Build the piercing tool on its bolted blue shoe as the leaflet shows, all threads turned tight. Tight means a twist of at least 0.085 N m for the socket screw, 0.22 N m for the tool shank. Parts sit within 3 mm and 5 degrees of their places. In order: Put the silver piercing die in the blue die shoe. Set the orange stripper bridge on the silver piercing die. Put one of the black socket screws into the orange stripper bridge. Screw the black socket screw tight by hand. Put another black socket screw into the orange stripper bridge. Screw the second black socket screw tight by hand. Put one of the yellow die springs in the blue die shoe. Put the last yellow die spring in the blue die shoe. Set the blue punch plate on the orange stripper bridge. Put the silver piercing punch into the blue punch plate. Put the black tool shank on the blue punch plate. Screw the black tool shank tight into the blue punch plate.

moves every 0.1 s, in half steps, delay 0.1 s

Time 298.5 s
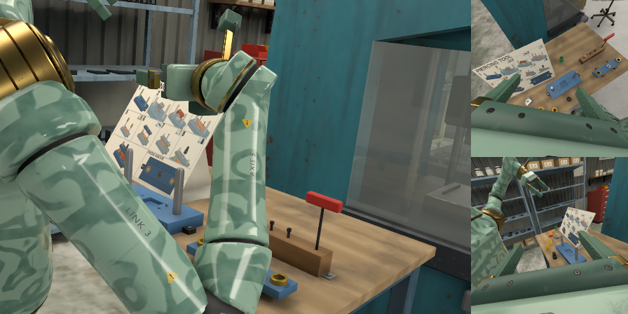C515 R478524457455507589589497546110e500575362 L432503550563573527510526404110e332493535

hold
L502502502
L511516511496504502500
L529542526492510502500e524530535
L546572539488514503500e539552554
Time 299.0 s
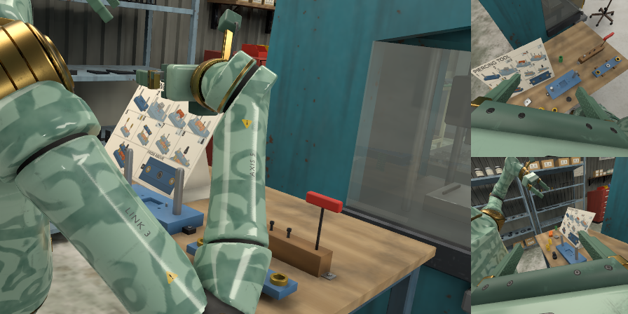C515 R478524456455507589589497545110e500575362 L435507553563574522506523403110e334496538

L560604544486518505500e550568561
L566632538484520507500e557584559
L567650526481520509500
L560658510481520509500
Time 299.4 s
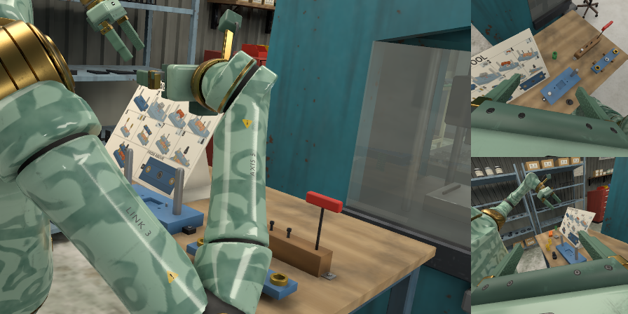C515 R478524457455507589589497545110e500575362 L448535561561579503491510401110e346514552

L548650495485518509500
R498498498 L535622486490514507500
L521580485494510504500
L509538490496504502500
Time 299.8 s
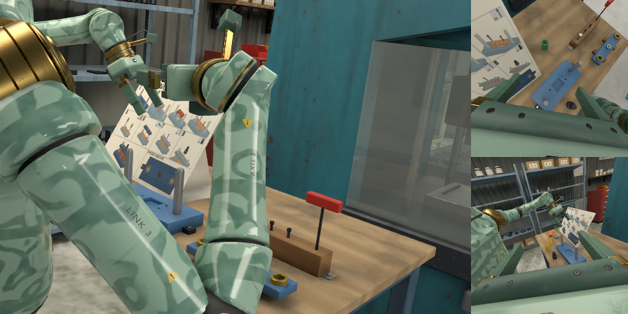C515 R478524457455507589589497545110e500575362 L457561559556582488479501402110e355530555

hold
L498500498
hold
hold
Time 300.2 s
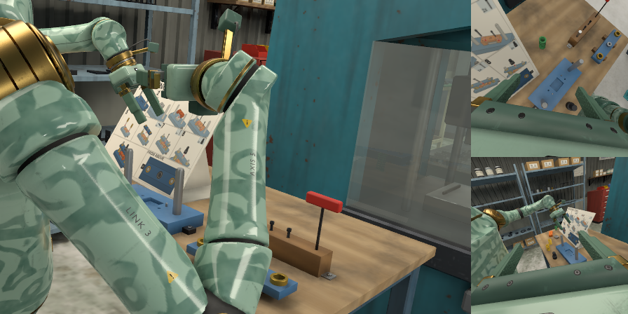C515 R478524457455507589589497545110e500575362 L457563558556582488479500402110e355531555

hold
R524508503494510498500
R552520507488520495500
R578532503482530493500
R594540496476538493500
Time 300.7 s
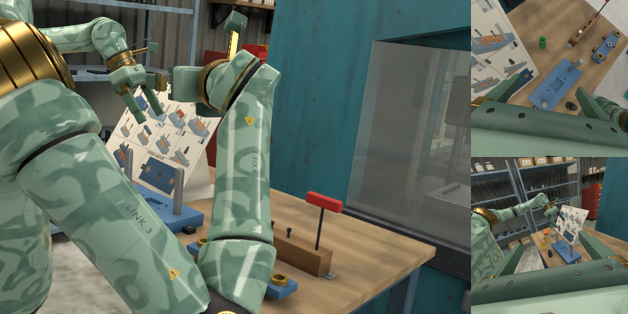C515 R483526458461511592592498539110e501573359 L457563558556582488479500402110e355530555

R603546484474542494500
R604548474472542496500
R598550464472542498500
R595552456472544500500e495472456
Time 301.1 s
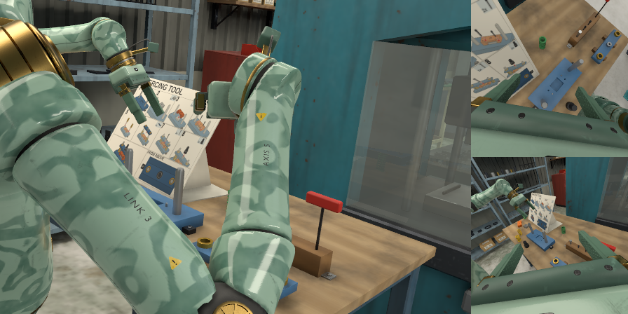C515 R505536455490530595599498511110e503566349 L457563558556582488479500402110e355530555

R589554447472544504500
R586554441472544506500
R580554435474542506500
R574556428473542508500
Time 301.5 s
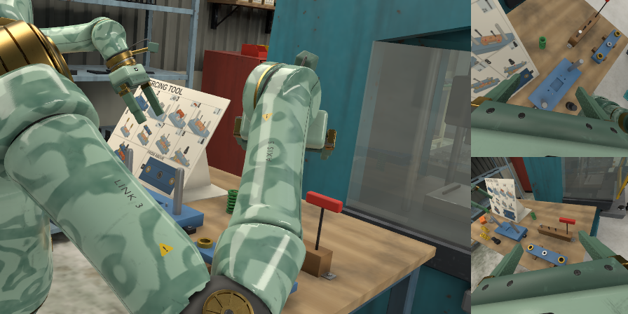C515 R527549444521551583597499476110e501558337 L457563558556582488479500402110e355530555

R567558424473542510500
R561558417475544513500
R551558413477544515500
R541558410477542517500e486478471
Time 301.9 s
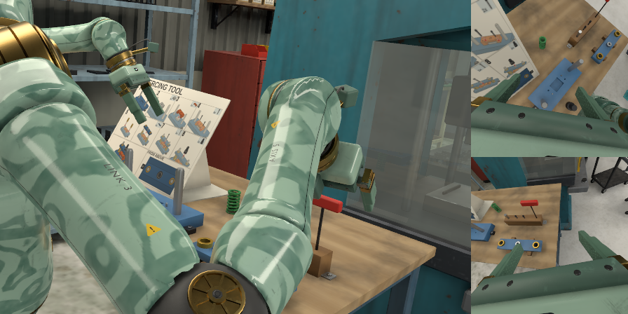C515 R542561427539568562585500447110e498551329 L457563558556582488479500402110e355530555

R531556414479540517500
R520548425483536517500
R509536444489526513500
R502522462494516508500
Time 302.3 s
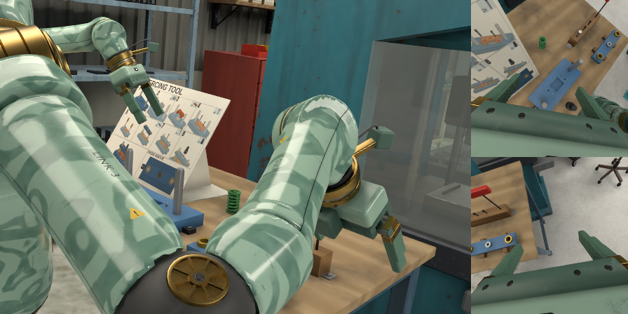C515 R548571412544579542569500428110e496548325 L457563558556582488479500402110e355531555

R499510480496508504500
hold
R500500500
hold
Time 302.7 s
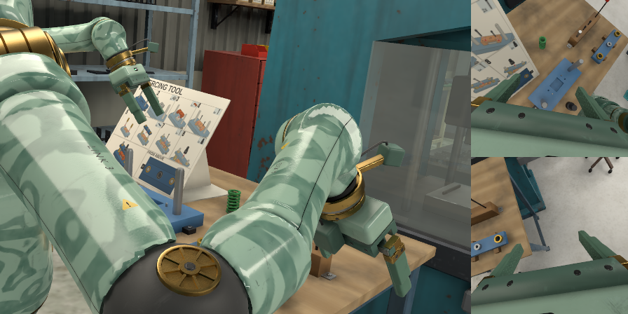C515 R548574407545582537563500423110e495546323 L457563558556582488479500402110e355531555

hold
B500506505
B501517514
B502527524
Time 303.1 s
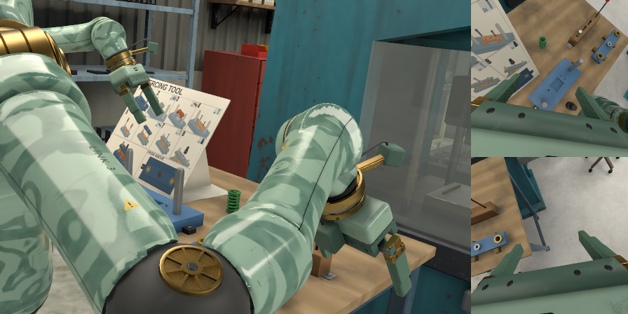C515 R548575410544582537564501423110e495546328 L455562560556582489480500402110e351531557

B502536532
B501544539
B501550543
B501552545
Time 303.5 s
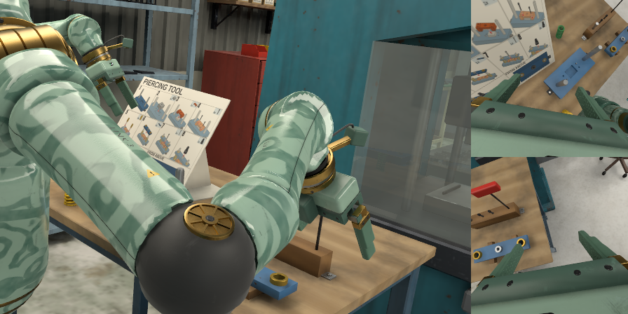C515 R540575441540582541572500430110e496546356 L431563580557582494490500400110e327531567

B502551545
B502547541
B501541535
B501532528
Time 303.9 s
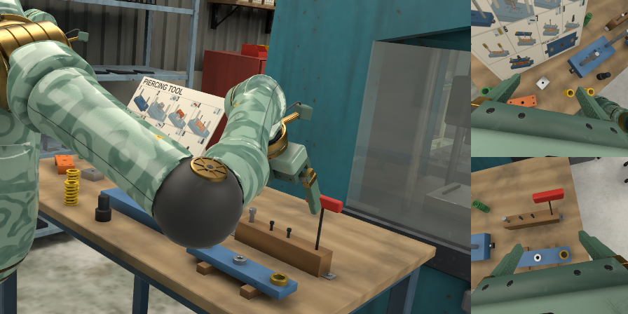C515 R527574474535582545579500439110e494546379 L403563599557582501502499400110e305531573

B501522520
B501511510
hold
hold
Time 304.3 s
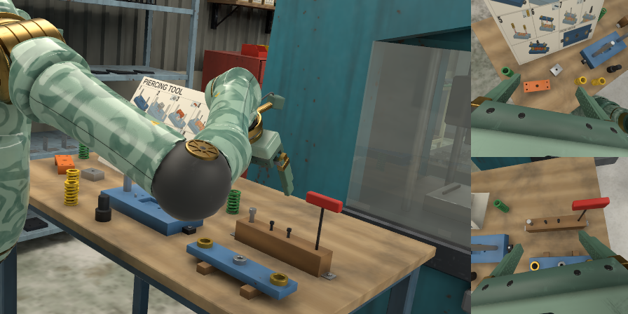C515 R518574490532582548583500444110e492546394 L387563608557582504508499400110e291531575

hold
hold
hold
hold
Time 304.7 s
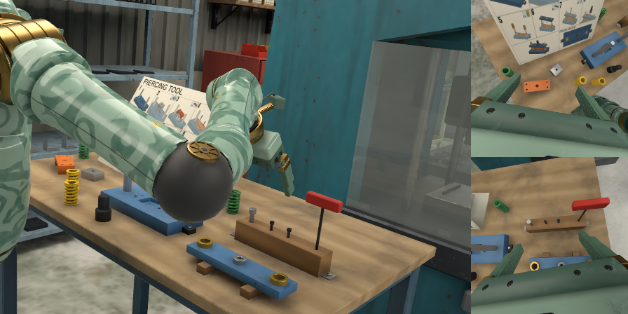C515 R519574490532582548583500444110e492546394 L387563608557582504508500400110e291531575

L512514495500508504500
L525534489499518510462
L543550485501526514500
L555560479501534518500
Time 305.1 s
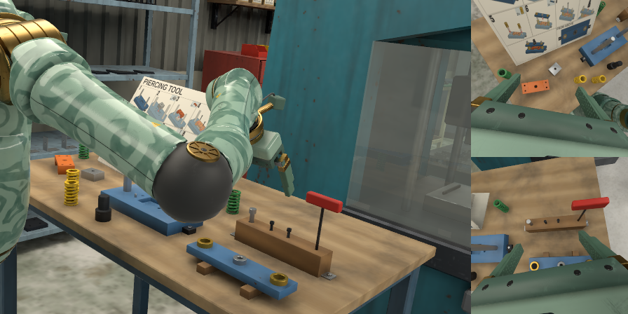C515 R519574490532582548583500444110e492546394 L391568606553585499499500400089e299539579

L561566478503538520500
L564566476505538520500
L561566478507538520500
L555564479507538518500
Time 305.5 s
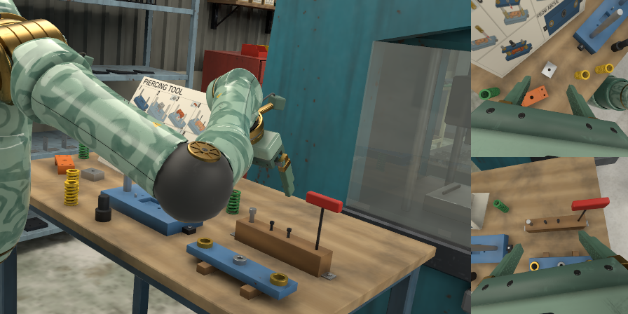C515 R519575490532582548583500444110e492546394 L403580602540591489474500403072e314546584

L539560486507532514500
L520554493507524512500
L506540496506514506500
L500526498
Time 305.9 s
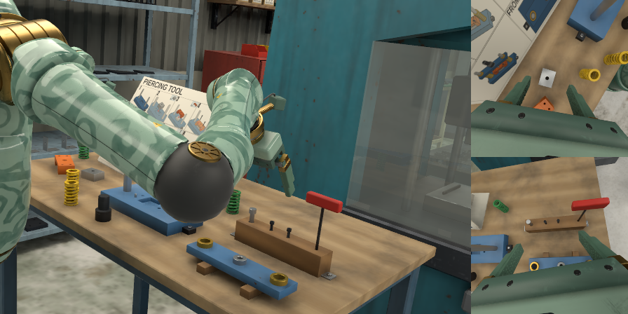C515 R519574490532582548583500444110e492546394 L413595599524596486449500414072e329549587

L498514500
L498502500500500500500
L500498500
hold
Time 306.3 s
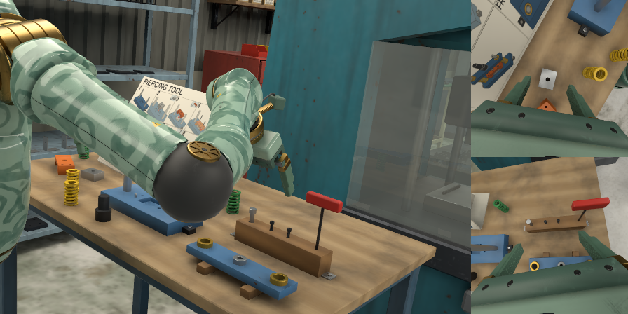C515 R519574490532582548583500444110e492546394 L413598599524596486449500414072e329550586

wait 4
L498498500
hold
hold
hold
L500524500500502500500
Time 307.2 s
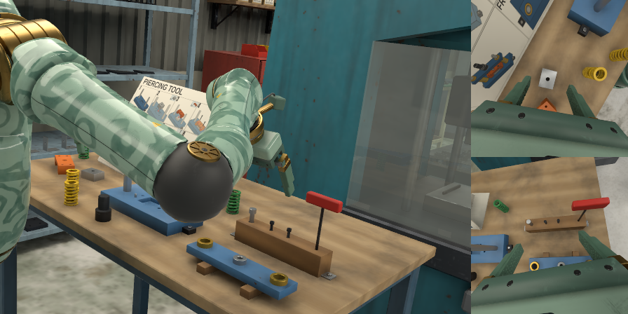C515 R519574490532582548583500444110e492546394 L413597599524596486449500414072e329550586

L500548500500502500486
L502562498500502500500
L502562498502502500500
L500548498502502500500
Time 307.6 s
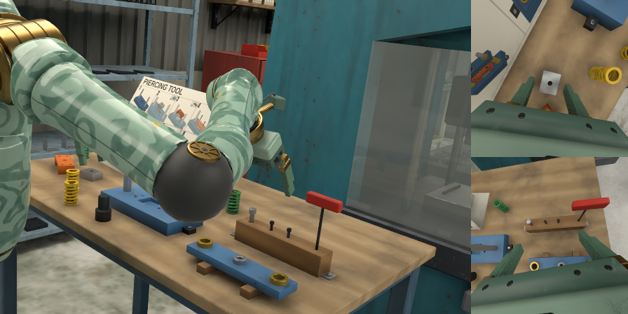C515 R519575490532582548583500444110e492546394 L413610598523596485447500415058e330555584

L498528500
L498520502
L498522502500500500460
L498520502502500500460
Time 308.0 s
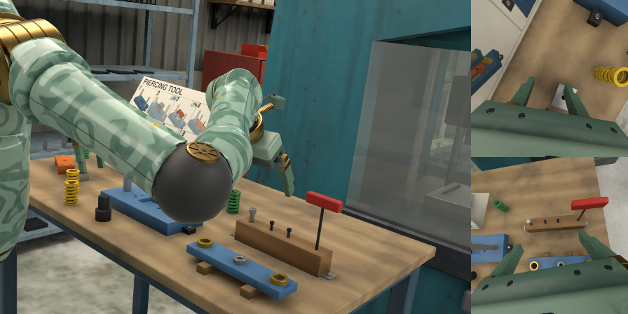C515 R519574489532582548583500444110e492546394 L413611597523596484447499415029e330555584

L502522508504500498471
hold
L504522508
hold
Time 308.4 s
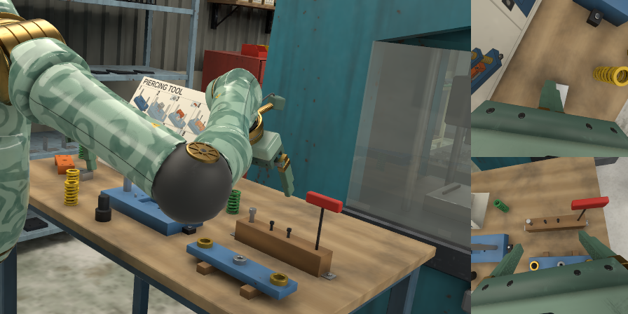C515 R519574489532582548583500444110e492546394 L413611598524596485447500415000e330555584

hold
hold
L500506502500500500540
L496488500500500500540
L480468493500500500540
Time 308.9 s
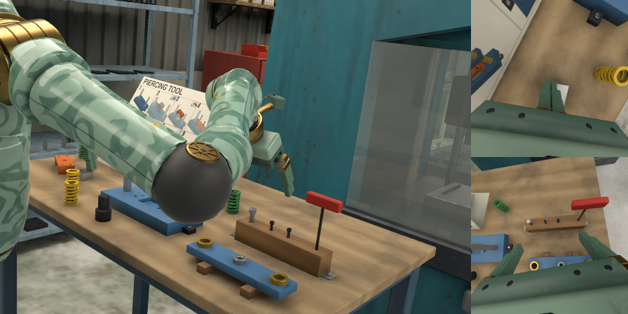C515 R519575490532582548583500444110e492546394 L413611598523596485447500415031e330555584

L467450490500500500532
L467456490
L476472493
L488486497e488500497
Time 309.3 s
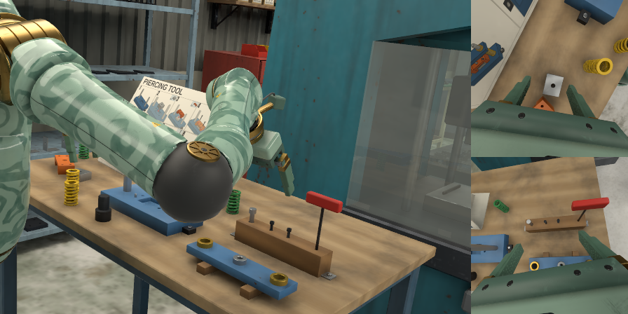C515 R519574490532582548583500444110e492546394 L407602597523596486447500415072e323550585

hold
hold
hold
hold
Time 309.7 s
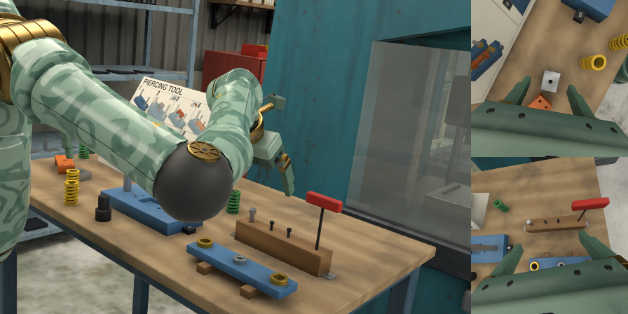C515 R519574490532582548583500444110e492546394 L406601597523596485447500415072e322551585

L498520496
L496538494502498500486
L494546494502496500500
L496546496
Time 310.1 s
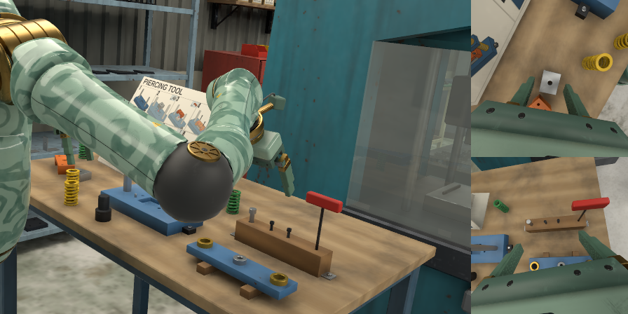C515 R519574490532582548583500444110e492546394 L405608596523596486448500415058e322554583

L498536496
L498522498
L498510500
hold
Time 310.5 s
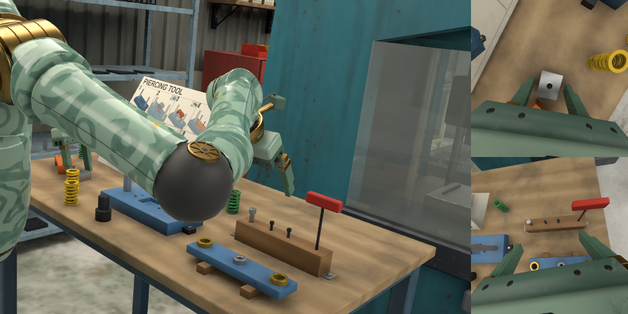C515 R519574490532582548583500444110e492546394 L405614595523596486448500414058e322556582

L500500500
L500500498500500500460
L500500498500500500460
L500500500500500500460
L500500500500500500490
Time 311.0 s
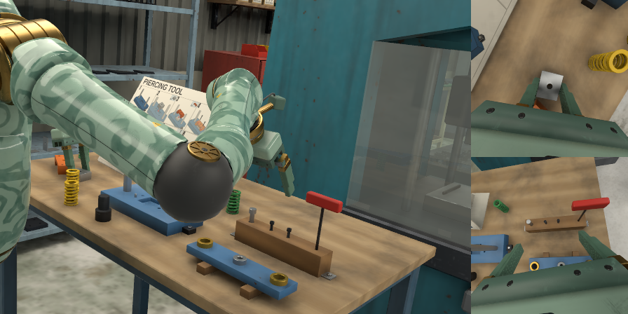C515 R519574490532582548583500444110e492546394 L405614595523596486448500414040e322556582

L500500500500500500490
L500500500500500500490
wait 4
L506478502
L518454505
L548444505500504498500
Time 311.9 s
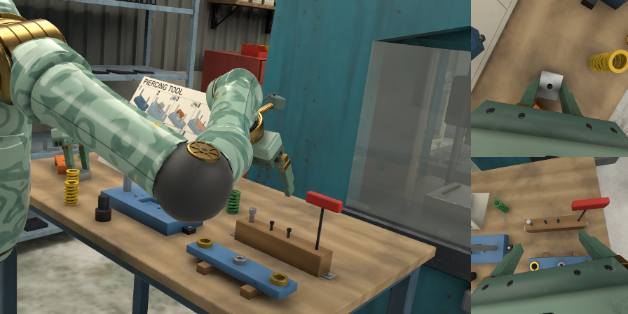C515 R519575490532582548583500444110e492546394 L406612595523596486448500414040e322555583

L576444503500506498500
L591448491500506500500
L593450480500506500500
L588452469500504498500
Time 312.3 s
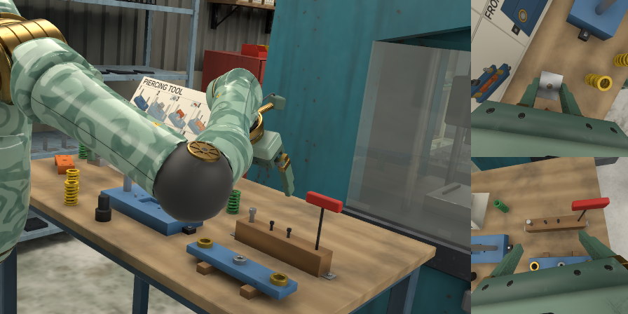C515 R519574490532582548583500444110e492546394 L420601596523596485445500416040e336552586

L584452461500504498500
L583454453500506500500e583486489
L579456445500506500500
L574460436500506498500
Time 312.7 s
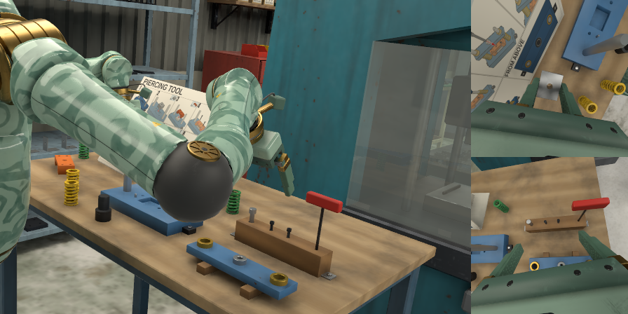C515 R519574490532582548583500444110e492546394 L439591588522596484442500419040e355548586

L568462428500506498500
L561468419500504498500
L553478413500504500500
L540494406500506500500
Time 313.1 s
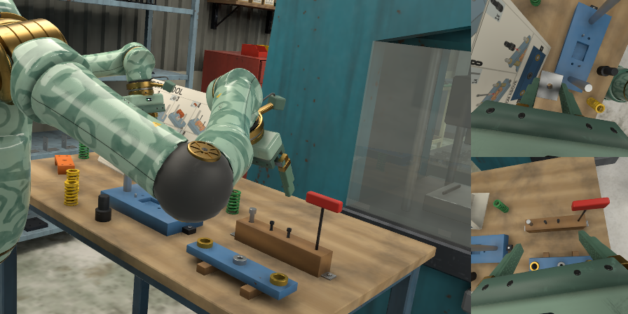C515 R519575490532582548583500444110e492546394 L455584573522596484439501421040e371544582

L528510403498506500500e538524468
L511532409498506500500e524532473
L501552418500506500500e509530481
L493564444
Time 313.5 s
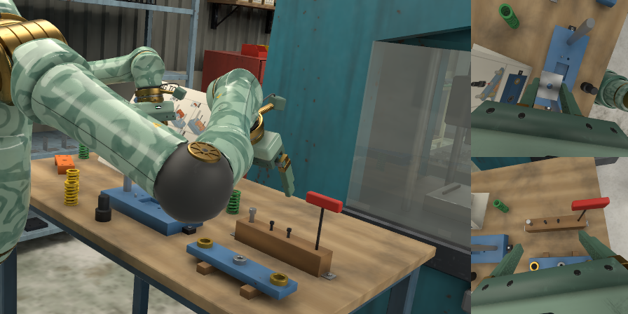C515 R519575490532582548583500444110e492546394 L462586552521596483435500424040e380548576

L492562469500504500500
L493548488
L496530496
L498512500
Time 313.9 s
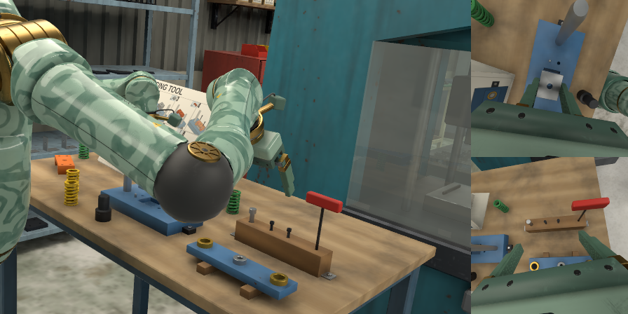C515 R519575490532582548583500444110e492546394 L461600544520596482433500426040e379555572

hold
hold
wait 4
L500500498
L500504498
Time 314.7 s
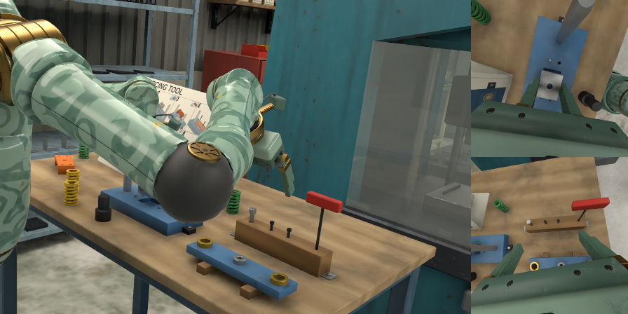C515 R519575490532582548583500444110e492546394 L461601544520596482433500426040e379556572

L500506496
L500506496498502498500
L500508498
L498508498
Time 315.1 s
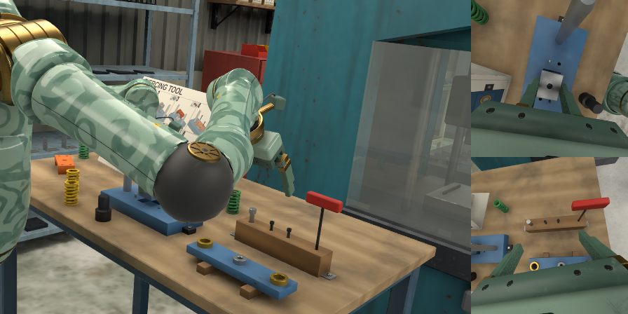C515 R519575490532582548583500444110e492546394 L461603543521596481432500426040e379557571

L498508496
L500506498
L500506500
L498506500
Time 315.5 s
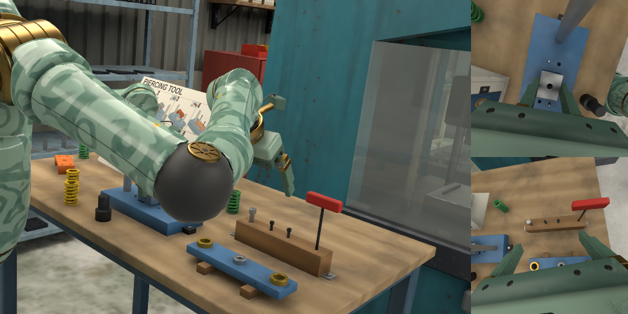C515 R519575490532582548583500444110e492546394 L461605543521596481432500426040e379558571

L498508500
L500508500
L500506500
L500506500
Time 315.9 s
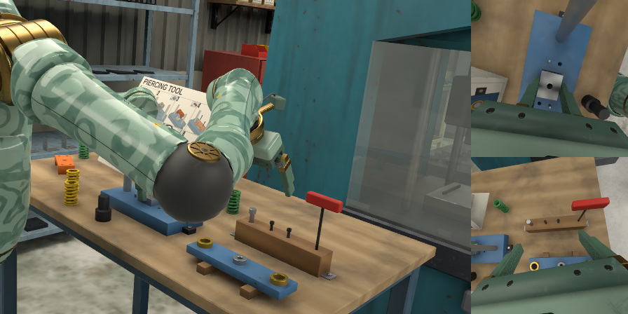C515 R519575490532582548583500444110e492546394 L461608543521596481432500427040e378559570

L500506500
hold
L500498500
hold
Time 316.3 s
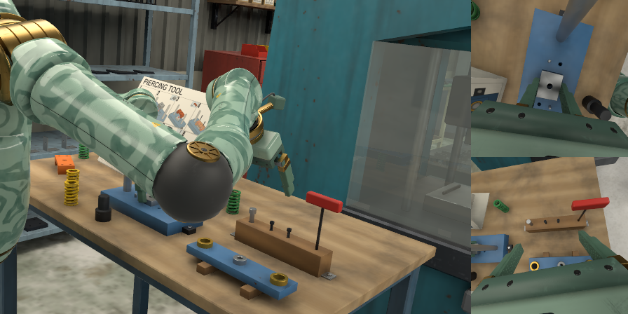C515 R519574490532582548583500444110e492546394 L461608543521596482432501426040e379559570

hold
hold
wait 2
L500500500500500500512
hold
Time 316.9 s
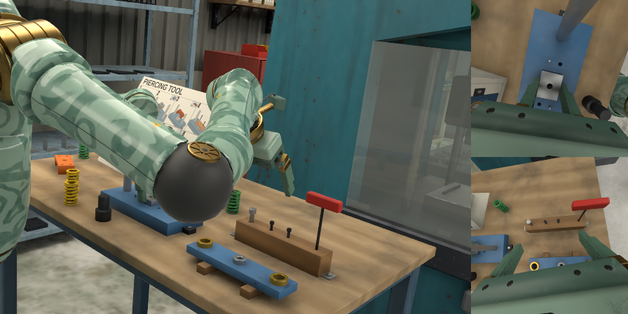C515 R519574490532582548583500444110e492546394 L461608543521596481432500427049e379559570

L498500500
hold
L498498500
L498482500
L500460500500498500500
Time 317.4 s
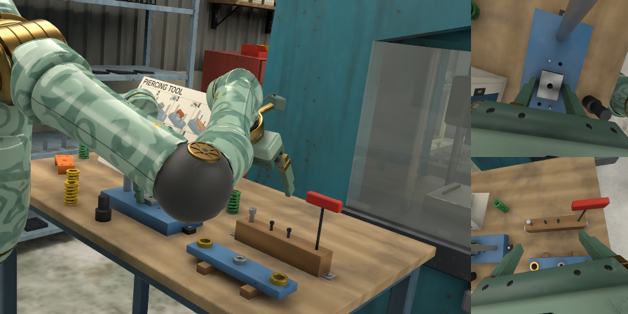C515 R519575490532582548583500444110e492546394 L461608543521596481432500426052e379558571

L502438508500480500500
L501426518500460502500e501460522
L498424534500450502500e494456528
L493430548500446500500e488456529
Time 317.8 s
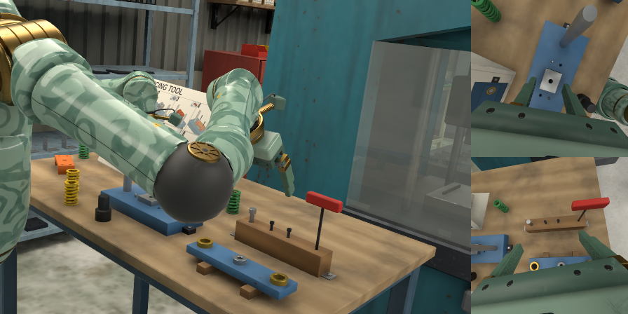C515 R519574490532582548583500444110e492546394 L461594546524596486448500414052e378551575

L486442561500444500500e478458533
L480452571500444502500e472464530
L471464576500446502500e466466530
L465472578500446500524e460470530
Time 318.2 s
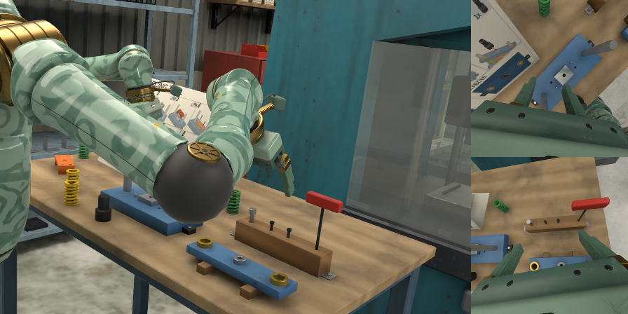C515 R519575490532582548583500444110e492546394 L458582560527596497489500401052e372542582

L459480578500444500500
L455488577500446502500e455478523
L449494575500446502500e455480521
L446498573500444502500e451490519
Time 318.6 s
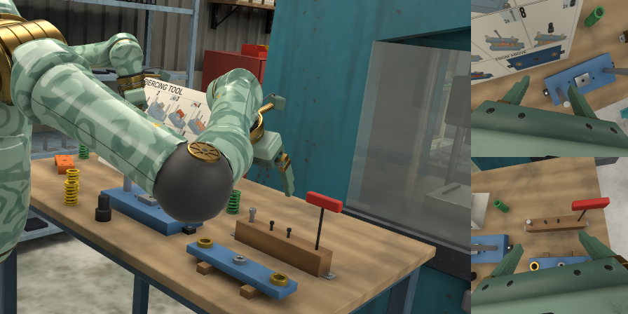C515 R519574490532582548583500444110e492546394 L448579577526596508530499405076e362538587

L442502571500444502500e449486517
L438504566502446502500e449484515
L434508562502444502500e449492511
L432510560500444500500e449490511
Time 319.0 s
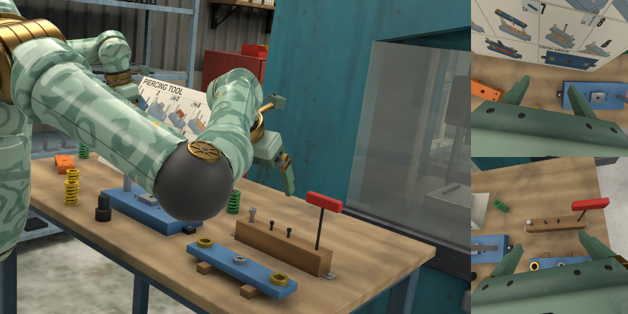C515 R519574490532582548583500444110e492546394 L437579591521596517563500422076e353536590

L431512556500446500500e449488509
L427514554500446502500
L425514548500444502500
L423518544500444502500e452494501
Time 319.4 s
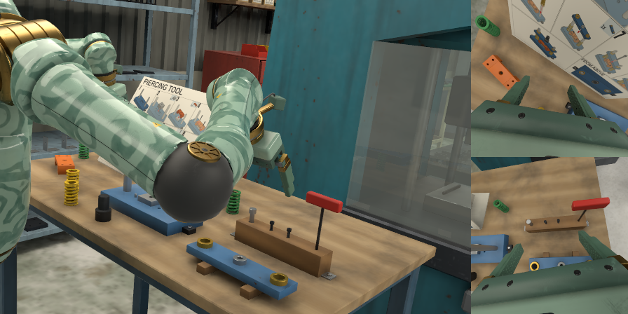C515 R519574490532582548583500444110e492546394 L421582603512596524590499456076e341535591

L422520539500444500500e450490501
L420520535500446500500e450498497
L416524529500446502500
L419528521500446502500
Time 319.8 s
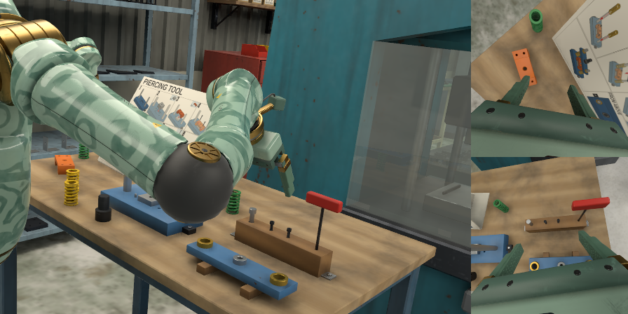C515 R519574490532582548583500444110e492546394 L402587613500596526600499502076e327534590

L431534512500450502500
L449538507500458500500
L472536502500472500500
L486528499500486502500
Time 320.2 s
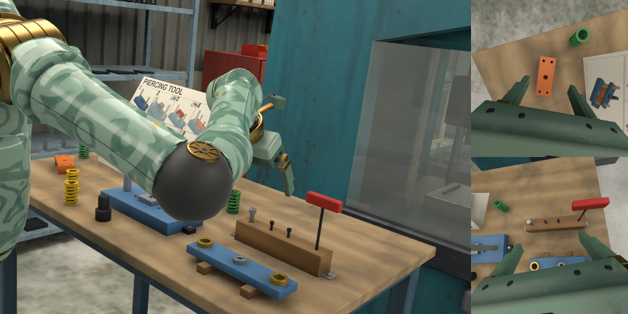C515 R519575490532582548583500444110e492546394 L388595615491597524593499536076e321538589

L496514500
L500504500500500500500
hold
hold
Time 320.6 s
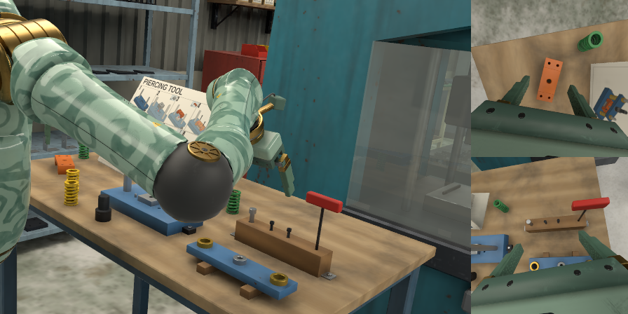C515 R519574490532582548583500444110e492546394 L388598615490597524592500539076e321538588

hold
L502524500500502500500
L504550500500504500486
L504560500
L502556500500502500500
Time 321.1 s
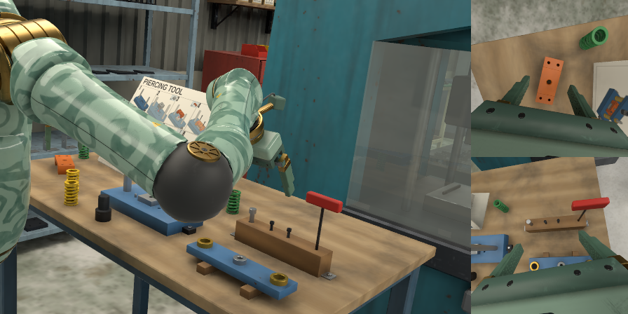C515 R519574490532582548583500444110e492546394 L388605615490597524593500538062e322542588

L500542500
L500526500
L500512500
hold
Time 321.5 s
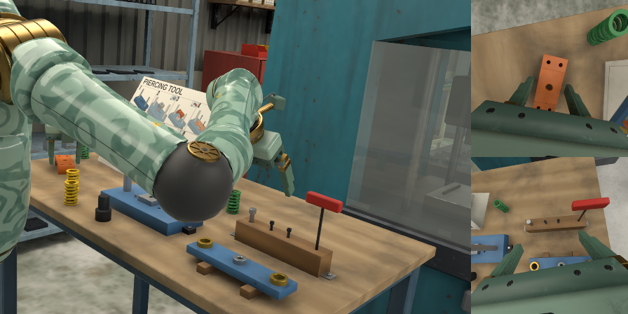C515 R519574490532582548583500444110e492546394 L389614616490597524593500537062e323546587

hold
L500498498500500500460
L500498498500500500460
L500500500500500500460
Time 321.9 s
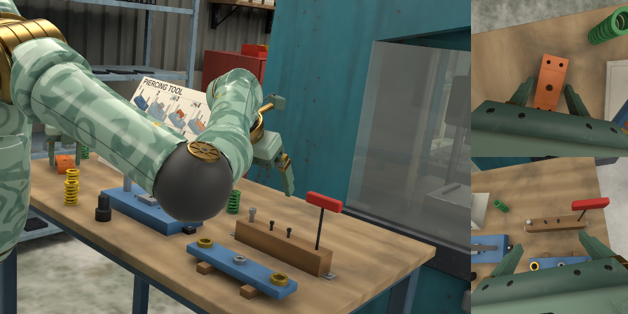C515 R519574490532582548583500444110e492546394 L389614615490597524593500537044e323546587

L500500500500500500490
L500500500500500500490
L500500500500500500490
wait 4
R494502508496488502500 L504480494500510500500
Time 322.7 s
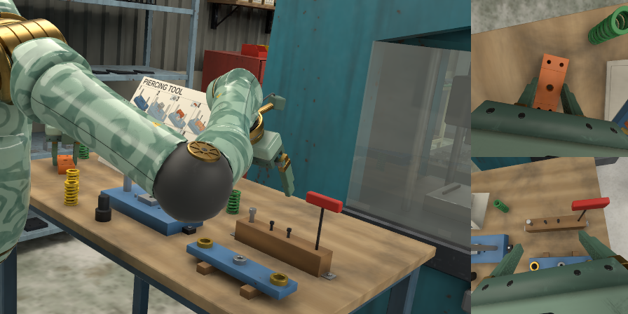C515 R519574490532582548583500444110e492546394 L389614615490597524593500537044e324546587

R489508515492476506500 L511460487500520500500
R491514523486464507500 L528446472502534498500
R492518528481454509460 L545438455500548498500
R494518530480450507460 L551440443500552500500
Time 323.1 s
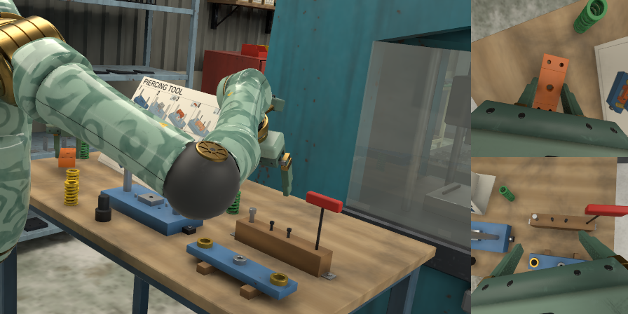C515 R517577495515588545595500468098e495547401 L394604609497597526599500512044e323541588

R498520528478450505460 L554446441500552500500
R502518528478450503472 L554448439500554500500
R508516527478450501500 L554448439500554500500
R513516523478450499500 L556448437500554498500
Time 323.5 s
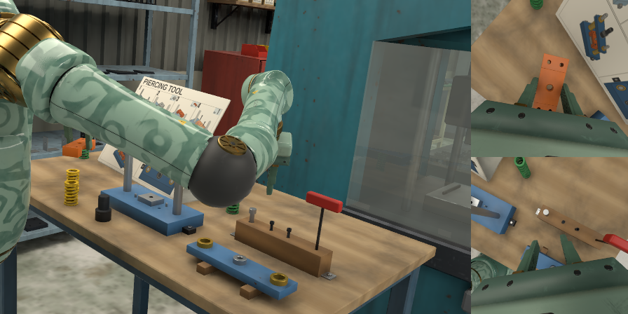C515 R517582501498595532600500506042e501547416 L406593597507597525596500472044e329537590

R517516519478450497500 L556450437500554498500
R523516517478450495500 L554450437500554500500
R527514514478450493500 L554450437500552500500
R528516508481450489500 L556450435498552498500
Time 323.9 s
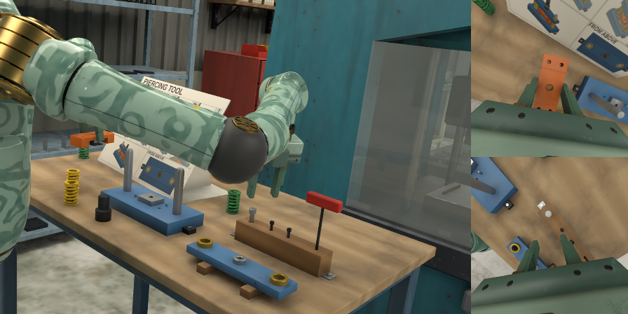C515 R522586506492599514590501543042e504542430 L419583583516597520577500436044e339533592

R528520502481452487500 L554452435498554498500
R520522499485458489500 L554454433500554498500
R512522497489464489500 L556456433500554498500
R506522496492478492500 L558462431500552500500
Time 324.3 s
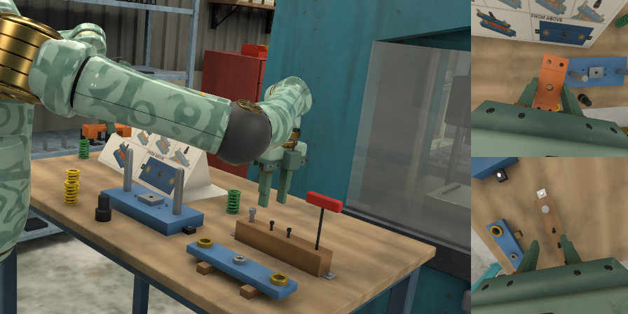C515 R527591506498600501571500570042e505539437 L431574569523597511544500410044e351529591

R502520498496490496500 L558466429500552498500
R500512498 L558474429500554498500
L556484429500554498500
L556502429498552498500
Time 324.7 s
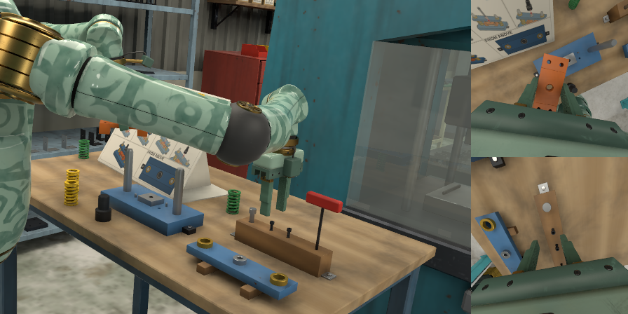C515 R527594506500600500568500573042e505540438 L444569554525597501505500400044e366525588

L554520431498552498500
L545544443500554498500
L533564456500552498500
L520578467498552500500
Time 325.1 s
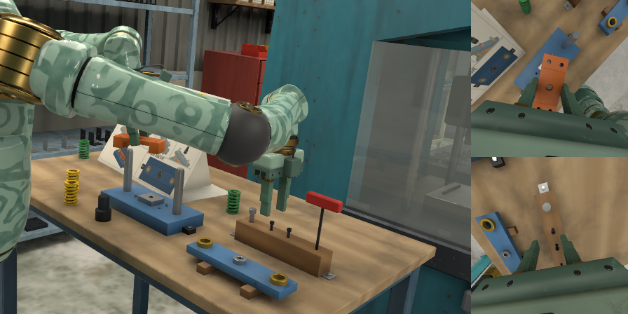C515 R527594506500600500568500573042e505540438 L454579541524597491464500407044e377530582

L513580479500550498500
L507574488500544498500
L500562494500536500500
L496544498500522500500
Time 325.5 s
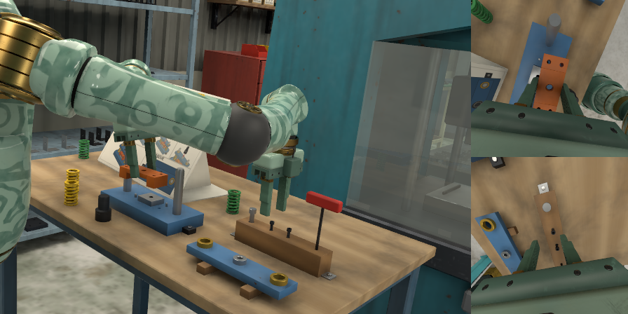C515 R527594506500600500568500573042e505540438 L457595537519597483435500424044e380538579

L498526500500510500500
L498510500
hold
hold
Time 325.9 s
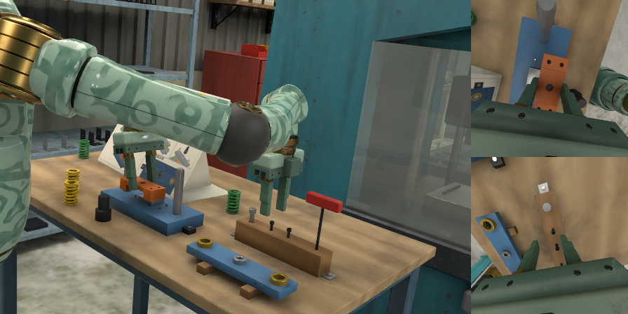C515 R527594506500600500568500573042e505540438 L456600537518597482431499427044e380540578

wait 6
R498496498
hold
hold
hold
L509498513500500498500
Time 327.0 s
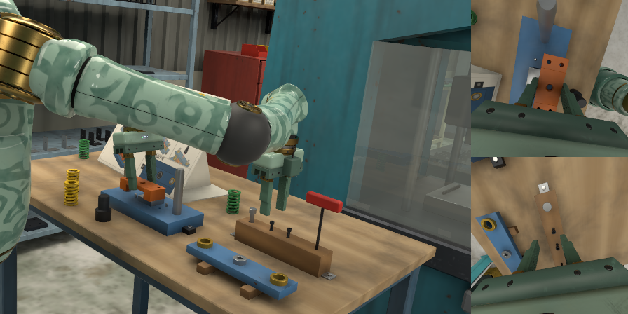C515 R527594506500600500568500573042e505540437 L456600537518597482432499427044e380540578

L521502523
L523506523
L517510517502500500500
L510512509
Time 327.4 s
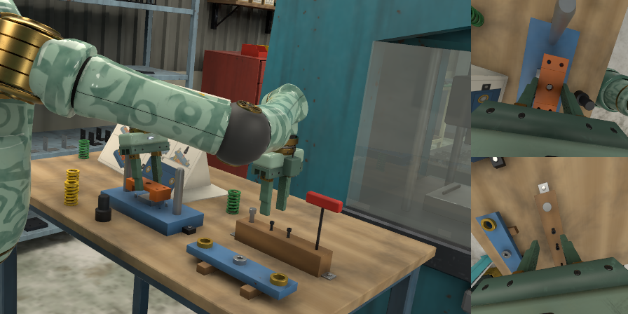C515 R527594506500600500568500573042e505540437 L461601542518597482432500427044e382540577

R498498500 L502510502
L498508500
L498508500
L498506500
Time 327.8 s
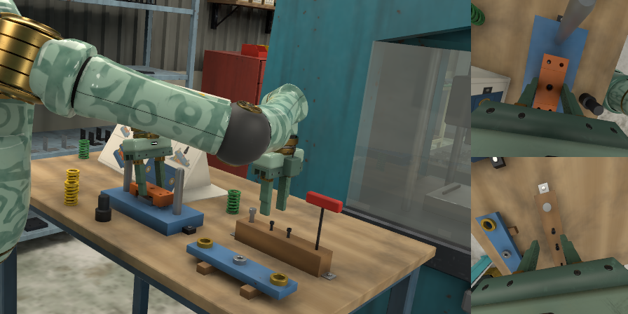C515 R527594506500600500568500573042e505540438 L461605543518597483431500427044e382542576

L498504500
L498500500
hold
hold
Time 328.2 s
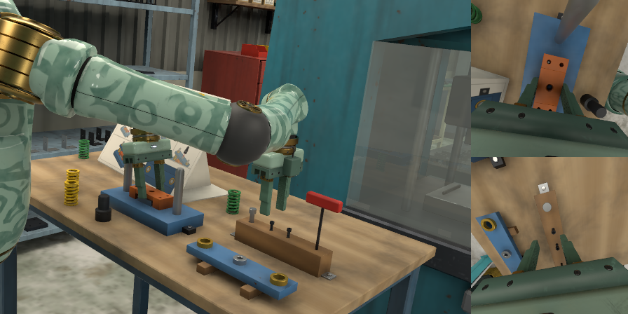C515 R527594506500600500568500573042e505540438 L461606543519597483431501427044e382542576

L498496500500500500500
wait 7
R498502500 L498496500500500500516
R502516508500498500500 L498498500
R503532518502496500486 L498496500
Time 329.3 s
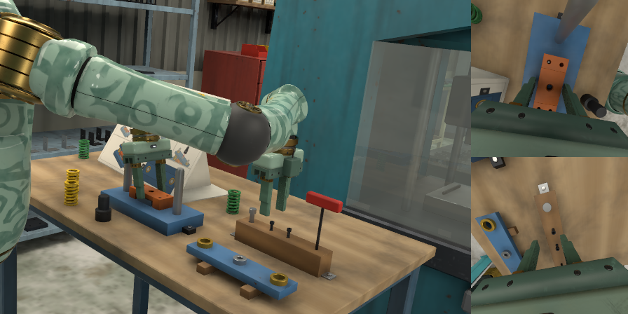C515 R527595507500600500568500573042e504540439 L461606543519597483431501427060e382542576

R501534514 L500480500
R500526506 L500456500498496498500
R500514500 L494430508496484496500
R498504500500500500472 L485416519494470494500
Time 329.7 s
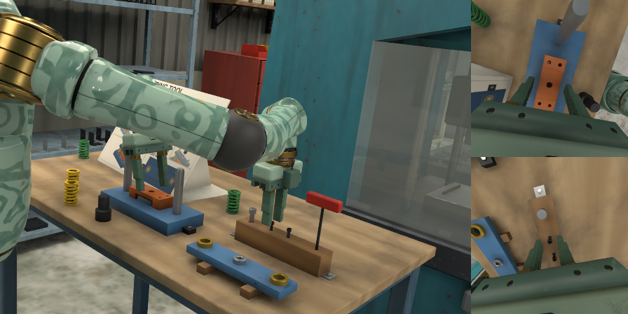C515 R528601509499600501567500574028e503543441 L461597543521596483435501424060e380538578

L468416538494462492500
L451428555494460492500
L438440564494458492500
L430450566495458490500
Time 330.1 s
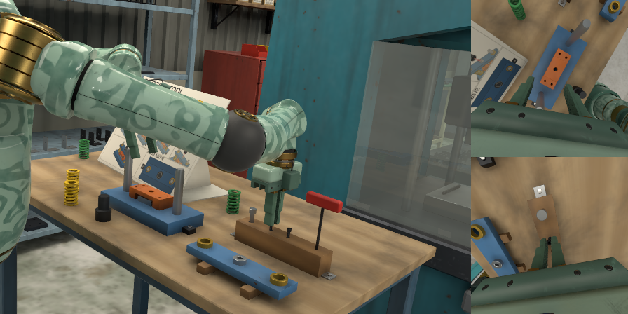C515 R527601509499600501567500574009e503543441 L451581554532594487461501408060e365532587

L426460568495460490500
L422466567497460490500
L422470569499460490500
L420476569499460490500
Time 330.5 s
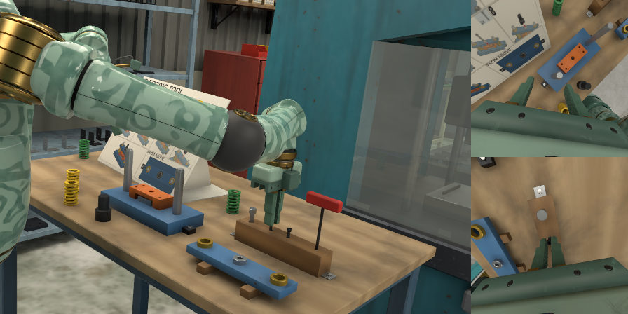C515 R527601509499600501567500574009e503543441 L435572569544590497491501400060e341531592

L416482569499458490500
L414488571501458490500
L412494569503460490500
L414502567503460490500
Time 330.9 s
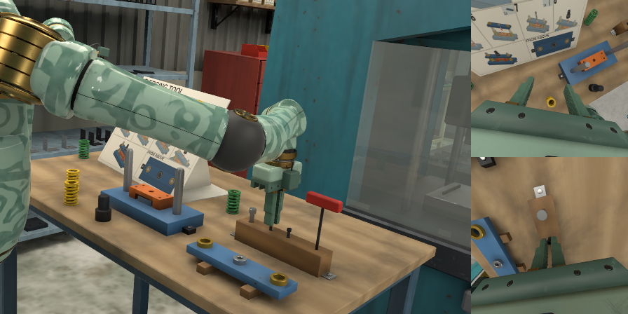C515 R527601509499600501567500574009e503543441 L416569584550586511523500403060e316530588

L420514559502462492500
L429522548504466492500
L450526531504476494500
L473522514502484498500
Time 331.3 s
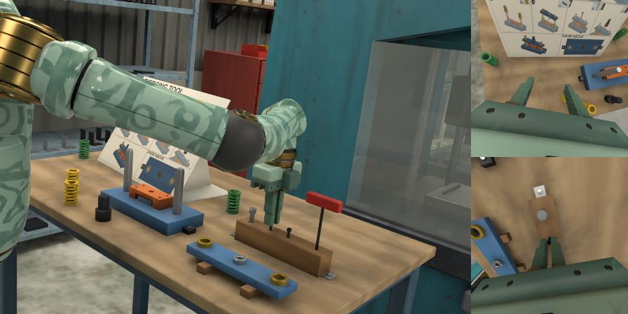C515 R527601509500600501567500574009e503543441 L401574594551582526546499411060e300529581

L490514505
L496506502500498500500
L498500500
hold
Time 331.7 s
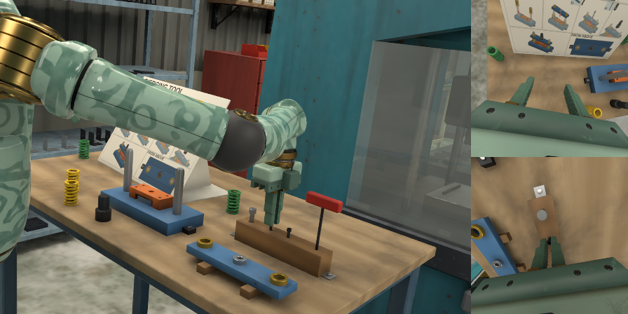C515 R527601509499600501567500574009e503543441 L399576595550582528549499413060e298529581

hold
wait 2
L502500498
hold
hold
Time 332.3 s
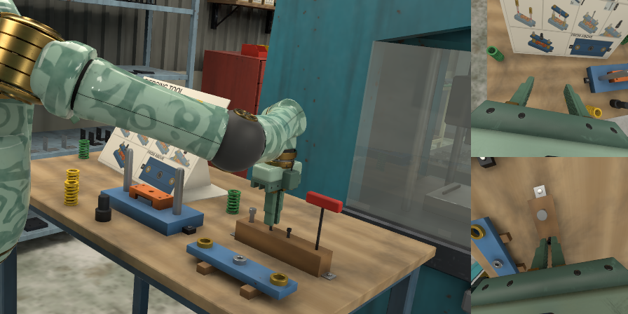C515 R527601509499600501567500574009e503543441 L400576595550582528549499413060e299529581

hold
R500478500
R498456502500496500500
R493442514500484500500
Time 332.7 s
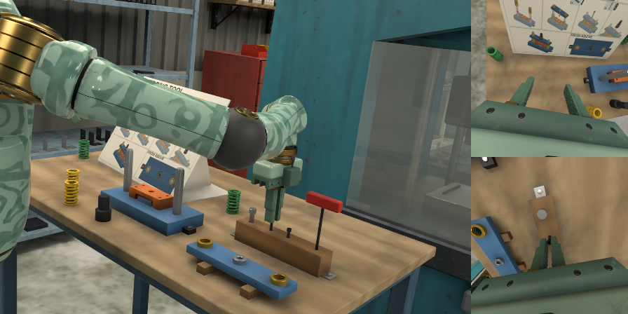C515 R527597509500600501566500575009e504541441 L400576595550582527549499413060e299529581

R486438531500470500500
R467442552498458500500
R446452567498450500500
R432460568500446500500
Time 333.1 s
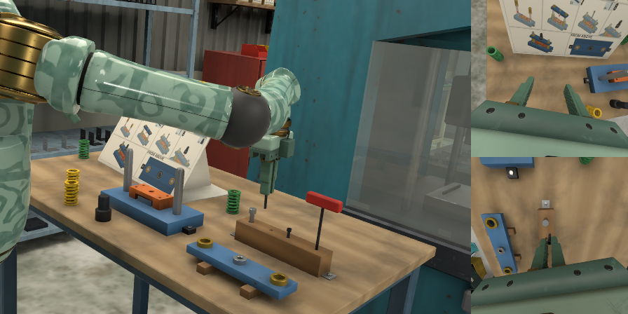C515 R520585520500600500541500591009e504533449 L400576595550582528549499413060e299529581

R422464561500446502500e491484550
R415470553500446502500e489488545
R409474547500446500500e489486543
R404478538498446500500e488486539
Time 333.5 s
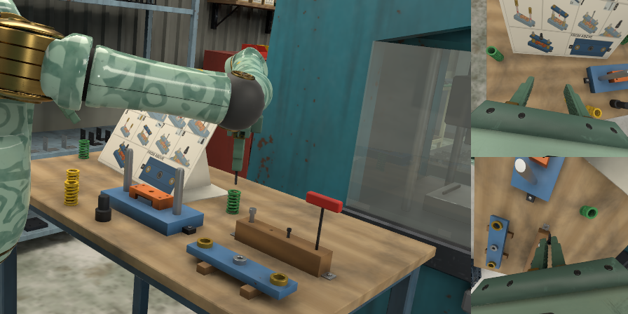C515 R502578531500600500501500600009e502530459 L400576595550582528549499413060e299529581

R400482532498446500500
R398488524500446502500
R397496516500446502500
R402514504500446500500
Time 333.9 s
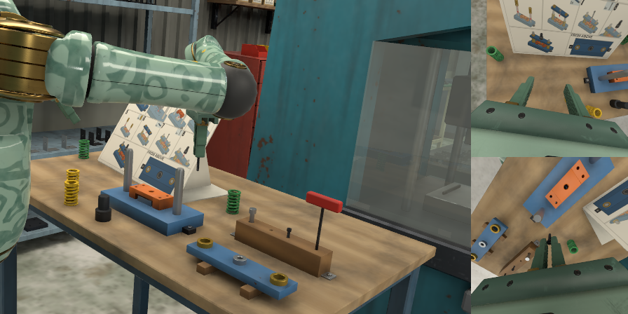C515 R479576536500600500460500592009e499528467 L400576595550582527549499413060e299529581

R408534495500446500500
R436550490498452502500e491532510
R471556490498462502500e496536498
R488550491500478500500
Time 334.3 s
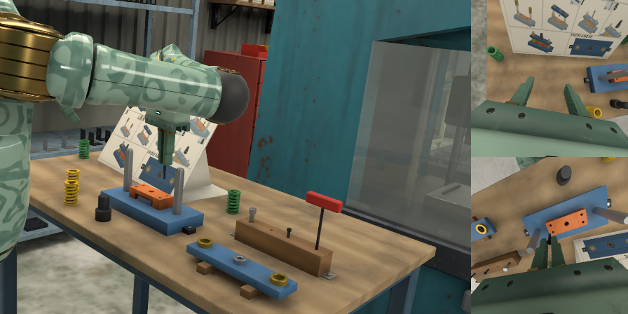C515 R465585534500600499430500572009e497533469 L400576595550582527549499413060e299529581

R496532496500490500500
R500514498
R500504500
hold
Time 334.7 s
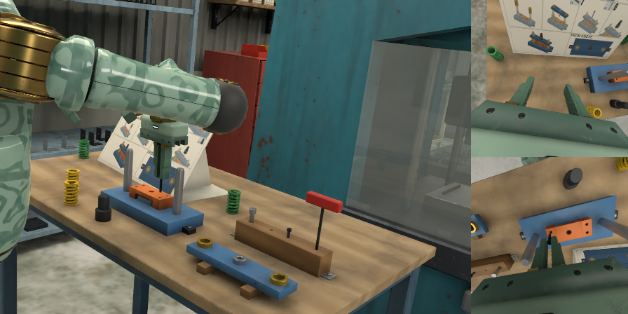C515 R465590534500600499427500568009e497535469 L400576595550582527549499413060e299529581

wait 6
R500502498
R500506500
R498510502502500502500
R498510502
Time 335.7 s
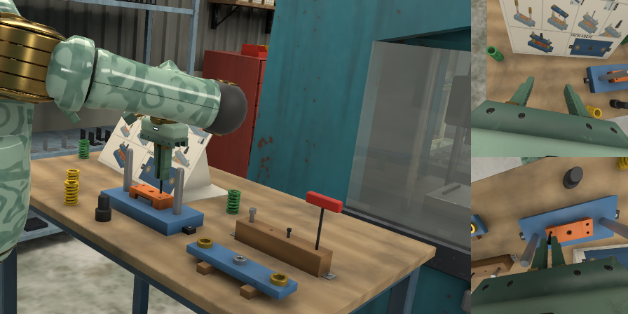C515 R465591534499600500427500568009e497536469 L400576595550582527549499413060e299529581

R500508500500500502500
R500508500
R498510500
R498510500
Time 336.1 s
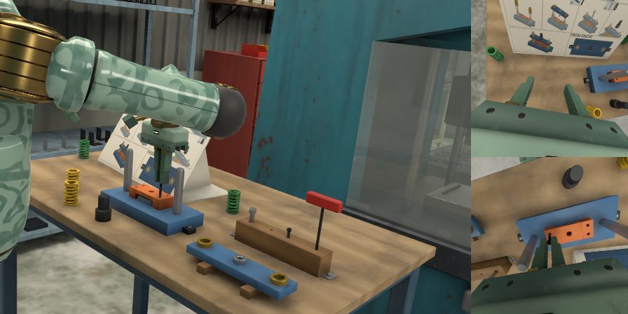C515 R465593534498600500427499568009e496538469 L400576595550582527549499413060e299529581

R500510498
R500510498
R500510500
R498510500
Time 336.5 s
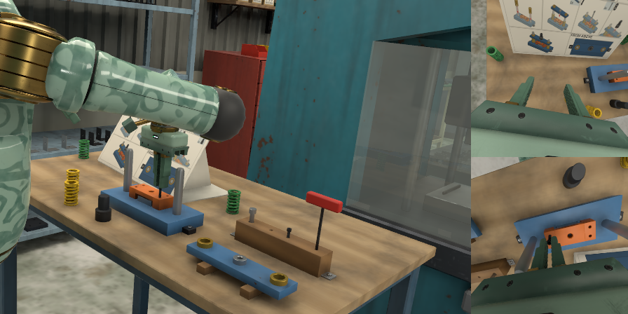C515 R465596534498600500427499568009e496539469 L400576595550582527549499413060e299529581

R498510500
R500510500
R500510498
R500508498
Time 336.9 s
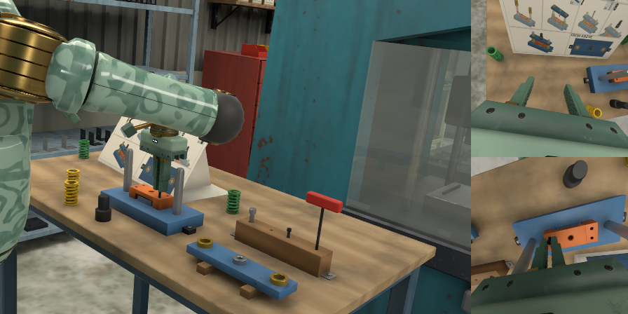C515 R465598534498600500427499569009e496540469 L400576595550582527549499413060e299529581

R498508498
R498510500
R498510500
R500510498
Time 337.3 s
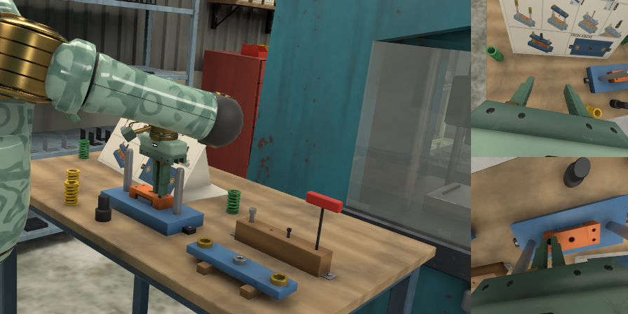C515 R465600534498600500427499569009e495541469 L400576595550582527549499413060e299529581

R498508498
R498498498
hold
hold
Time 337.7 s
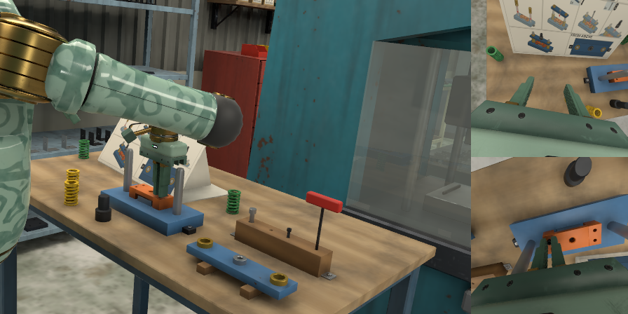C515 R465601534498600500427499569009e495542469 L400576595550582527549499413060e299529581

hold
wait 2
R498498498500544500500
R498500498500588500500
R498500498502602500500
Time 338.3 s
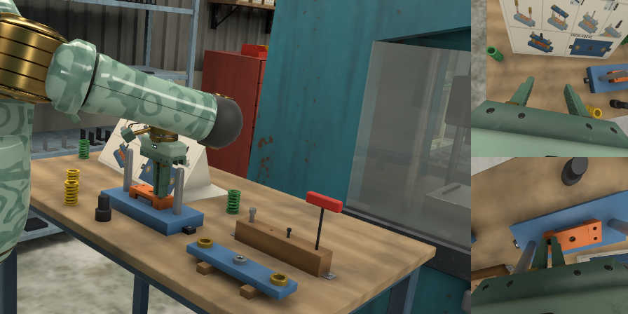C515 R465601534499600500445499583009e495543469 L400576595550582527549499413060e299529581

R498500498502604500500e496514496
R498500498502606500500e500504498
R498500498502606500500e500502500
R498500498502606502500e500502498
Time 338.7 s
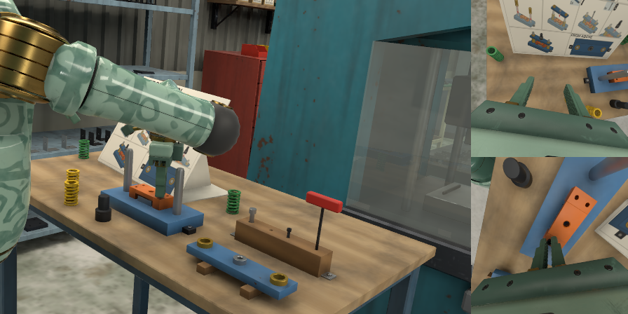C515 R465601534499600500520500598009e494545468 L400576595550582527549499413060e299529581

R498500498500606502500e500502500
R498500498500606500500e500498502
R498500498500604500500e502496498
R498500498500604500500
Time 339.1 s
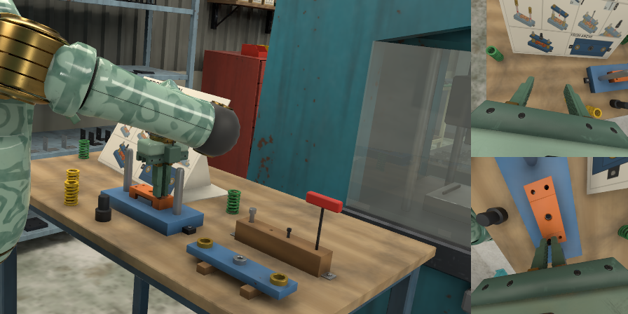C515 R465601534499600500578501562009e494545468 L400576595550582527549499413060e299529581

R498500498500604500500e498504500
R498500498500604500500e502496500
R498500498500604498500e500496502
R498500498500606498500e500500500
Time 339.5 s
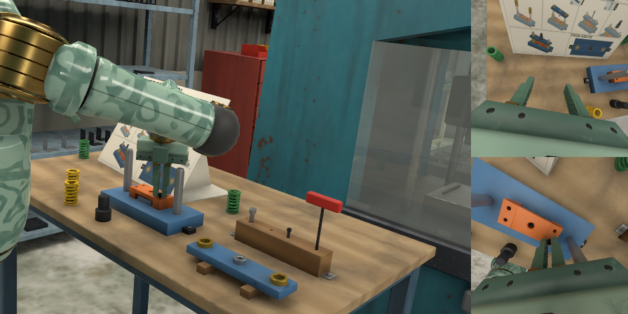C515 R465601534498600500598501478009e494545468 L400576595550582527549499413060e299529581

R498500498500604500500e500502500
R498500498500604500500e500502500
R498500498500604500500e500500500
R498500498500604500500e500498500
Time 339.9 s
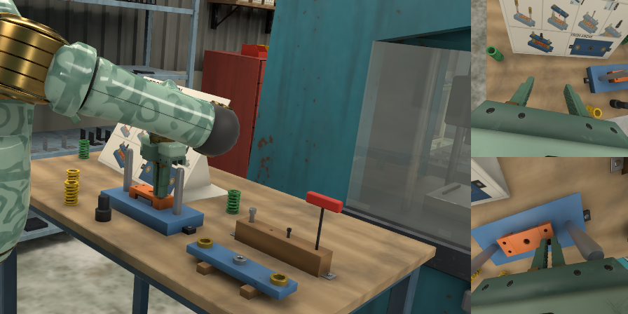C515 R465601534499600499553500415009e494545468 L400576595550582527549499413060e299529581

R498500498500604500500e498502500
R498500498500604500500e498504498
R498500498502604498500e500500500
R498500498500604498500
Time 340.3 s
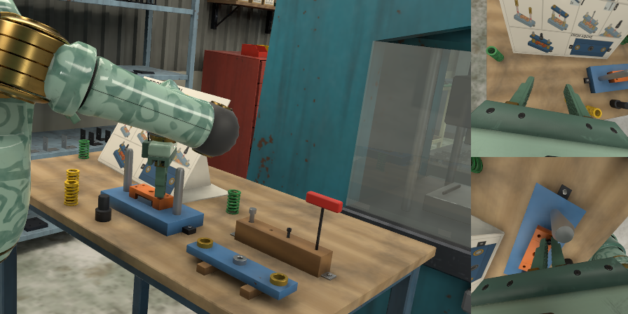C515 R465601534498600499476499403009e494545468 L400576595550582527549499413060e299529581

R498500498500596500500e500504500
R498500498500560500500
R498500498500522500500
hold
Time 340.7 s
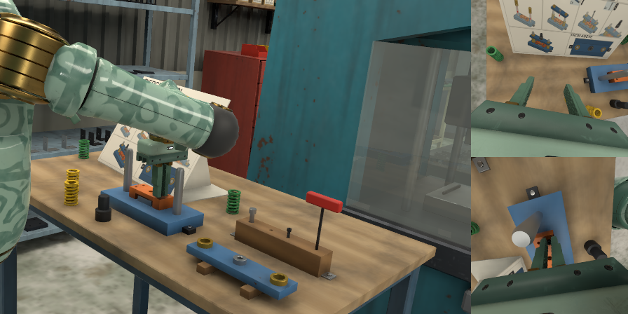C515 R465601535499600499428499431009e494546468 L400576595550582527549499413060e299529581

hold
R498500498500452500510
R498498498500406502508
R500498498500392500500
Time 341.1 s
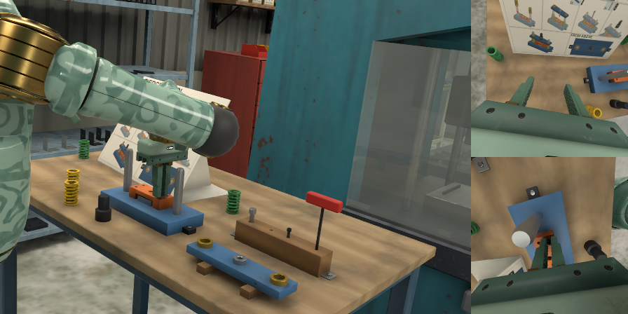C515 R465601534499600499438498422018e494545469 L400576595550582527549499413060e299529581

R502498498500390500500
R502498500500390500500
R502498500500390500500
R500498500500392500500
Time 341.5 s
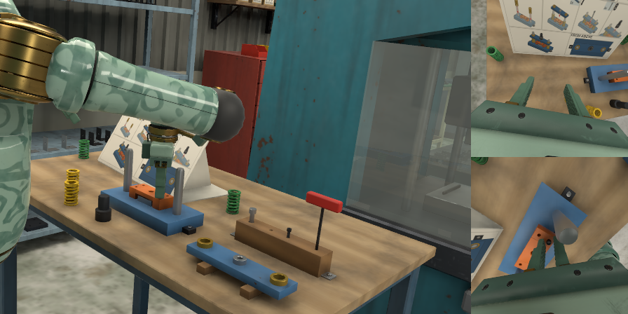C515 R465601534499600500526500404017e496537470 L400576595550582528549499413060e299529581

R500498500500392500500
R500498500498390500500
R500498500498392500500
R502498500500392500500
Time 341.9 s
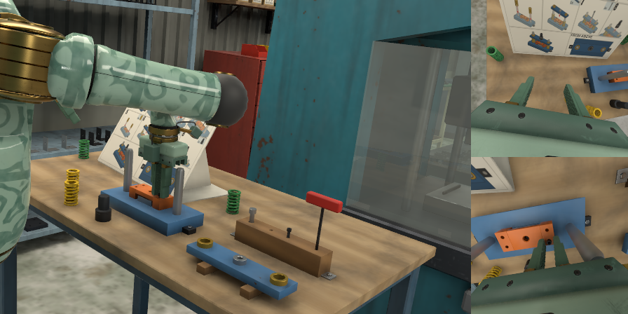C515 R465601534499600499589501455017e496531471 L400576595550582528549499413060e299529581

R500498500500390500500
R500498498500390500500
R500498500500392500500
R500498500500392500500
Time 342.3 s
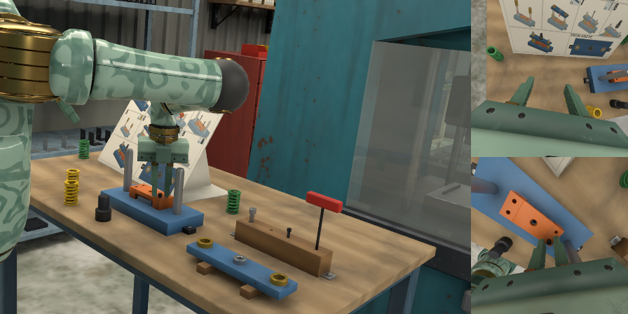C515 R465601534499600500594501535017e497525472 L400576595550582527549499413060e299529581

R500498500498390500500
R500498500498390500500
R500498500500390500500
R500500498500390500500
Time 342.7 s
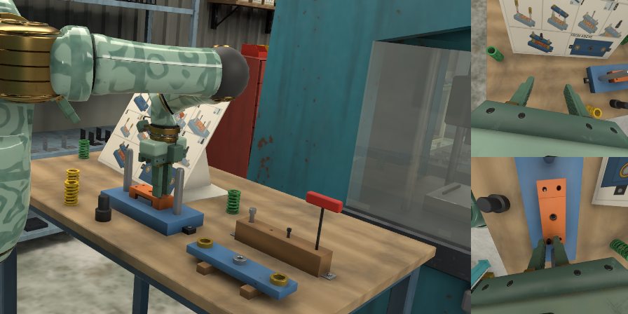C515 R465601534499600500546501589017e496522473 L400576595550582527549499413060e299529581

R500500498498390500500
R500498500498390500500
R500498500500408500483
R500500498500484500500
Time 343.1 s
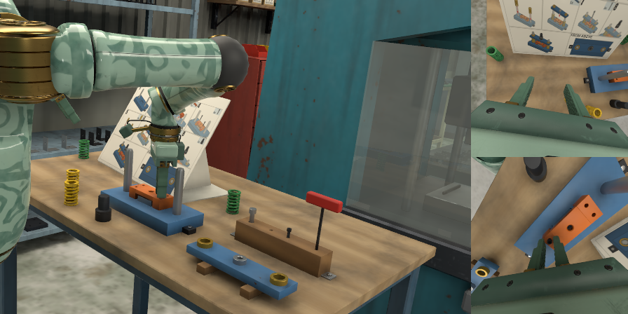C515 R465601534498600500457499590014e495517474 L400576595550582527549499413060e299529581

R500500498500566500500
R500500498500604500500
R500500498500610500500
R498500500502608500500
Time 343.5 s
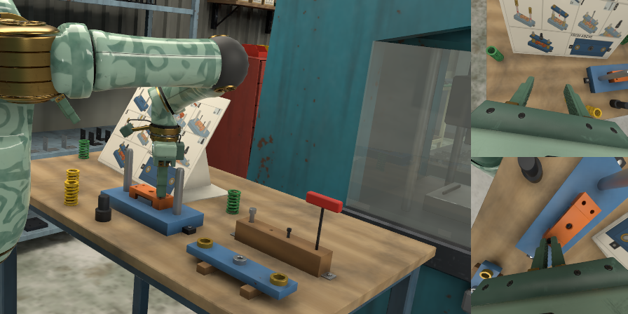C515 R465601534499600500502500600008e496520474 L400576595550582527549499413060e299529581

R498500500502610500500e505528490
R498500500502608500500
R500500500502610500500
R500500502502610500500
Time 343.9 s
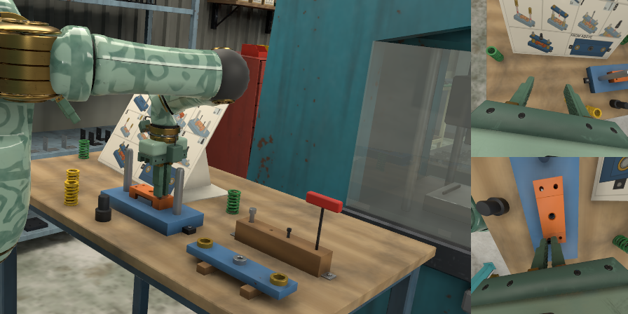C515 R465601534499600499575501566008e496525472 L400576595550582528549499413060e299529581

R500500502502610500500
R500500502502610500500
R500500502502608498500
R502502502502608498500
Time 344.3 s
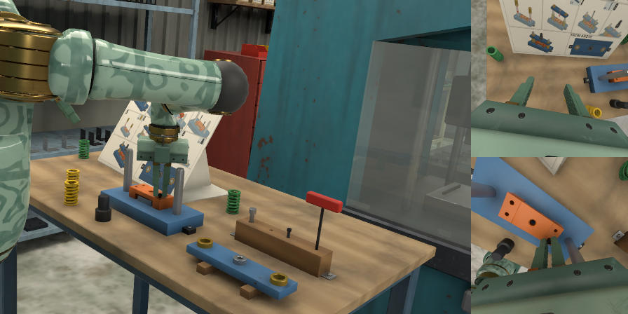C515 R464601534498600499599501488008e496530471 L400576595550582527549499413060e299529581

R502502502502610498500
R502502502502610498500
R502502500502610500500
R502502500502608500500
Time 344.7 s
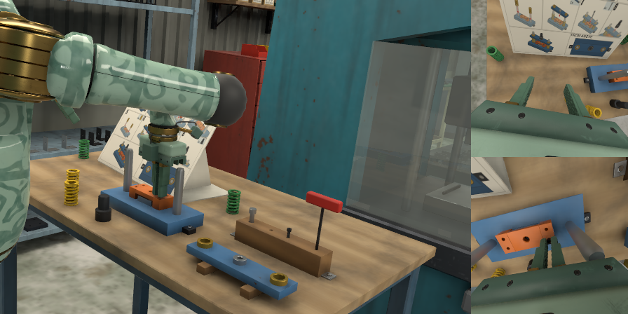C515 R464601534498600499558500418008e496535470 L400576595550582527549499413060e299529581

R502502500502608498500
R502502500500610498500
R502502498500610500500
R502502498500610500500
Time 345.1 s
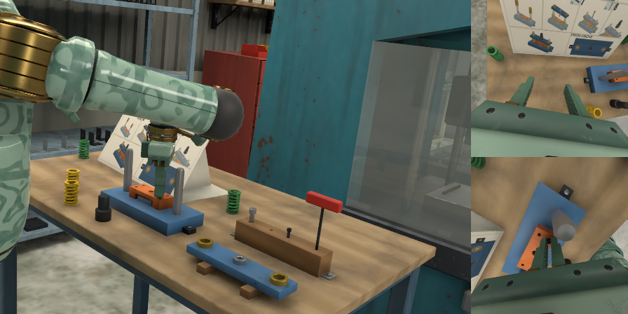C515 R464601535498600499479499402008e495541469 L400576595550582527549499413060e299529581

R500502496500602500500
R500502496500564500500
R500502496500522500500
hold
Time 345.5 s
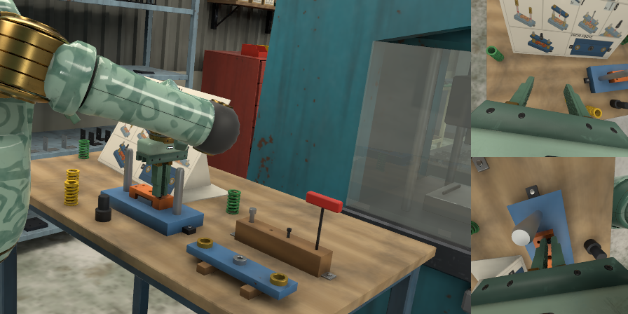C515 R465601535498600500429498430008e494545468 L400576595550582527549499413060e299529581

hold
R500500498500500500500
hold
hold
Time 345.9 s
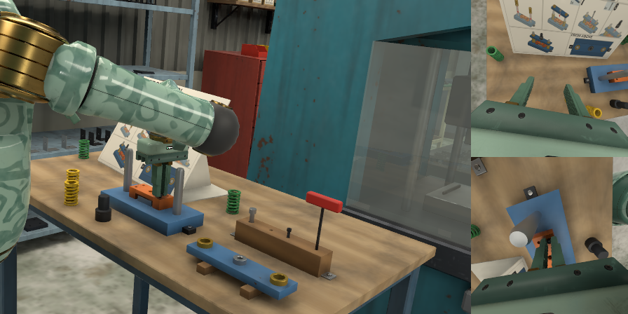C515 R465601535498600500427498432008e494545468 L400576595550582527549499413060e299529581

hold
R500500500500500500500
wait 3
R500500498500490500510
R500500496498450500509
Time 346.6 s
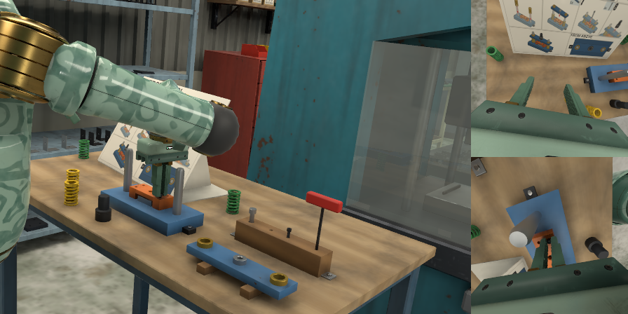C515 R465601535498600500427498431008e494545468 L400576595550582527549499413060e299529581

R500502496498412500500
R500500498500394500500
R500498498500390500500
R502498498500390500500
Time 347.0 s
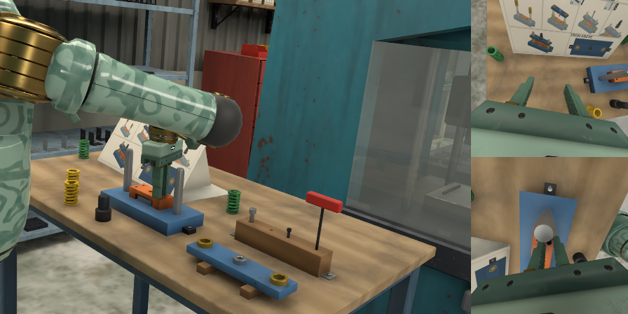C515 R465601534498600499474499403017e495541469 L400576595550582527549499413060e299529581

R502498500500392500500
R500498500500392500500
R500498500500390500500
R500498500500390500500
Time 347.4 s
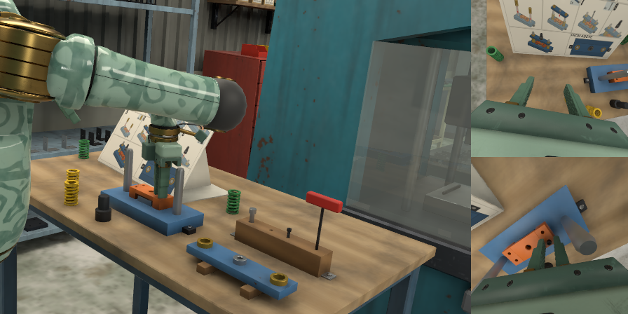C515 R465601534499600499563500422017e496533470 L400576595550582527549499413060e299529581

R500498500500392500500
R500498500498392500500
R500498500498392500500
R500498500500390500500
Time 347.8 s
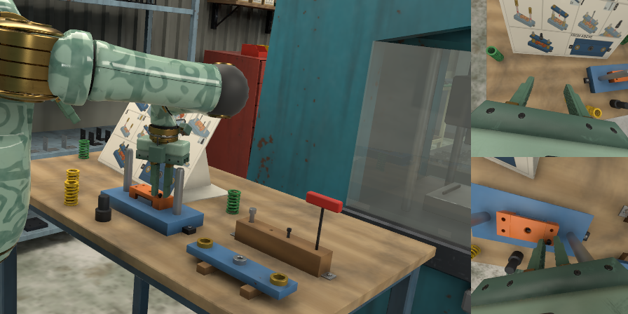C515 R465601534499600500599501484017e496528472 L400576595550582527549499413060e299529581

R500500498500390500500
R500498498500392500500
R500498500500390500500
R500498500498390500500
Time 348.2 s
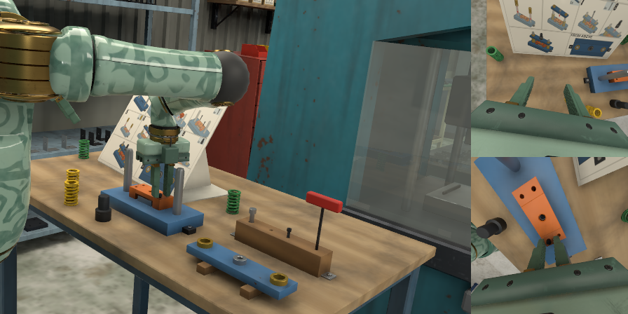C515 R465601534499600500571501570017e496522473 L400576595550582527549499413060e299529581

R500498500498392500500
R500500500498390500500
R500498500500390500500
R500498500500392500500
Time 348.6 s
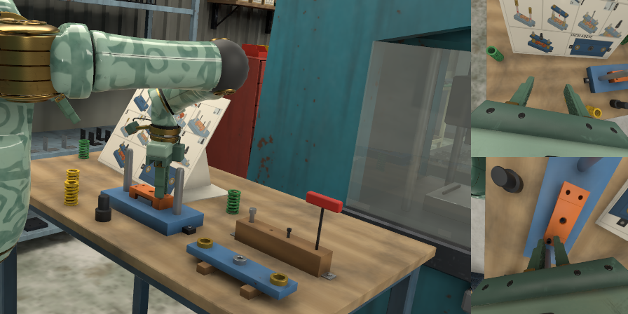C515 R465601534498600500495500600017e495518474 L400576595550582527549499413060e299529581

R500498498498406500482
R500500498500482500500
R500500498500566500500
R500500498500604500500e504522494
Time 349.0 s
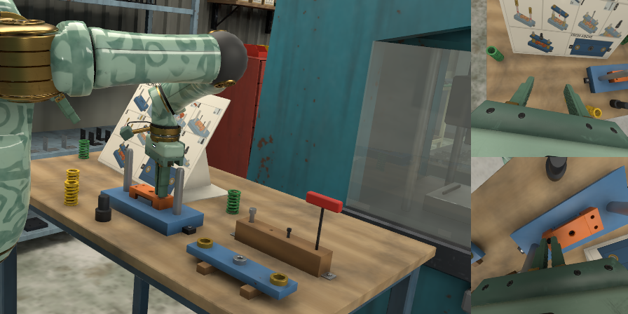C515 R465601534498600500461499592008e495517474 L400576595550582527549499413060e299529581

R498500498500612500500
R498500500502610500500
R498500500502610500500
R498500500502610500500
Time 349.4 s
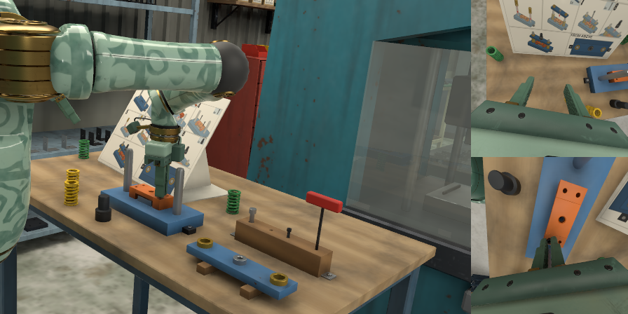C515 R465601534499600500542501591008e496522473 L400576595550582527549499413060e299529581

R500500500502610500500
R500500502502608500500
R500502502502610500500
R500502502502610500500
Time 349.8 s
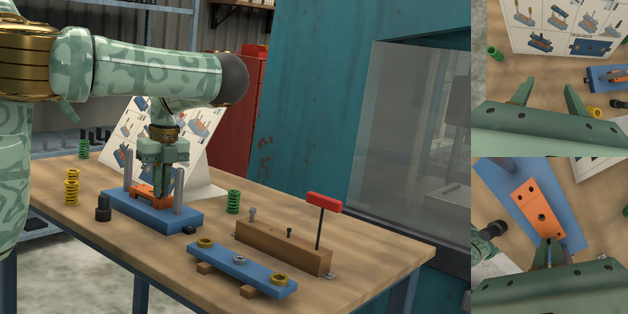C515 R464601534499600499592502540008e496525472 L400576595550582527549499413060e299529581

R500502502502610500500
R502502502502610498500
R502502502502608498500
R502502502502610498500
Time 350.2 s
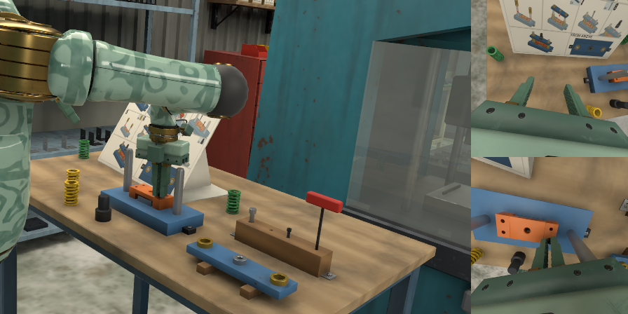C515 R464601534498600499586501449008e496531471 L400576595550582528549499413060e299529581

R502502502502610498500
R502502500502608498500
R502502500502610500500
R502502500502610500500
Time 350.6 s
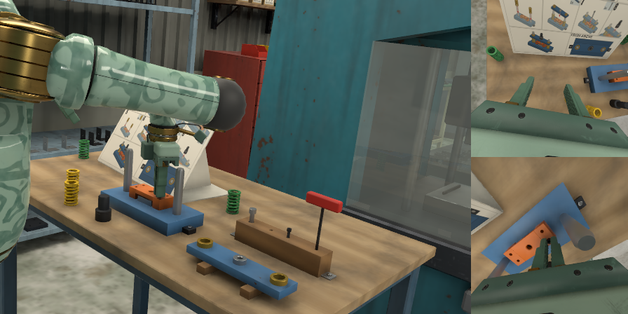C515 R464601534499600499521500402008e496537470 L400576595550582527549499413060e299529581

R502502498500610500500
R502502498500610500500
R502502496500602500500
R500502496500562500500
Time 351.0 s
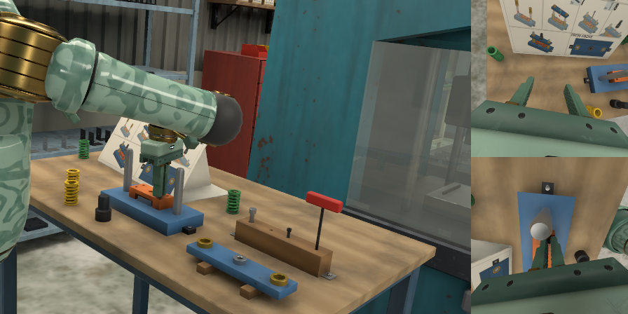C515 R464601535498600500449499414008e495542469 L400576595550582527549499413060e299529581

R500502496500522500500
hold
hold
R500500498500500500500
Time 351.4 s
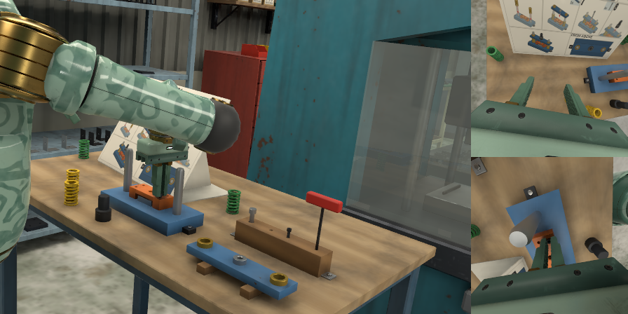C515 R464601535498600500427499432008e495544468 L400576595550582527549499413060e299529581

hold
hold
hold
R500500498500500500500
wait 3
R500500498500492500510
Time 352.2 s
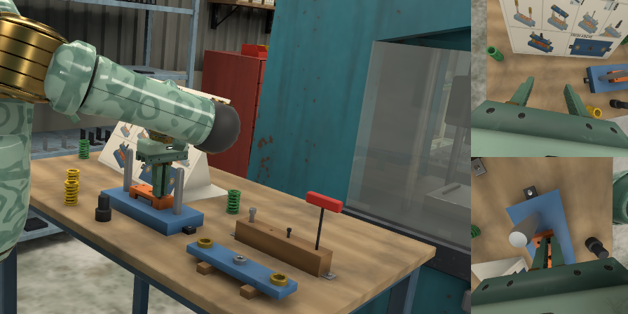C515 R464601535498600500427499432008e495544468 L400576595550582527549499413060e299529581

R500500496498452500500
R500502496498410500500
R502500498500392500500
R502500498500390500500
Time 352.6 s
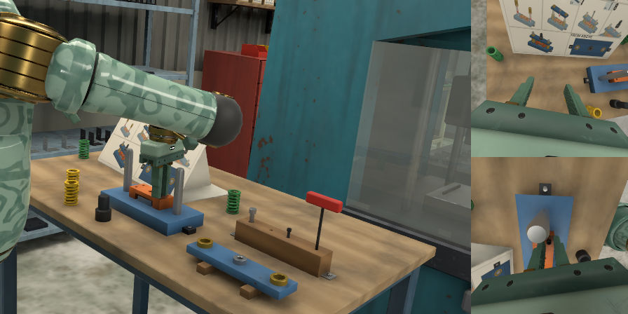C515 R465601534498600499475499403018e496540469 L400576595550582527549499413060e299529581

R500498500500392500500
R500498500500390500500
R500498500500390500500
R500498500500392500500
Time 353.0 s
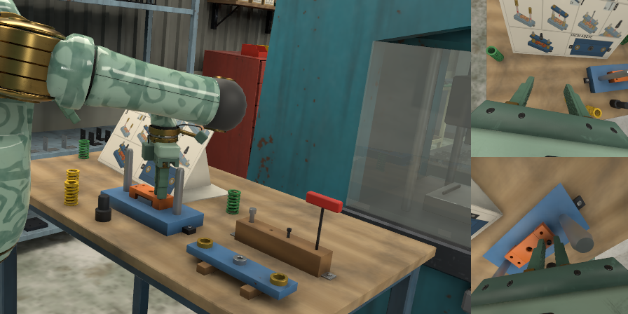C515 R465601534499600499546500411018e496535470 L400576595550582527549499413060e299529581

R500498500500390500500
R500498500500390500500
R500498500500390500500
R500498500500390500500
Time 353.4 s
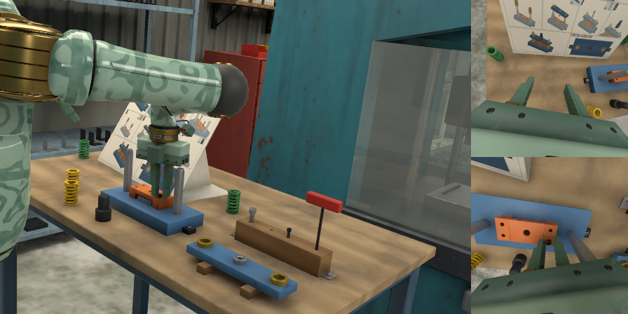C515 R465601534499600500599501485018e497528472 L400576595550582527549499413060e299529581

R500498500500392500500
R500498500498390500500
R500498498498390500500
R500498500500392500500
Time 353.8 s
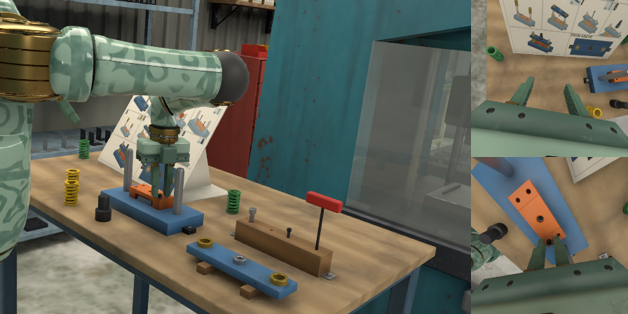C515 R465601534499600500578501562018e496523473 L400576595550582527549499413060e299529581

R500500500500390500500
R500500500500390500500
R500498500500392500500
R500498498498392500500
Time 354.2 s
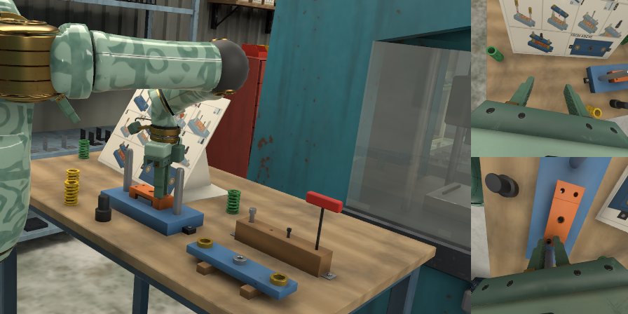C515 R464601534498600500506500600018e495519474 L400576595550582527549499413060e299529581

R500498498498390500500
R500498500500404500482
R500498500500482500500
R500498498500566500500
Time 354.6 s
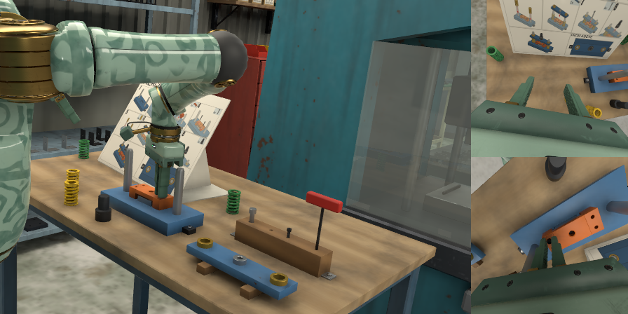C515 R464601534498600500454499589009e495516475 L400576595550582527549499413060e299529581

R500500498500604500500
R500500498500610500500
R500500500502610500500
R500500500502610500500
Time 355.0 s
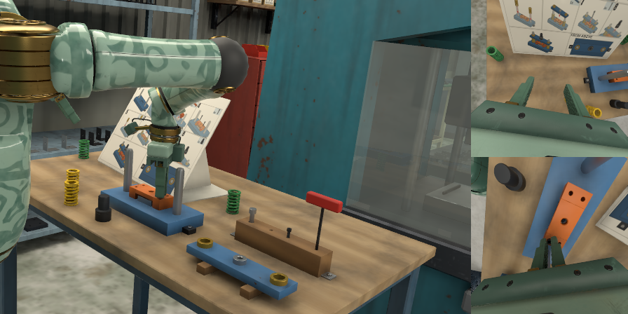C515 R465601534498600500533501595008e496520474 L400576595550582527549499413060e299529581

R500500500502610500500
R500500500502608500500e504526492
R500500502502610500500
R500500502502610500500
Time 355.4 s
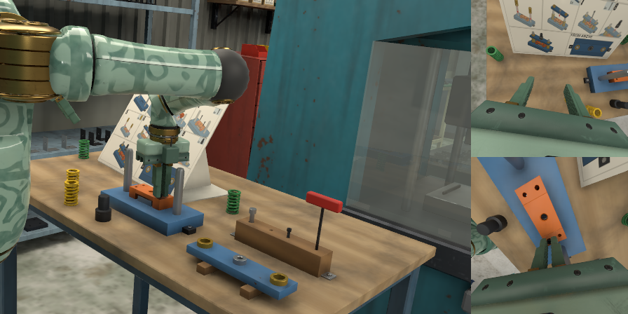C515 R464601534498600499592502540008e496525472 L400576595550582527549499413060e299529581

R500500502502610500500
R502500502502610500500
R502500502502608498500
R502500502502608498500
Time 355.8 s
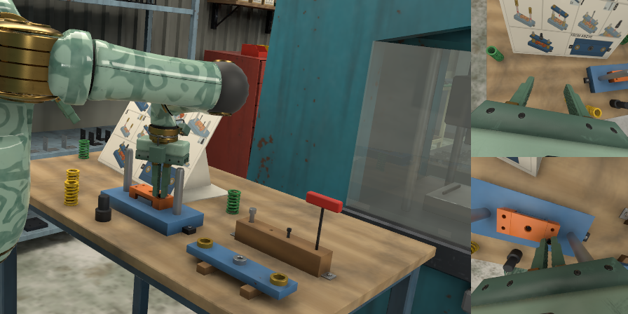C515 R464601534498600499591501458008e497529471 L400576595550582528549499413060e299529581

R502500502502608498500
R502500500502610500500
R502500500502610500500
R502502500500610500500
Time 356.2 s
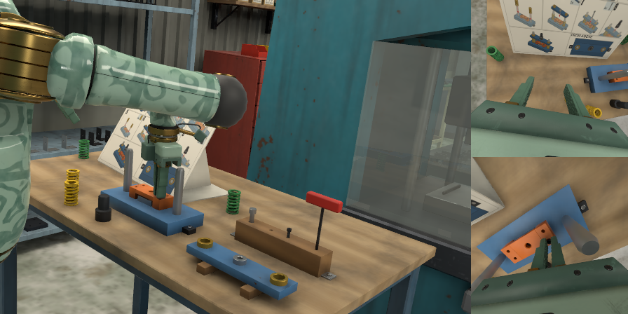C515 R464601534498600500531500405008e496535470 L400576595550582527549499413060e299529581

R502502500500610500500
R502502498500608498500
R502502498500608498500
R500502496500602500500
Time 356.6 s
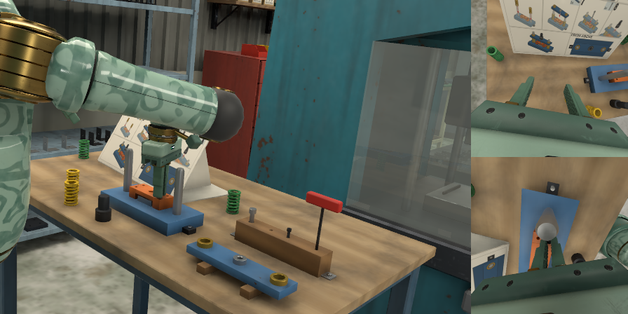C515 R464601535498600499450499413008e495541469 L400576595550582527549499413060e299529581

R500502496500564500500
R500502496500522500500
hold
hold
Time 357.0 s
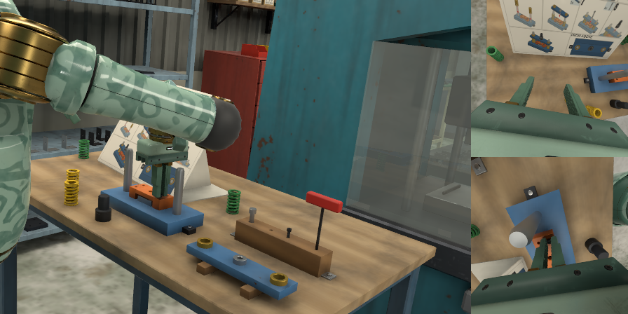C515 R464601535498600500427499431008e495543469 L400576595550582527549499413060e299529581

R500500498500500500500
hold
hold
hold
R500500498500500500500
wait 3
R500500498500492500510
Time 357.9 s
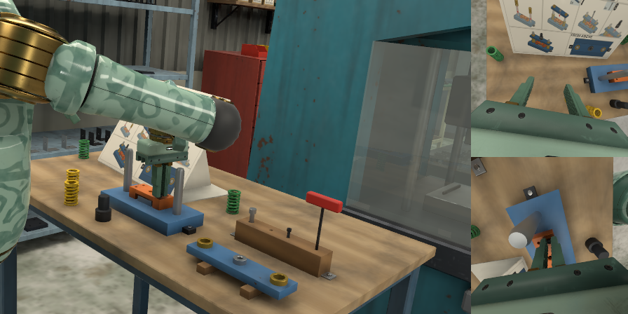C515 R465601535498600500427498432008e495543469 L400576595550582527549499413060e299529581

R500500498498452500509
R500500496498410500500
R500500498500394500500
R500498498500390500500
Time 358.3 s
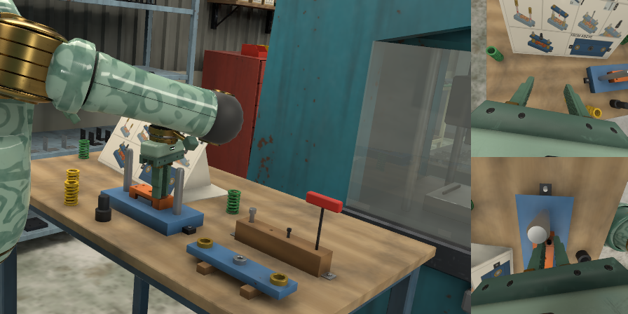C515 R465602534498600499474499403017e496539469 L400576595550582527549499413060e299529581

R500498500500390500500
R500498500500390500500
R500498500500392500500
R500498500500392500500
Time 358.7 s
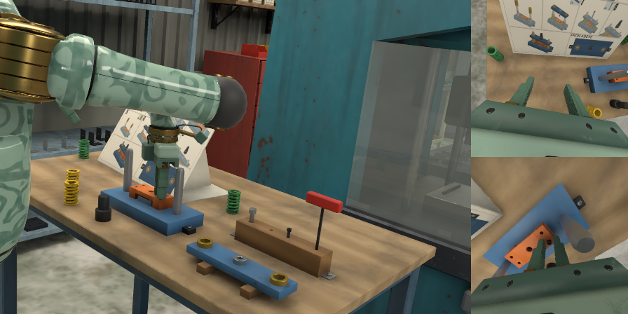C515 R464601534499600499555500416017e496533471 L400576595550582527549499413060e299529581

R502498500500390500500
R502498498500390500500
R500498498500392500500
R500498500498392500500
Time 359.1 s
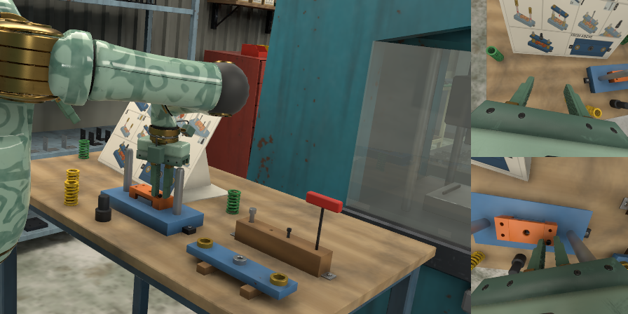C515 R465601534499600500599501484017e497527472 L400576595550582527549499413060e299529581

R500498500498390500500
R500498500500390500500
R500498500500392500500
R500500500500390500500
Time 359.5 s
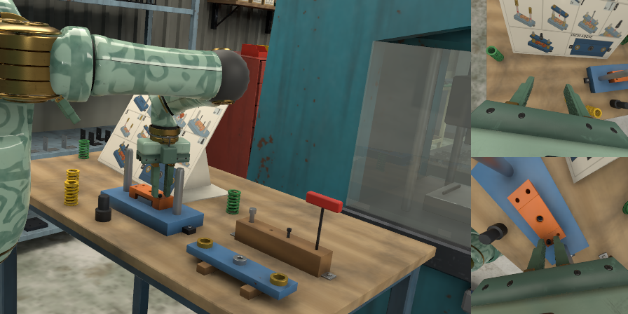C515 R465601534499600500578501562017e496522473 L400576595550582527549499413060e299529581

R500498500500390500500
R500498498498392500500
R500498500498390500500
R500498500500392500500
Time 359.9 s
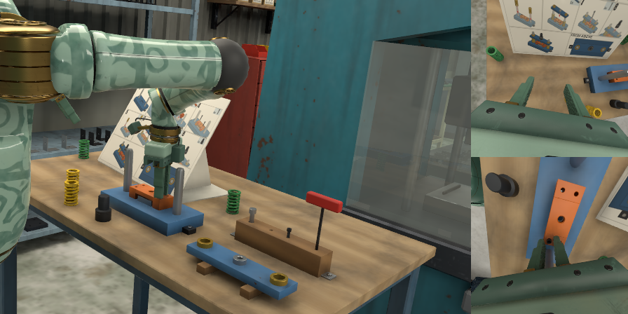C515 R465601534498600500506500600017e495518474 L400576595550582527549499413060e299529581

R500498500500392500500
R500500498500404500482
R500500498500482500500
R500500498500566500500
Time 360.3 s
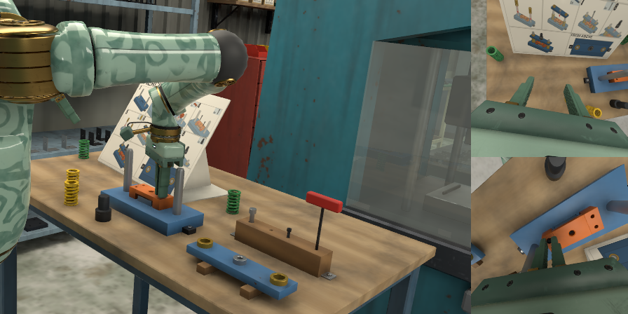C515 R465601534498600500454499589009e495516475 L400576595550582527549499413060e299529581

R500500498500604500500
R498500498500610500500
R498500500500610500500
R498500500502610500500
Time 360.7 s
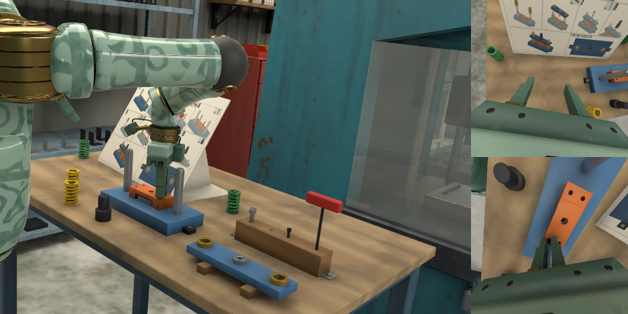C515 R465601534499600499532501595009e495519474 L400576595550582527549499413060e299529581

R498500500502610500500
R498500502502608500500
R500500502502610500500
R500500502502610500500
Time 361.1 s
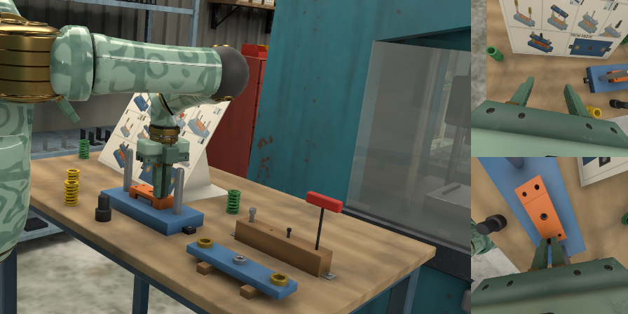C515 R465601534499600499587502549009e496522473 L400576595550582527549499413060e299529581

R500500502504610500500
R500500502504610500500
R502502502502608500500
R502502502500610500500e500532492
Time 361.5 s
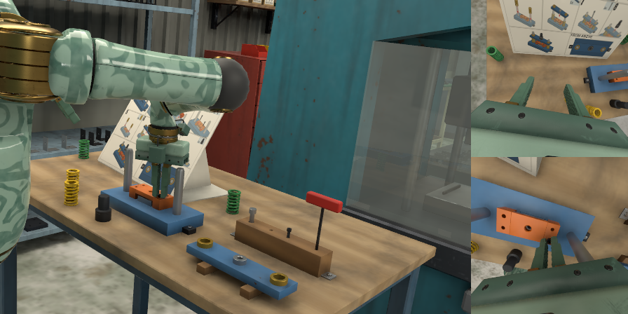C515 R464601534498600499591501459009e497528471 L400576595550582528549499413060e299529581

R502502502500610498500
R502502502502610498500
R504502502502610498500
R504502500502610500500
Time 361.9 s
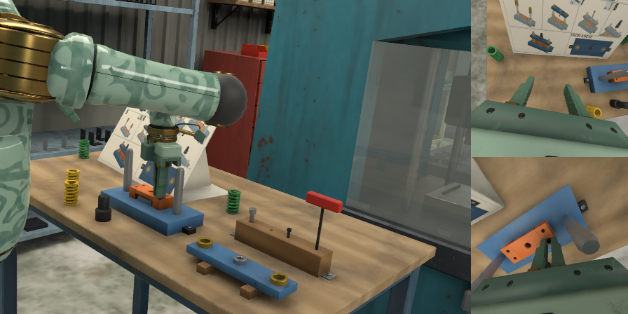C515 R464601534499600499530500405009e496534470 L400576595550582527549499413060e299529581

R504502500500610500500
R504502498500608500500
R502502498500610498500
R502502496500604498500
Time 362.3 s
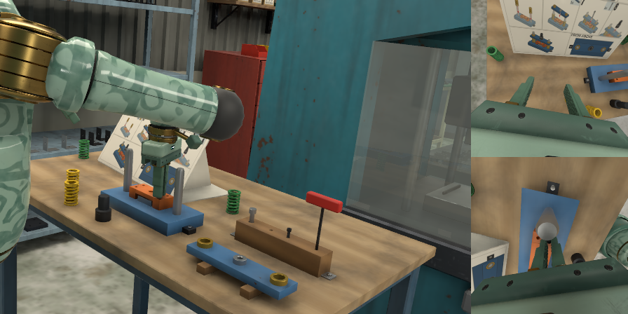C515 R464601535498600499450499413009e495540469 L400576595550582527549499413060e299529581

R502502496500564500500
R502502496500522500500
hold
hold
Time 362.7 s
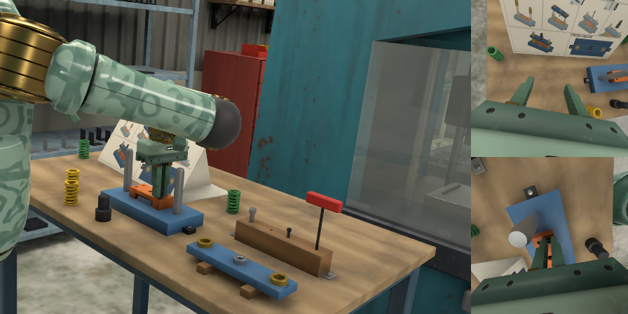C515 R464601535498600500427499431009e495543469 L400576595550582527549499413060e299529581

R500500498500500500500
hold
hold
hold
R500500498500500500500
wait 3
R500500498500492500510
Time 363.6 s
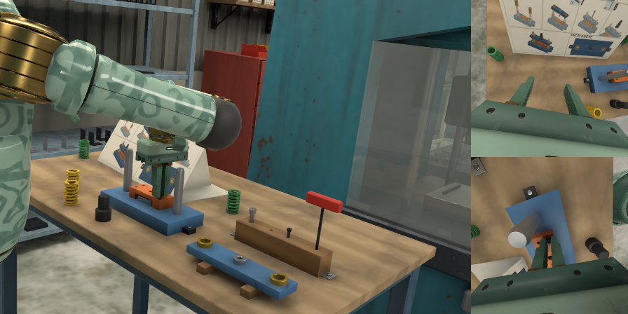C515 R464601535498600500427498432009e495543469 L400576595550582527549499413060e299529581

R500500496498452500508
R502502496498410500500
R502500498500392500500
R500498498500392500500
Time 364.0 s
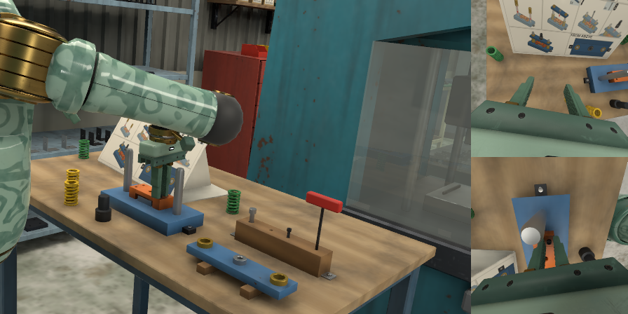C515 R465602534498600499464498407017e496538469 L400576595550582527549499413060e299529581

R500498500500390500500
R500498500500390500500
R500498500500390500500
R500498500500396500500
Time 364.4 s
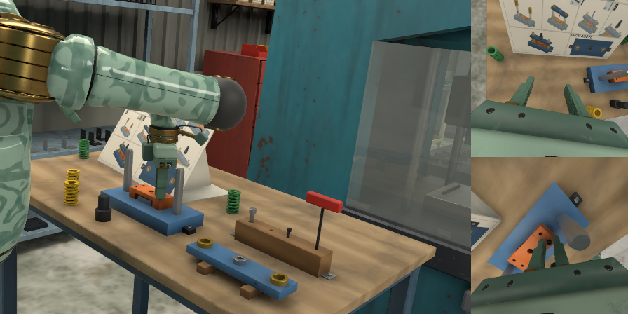C515 R465602534499600499546500411017e496532471 L400576595550582527549499413060e299529581

R500498500500422500500
R500500500500448500500
R500500498500462500500
R500498498500464500500
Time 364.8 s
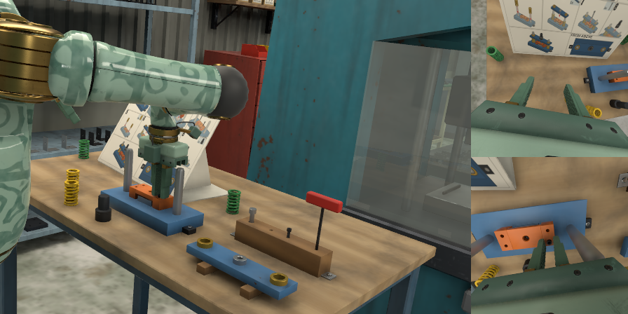C515 R465602534499600500585501447017e497529471 L400576595550582527549499413060e299529581

R500498500500464500500
R500498500500460500500
R500500500500434500500
R500500500500406500500
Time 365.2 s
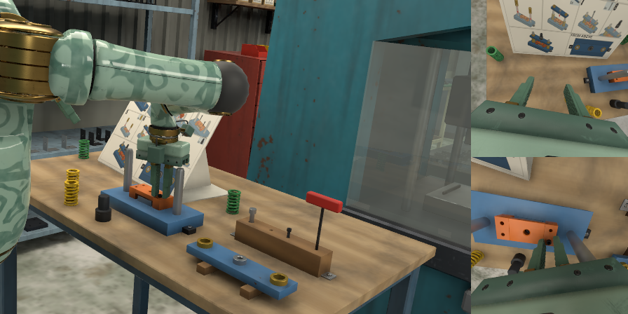C515 R465601534499600500596501470017e497528472 L400576595550582527549499413060e299529581

R500498500500392500500
R500498500498396500500
R500498500498422500500
R500498498500450500500
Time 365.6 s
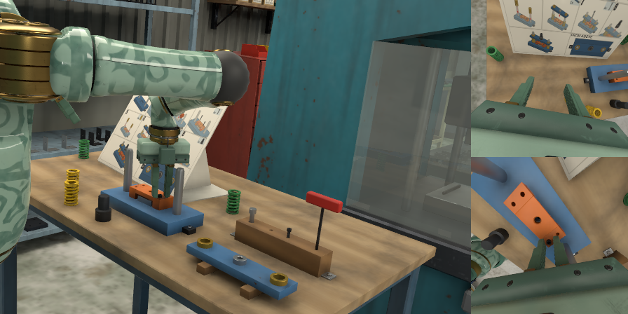C515 R465602534499600500587501550017e496523473 L400576595550582528549499413060e299529581

R500498498500462500500
R500500498500464500500
R500500500500464500500
R500498500500460500500
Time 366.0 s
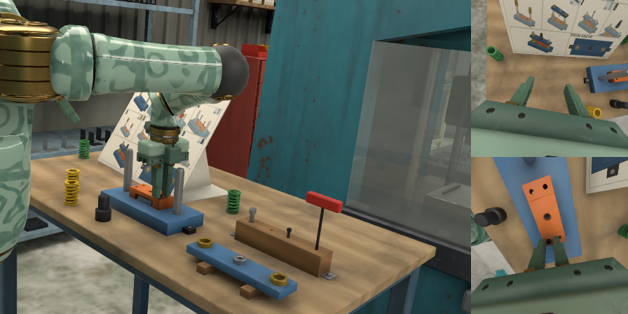C515 R465602534499600500567501574017e496521473 L400576595550582527549499413060e299529581

R500498500500434500500
R500498500500406500500
R498500500498394500500
R500498500498390500500
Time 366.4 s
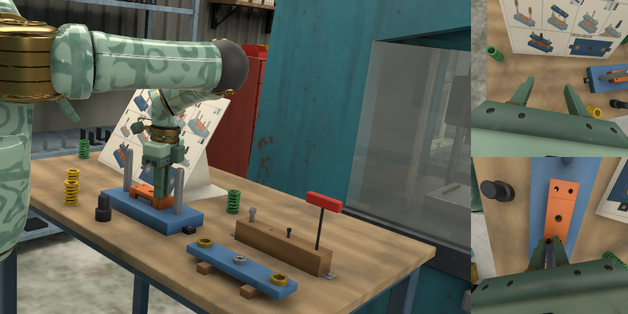C515 R465602534498600500517500599017e495518474 L400576595550582527549499413060e299529581

R500498498500390500500
R500498498500406500483
R500498500500484500500
R500500498500566500500
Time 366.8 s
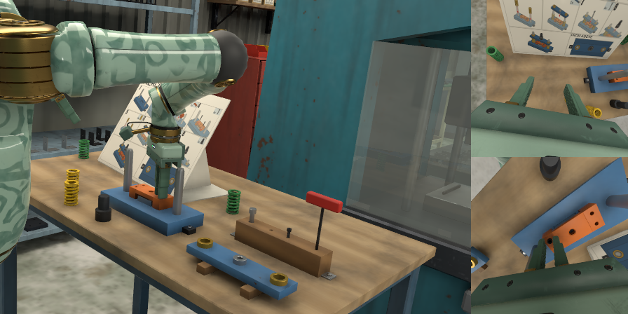C515 R464602534498600500450499586009e495516475 L400576595550582527549499413060e299529581

R500500498500602500500
R500500498500608500500
R500500500502610500500
R500500500502610500500
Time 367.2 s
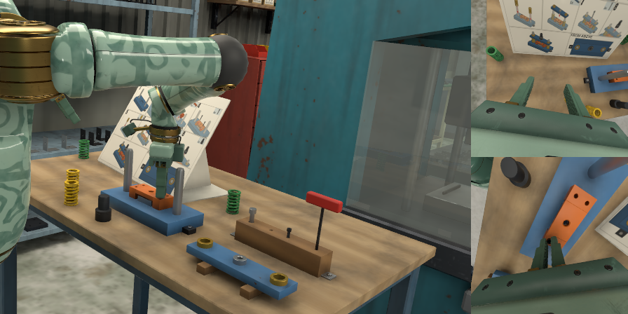C515 R465602534498600500523501597008e495519474 L400576595550582527549499413060e299529581

R500500500502608500500
R500500502502608500500
R500500502502610500500
R500500502502610500500
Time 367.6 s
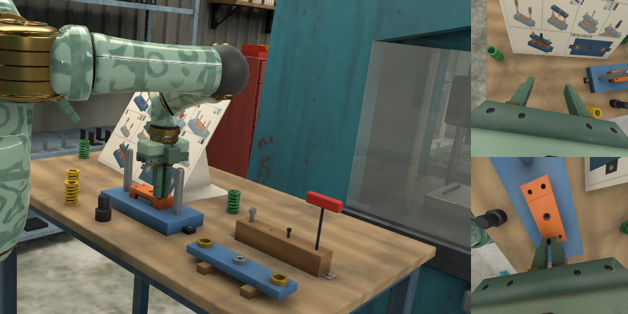C515 R464601534498600499587502549008e496523473 L400576595550582527549499413060e299529581

R500500502502610500500
R502500502502604498500
R502502502502578498500
R502502502502550500500
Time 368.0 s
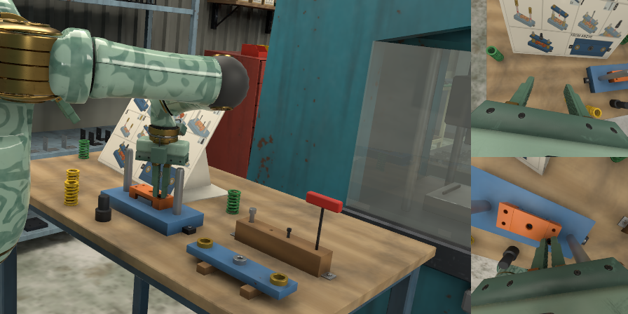C515 R464601534498600499596501473008e496527472 L400576595550582528549499413060e299529581

R502502502502538500500
R502502502500536498500
R502502502500536498500
R502502502502542500500
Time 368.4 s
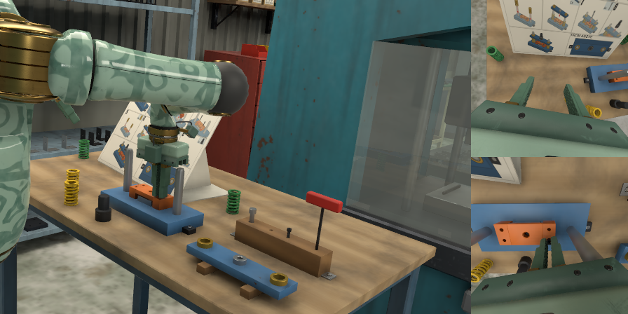C515 R464601534499600499583501445008e496529472 L400576595550582528549499413060e299529581

R502502500502566500500
R502502500502594498500
R502502500500608498500
R502502500500610500500
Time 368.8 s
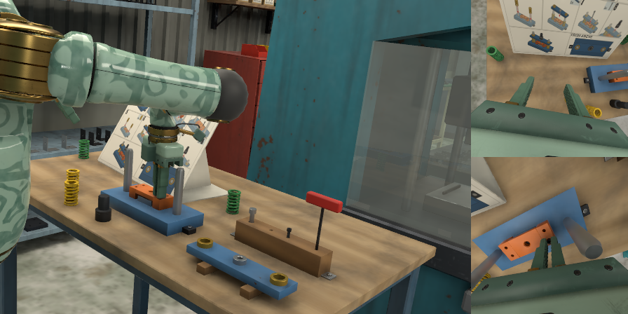C515 R464601534499600499540500408008e496533471 L400576595550582527549499413060e299529581

R502502500500608500500
R502502498500610500500
R502502498502610500500
R502502498500602500500e494536492
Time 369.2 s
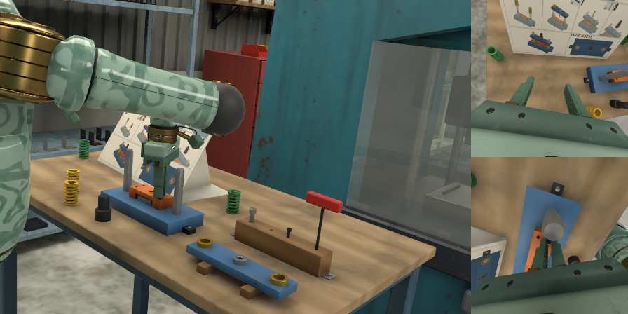C515 R464601535498600499459499409008e496539469 L400576595550582527549499413060e299529581

R500502496500564500500
R500502496
hold
hold
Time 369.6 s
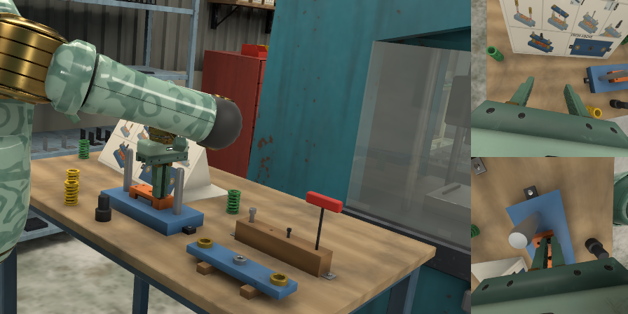C515 R464601535498600500427499431008e495542469 L400576595550582527549499413060e299529581

R500500498500500500500
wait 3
R500500500500500500500
hold
hold
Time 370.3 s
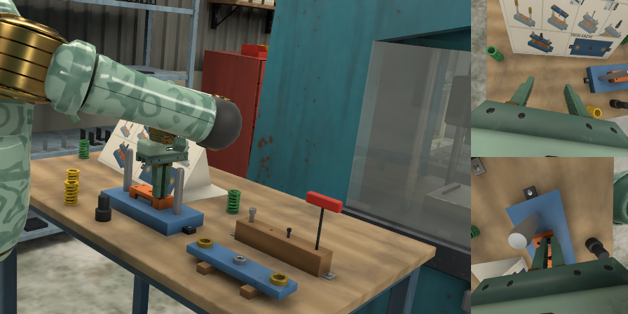C515 R464601535498600500427498432008e495543469 L400576595550582527549499413060e299529581

hold
R500500496498452500510
R500502496498406498509
R502502496498390498500
R502498498500390500500
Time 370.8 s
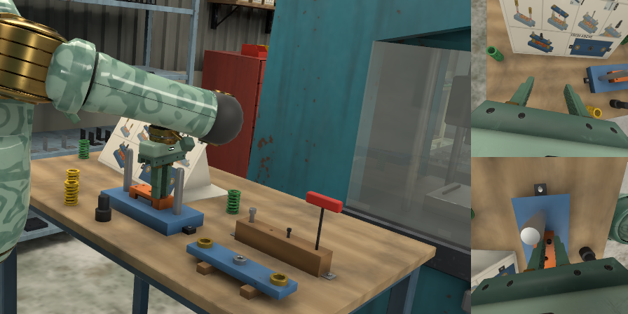C515 R464602534499600499464499407017e496538470 L400576595550582527549499413060e299529581

R500498500500390502500
R500498500500390500500
R500498500500390500500
R500498498498390500500
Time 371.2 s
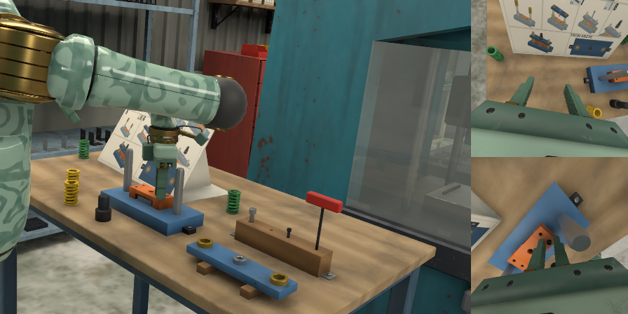C515 R465602534499600500536500407017e496534470 L400576595550582527549499413060e299529581

R500498500500392500500
R500498500500392500500
R500500500500392500500
R500498500500390500500
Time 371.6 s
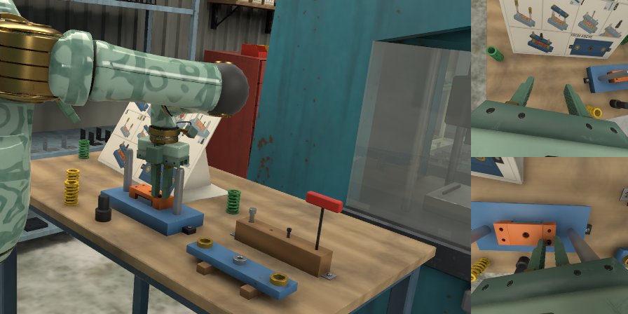C515 R465602534499600500593501464017e497528472 L400576595550582527549499413060e299529581

R500498500500390500500
R500498500498392500500
R500498500498392500500
R500498498500396500500
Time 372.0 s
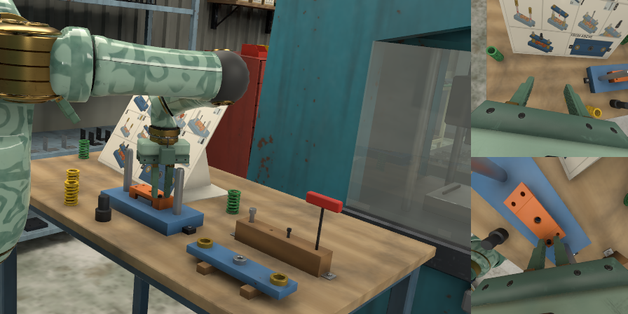C515 R465602534499600500584501554017e496522473 L400576595550582528549499413060e299529581

R500500498500422500500
R500498500500450500500
R500498500500462500500
R500500498500464500500
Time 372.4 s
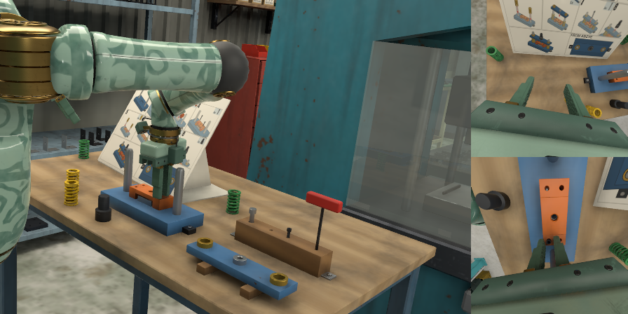C515 R465602534498600500548501588017e496520474 L400576595550582527549499413060e299529581

R500500498500464500500
R500498500500458500500
R500498500500434500500
R500498500498406500500
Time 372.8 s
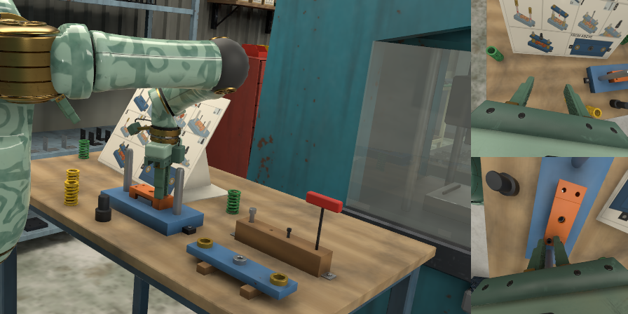C515 R465602534498600500514500599017e495518474 L400576595550582527549499413060e299529581

R498498500498392498500
R500500500500406498483
R500500500500484500500
R500500498500566502500
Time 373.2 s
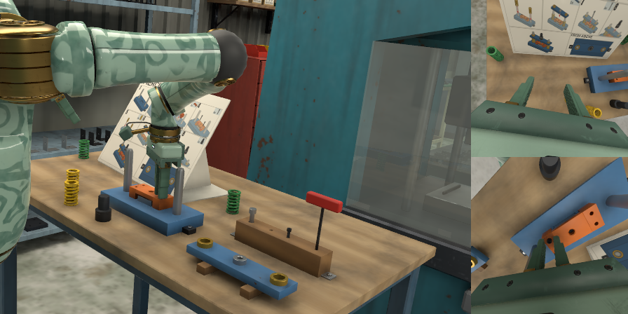C515 R465602535498600500449499586008e494516475 L400576595550582527549499413060e299529581

R498500498500604502500
R498500498502610500500
R498500500502610500500
R498500500502610500500
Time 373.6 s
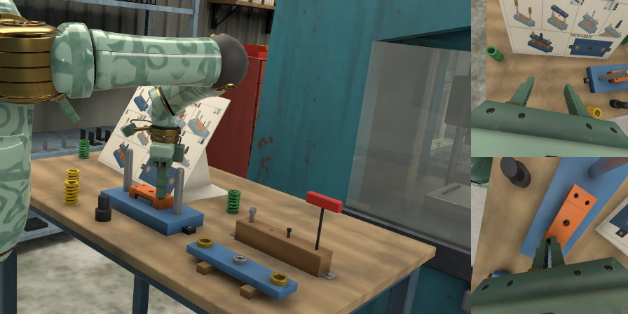C515 R465602534499600500522500597007e495519474 L400576595550582527549499413060e299529581

R498500500502608500500
R498500502502610500500
R500500502502610500500
R500500502502610500500
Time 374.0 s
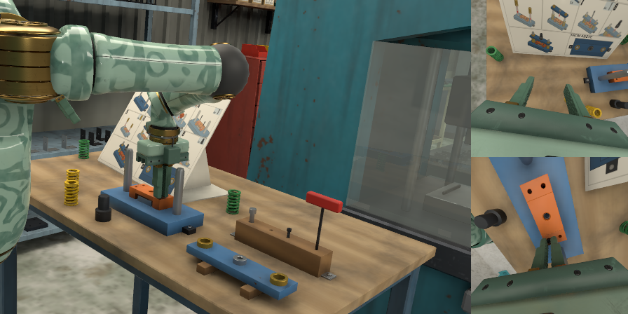C515 R465602534499600499587501549008e496523473 L400576595550582527549499413060e299529581

R500500502504608500500
R502500504504608500500
R502502504502610500500
R502502502502606500500
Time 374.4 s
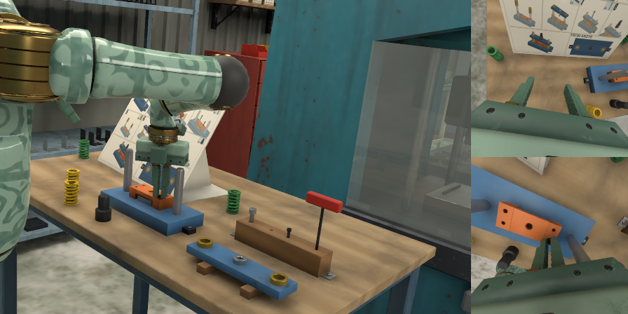C515 R464602534498600499595501469007e496528472 L400576595550582528549499413060e299529581

R504502502502580498500
R504502502500550498500
R504502502500538498500
R504502502500536498500
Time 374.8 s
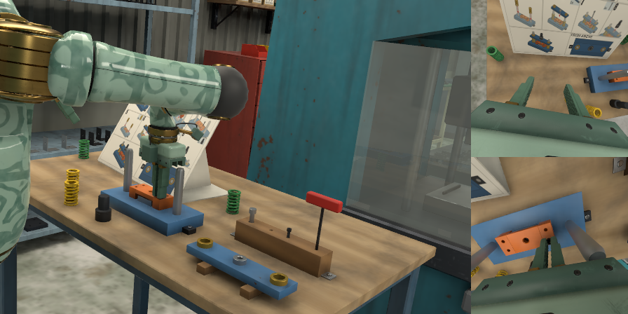C515 R464602534498600499565500424007e496531471 L400576595550582528549499413060e299529581

R504502502502536498500
R504502500502542500500
R504502500500566500500
R504502500500594498500
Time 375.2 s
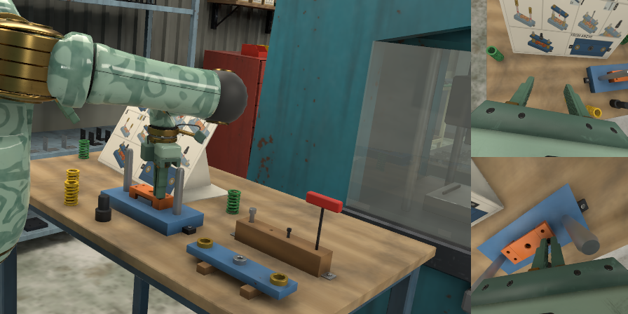C515 R464602534498600499537500407007e496533471 L400576595550582527549499413060e299529581

R504502500500608498500
R504502498500610500500
R504502498500610500500
R502502496500602500500
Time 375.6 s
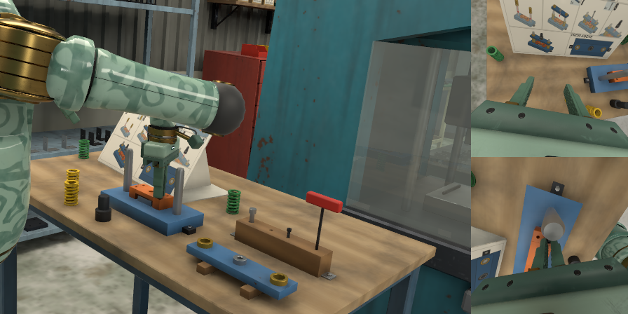C515 R464602535498600499460499409007e496539470 L400576595550582527549499413060e299529581

R502502496500564498500
R502502496500522500500
hold
hold
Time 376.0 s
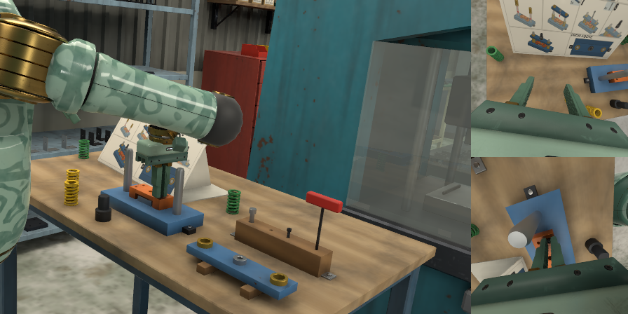C515 R464601535498600500428498431007e495541469 L400576595550582527549499413060e299529581

R500500498500500500500
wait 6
R500500500
R500500500500500500510
R500500498498472500500
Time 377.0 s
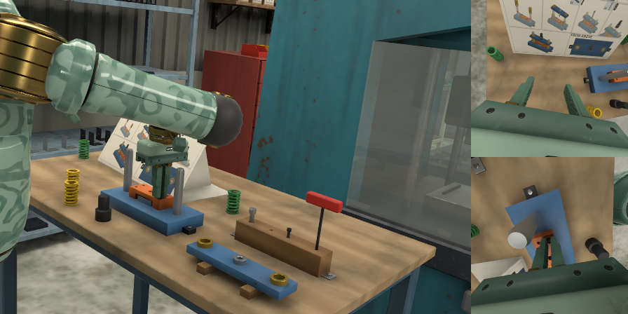C515 R464602535498600500427498431017e495541469 L400576595550582527549499413060e299529581

R502500496498430498500
R502500496500404498500
R500500496500398500500
R500498498500398500500
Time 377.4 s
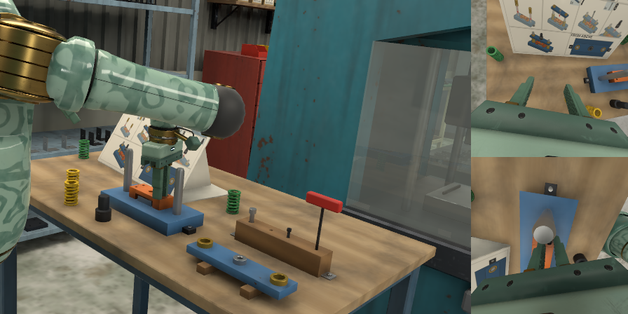C515 R465602534499600500483499401017e496537470 L400576595550582527549499413060e299529581

R500498500500398500500
R500498500498396500500
R500498500498396500500
R500498500500396500500
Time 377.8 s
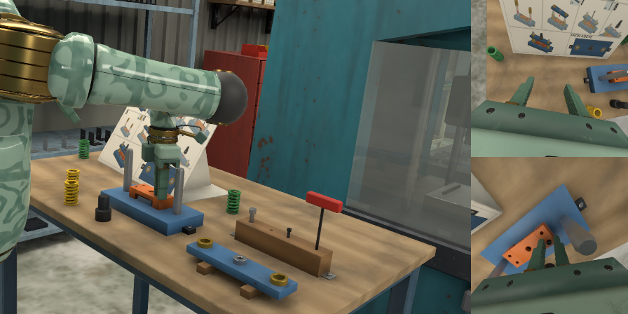C515 R465602534499600499558500419017e496531471 L400576595550582527549499413060e299529581

R500498500500398500500
R500498500500396500500
R500498500500398500500
R500498500500416500500
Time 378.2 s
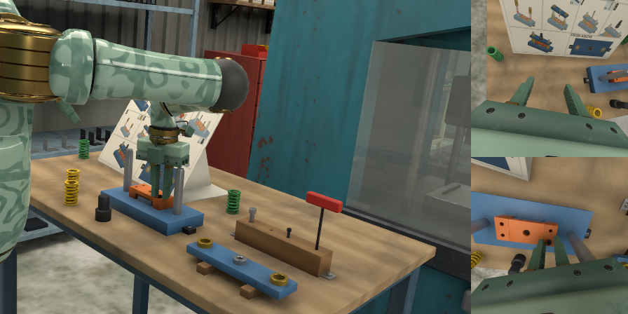C515 R465602534499600500597501474017e496527472 L400576595550582527549499413060e299529581

R500500498498442500500
R500500500500462500500
R500498500500466500500
R500498498500466500500
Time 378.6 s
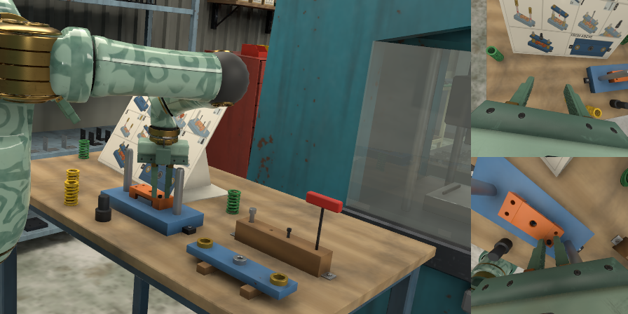C515 R464602534499600500599501517017e496524473 L400576595550582527549499413060e299529581

R500500498500466500500
R500500500500448500500
R500498500500420500500
R500498500498402500500
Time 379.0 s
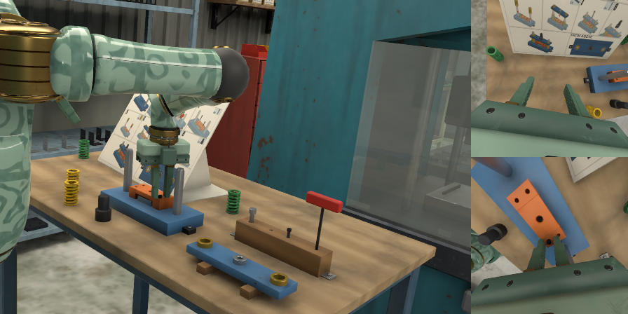C515 R465602534499600500586501551017e496523473 L400576595550582527549499413060e299529581

R500498500498400500482
R500498500500452500500
R502500500502536500500
R500500500502588500500
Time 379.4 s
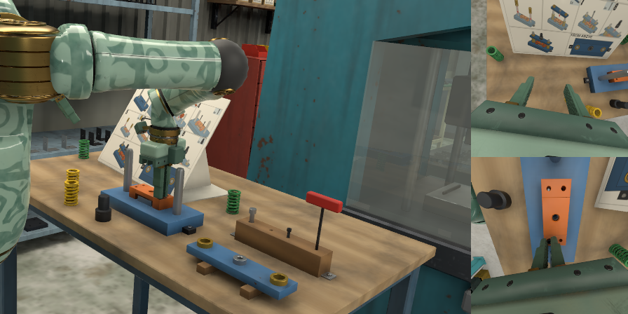C515 R464602534498600500560501580008e496520474 L400576595550582527549499413060e299529581

R500500500500602500500
R500500502500604500500
R500500500500474500500
hold
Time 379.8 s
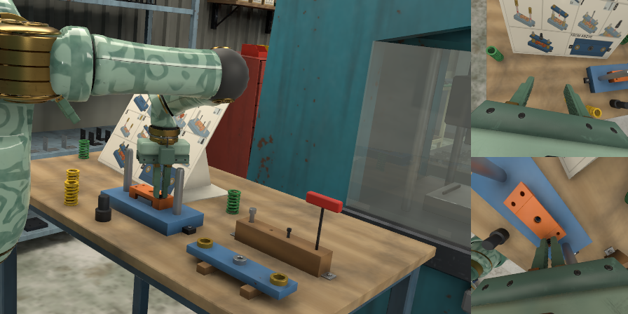C515 R464602534498600500586502551008e496522473 L400576595550582527549499413060e299529581

hold
hold
hold
R500500500500500500514
hold
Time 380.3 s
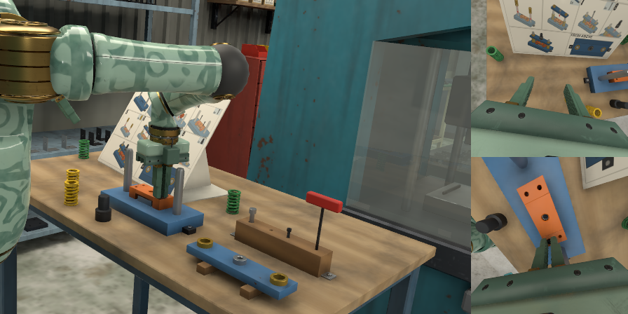C515 R464602534498600500579502561020e496521473 L400576595550582527549499413060e299529581

hold
hold
R500494500
R502478500502508500500
R508464504502520500500
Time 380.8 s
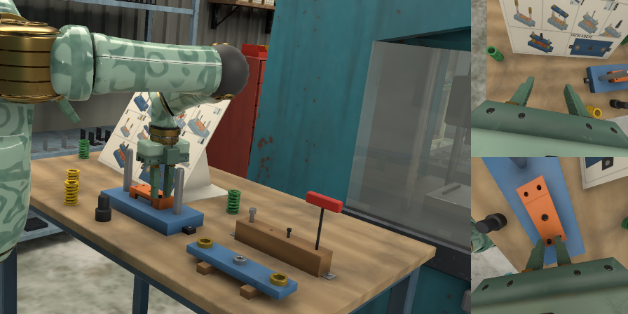C515 R465601534498600500580502560022e496520473 L400576595550582527549499413060e299529581

R523464513500536500500
R541474518500550500500
R551484517502556498500
R560492510500556498500
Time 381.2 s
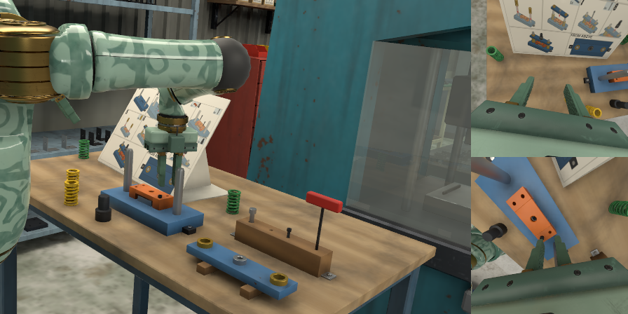C515 R471594538498600501594502533022e497519472 L400576595550582527549499413060e299529581

R562496506500554500500
R562498502502554500500
R560498496502554498500
R561496492500554498520
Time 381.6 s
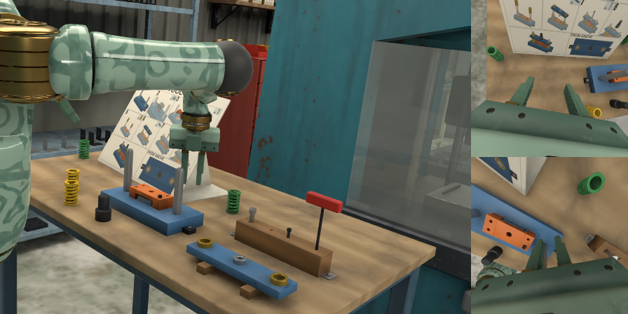C515 R485594539499600501600501492022e498520469 L400576595550582527549499413060e299529581

R561494490500554500500
R561494486502556500500
R559494481502556498500
R557494479500554498500
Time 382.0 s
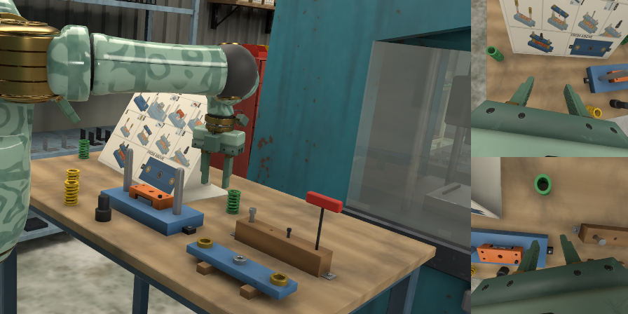C515 R498593537499600501587501451042e500521465 L400576595550582527549499413060e299529581

R555494477500554498500
R554494473500554500500
R554492469500554500500
R552490467502554498500
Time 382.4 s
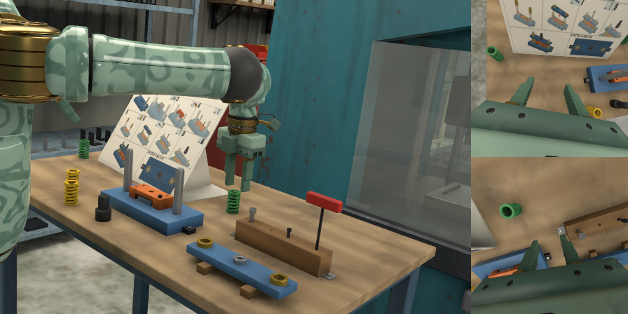C515 R511592532500600500560500420042e502521461 L400576595550582527549499413060e299529581

R550490465502554498500
R546492461500554500500
R543492456500554500500
R541492454500554500500
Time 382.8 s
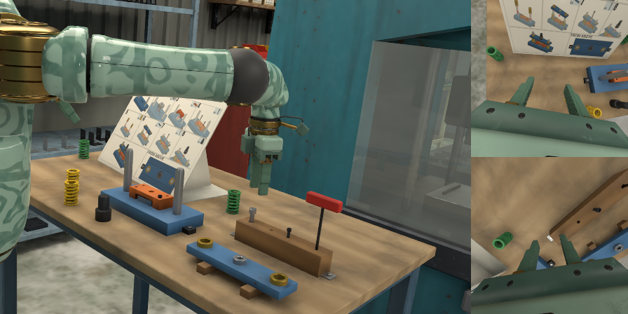C515 R522590525500600500522500402042e504521454 L400576595550582527549499413060e299529581

R539490450500556500500
R533492448500554500500
R529494446500554500500
R525496443500554500500
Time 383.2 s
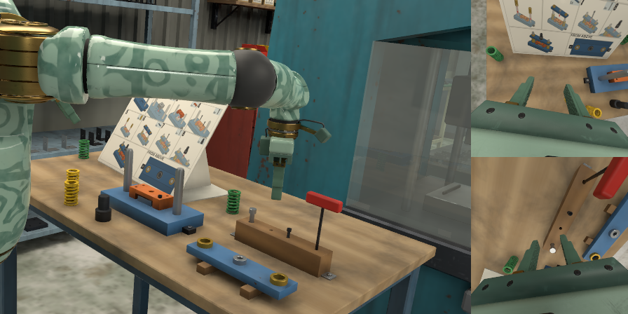C515 R529589515500600500485500401042e506521448 L400576595550582527549499413060e299529581

R518500441500554500500
R511508445500552500500
R507518456500548500500
R502522470500536500500
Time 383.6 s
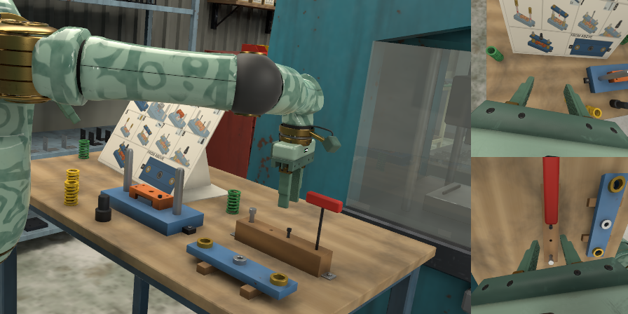C515 R534589502500600499442500418042e507523436 L400576595550582527549499413060e299529581

R499522484500520500500
R498520494500508500500
hold
hold
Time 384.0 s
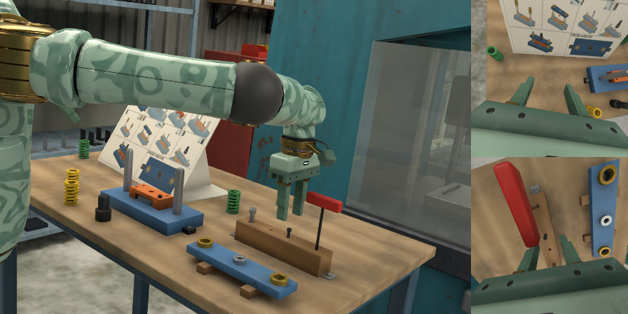C515 R534594499500600499432499427042e507525434 L400576595550582527549499413060e299529581

hold
hold
hold
R504516508502498500500
R507532518502496500486
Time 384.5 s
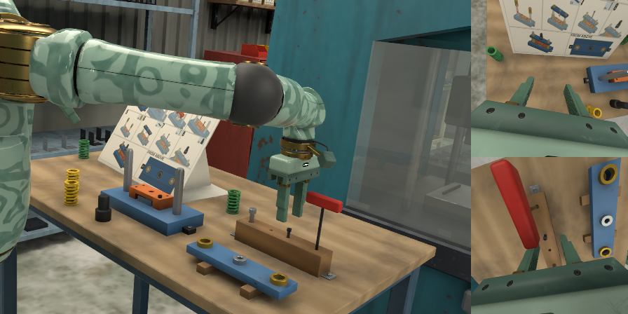C515 R535595500500600500432500427042e507525435 L400576595550582528549499413060e299529581

R505534516
R502526506
R500512500
hold
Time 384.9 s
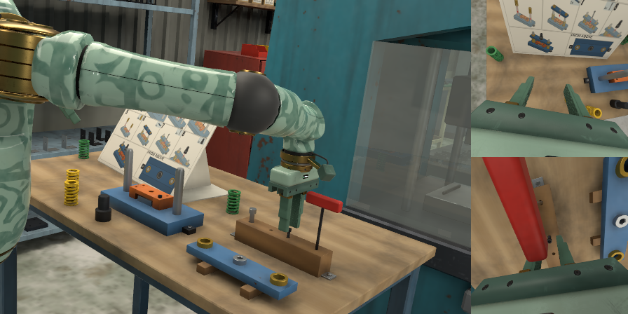C515 R535601502500600500433500426028e506528438 L400576595550582527549499413060e299529581

hold
hold
R500500498502500500472
hold
hold
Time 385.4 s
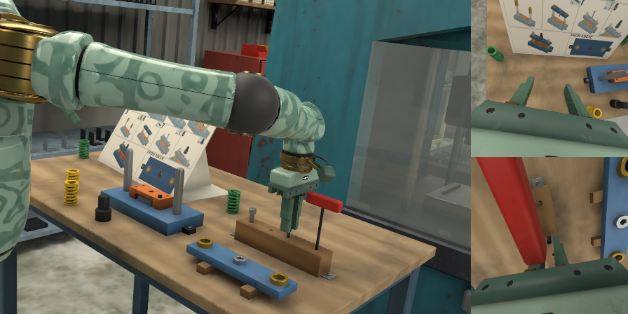C515 R536601502500600501433501426008e507529437 L400576595550582527549499413060e299529581

hold
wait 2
R500478500
R498458502500498500500
R491440510498488500500
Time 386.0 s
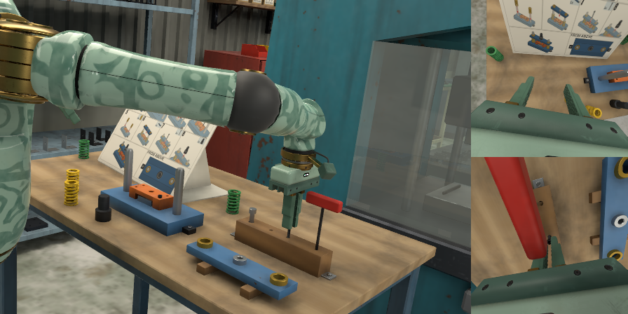C515 R535597502500600501433501425008e507526437 L400576595550582527549499413060e299529581

R483432521498476500500
R465438542500466500500
R446450559500460500500
R432464568498458500500
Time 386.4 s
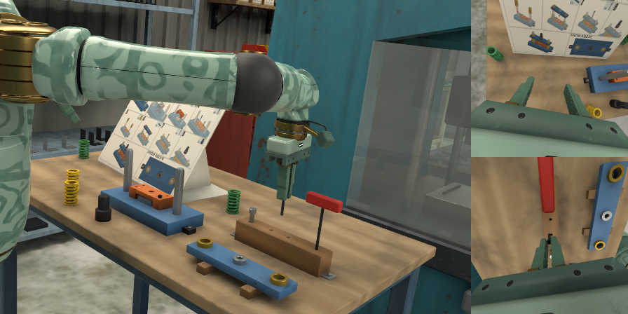C515 R530585509500600501450501413008e507521439 L400576595550582528549499413060e299529581

R426476570498458500500
R422488567500458502500
R418494563500458502500
R416496561500458500500
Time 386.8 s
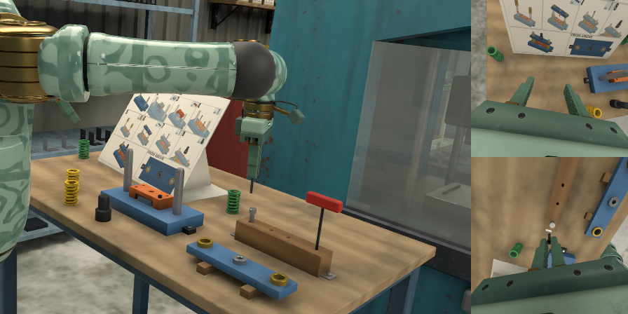C515 R511581524500600500484500401008e504518453 L400576595550582528549499413060e299529581

R412498561500456500500
R412502559500456500500
R413504555500458500500
R411506553500458500500
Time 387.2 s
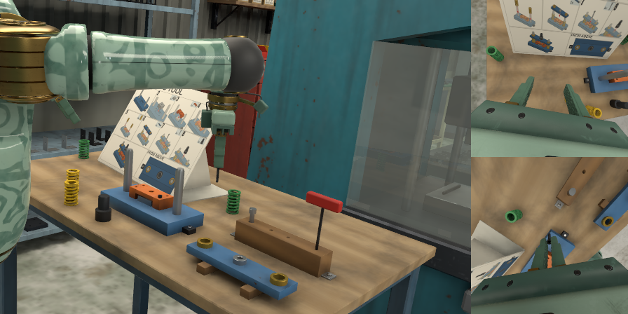C515 R491581537500600500517500401008e500517466 L400576595550582528549500413060e299529581

R409504551500458500500
R407504549500458500500
R405506546500456500500
R405508540500458500500
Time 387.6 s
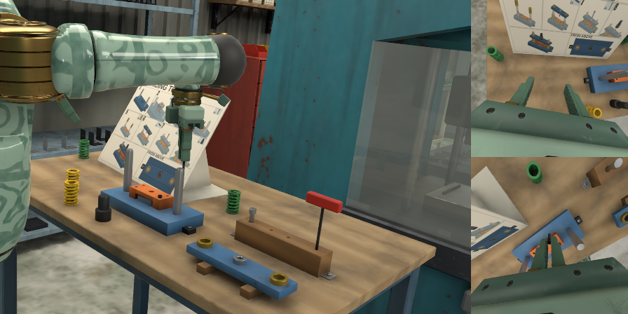C515 R470582547500600499548499412008e492517479 L400576595550582528549500413060e299529581

R408510535500458500500
R422520525500462500500
R441530517500470500500
R468532506500482500500
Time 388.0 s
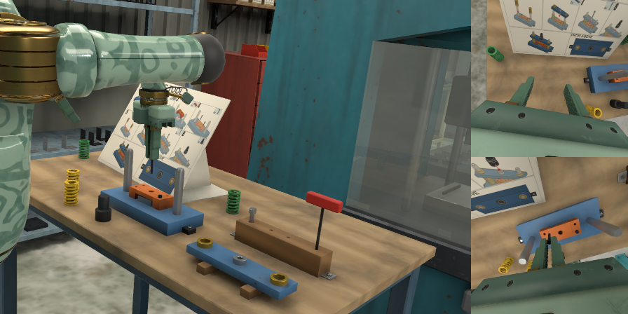C515 R453587553501600499571499429008e484519489 L400576595550582528549499413060e299529581

R488526501500492500500
R498512500
hold
R500500498
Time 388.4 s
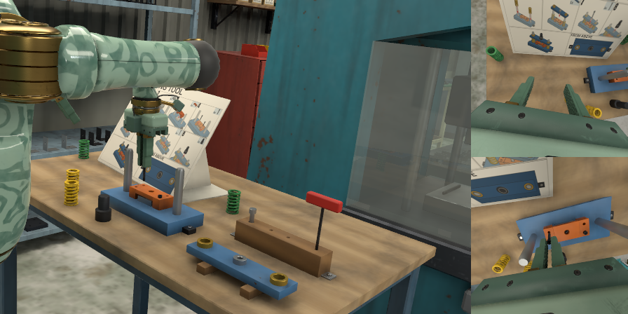C515 R452590553501600499573499432008e483521490 L400576595550582527549499413060e299529581

hold
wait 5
R500500500502500502500
R498506500
R498510498500500504500
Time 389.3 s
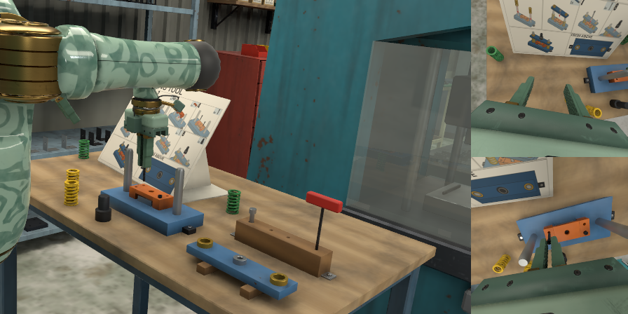C515 R451591553500600500573500432008e483522489 L400576595550582527549499413060e299529581

R500510498500500504500
R500508500500500504500
R498510500
R498510498
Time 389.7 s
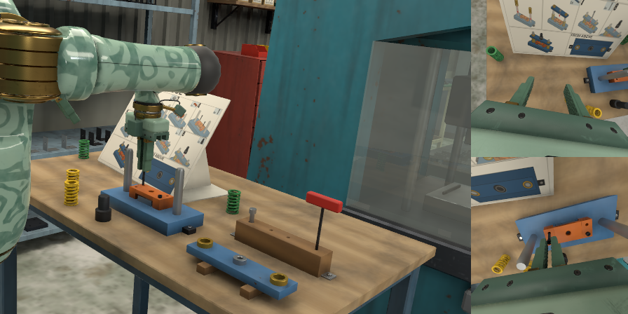C515 R451593553497600500573502432008e484524489 L400576595550582527549499413060e299529581

R500510498
R500510500
R500510500
R500510500
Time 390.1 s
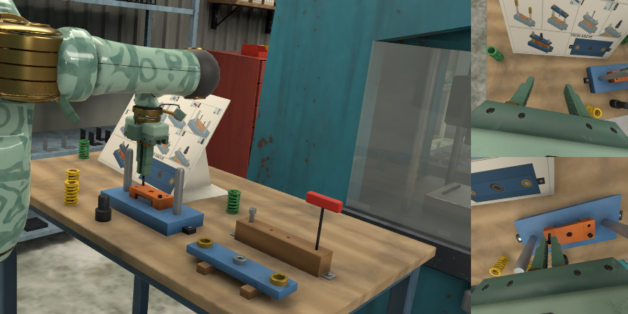C515 R451596553497600500573502432008e483525489 L400576595550582527549499413060e299529581

R500510500
R500510500
R500508500
R500508500
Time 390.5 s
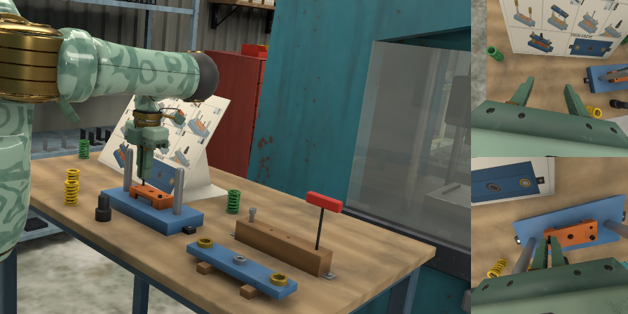C515 R451598553497600499573502432008e483527489 L400576595550582527549499413060e299529581

R500510500
R498510498
R498510498
R500508498
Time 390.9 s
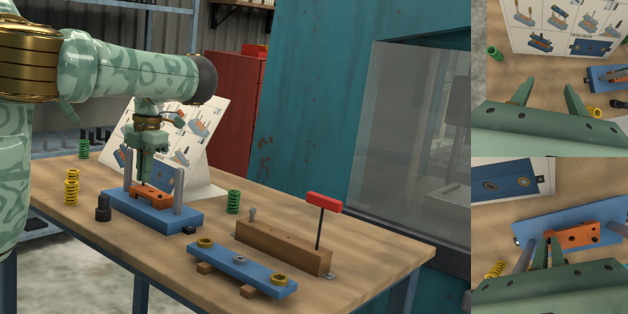C515 R451600553497600500573502432008e483528489 L400576595550582527549499413060e299529581

R498508500
R500498500
hold
hold
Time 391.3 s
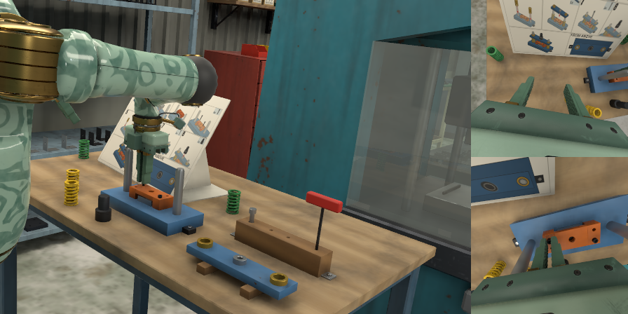C515 R451601553497600499573502432008e483528489 L400576595550582527549499413060e299529581

hold
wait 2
R498500500500542500500
R498500500500582500500
R498500500500596500500
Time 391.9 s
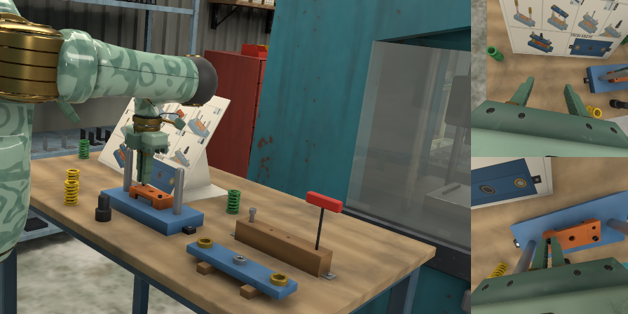C515 R451600553497600499556501417008e483530489 L400576595550582527549499413060e299529581

R498500498500598500500
R498500498500598500500
R498500498500598500500
R498500498500596500500
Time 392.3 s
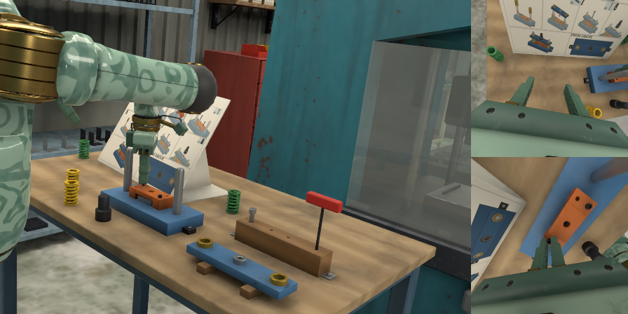C515 R452600553498600500495499400008e483532489 L400576595550582527549499413060e299529581

R496500498500590502500
R496500498500556502500
R496500498500520500500
hold
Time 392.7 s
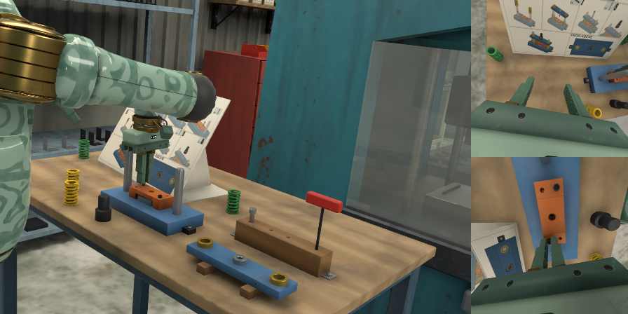C515 R452600553498600500439498421008e483536488 L400576595550582527549499413060e299529581

hold
R498498498500500500500
hold
hold
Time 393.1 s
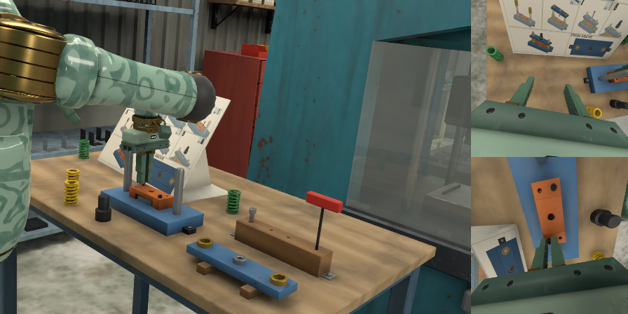C515 R452600553498600500437498423008e483536488 L400576595550582527549499413060e299529581

hold
R500498498500500500500
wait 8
R498500498500452500510
R498500498500404500509
R498500498500390500500
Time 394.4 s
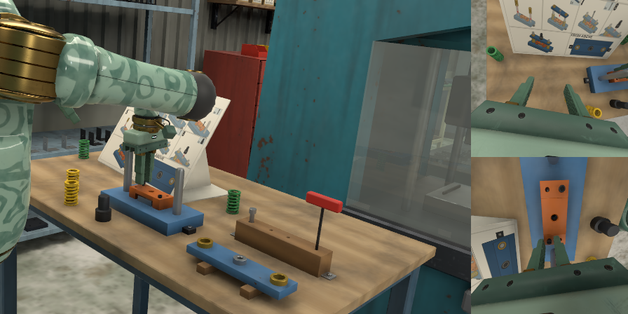C515 R451601553498600500468499405017e483534488 L400576595550582527549499413060e299529581

R500498500500390500500
R500498500500392500500
R500498500500390500500
R498498498500390500500
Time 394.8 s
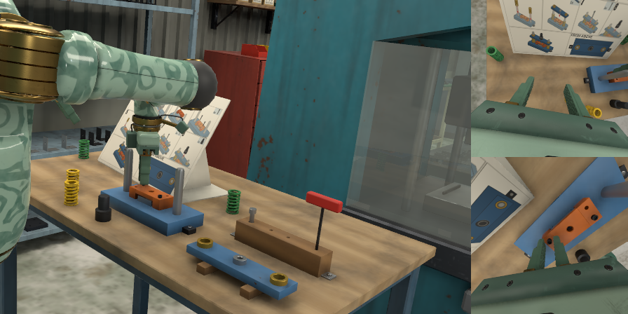C515 R451601553498600500539501408017e483530489 L400576595550582527549499413060e299529581

R500498500500390500500
R500500500500390500500
R500498500500392500500
R500498498500392500500
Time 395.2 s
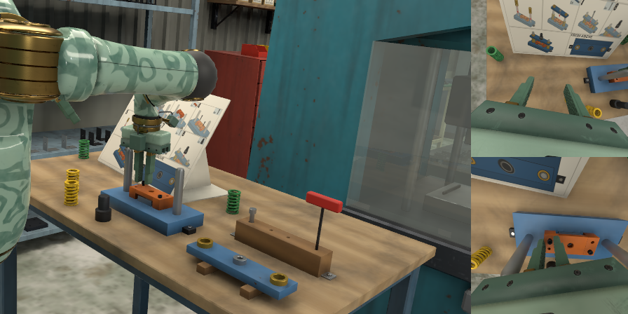C515 R451601553497600499597502477017e482525490 L400576595550582527549499413060e299529581

R500498498500390500500
R500498500500390500500
R500498500500392500500
R500498500500390500500
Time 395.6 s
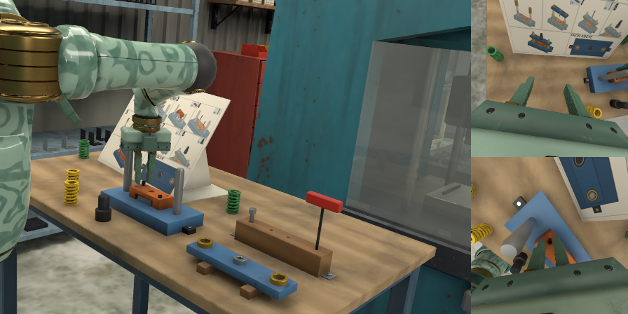C515 R451601553498600499588502547017e482523491 L400576595550582527549499413060e299529581

R500500498500390500500
R500498500500392502500
R500498500500390500500
R500500500500390500500
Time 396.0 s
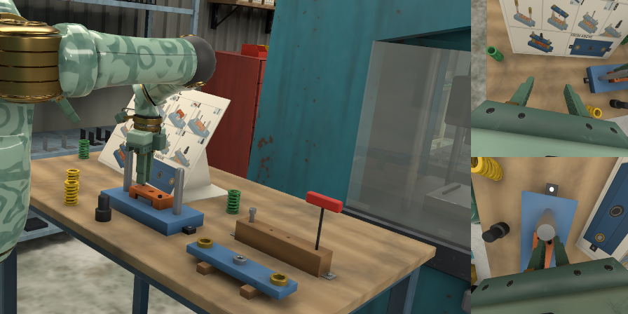C515 R451601553497600499513501599017e481519492 L400576595550582527549499413060e299529581

R500498498500390500500
R500498498500390500500
R500498500500406500483
R500500500500484500500
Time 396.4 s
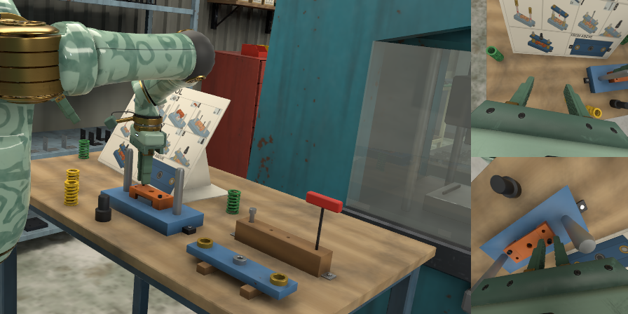C515 R451601553497600499439499579017e480517492 L400576595550582527549499413060e299529581

R500500500500566500500
R498500500500604500500e506516494
R500500500500608500500
R500500500500610500500
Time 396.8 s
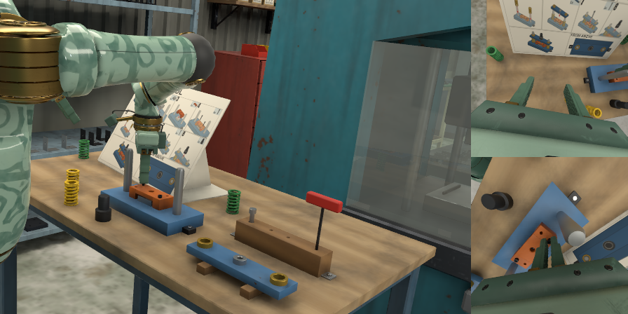C515 R451601553497600499488501599008e481519492 L400576595550582527549499413060e299529581

R498500500502612500500
R498500500502608500500
R498500500500608502500
R498500500500608502500
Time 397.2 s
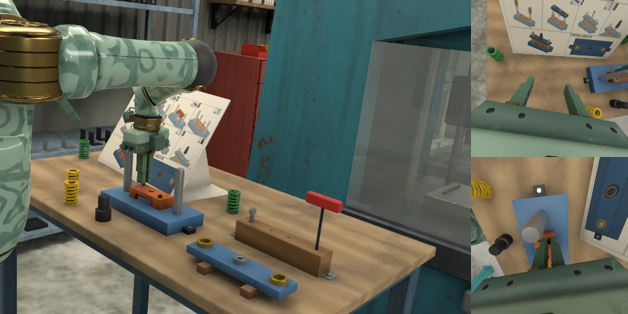C515 R451600553497600499573503568008e482522491 L400576595550582527549499413060e299529581

R498500500500610500500
R498500500500610500500
R498502500500610500500
R498502498500610500500
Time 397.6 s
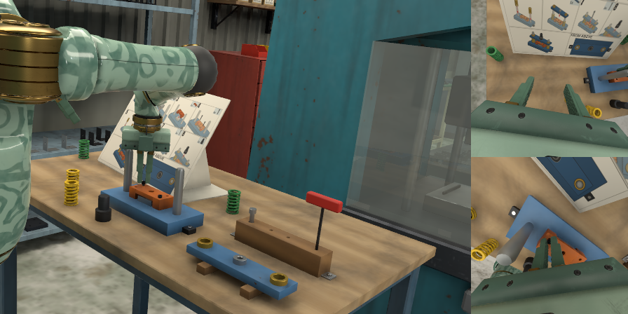C515 R451600553497600499600503491008e482525490 L400576595550582527549499413060e299529581

R498502498500608500500
R498502498500610500500
R498502498500610502500
R498502498500610502500
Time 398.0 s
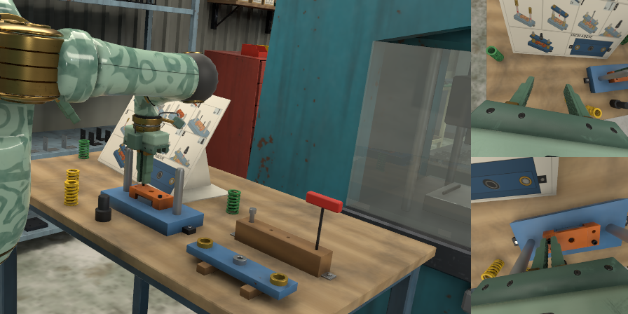C515 R452600553498600500568501427007e483527490 L400576595550582527549499413060e299529581

R498502498500608500500
R496502498500608500500
R496502498500610502500
R496502498500608502500
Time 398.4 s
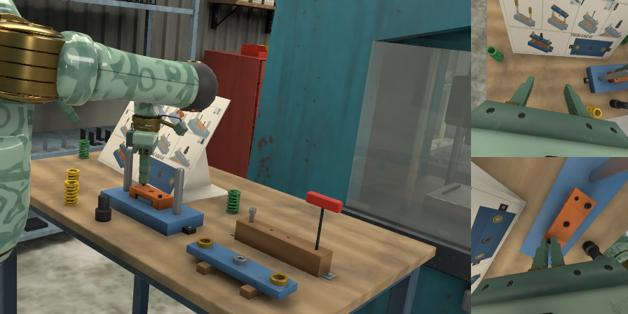C515 R452600553498600500482499402007e483532489 L400576595550582527549499413060e299529581

R496502498498602502500
R496502498498564502500
hold
hold
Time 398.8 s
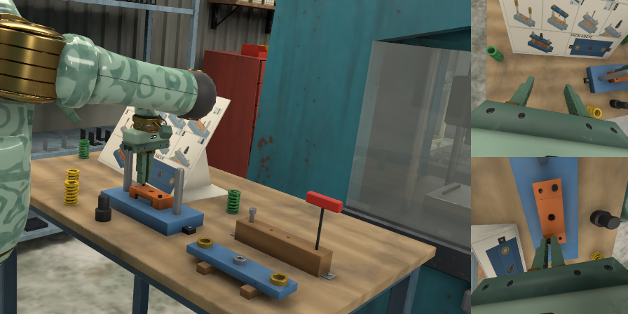C515 R452600553498600499437498422007e483535488 L400576595550582527549499413060e299529581

hold
R500498500500500500500
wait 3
R498500498500452500510
R496502498500406500500
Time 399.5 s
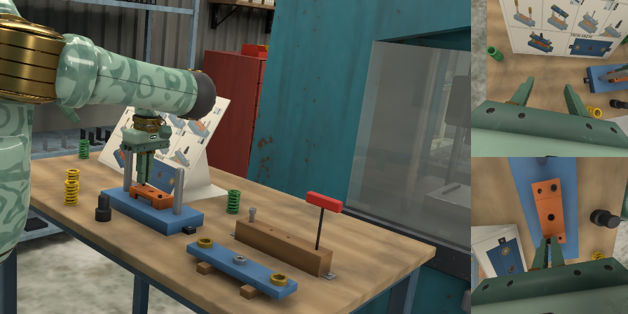C515 R452600553498600499449498414017e483534488 L400576595550582527549499413060e299529581

R498500498500392500500
R500500500500392500500
R500498500500390500500
R500498500500390500500
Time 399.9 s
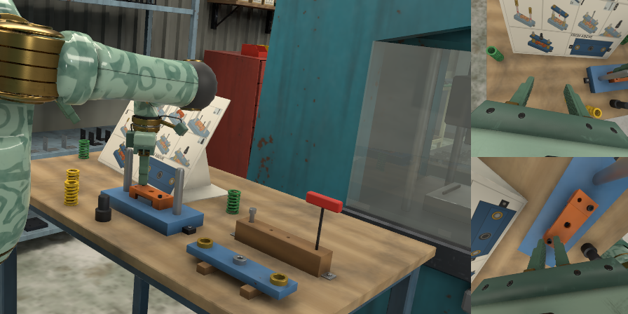C515 R451601553498600499529500404017e483529489 L400576595550582528549499413060e299529581

R500498500500390500500
R500500498500392500500
R500498498500390500500
R500498500500392500500
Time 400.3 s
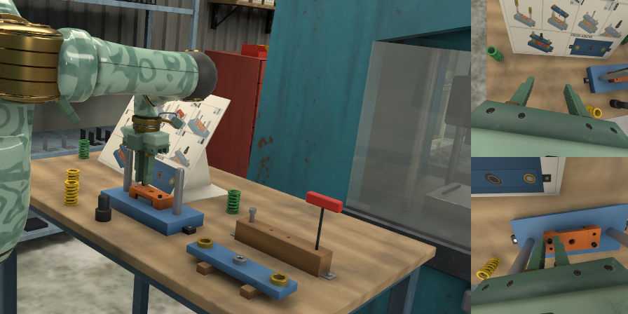C515 R451601553498600499591502458017e482525490 L400576595550582527549499413060e299529581

R500498500500392500500
R500500500500390502500
R500498500500390502500
R500498500502392500500
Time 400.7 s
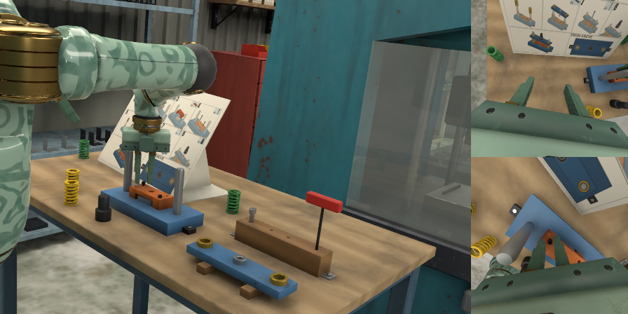C515 R451601553497600499592503539017e482522491 L400576595550582527549499413060e299529581

R500498498502390500500
R500498498500390500500
R500498500500392500500
R500500500500390500500
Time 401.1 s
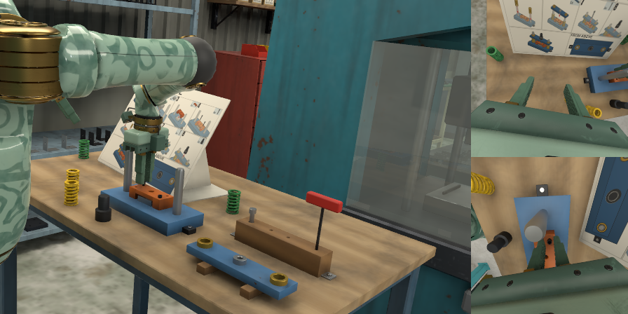C515 R451601553497600499534502594017e481520491 L400576595550582527549499413060e299529581

R500498500500390500500
R500498498500392498500
R500498498502390500500
R498500500500406500482
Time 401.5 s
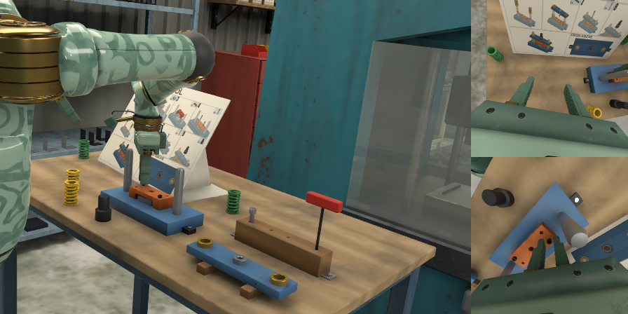C515 R451601553497600499452499588017e480518492 L400576595550582527549499413060e299529581

R500500500500484500500
R500500500500566500500
R500500500500604500500
R498500500500610500500
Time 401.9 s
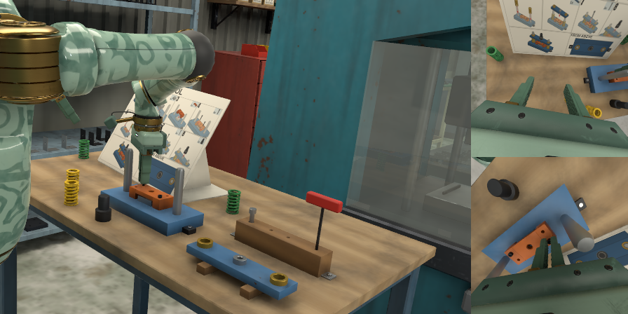C515 R451601553497600499478500597008e480518492 L400576595550582527549499413060e299529581

R498500500500610502500
R498500500500610502500e506518494
R498500500500610500500
R498500500500610500500
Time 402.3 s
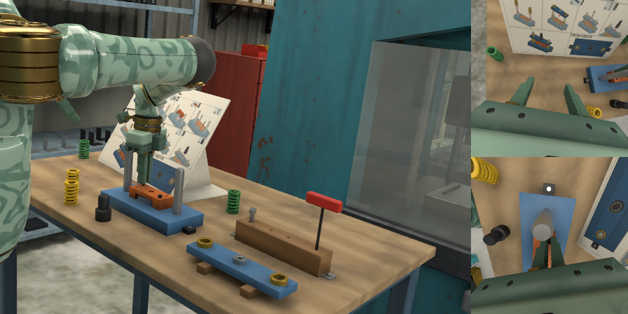C515 R451601553497600499558502582007e481521491 L400576595550582527549499413060e299529581

R498500500500608500500
R498500500500610500500
R498500500500608500500
R498500500500610500500
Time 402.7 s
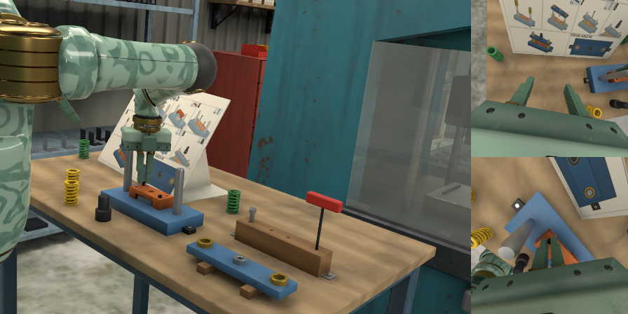C515 R451601553497600499599503512007e482523491 L400576595550582527549499413060e299529581

R498500500500610500500
R498500500500610500500
R498500500500610500500
R498500500500610500500
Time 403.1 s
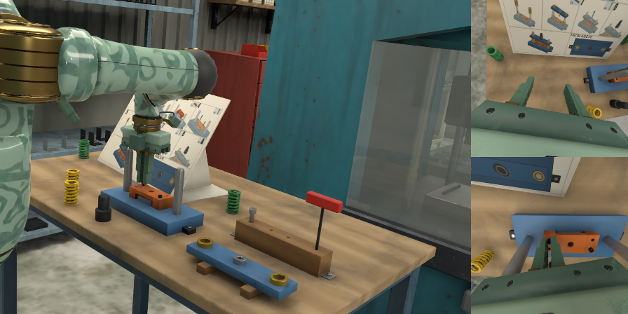C515 R451601553497600499576501435007e482526490 L400576595550582527549499413060e299529581

R498502500500610500500
R498502498500610500500
R498502498500608500500
R496502498500608500500
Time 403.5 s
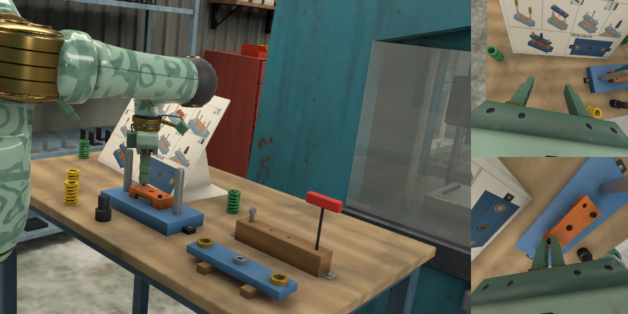C515 R452601553498600499503499400007e483530489 L400576595550582527549499413060e299529581

R496502498500610500500
R496502498500602502500
R496502498500564502500
hold
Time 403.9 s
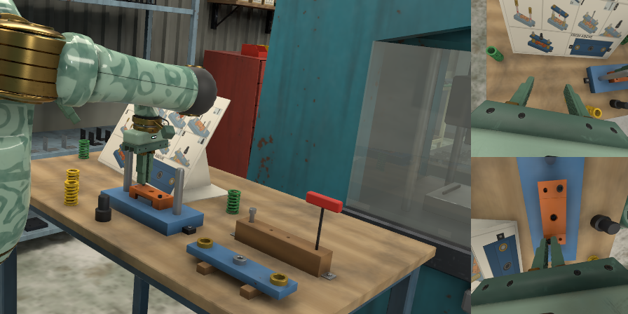C515 R452601553498600499441498419007e483533489 L400576595550582527549499413060e299529581

hold
hold
R500498500500500500500
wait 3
R498500498500452500510
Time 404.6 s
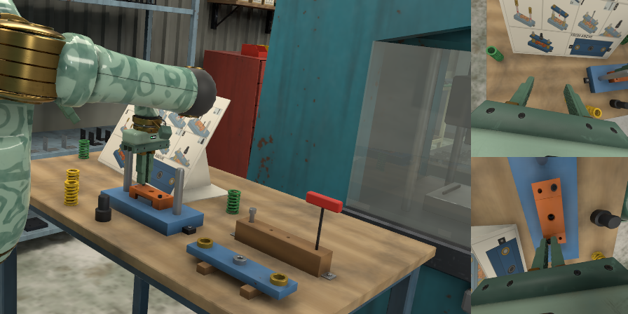C515 R452601553498600499437498422007e483534489 L400576595550582527549499413060e299529581

R498502498500406500500
R498500498500392500500
R498498500500392500500
R498498500500390500500
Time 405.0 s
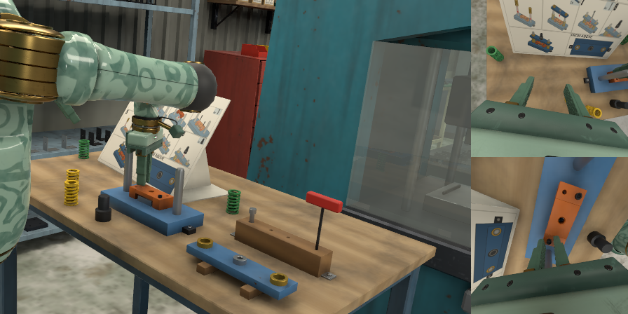C515 R451601553498600500498500400017e483530489 L400576595550582527549499413060e299529581

R500498500500390500500
R500498498500390500500
R502498500500392500500
R500500500500390500500
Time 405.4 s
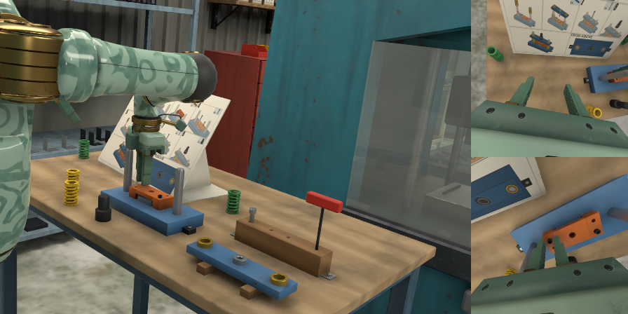C515 R451601553498600500573501432017e482526490 L400576595550582527549499413060e299529581

R500500500500392500500
R500498498500390500500
R500498498500392500500
R500498500502390500500
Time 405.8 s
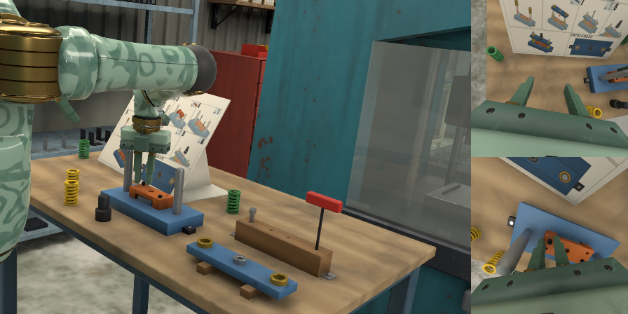C515 R451601553497600499600503509017e482522491 L400576595550582527549499413060e299529581

R500498500500392500500
R500498500500392500500
R500498500500390500500
R500500498500390500500
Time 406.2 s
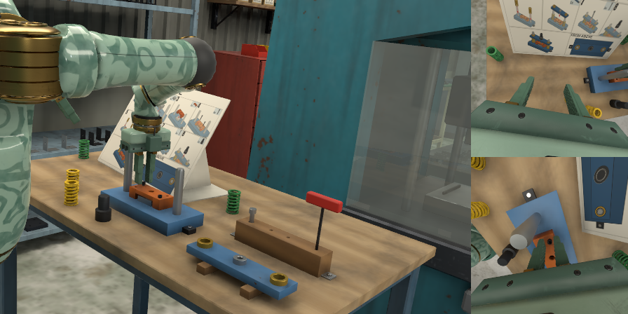C515 R451601553497600500561502579017e481520491 L400576595550582527549499413060e299529581

R500500498500390500500
R500498500500392500500
R500498500500390500500
R500498500500390500500
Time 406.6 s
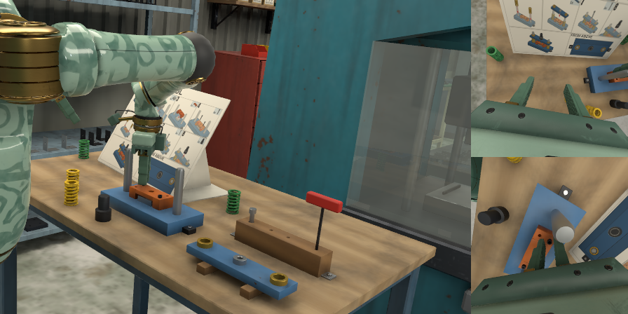C515 R451601553497600499482500598017e480518492 L400576595550582527549499413060e299529581

R500500498500406500482
R500500498500484500500
R498500500500564500500
R498500500500602500500
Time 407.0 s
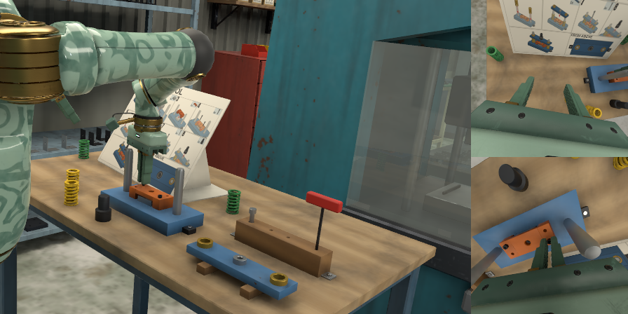C515 R451601553497600499449499586008e480517492 L400576595550582527549499413060e299529581

R498500500500610500500
R498500500500610500500
R498500500500610502500
R498500500502610502500e508518492
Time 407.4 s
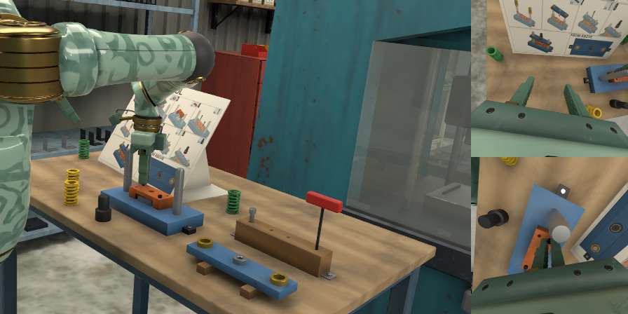C515 R451601553497600499529502596008e481519492 L400576595550582527549499413060e299529581

R498500500502610500500
R498500500500610500500
R498500500500608502500
R498500500500608502500
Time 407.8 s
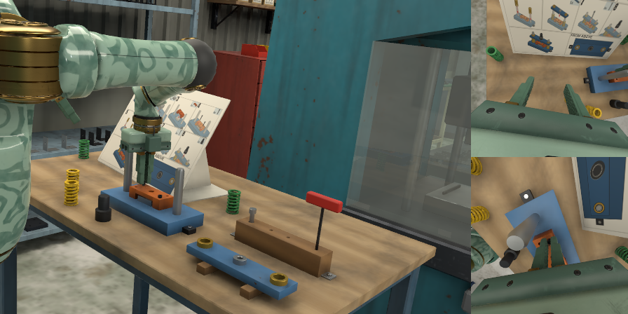C515 R451601553497600499591503542007e482522491 L400576595550582528549499413060e299529581

R498500500500608500500
R498500500500610500500
R498500500500610500500
R498500500500610500500
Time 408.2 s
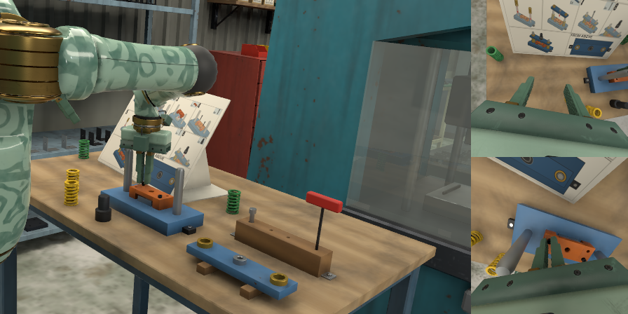C515 R451601553497600500592502461007e482525490 L400576595550582527549499413060e299529581

R498500500500610502500
R498500500500610502500
R498500498500608500500
R498500498500610500500
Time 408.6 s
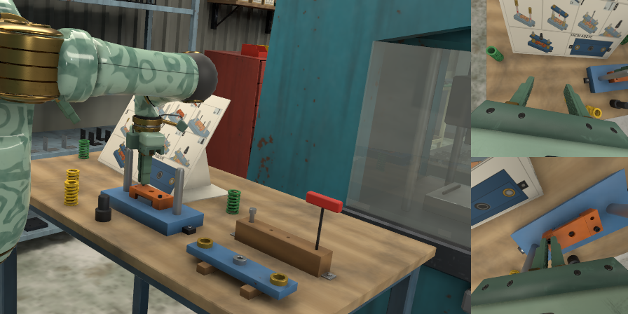C515 R452601553497600499533500406007e483528489 L400576595550582527549499413060e299529581

R498502498500610500500
R496502498500608500500
R496502498500600502500
R496502498500564502500
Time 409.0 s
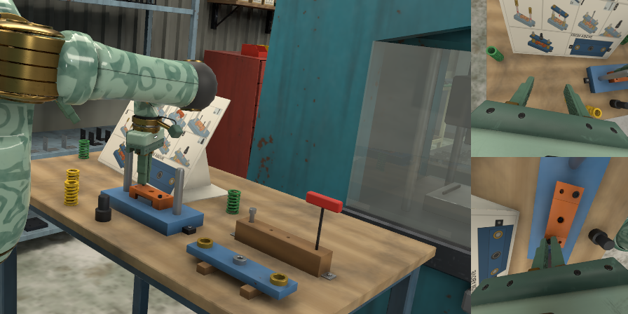C515 R452601553498600500453499412007e483532489 L400576595550582527549499413060e299529581

hold
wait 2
R500498500500500500500
hold
hold
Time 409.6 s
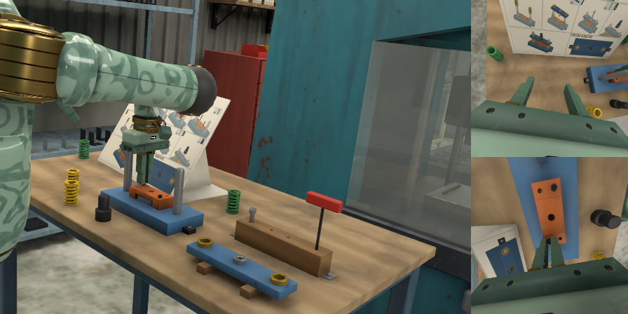C515 R452601553498600500437498422007e483533489 L400576595550582527549499413060e299529581

hold
R498500498500452500510
R498500498500406500500
R498500500500390500500
R500500500500392500500
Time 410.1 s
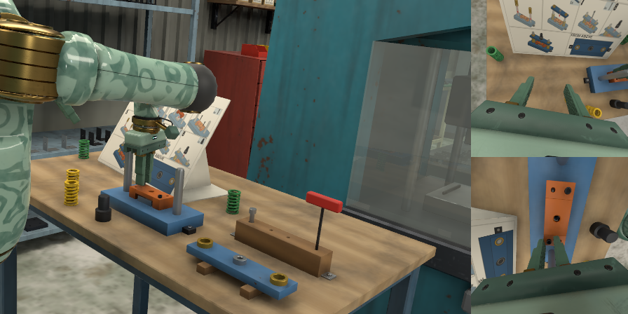C515 R451601553498600500478499403017e483530489 L400576595550582527549499413060e299529581

R500498500500390500500
R500498500500390500500
R500498498500392500500
R500498498500390500500
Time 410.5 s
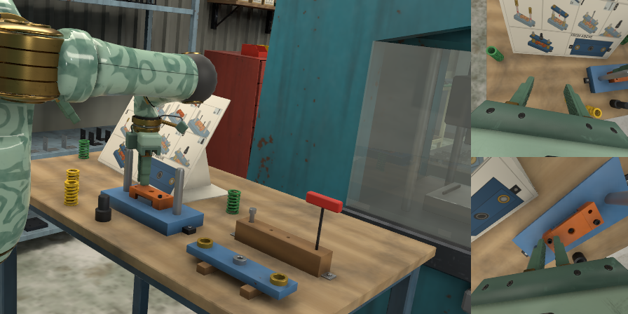C515 R451601553497600499548501412017e482527490 L400576595550582527549499413060e299529581

R500498500500390500500
R500498500502390500500
R500500500502392500500
R502500498500390500500
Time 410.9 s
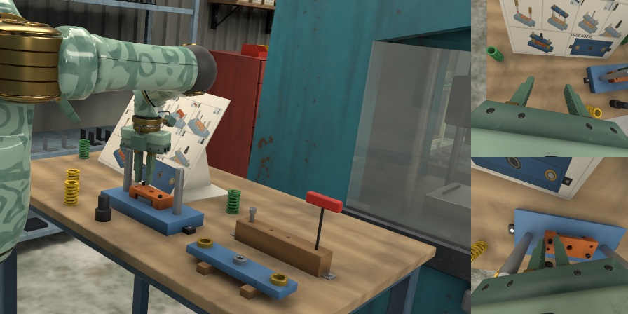C515 R451601553497600500599503487017e482523491 L400576595550582527549499413060e299529581

R500498500500390500500
R500498500500390500500
R500498500500390500500
R500498500500390500500
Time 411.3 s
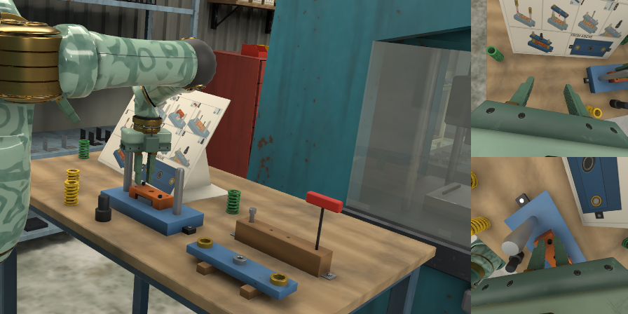C515 R451601553497600499576503565017e481520491 L400576595550582527549499413060e299529581

R500498498500390500500
R500498498500390500500
R500500500500392500500
R500500500500392500500
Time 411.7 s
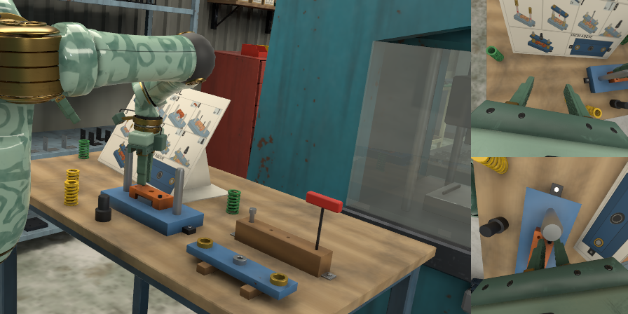C515 R451601553497600499503501600017e480518492 L400576595550582527549499413060e299529581

R500498498500390500500
R498498498500406500482
R498498500500482500500
R500500500500566500500
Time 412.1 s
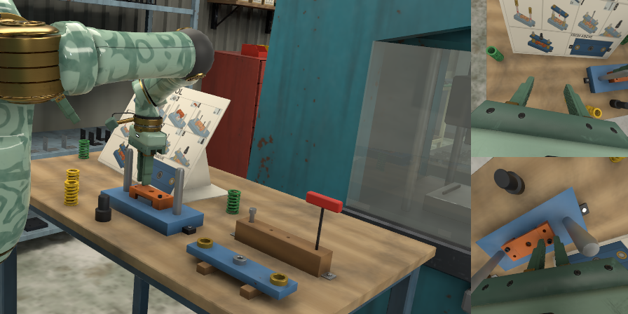C515 R451601553497600499438499579008e480517492 L400576595550582527549499413060e299529581

R500500500500604500500
R498500500500608500500
R498500500500610500500
R498500500502610500500
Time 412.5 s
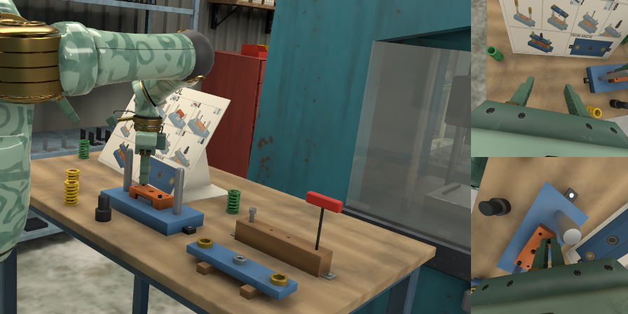C515 R451601553497600499509501600008e480518492 L400576595550582527549499413060e299529581

R498500500502610500500
R498500500500608502500
R498500500500608502500e506518494
R498500500500610500500
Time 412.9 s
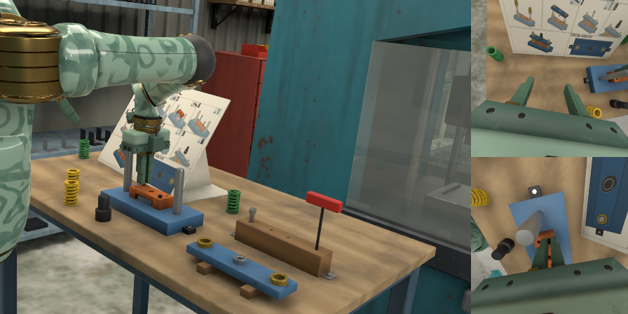C515 R451601553497600499580503560007e481521491 L400576595550582527549499413060e299529581

R498500500500610500500
R498500500500610500500
R498500500500608500500
R498500500500608500500
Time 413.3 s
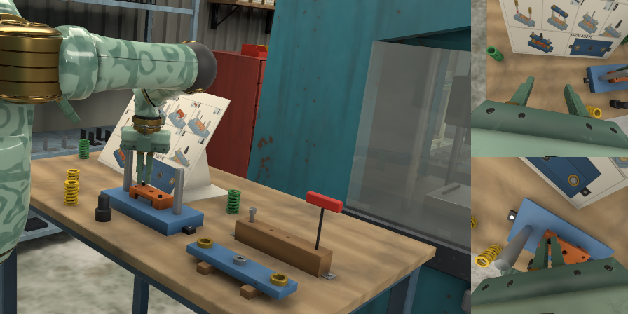C515 R451601553497600499600502491007e482523491 L400576595550582527549499413060e299529581

R498500500500610500500
R498500500500610500500
R498500500500608500500
R498502500500610500500
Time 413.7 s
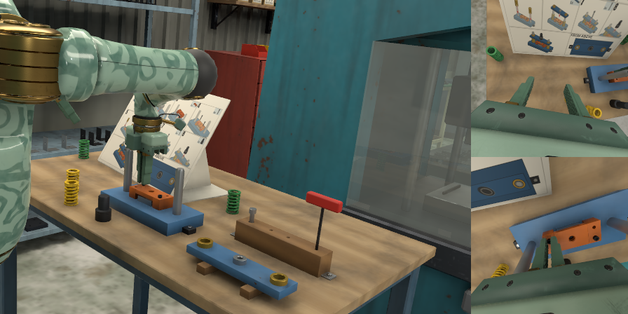C515 R451601553498600499552501415007e482527490 L400576595550582527549499413060e299529581

R498502498500610500500
R498502498500608500500
R498502498500608502500
R498502498500602502500
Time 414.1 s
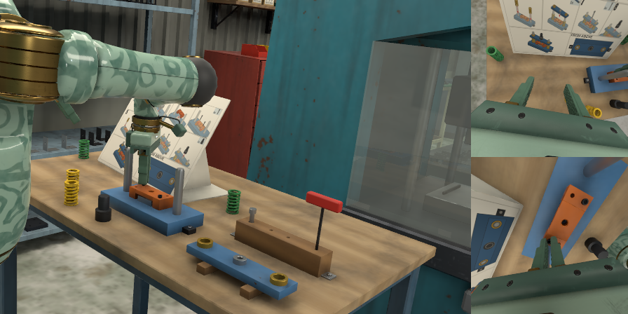C515 R452601553498600499472499404007e483530489 L400576595550582527549499413060e299529581

R496502498500564500500
R496502498500522500500
hold
hold
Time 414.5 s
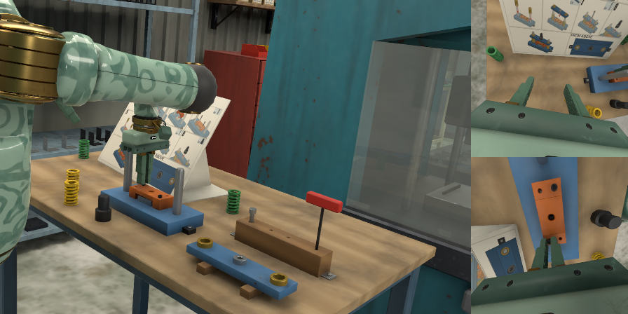C515 R452601553498600499437498422007e483532489 L400576595550582527549499413060e299529581

R500498500500500500500
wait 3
R498500498500452502510
R498500498500406502500
R498500498500390500500
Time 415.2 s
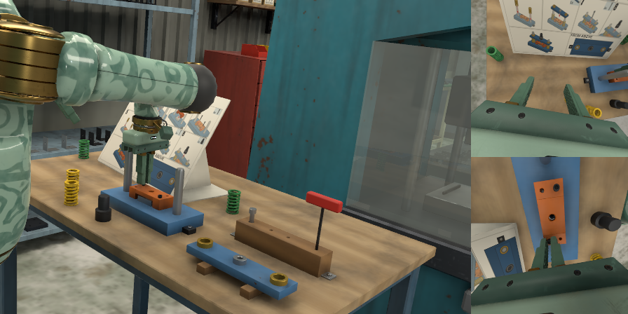C515 R451601553497600499448498414016e483531489 L400576595550582527549499413060e299529581

R500500500500390500500
R500500500502390500500
R500500500502392500500
R500498498500390498500
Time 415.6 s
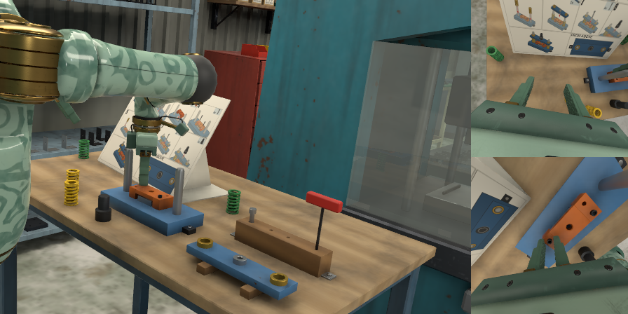C515 R451601553497600500539501408017e483527490 L400576595550582527549499413060e299529581

R500498498500390498500
R500498500500392500500
R500498500500392500500
R500498500500392500500
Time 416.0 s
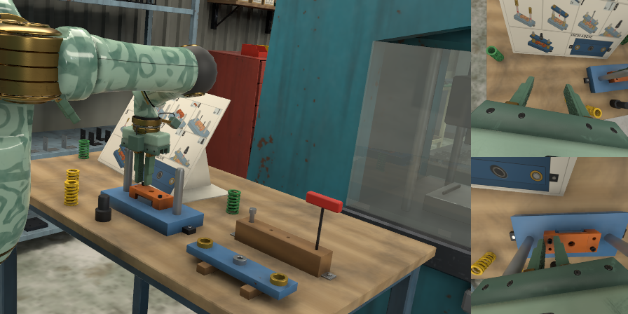C515 R451601553497600499594502467017e482523491 L400576595550582527549499413060e299529581

R500498500500390500500
R500500500500390500500
R500498498500390500500
R500498498500390500500
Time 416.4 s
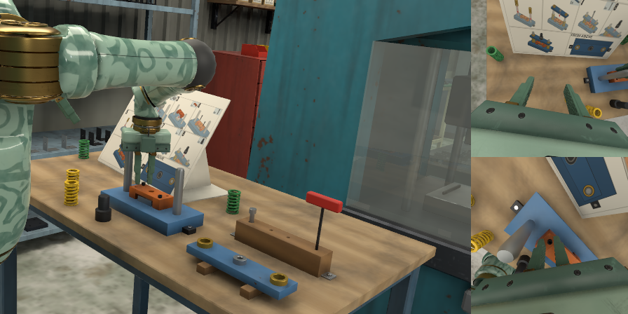C515 R451601553497600499588503548017e481520491 L400576595550582527549499413060e299529581

R500498500500392500500
R500498500500392500500
R500498500500392500500
R500500500500390500500
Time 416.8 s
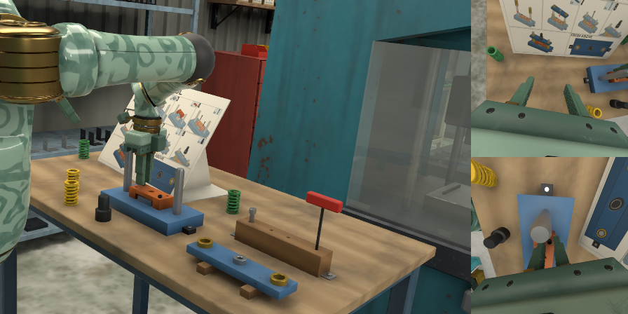C515 R451601553497600499523501597017e480518492 L400576595550582527549499413060e299529581

R500500498500390500500
R500498498500390500500
R500498500500406500482
R500500500500484500500
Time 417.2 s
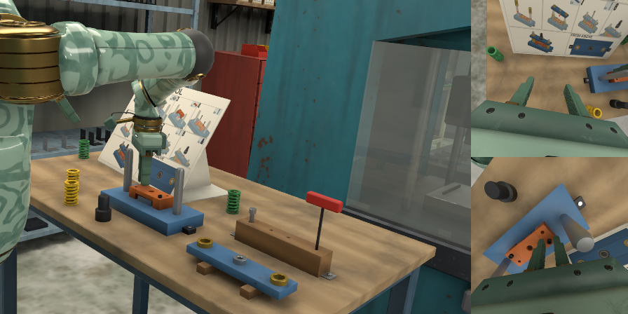C515 R451601553497600499445499583016e480517492 L400576595550582527549499413060e299529581

R500500500500566500500
R500500500500604500500
R500500500500610500500
R500500500500610500500
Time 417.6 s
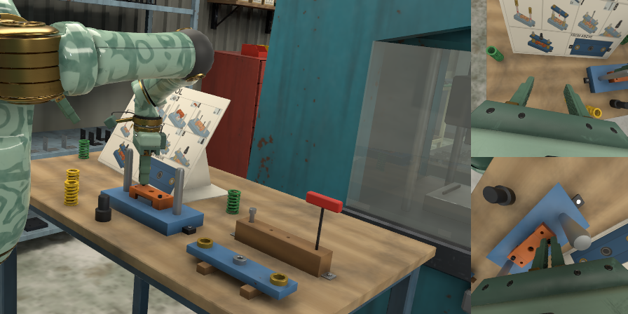C515 R451601553497600499488501599008e480518492 L400576595550582527549499413060e299529581

R500500500500608500500
R500500500500608500500
R500500500502610500500
R500500500502612500500
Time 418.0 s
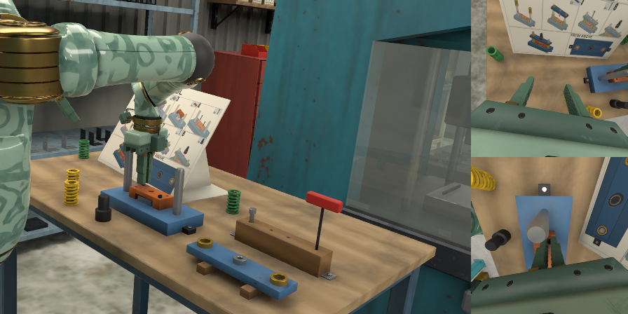C515 R451601553497600499565502576007e481519492 L400576595550582527549499413060e299529581

R500500500500610502500
R498500500500608502500e506520494
R498500498500610500500
R498500498500610500500
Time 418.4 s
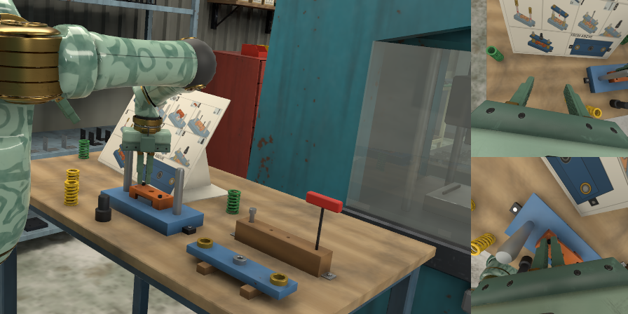C515 R451601553497600500600503502007e482523491 L400576595550582527549499413060e299529581

R498502498500610500500
R498502498500608500500
R498502498500610502500
R498502498500610502500
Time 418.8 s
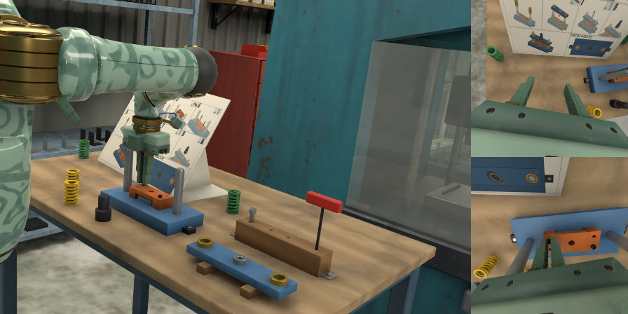C515 R452601553498600500569501427007e483526490 L400576595550582527549499413060e299529581

R498502498500610502500
R498502498500608502500
R496502498498610500500
R496502498498610500500
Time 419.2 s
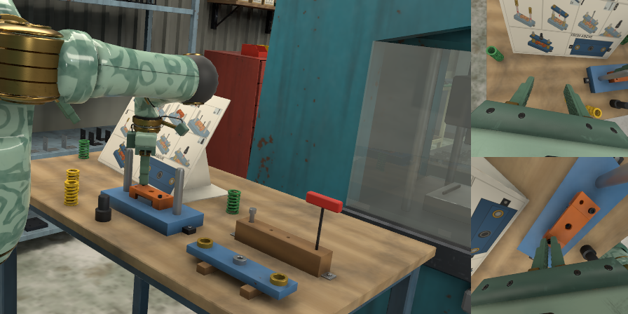C515 R452601553497600500503500400007e483528489 L400576595550582527549499413060e299529581

R496502498500600502500
R496502498500562502500
hold
hold
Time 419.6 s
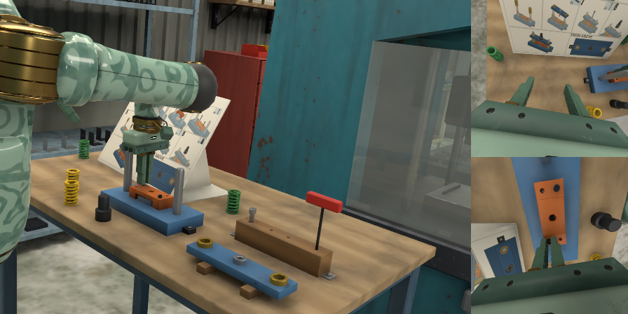C515 R452601553498600500438498422007e483532489 L400576595550582527549499413060e299529581

R496502498500500500500
hold
hold
R500498500500500500500
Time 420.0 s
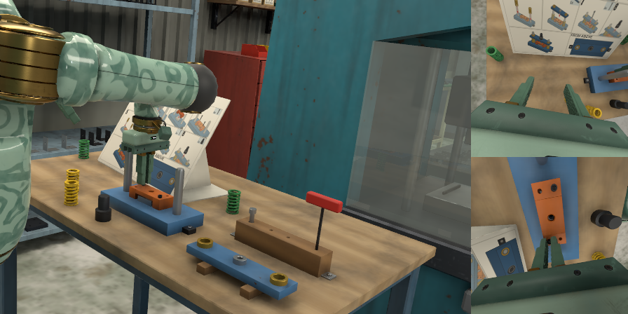C515 R452601553498600500437498422007e483532489 L400576595550582527549499413060e299529581

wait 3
R498500500500452502510
R496502500500406502500
R498502498500390500500
R500498498500390498500
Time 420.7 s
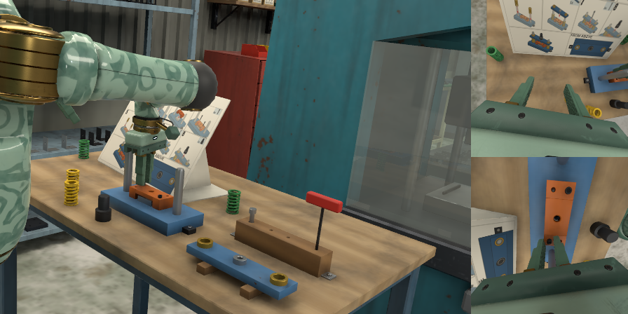C515 R451601553497600499477499403017e483529489 L400576595550582528549499413060e299529581

R500498500500390500500
R500498500500392500500
R500498500502390500500
R500498500502392500500
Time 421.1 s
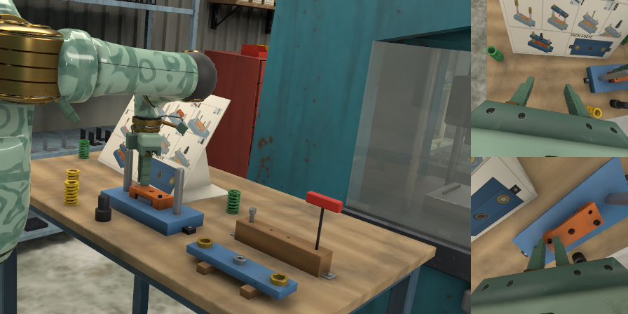C515 R451601553497600499557501418017e482525490 L400576595550582527549499413060e299529581

R500498498500392500500
R500500498500390500500
R500500500500390500500
R500498500500392500500
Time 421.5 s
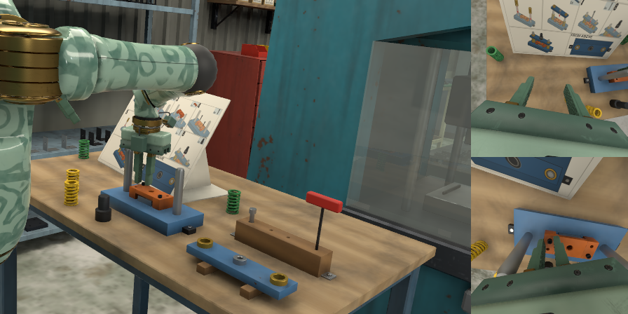C515 R451601553497600500599503487017e482522491 L400576595550582527549499413060e299529581

R500498500500390500500
R500498500502390500500
R500498500502392500500
R500498498500396500500
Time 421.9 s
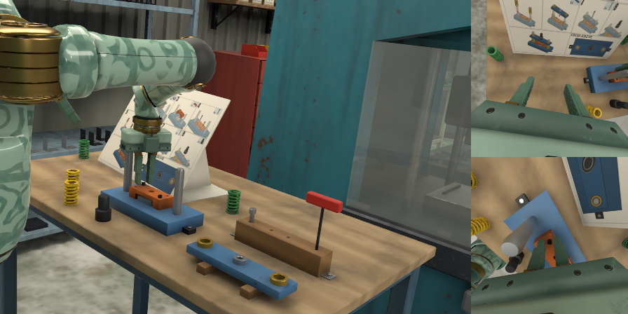C515 R451601553497600500576503565017e481520491 L400576595550582527549499413060e299529581

R500500498500420500500
R500500500500448500500
R500498500500462500500
R500498500500464500500
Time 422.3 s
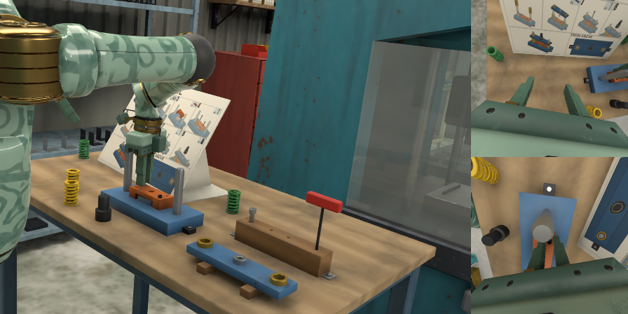C515 R451602553497600499535502594017e481519492 L400576595550582527549499413060e299529581

R500498498500464500500
R500500498500460500500
R500500498500434498500
R500498500500406498500
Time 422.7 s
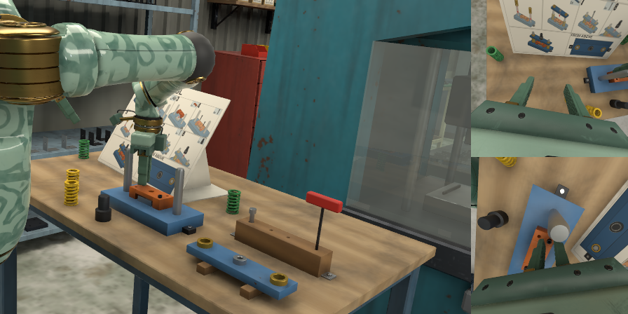C515 R451601553497600499500501600017e480518492 L400576595550582527549499413060e299529581

R498498500500394500500
R498498500500406500482
R500500500500482500500
R500500498500566500500
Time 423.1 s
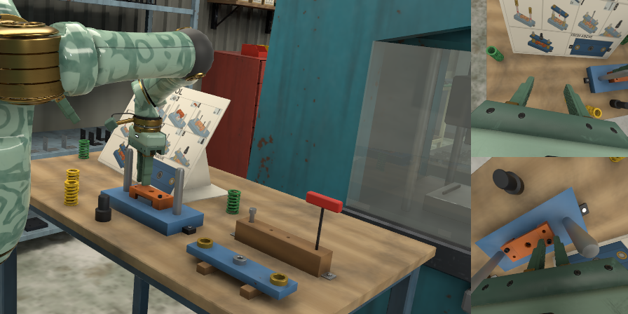C515 R451601553497600499439499579012e480517493 L400576595550582527549499413060e299529581

R500500500500602500500
R500500500500610502500
R500500500502610502500
R500500500500610500500
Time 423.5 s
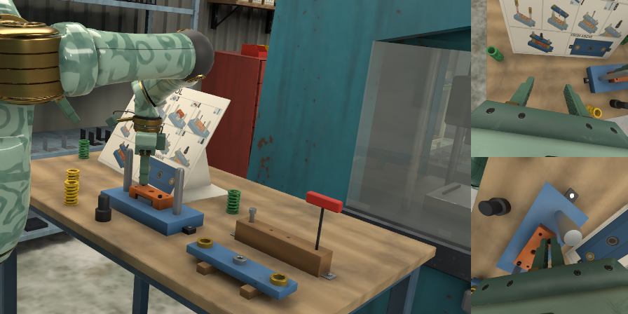C515 R451601553497600499509501600007e481518492 L400576595550582527549499413060e299529581

R500500500500610500500
R500500500500610500500
R500500500500608500500
R500500500500610500500
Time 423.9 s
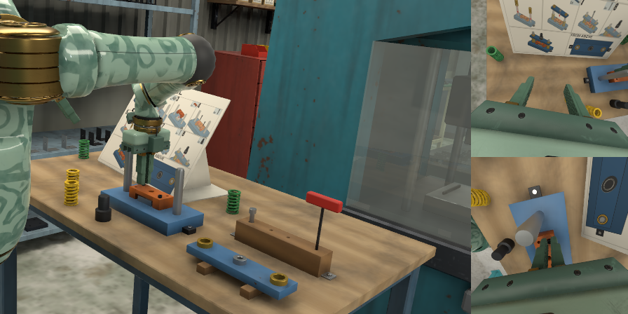C515 R451601553497600499573503568007e481520492 L400576595550582527549499413060e299529581

R498500500500610500500
R498500500500608500500
R498500500500610500500
R498500500500604500500e504520494
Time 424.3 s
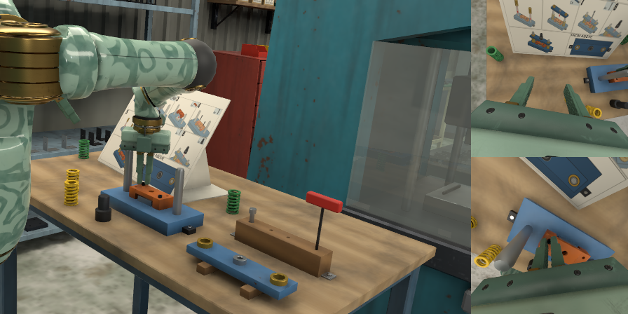C515 R451601553497600499598502481007e482522491 L400576595550582527549499413060e299529581

R498502500500578500500
R498500500500550502500
R498502500500538502500
R498502500500536500500
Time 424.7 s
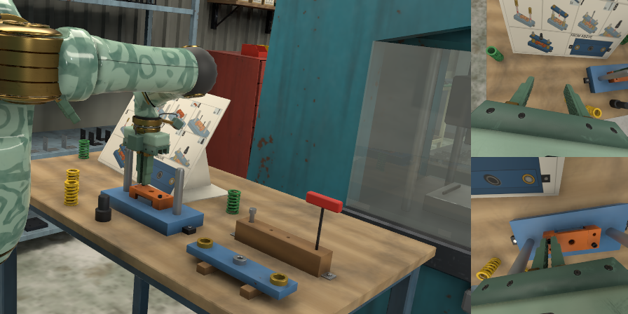C515 R451601553497600499575502434007e482525490 L400576595550582528549499413060e299529581

R498502500500536500500
R498502500500542500500
R498502498500566500500
R498502498500592500500
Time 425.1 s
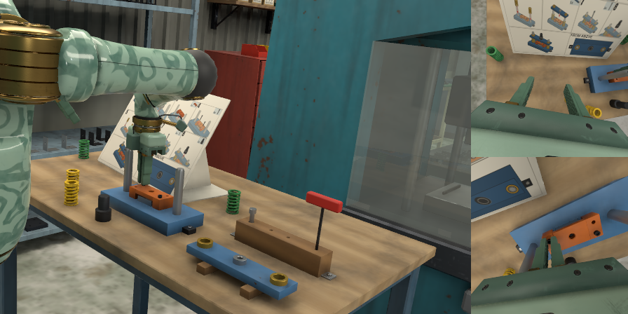C515 R452601553498600499549501413007e482526490 L400576595550582527549499413060e299529581

R498502498500606500500
R498502498500610500500
R496502498500610502500
R496502498500602502500
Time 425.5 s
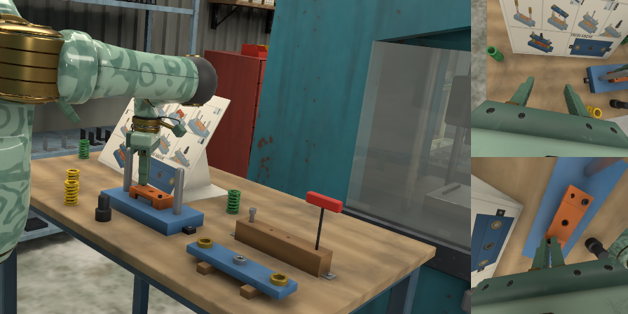C515 R452601553498600499472499404007e483530489 L400576595550582527549499413060e299529581

R496502498500562502500
R496502498500522500500
hold
hold
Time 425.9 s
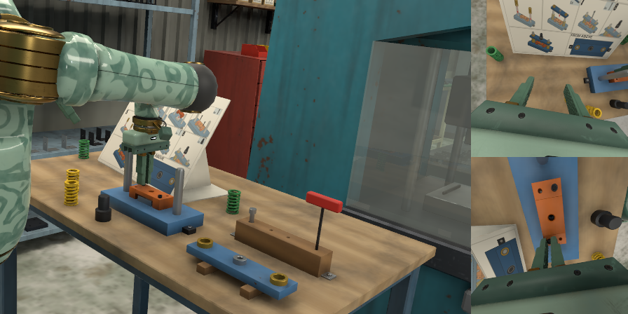C515 R452601553498600500437498422007e483531489 L400576595550582527549499413060e299529581

R500498500500500500500
hold
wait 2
R498500498500452502510
R498502498500406502500
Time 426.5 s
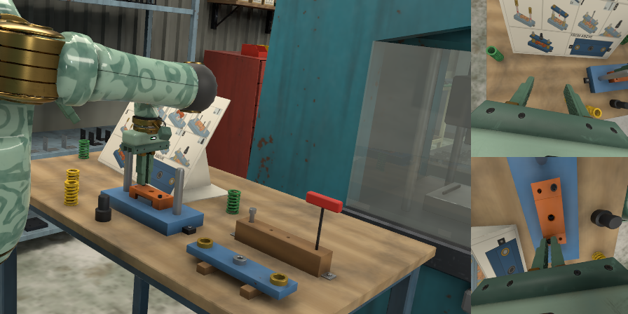C515 R452601553497600500449498414013e483531489 L400576595550582527549499413060e299529581

R498502500500390500500
R498498500500390498500
R500498500500392500500
R500498500500390500500
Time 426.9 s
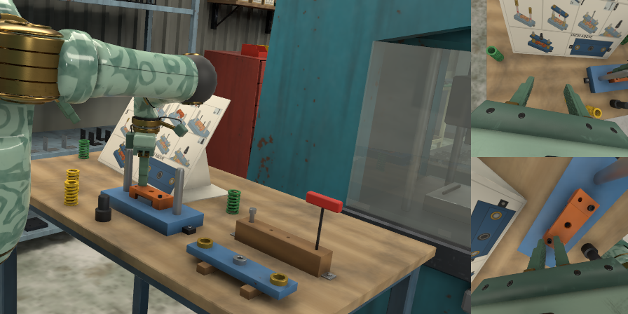C515 R451602553497600499529500404017e482527490 L400576595550582528549499413060e299529581

R500498498502390500500
R500498498502392500500
R502498500500390500500
R500500500500396500500
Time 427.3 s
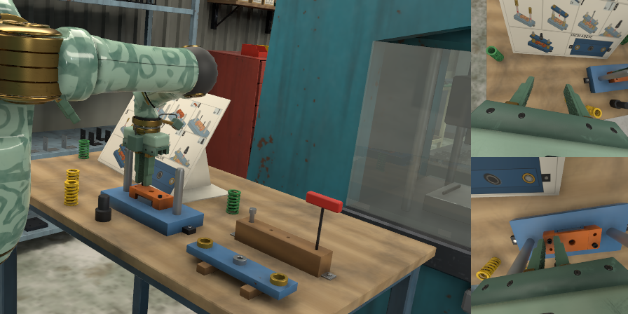C515 R451601553497600500590502457017e482524491 L400576595550582527549499413060e299529581

R500500500500422500500
R500498500500448500500
R500498498500460500500
R498498498500464500500
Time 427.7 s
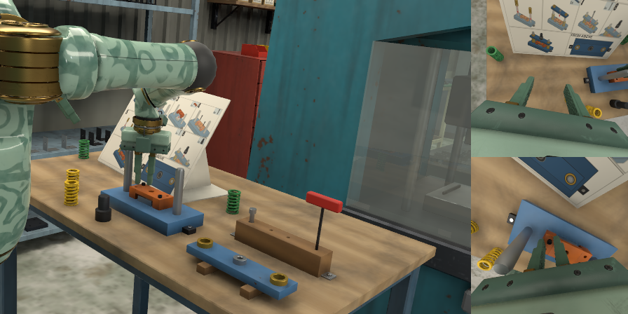C515 R451602553497600499600503503017e482522491 L400576595550582527549499413060e299529581

R498498500500466500500
R500500500500460500500
R500500500502432500500
R500498500502406500500
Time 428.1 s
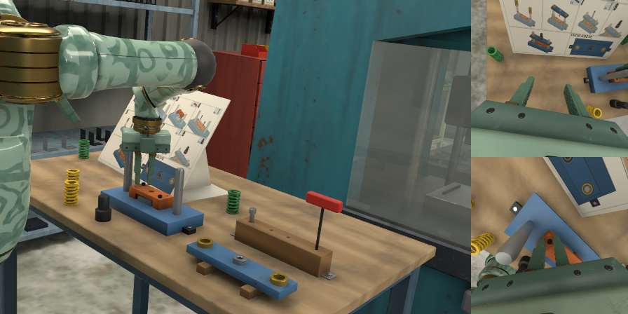C515 R451602553497600499595503532017e481521491 L400576595550582527549499413060e299529581

R500498498500394500500
R500498498500390498500
R500500500500392500500
R500498500500390500500
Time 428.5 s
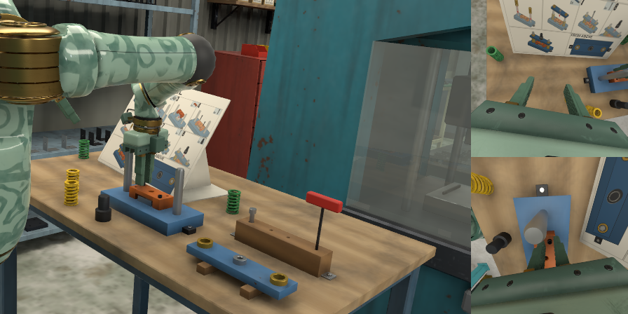C515 R451602553497600499534502594017e481519492 L400576595550582527549499413060e299529581

R500498500500390500500
R500500498500390500500
R500500498500390500500
R500498500500404498482
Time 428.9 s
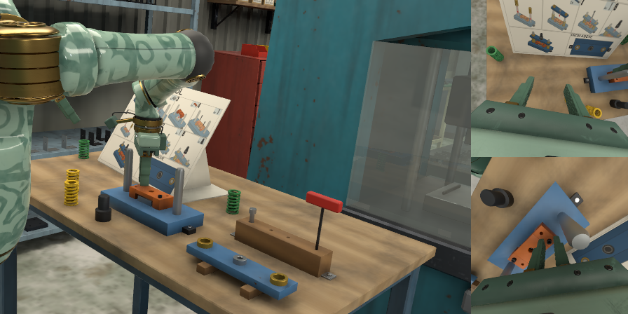C515 R451602553497600499452499588017e480517492 L400576595550582527549499413060e299529581

R500498500500484500500
R498498500500566500500
R498500500500604500500
R498500500500610500500
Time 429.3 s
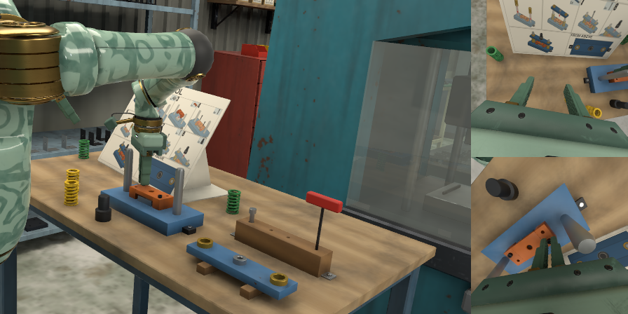C515 R451602553497600499478500597008e480517492 L400576595550582527549499413060e299529581

R498500500500610502500
R498500500502610502500
R498500500502610500500
R498500500500610500500
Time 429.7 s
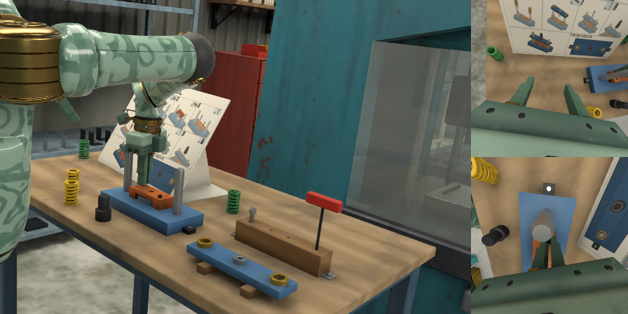C515 R451602553497600500558502582007e481519492 L400576595550582527549499413060e299529581

R498500500500608500500
R498500500500608500500
R498500500500610502500
R498500500502610502500
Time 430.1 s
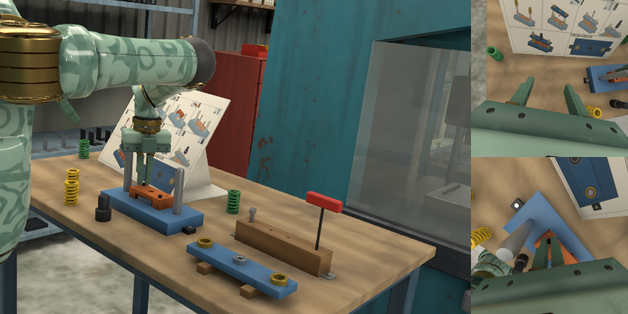C515 R451602553497600499599503513007e481521491 L400576595550582527549499413060e299529581

R498500500500610500500
R498500500500604500500
R498500500500578500500e504518494
R498500500500550500500
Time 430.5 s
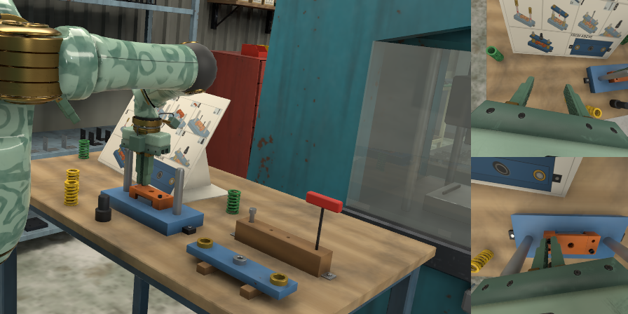C515 R451601553498600500582502443007e482524491 L400576595550582527549499413060e299529581

R498500500500540502500
R498500500500536502500
R498500500500536500500
R498500500500540500500
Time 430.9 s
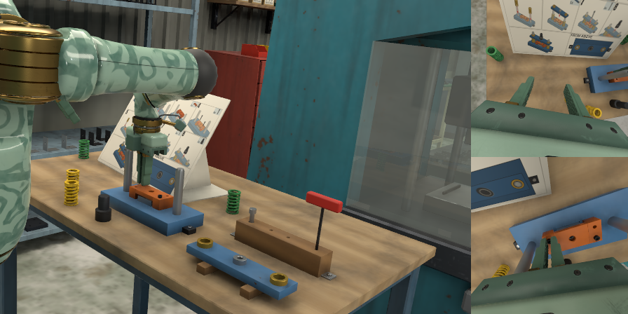C515 R451601553497600499565501424007e482525490 L400576595550582527549499413060e299529581

R498500500500566500500
R498500500500594500500
R498500500500606500500
R498500498500610500500
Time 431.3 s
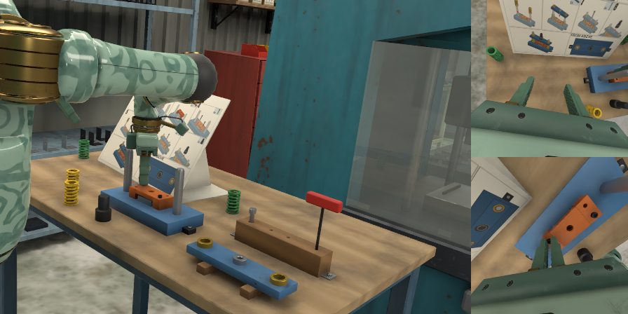C515 R451601553498600499503499400007e482528490 L400576595550582527549499413060e299529581

R498500498500610502500
R498502498500600502500
R498500498500564500500
hold
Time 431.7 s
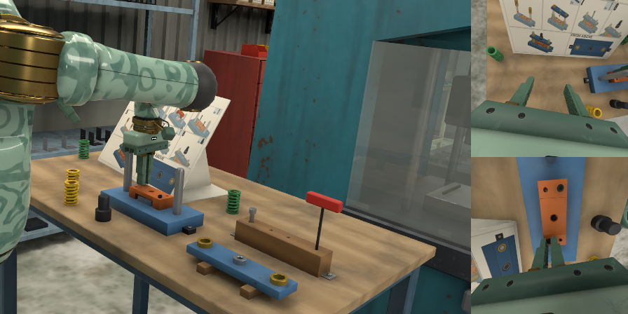C515 R452601553498600499439498421007e483531489 L400576595550582527549499413060e299529581

hold
hold
R498500498500454500510
R498500498500408500500
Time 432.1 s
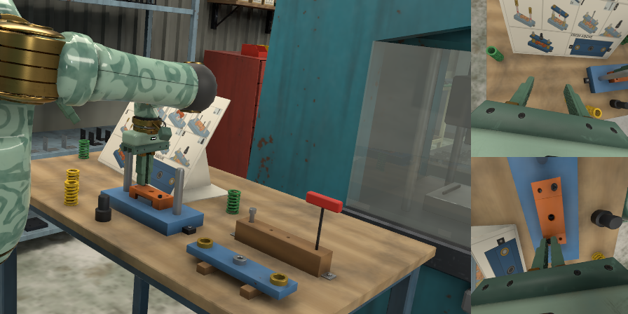C515 R451601553498600499449498414016e483531489 L400576595550582527549499413060e299529581

R498500498500394500500
R500498500500394500500
R502498500500392500500
R502498500500392500500
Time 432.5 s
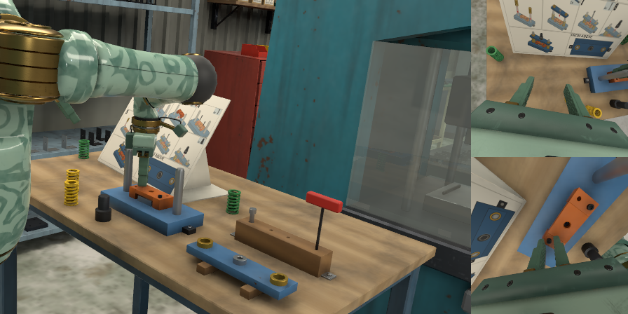C515 R451602553498600499527500404017e482527490 L400576595550582527549499413060e299529581

R500498500500392500500
R500498500502392500500
R500498500502392500500
R500500498500394500500
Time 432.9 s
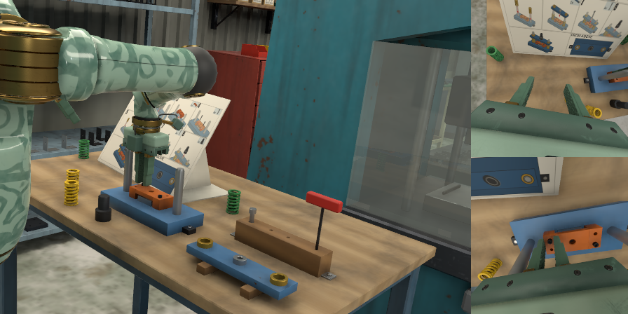C515 R451602553497600500589502454017e482524491 L400576595550582527549499413060e299529581

R500500498500392500500
R500498500500402500482
R500498500500454500500
R500498500500508500500
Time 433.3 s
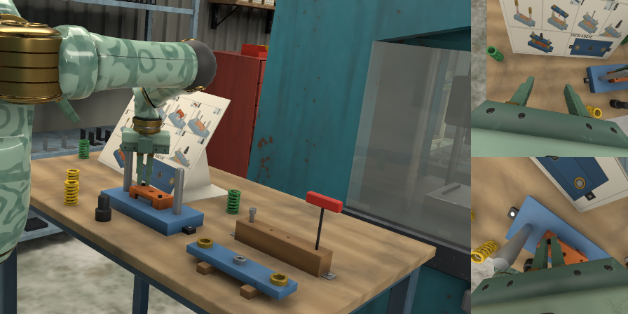C515 R451602553497600500599503515008e481522491 L400576595550582527549499413060e299529581

R498498500500532500500
R498498500500536500500
R498498500500536500500
R498498500500542500500
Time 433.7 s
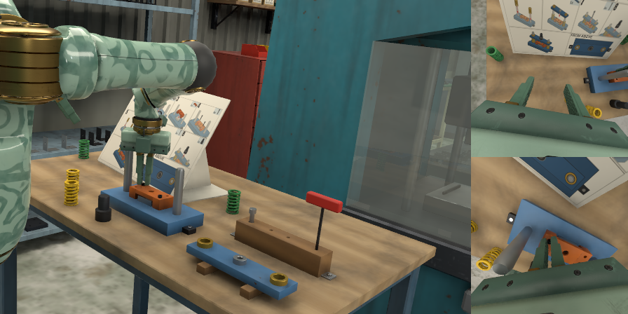C515 R451602553497600499599503490008e482522491 L400576595550582527549499413060e299529581

R498498500500568500500
R498498500502594500500
R498498500502606502500
R500498500500482500500
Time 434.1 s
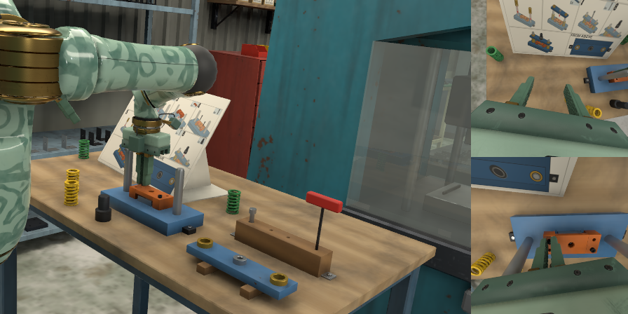C515 R451602553497600500574502433008e482525490 L400576595550582527549499413060e299529581

hold
hold
hold
hold
R498498498500500500514
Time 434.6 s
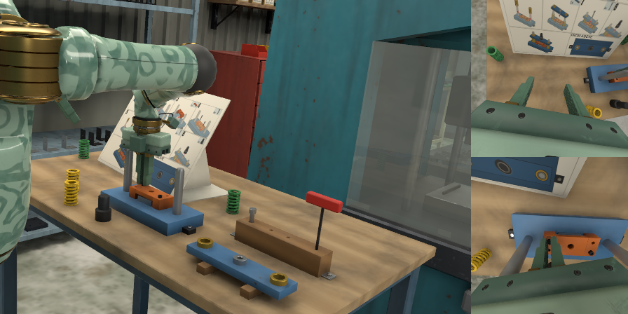C515 R451602553498600500590502456007e482523491 L400576595550582527549499413060e299529581

hold
hold
R500500500
R502496500
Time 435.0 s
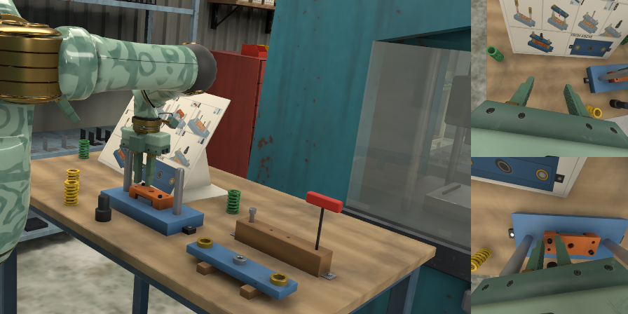C515 R451602553498600499590502456021e482523491 L400576595550582527549499413060e299529581

R504478498500496500500
R514458493500492500500
R539448482500482500500
R566446472498474500500
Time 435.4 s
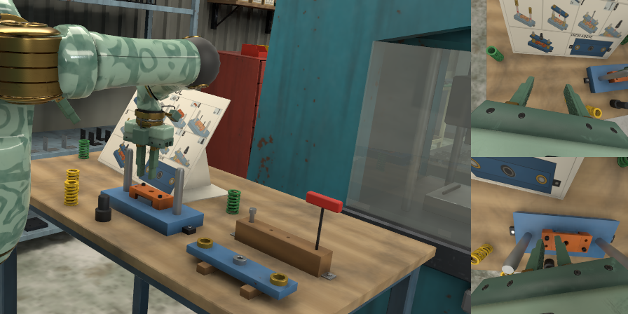C515 R456594552498600500593502463021e485518488 L400576595550582527549499413060e299529581

R580456463498472500500
R587466457498470500500
R587472451498470500500
R587474447498470498526
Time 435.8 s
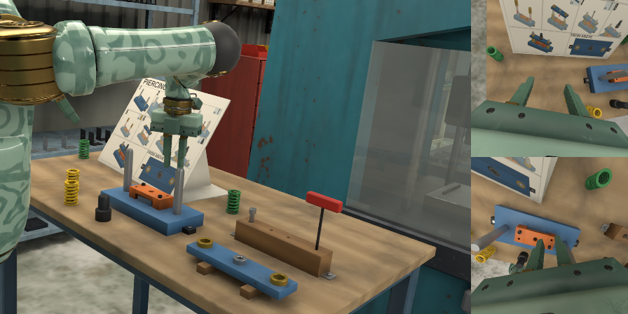C515 R472587544498600499598502482021e491513479 L400576595550582527549499413060e299529581

R585476445500470498500
R583478445498470500500
R584478443498470500500
R584478443498470500500
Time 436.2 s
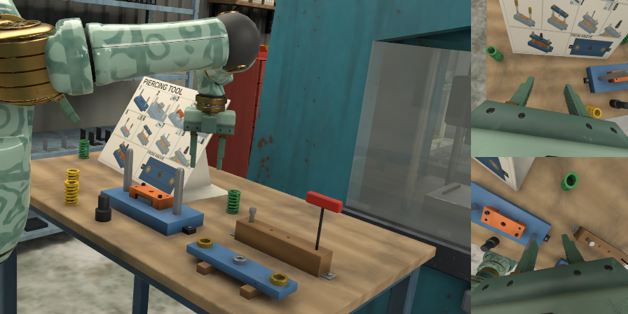C515 R494581532499600499600501508047e500507462 L400576595550582527549499413060e299529581

R582480439498472500500
R582478439500472498500
R580478437500470498500
R578478435498470500500
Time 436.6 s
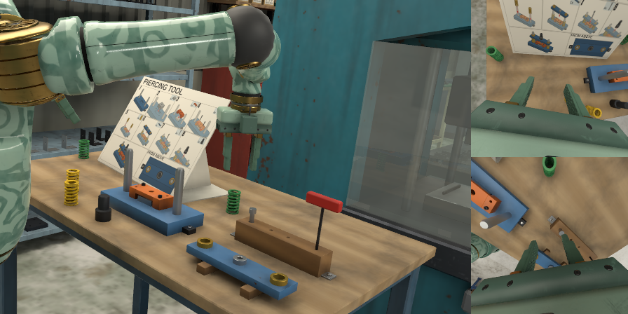C515 R512577519500600500595500530047e504505449 L400576595550582527549499413060e299529581

R576478434498470500500
R574478434498470500500
R572478430498470498500
R570478430500470498500
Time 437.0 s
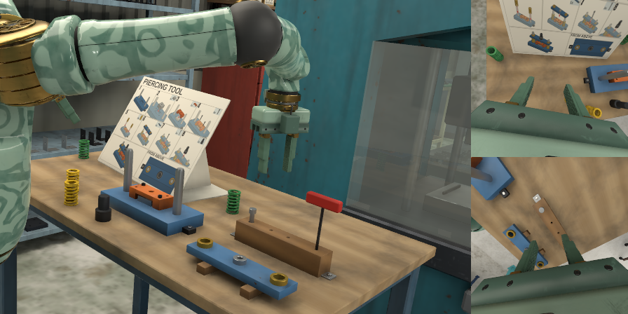C515 R529572505500600500586500551047e505504438 L400576595550582527549499413060e299529581

R569480426498470500500
R566486428498472500500
R554500437498474500500
R537514450498478500500
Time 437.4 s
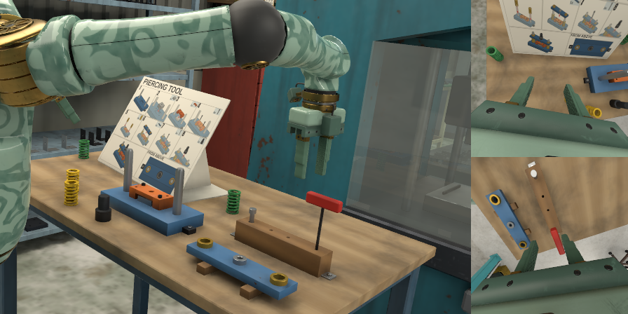C515 R544570491500600500573500568047e505504430 L400576595550582527549499413060e299529581

R520522469500486500500
R509522488500494498500
R502512498
hold
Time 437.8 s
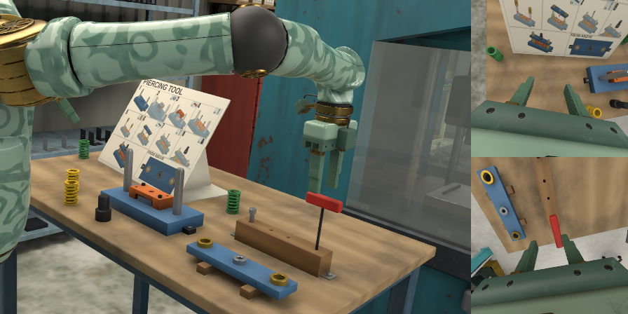C515 R547574487500600500568500573047e505506428 L400576595550582527549499413060e299529581

R498500500
hold
hold
hold
R505510512500498500500
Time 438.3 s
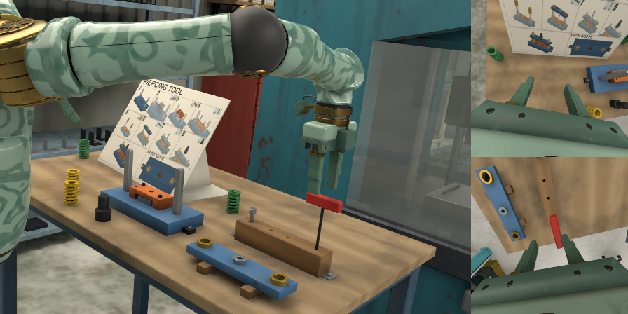C515 R547574487500600500569500573047e505506428 L400576595550582527549499413060e299529581

R509522525500496500486
R507540520500496500500
R504552508
R502548502
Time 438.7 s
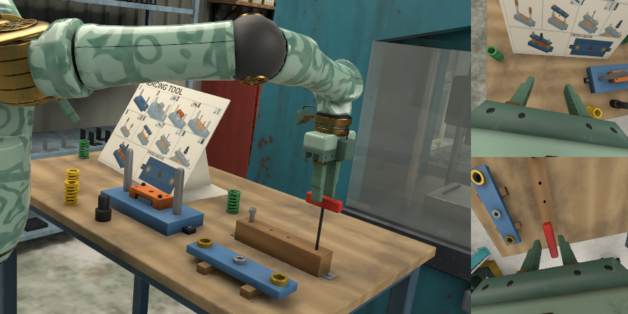C515 R548583491500600500567500574033e506510433 L400576595550582527549499413060e299529581

R500538500
R500528500
R500518500
R500508498
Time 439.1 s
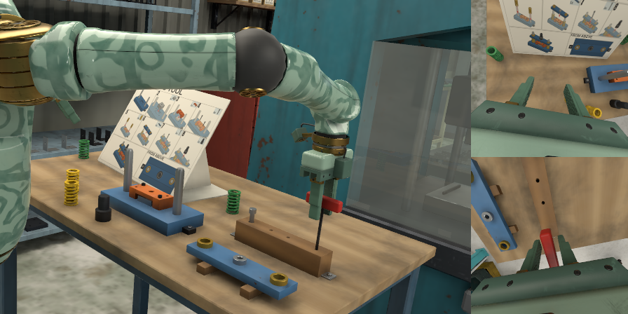C515 R548589491500600500567500574033e507514434 L400576595550582527549499413060e299529581

R498502498
hold
hold
R500500500500498500466
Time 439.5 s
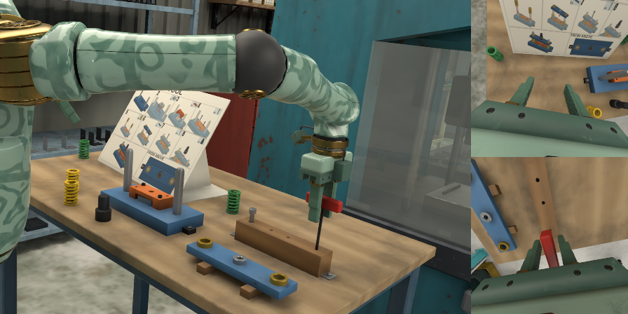C515 R548590491500600500567500574033e507514434 L400576595550582527549499413060e299529581

hold
hold
hold
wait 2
R500478500
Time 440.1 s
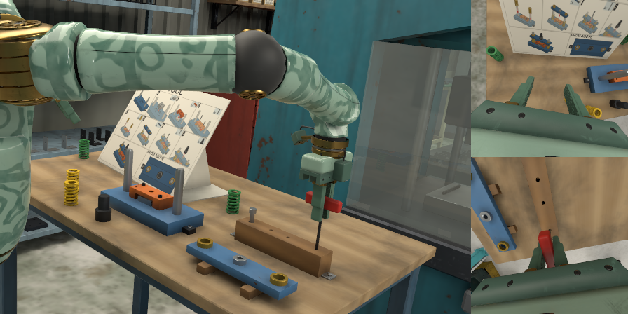C515 R548590491500600500566500575015e507514434 L400576595550582527549499413060e299529581

R500458500
R498448498
R494446496500502500500
R475448488
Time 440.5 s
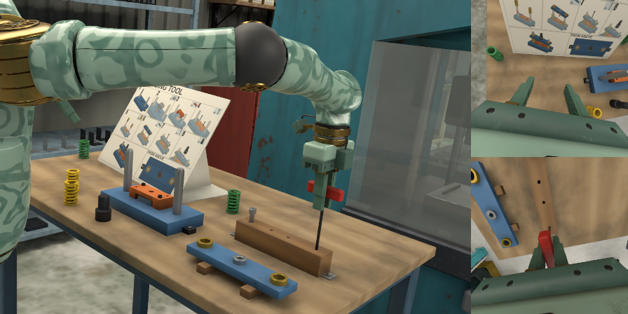C515 R548581490500600500566500575015e506509432 L400576595550582527549499413060e299529581

R449454483
R423470487
R404488498500502502500e491484457
R399496512
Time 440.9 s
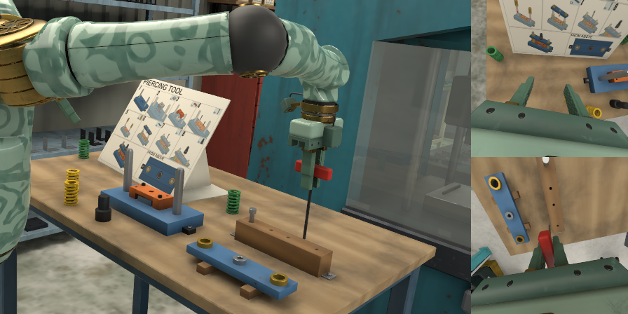C515 R535573488501600500567499574015e504505422 L400576595550582527549499413060e299529581

R399498522
R398496530
R400494536
R401494542502500502500
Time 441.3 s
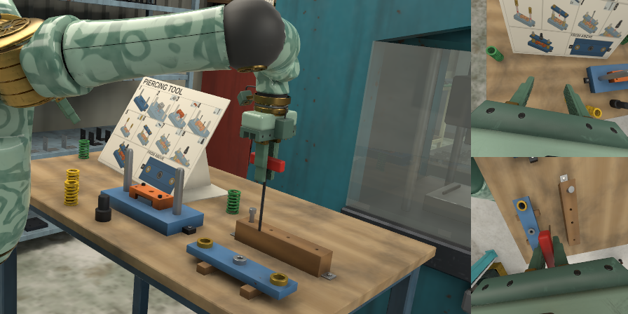C515 R513572492501600500567500574015e504503422 L400576595550582527549499413060e299529581

R403494548
R405494550
R409492555
R412490559502502502500e496484574
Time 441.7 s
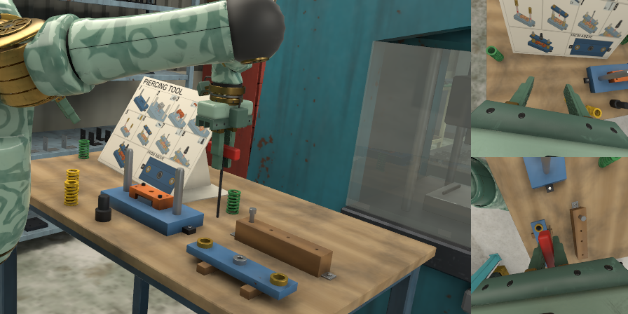C515 R493571501500600500567500574015e504501433 L400576595550582528549500413060e299529581

R414490563e491484580
R418488569e485484589
R421488573e481488591
R431490580502500500500
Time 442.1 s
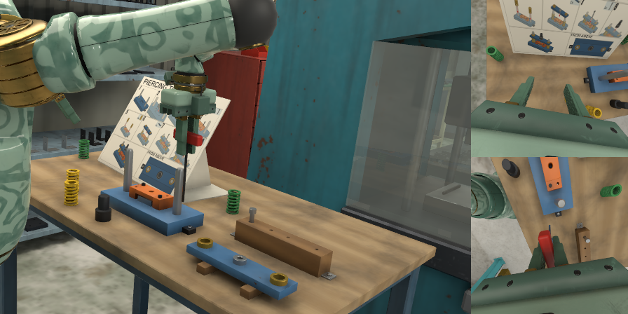C515 R475568515500600500568500573015e501497452 L400576595550582528549500413060e299529581

R441494583
R462508572
R481524555500502500500
R494528534
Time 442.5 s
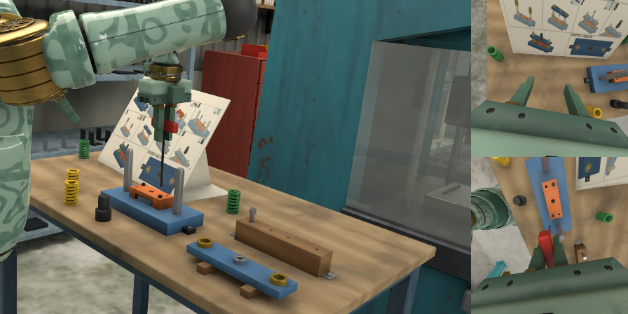C515 R464569530500600499568500573015e495498469 L400576595550582528549499413060e299529581

R499526514502500500500
hold
R498504500
R498500500
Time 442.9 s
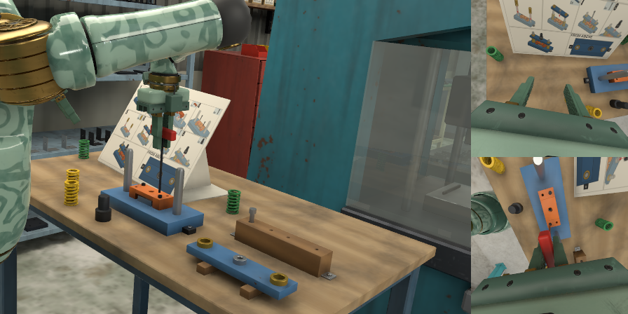C515 R463573533500600500569500573015e494500470 L400576595550582527549499413060e299529581

hold
hold
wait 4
R500500500
R502504500
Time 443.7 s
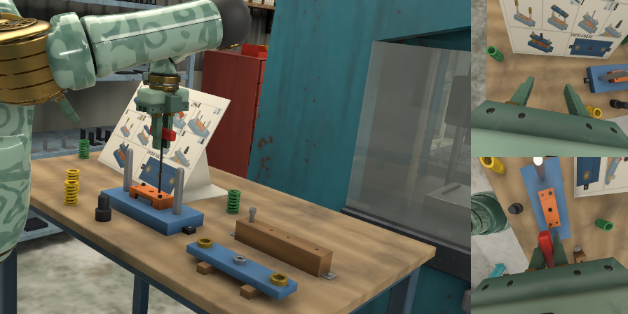C515 R463573534500600500569500573015e494501470 L400576595550582527549499413060e299529581

R502508498
R504508498
R502506500500508500500
R500504500500524500500
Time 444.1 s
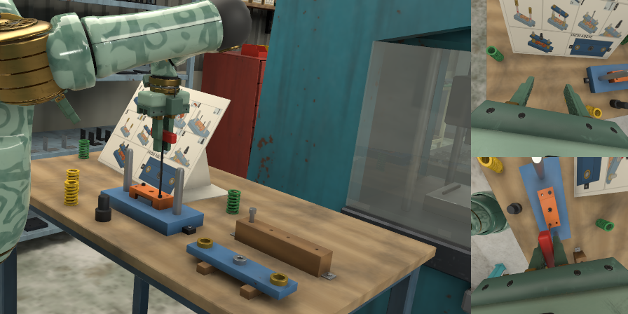C515 R464575534500600500569500572015e495502471 L400576595550582527549499413060e299529581

R498506500502536500500
R498504498502538500500
R498504496500538500500
R500502494500538502500
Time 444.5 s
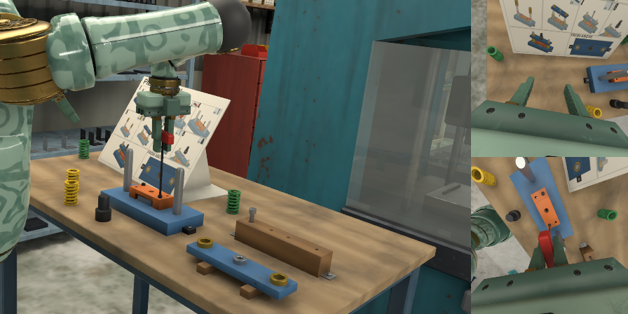C515 R464575534500600501585499553015e495503470 L400576595550582527549499413060e299529581

R502502494500538502500
R502502496498538500500
R502502500496540500500
R502504500498540500500
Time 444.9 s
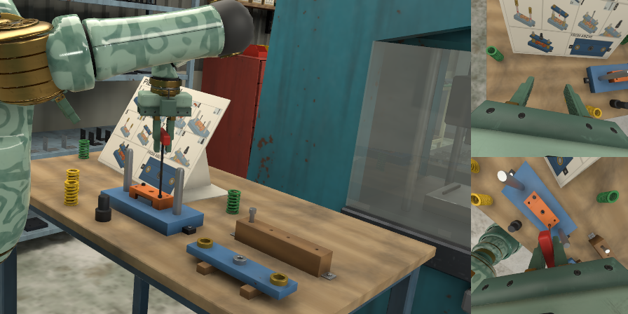C515 R464575534500600501597500526015e496504470 L400576595550582527549499413060e299529581

R498504500500538498500
R496500500500538498500
R496500498500538500500
R496502496500538500500
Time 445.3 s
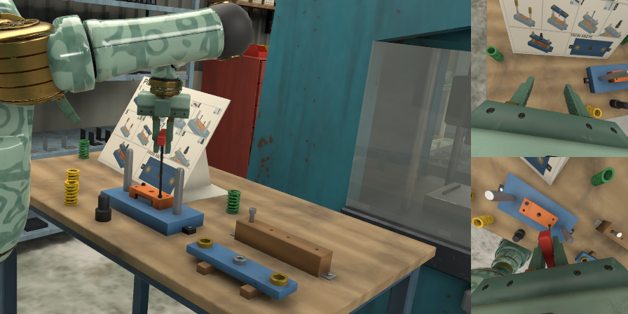C515 R464576534500600500600500497015e496505470 L400576595550582527549499413060e299529581

R500498500500496500500
hold
hold
hold
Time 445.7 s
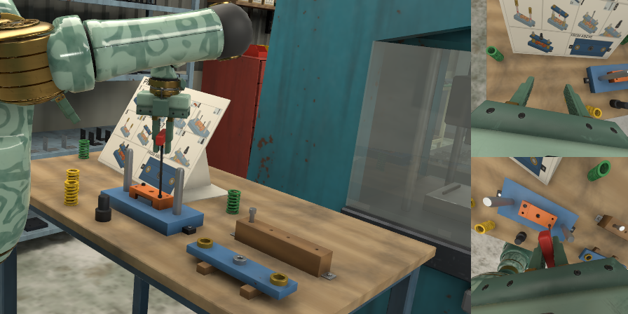C515 R464576534500600500600500495015e496505471 L400576595550582527549499413060e299529581

hold
R500498498500510500500
R500500498502520500500
R500500498502524500500
R500500500500522500500
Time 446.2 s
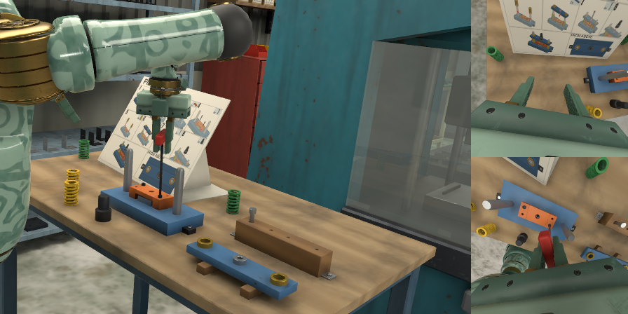C515 R464576534500600501599500486015e496505470 L400576595550582527549499413060e299529581

R498500500500514500500
hold
hold
hold
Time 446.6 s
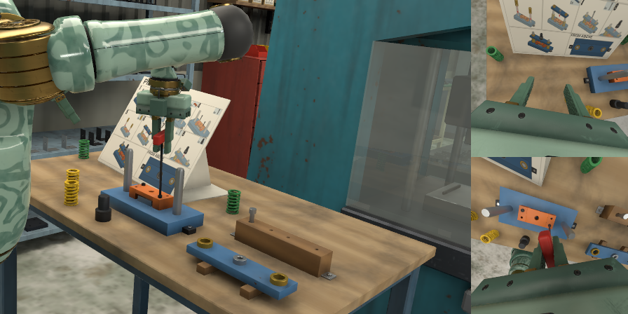C515 R464576534500600500598500479015e496505470 L400576595550582527549499413060e299529581

R500500500500496500500
R500498500500490500500
R500496500500490500500
R500494500
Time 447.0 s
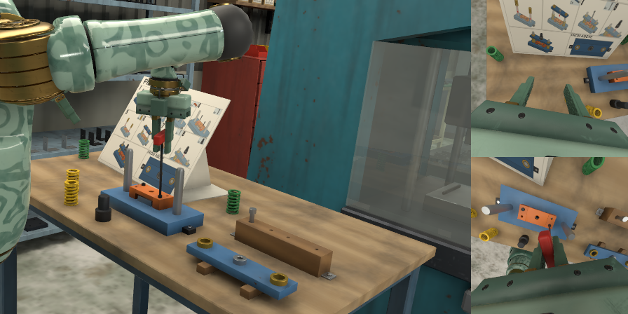C515 R464575534500600500599500484015e496505470 L400576595550582527549499413060e299529581

R498492498
R498492498
R500494500
hold
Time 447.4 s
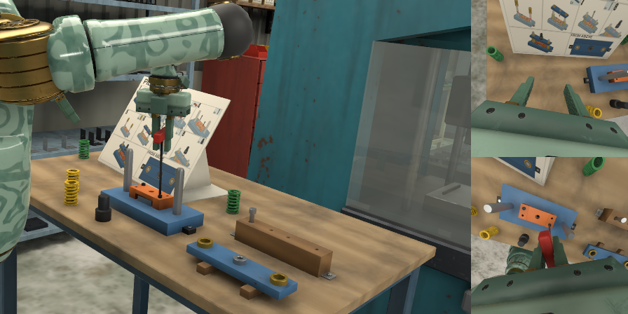C515 R464574534500600501599500484015e496505470 L400576595550582527549499413060e299529581

hold
hold
R496486504500488500500
R489476513500474500500
R478482533498462500500
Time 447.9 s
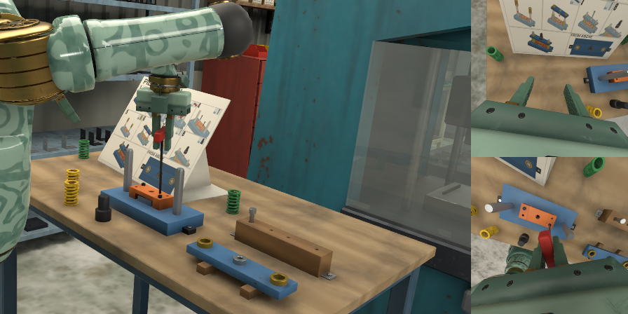C515 R463572535500600501600500490015e495503471 L400576595550582527549499413060e299529581

R467494548498452500500
R463496556500446498500
R465494556500446498500
R467496550500450500500
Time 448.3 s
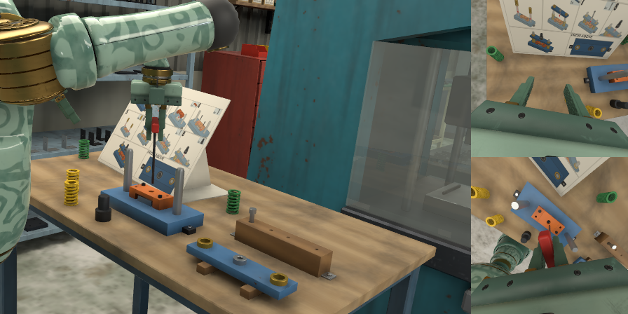C515 R456571545501600500596500527015e486502483 L400576595550582528549499413060e299529581

R474504541500456500500
R485514523500470500500
R496518508502484500500
R500512500502492500500
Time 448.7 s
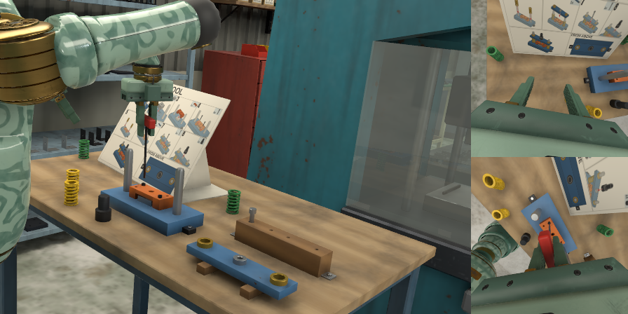C515 R451573553500600500585500553015e482504488 L400576595550582527549499413060e299529581

hold
hold
hold
hold
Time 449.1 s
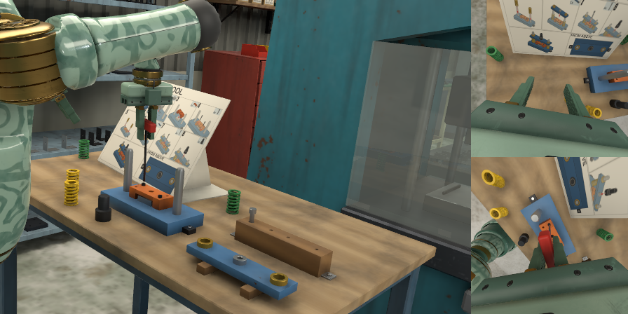C515 R451574553500600500584500555015e482504488 L400576595550582527549499413060e299529581

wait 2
R498500498
hold
R498502498
R496504498
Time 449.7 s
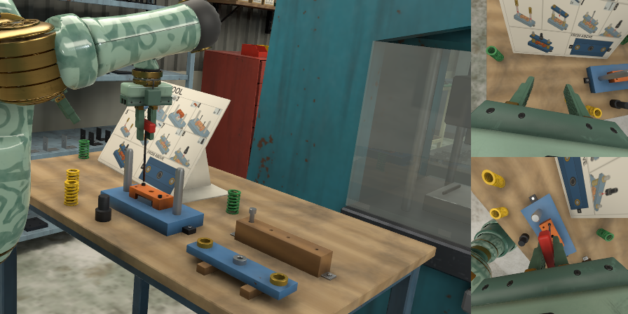C515 R451574552500600500584500555015e482504488 L400576595550582527549499413060e299529581

R496504500500510500500
R498504500500524500500
R498504500500534500500
R498504498502538500500
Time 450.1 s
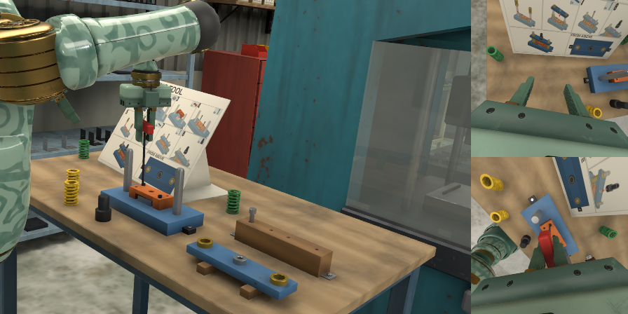C515 R450575552500600500590500544015e482505489 L400576595550582527549499413060e299529581

R498504496502538500500
R500504494500538502500
R502504496500538502500
R504504498500538502500
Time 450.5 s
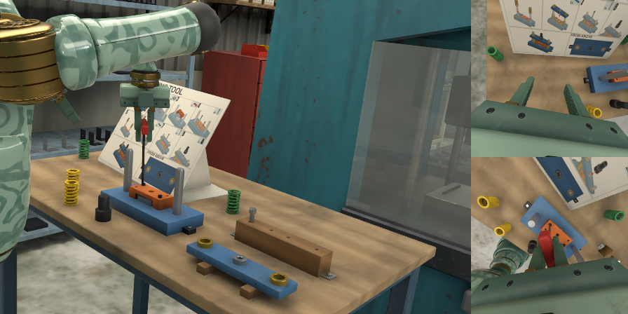C515 R450575552500600501599500516015e482506488 L400576595550582527549499413060e299529581

R504504500500538500500
R502504502500538500500
R500504504500538500500
R496504504502538500500
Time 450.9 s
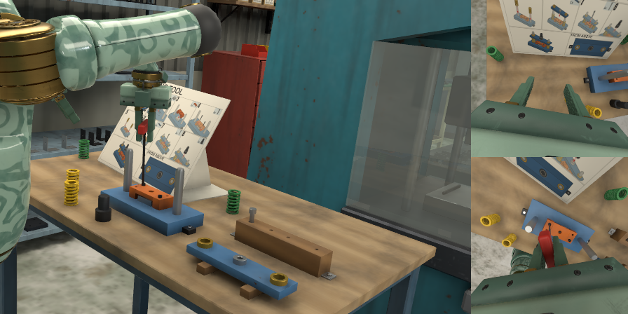C515 R451575552500600500600500491015e482506488 L400576595550582528549499413060e299529581

R494502500502538498500
R494504498502538500500
R496504496502538502500
R500504494500538502500
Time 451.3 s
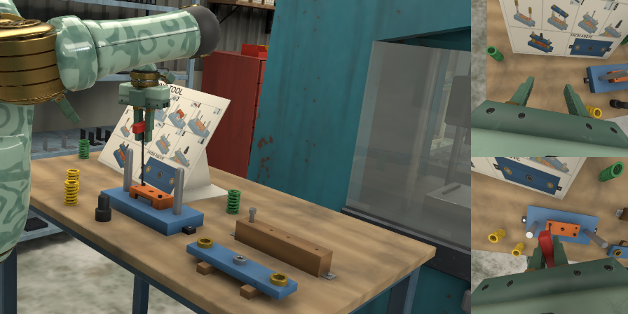C515 R450575552501600500591500460015e482507488 L400576595550582527549499413060e299529581

R502504496500538500500
R504504498500538500500
R504502498500538500500
R502504500500538500500
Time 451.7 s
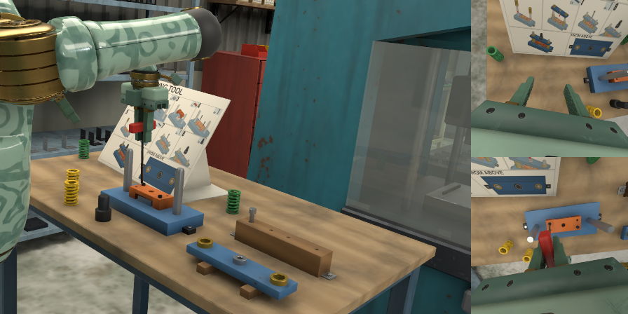C515 R450575552500600500578500438015e483508488 L400576595550582528549499413060e299529581

R500504500500538500500
R500502500500538500500
R500502500502538500500
R500504500502538500500
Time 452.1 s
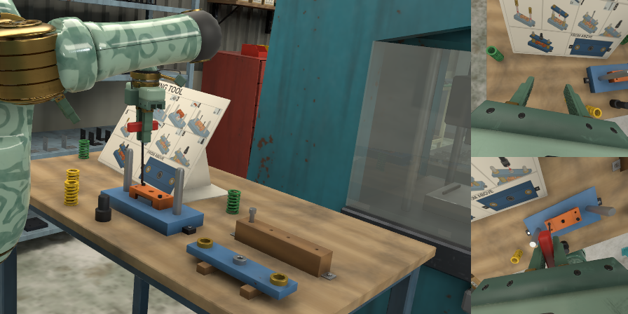C515 R450575552500600500555500416015e483509488 L400576595550582527549499413060e299529581

R500504500502538500500
R500504500500538500500
R500502500500538500500
R500502500500538500500
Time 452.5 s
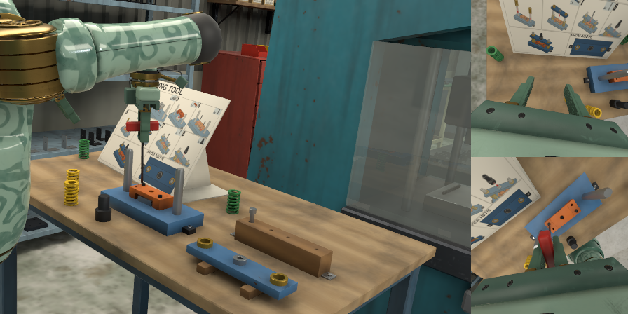C515 R450575552500600500528500404015e483510489 L400576595550582528549499413060e299529581

R500504498502536500500
R500504498502538500500
R500504500500538500500
R500502500500538502500
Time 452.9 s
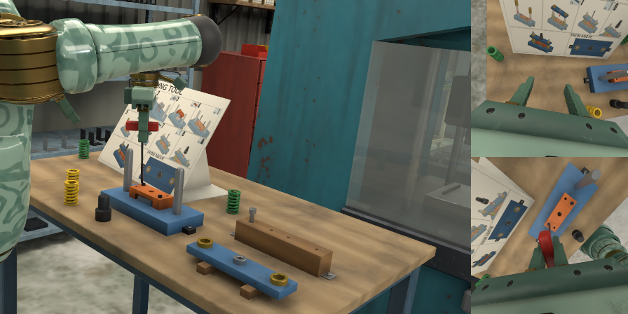C515 R450575552501600500504500400015e483511488 L400576595550582528549499413060e299529581

R500502500502538500500
R500504498502538500500
R500504498500538500500
R500504498500538500500
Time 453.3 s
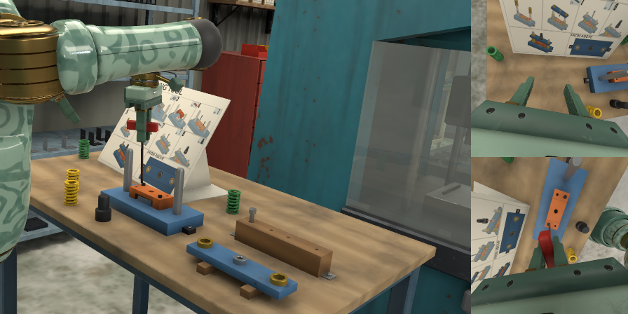C515 R450575552500600500472500404015e483512489 L400576595550582528549499413060e299529581

R500502500500538502500
R500504500500538502500
R500504498500530500500
R500504498
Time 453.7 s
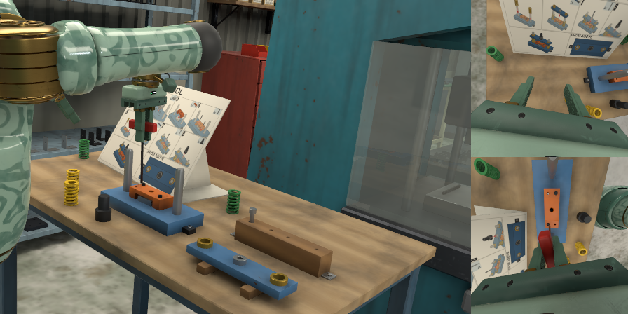C515 R450575553500600499446499416015e483513489 L400576595550582527549499413060e299529581

R502504498500504500500
hold
hold
R500504500500498500500
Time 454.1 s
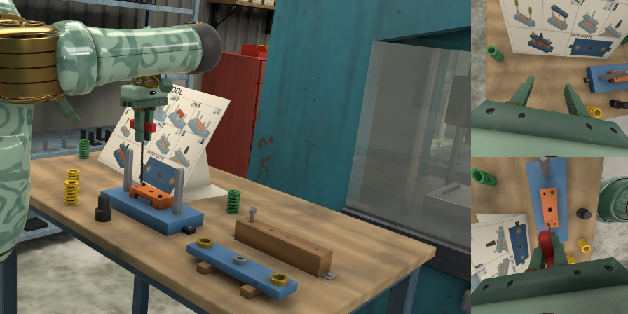C515 R450575552500600500443500418015e484514489 L400576595550582527549499413060e299529581

R500504500500494500500
R500502498
R500498498
R500496498
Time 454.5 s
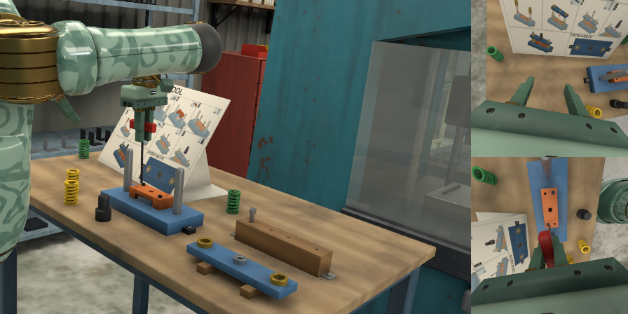C515 R450575552500600500445500417015e484513488 L400576595550582527549499413060e299529581

R500494500
R500494500
hold
hold
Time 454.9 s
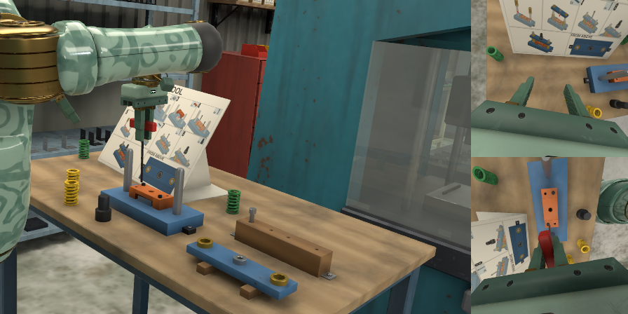C515 R450574552500600500445500417015e484513488 L400576595550582527549499413060e299529581

hold
R500496498498456500500
R500496500498414498500
R500498500498400498500
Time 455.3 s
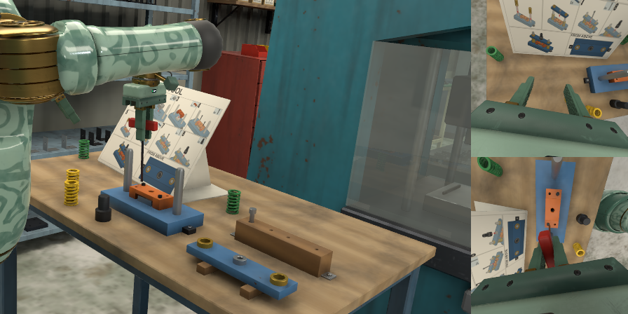C515 R450574552500600500474500403015e483511489 L400576595550582527549499413060e299529581

R500498500498398500500
R500496498498398500500
R498496498498400500500
R500498498498400500500
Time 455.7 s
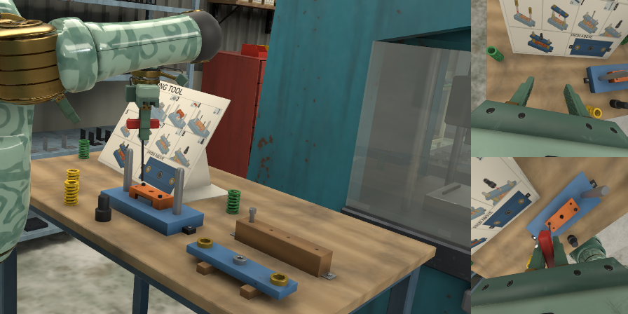C515 R450574552500600500549500413015e483508488 L400576595550582527549499413060e299529581

R500496500498400500500
R500496500498398500500
R500498500498398500500
R500496500498398500500
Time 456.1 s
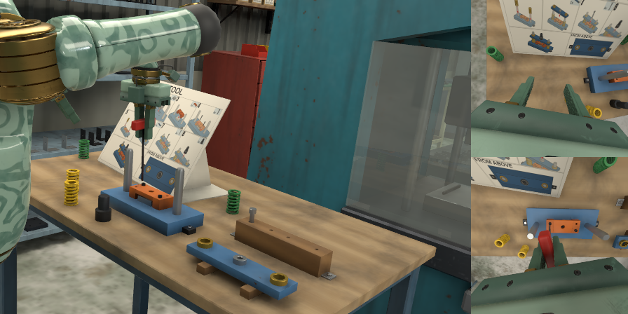C515 R450573552500600500593500463015e482506488 L400576595550582527549499413060e299529581

R500496500498398500500
R498498498498398500500
R500498498498400498500
R500496498498400498500
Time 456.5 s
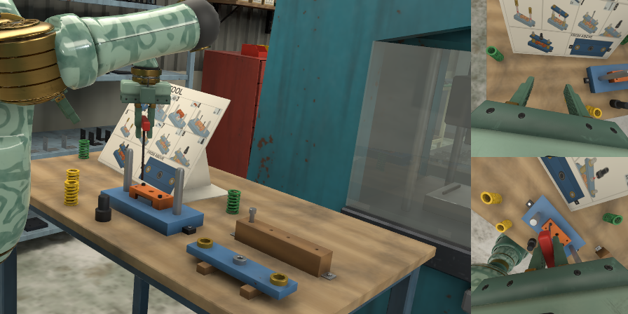C515 R450573552500600500588500547015e481503488 L400576595550582527549499413060e299529581

R500496500498404500500
R500498500498440500500
hold
hold
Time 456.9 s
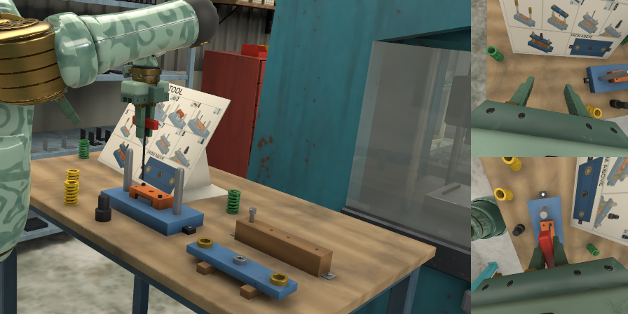C515 R450573553500600500559500581015e481502489 L400576595550582527549499413060e299529581

R500498498500500500500
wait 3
R500504500
R500508498
R500510498
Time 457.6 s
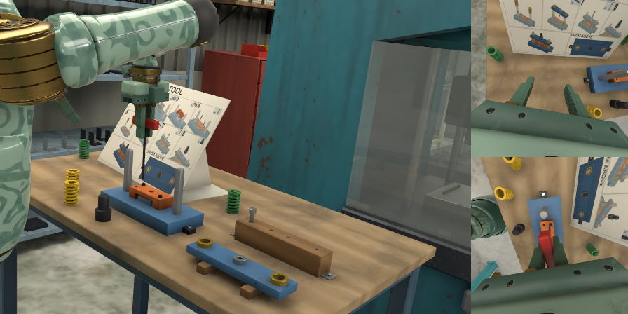C515 R450573552500600500559500581015e481502489 L400576595550582527549499413060e299529581

R502508498500502500500
R500506500500516500500
R498504500500530500500
R496504498502536500500
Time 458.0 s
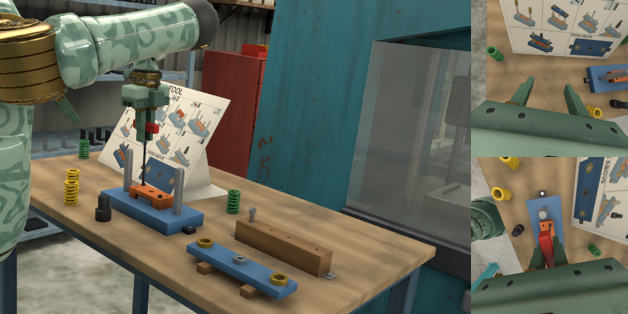C515 R451575552500600499565501576015e481503489 L400576595550582527549499413060e299529581

R498504496502538500500
R500504494500538502500
R504502496500538502500
R504502498500538500500
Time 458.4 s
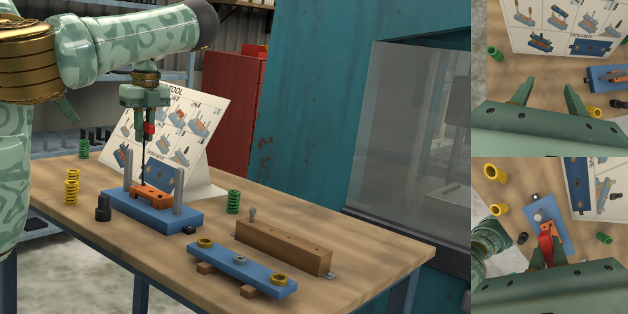C515 R450575552500600500584500555015e482504488 L400576595550582527549499413060e299529581

R506504502500538500500
R502504504500538500500
R498502506502538498500
R494502504502538498500
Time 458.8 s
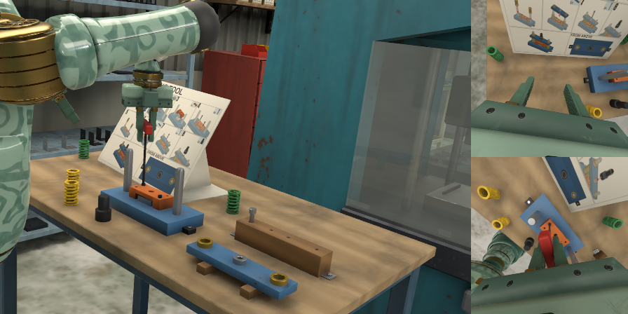C515 R451575552499600499595501532015e482505489 L400576595550582528549499413060e299529581

R494504500502538500500
R494502496502538502500
R494502492502538504500
R496500492500538504500
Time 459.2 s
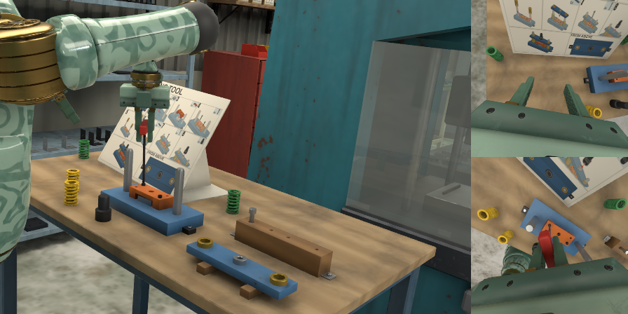C515 R451575553501600501600499499015e482505488 L400576595550582527549499413060e299529581

R498502494498538504500
R498498498500498500500
hold
hold
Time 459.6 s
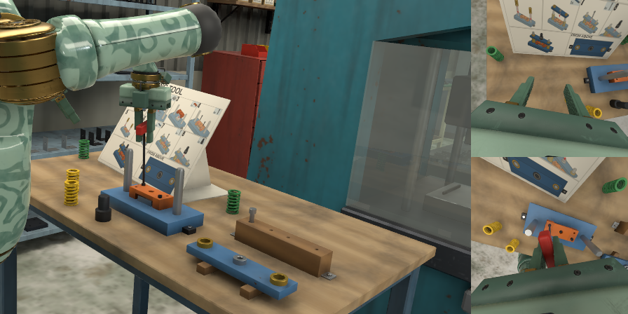C515 R451575552501600502599499490015e482505488 L400576595550582527549499413060e299529581

hold
hold
R500498500500510500500
R500498500500520502500
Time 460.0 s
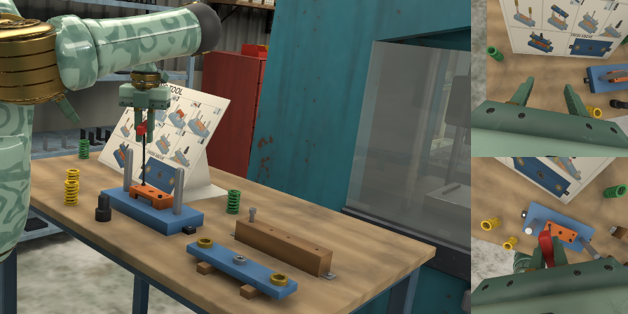C515 R451575552501600501599499487015e482506488 L400576595550582527549499413060e299529581

R498500498500522502500
R498500498502520500500
R498500498500514500500
R500500500500508502500
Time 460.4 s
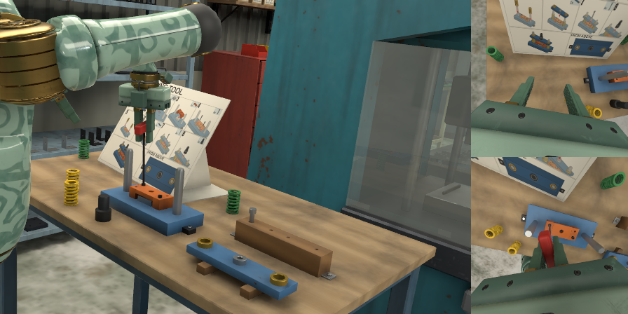C515 R451575552501600502597499475015e482506488 L400576595550582527549499413060e299529581

hold
hold
R498500498500500500500
R498500498500494500500
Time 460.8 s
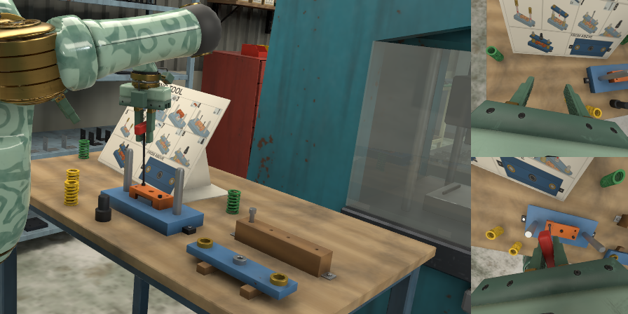C515 R451575552501600501596499474015e482506488 L400576595550582527549499413060e299529581

R498498498500488500500
R500496500
R500494500
R498492500
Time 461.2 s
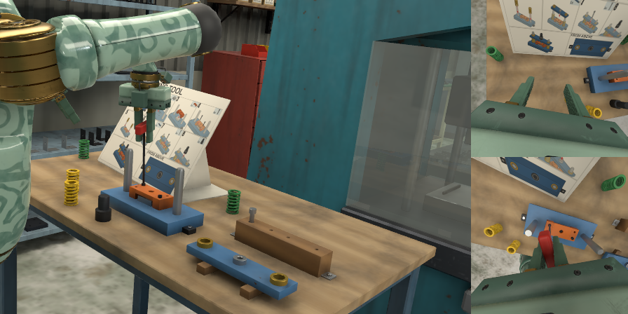C515 R451575552501600502598499479015e482506488 L400576595550582527549499413060e299529581

R500492498
R500494498
hold
hold
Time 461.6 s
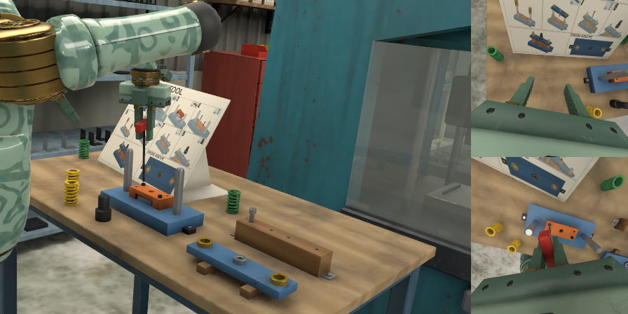C515 R451574552501600502598499479015e482505488 L400576595550582527549499413060e299529581

R510480493500492500500 L507510480500514500500
R527462482498486500500 L514524461500528502504
R552460463498482500500 L522536441500542504500
R573470446498476502500 L528542426498552504500
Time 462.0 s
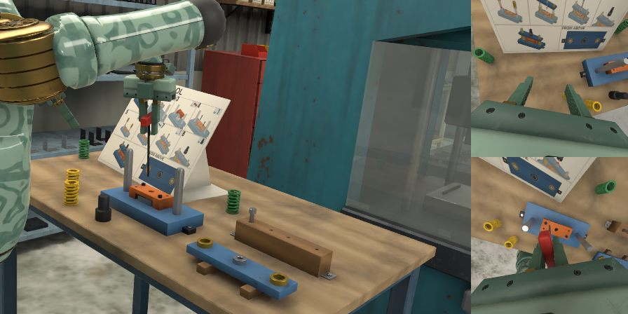C515 R457568548501600501599499488015e486501482 L403581588553583517531500405064e300531582

R586478439498474502500 L531542418498558504500
R590486437498474500500 L527544419500558504500
R590492439498474500500 L520546439500552502500
R588496439498474500500 L510548461500542502500
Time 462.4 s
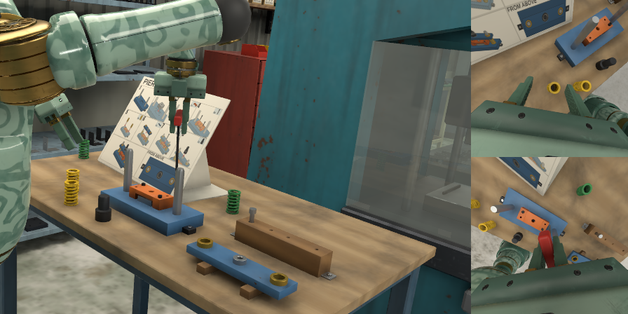C515 R476565536500600502600500508015e496498466 L409591571553584494489500401064e307537584

R590496439498474500500 L503540480500526502500
R588496437498474500500 L500528492
R588498437498474500500 L498516498498502500500
R588498439498474498500
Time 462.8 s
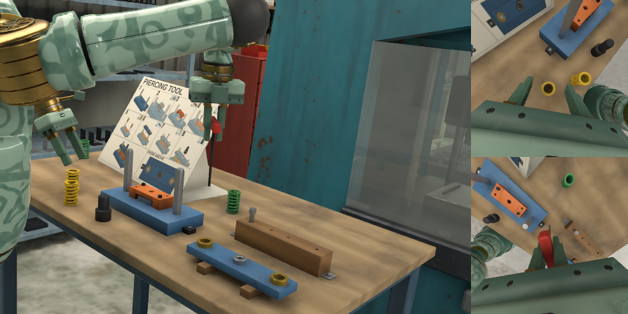C515 R496564523499600502596500528015e502499451 L409598569552585487477499403064e309539584

R588500439498474498500 L500498500500500500500
R590500437496474500500
R588500437496474500500
R588502439498472498500
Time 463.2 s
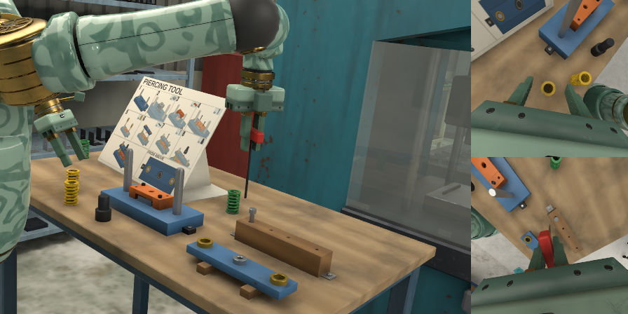C515 R517565510499600501588500547015e504500439 L409597569552585487477499403064e309539584

R588504439498472498500
R588506439498474500500
R588512439498474500500
R584520443498474498500
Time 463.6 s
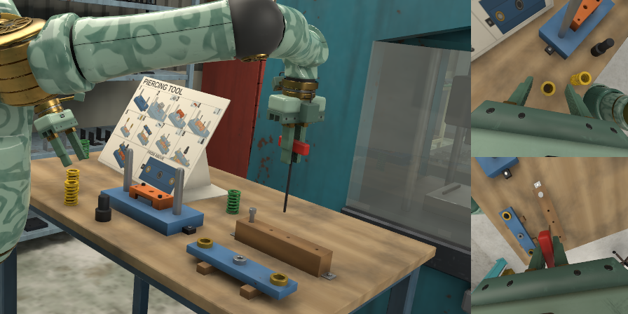C515 R536567498499600500577501564015e505502433 L409597569552585487477499403064e309539584

R567530454498476498500
R548540467498480498500
R527538482500488498500
R508526494
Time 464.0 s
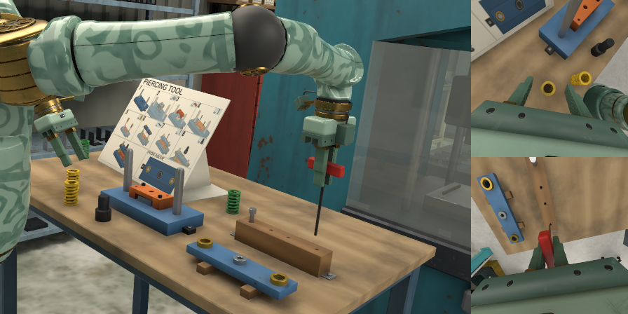C515 R548575491500600500567500574015e506507433 L409597569552585487477499403064e309539584

R500512498500498500500
hold
hold
hold
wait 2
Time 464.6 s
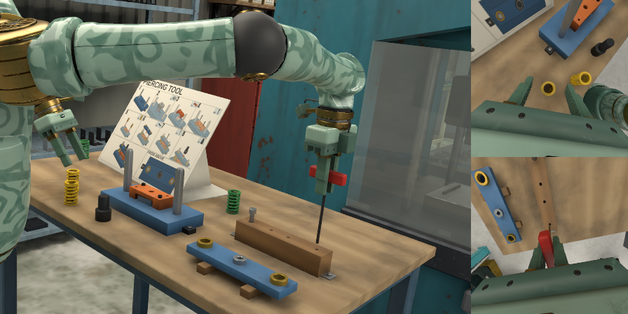C515 R548576491500600500566500575015e506508433 L409597569552585487477499403064e309539584

hold
R500502500
R500506500
R500508500502500500500
R502508500
R502508498
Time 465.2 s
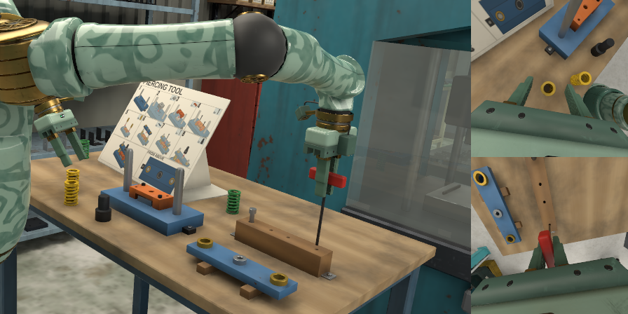C515 R548578491499600501566500575015e506509433 L409597569552585487477499403064e309539584

R500510500
R498510500
R498510500
R500510498
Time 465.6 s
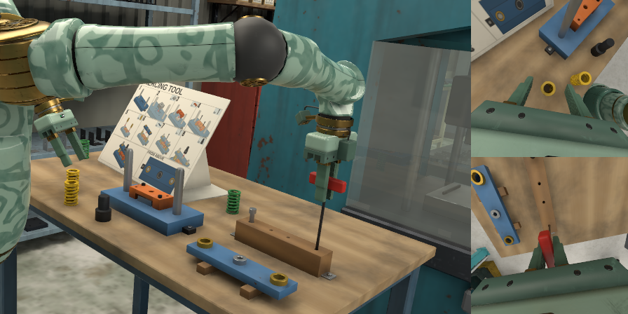C515 R548580491499600501566500575015e506510433 L409597569552585487477499403064e309539584

R500508500
R500506500
hold
hold
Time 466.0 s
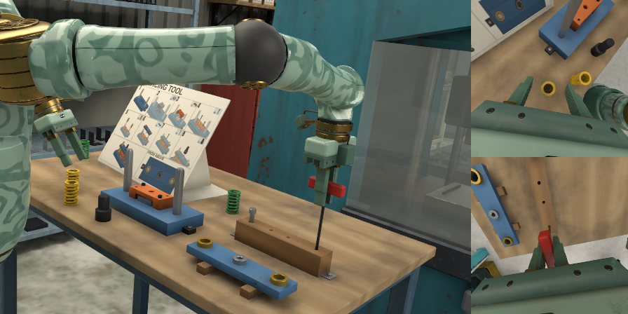C515 R548582491499600501566500575015e506511434 L409597569552585487477499403064e309539584

hold
R498510500
R500524500
R500528500
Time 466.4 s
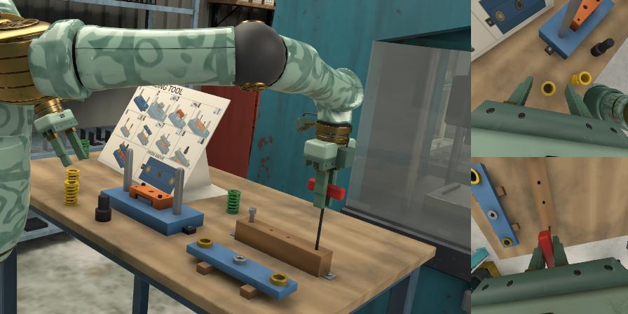C515 R548585491499600501567500575015e506512434 L409597569552585487477499403064e309539584

R500524500
R500520498
R500512498
R500506500
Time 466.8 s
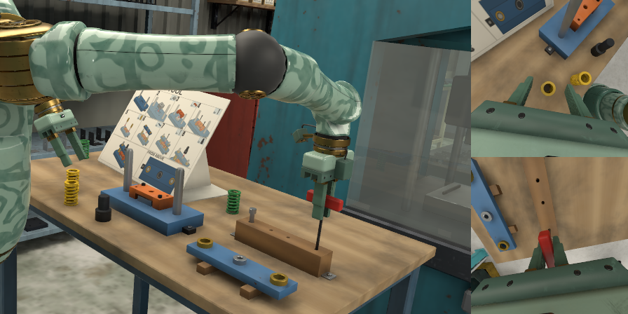C515 R548589491499600501566500575015e507514434 L409597569552585487477499403064e309539584

hold
hold
hold
R500498498500500500521 L500522498502500500486
R500496500 L500544496
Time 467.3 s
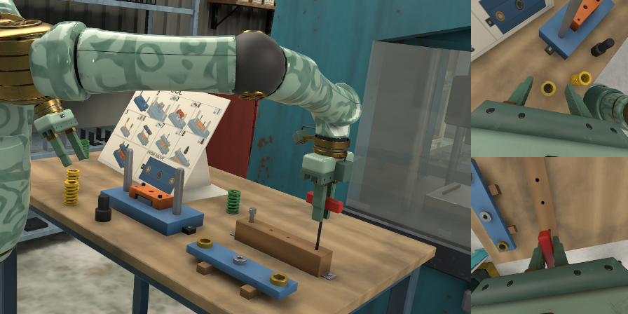C515 R548590491499600501567500575016e507514435 L409598569552585488477500403064e309540584

R498478500 L500554496
R498458500 L498552500
R498444498 L496540500
R496440500502504500500 L498526500e506504500
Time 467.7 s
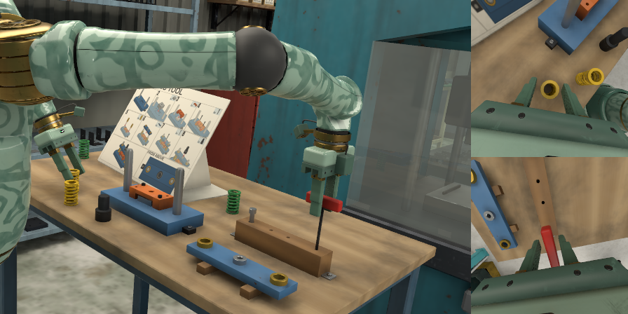C515 R548584491499600501567500575036e506511433 L409609568551585488477500403050e310545583

R484444501510516509500 L500512500
R468454502519530517500 L500502500500500500460
R450472501525540518500 L498498498500500500460
R436490500525542518500 L498498498502500500468
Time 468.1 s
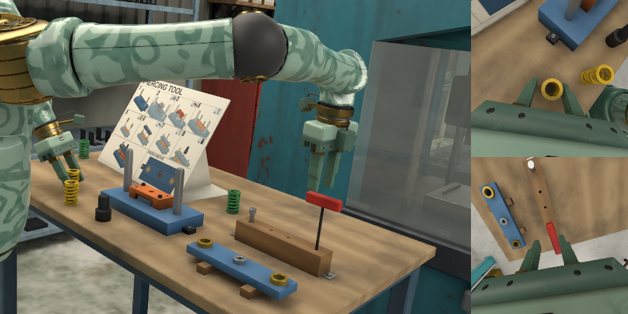C515 R544572491493599511578499563036e505509424 L409612568552585488477500403032e311544583

R430500500527542518500
R428504502531542516500
R430504502531542512500
R432506500531542510500 L500498500
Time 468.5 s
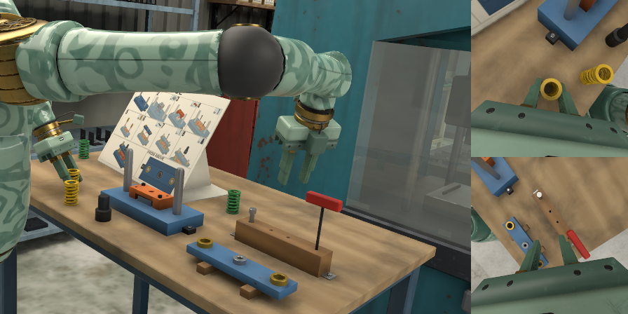C515 R528572491489593534594499534036e502515405 L409612568551585488477500403032e311545583

R440510500530538508500
R450514501528532506500
R466514502520524503500
R478512501514516501500
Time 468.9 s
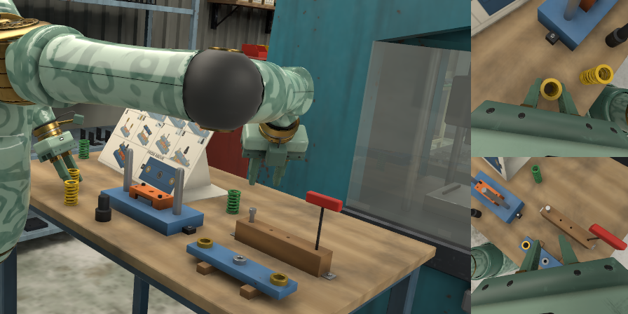C515 R518574490495585552599499510036e496519394 L409612568551585488477501403032e311545584

hold
hold
hold
hold
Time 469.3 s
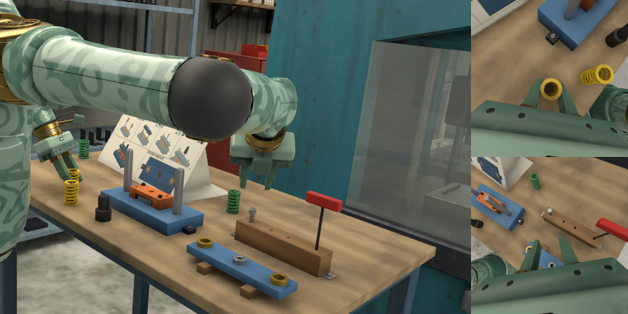C515 R515575491499582557600500503036e494521390 L409612568551585488477501403032e311545584

L502474500500498500500
L508448498498496500500
L525426491498492500500
L545414485500488500500
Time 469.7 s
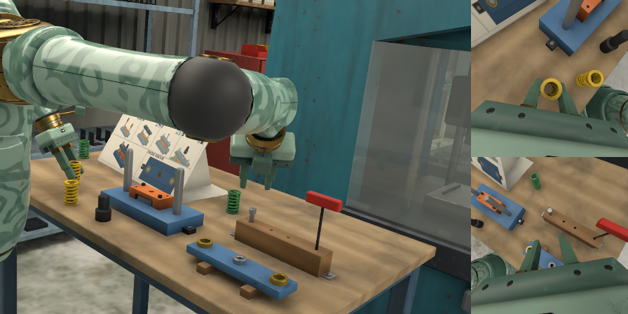C515 R515575491499582557600500503036e494521390 L412602568552585490481500402032e312542585

L559412481500488500500
L567416480500488500500
L571420480498486500500
L573422480498486500500
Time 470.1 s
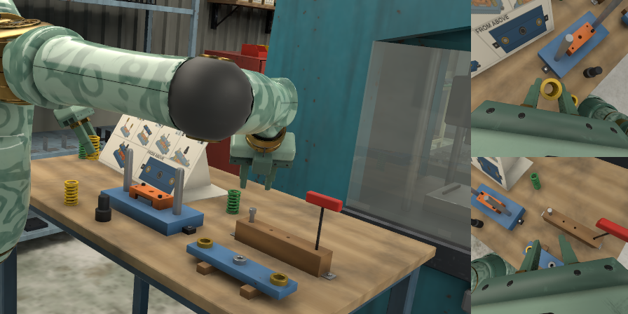C515 R515575491499582557600500503036e494521391 L426584564552585495491500400032e327540589

L575426478500486498500
L576434476500488498500
L567464478500490498500
L551496485500490500500
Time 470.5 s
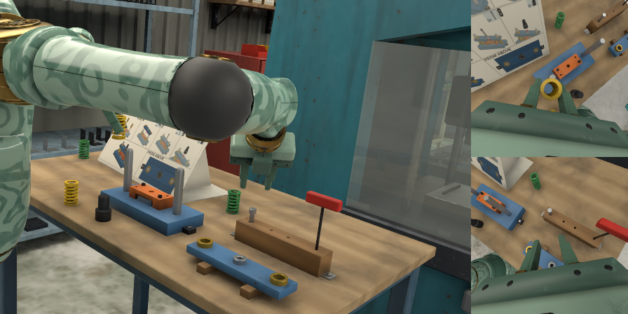C515 R515575490499582557600500503036e494521391 L442571560553585499500500400032e347536591

L526516494
L508522498500498498500
L500516500
L498504500
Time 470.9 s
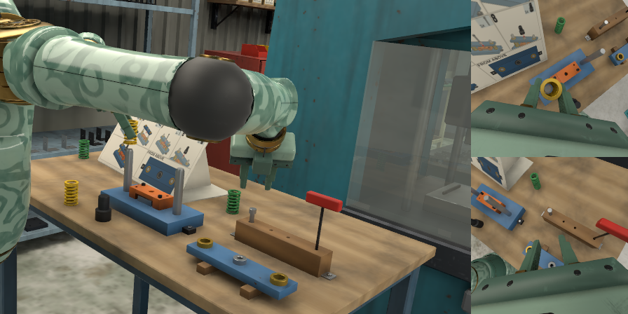C515 R515575491499582557600500503036e494521391 L446575559553585501503499400032e351537590

hold
hold
L498500500
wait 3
L498508498502500500500
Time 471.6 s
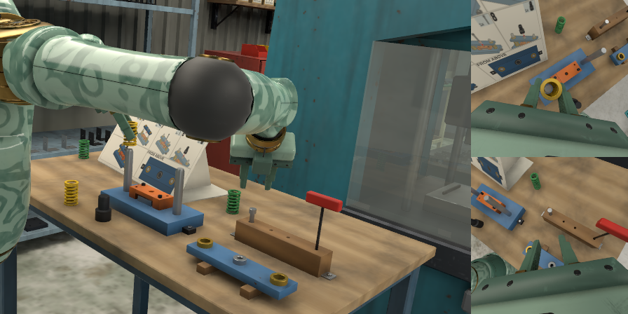C515 R515575491499582557600500503036e494521390 L446575559553585501503499400032e351538590

L498518498
L500520498502500500500
L500520500
L498528500
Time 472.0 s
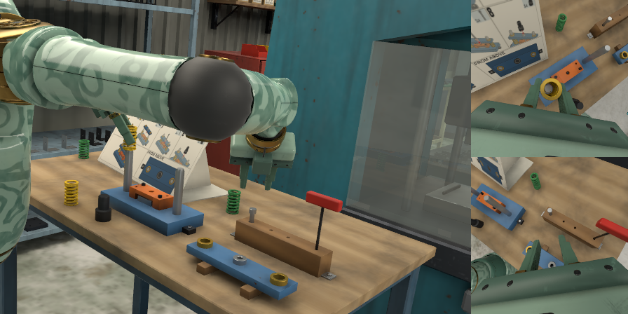C515 R515575491499582557600500503036e494521390 L446579559553585502503501400032e351540589

L498538500
L500554500e496522494
L500566500
L498568502500498500500
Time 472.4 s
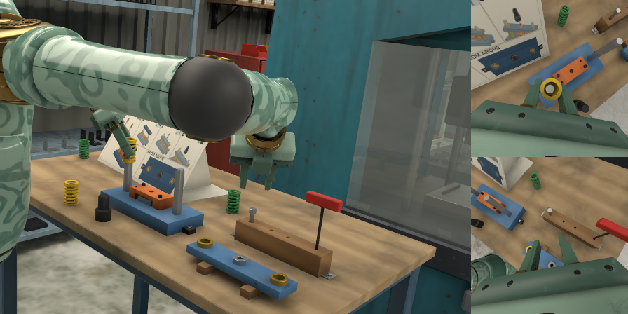C515 R515575490499582557600500503036e494521390 L446589558553585502503501400032e350546588

L498564502
L498550502
L500534502
L500524502
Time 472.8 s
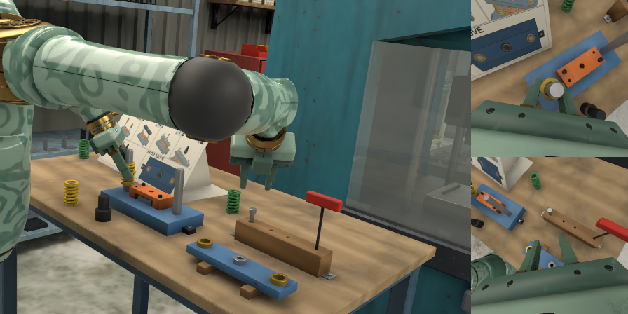C515 R515575490499582557600500503036e494521390 L446602558553585502503500400032e349552586

L498518502
hold
hold
hold
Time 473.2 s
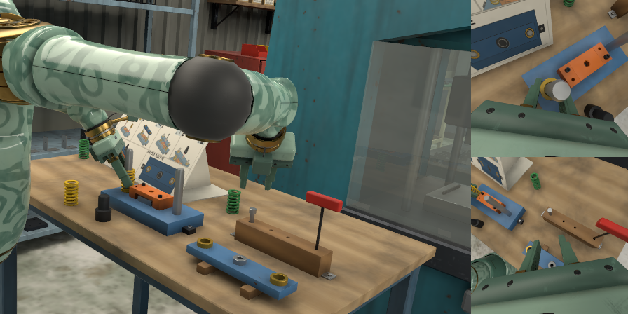C515 R515575490499582557600500503036e494521390 L446604558553585502503501400032e349553585

L500500500
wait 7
R476494507500496500500 L500500500500500500516
R449492517500490500500 L498496500
R424496530500486500500 L488484501
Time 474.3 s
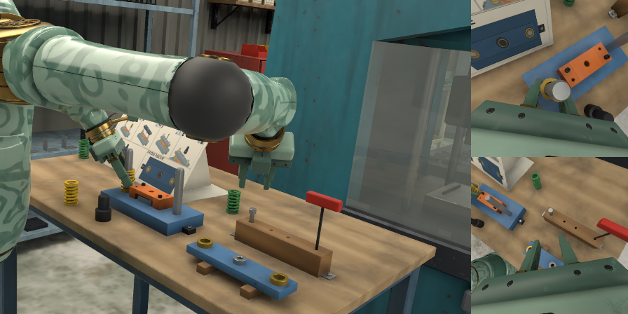C515 R511574491497582557600500505036e495521391 L446604558553585502503501400048e349553585

R408502539500482500500 L478468501
R401506544500480500500 L470456500
R401508548500480500528 L466448502
R403510550500480500500e530490560 L459446518
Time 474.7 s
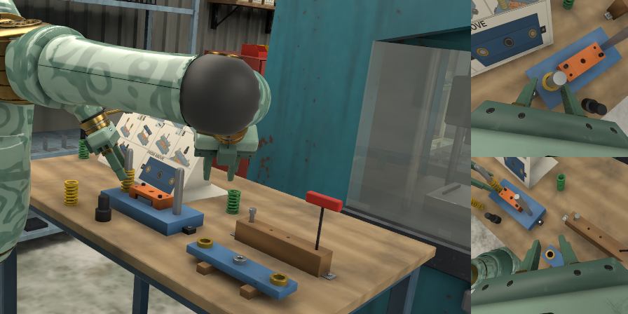C515 R491575500490582556598499518039e499520399 L441597558553585502503501400048e344548588

R403514550500480502500e532486570 L450448535500500500500
R405514550500480500500 L444460559500500498500
R405514552500480500500 L445474577
R405512554500478500500 L447478585498500498500
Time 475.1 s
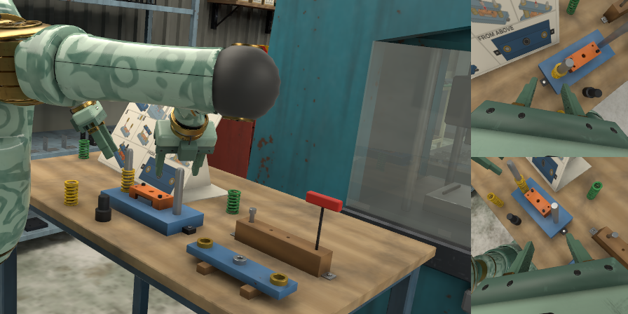C515 R470579510482583553594500533064e505518417 L430587568554584503504501400048e328541589

R407514553500478500500 L447482585
R407516553500480500500 L447482585500500498500
R409516555500480500500e497504616 L449480585
R410516559500480500500 L447480585500498498500
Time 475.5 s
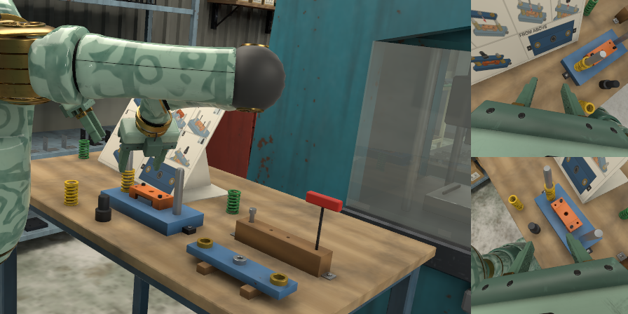C515 R449582521473583549588500548064e506519442 L418583587555584502504500400048e313535587

R410516559500480500500 L447480585500498496500
R412516559500480500500 L447482583
R414516559502480500500 L447478581500500498500
R416520563502480500500e454514599 L451480575
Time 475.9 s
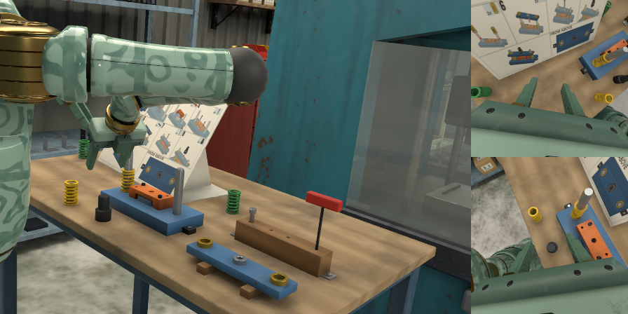C515 R429586534466583544580500561064e500523466 L406579606556583502504500400048e304531584

R422524563500482498500 L458482566500498498500
R439532554500484498500 L469486548
R458538540502486500500 L480492529
R481534523502490500500 L491494512500500500500
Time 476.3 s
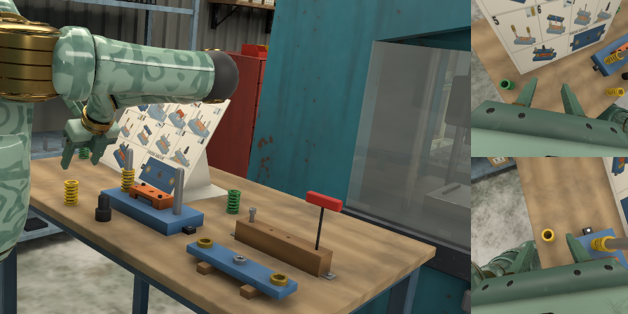C515 R413592546461583539571500571064e489527482 L398576619557582502505499400048e302529583

R495526510
R500514502
hold
hold
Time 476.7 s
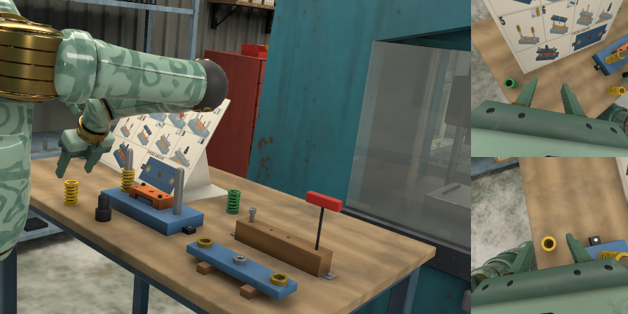C515 R411597548459583538568500573064e488530484 L397576620557582502505499400048e302529582

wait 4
R502500500
hold
hold
hold
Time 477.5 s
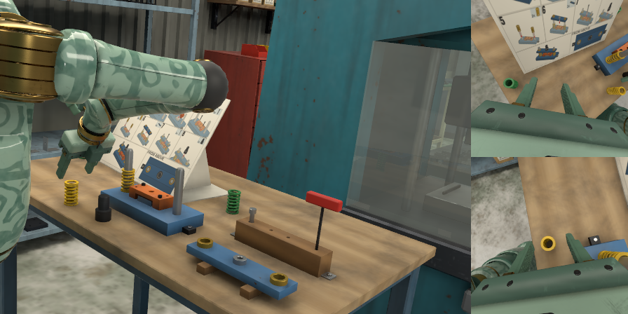C515 R411597548459583538569500573064e488530484 L397576619557582502505499400048e302529582

R492520502500500500486
R484542501
R488552499
R496550500
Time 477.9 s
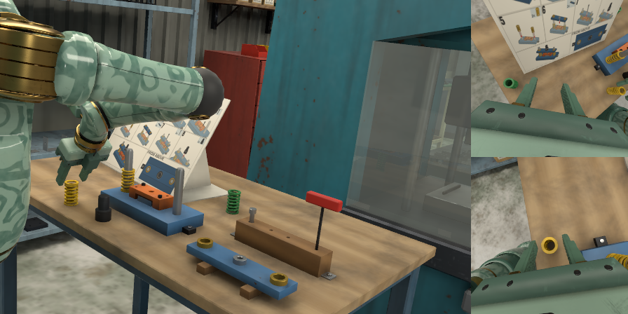C515 R409604548459583538569500573050e486535485 L397576620557582502505499400048e302529582

R498540498
R500528498
hold
hold
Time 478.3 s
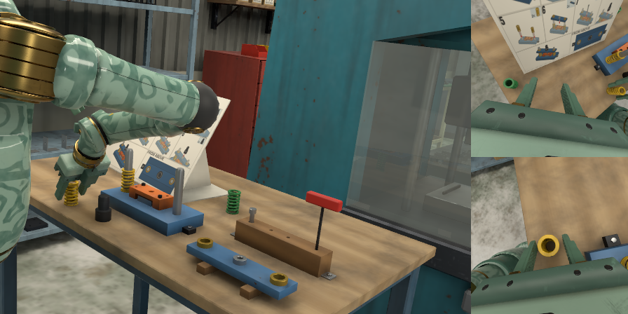C515 R409611548459583538569500573050e485540485 L397576619557582502505499400048e302529582

hold
R500500500500500500460
R500500500500500500460
R500500500500500500468
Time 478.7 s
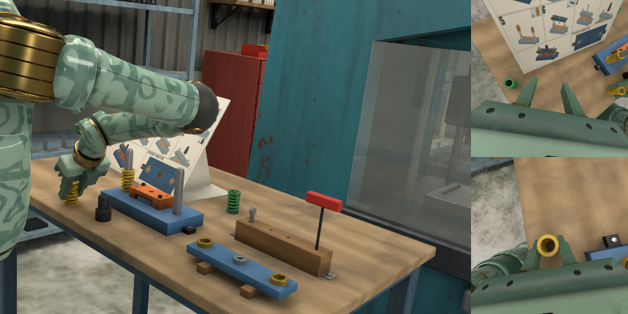C515 R409611548459583538569500573031e484540485 L397576619557582502505499400048e302529582

hold
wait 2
R506478498500502500500
R514456495500506500500e516466493
R539444486500512500500 L500498500
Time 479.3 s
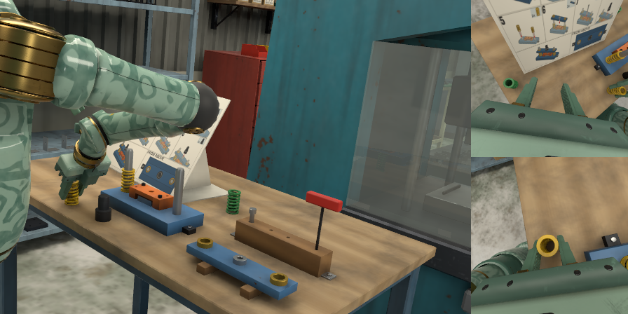C515 R409609548459583539569500572031e485539484 L397576620557582502505499400048e302529582

R567442478500518500500
R582444473500518500500
R586450471500518500500
R588452469500520500500
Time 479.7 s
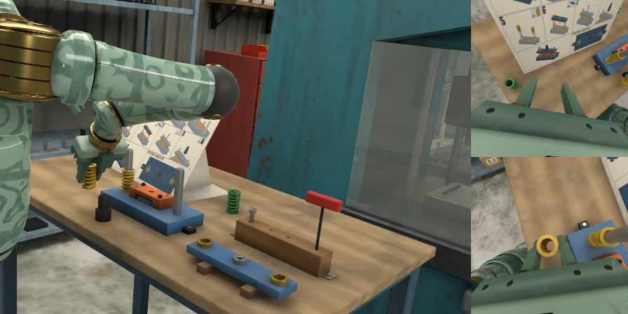C515 R422597544464583543577500564031e494530475 L397576620557582502505499400048e302529582

R588452469500520502500
R588448471500520502500e531460424
R588446471500520500500e525460423
R586446471498518500500e516462429
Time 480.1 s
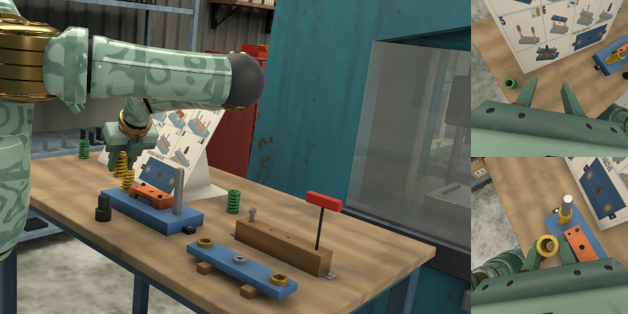C515 R445585538472583549587500550031e504520454 L397576620557582502505499400048e302529583

R584446471500518500500
R584446471500520500500
R584448473500520500500
R572468476500516500500
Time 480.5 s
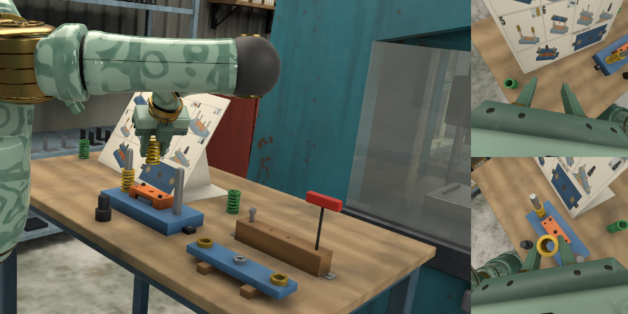C515 R463574532479583552593500537031e507514438 L397576620557582502505499400048e302529583

R555494481500514500500
R533512490
R512518497498504500500
R502512498
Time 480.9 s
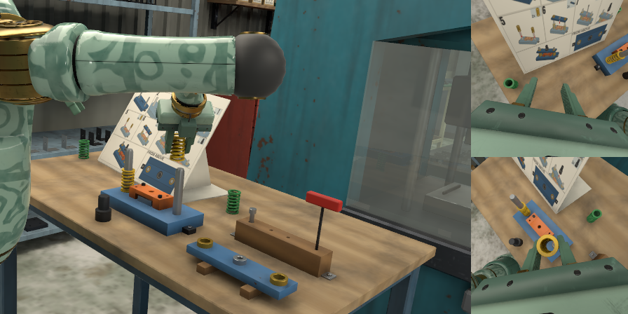C515 R473573529483583553596500529031e507515433 L397576620557582502505499400048e302529583

hold
hold
hold
hold
R506508504502500500500
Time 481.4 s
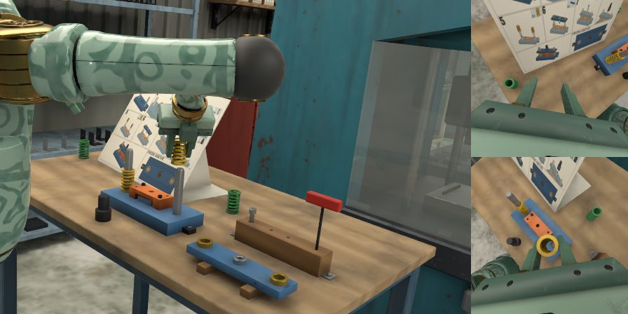C515 R473574529484583553596500529031e507515433 L397576620557582502505499400048e302529583

R510518507502500502500
R506520504
R502520502
R498526500
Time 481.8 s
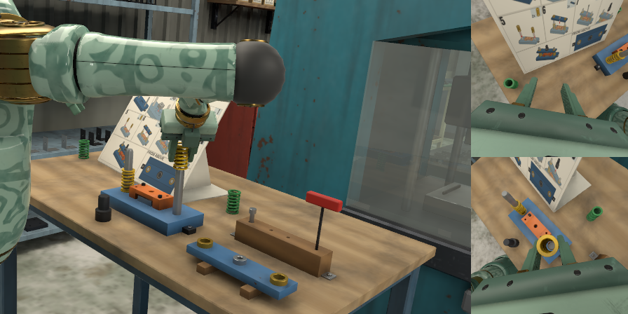C515 R475578530483583554596501529031e507518434 L397576620557582502505499400048e302529583

R498534498e500512506
R498552498e499520510
R500566498e499530510
R498572498e499536510
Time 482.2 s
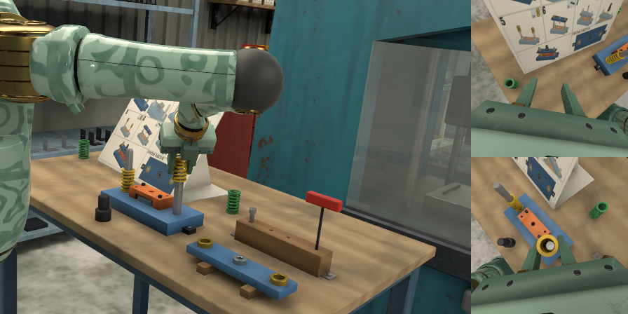C515 R475588530483583554596501529031e507523436 L397576620557582502505499400048e302529583

R498568498e500534508
R496554496
R496538496
R496526496
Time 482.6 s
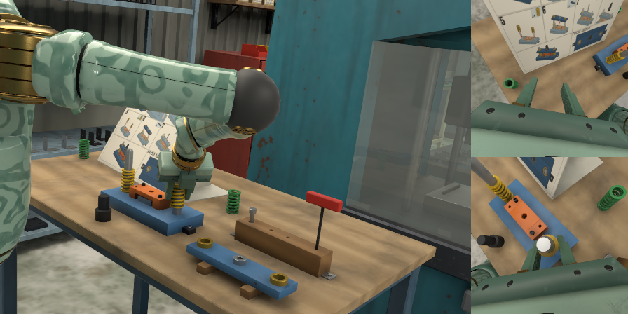C515 R475601531483582554596501528031e506529438 L397576620557582502505499400048e302529583

R496518496500498500500
hold
R496506496
hold
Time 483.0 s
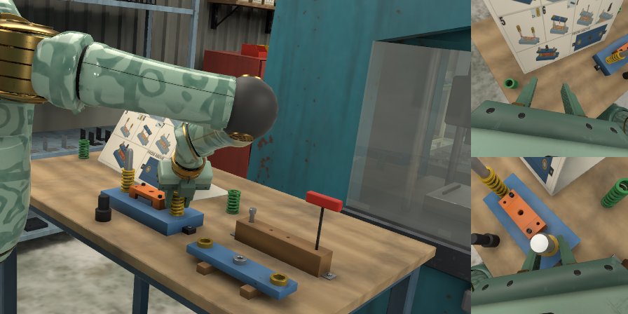C515 R475604531483582554596501529031e506530438 L397576620557582502505499400048e302529583

hold
R500498500500500500500
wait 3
R500500498500500500516
hold
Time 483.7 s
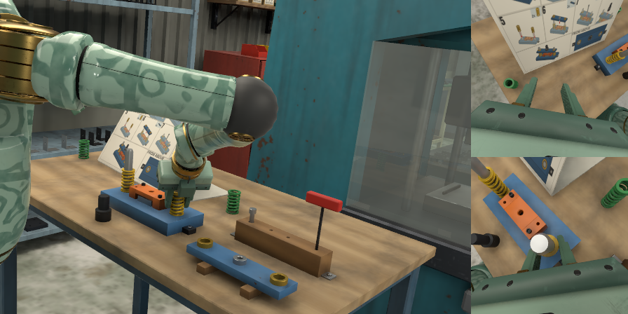C515 R475604531482582554596501529033e506530438 L397576620557582502505499400048e302529583

hold
R500498500
R500492496
R501480484
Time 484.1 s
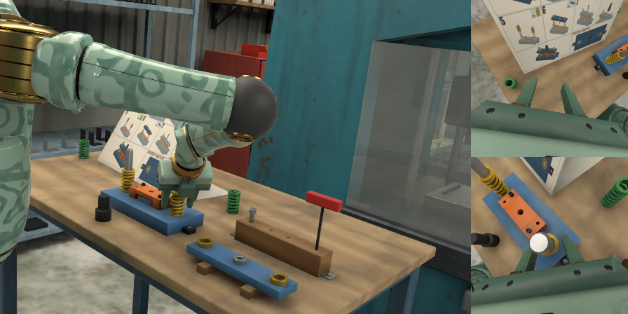C515 R475604531482582554596502529047e506530437 L397576620557582502505499400048e302529583

R504468470
R506456464
R512450459498496500500
R525456445498488500500
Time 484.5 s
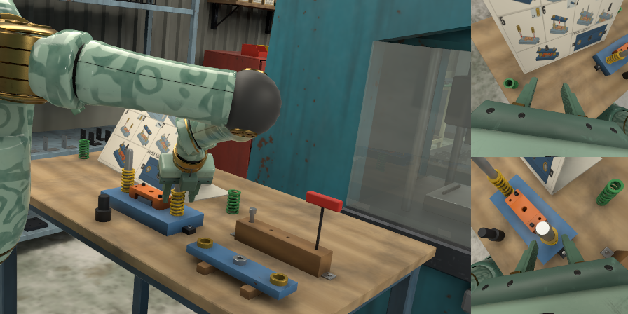C515 R476596524483582554596501529047e507525428 L397576620557582502505499400048e302529583

R538468432496480500539
R551486421496476500500
R557500415496476500500
R559506411496474498500
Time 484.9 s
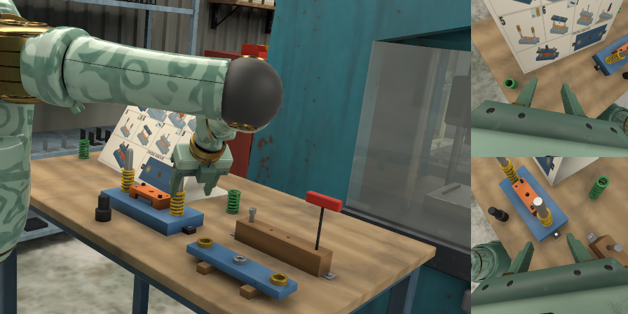C515 R486591509476583549590501543086e504522411 L397576620557582502505499400048e302529583

R561504411494474498500
R561500411494474498500
R561496413496474498500
R561494411496474498500
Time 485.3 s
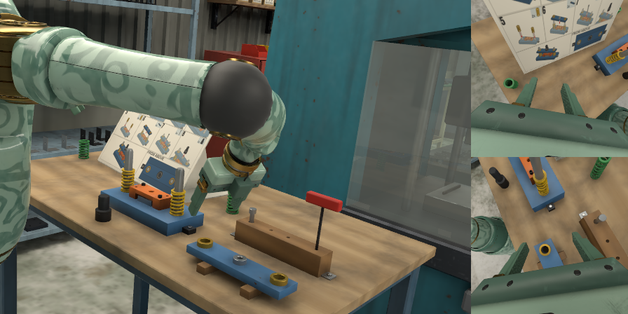C515 R499591491469585542580500559086e499523399 L397576620557582502505499400048e302529583

R555500419496476498500
R544516436496478498500
R529530458496484500500
R513532479496490500500
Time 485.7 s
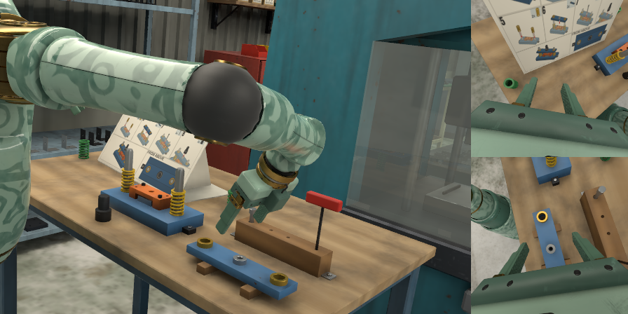C515 R511592476464586535569499572086e498523396 L397576620557582502505499400048e302529583

R504524492
hold
hold
hold
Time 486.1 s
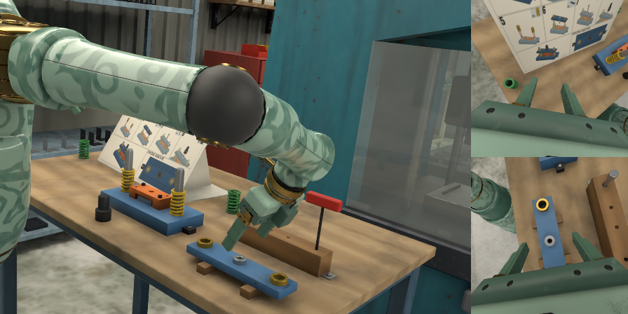C515 R512597474463587533567500574086e498524397 L397576620557582502505499400048e302529583

hold
hold
R494514502502500500500e502494502
R488532505502500500486
R488546505
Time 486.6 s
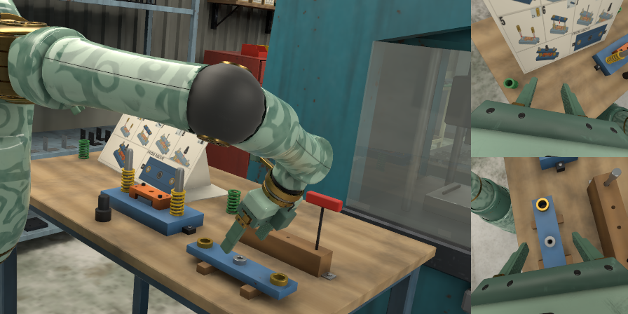C515 R511600475463586534567500574074e499523398 L397576620557582502505499400048e302529583

R492554502
R496546500
R498534500
R498524500
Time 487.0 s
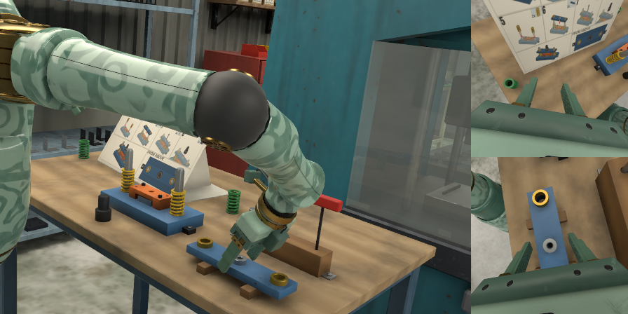C515 R509609475462586534567500574072e500525401 L397576620557582502505499400048e302529583

R500518498
hold
R500502500
hold
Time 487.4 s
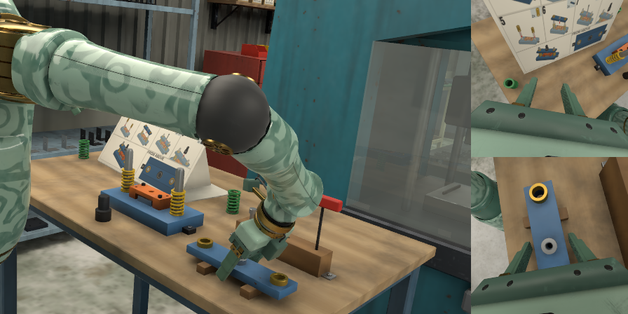C515 R509613475463586534567500574072e501527402 L397576620557582502505499400048e302529583

R498500500500500500460
R498500500500500500460
R500498498500500500460
R500498498500500500490
R500498498500500500490
R500498498500500500490
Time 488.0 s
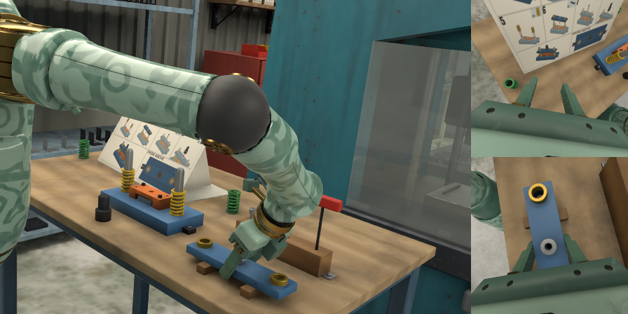C515 R509613475463586534567500574054e501527403 L397576620557582502505499400048e302529583

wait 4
R492476502
R479454509
R452438529
R427430544
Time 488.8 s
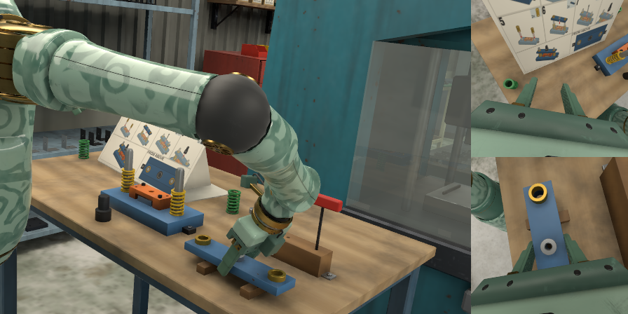C515 R506608476463587533568500574054e500525400 L398576620557582502505499400048e302529583

R416436557504500500500
R418446561
R418452565e516486533
R420450571e521482547
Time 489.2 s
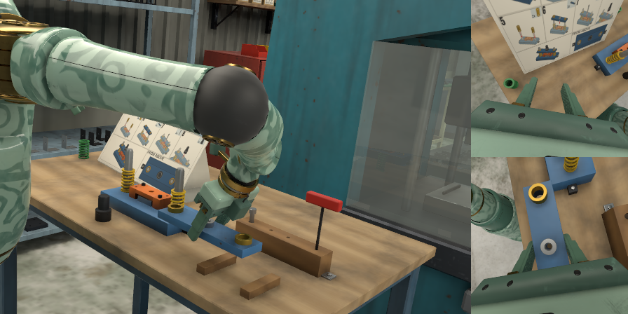C515 R488598488464587534568500573054e501523404 L397576620557582502505499400048e302529583

R423450574e523484559
R425450574502500500500e522482567
R431448576
R433444578
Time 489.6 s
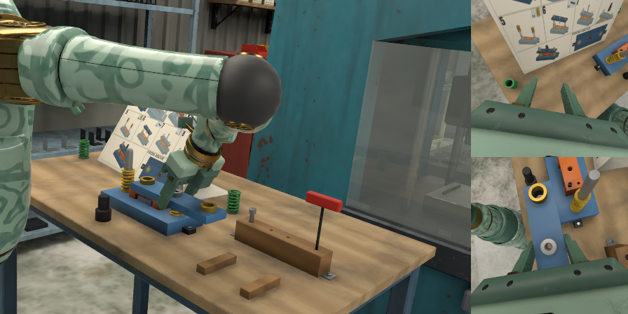C515 R473591501464587534568500573054e505520415 L397576620557582502505499400048e302530583

R435442580
R437444580
R443444583
R449448585502500500500
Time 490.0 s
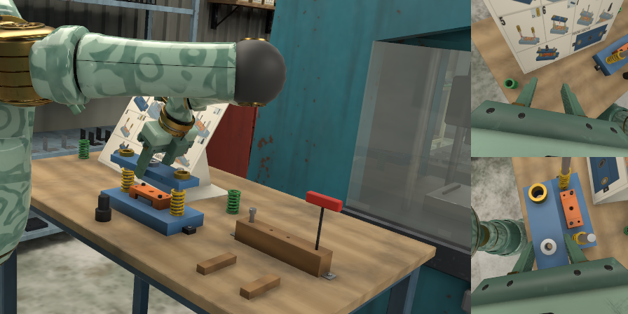C515 R457580520464587533568501573054e507515440 L397576620557582502505499400048e302530583

R457464578e485486587
R468484562e484492569
R484502537e490504541
R495510514e497508514
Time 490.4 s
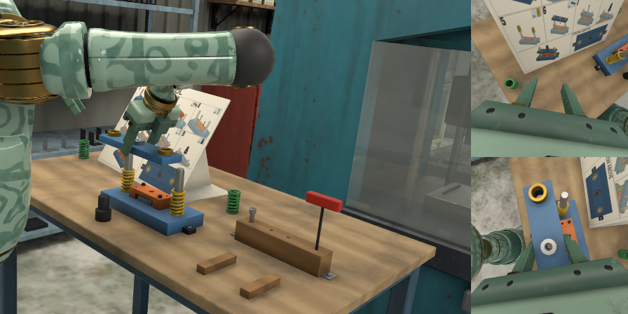C515 R449577535464587533568501573054e503514456 L397576620557582502505499400048e302529583

R502502502e500502500
Re500500498
hold
hold
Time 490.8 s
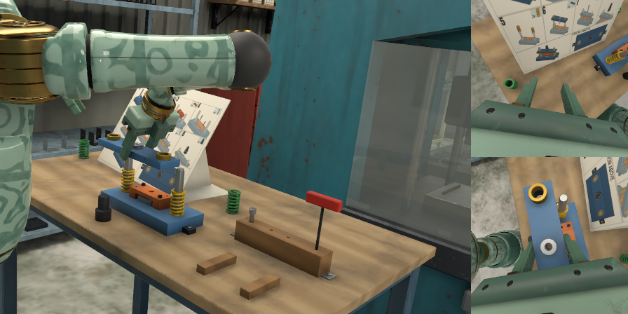C515 R449579536464587533568500573054e503515456 L397576620557582502505499400048e302530583

hold
R500490498
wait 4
R498488496
hold
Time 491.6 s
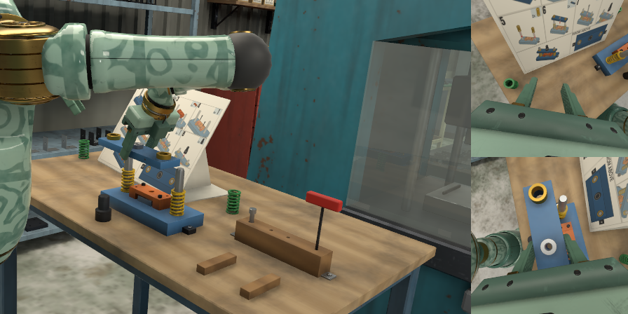C515 R449579536464587534568500573054e503515456 L397576620557582502505499400048e302530583

hold
hold
R515492515
R532494530
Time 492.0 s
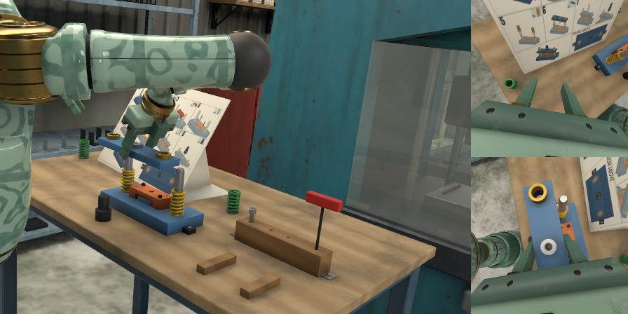C515 R450579537464587533568500573054e503515457 L397576620557582502505499400048e302530583

R538496536498498502500
R534500532
R521506519
R508510504
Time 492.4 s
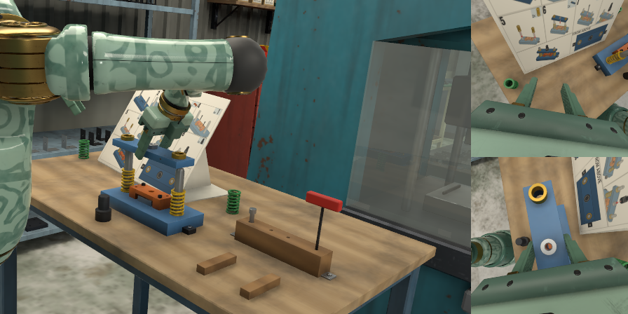C515 R456581545462587532567502574054e502517460 L397576620557582502505499400048e302530583

R498510496
R498508494
R498510496
R496518496e498506506
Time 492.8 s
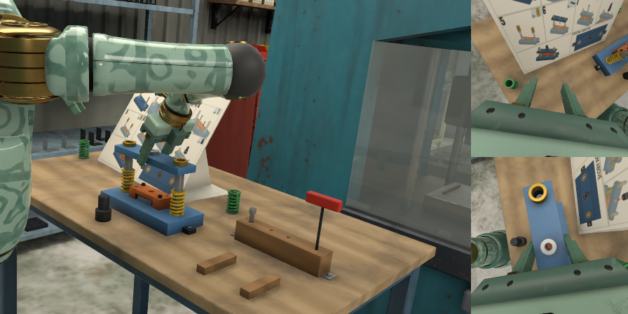C515 R457586545463587532567501574054e502520461 L397576620557582502505499400048e302530583

R496520496
R496520496
R496522496
R496520494500500500500
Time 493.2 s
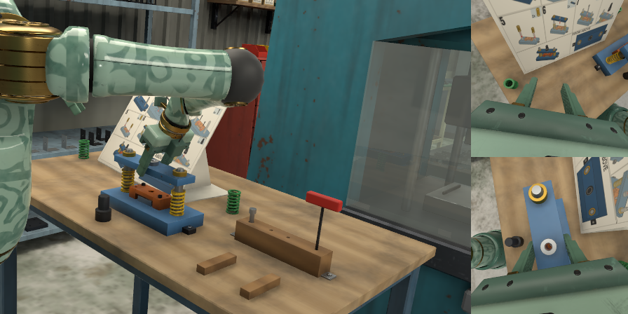C515 R457592545462587532567502574054e501523462 L397576620557582502505499400048e302529583

R496514496
R494506496
R494500496
hold
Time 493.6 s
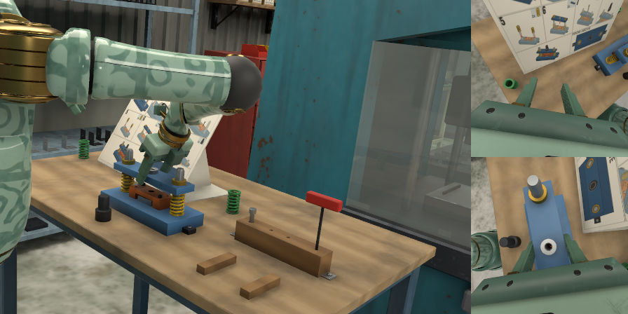C515 R457595545462587533567501574054e501525463 L398576620557582502505499400048e302529583

hold
R498490498500500500500
hold
hold
hold
R500490498
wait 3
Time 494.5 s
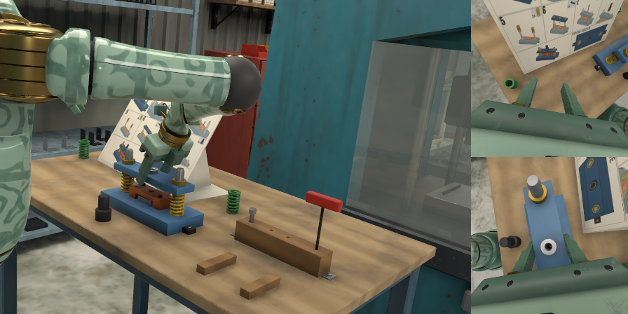C515 R457595545462587532567502574054e501525463 L397576620557582502505499400048e302529583

R498498498500500500518
hold
hold
hold
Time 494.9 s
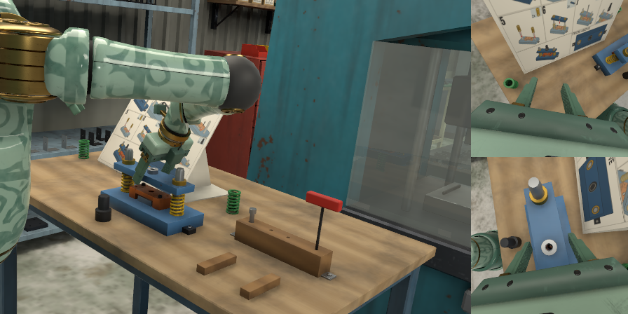C515 R456595545462587532567501574072e501525463 L397576620557582502505499400048e302529583

R500498498
R496480496
R496458496498502498500
R504440498498508498500
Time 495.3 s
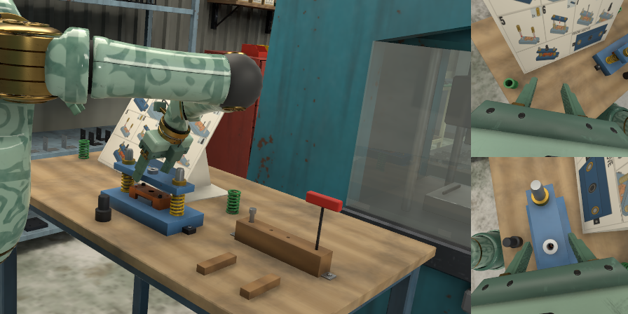C515 R456592545463587532567502574072e501524462 L397576620557582502505499400048e302529583

R520434499496518496500
R556442495494530494500
R589458489492540494476
R605476478490544493500
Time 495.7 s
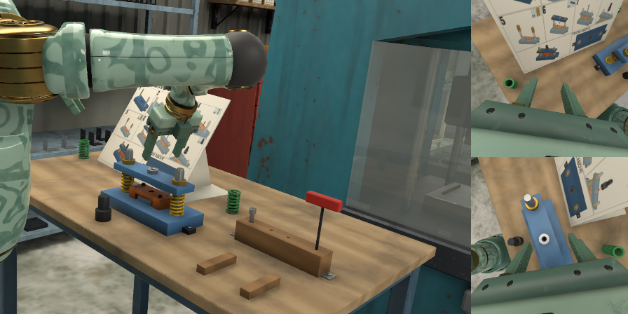C515 R468579544474590535582501558066e503513457 L397576620557582502505499400048e302529583

R608490466488546493500
R607496458488546493500
R603502450488544495500
R600506444488544495500
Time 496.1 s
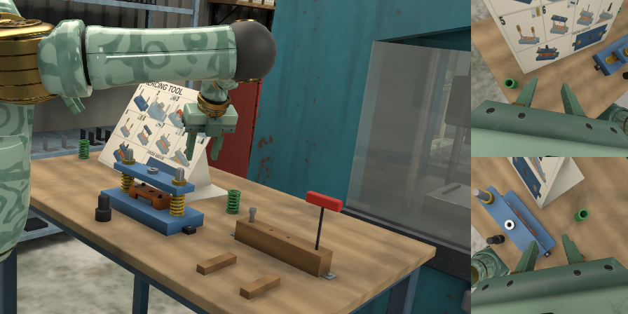C515 R491578536489594533596501527048e505511448 L397576620557582502505499400048e302529583

R596510436488546497500e504490462
R586516431488544497500
R576524428486544499500
R556538439488540499500
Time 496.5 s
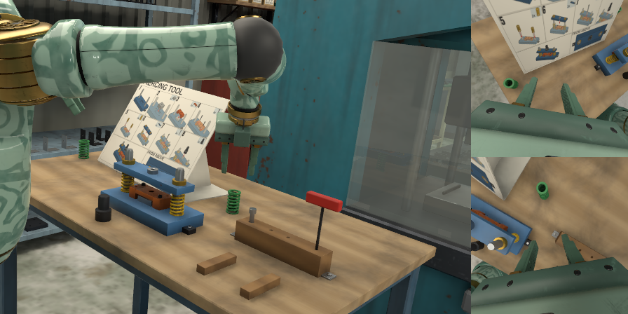C515 R509581524500596527600501497048e506509440 L397576620557582502505499400048e302530583

R535548456490530499500
R516542475494518500500
R505528490498508500500
R498514498
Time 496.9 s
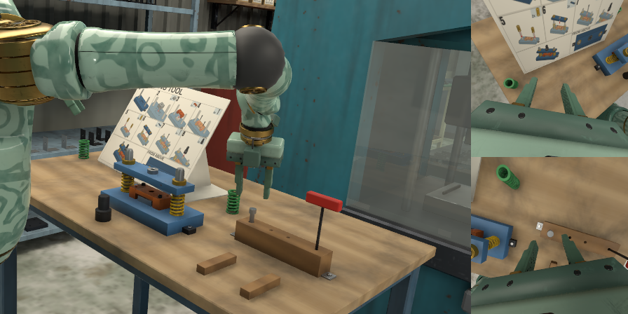C515 R516591516504598520597500477048e507513437 L397576620557582502505499400048e302530583

R498504500
hold
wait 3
R500502502500500500486
R503518510500498500500
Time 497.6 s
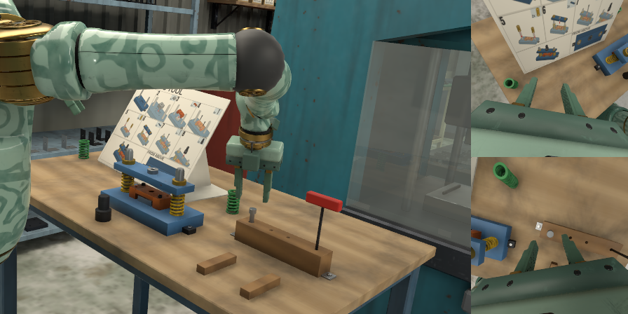C515 R516591516504598520597500477047e507514437 L397576620557582502505499400048e302530583

R507534516
R507536512500498500500
R502530506
R498516500
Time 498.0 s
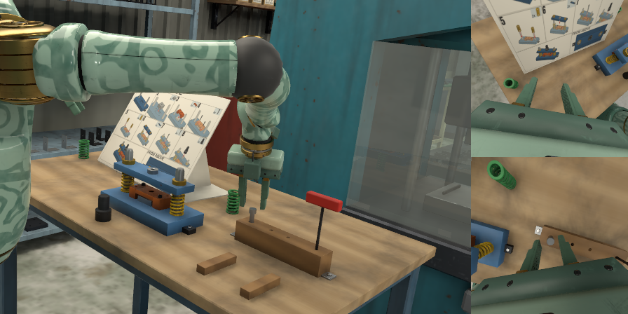C515 R517597519504598520598500479034e507517441 L397576620557582502505499400048e302530583

hold
hold
hold
R500498500500500500466
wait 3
R500500498
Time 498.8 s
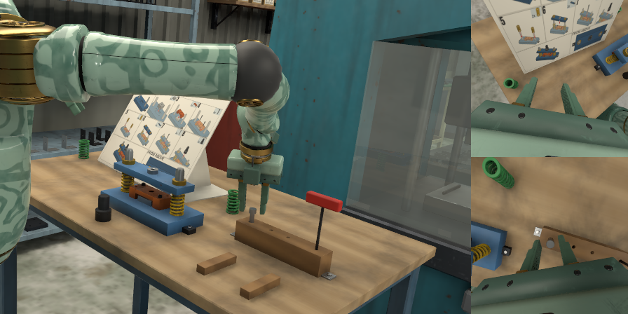C515 R517599519504598520598500479034e507518441 L397576620557582502505499400048e302530583

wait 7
R500500500
hold
hold
R500482500
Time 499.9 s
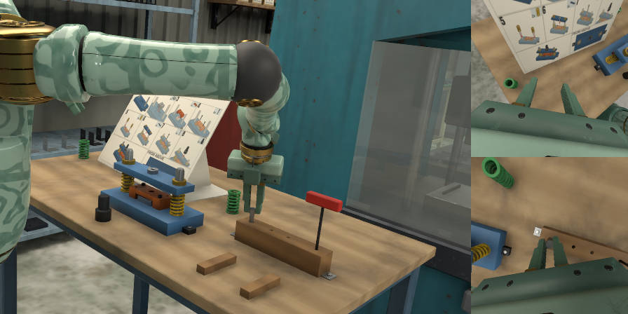C515 R517600519504598520598501479014e507518441 L397576620557582502505499400048e302530583

R500460500
R498446500
R496444502
R485442513
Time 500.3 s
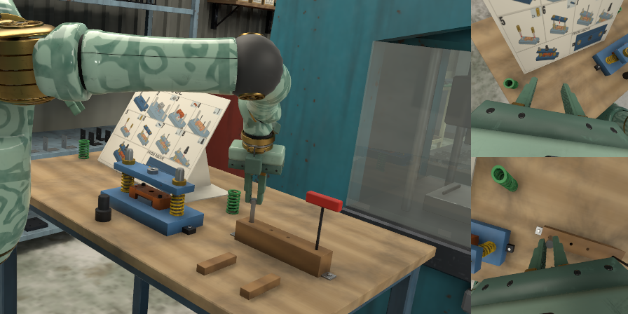C515 R517593519504598520598500479014e506515440 L397576620557582502505499400048e302530583

R468442530e493464518
R445452545
R425466554500502500500
R415474553
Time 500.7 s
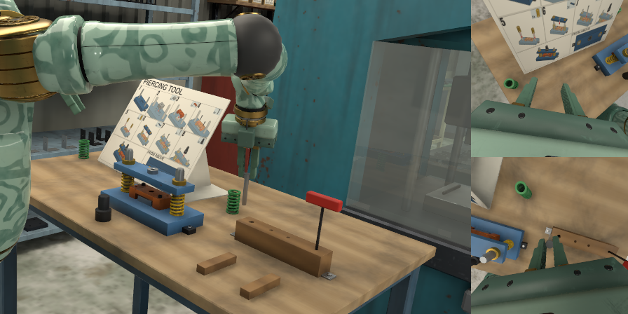C515 R508580526504598520598500479014e504507447 L397576620557582502505499400048e302529582

R413470551
R413468545502500500500
R411466541
R410464537
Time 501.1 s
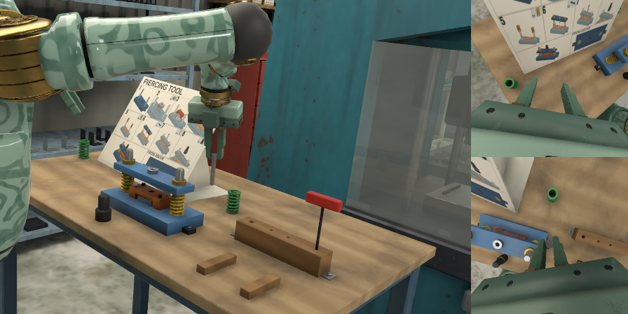C515 R488574536505598520598500478014e501503458 L397576620557582502505499400048e302529582

R410464535e473472550
R406464528e469466548
R408468523500502500500
R421486513
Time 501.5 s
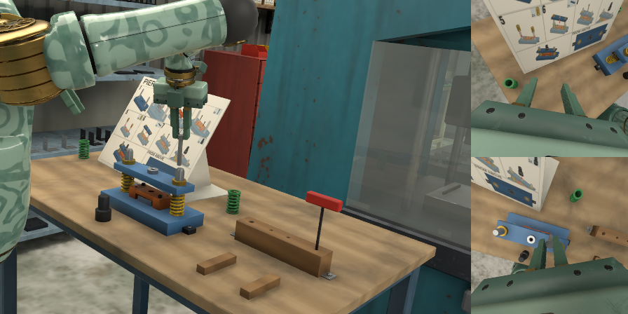C515 R471567542505598520598500478014e496498466 L397576620557582502505499400048e302530583

R442510505
R468520502
R490522499
R498514498
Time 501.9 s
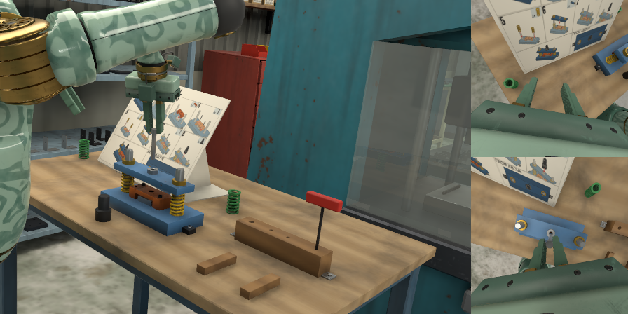C515 R457568544505598520597500477014e492497473 L397576620557582502505499400048e302529583

hold
hold
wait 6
R500500500
R502506500
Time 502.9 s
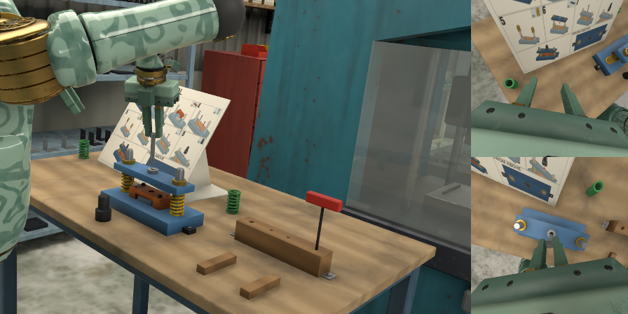C515 R457569544505598520597500477014e492498473 L397576620557582502505499400048e302529583

R504510500
R504510500500500502500
R502508500
R500508500
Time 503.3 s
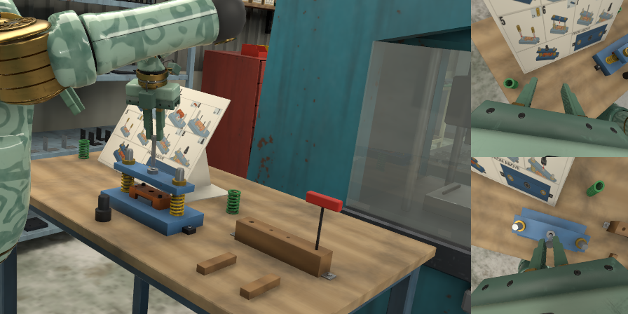C515 R458571544504598520597501477014e492499473 L397576620557582502505499400048e302529583

R500510498
R500510498
R500510498
R500510498
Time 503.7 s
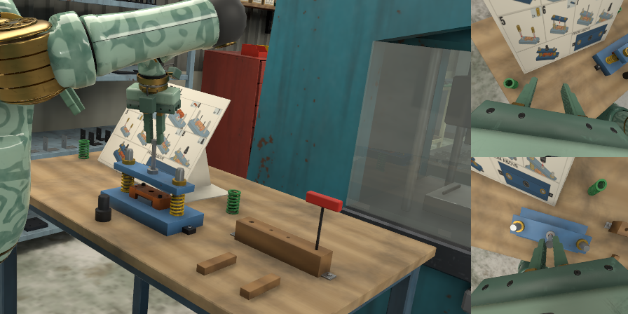C515 R458574544504598520597501477014e493501474 L397576620557582502505499400048e302529583

R500506498
hold
hold
R498518498
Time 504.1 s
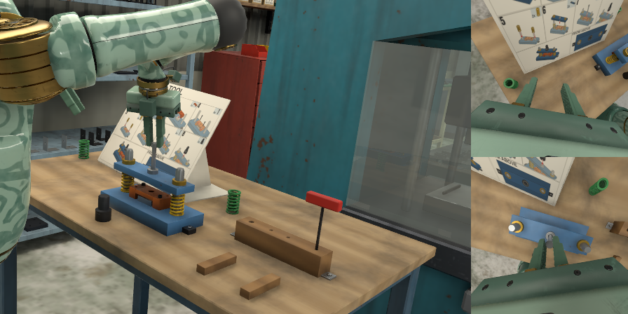C515 R458575544504598520597501477014e493501474 L397576620557582502505499400048e302529583

R498536498
R500542498
R498542498
R498534498
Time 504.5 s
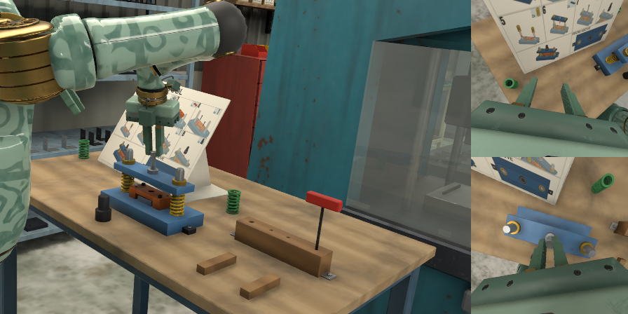C515 R458582544504598520597501477014e493506475 L397576620557582502505499400048e302529583

R498526498
R498518498
R498514498
R498508498
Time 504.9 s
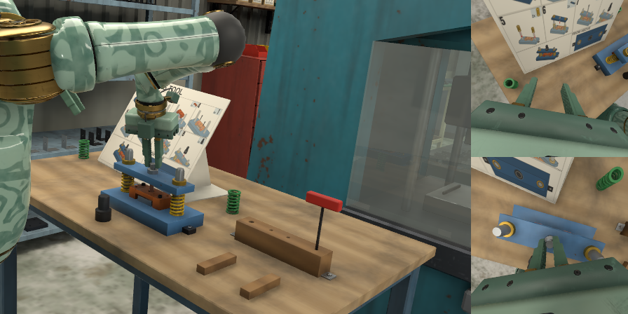C515 R458588544504598520597501477014e493509476 L397576620557582502505499400048e302529583

hold
hold
R500500500500500500500
hold
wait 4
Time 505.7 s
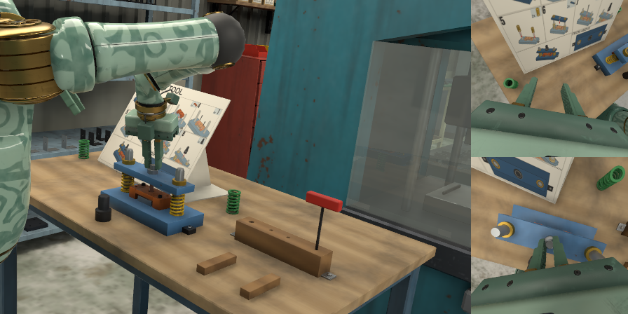C515 R458588544504598520597501477014e493509476 L397576620557582502505499400048e302529583

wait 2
R500498500500500500517 L500500496
R500500500 L507504478500496504500
R500496498 L517508457500490508500
R500478496 L528514434499484512500
R505460490504502500500 L535518416499480516500
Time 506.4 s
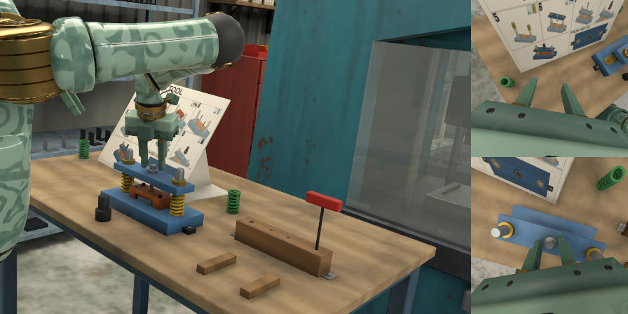C515 R458587544504598520597501477031e493508476 L400577613554584505510499401048e303530583

R526452471508508498500 L537518410497478518500
R551450449512512497500 L540516408497478518520
R566464434512512497500 L540516404495478518500
R572480428512512495500 L538516404495478516500
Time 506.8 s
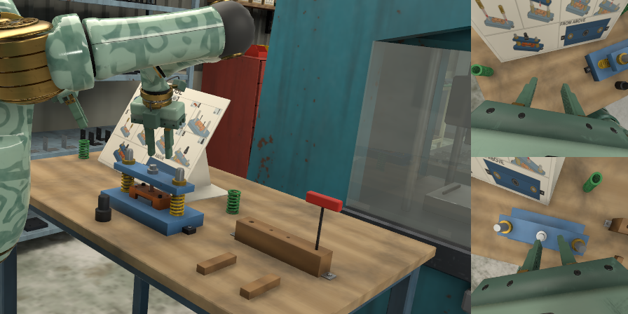C515 R466577537507596527596501471031e500503460 L409581594541591511526500404063e315533588

R574490428512512495500 L538516406495480516500
R575494426512512495500 L538516406493480518500
R577498424512512493500 L540514406491478517500
R577500424512512493500e503516388 L538514404491478515500
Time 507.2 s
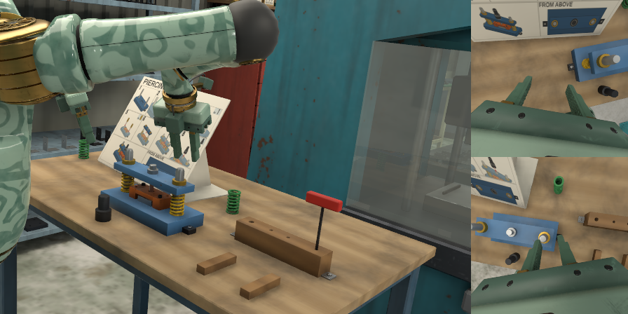C515 R483575521514593535593501462031e505505435 L417584573528595512542500409068e336537591

R575500424512514493500e495520385 L538512404491480515500
R573500426510514493500e489528389 L538512404491480515500
R575500426510512493500e476534392 L538514404491478515500
R575502426510512493500e470534398 L538514402489480513500e604504466
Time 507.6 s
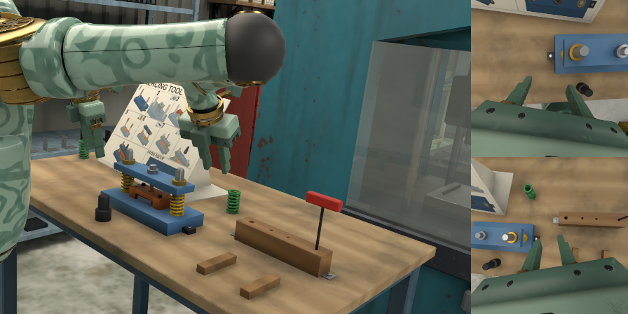C515 R500575506522588542588500453031e503511410 L426587552515598510557500417068e360539587

R568502430510512493500e465536410 L538516402489480513500e596500462
R560500441510510493500 L537518410489480513500
R543502456506508494500 L528528426489482511500
R528502472502506496500 L519536447490486507500
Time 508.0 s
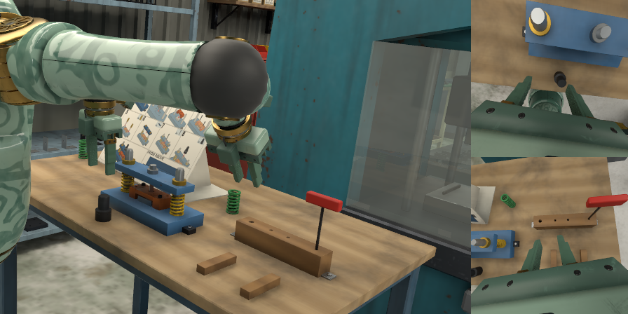C515 R515575492530583548584500446031e496518394 L435592532503600503569500427068e379542578

R513500489 L510534473494490504500
L503526490
R498498500 L500514498e500502500
L500504500
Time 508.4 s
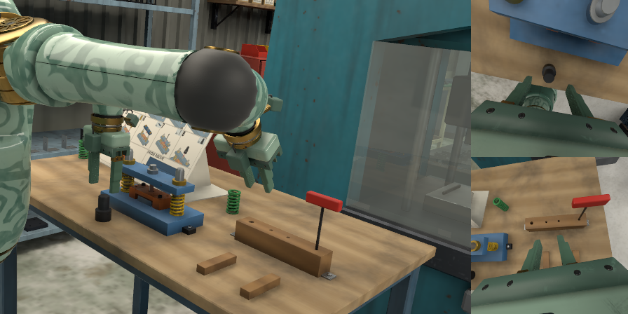C515 R517576490532582547583500445031e495519392 L436598526500600500573500432068e381546575

R500498500502500500500
hold
R500500500500500500500
hold
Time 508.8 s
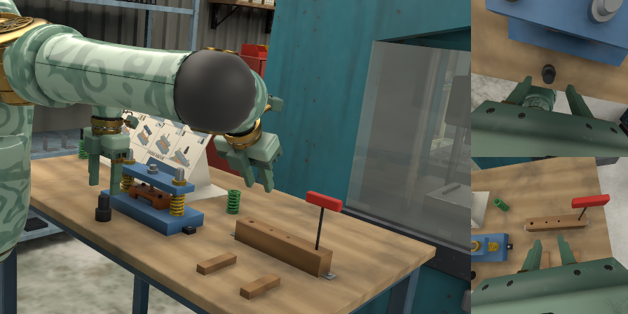C515 R518575490532582548583500445031e495519392 L437599526500600500573500432068e381546575

hold
R498498498
hold
L500502500500500500486
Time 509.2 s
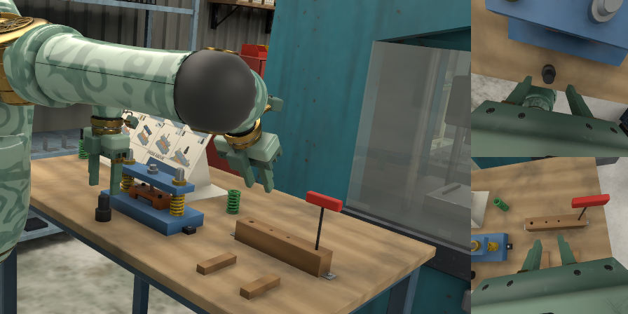C515 R518575490532582548583500445031e495519392 L437599526500600500573500432068e381546575

L500516504
L500534506500500502500
L500548504e496512498
L500554502e498514496
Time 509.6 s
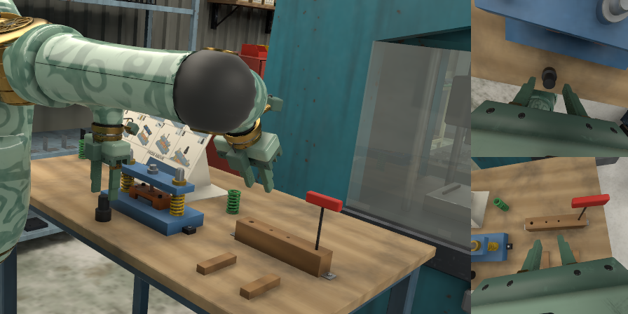C515 R518575490532582548583500445031e495519392 L437605527499600500573500432054e381548575

L500548500e496518494
L500538500
L500526500
L498520500
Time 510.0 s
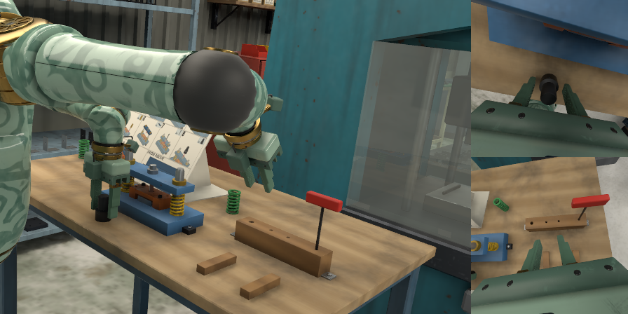C515 R518575490532582548583500445031e495519392 L437614527499600500573500432054e380552573

hold
hold
L500500500500500500460
L500500500500500500460
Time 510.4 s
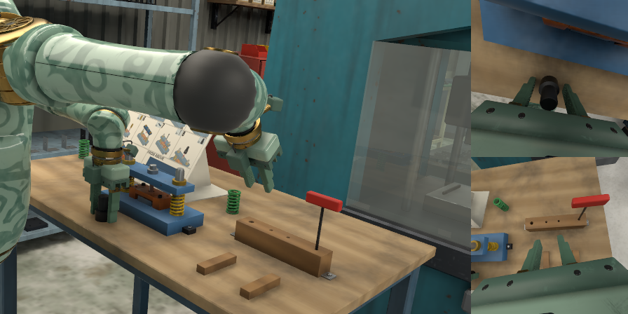C515 R518575490532582548583500445031e495519392 L437616527499600500573500432039e380552573

L498500500500500500461
hold
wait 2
L500478498500498500500
L504452496500494500500
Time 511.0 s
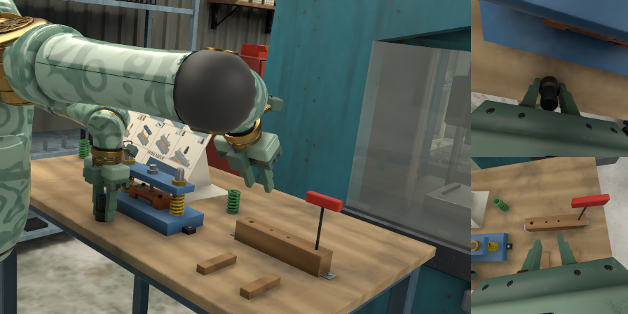C515 R518576490532582548583500445031e495519392 L437615527499600500573500432036e380552573

L518428495500488498500
L531414492500484500500
L544410495500484500500
R500500500 L556416503500482500500
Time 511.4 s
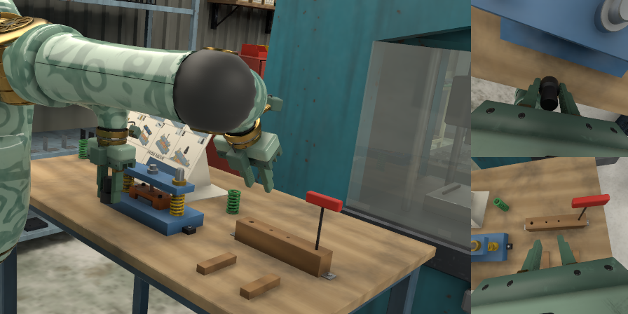C515 R517575490532582548583500445031e495519392 L442599526500600500579500439036e386542573

L561424516498482500500
L562430530498482500500
L555434545500482498500
L547444555500484498500
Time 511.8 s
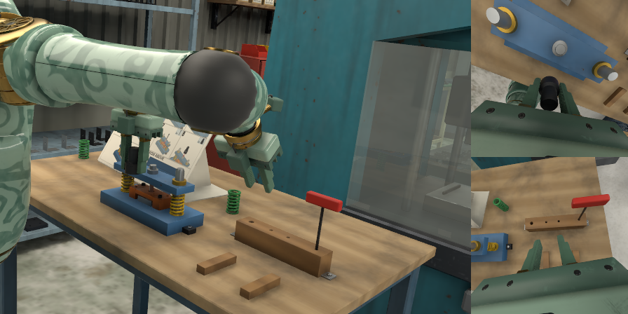C515 R518576490532582548583500445031e495519392 L455583532499600499587500451036e393531570

L531470554500486498500
L515498547500486498500
L504516528
L500520508502498500500
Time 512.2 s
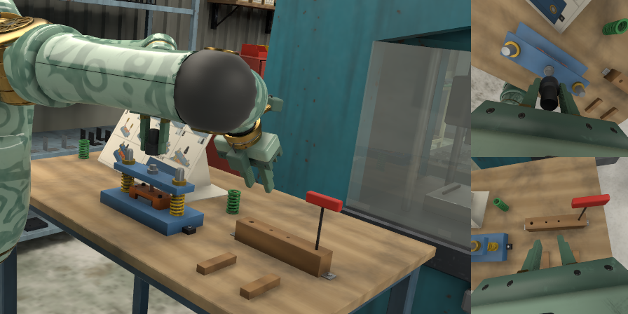C515 R518576490532582548583500445031e495519392 L461579543500600499592499461036e392529571

L498512500
hold
hold
hold
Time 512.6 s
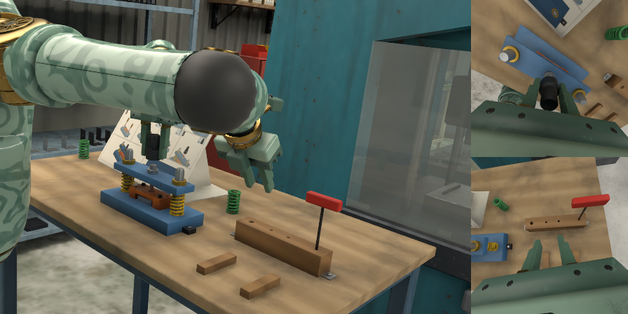C515 R518576490532582548583500445031e495519392 L461582543500600500592500461036e393530570

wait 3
L500500500
L500504500
L500508500
L500508500502500498500
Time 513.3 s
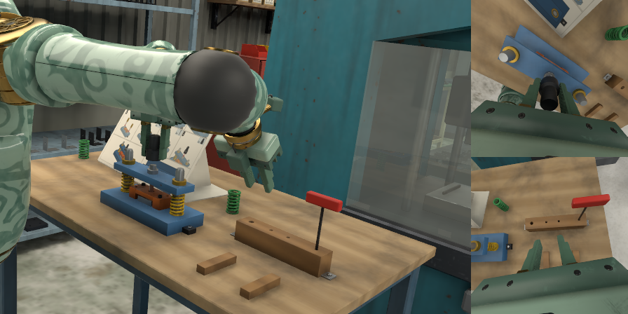C515 R518576490532582548583500445031e495519392 L461582543500600500592500461036e393530570

L500508502
L498508502
L498508500e500514498
L500508500502500500500
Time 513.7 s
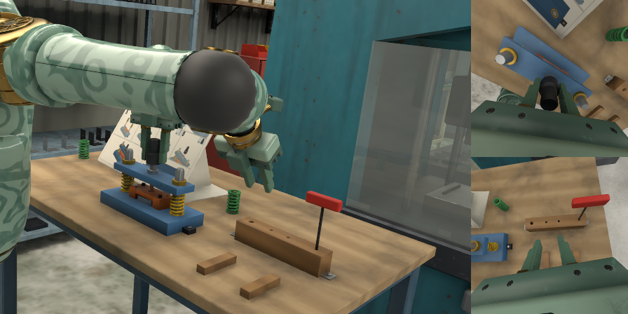C515 R518576490532582548583500445031e495519392 L461585543501600501592499460036e392533570

L500508500
L498508498
L498508500
L500508500
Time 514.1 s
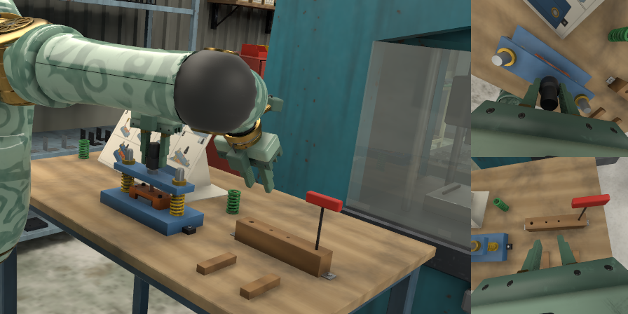C515 R518576490532582548583500445031e495519392 L461587543501600502592500460036e392534570

L500508500
L498506500
L500496498
hold
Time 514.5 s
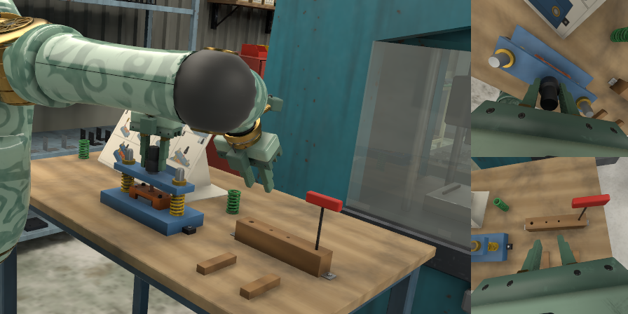C515 R518576490532582548583500445031e495519392 L461589543500600502592500460036e392535570

hold
hold
hold
hold
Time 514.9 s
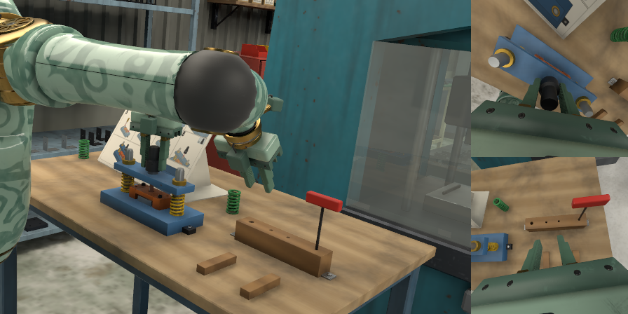C515 R518576490532582548583500445031e495519392 L461588543501600502592500460036e392535570

L500498500500544500500
L500498500500590500500
L498498500500606500500
L498500498500608500500
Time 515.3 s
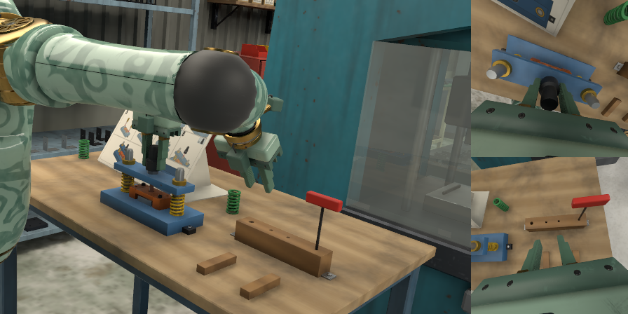C515 R518576490532582548583500445031e495519392 L461588543501600502566501425036e393531570

L500498498500608500500
L500496498500608500500
L500496498500608500500e502484500
L500498498500608500500
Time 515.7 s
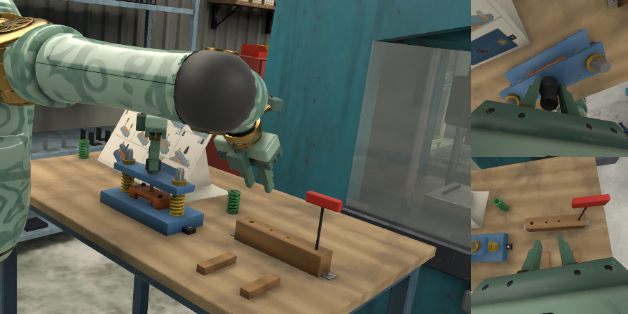C515 R518576490532582548583500445031e495519392 L461588543500600502490502400036e393526570

L500498498500608498500
L500498500500608498500
L500498500500608500500
L500498498502608500500
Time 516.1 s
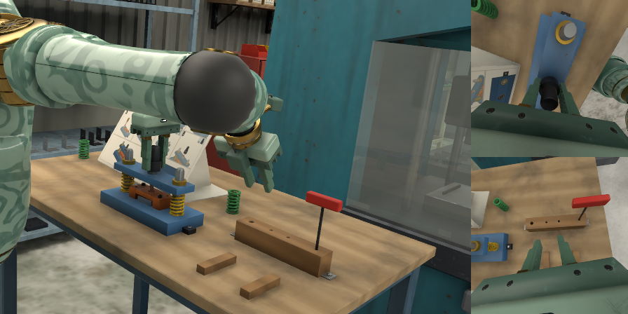C515 R518576490532582548583500445031e495519392 L461589543501600502420501440036e394522570

L500496498502608498500
L502496498500608500500
L502496498500608500500
L502496498502600498500
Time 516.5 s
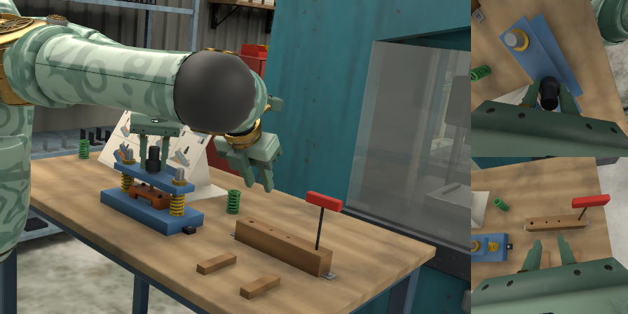C515 R517576490532582548583500445031e495519392 L461589543500600501401500517036e394518570

L502496498502564498500
hold
hold
hold
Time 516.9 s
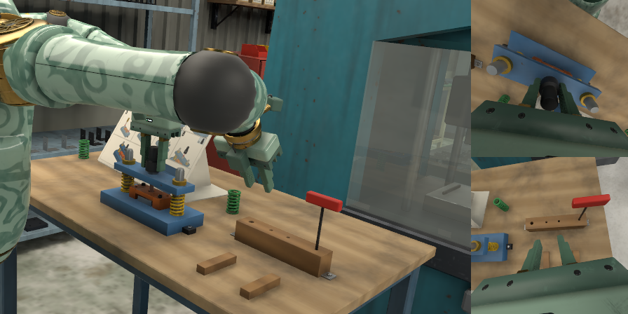C515 R518576490532582548583500445031e495519392 L461589543500600501415499553036e394517569

L500498498500500500500
hold
hold
hold
L500498500500500500500
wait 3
L502498498500454498510
L502498498500408498509
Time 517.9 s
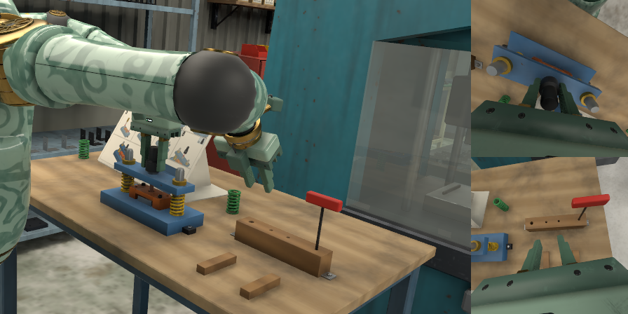C515 R518576490532582548583500445031e495519392 L461589543500600501413499550036e394517570

L500500500500392500500
L500500502500392500500
L500500500500394500500
L498500500498392500500
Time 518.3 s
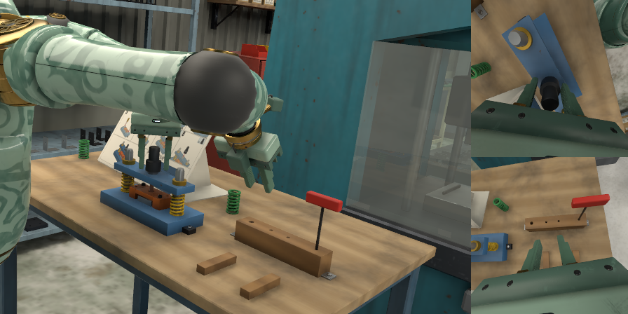C515 R518576490532582548583500445031e495519392 L461589543501600502404501472045e394520570

L498498500498392500500e494522506
L498500500500392500500
L498500500500394500500
L498500498500394500500
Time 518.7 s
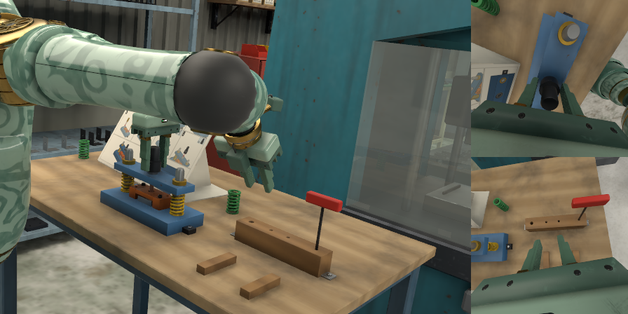C515 R518576490532582548583500445031e495519392 L461589543501600501455502411045e393524570

L498500500500394500500
L500498500500394500500e498524500
L500500500500392500500
L500500500500392500500
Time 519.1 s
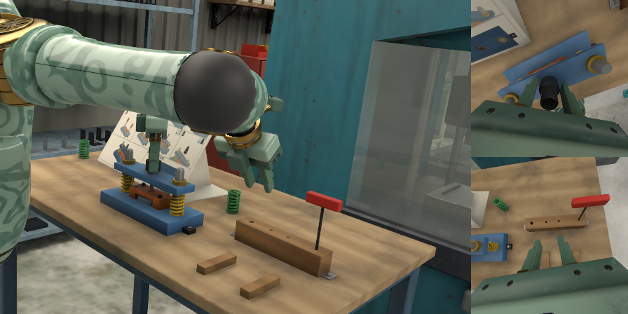C515 R518576490532582548583500445031e495519392 L461589543501600501534501406045e393529570

L498500500500394500500
L498500500500394500500
L498500500500394500500
L498500500500394500500e498528496
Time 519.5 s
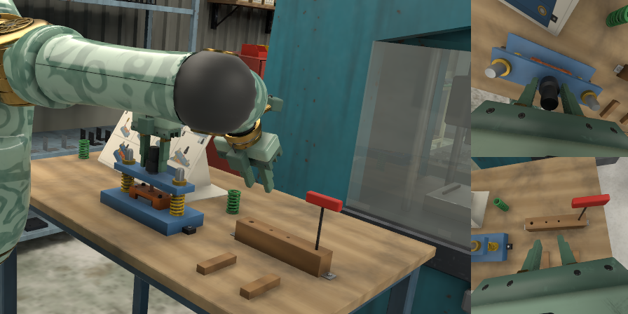C515 R518576490532582548583500445031e495519392 L461589543501600501592500460045e392533570

L500498500500392500500
L500500500500394500500e500514496
L498500500500394500500
L498500500500408500460e500500500
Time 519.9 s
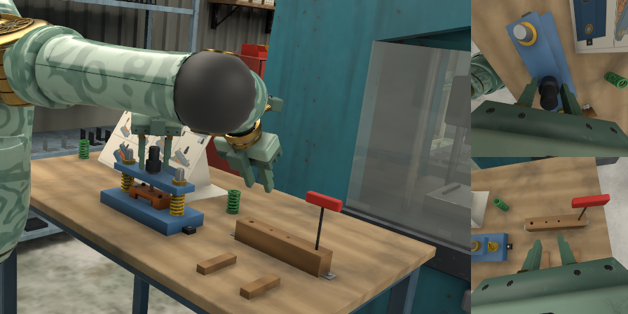C515 R518576490532582548583500445031e495519392 L461589543501600502592498539045e392538569

L500500498500484500460
L500498500500566500465
L500498500500604500500
L500498500500610500500
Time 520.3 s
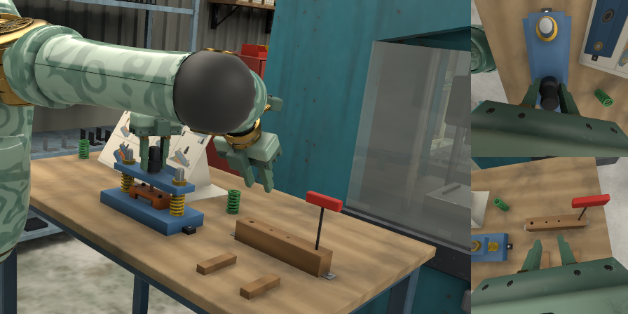C515 R518576490532582548583500445031e495519392 L461589543501600501594499534036e392533570

L500498498500610500500
L500498498502610500500
L500498498502610498500
L500498498500610500500
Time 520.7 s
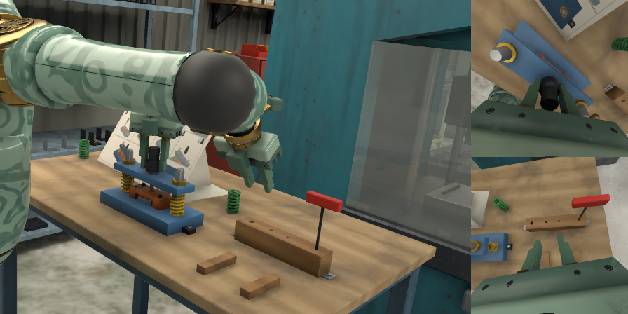C515 R518576490532582548583500445031e495519392 L461589543501600501592500462036e393529571

L500498498500610500500
L500498498502610498500
L500498498500610498500
L500498498500610498500
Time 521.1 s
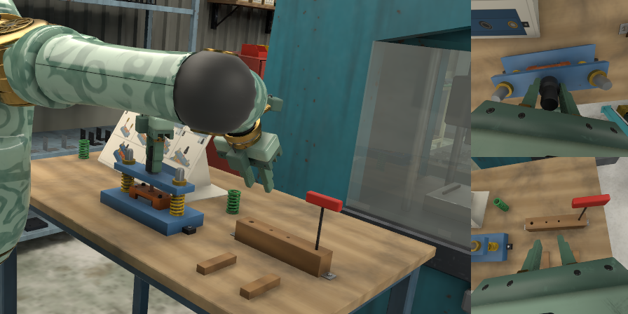C515 R518576490532582548583500445031e495519392 L461589543500600501524501403036e394523570

L500498498500610498500
L500496498500610498500
L500496498502610498500
L500496498502608498500e502490498
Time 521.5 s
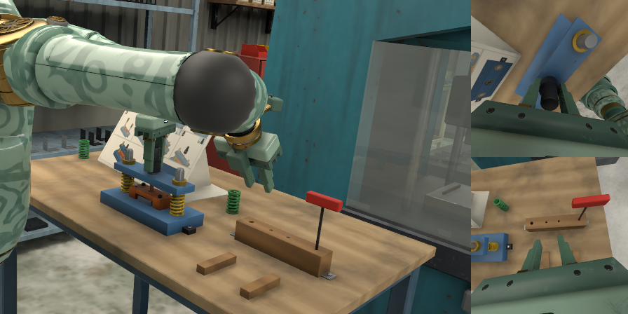C515 R518576490532582548583500445031e495519392 L461589544500600501444501417036e394519570

L502496498500610500500
L502496498500610500500
L502496498502610498500
L502496498502610498500
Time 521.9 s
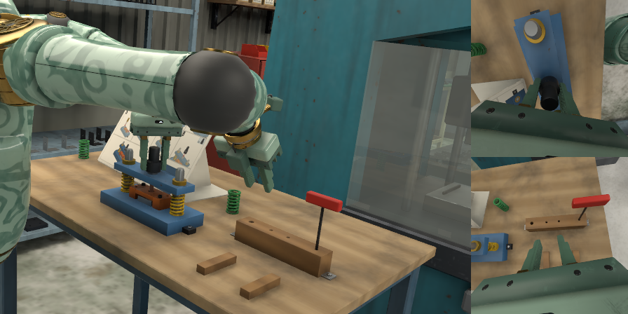C515 R518575490532582548583500445031e495519392 L461589544500600501401500486036e395517569

L502496498500610498500
L502496498500600498500
L502496498500562498500
L502496496500522498500
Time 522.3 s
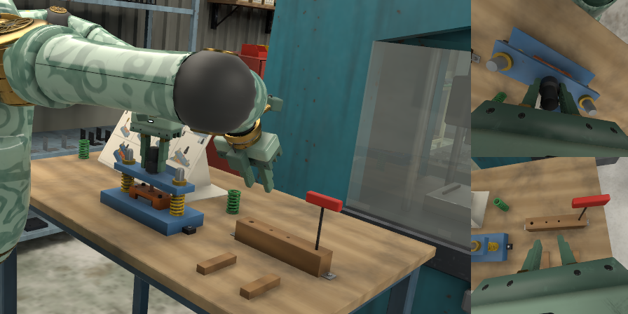C515 R518576490532582548583500445031e495519392 L461590544500600502419499558036e395514568

hold
hold
L500498498500500500500
hold
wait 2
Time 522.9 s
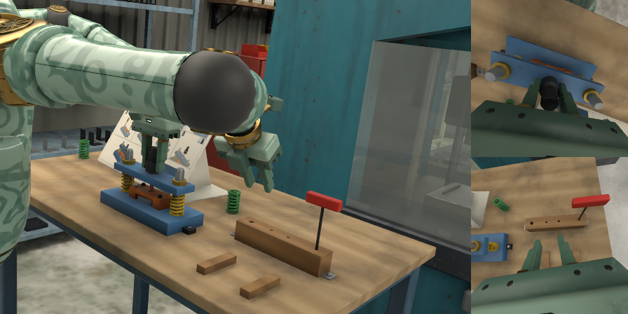C515 R518576490532582548583500445031e495519392 L461590544500600502422499563036e395514568

L500500500500500500500
hold
hold
hold
L500500500500500500500
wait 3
L502498498500452498510
L502496498500406498509
L500498498500390498500
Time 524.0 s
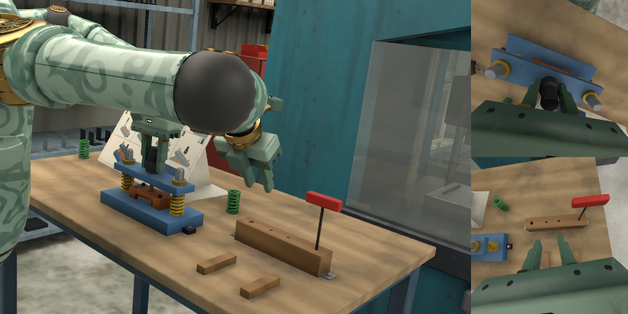C515 R518576490532582548583500445031e495519392 L461589543500600502409500542046e395515569

L498498500500390500500
L500498500498390500500
L500500500498390500500
L498500500500390500500
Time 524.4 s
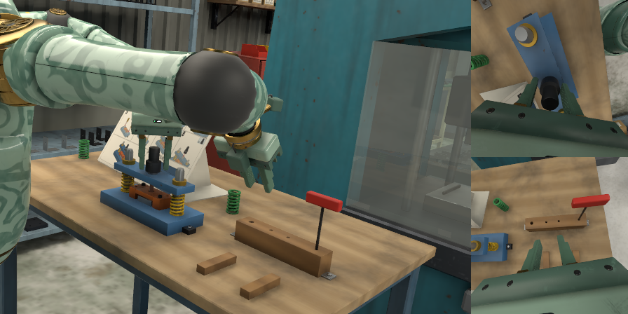C515 R518576490532582548583500445031e495519392 L461589543500600501408501461045e394517569

L498498500500390500500e498516504
L498498500500390500500
L500500500500392500500
L500500500500392500500
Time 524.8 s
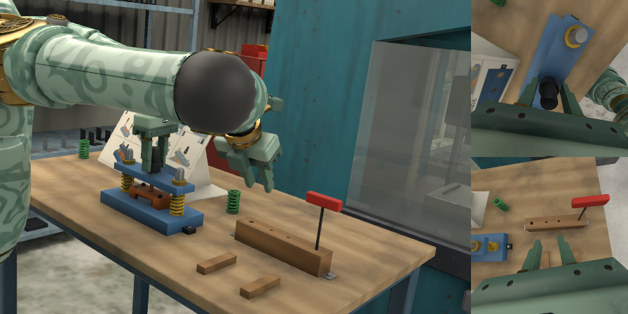C515 R518576490532582548583500445031e495519392 L461589543500600501467501406045e394520570

L500500500500390500500e496522504
L498500500500390500500
L498500500500390500500
L498500500500392500500
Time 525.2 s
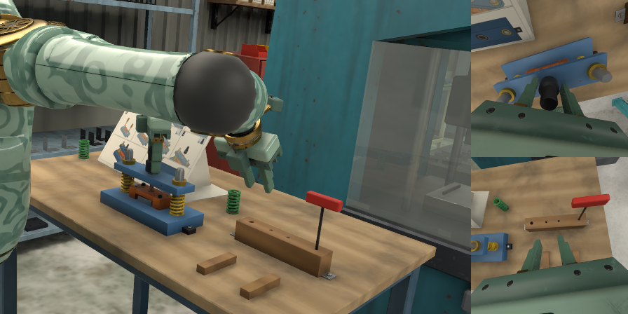C515 R518576490532582548583500445031e495520392 L461589543501600501548501412045e393525571

L498500500500390500500
L498500500500392500500
L500498500500392500500
L500500500500390500500e496528498
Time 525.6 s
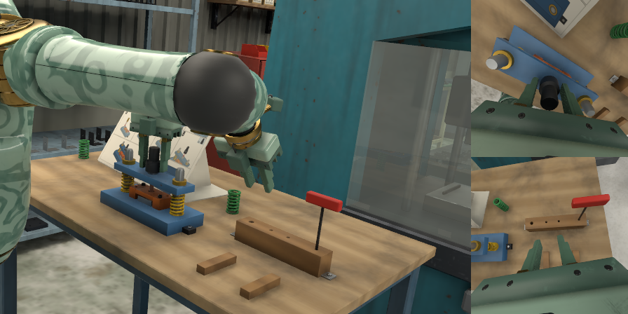C515 R518576490532582548583500445031e495520392 L461589543501600501597500476045e393529571

L500500500500390500500
L498500500500392500500
L498500500500408500460
L498500500500484500460
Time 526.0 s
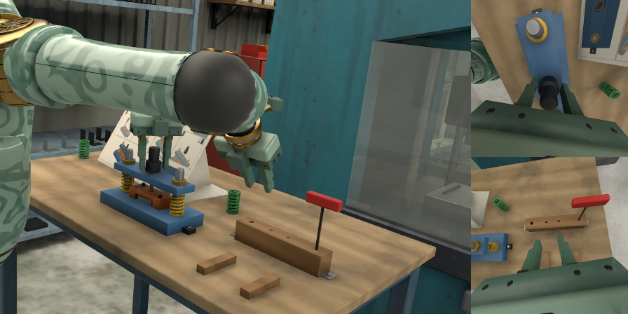C515 R518576490532582548583500445031e495519392 L461589543501600502588498547045e392533570

L498500498500566500460
L502500500500604500490
L500500498500612500490
L500500498502612498490
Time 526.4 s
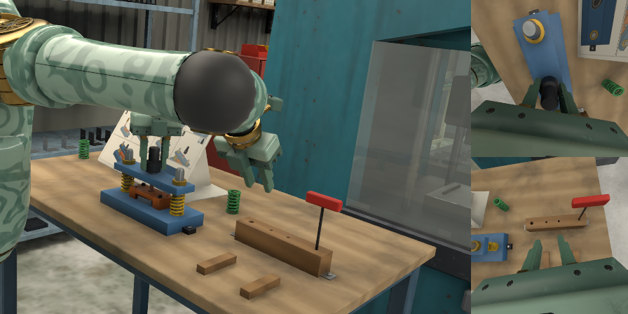C515 R517575490532582548583500445031e495519392 L461589543501600501599499512035e393530570

L500500498502610498500
L500498498500610500500
L500498498500610500500
L500498498502608498500
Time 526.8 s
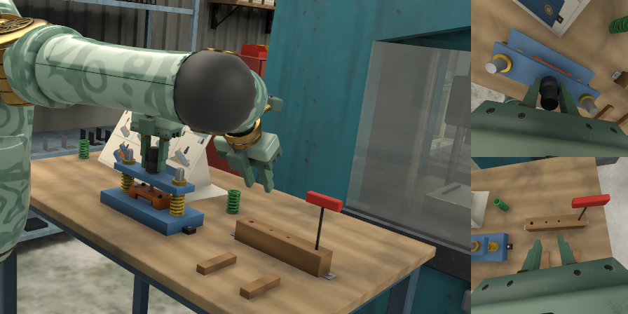C515 R518576490532582548583500445031e495519392 L461589544500600501575501434035e393525570

L500498498502610498500e500488500
L500498498500610498500
L500498498500608500500
L500498498500610498500
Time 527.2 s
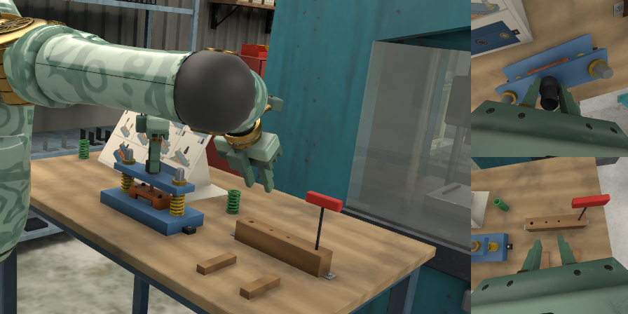C515 R518576490532582548583500445031e495519392 L461589544500600501502501400035e394521570

L500498498500612498500
L500498498500610498500
L500498498500610498500
L502498498500608498500
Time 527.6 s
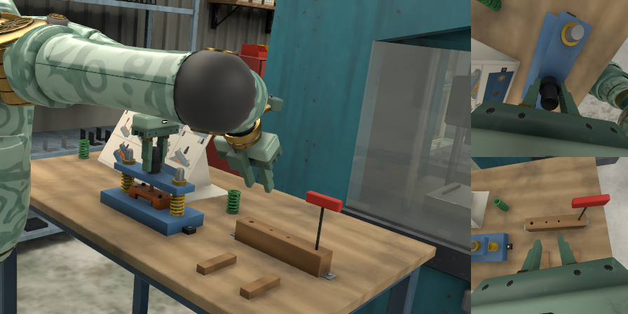C515 R518576490532582548583500445031e495519392 L461590544500600501427501432035e394518569

L502498498500608498500
L502498498500608498500
L502498498500610498500
L502498498500610498500
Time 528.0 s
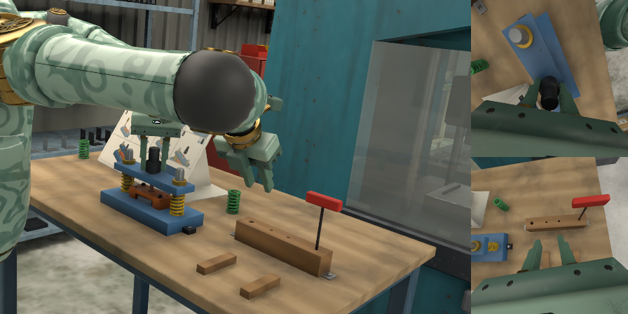C515 R517576490532582548583500445031e495519392 L461590544500600502400500508035e395515568

L502498498500602498500
L502498498500562498500
L502498498500522498500
hold
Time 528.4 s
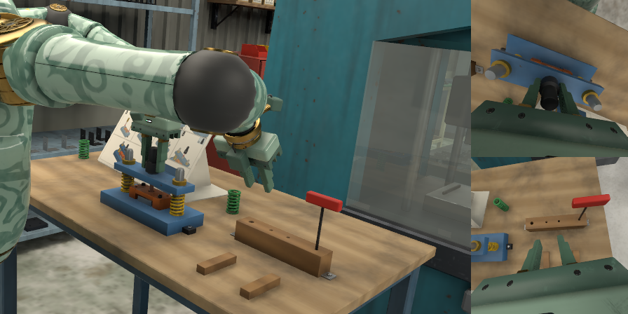C515 R517576490532582548583500445031e495519392 L461590544500600502422499562035e395513568

hold
L500500498500500500500
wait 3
L502498498500452498510
L502498496500406498509
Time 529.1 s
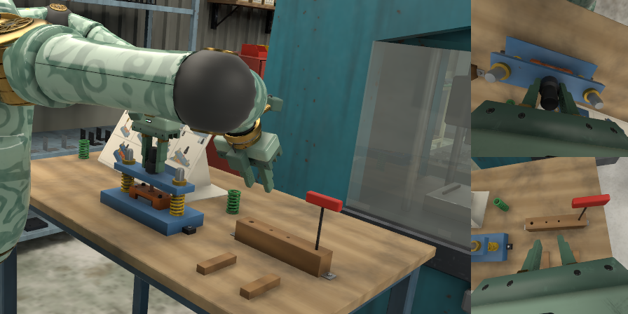C515 R518576490532582548583500445031e495519392 L461590544500600502420499560035e395514568

L502498498500390498500
L500498500498388498500
L498500502498390500500
L498500502500390500500
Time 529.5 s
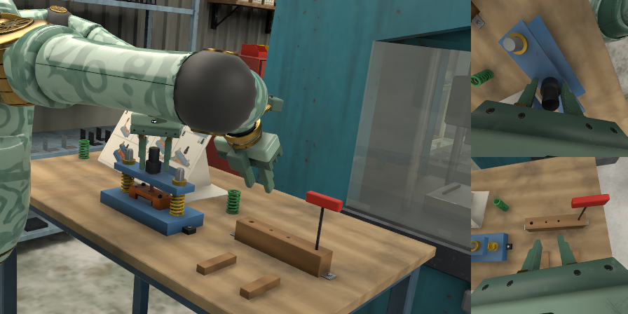C515 R518576490532582548583500445031e495519392 L461589543501600501402501482044e395516569

L500498500500390500500
L500500498498392500500
L498500500500390500500e498520504
L498498502500392500500
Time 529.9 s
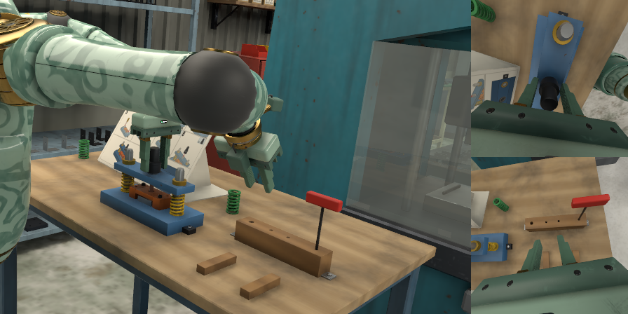C515 R518576490532582548583500445031e495519392 L461589543500600501448501415044e394519569

L498500500500392500500
L500500500500390500500
L500500500500390500500
L498500500500392500500
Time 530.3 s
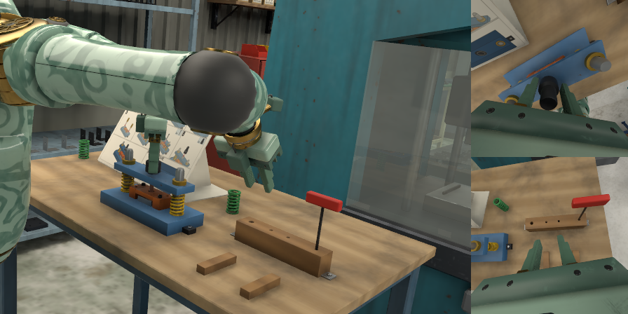C515 R518576490532582548583500445031e495519392 L461589543501600502529501404044e394522570

L498498500500392500500
L498500500500390500500
L500500500500390498500e496526502
L500500500500390500500
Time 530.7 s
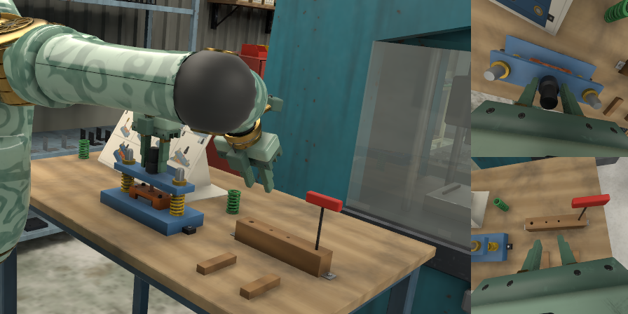C515 R518576490532582548583500445031e495519392 L461589543501600502590500457044e393526571

L498500500498392500500
L498500500498390500500
L498500500500392500500
L498500500500406500460
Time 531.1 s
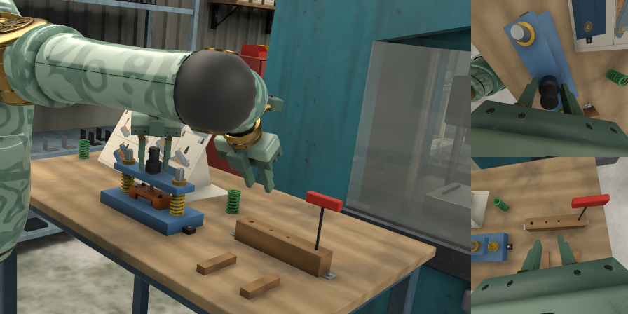C515 R518576490532582548583500445031e495519392 L461589543501600501593498538044e392531570

L500500498500484500460
L500500500500566500464
L500500500500604500500
L500500500502610500500
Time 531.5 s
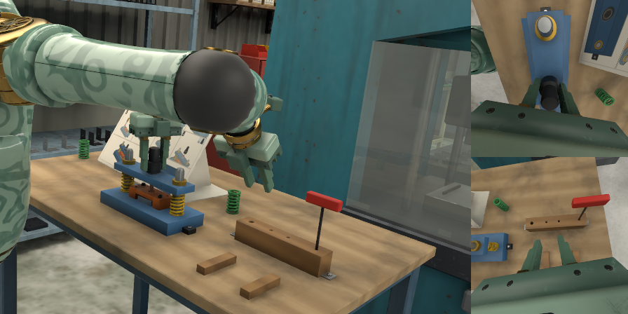C515 R517575490532582548583500445031e495519392 L461589543501600501595499532036e393529571

L500500500502610500500
L500498498502610500500
L502498498502610500500
L502498498502610498500
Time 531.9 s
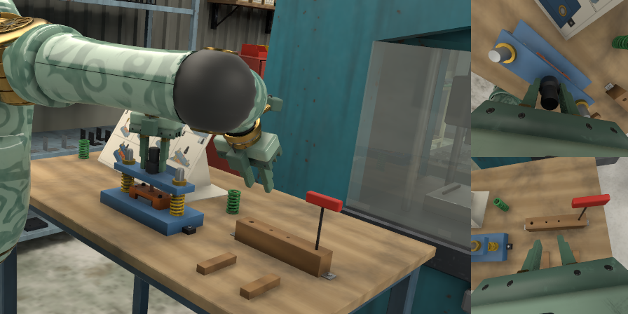C515 R518576490532582548583500445031e495519392 L461590543501600501587500451036e393524570

L502498498502608498500
L502498498502610498500e500488500
L502498498502610498500
L502498498502610498500
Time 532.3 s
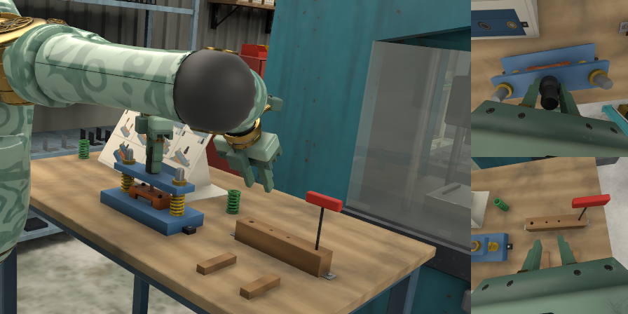C515 R517576490532582548583500445031e495519392 L461590544500600501522501403036e394521570

L502498498502610498500
L502498498502610498500
L502498496502610498500
L502498496502610498500
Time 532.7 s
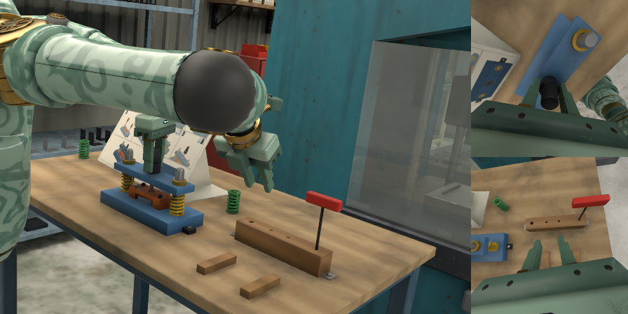C515 R517575490532582548583500445031e495519392 L461590544500600501443501418036e394517569

L502498496500610498500
L502498496500610498500
L502498496502610498500
L502498496500610498500
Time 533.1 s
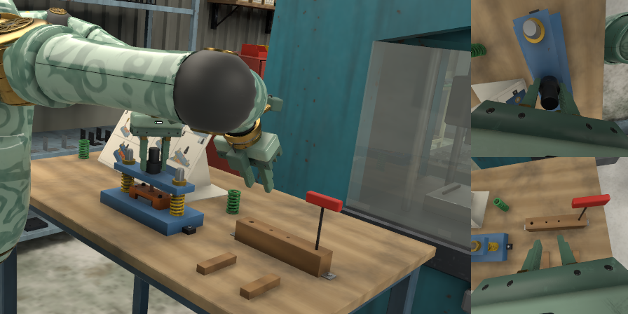C515 R518576490532582548583500445031e495519392 L461590544500600502401500488036e395514568

L502498496500610498500
L502498496500602498500
L502498496500562498500
L502498496500524498500
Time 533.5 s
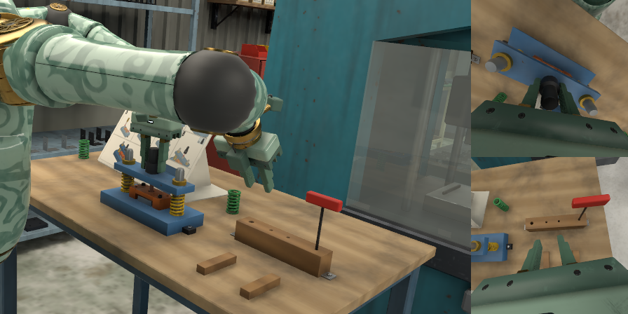C515 R518576490532582548583500445031e495519392 L461590544500600502420499559036e395513568

hold
hold
L500498498500500500500
hold
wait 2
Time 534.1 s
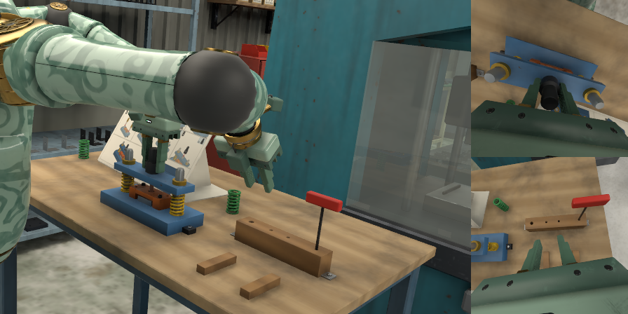C515 R518576490532582548583500445031e495519392 L461590544499600502423498564036e395513568

L500498500500500500500
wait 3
L500498498500492498510
L500498498500452498509
L500498496500410498500
L500498498500392498500
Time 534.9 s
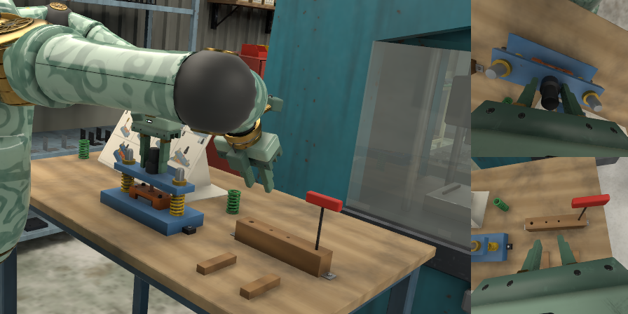C515 R518576490532582548583500445031e495519392 L461590544500600502410500543045e395513568

L500500500498390500500
L500500500498392500500
L498500500500390500500
L498500500500390500500
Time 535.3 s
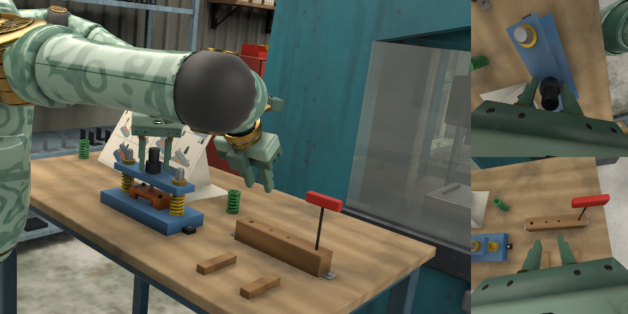C515 R518576490532582548583500445031e495519392 L461590543501600502408501462045e395515569

L498498500498390500500
L500498500500392500500
L500500500500392500500e498518504
L498500500500390500500
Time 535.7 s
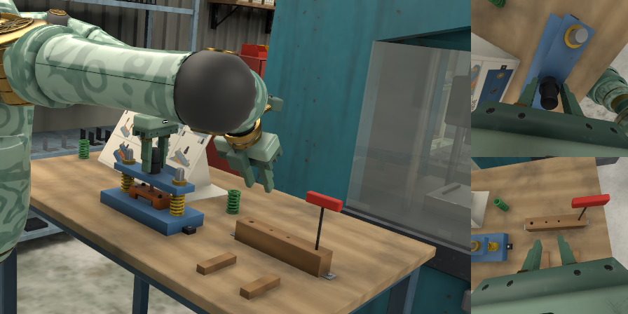C515 R518576490532582548583500445031e495519392 L461590543500600502457502410045e395517569

L498500500500392500500
L500500500500392500500
L500500500500390500500
L498498500500390500500
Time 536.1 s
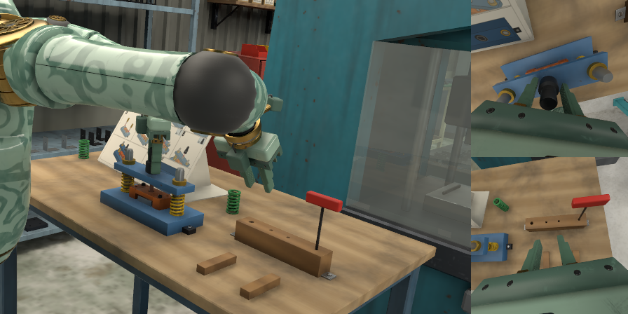C515 R518576490532582548583500445031e495519392 L461590543500600502547501412045e394521570

L498500500498390500500
L500500500500392498500
L498500500500390500500e496526502
L498498500500390500500
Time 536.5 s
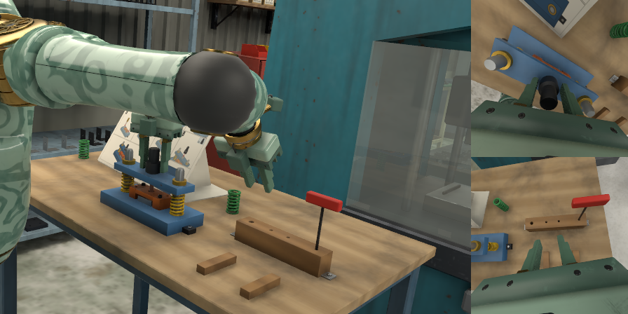C515 R518576490532582548583500445031e495519392 L461590543501600502597499476045e393526571

L498500500500390500500
L500500500500392500500
L500500500498406500460
L500500500500482500460
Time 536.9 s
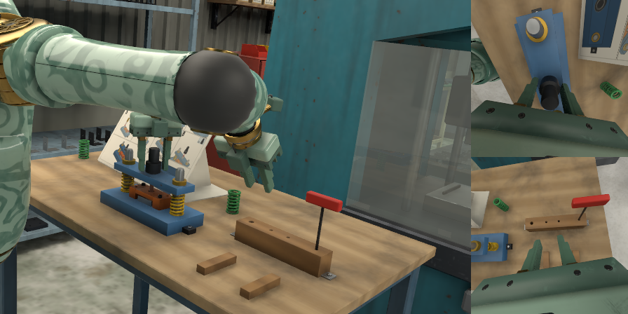C515 R518576490532582548583500445031e495519392 L461590543501600502588498547045e393529571

L500500500500566500465
L500500500500604500500
L500500500502610500500
L500500500502612500500
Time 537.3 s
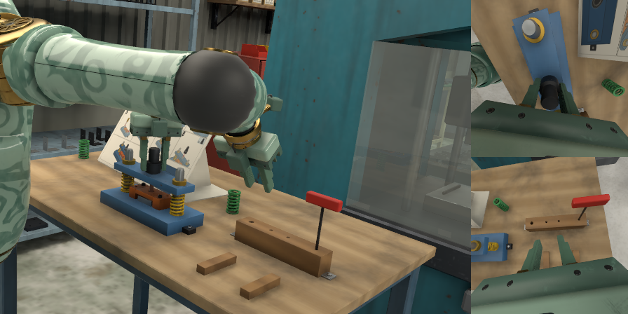C515 R517575490532582548583500445031e495519392 L461590543501600501597499522035e393527571

L500500500502610500500
L502500500502610500500
L502500498500610500500
L502500498502610498500
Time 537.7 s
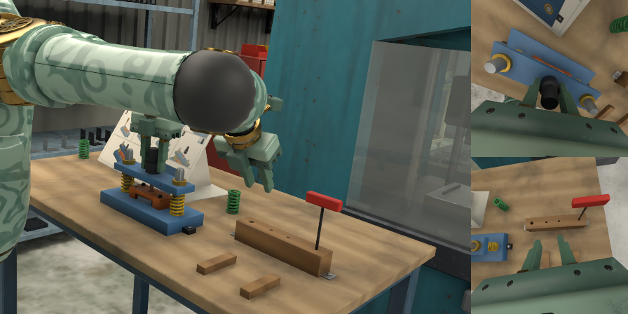C515 R517575490532582548583500445031e495519392 L461590543500600501575500434035e394522570

L502500498502610498500
L502500498500610500500
L502500498502608500500
L502498498502610500500
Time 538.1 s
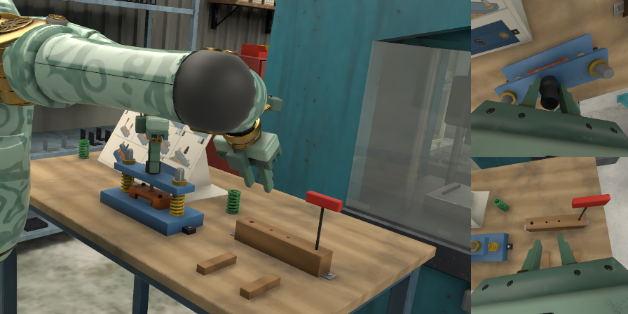C515 R517575490532582548583500445031e495519392 L461590544501600501512501401035e394519570

L502498498502610500500
L502498496502610498500
L502498496502608498500
L502498496502610498500
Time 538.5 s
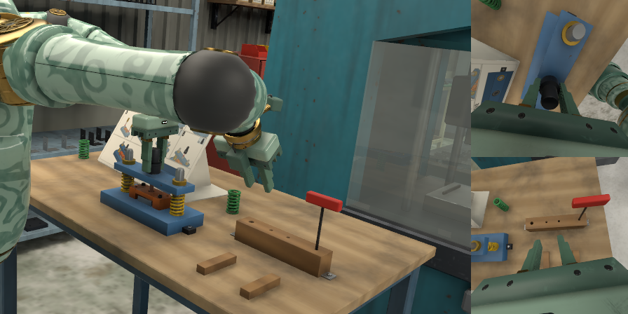C515 R517576490532582548583500445031e495519392 L461590544500600501427501432035e395515569

L502498496502610498500
L502498496502612498500
L502498496500610498500
L502498496500610498500
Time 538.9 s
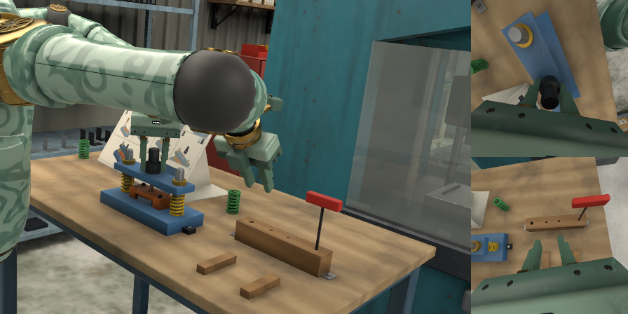C515 R518576490532582548583500445031e495519392 L461590544500600502400500508035e395513568

L502498496500604498500
L502498496500566498500
hold
hold
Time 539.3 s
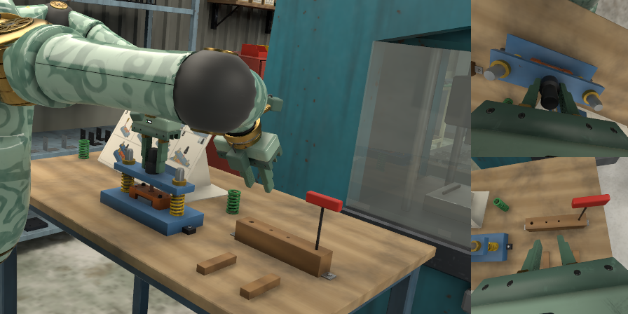C515 R518576490532582548583500445031e495519392 L461590544500600502422498563035e396512567

hold
L502498496500454498510
L502498496500408498509e496514506
L502498496498390498500
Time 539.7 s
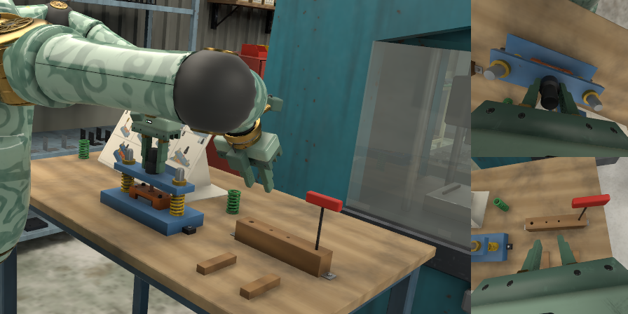C515 R518575490532582548583500445031e495519392 L461590544500600502410499544045e396513568

L500500500498388498500
L498500500500390498500
L498500500500392500500
L500500500500390500500
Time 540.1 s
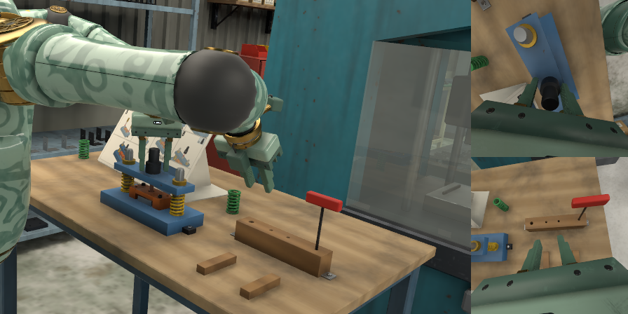C515 R518576490532582548583500445031e495519392 L461590543501600502407501462044e395515569

L500498500500390500500
L498498500498390500500
L498500500498390500500
L498500500500392500500
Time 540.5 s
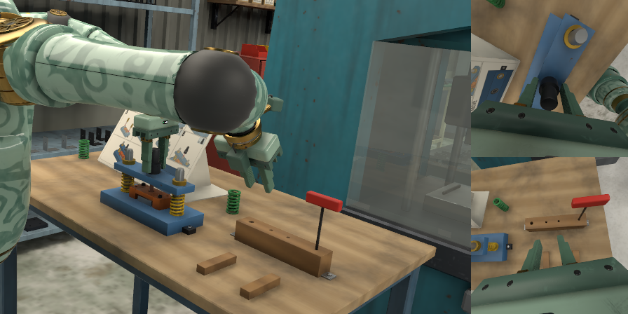C515 R518576490532582548583500445031e495519392 L461590543500600501466501406044e394518569

L500498500500392500500
L500500500500390500500e498522504
L498500500500390500500
L498500500500392500500
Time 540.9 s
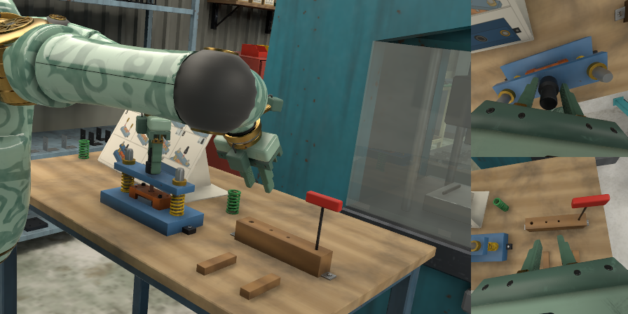C515 R518576490532582548583500445031e495519392 L461590543501600501547501412044e394522570

L498500500500390500500
L500500500500390500500
L498500500500390500500
L500498500500390500500
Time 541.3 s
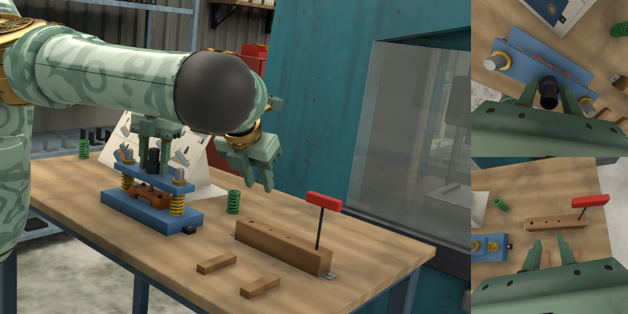C515 R518576490532582548583500445031e495519392 L461590543501600502597500475044e393525570

L498500500498390500500
L498500500498392500500
L500500500500408500460
L500500500500484500460
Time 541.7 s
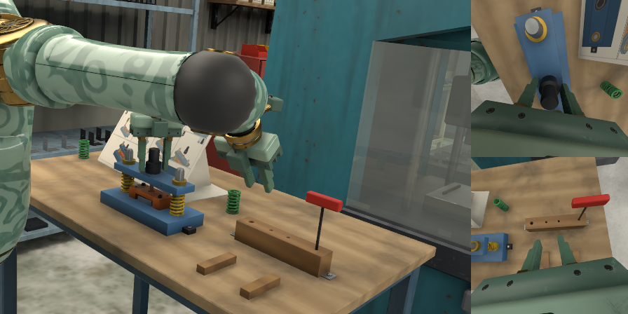C515 R518576490532582548583500445031e495519392 L461590543501600501584499554043e393529571

L500498500500566500464
L500498500502602500500
L500498498502610500500
L500498498502610500500
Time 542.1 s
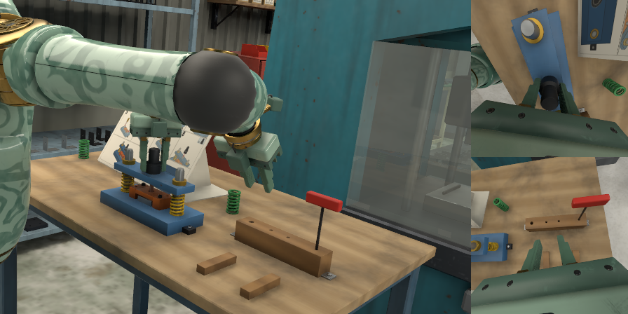C515 R518576490532582548583500445031e495519392 L461590543501600501598499521036e393527571

L500498498500610498500
L500498498500610498500
L502498498500610498500
L502498498502610498500
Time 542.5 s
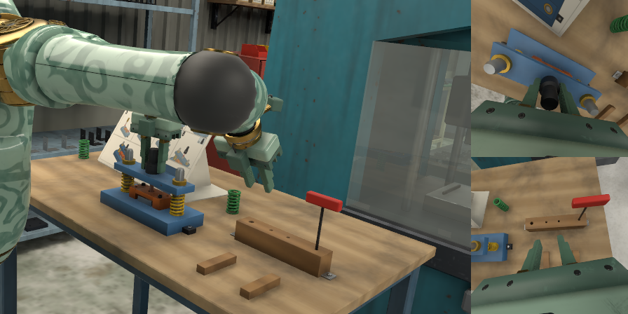C515 R518576490532582548583500445031e495519392 L461590544500600501581500441036e394522570

L502498498502610498500
L502498498500608498500
L502498498500610500500
L502498498502610498500
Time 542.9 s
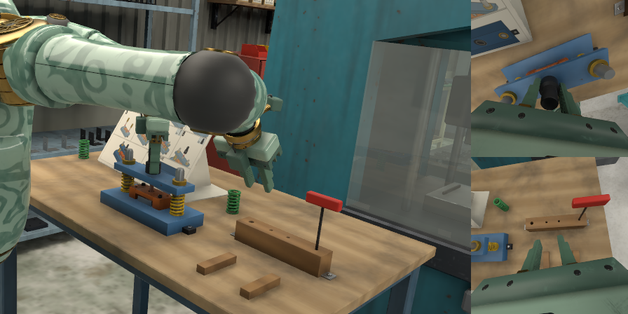C515 R517576490532582548583500445031e495519392 L461590544500600501501501400036e394518569

L502498496502610498500e504494496
L502498496502610500500
L502498496502608500500
L502498496500610498500
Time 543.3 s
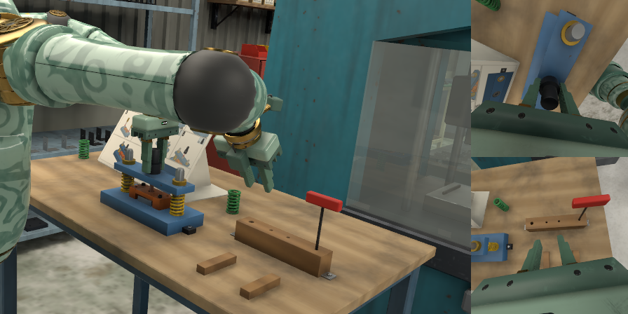C515 R517575490532582548583500445031e495519392 L461590544500600501427501432036e395516569

L502498496500612498500
L502498496500610498500
L502498496500610498500
L502498496500610498500
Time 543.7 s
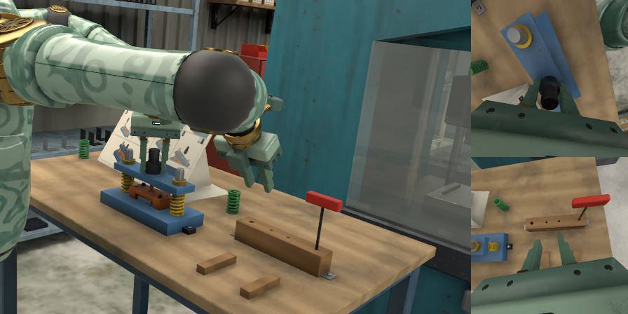C515 R517576490532582548583500445031e495519392 L461590544500600501400500499036e395514568

L502498496500602498500
L502498496500562498500
L502498496500522498500
hold
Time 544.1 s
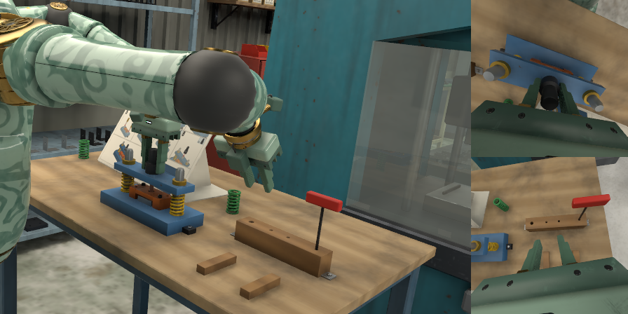C515 R517576490532582548583500445031e495519392 L461590544500600502422499563036e396512567

hold
L500500498500500500500
hold
hold
hold
L500500500500500500500
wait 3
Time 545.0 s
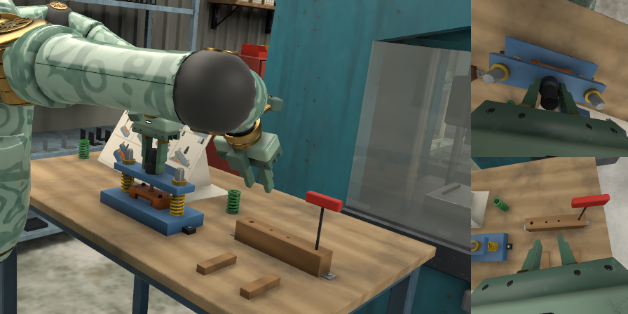C515 R518576490532582548583500445031e495519392 L461590544500600502423499564036e396512568

L500500500500492498510
L502498498500452498509
L502498496500410498500
L500498498500394498500
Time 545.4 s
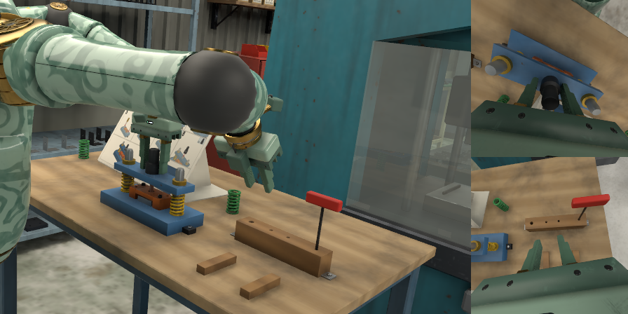C515 R518576490532582548583500445031e495519392 L461590543500600502406500534045e396513568

L498498498498390500500
L498498500498390500500
L500500502500390500500
L500500500500392500500
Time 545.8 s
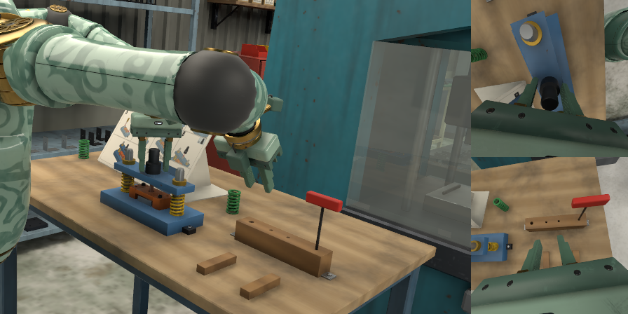C515 R518576490532582548583500445031e495519392 L461590544500600502412501453045e395515568

L498500498500392500500
L498498500500392500500
L498498500498390500500
L500500500500390498500e496520506
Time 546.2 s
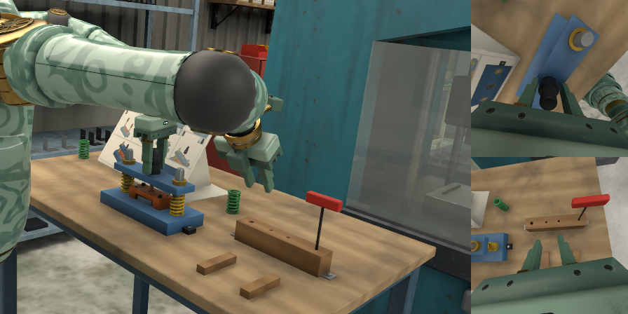C515 R518576490532582548583500445031e495519392 L461590543500600501476501403045e395517569

L500500500500390500500
L500500500498392500500
L498500500500392500500
L498498500500390500500
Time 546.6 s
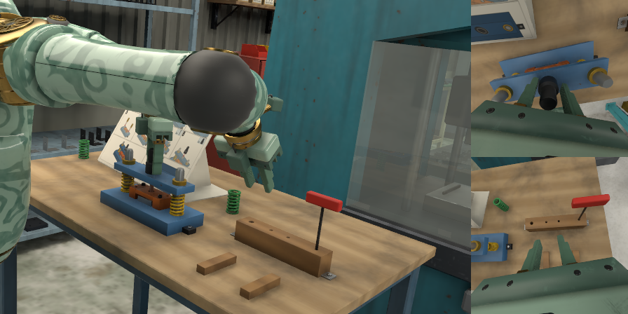C515 R518576490532582548583500445031e495519392 L461590543501600501556501417045e394521570

L498500500500392500500
L498500500500390500500
L500500500500390500500
L500500500498392500500
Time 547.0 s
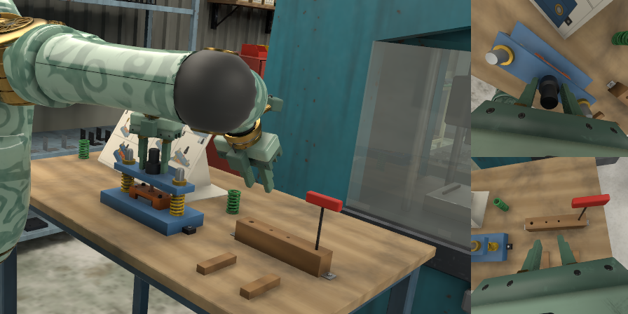C515 R518576490532582548583500445031e495519392 L461590543501600502599499486045e393524570

L500498500498392500500
L498500502500390500500
L498500500500406500460
L498500498500484500460
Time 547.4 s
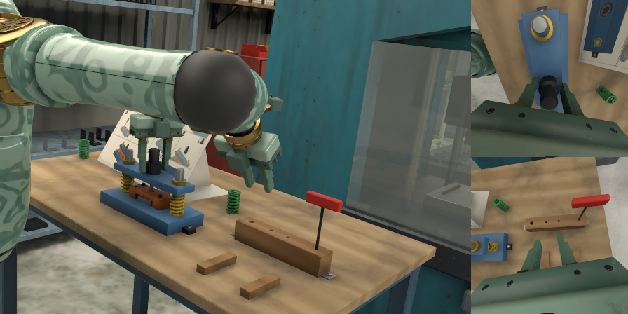C515 R518576490532582548583500445031e495519392 L461590544501600502584498554045e393527571

L500500498500566500460
L500498500502604500490e504488498
L500498500502610500490
L500498500502610500490
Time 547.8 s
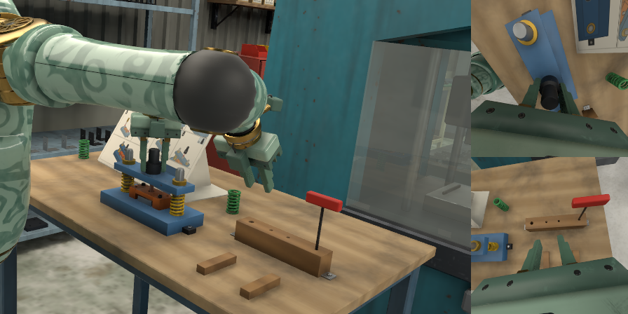C515 R518576490532582548583500445031e495519392 L461590543501600501600499500035e393525571

L502498500500610500500
L502498500500610500500
L502498498502610498500
L502498498502610498500
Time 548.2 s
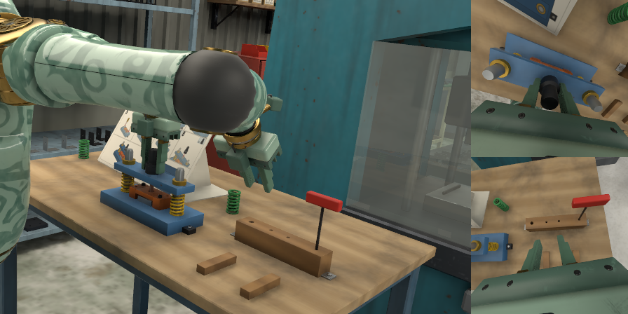C515 R517575490532582548583500445031e495519392 L461590543500600501567501426035e394521570

L502498498502610498500
L502498498502610498500
L502498498502608500500
L502498498502610500500
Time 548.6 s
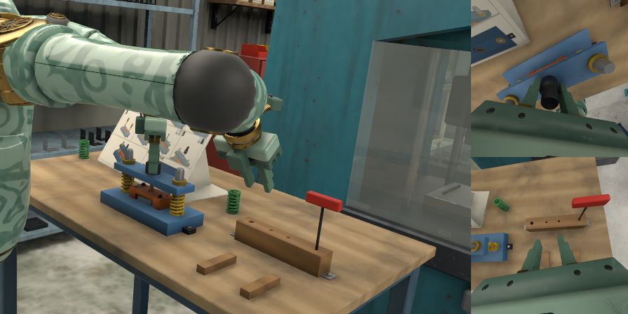C515 R517575490532582548583500445031e495519392 L461590544500600501492501400035e394518569

L500500498500482500500
hold
hold
hold
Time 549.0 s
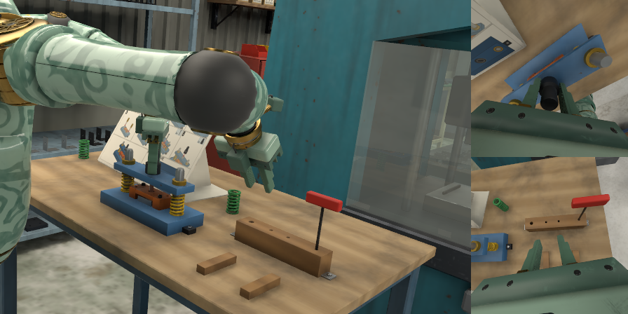C515 R518576490532582548583500445031e495519392 L461590544500600501498501400035e394518569

hold
L498500500500510500500
L496500500500524500500
L496500500500534500500
L496500500500534500500
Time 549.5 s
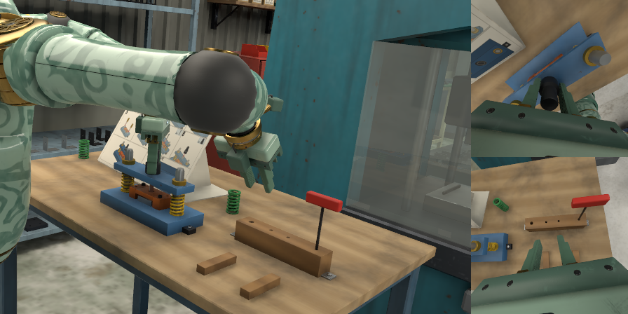C515 R518576490532582548583500445031e495519392 L461590544500600501489501401035e394517569

L498500500500524500500
hold
hold
hold
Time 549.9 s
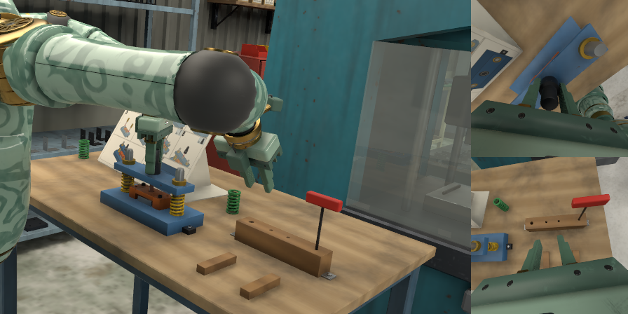C515 R518576490532582548583500445031e495519392 L461590544500600501477501403036e395517569

hold
hold
L496500500
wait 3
L496500500500504500521
hold
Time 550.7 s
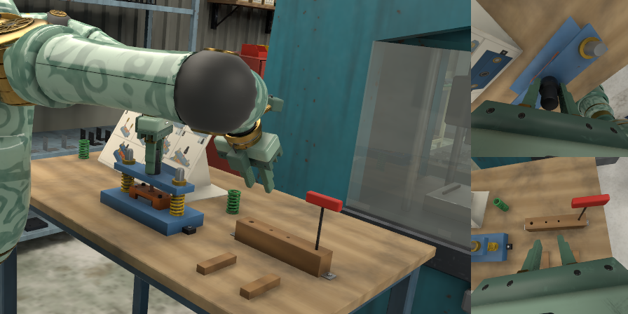C515 R518576490532582548583500445031e495519392 L461590544500600501477501403037e394517569

hold
hold
L500488500
L500468500
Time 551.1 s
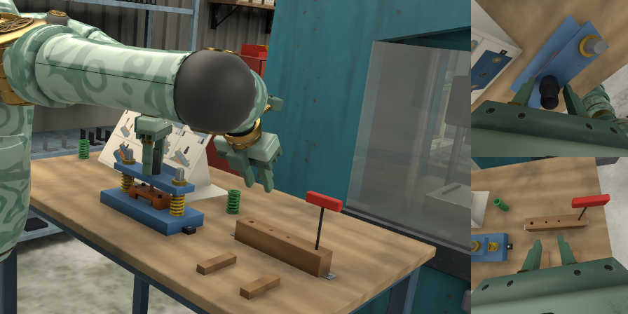C515 R518576490532582548583500445031e495519392 L460590544500600501475501403056e394516570

L498450498500500498500
L498438498500500496500
L486432505504500492500
L461432516507500488500
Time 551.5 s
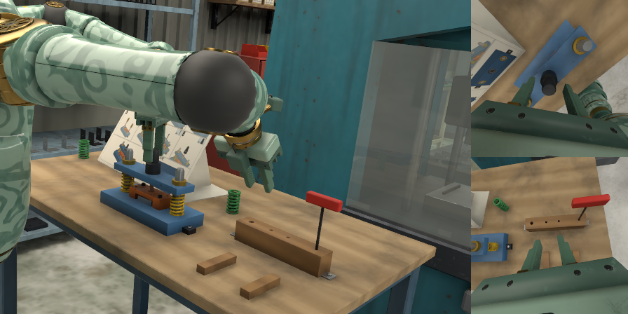C515 R518576490532582548583500445031e495519392 L460579544503600502475503403056e391508571

L438440526509500485514
L428454538509500485500
L423464548509500485500
L425470554509500485500
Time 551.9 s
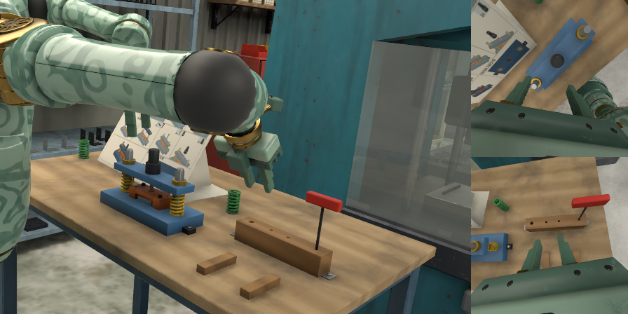C515 R517576490532582548583500445031e495519392 L447567550515599509476512404070e372500582

L431474556509500486500
L439478552507500488500
L453482545507500490500
L472488534504498494500
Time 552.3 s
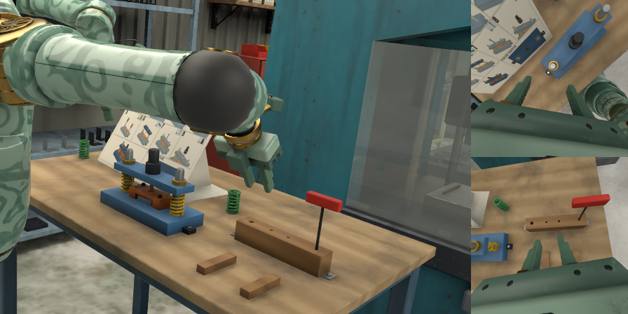C515 R517576490532582548583500445031e495519392 L433562562525596514478520405070e353498588

L487494519502498498500
L496498508
L498500502
hold
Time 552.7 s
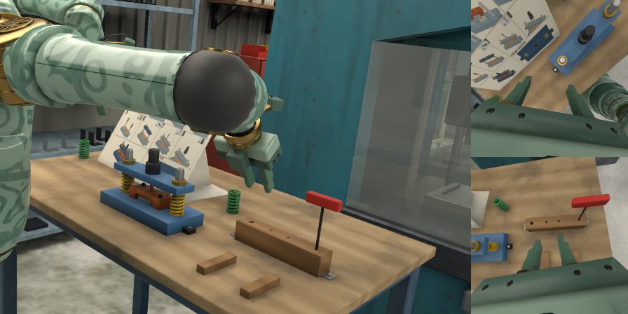C515 R518576490532582548583500445031e495519392 L430560565527595516479522405070e350499588

hold
hold
hold
hold
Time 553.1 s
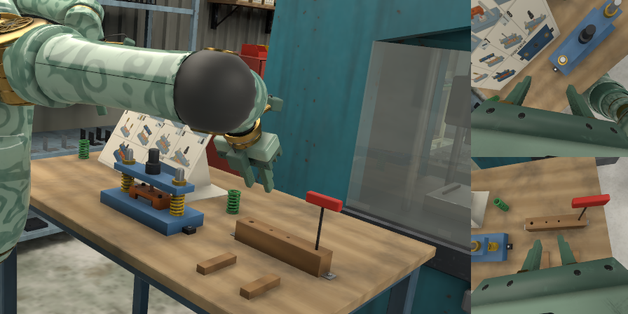C515 R518576490532582548583500445031e495519392 L430560565527595516479522405070e350498588

hold
hold
hold
hold
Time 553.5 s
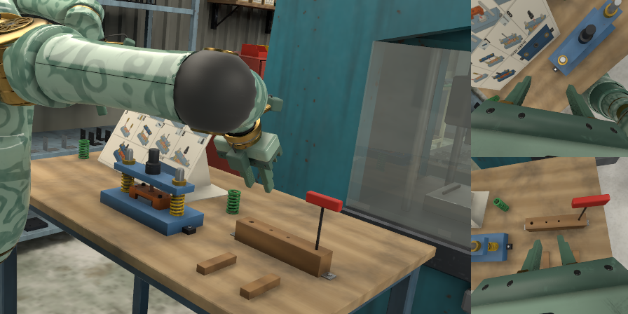C515 R518576490532582548583500445031e495519392 L430560565527595516479522405070e350498588

done
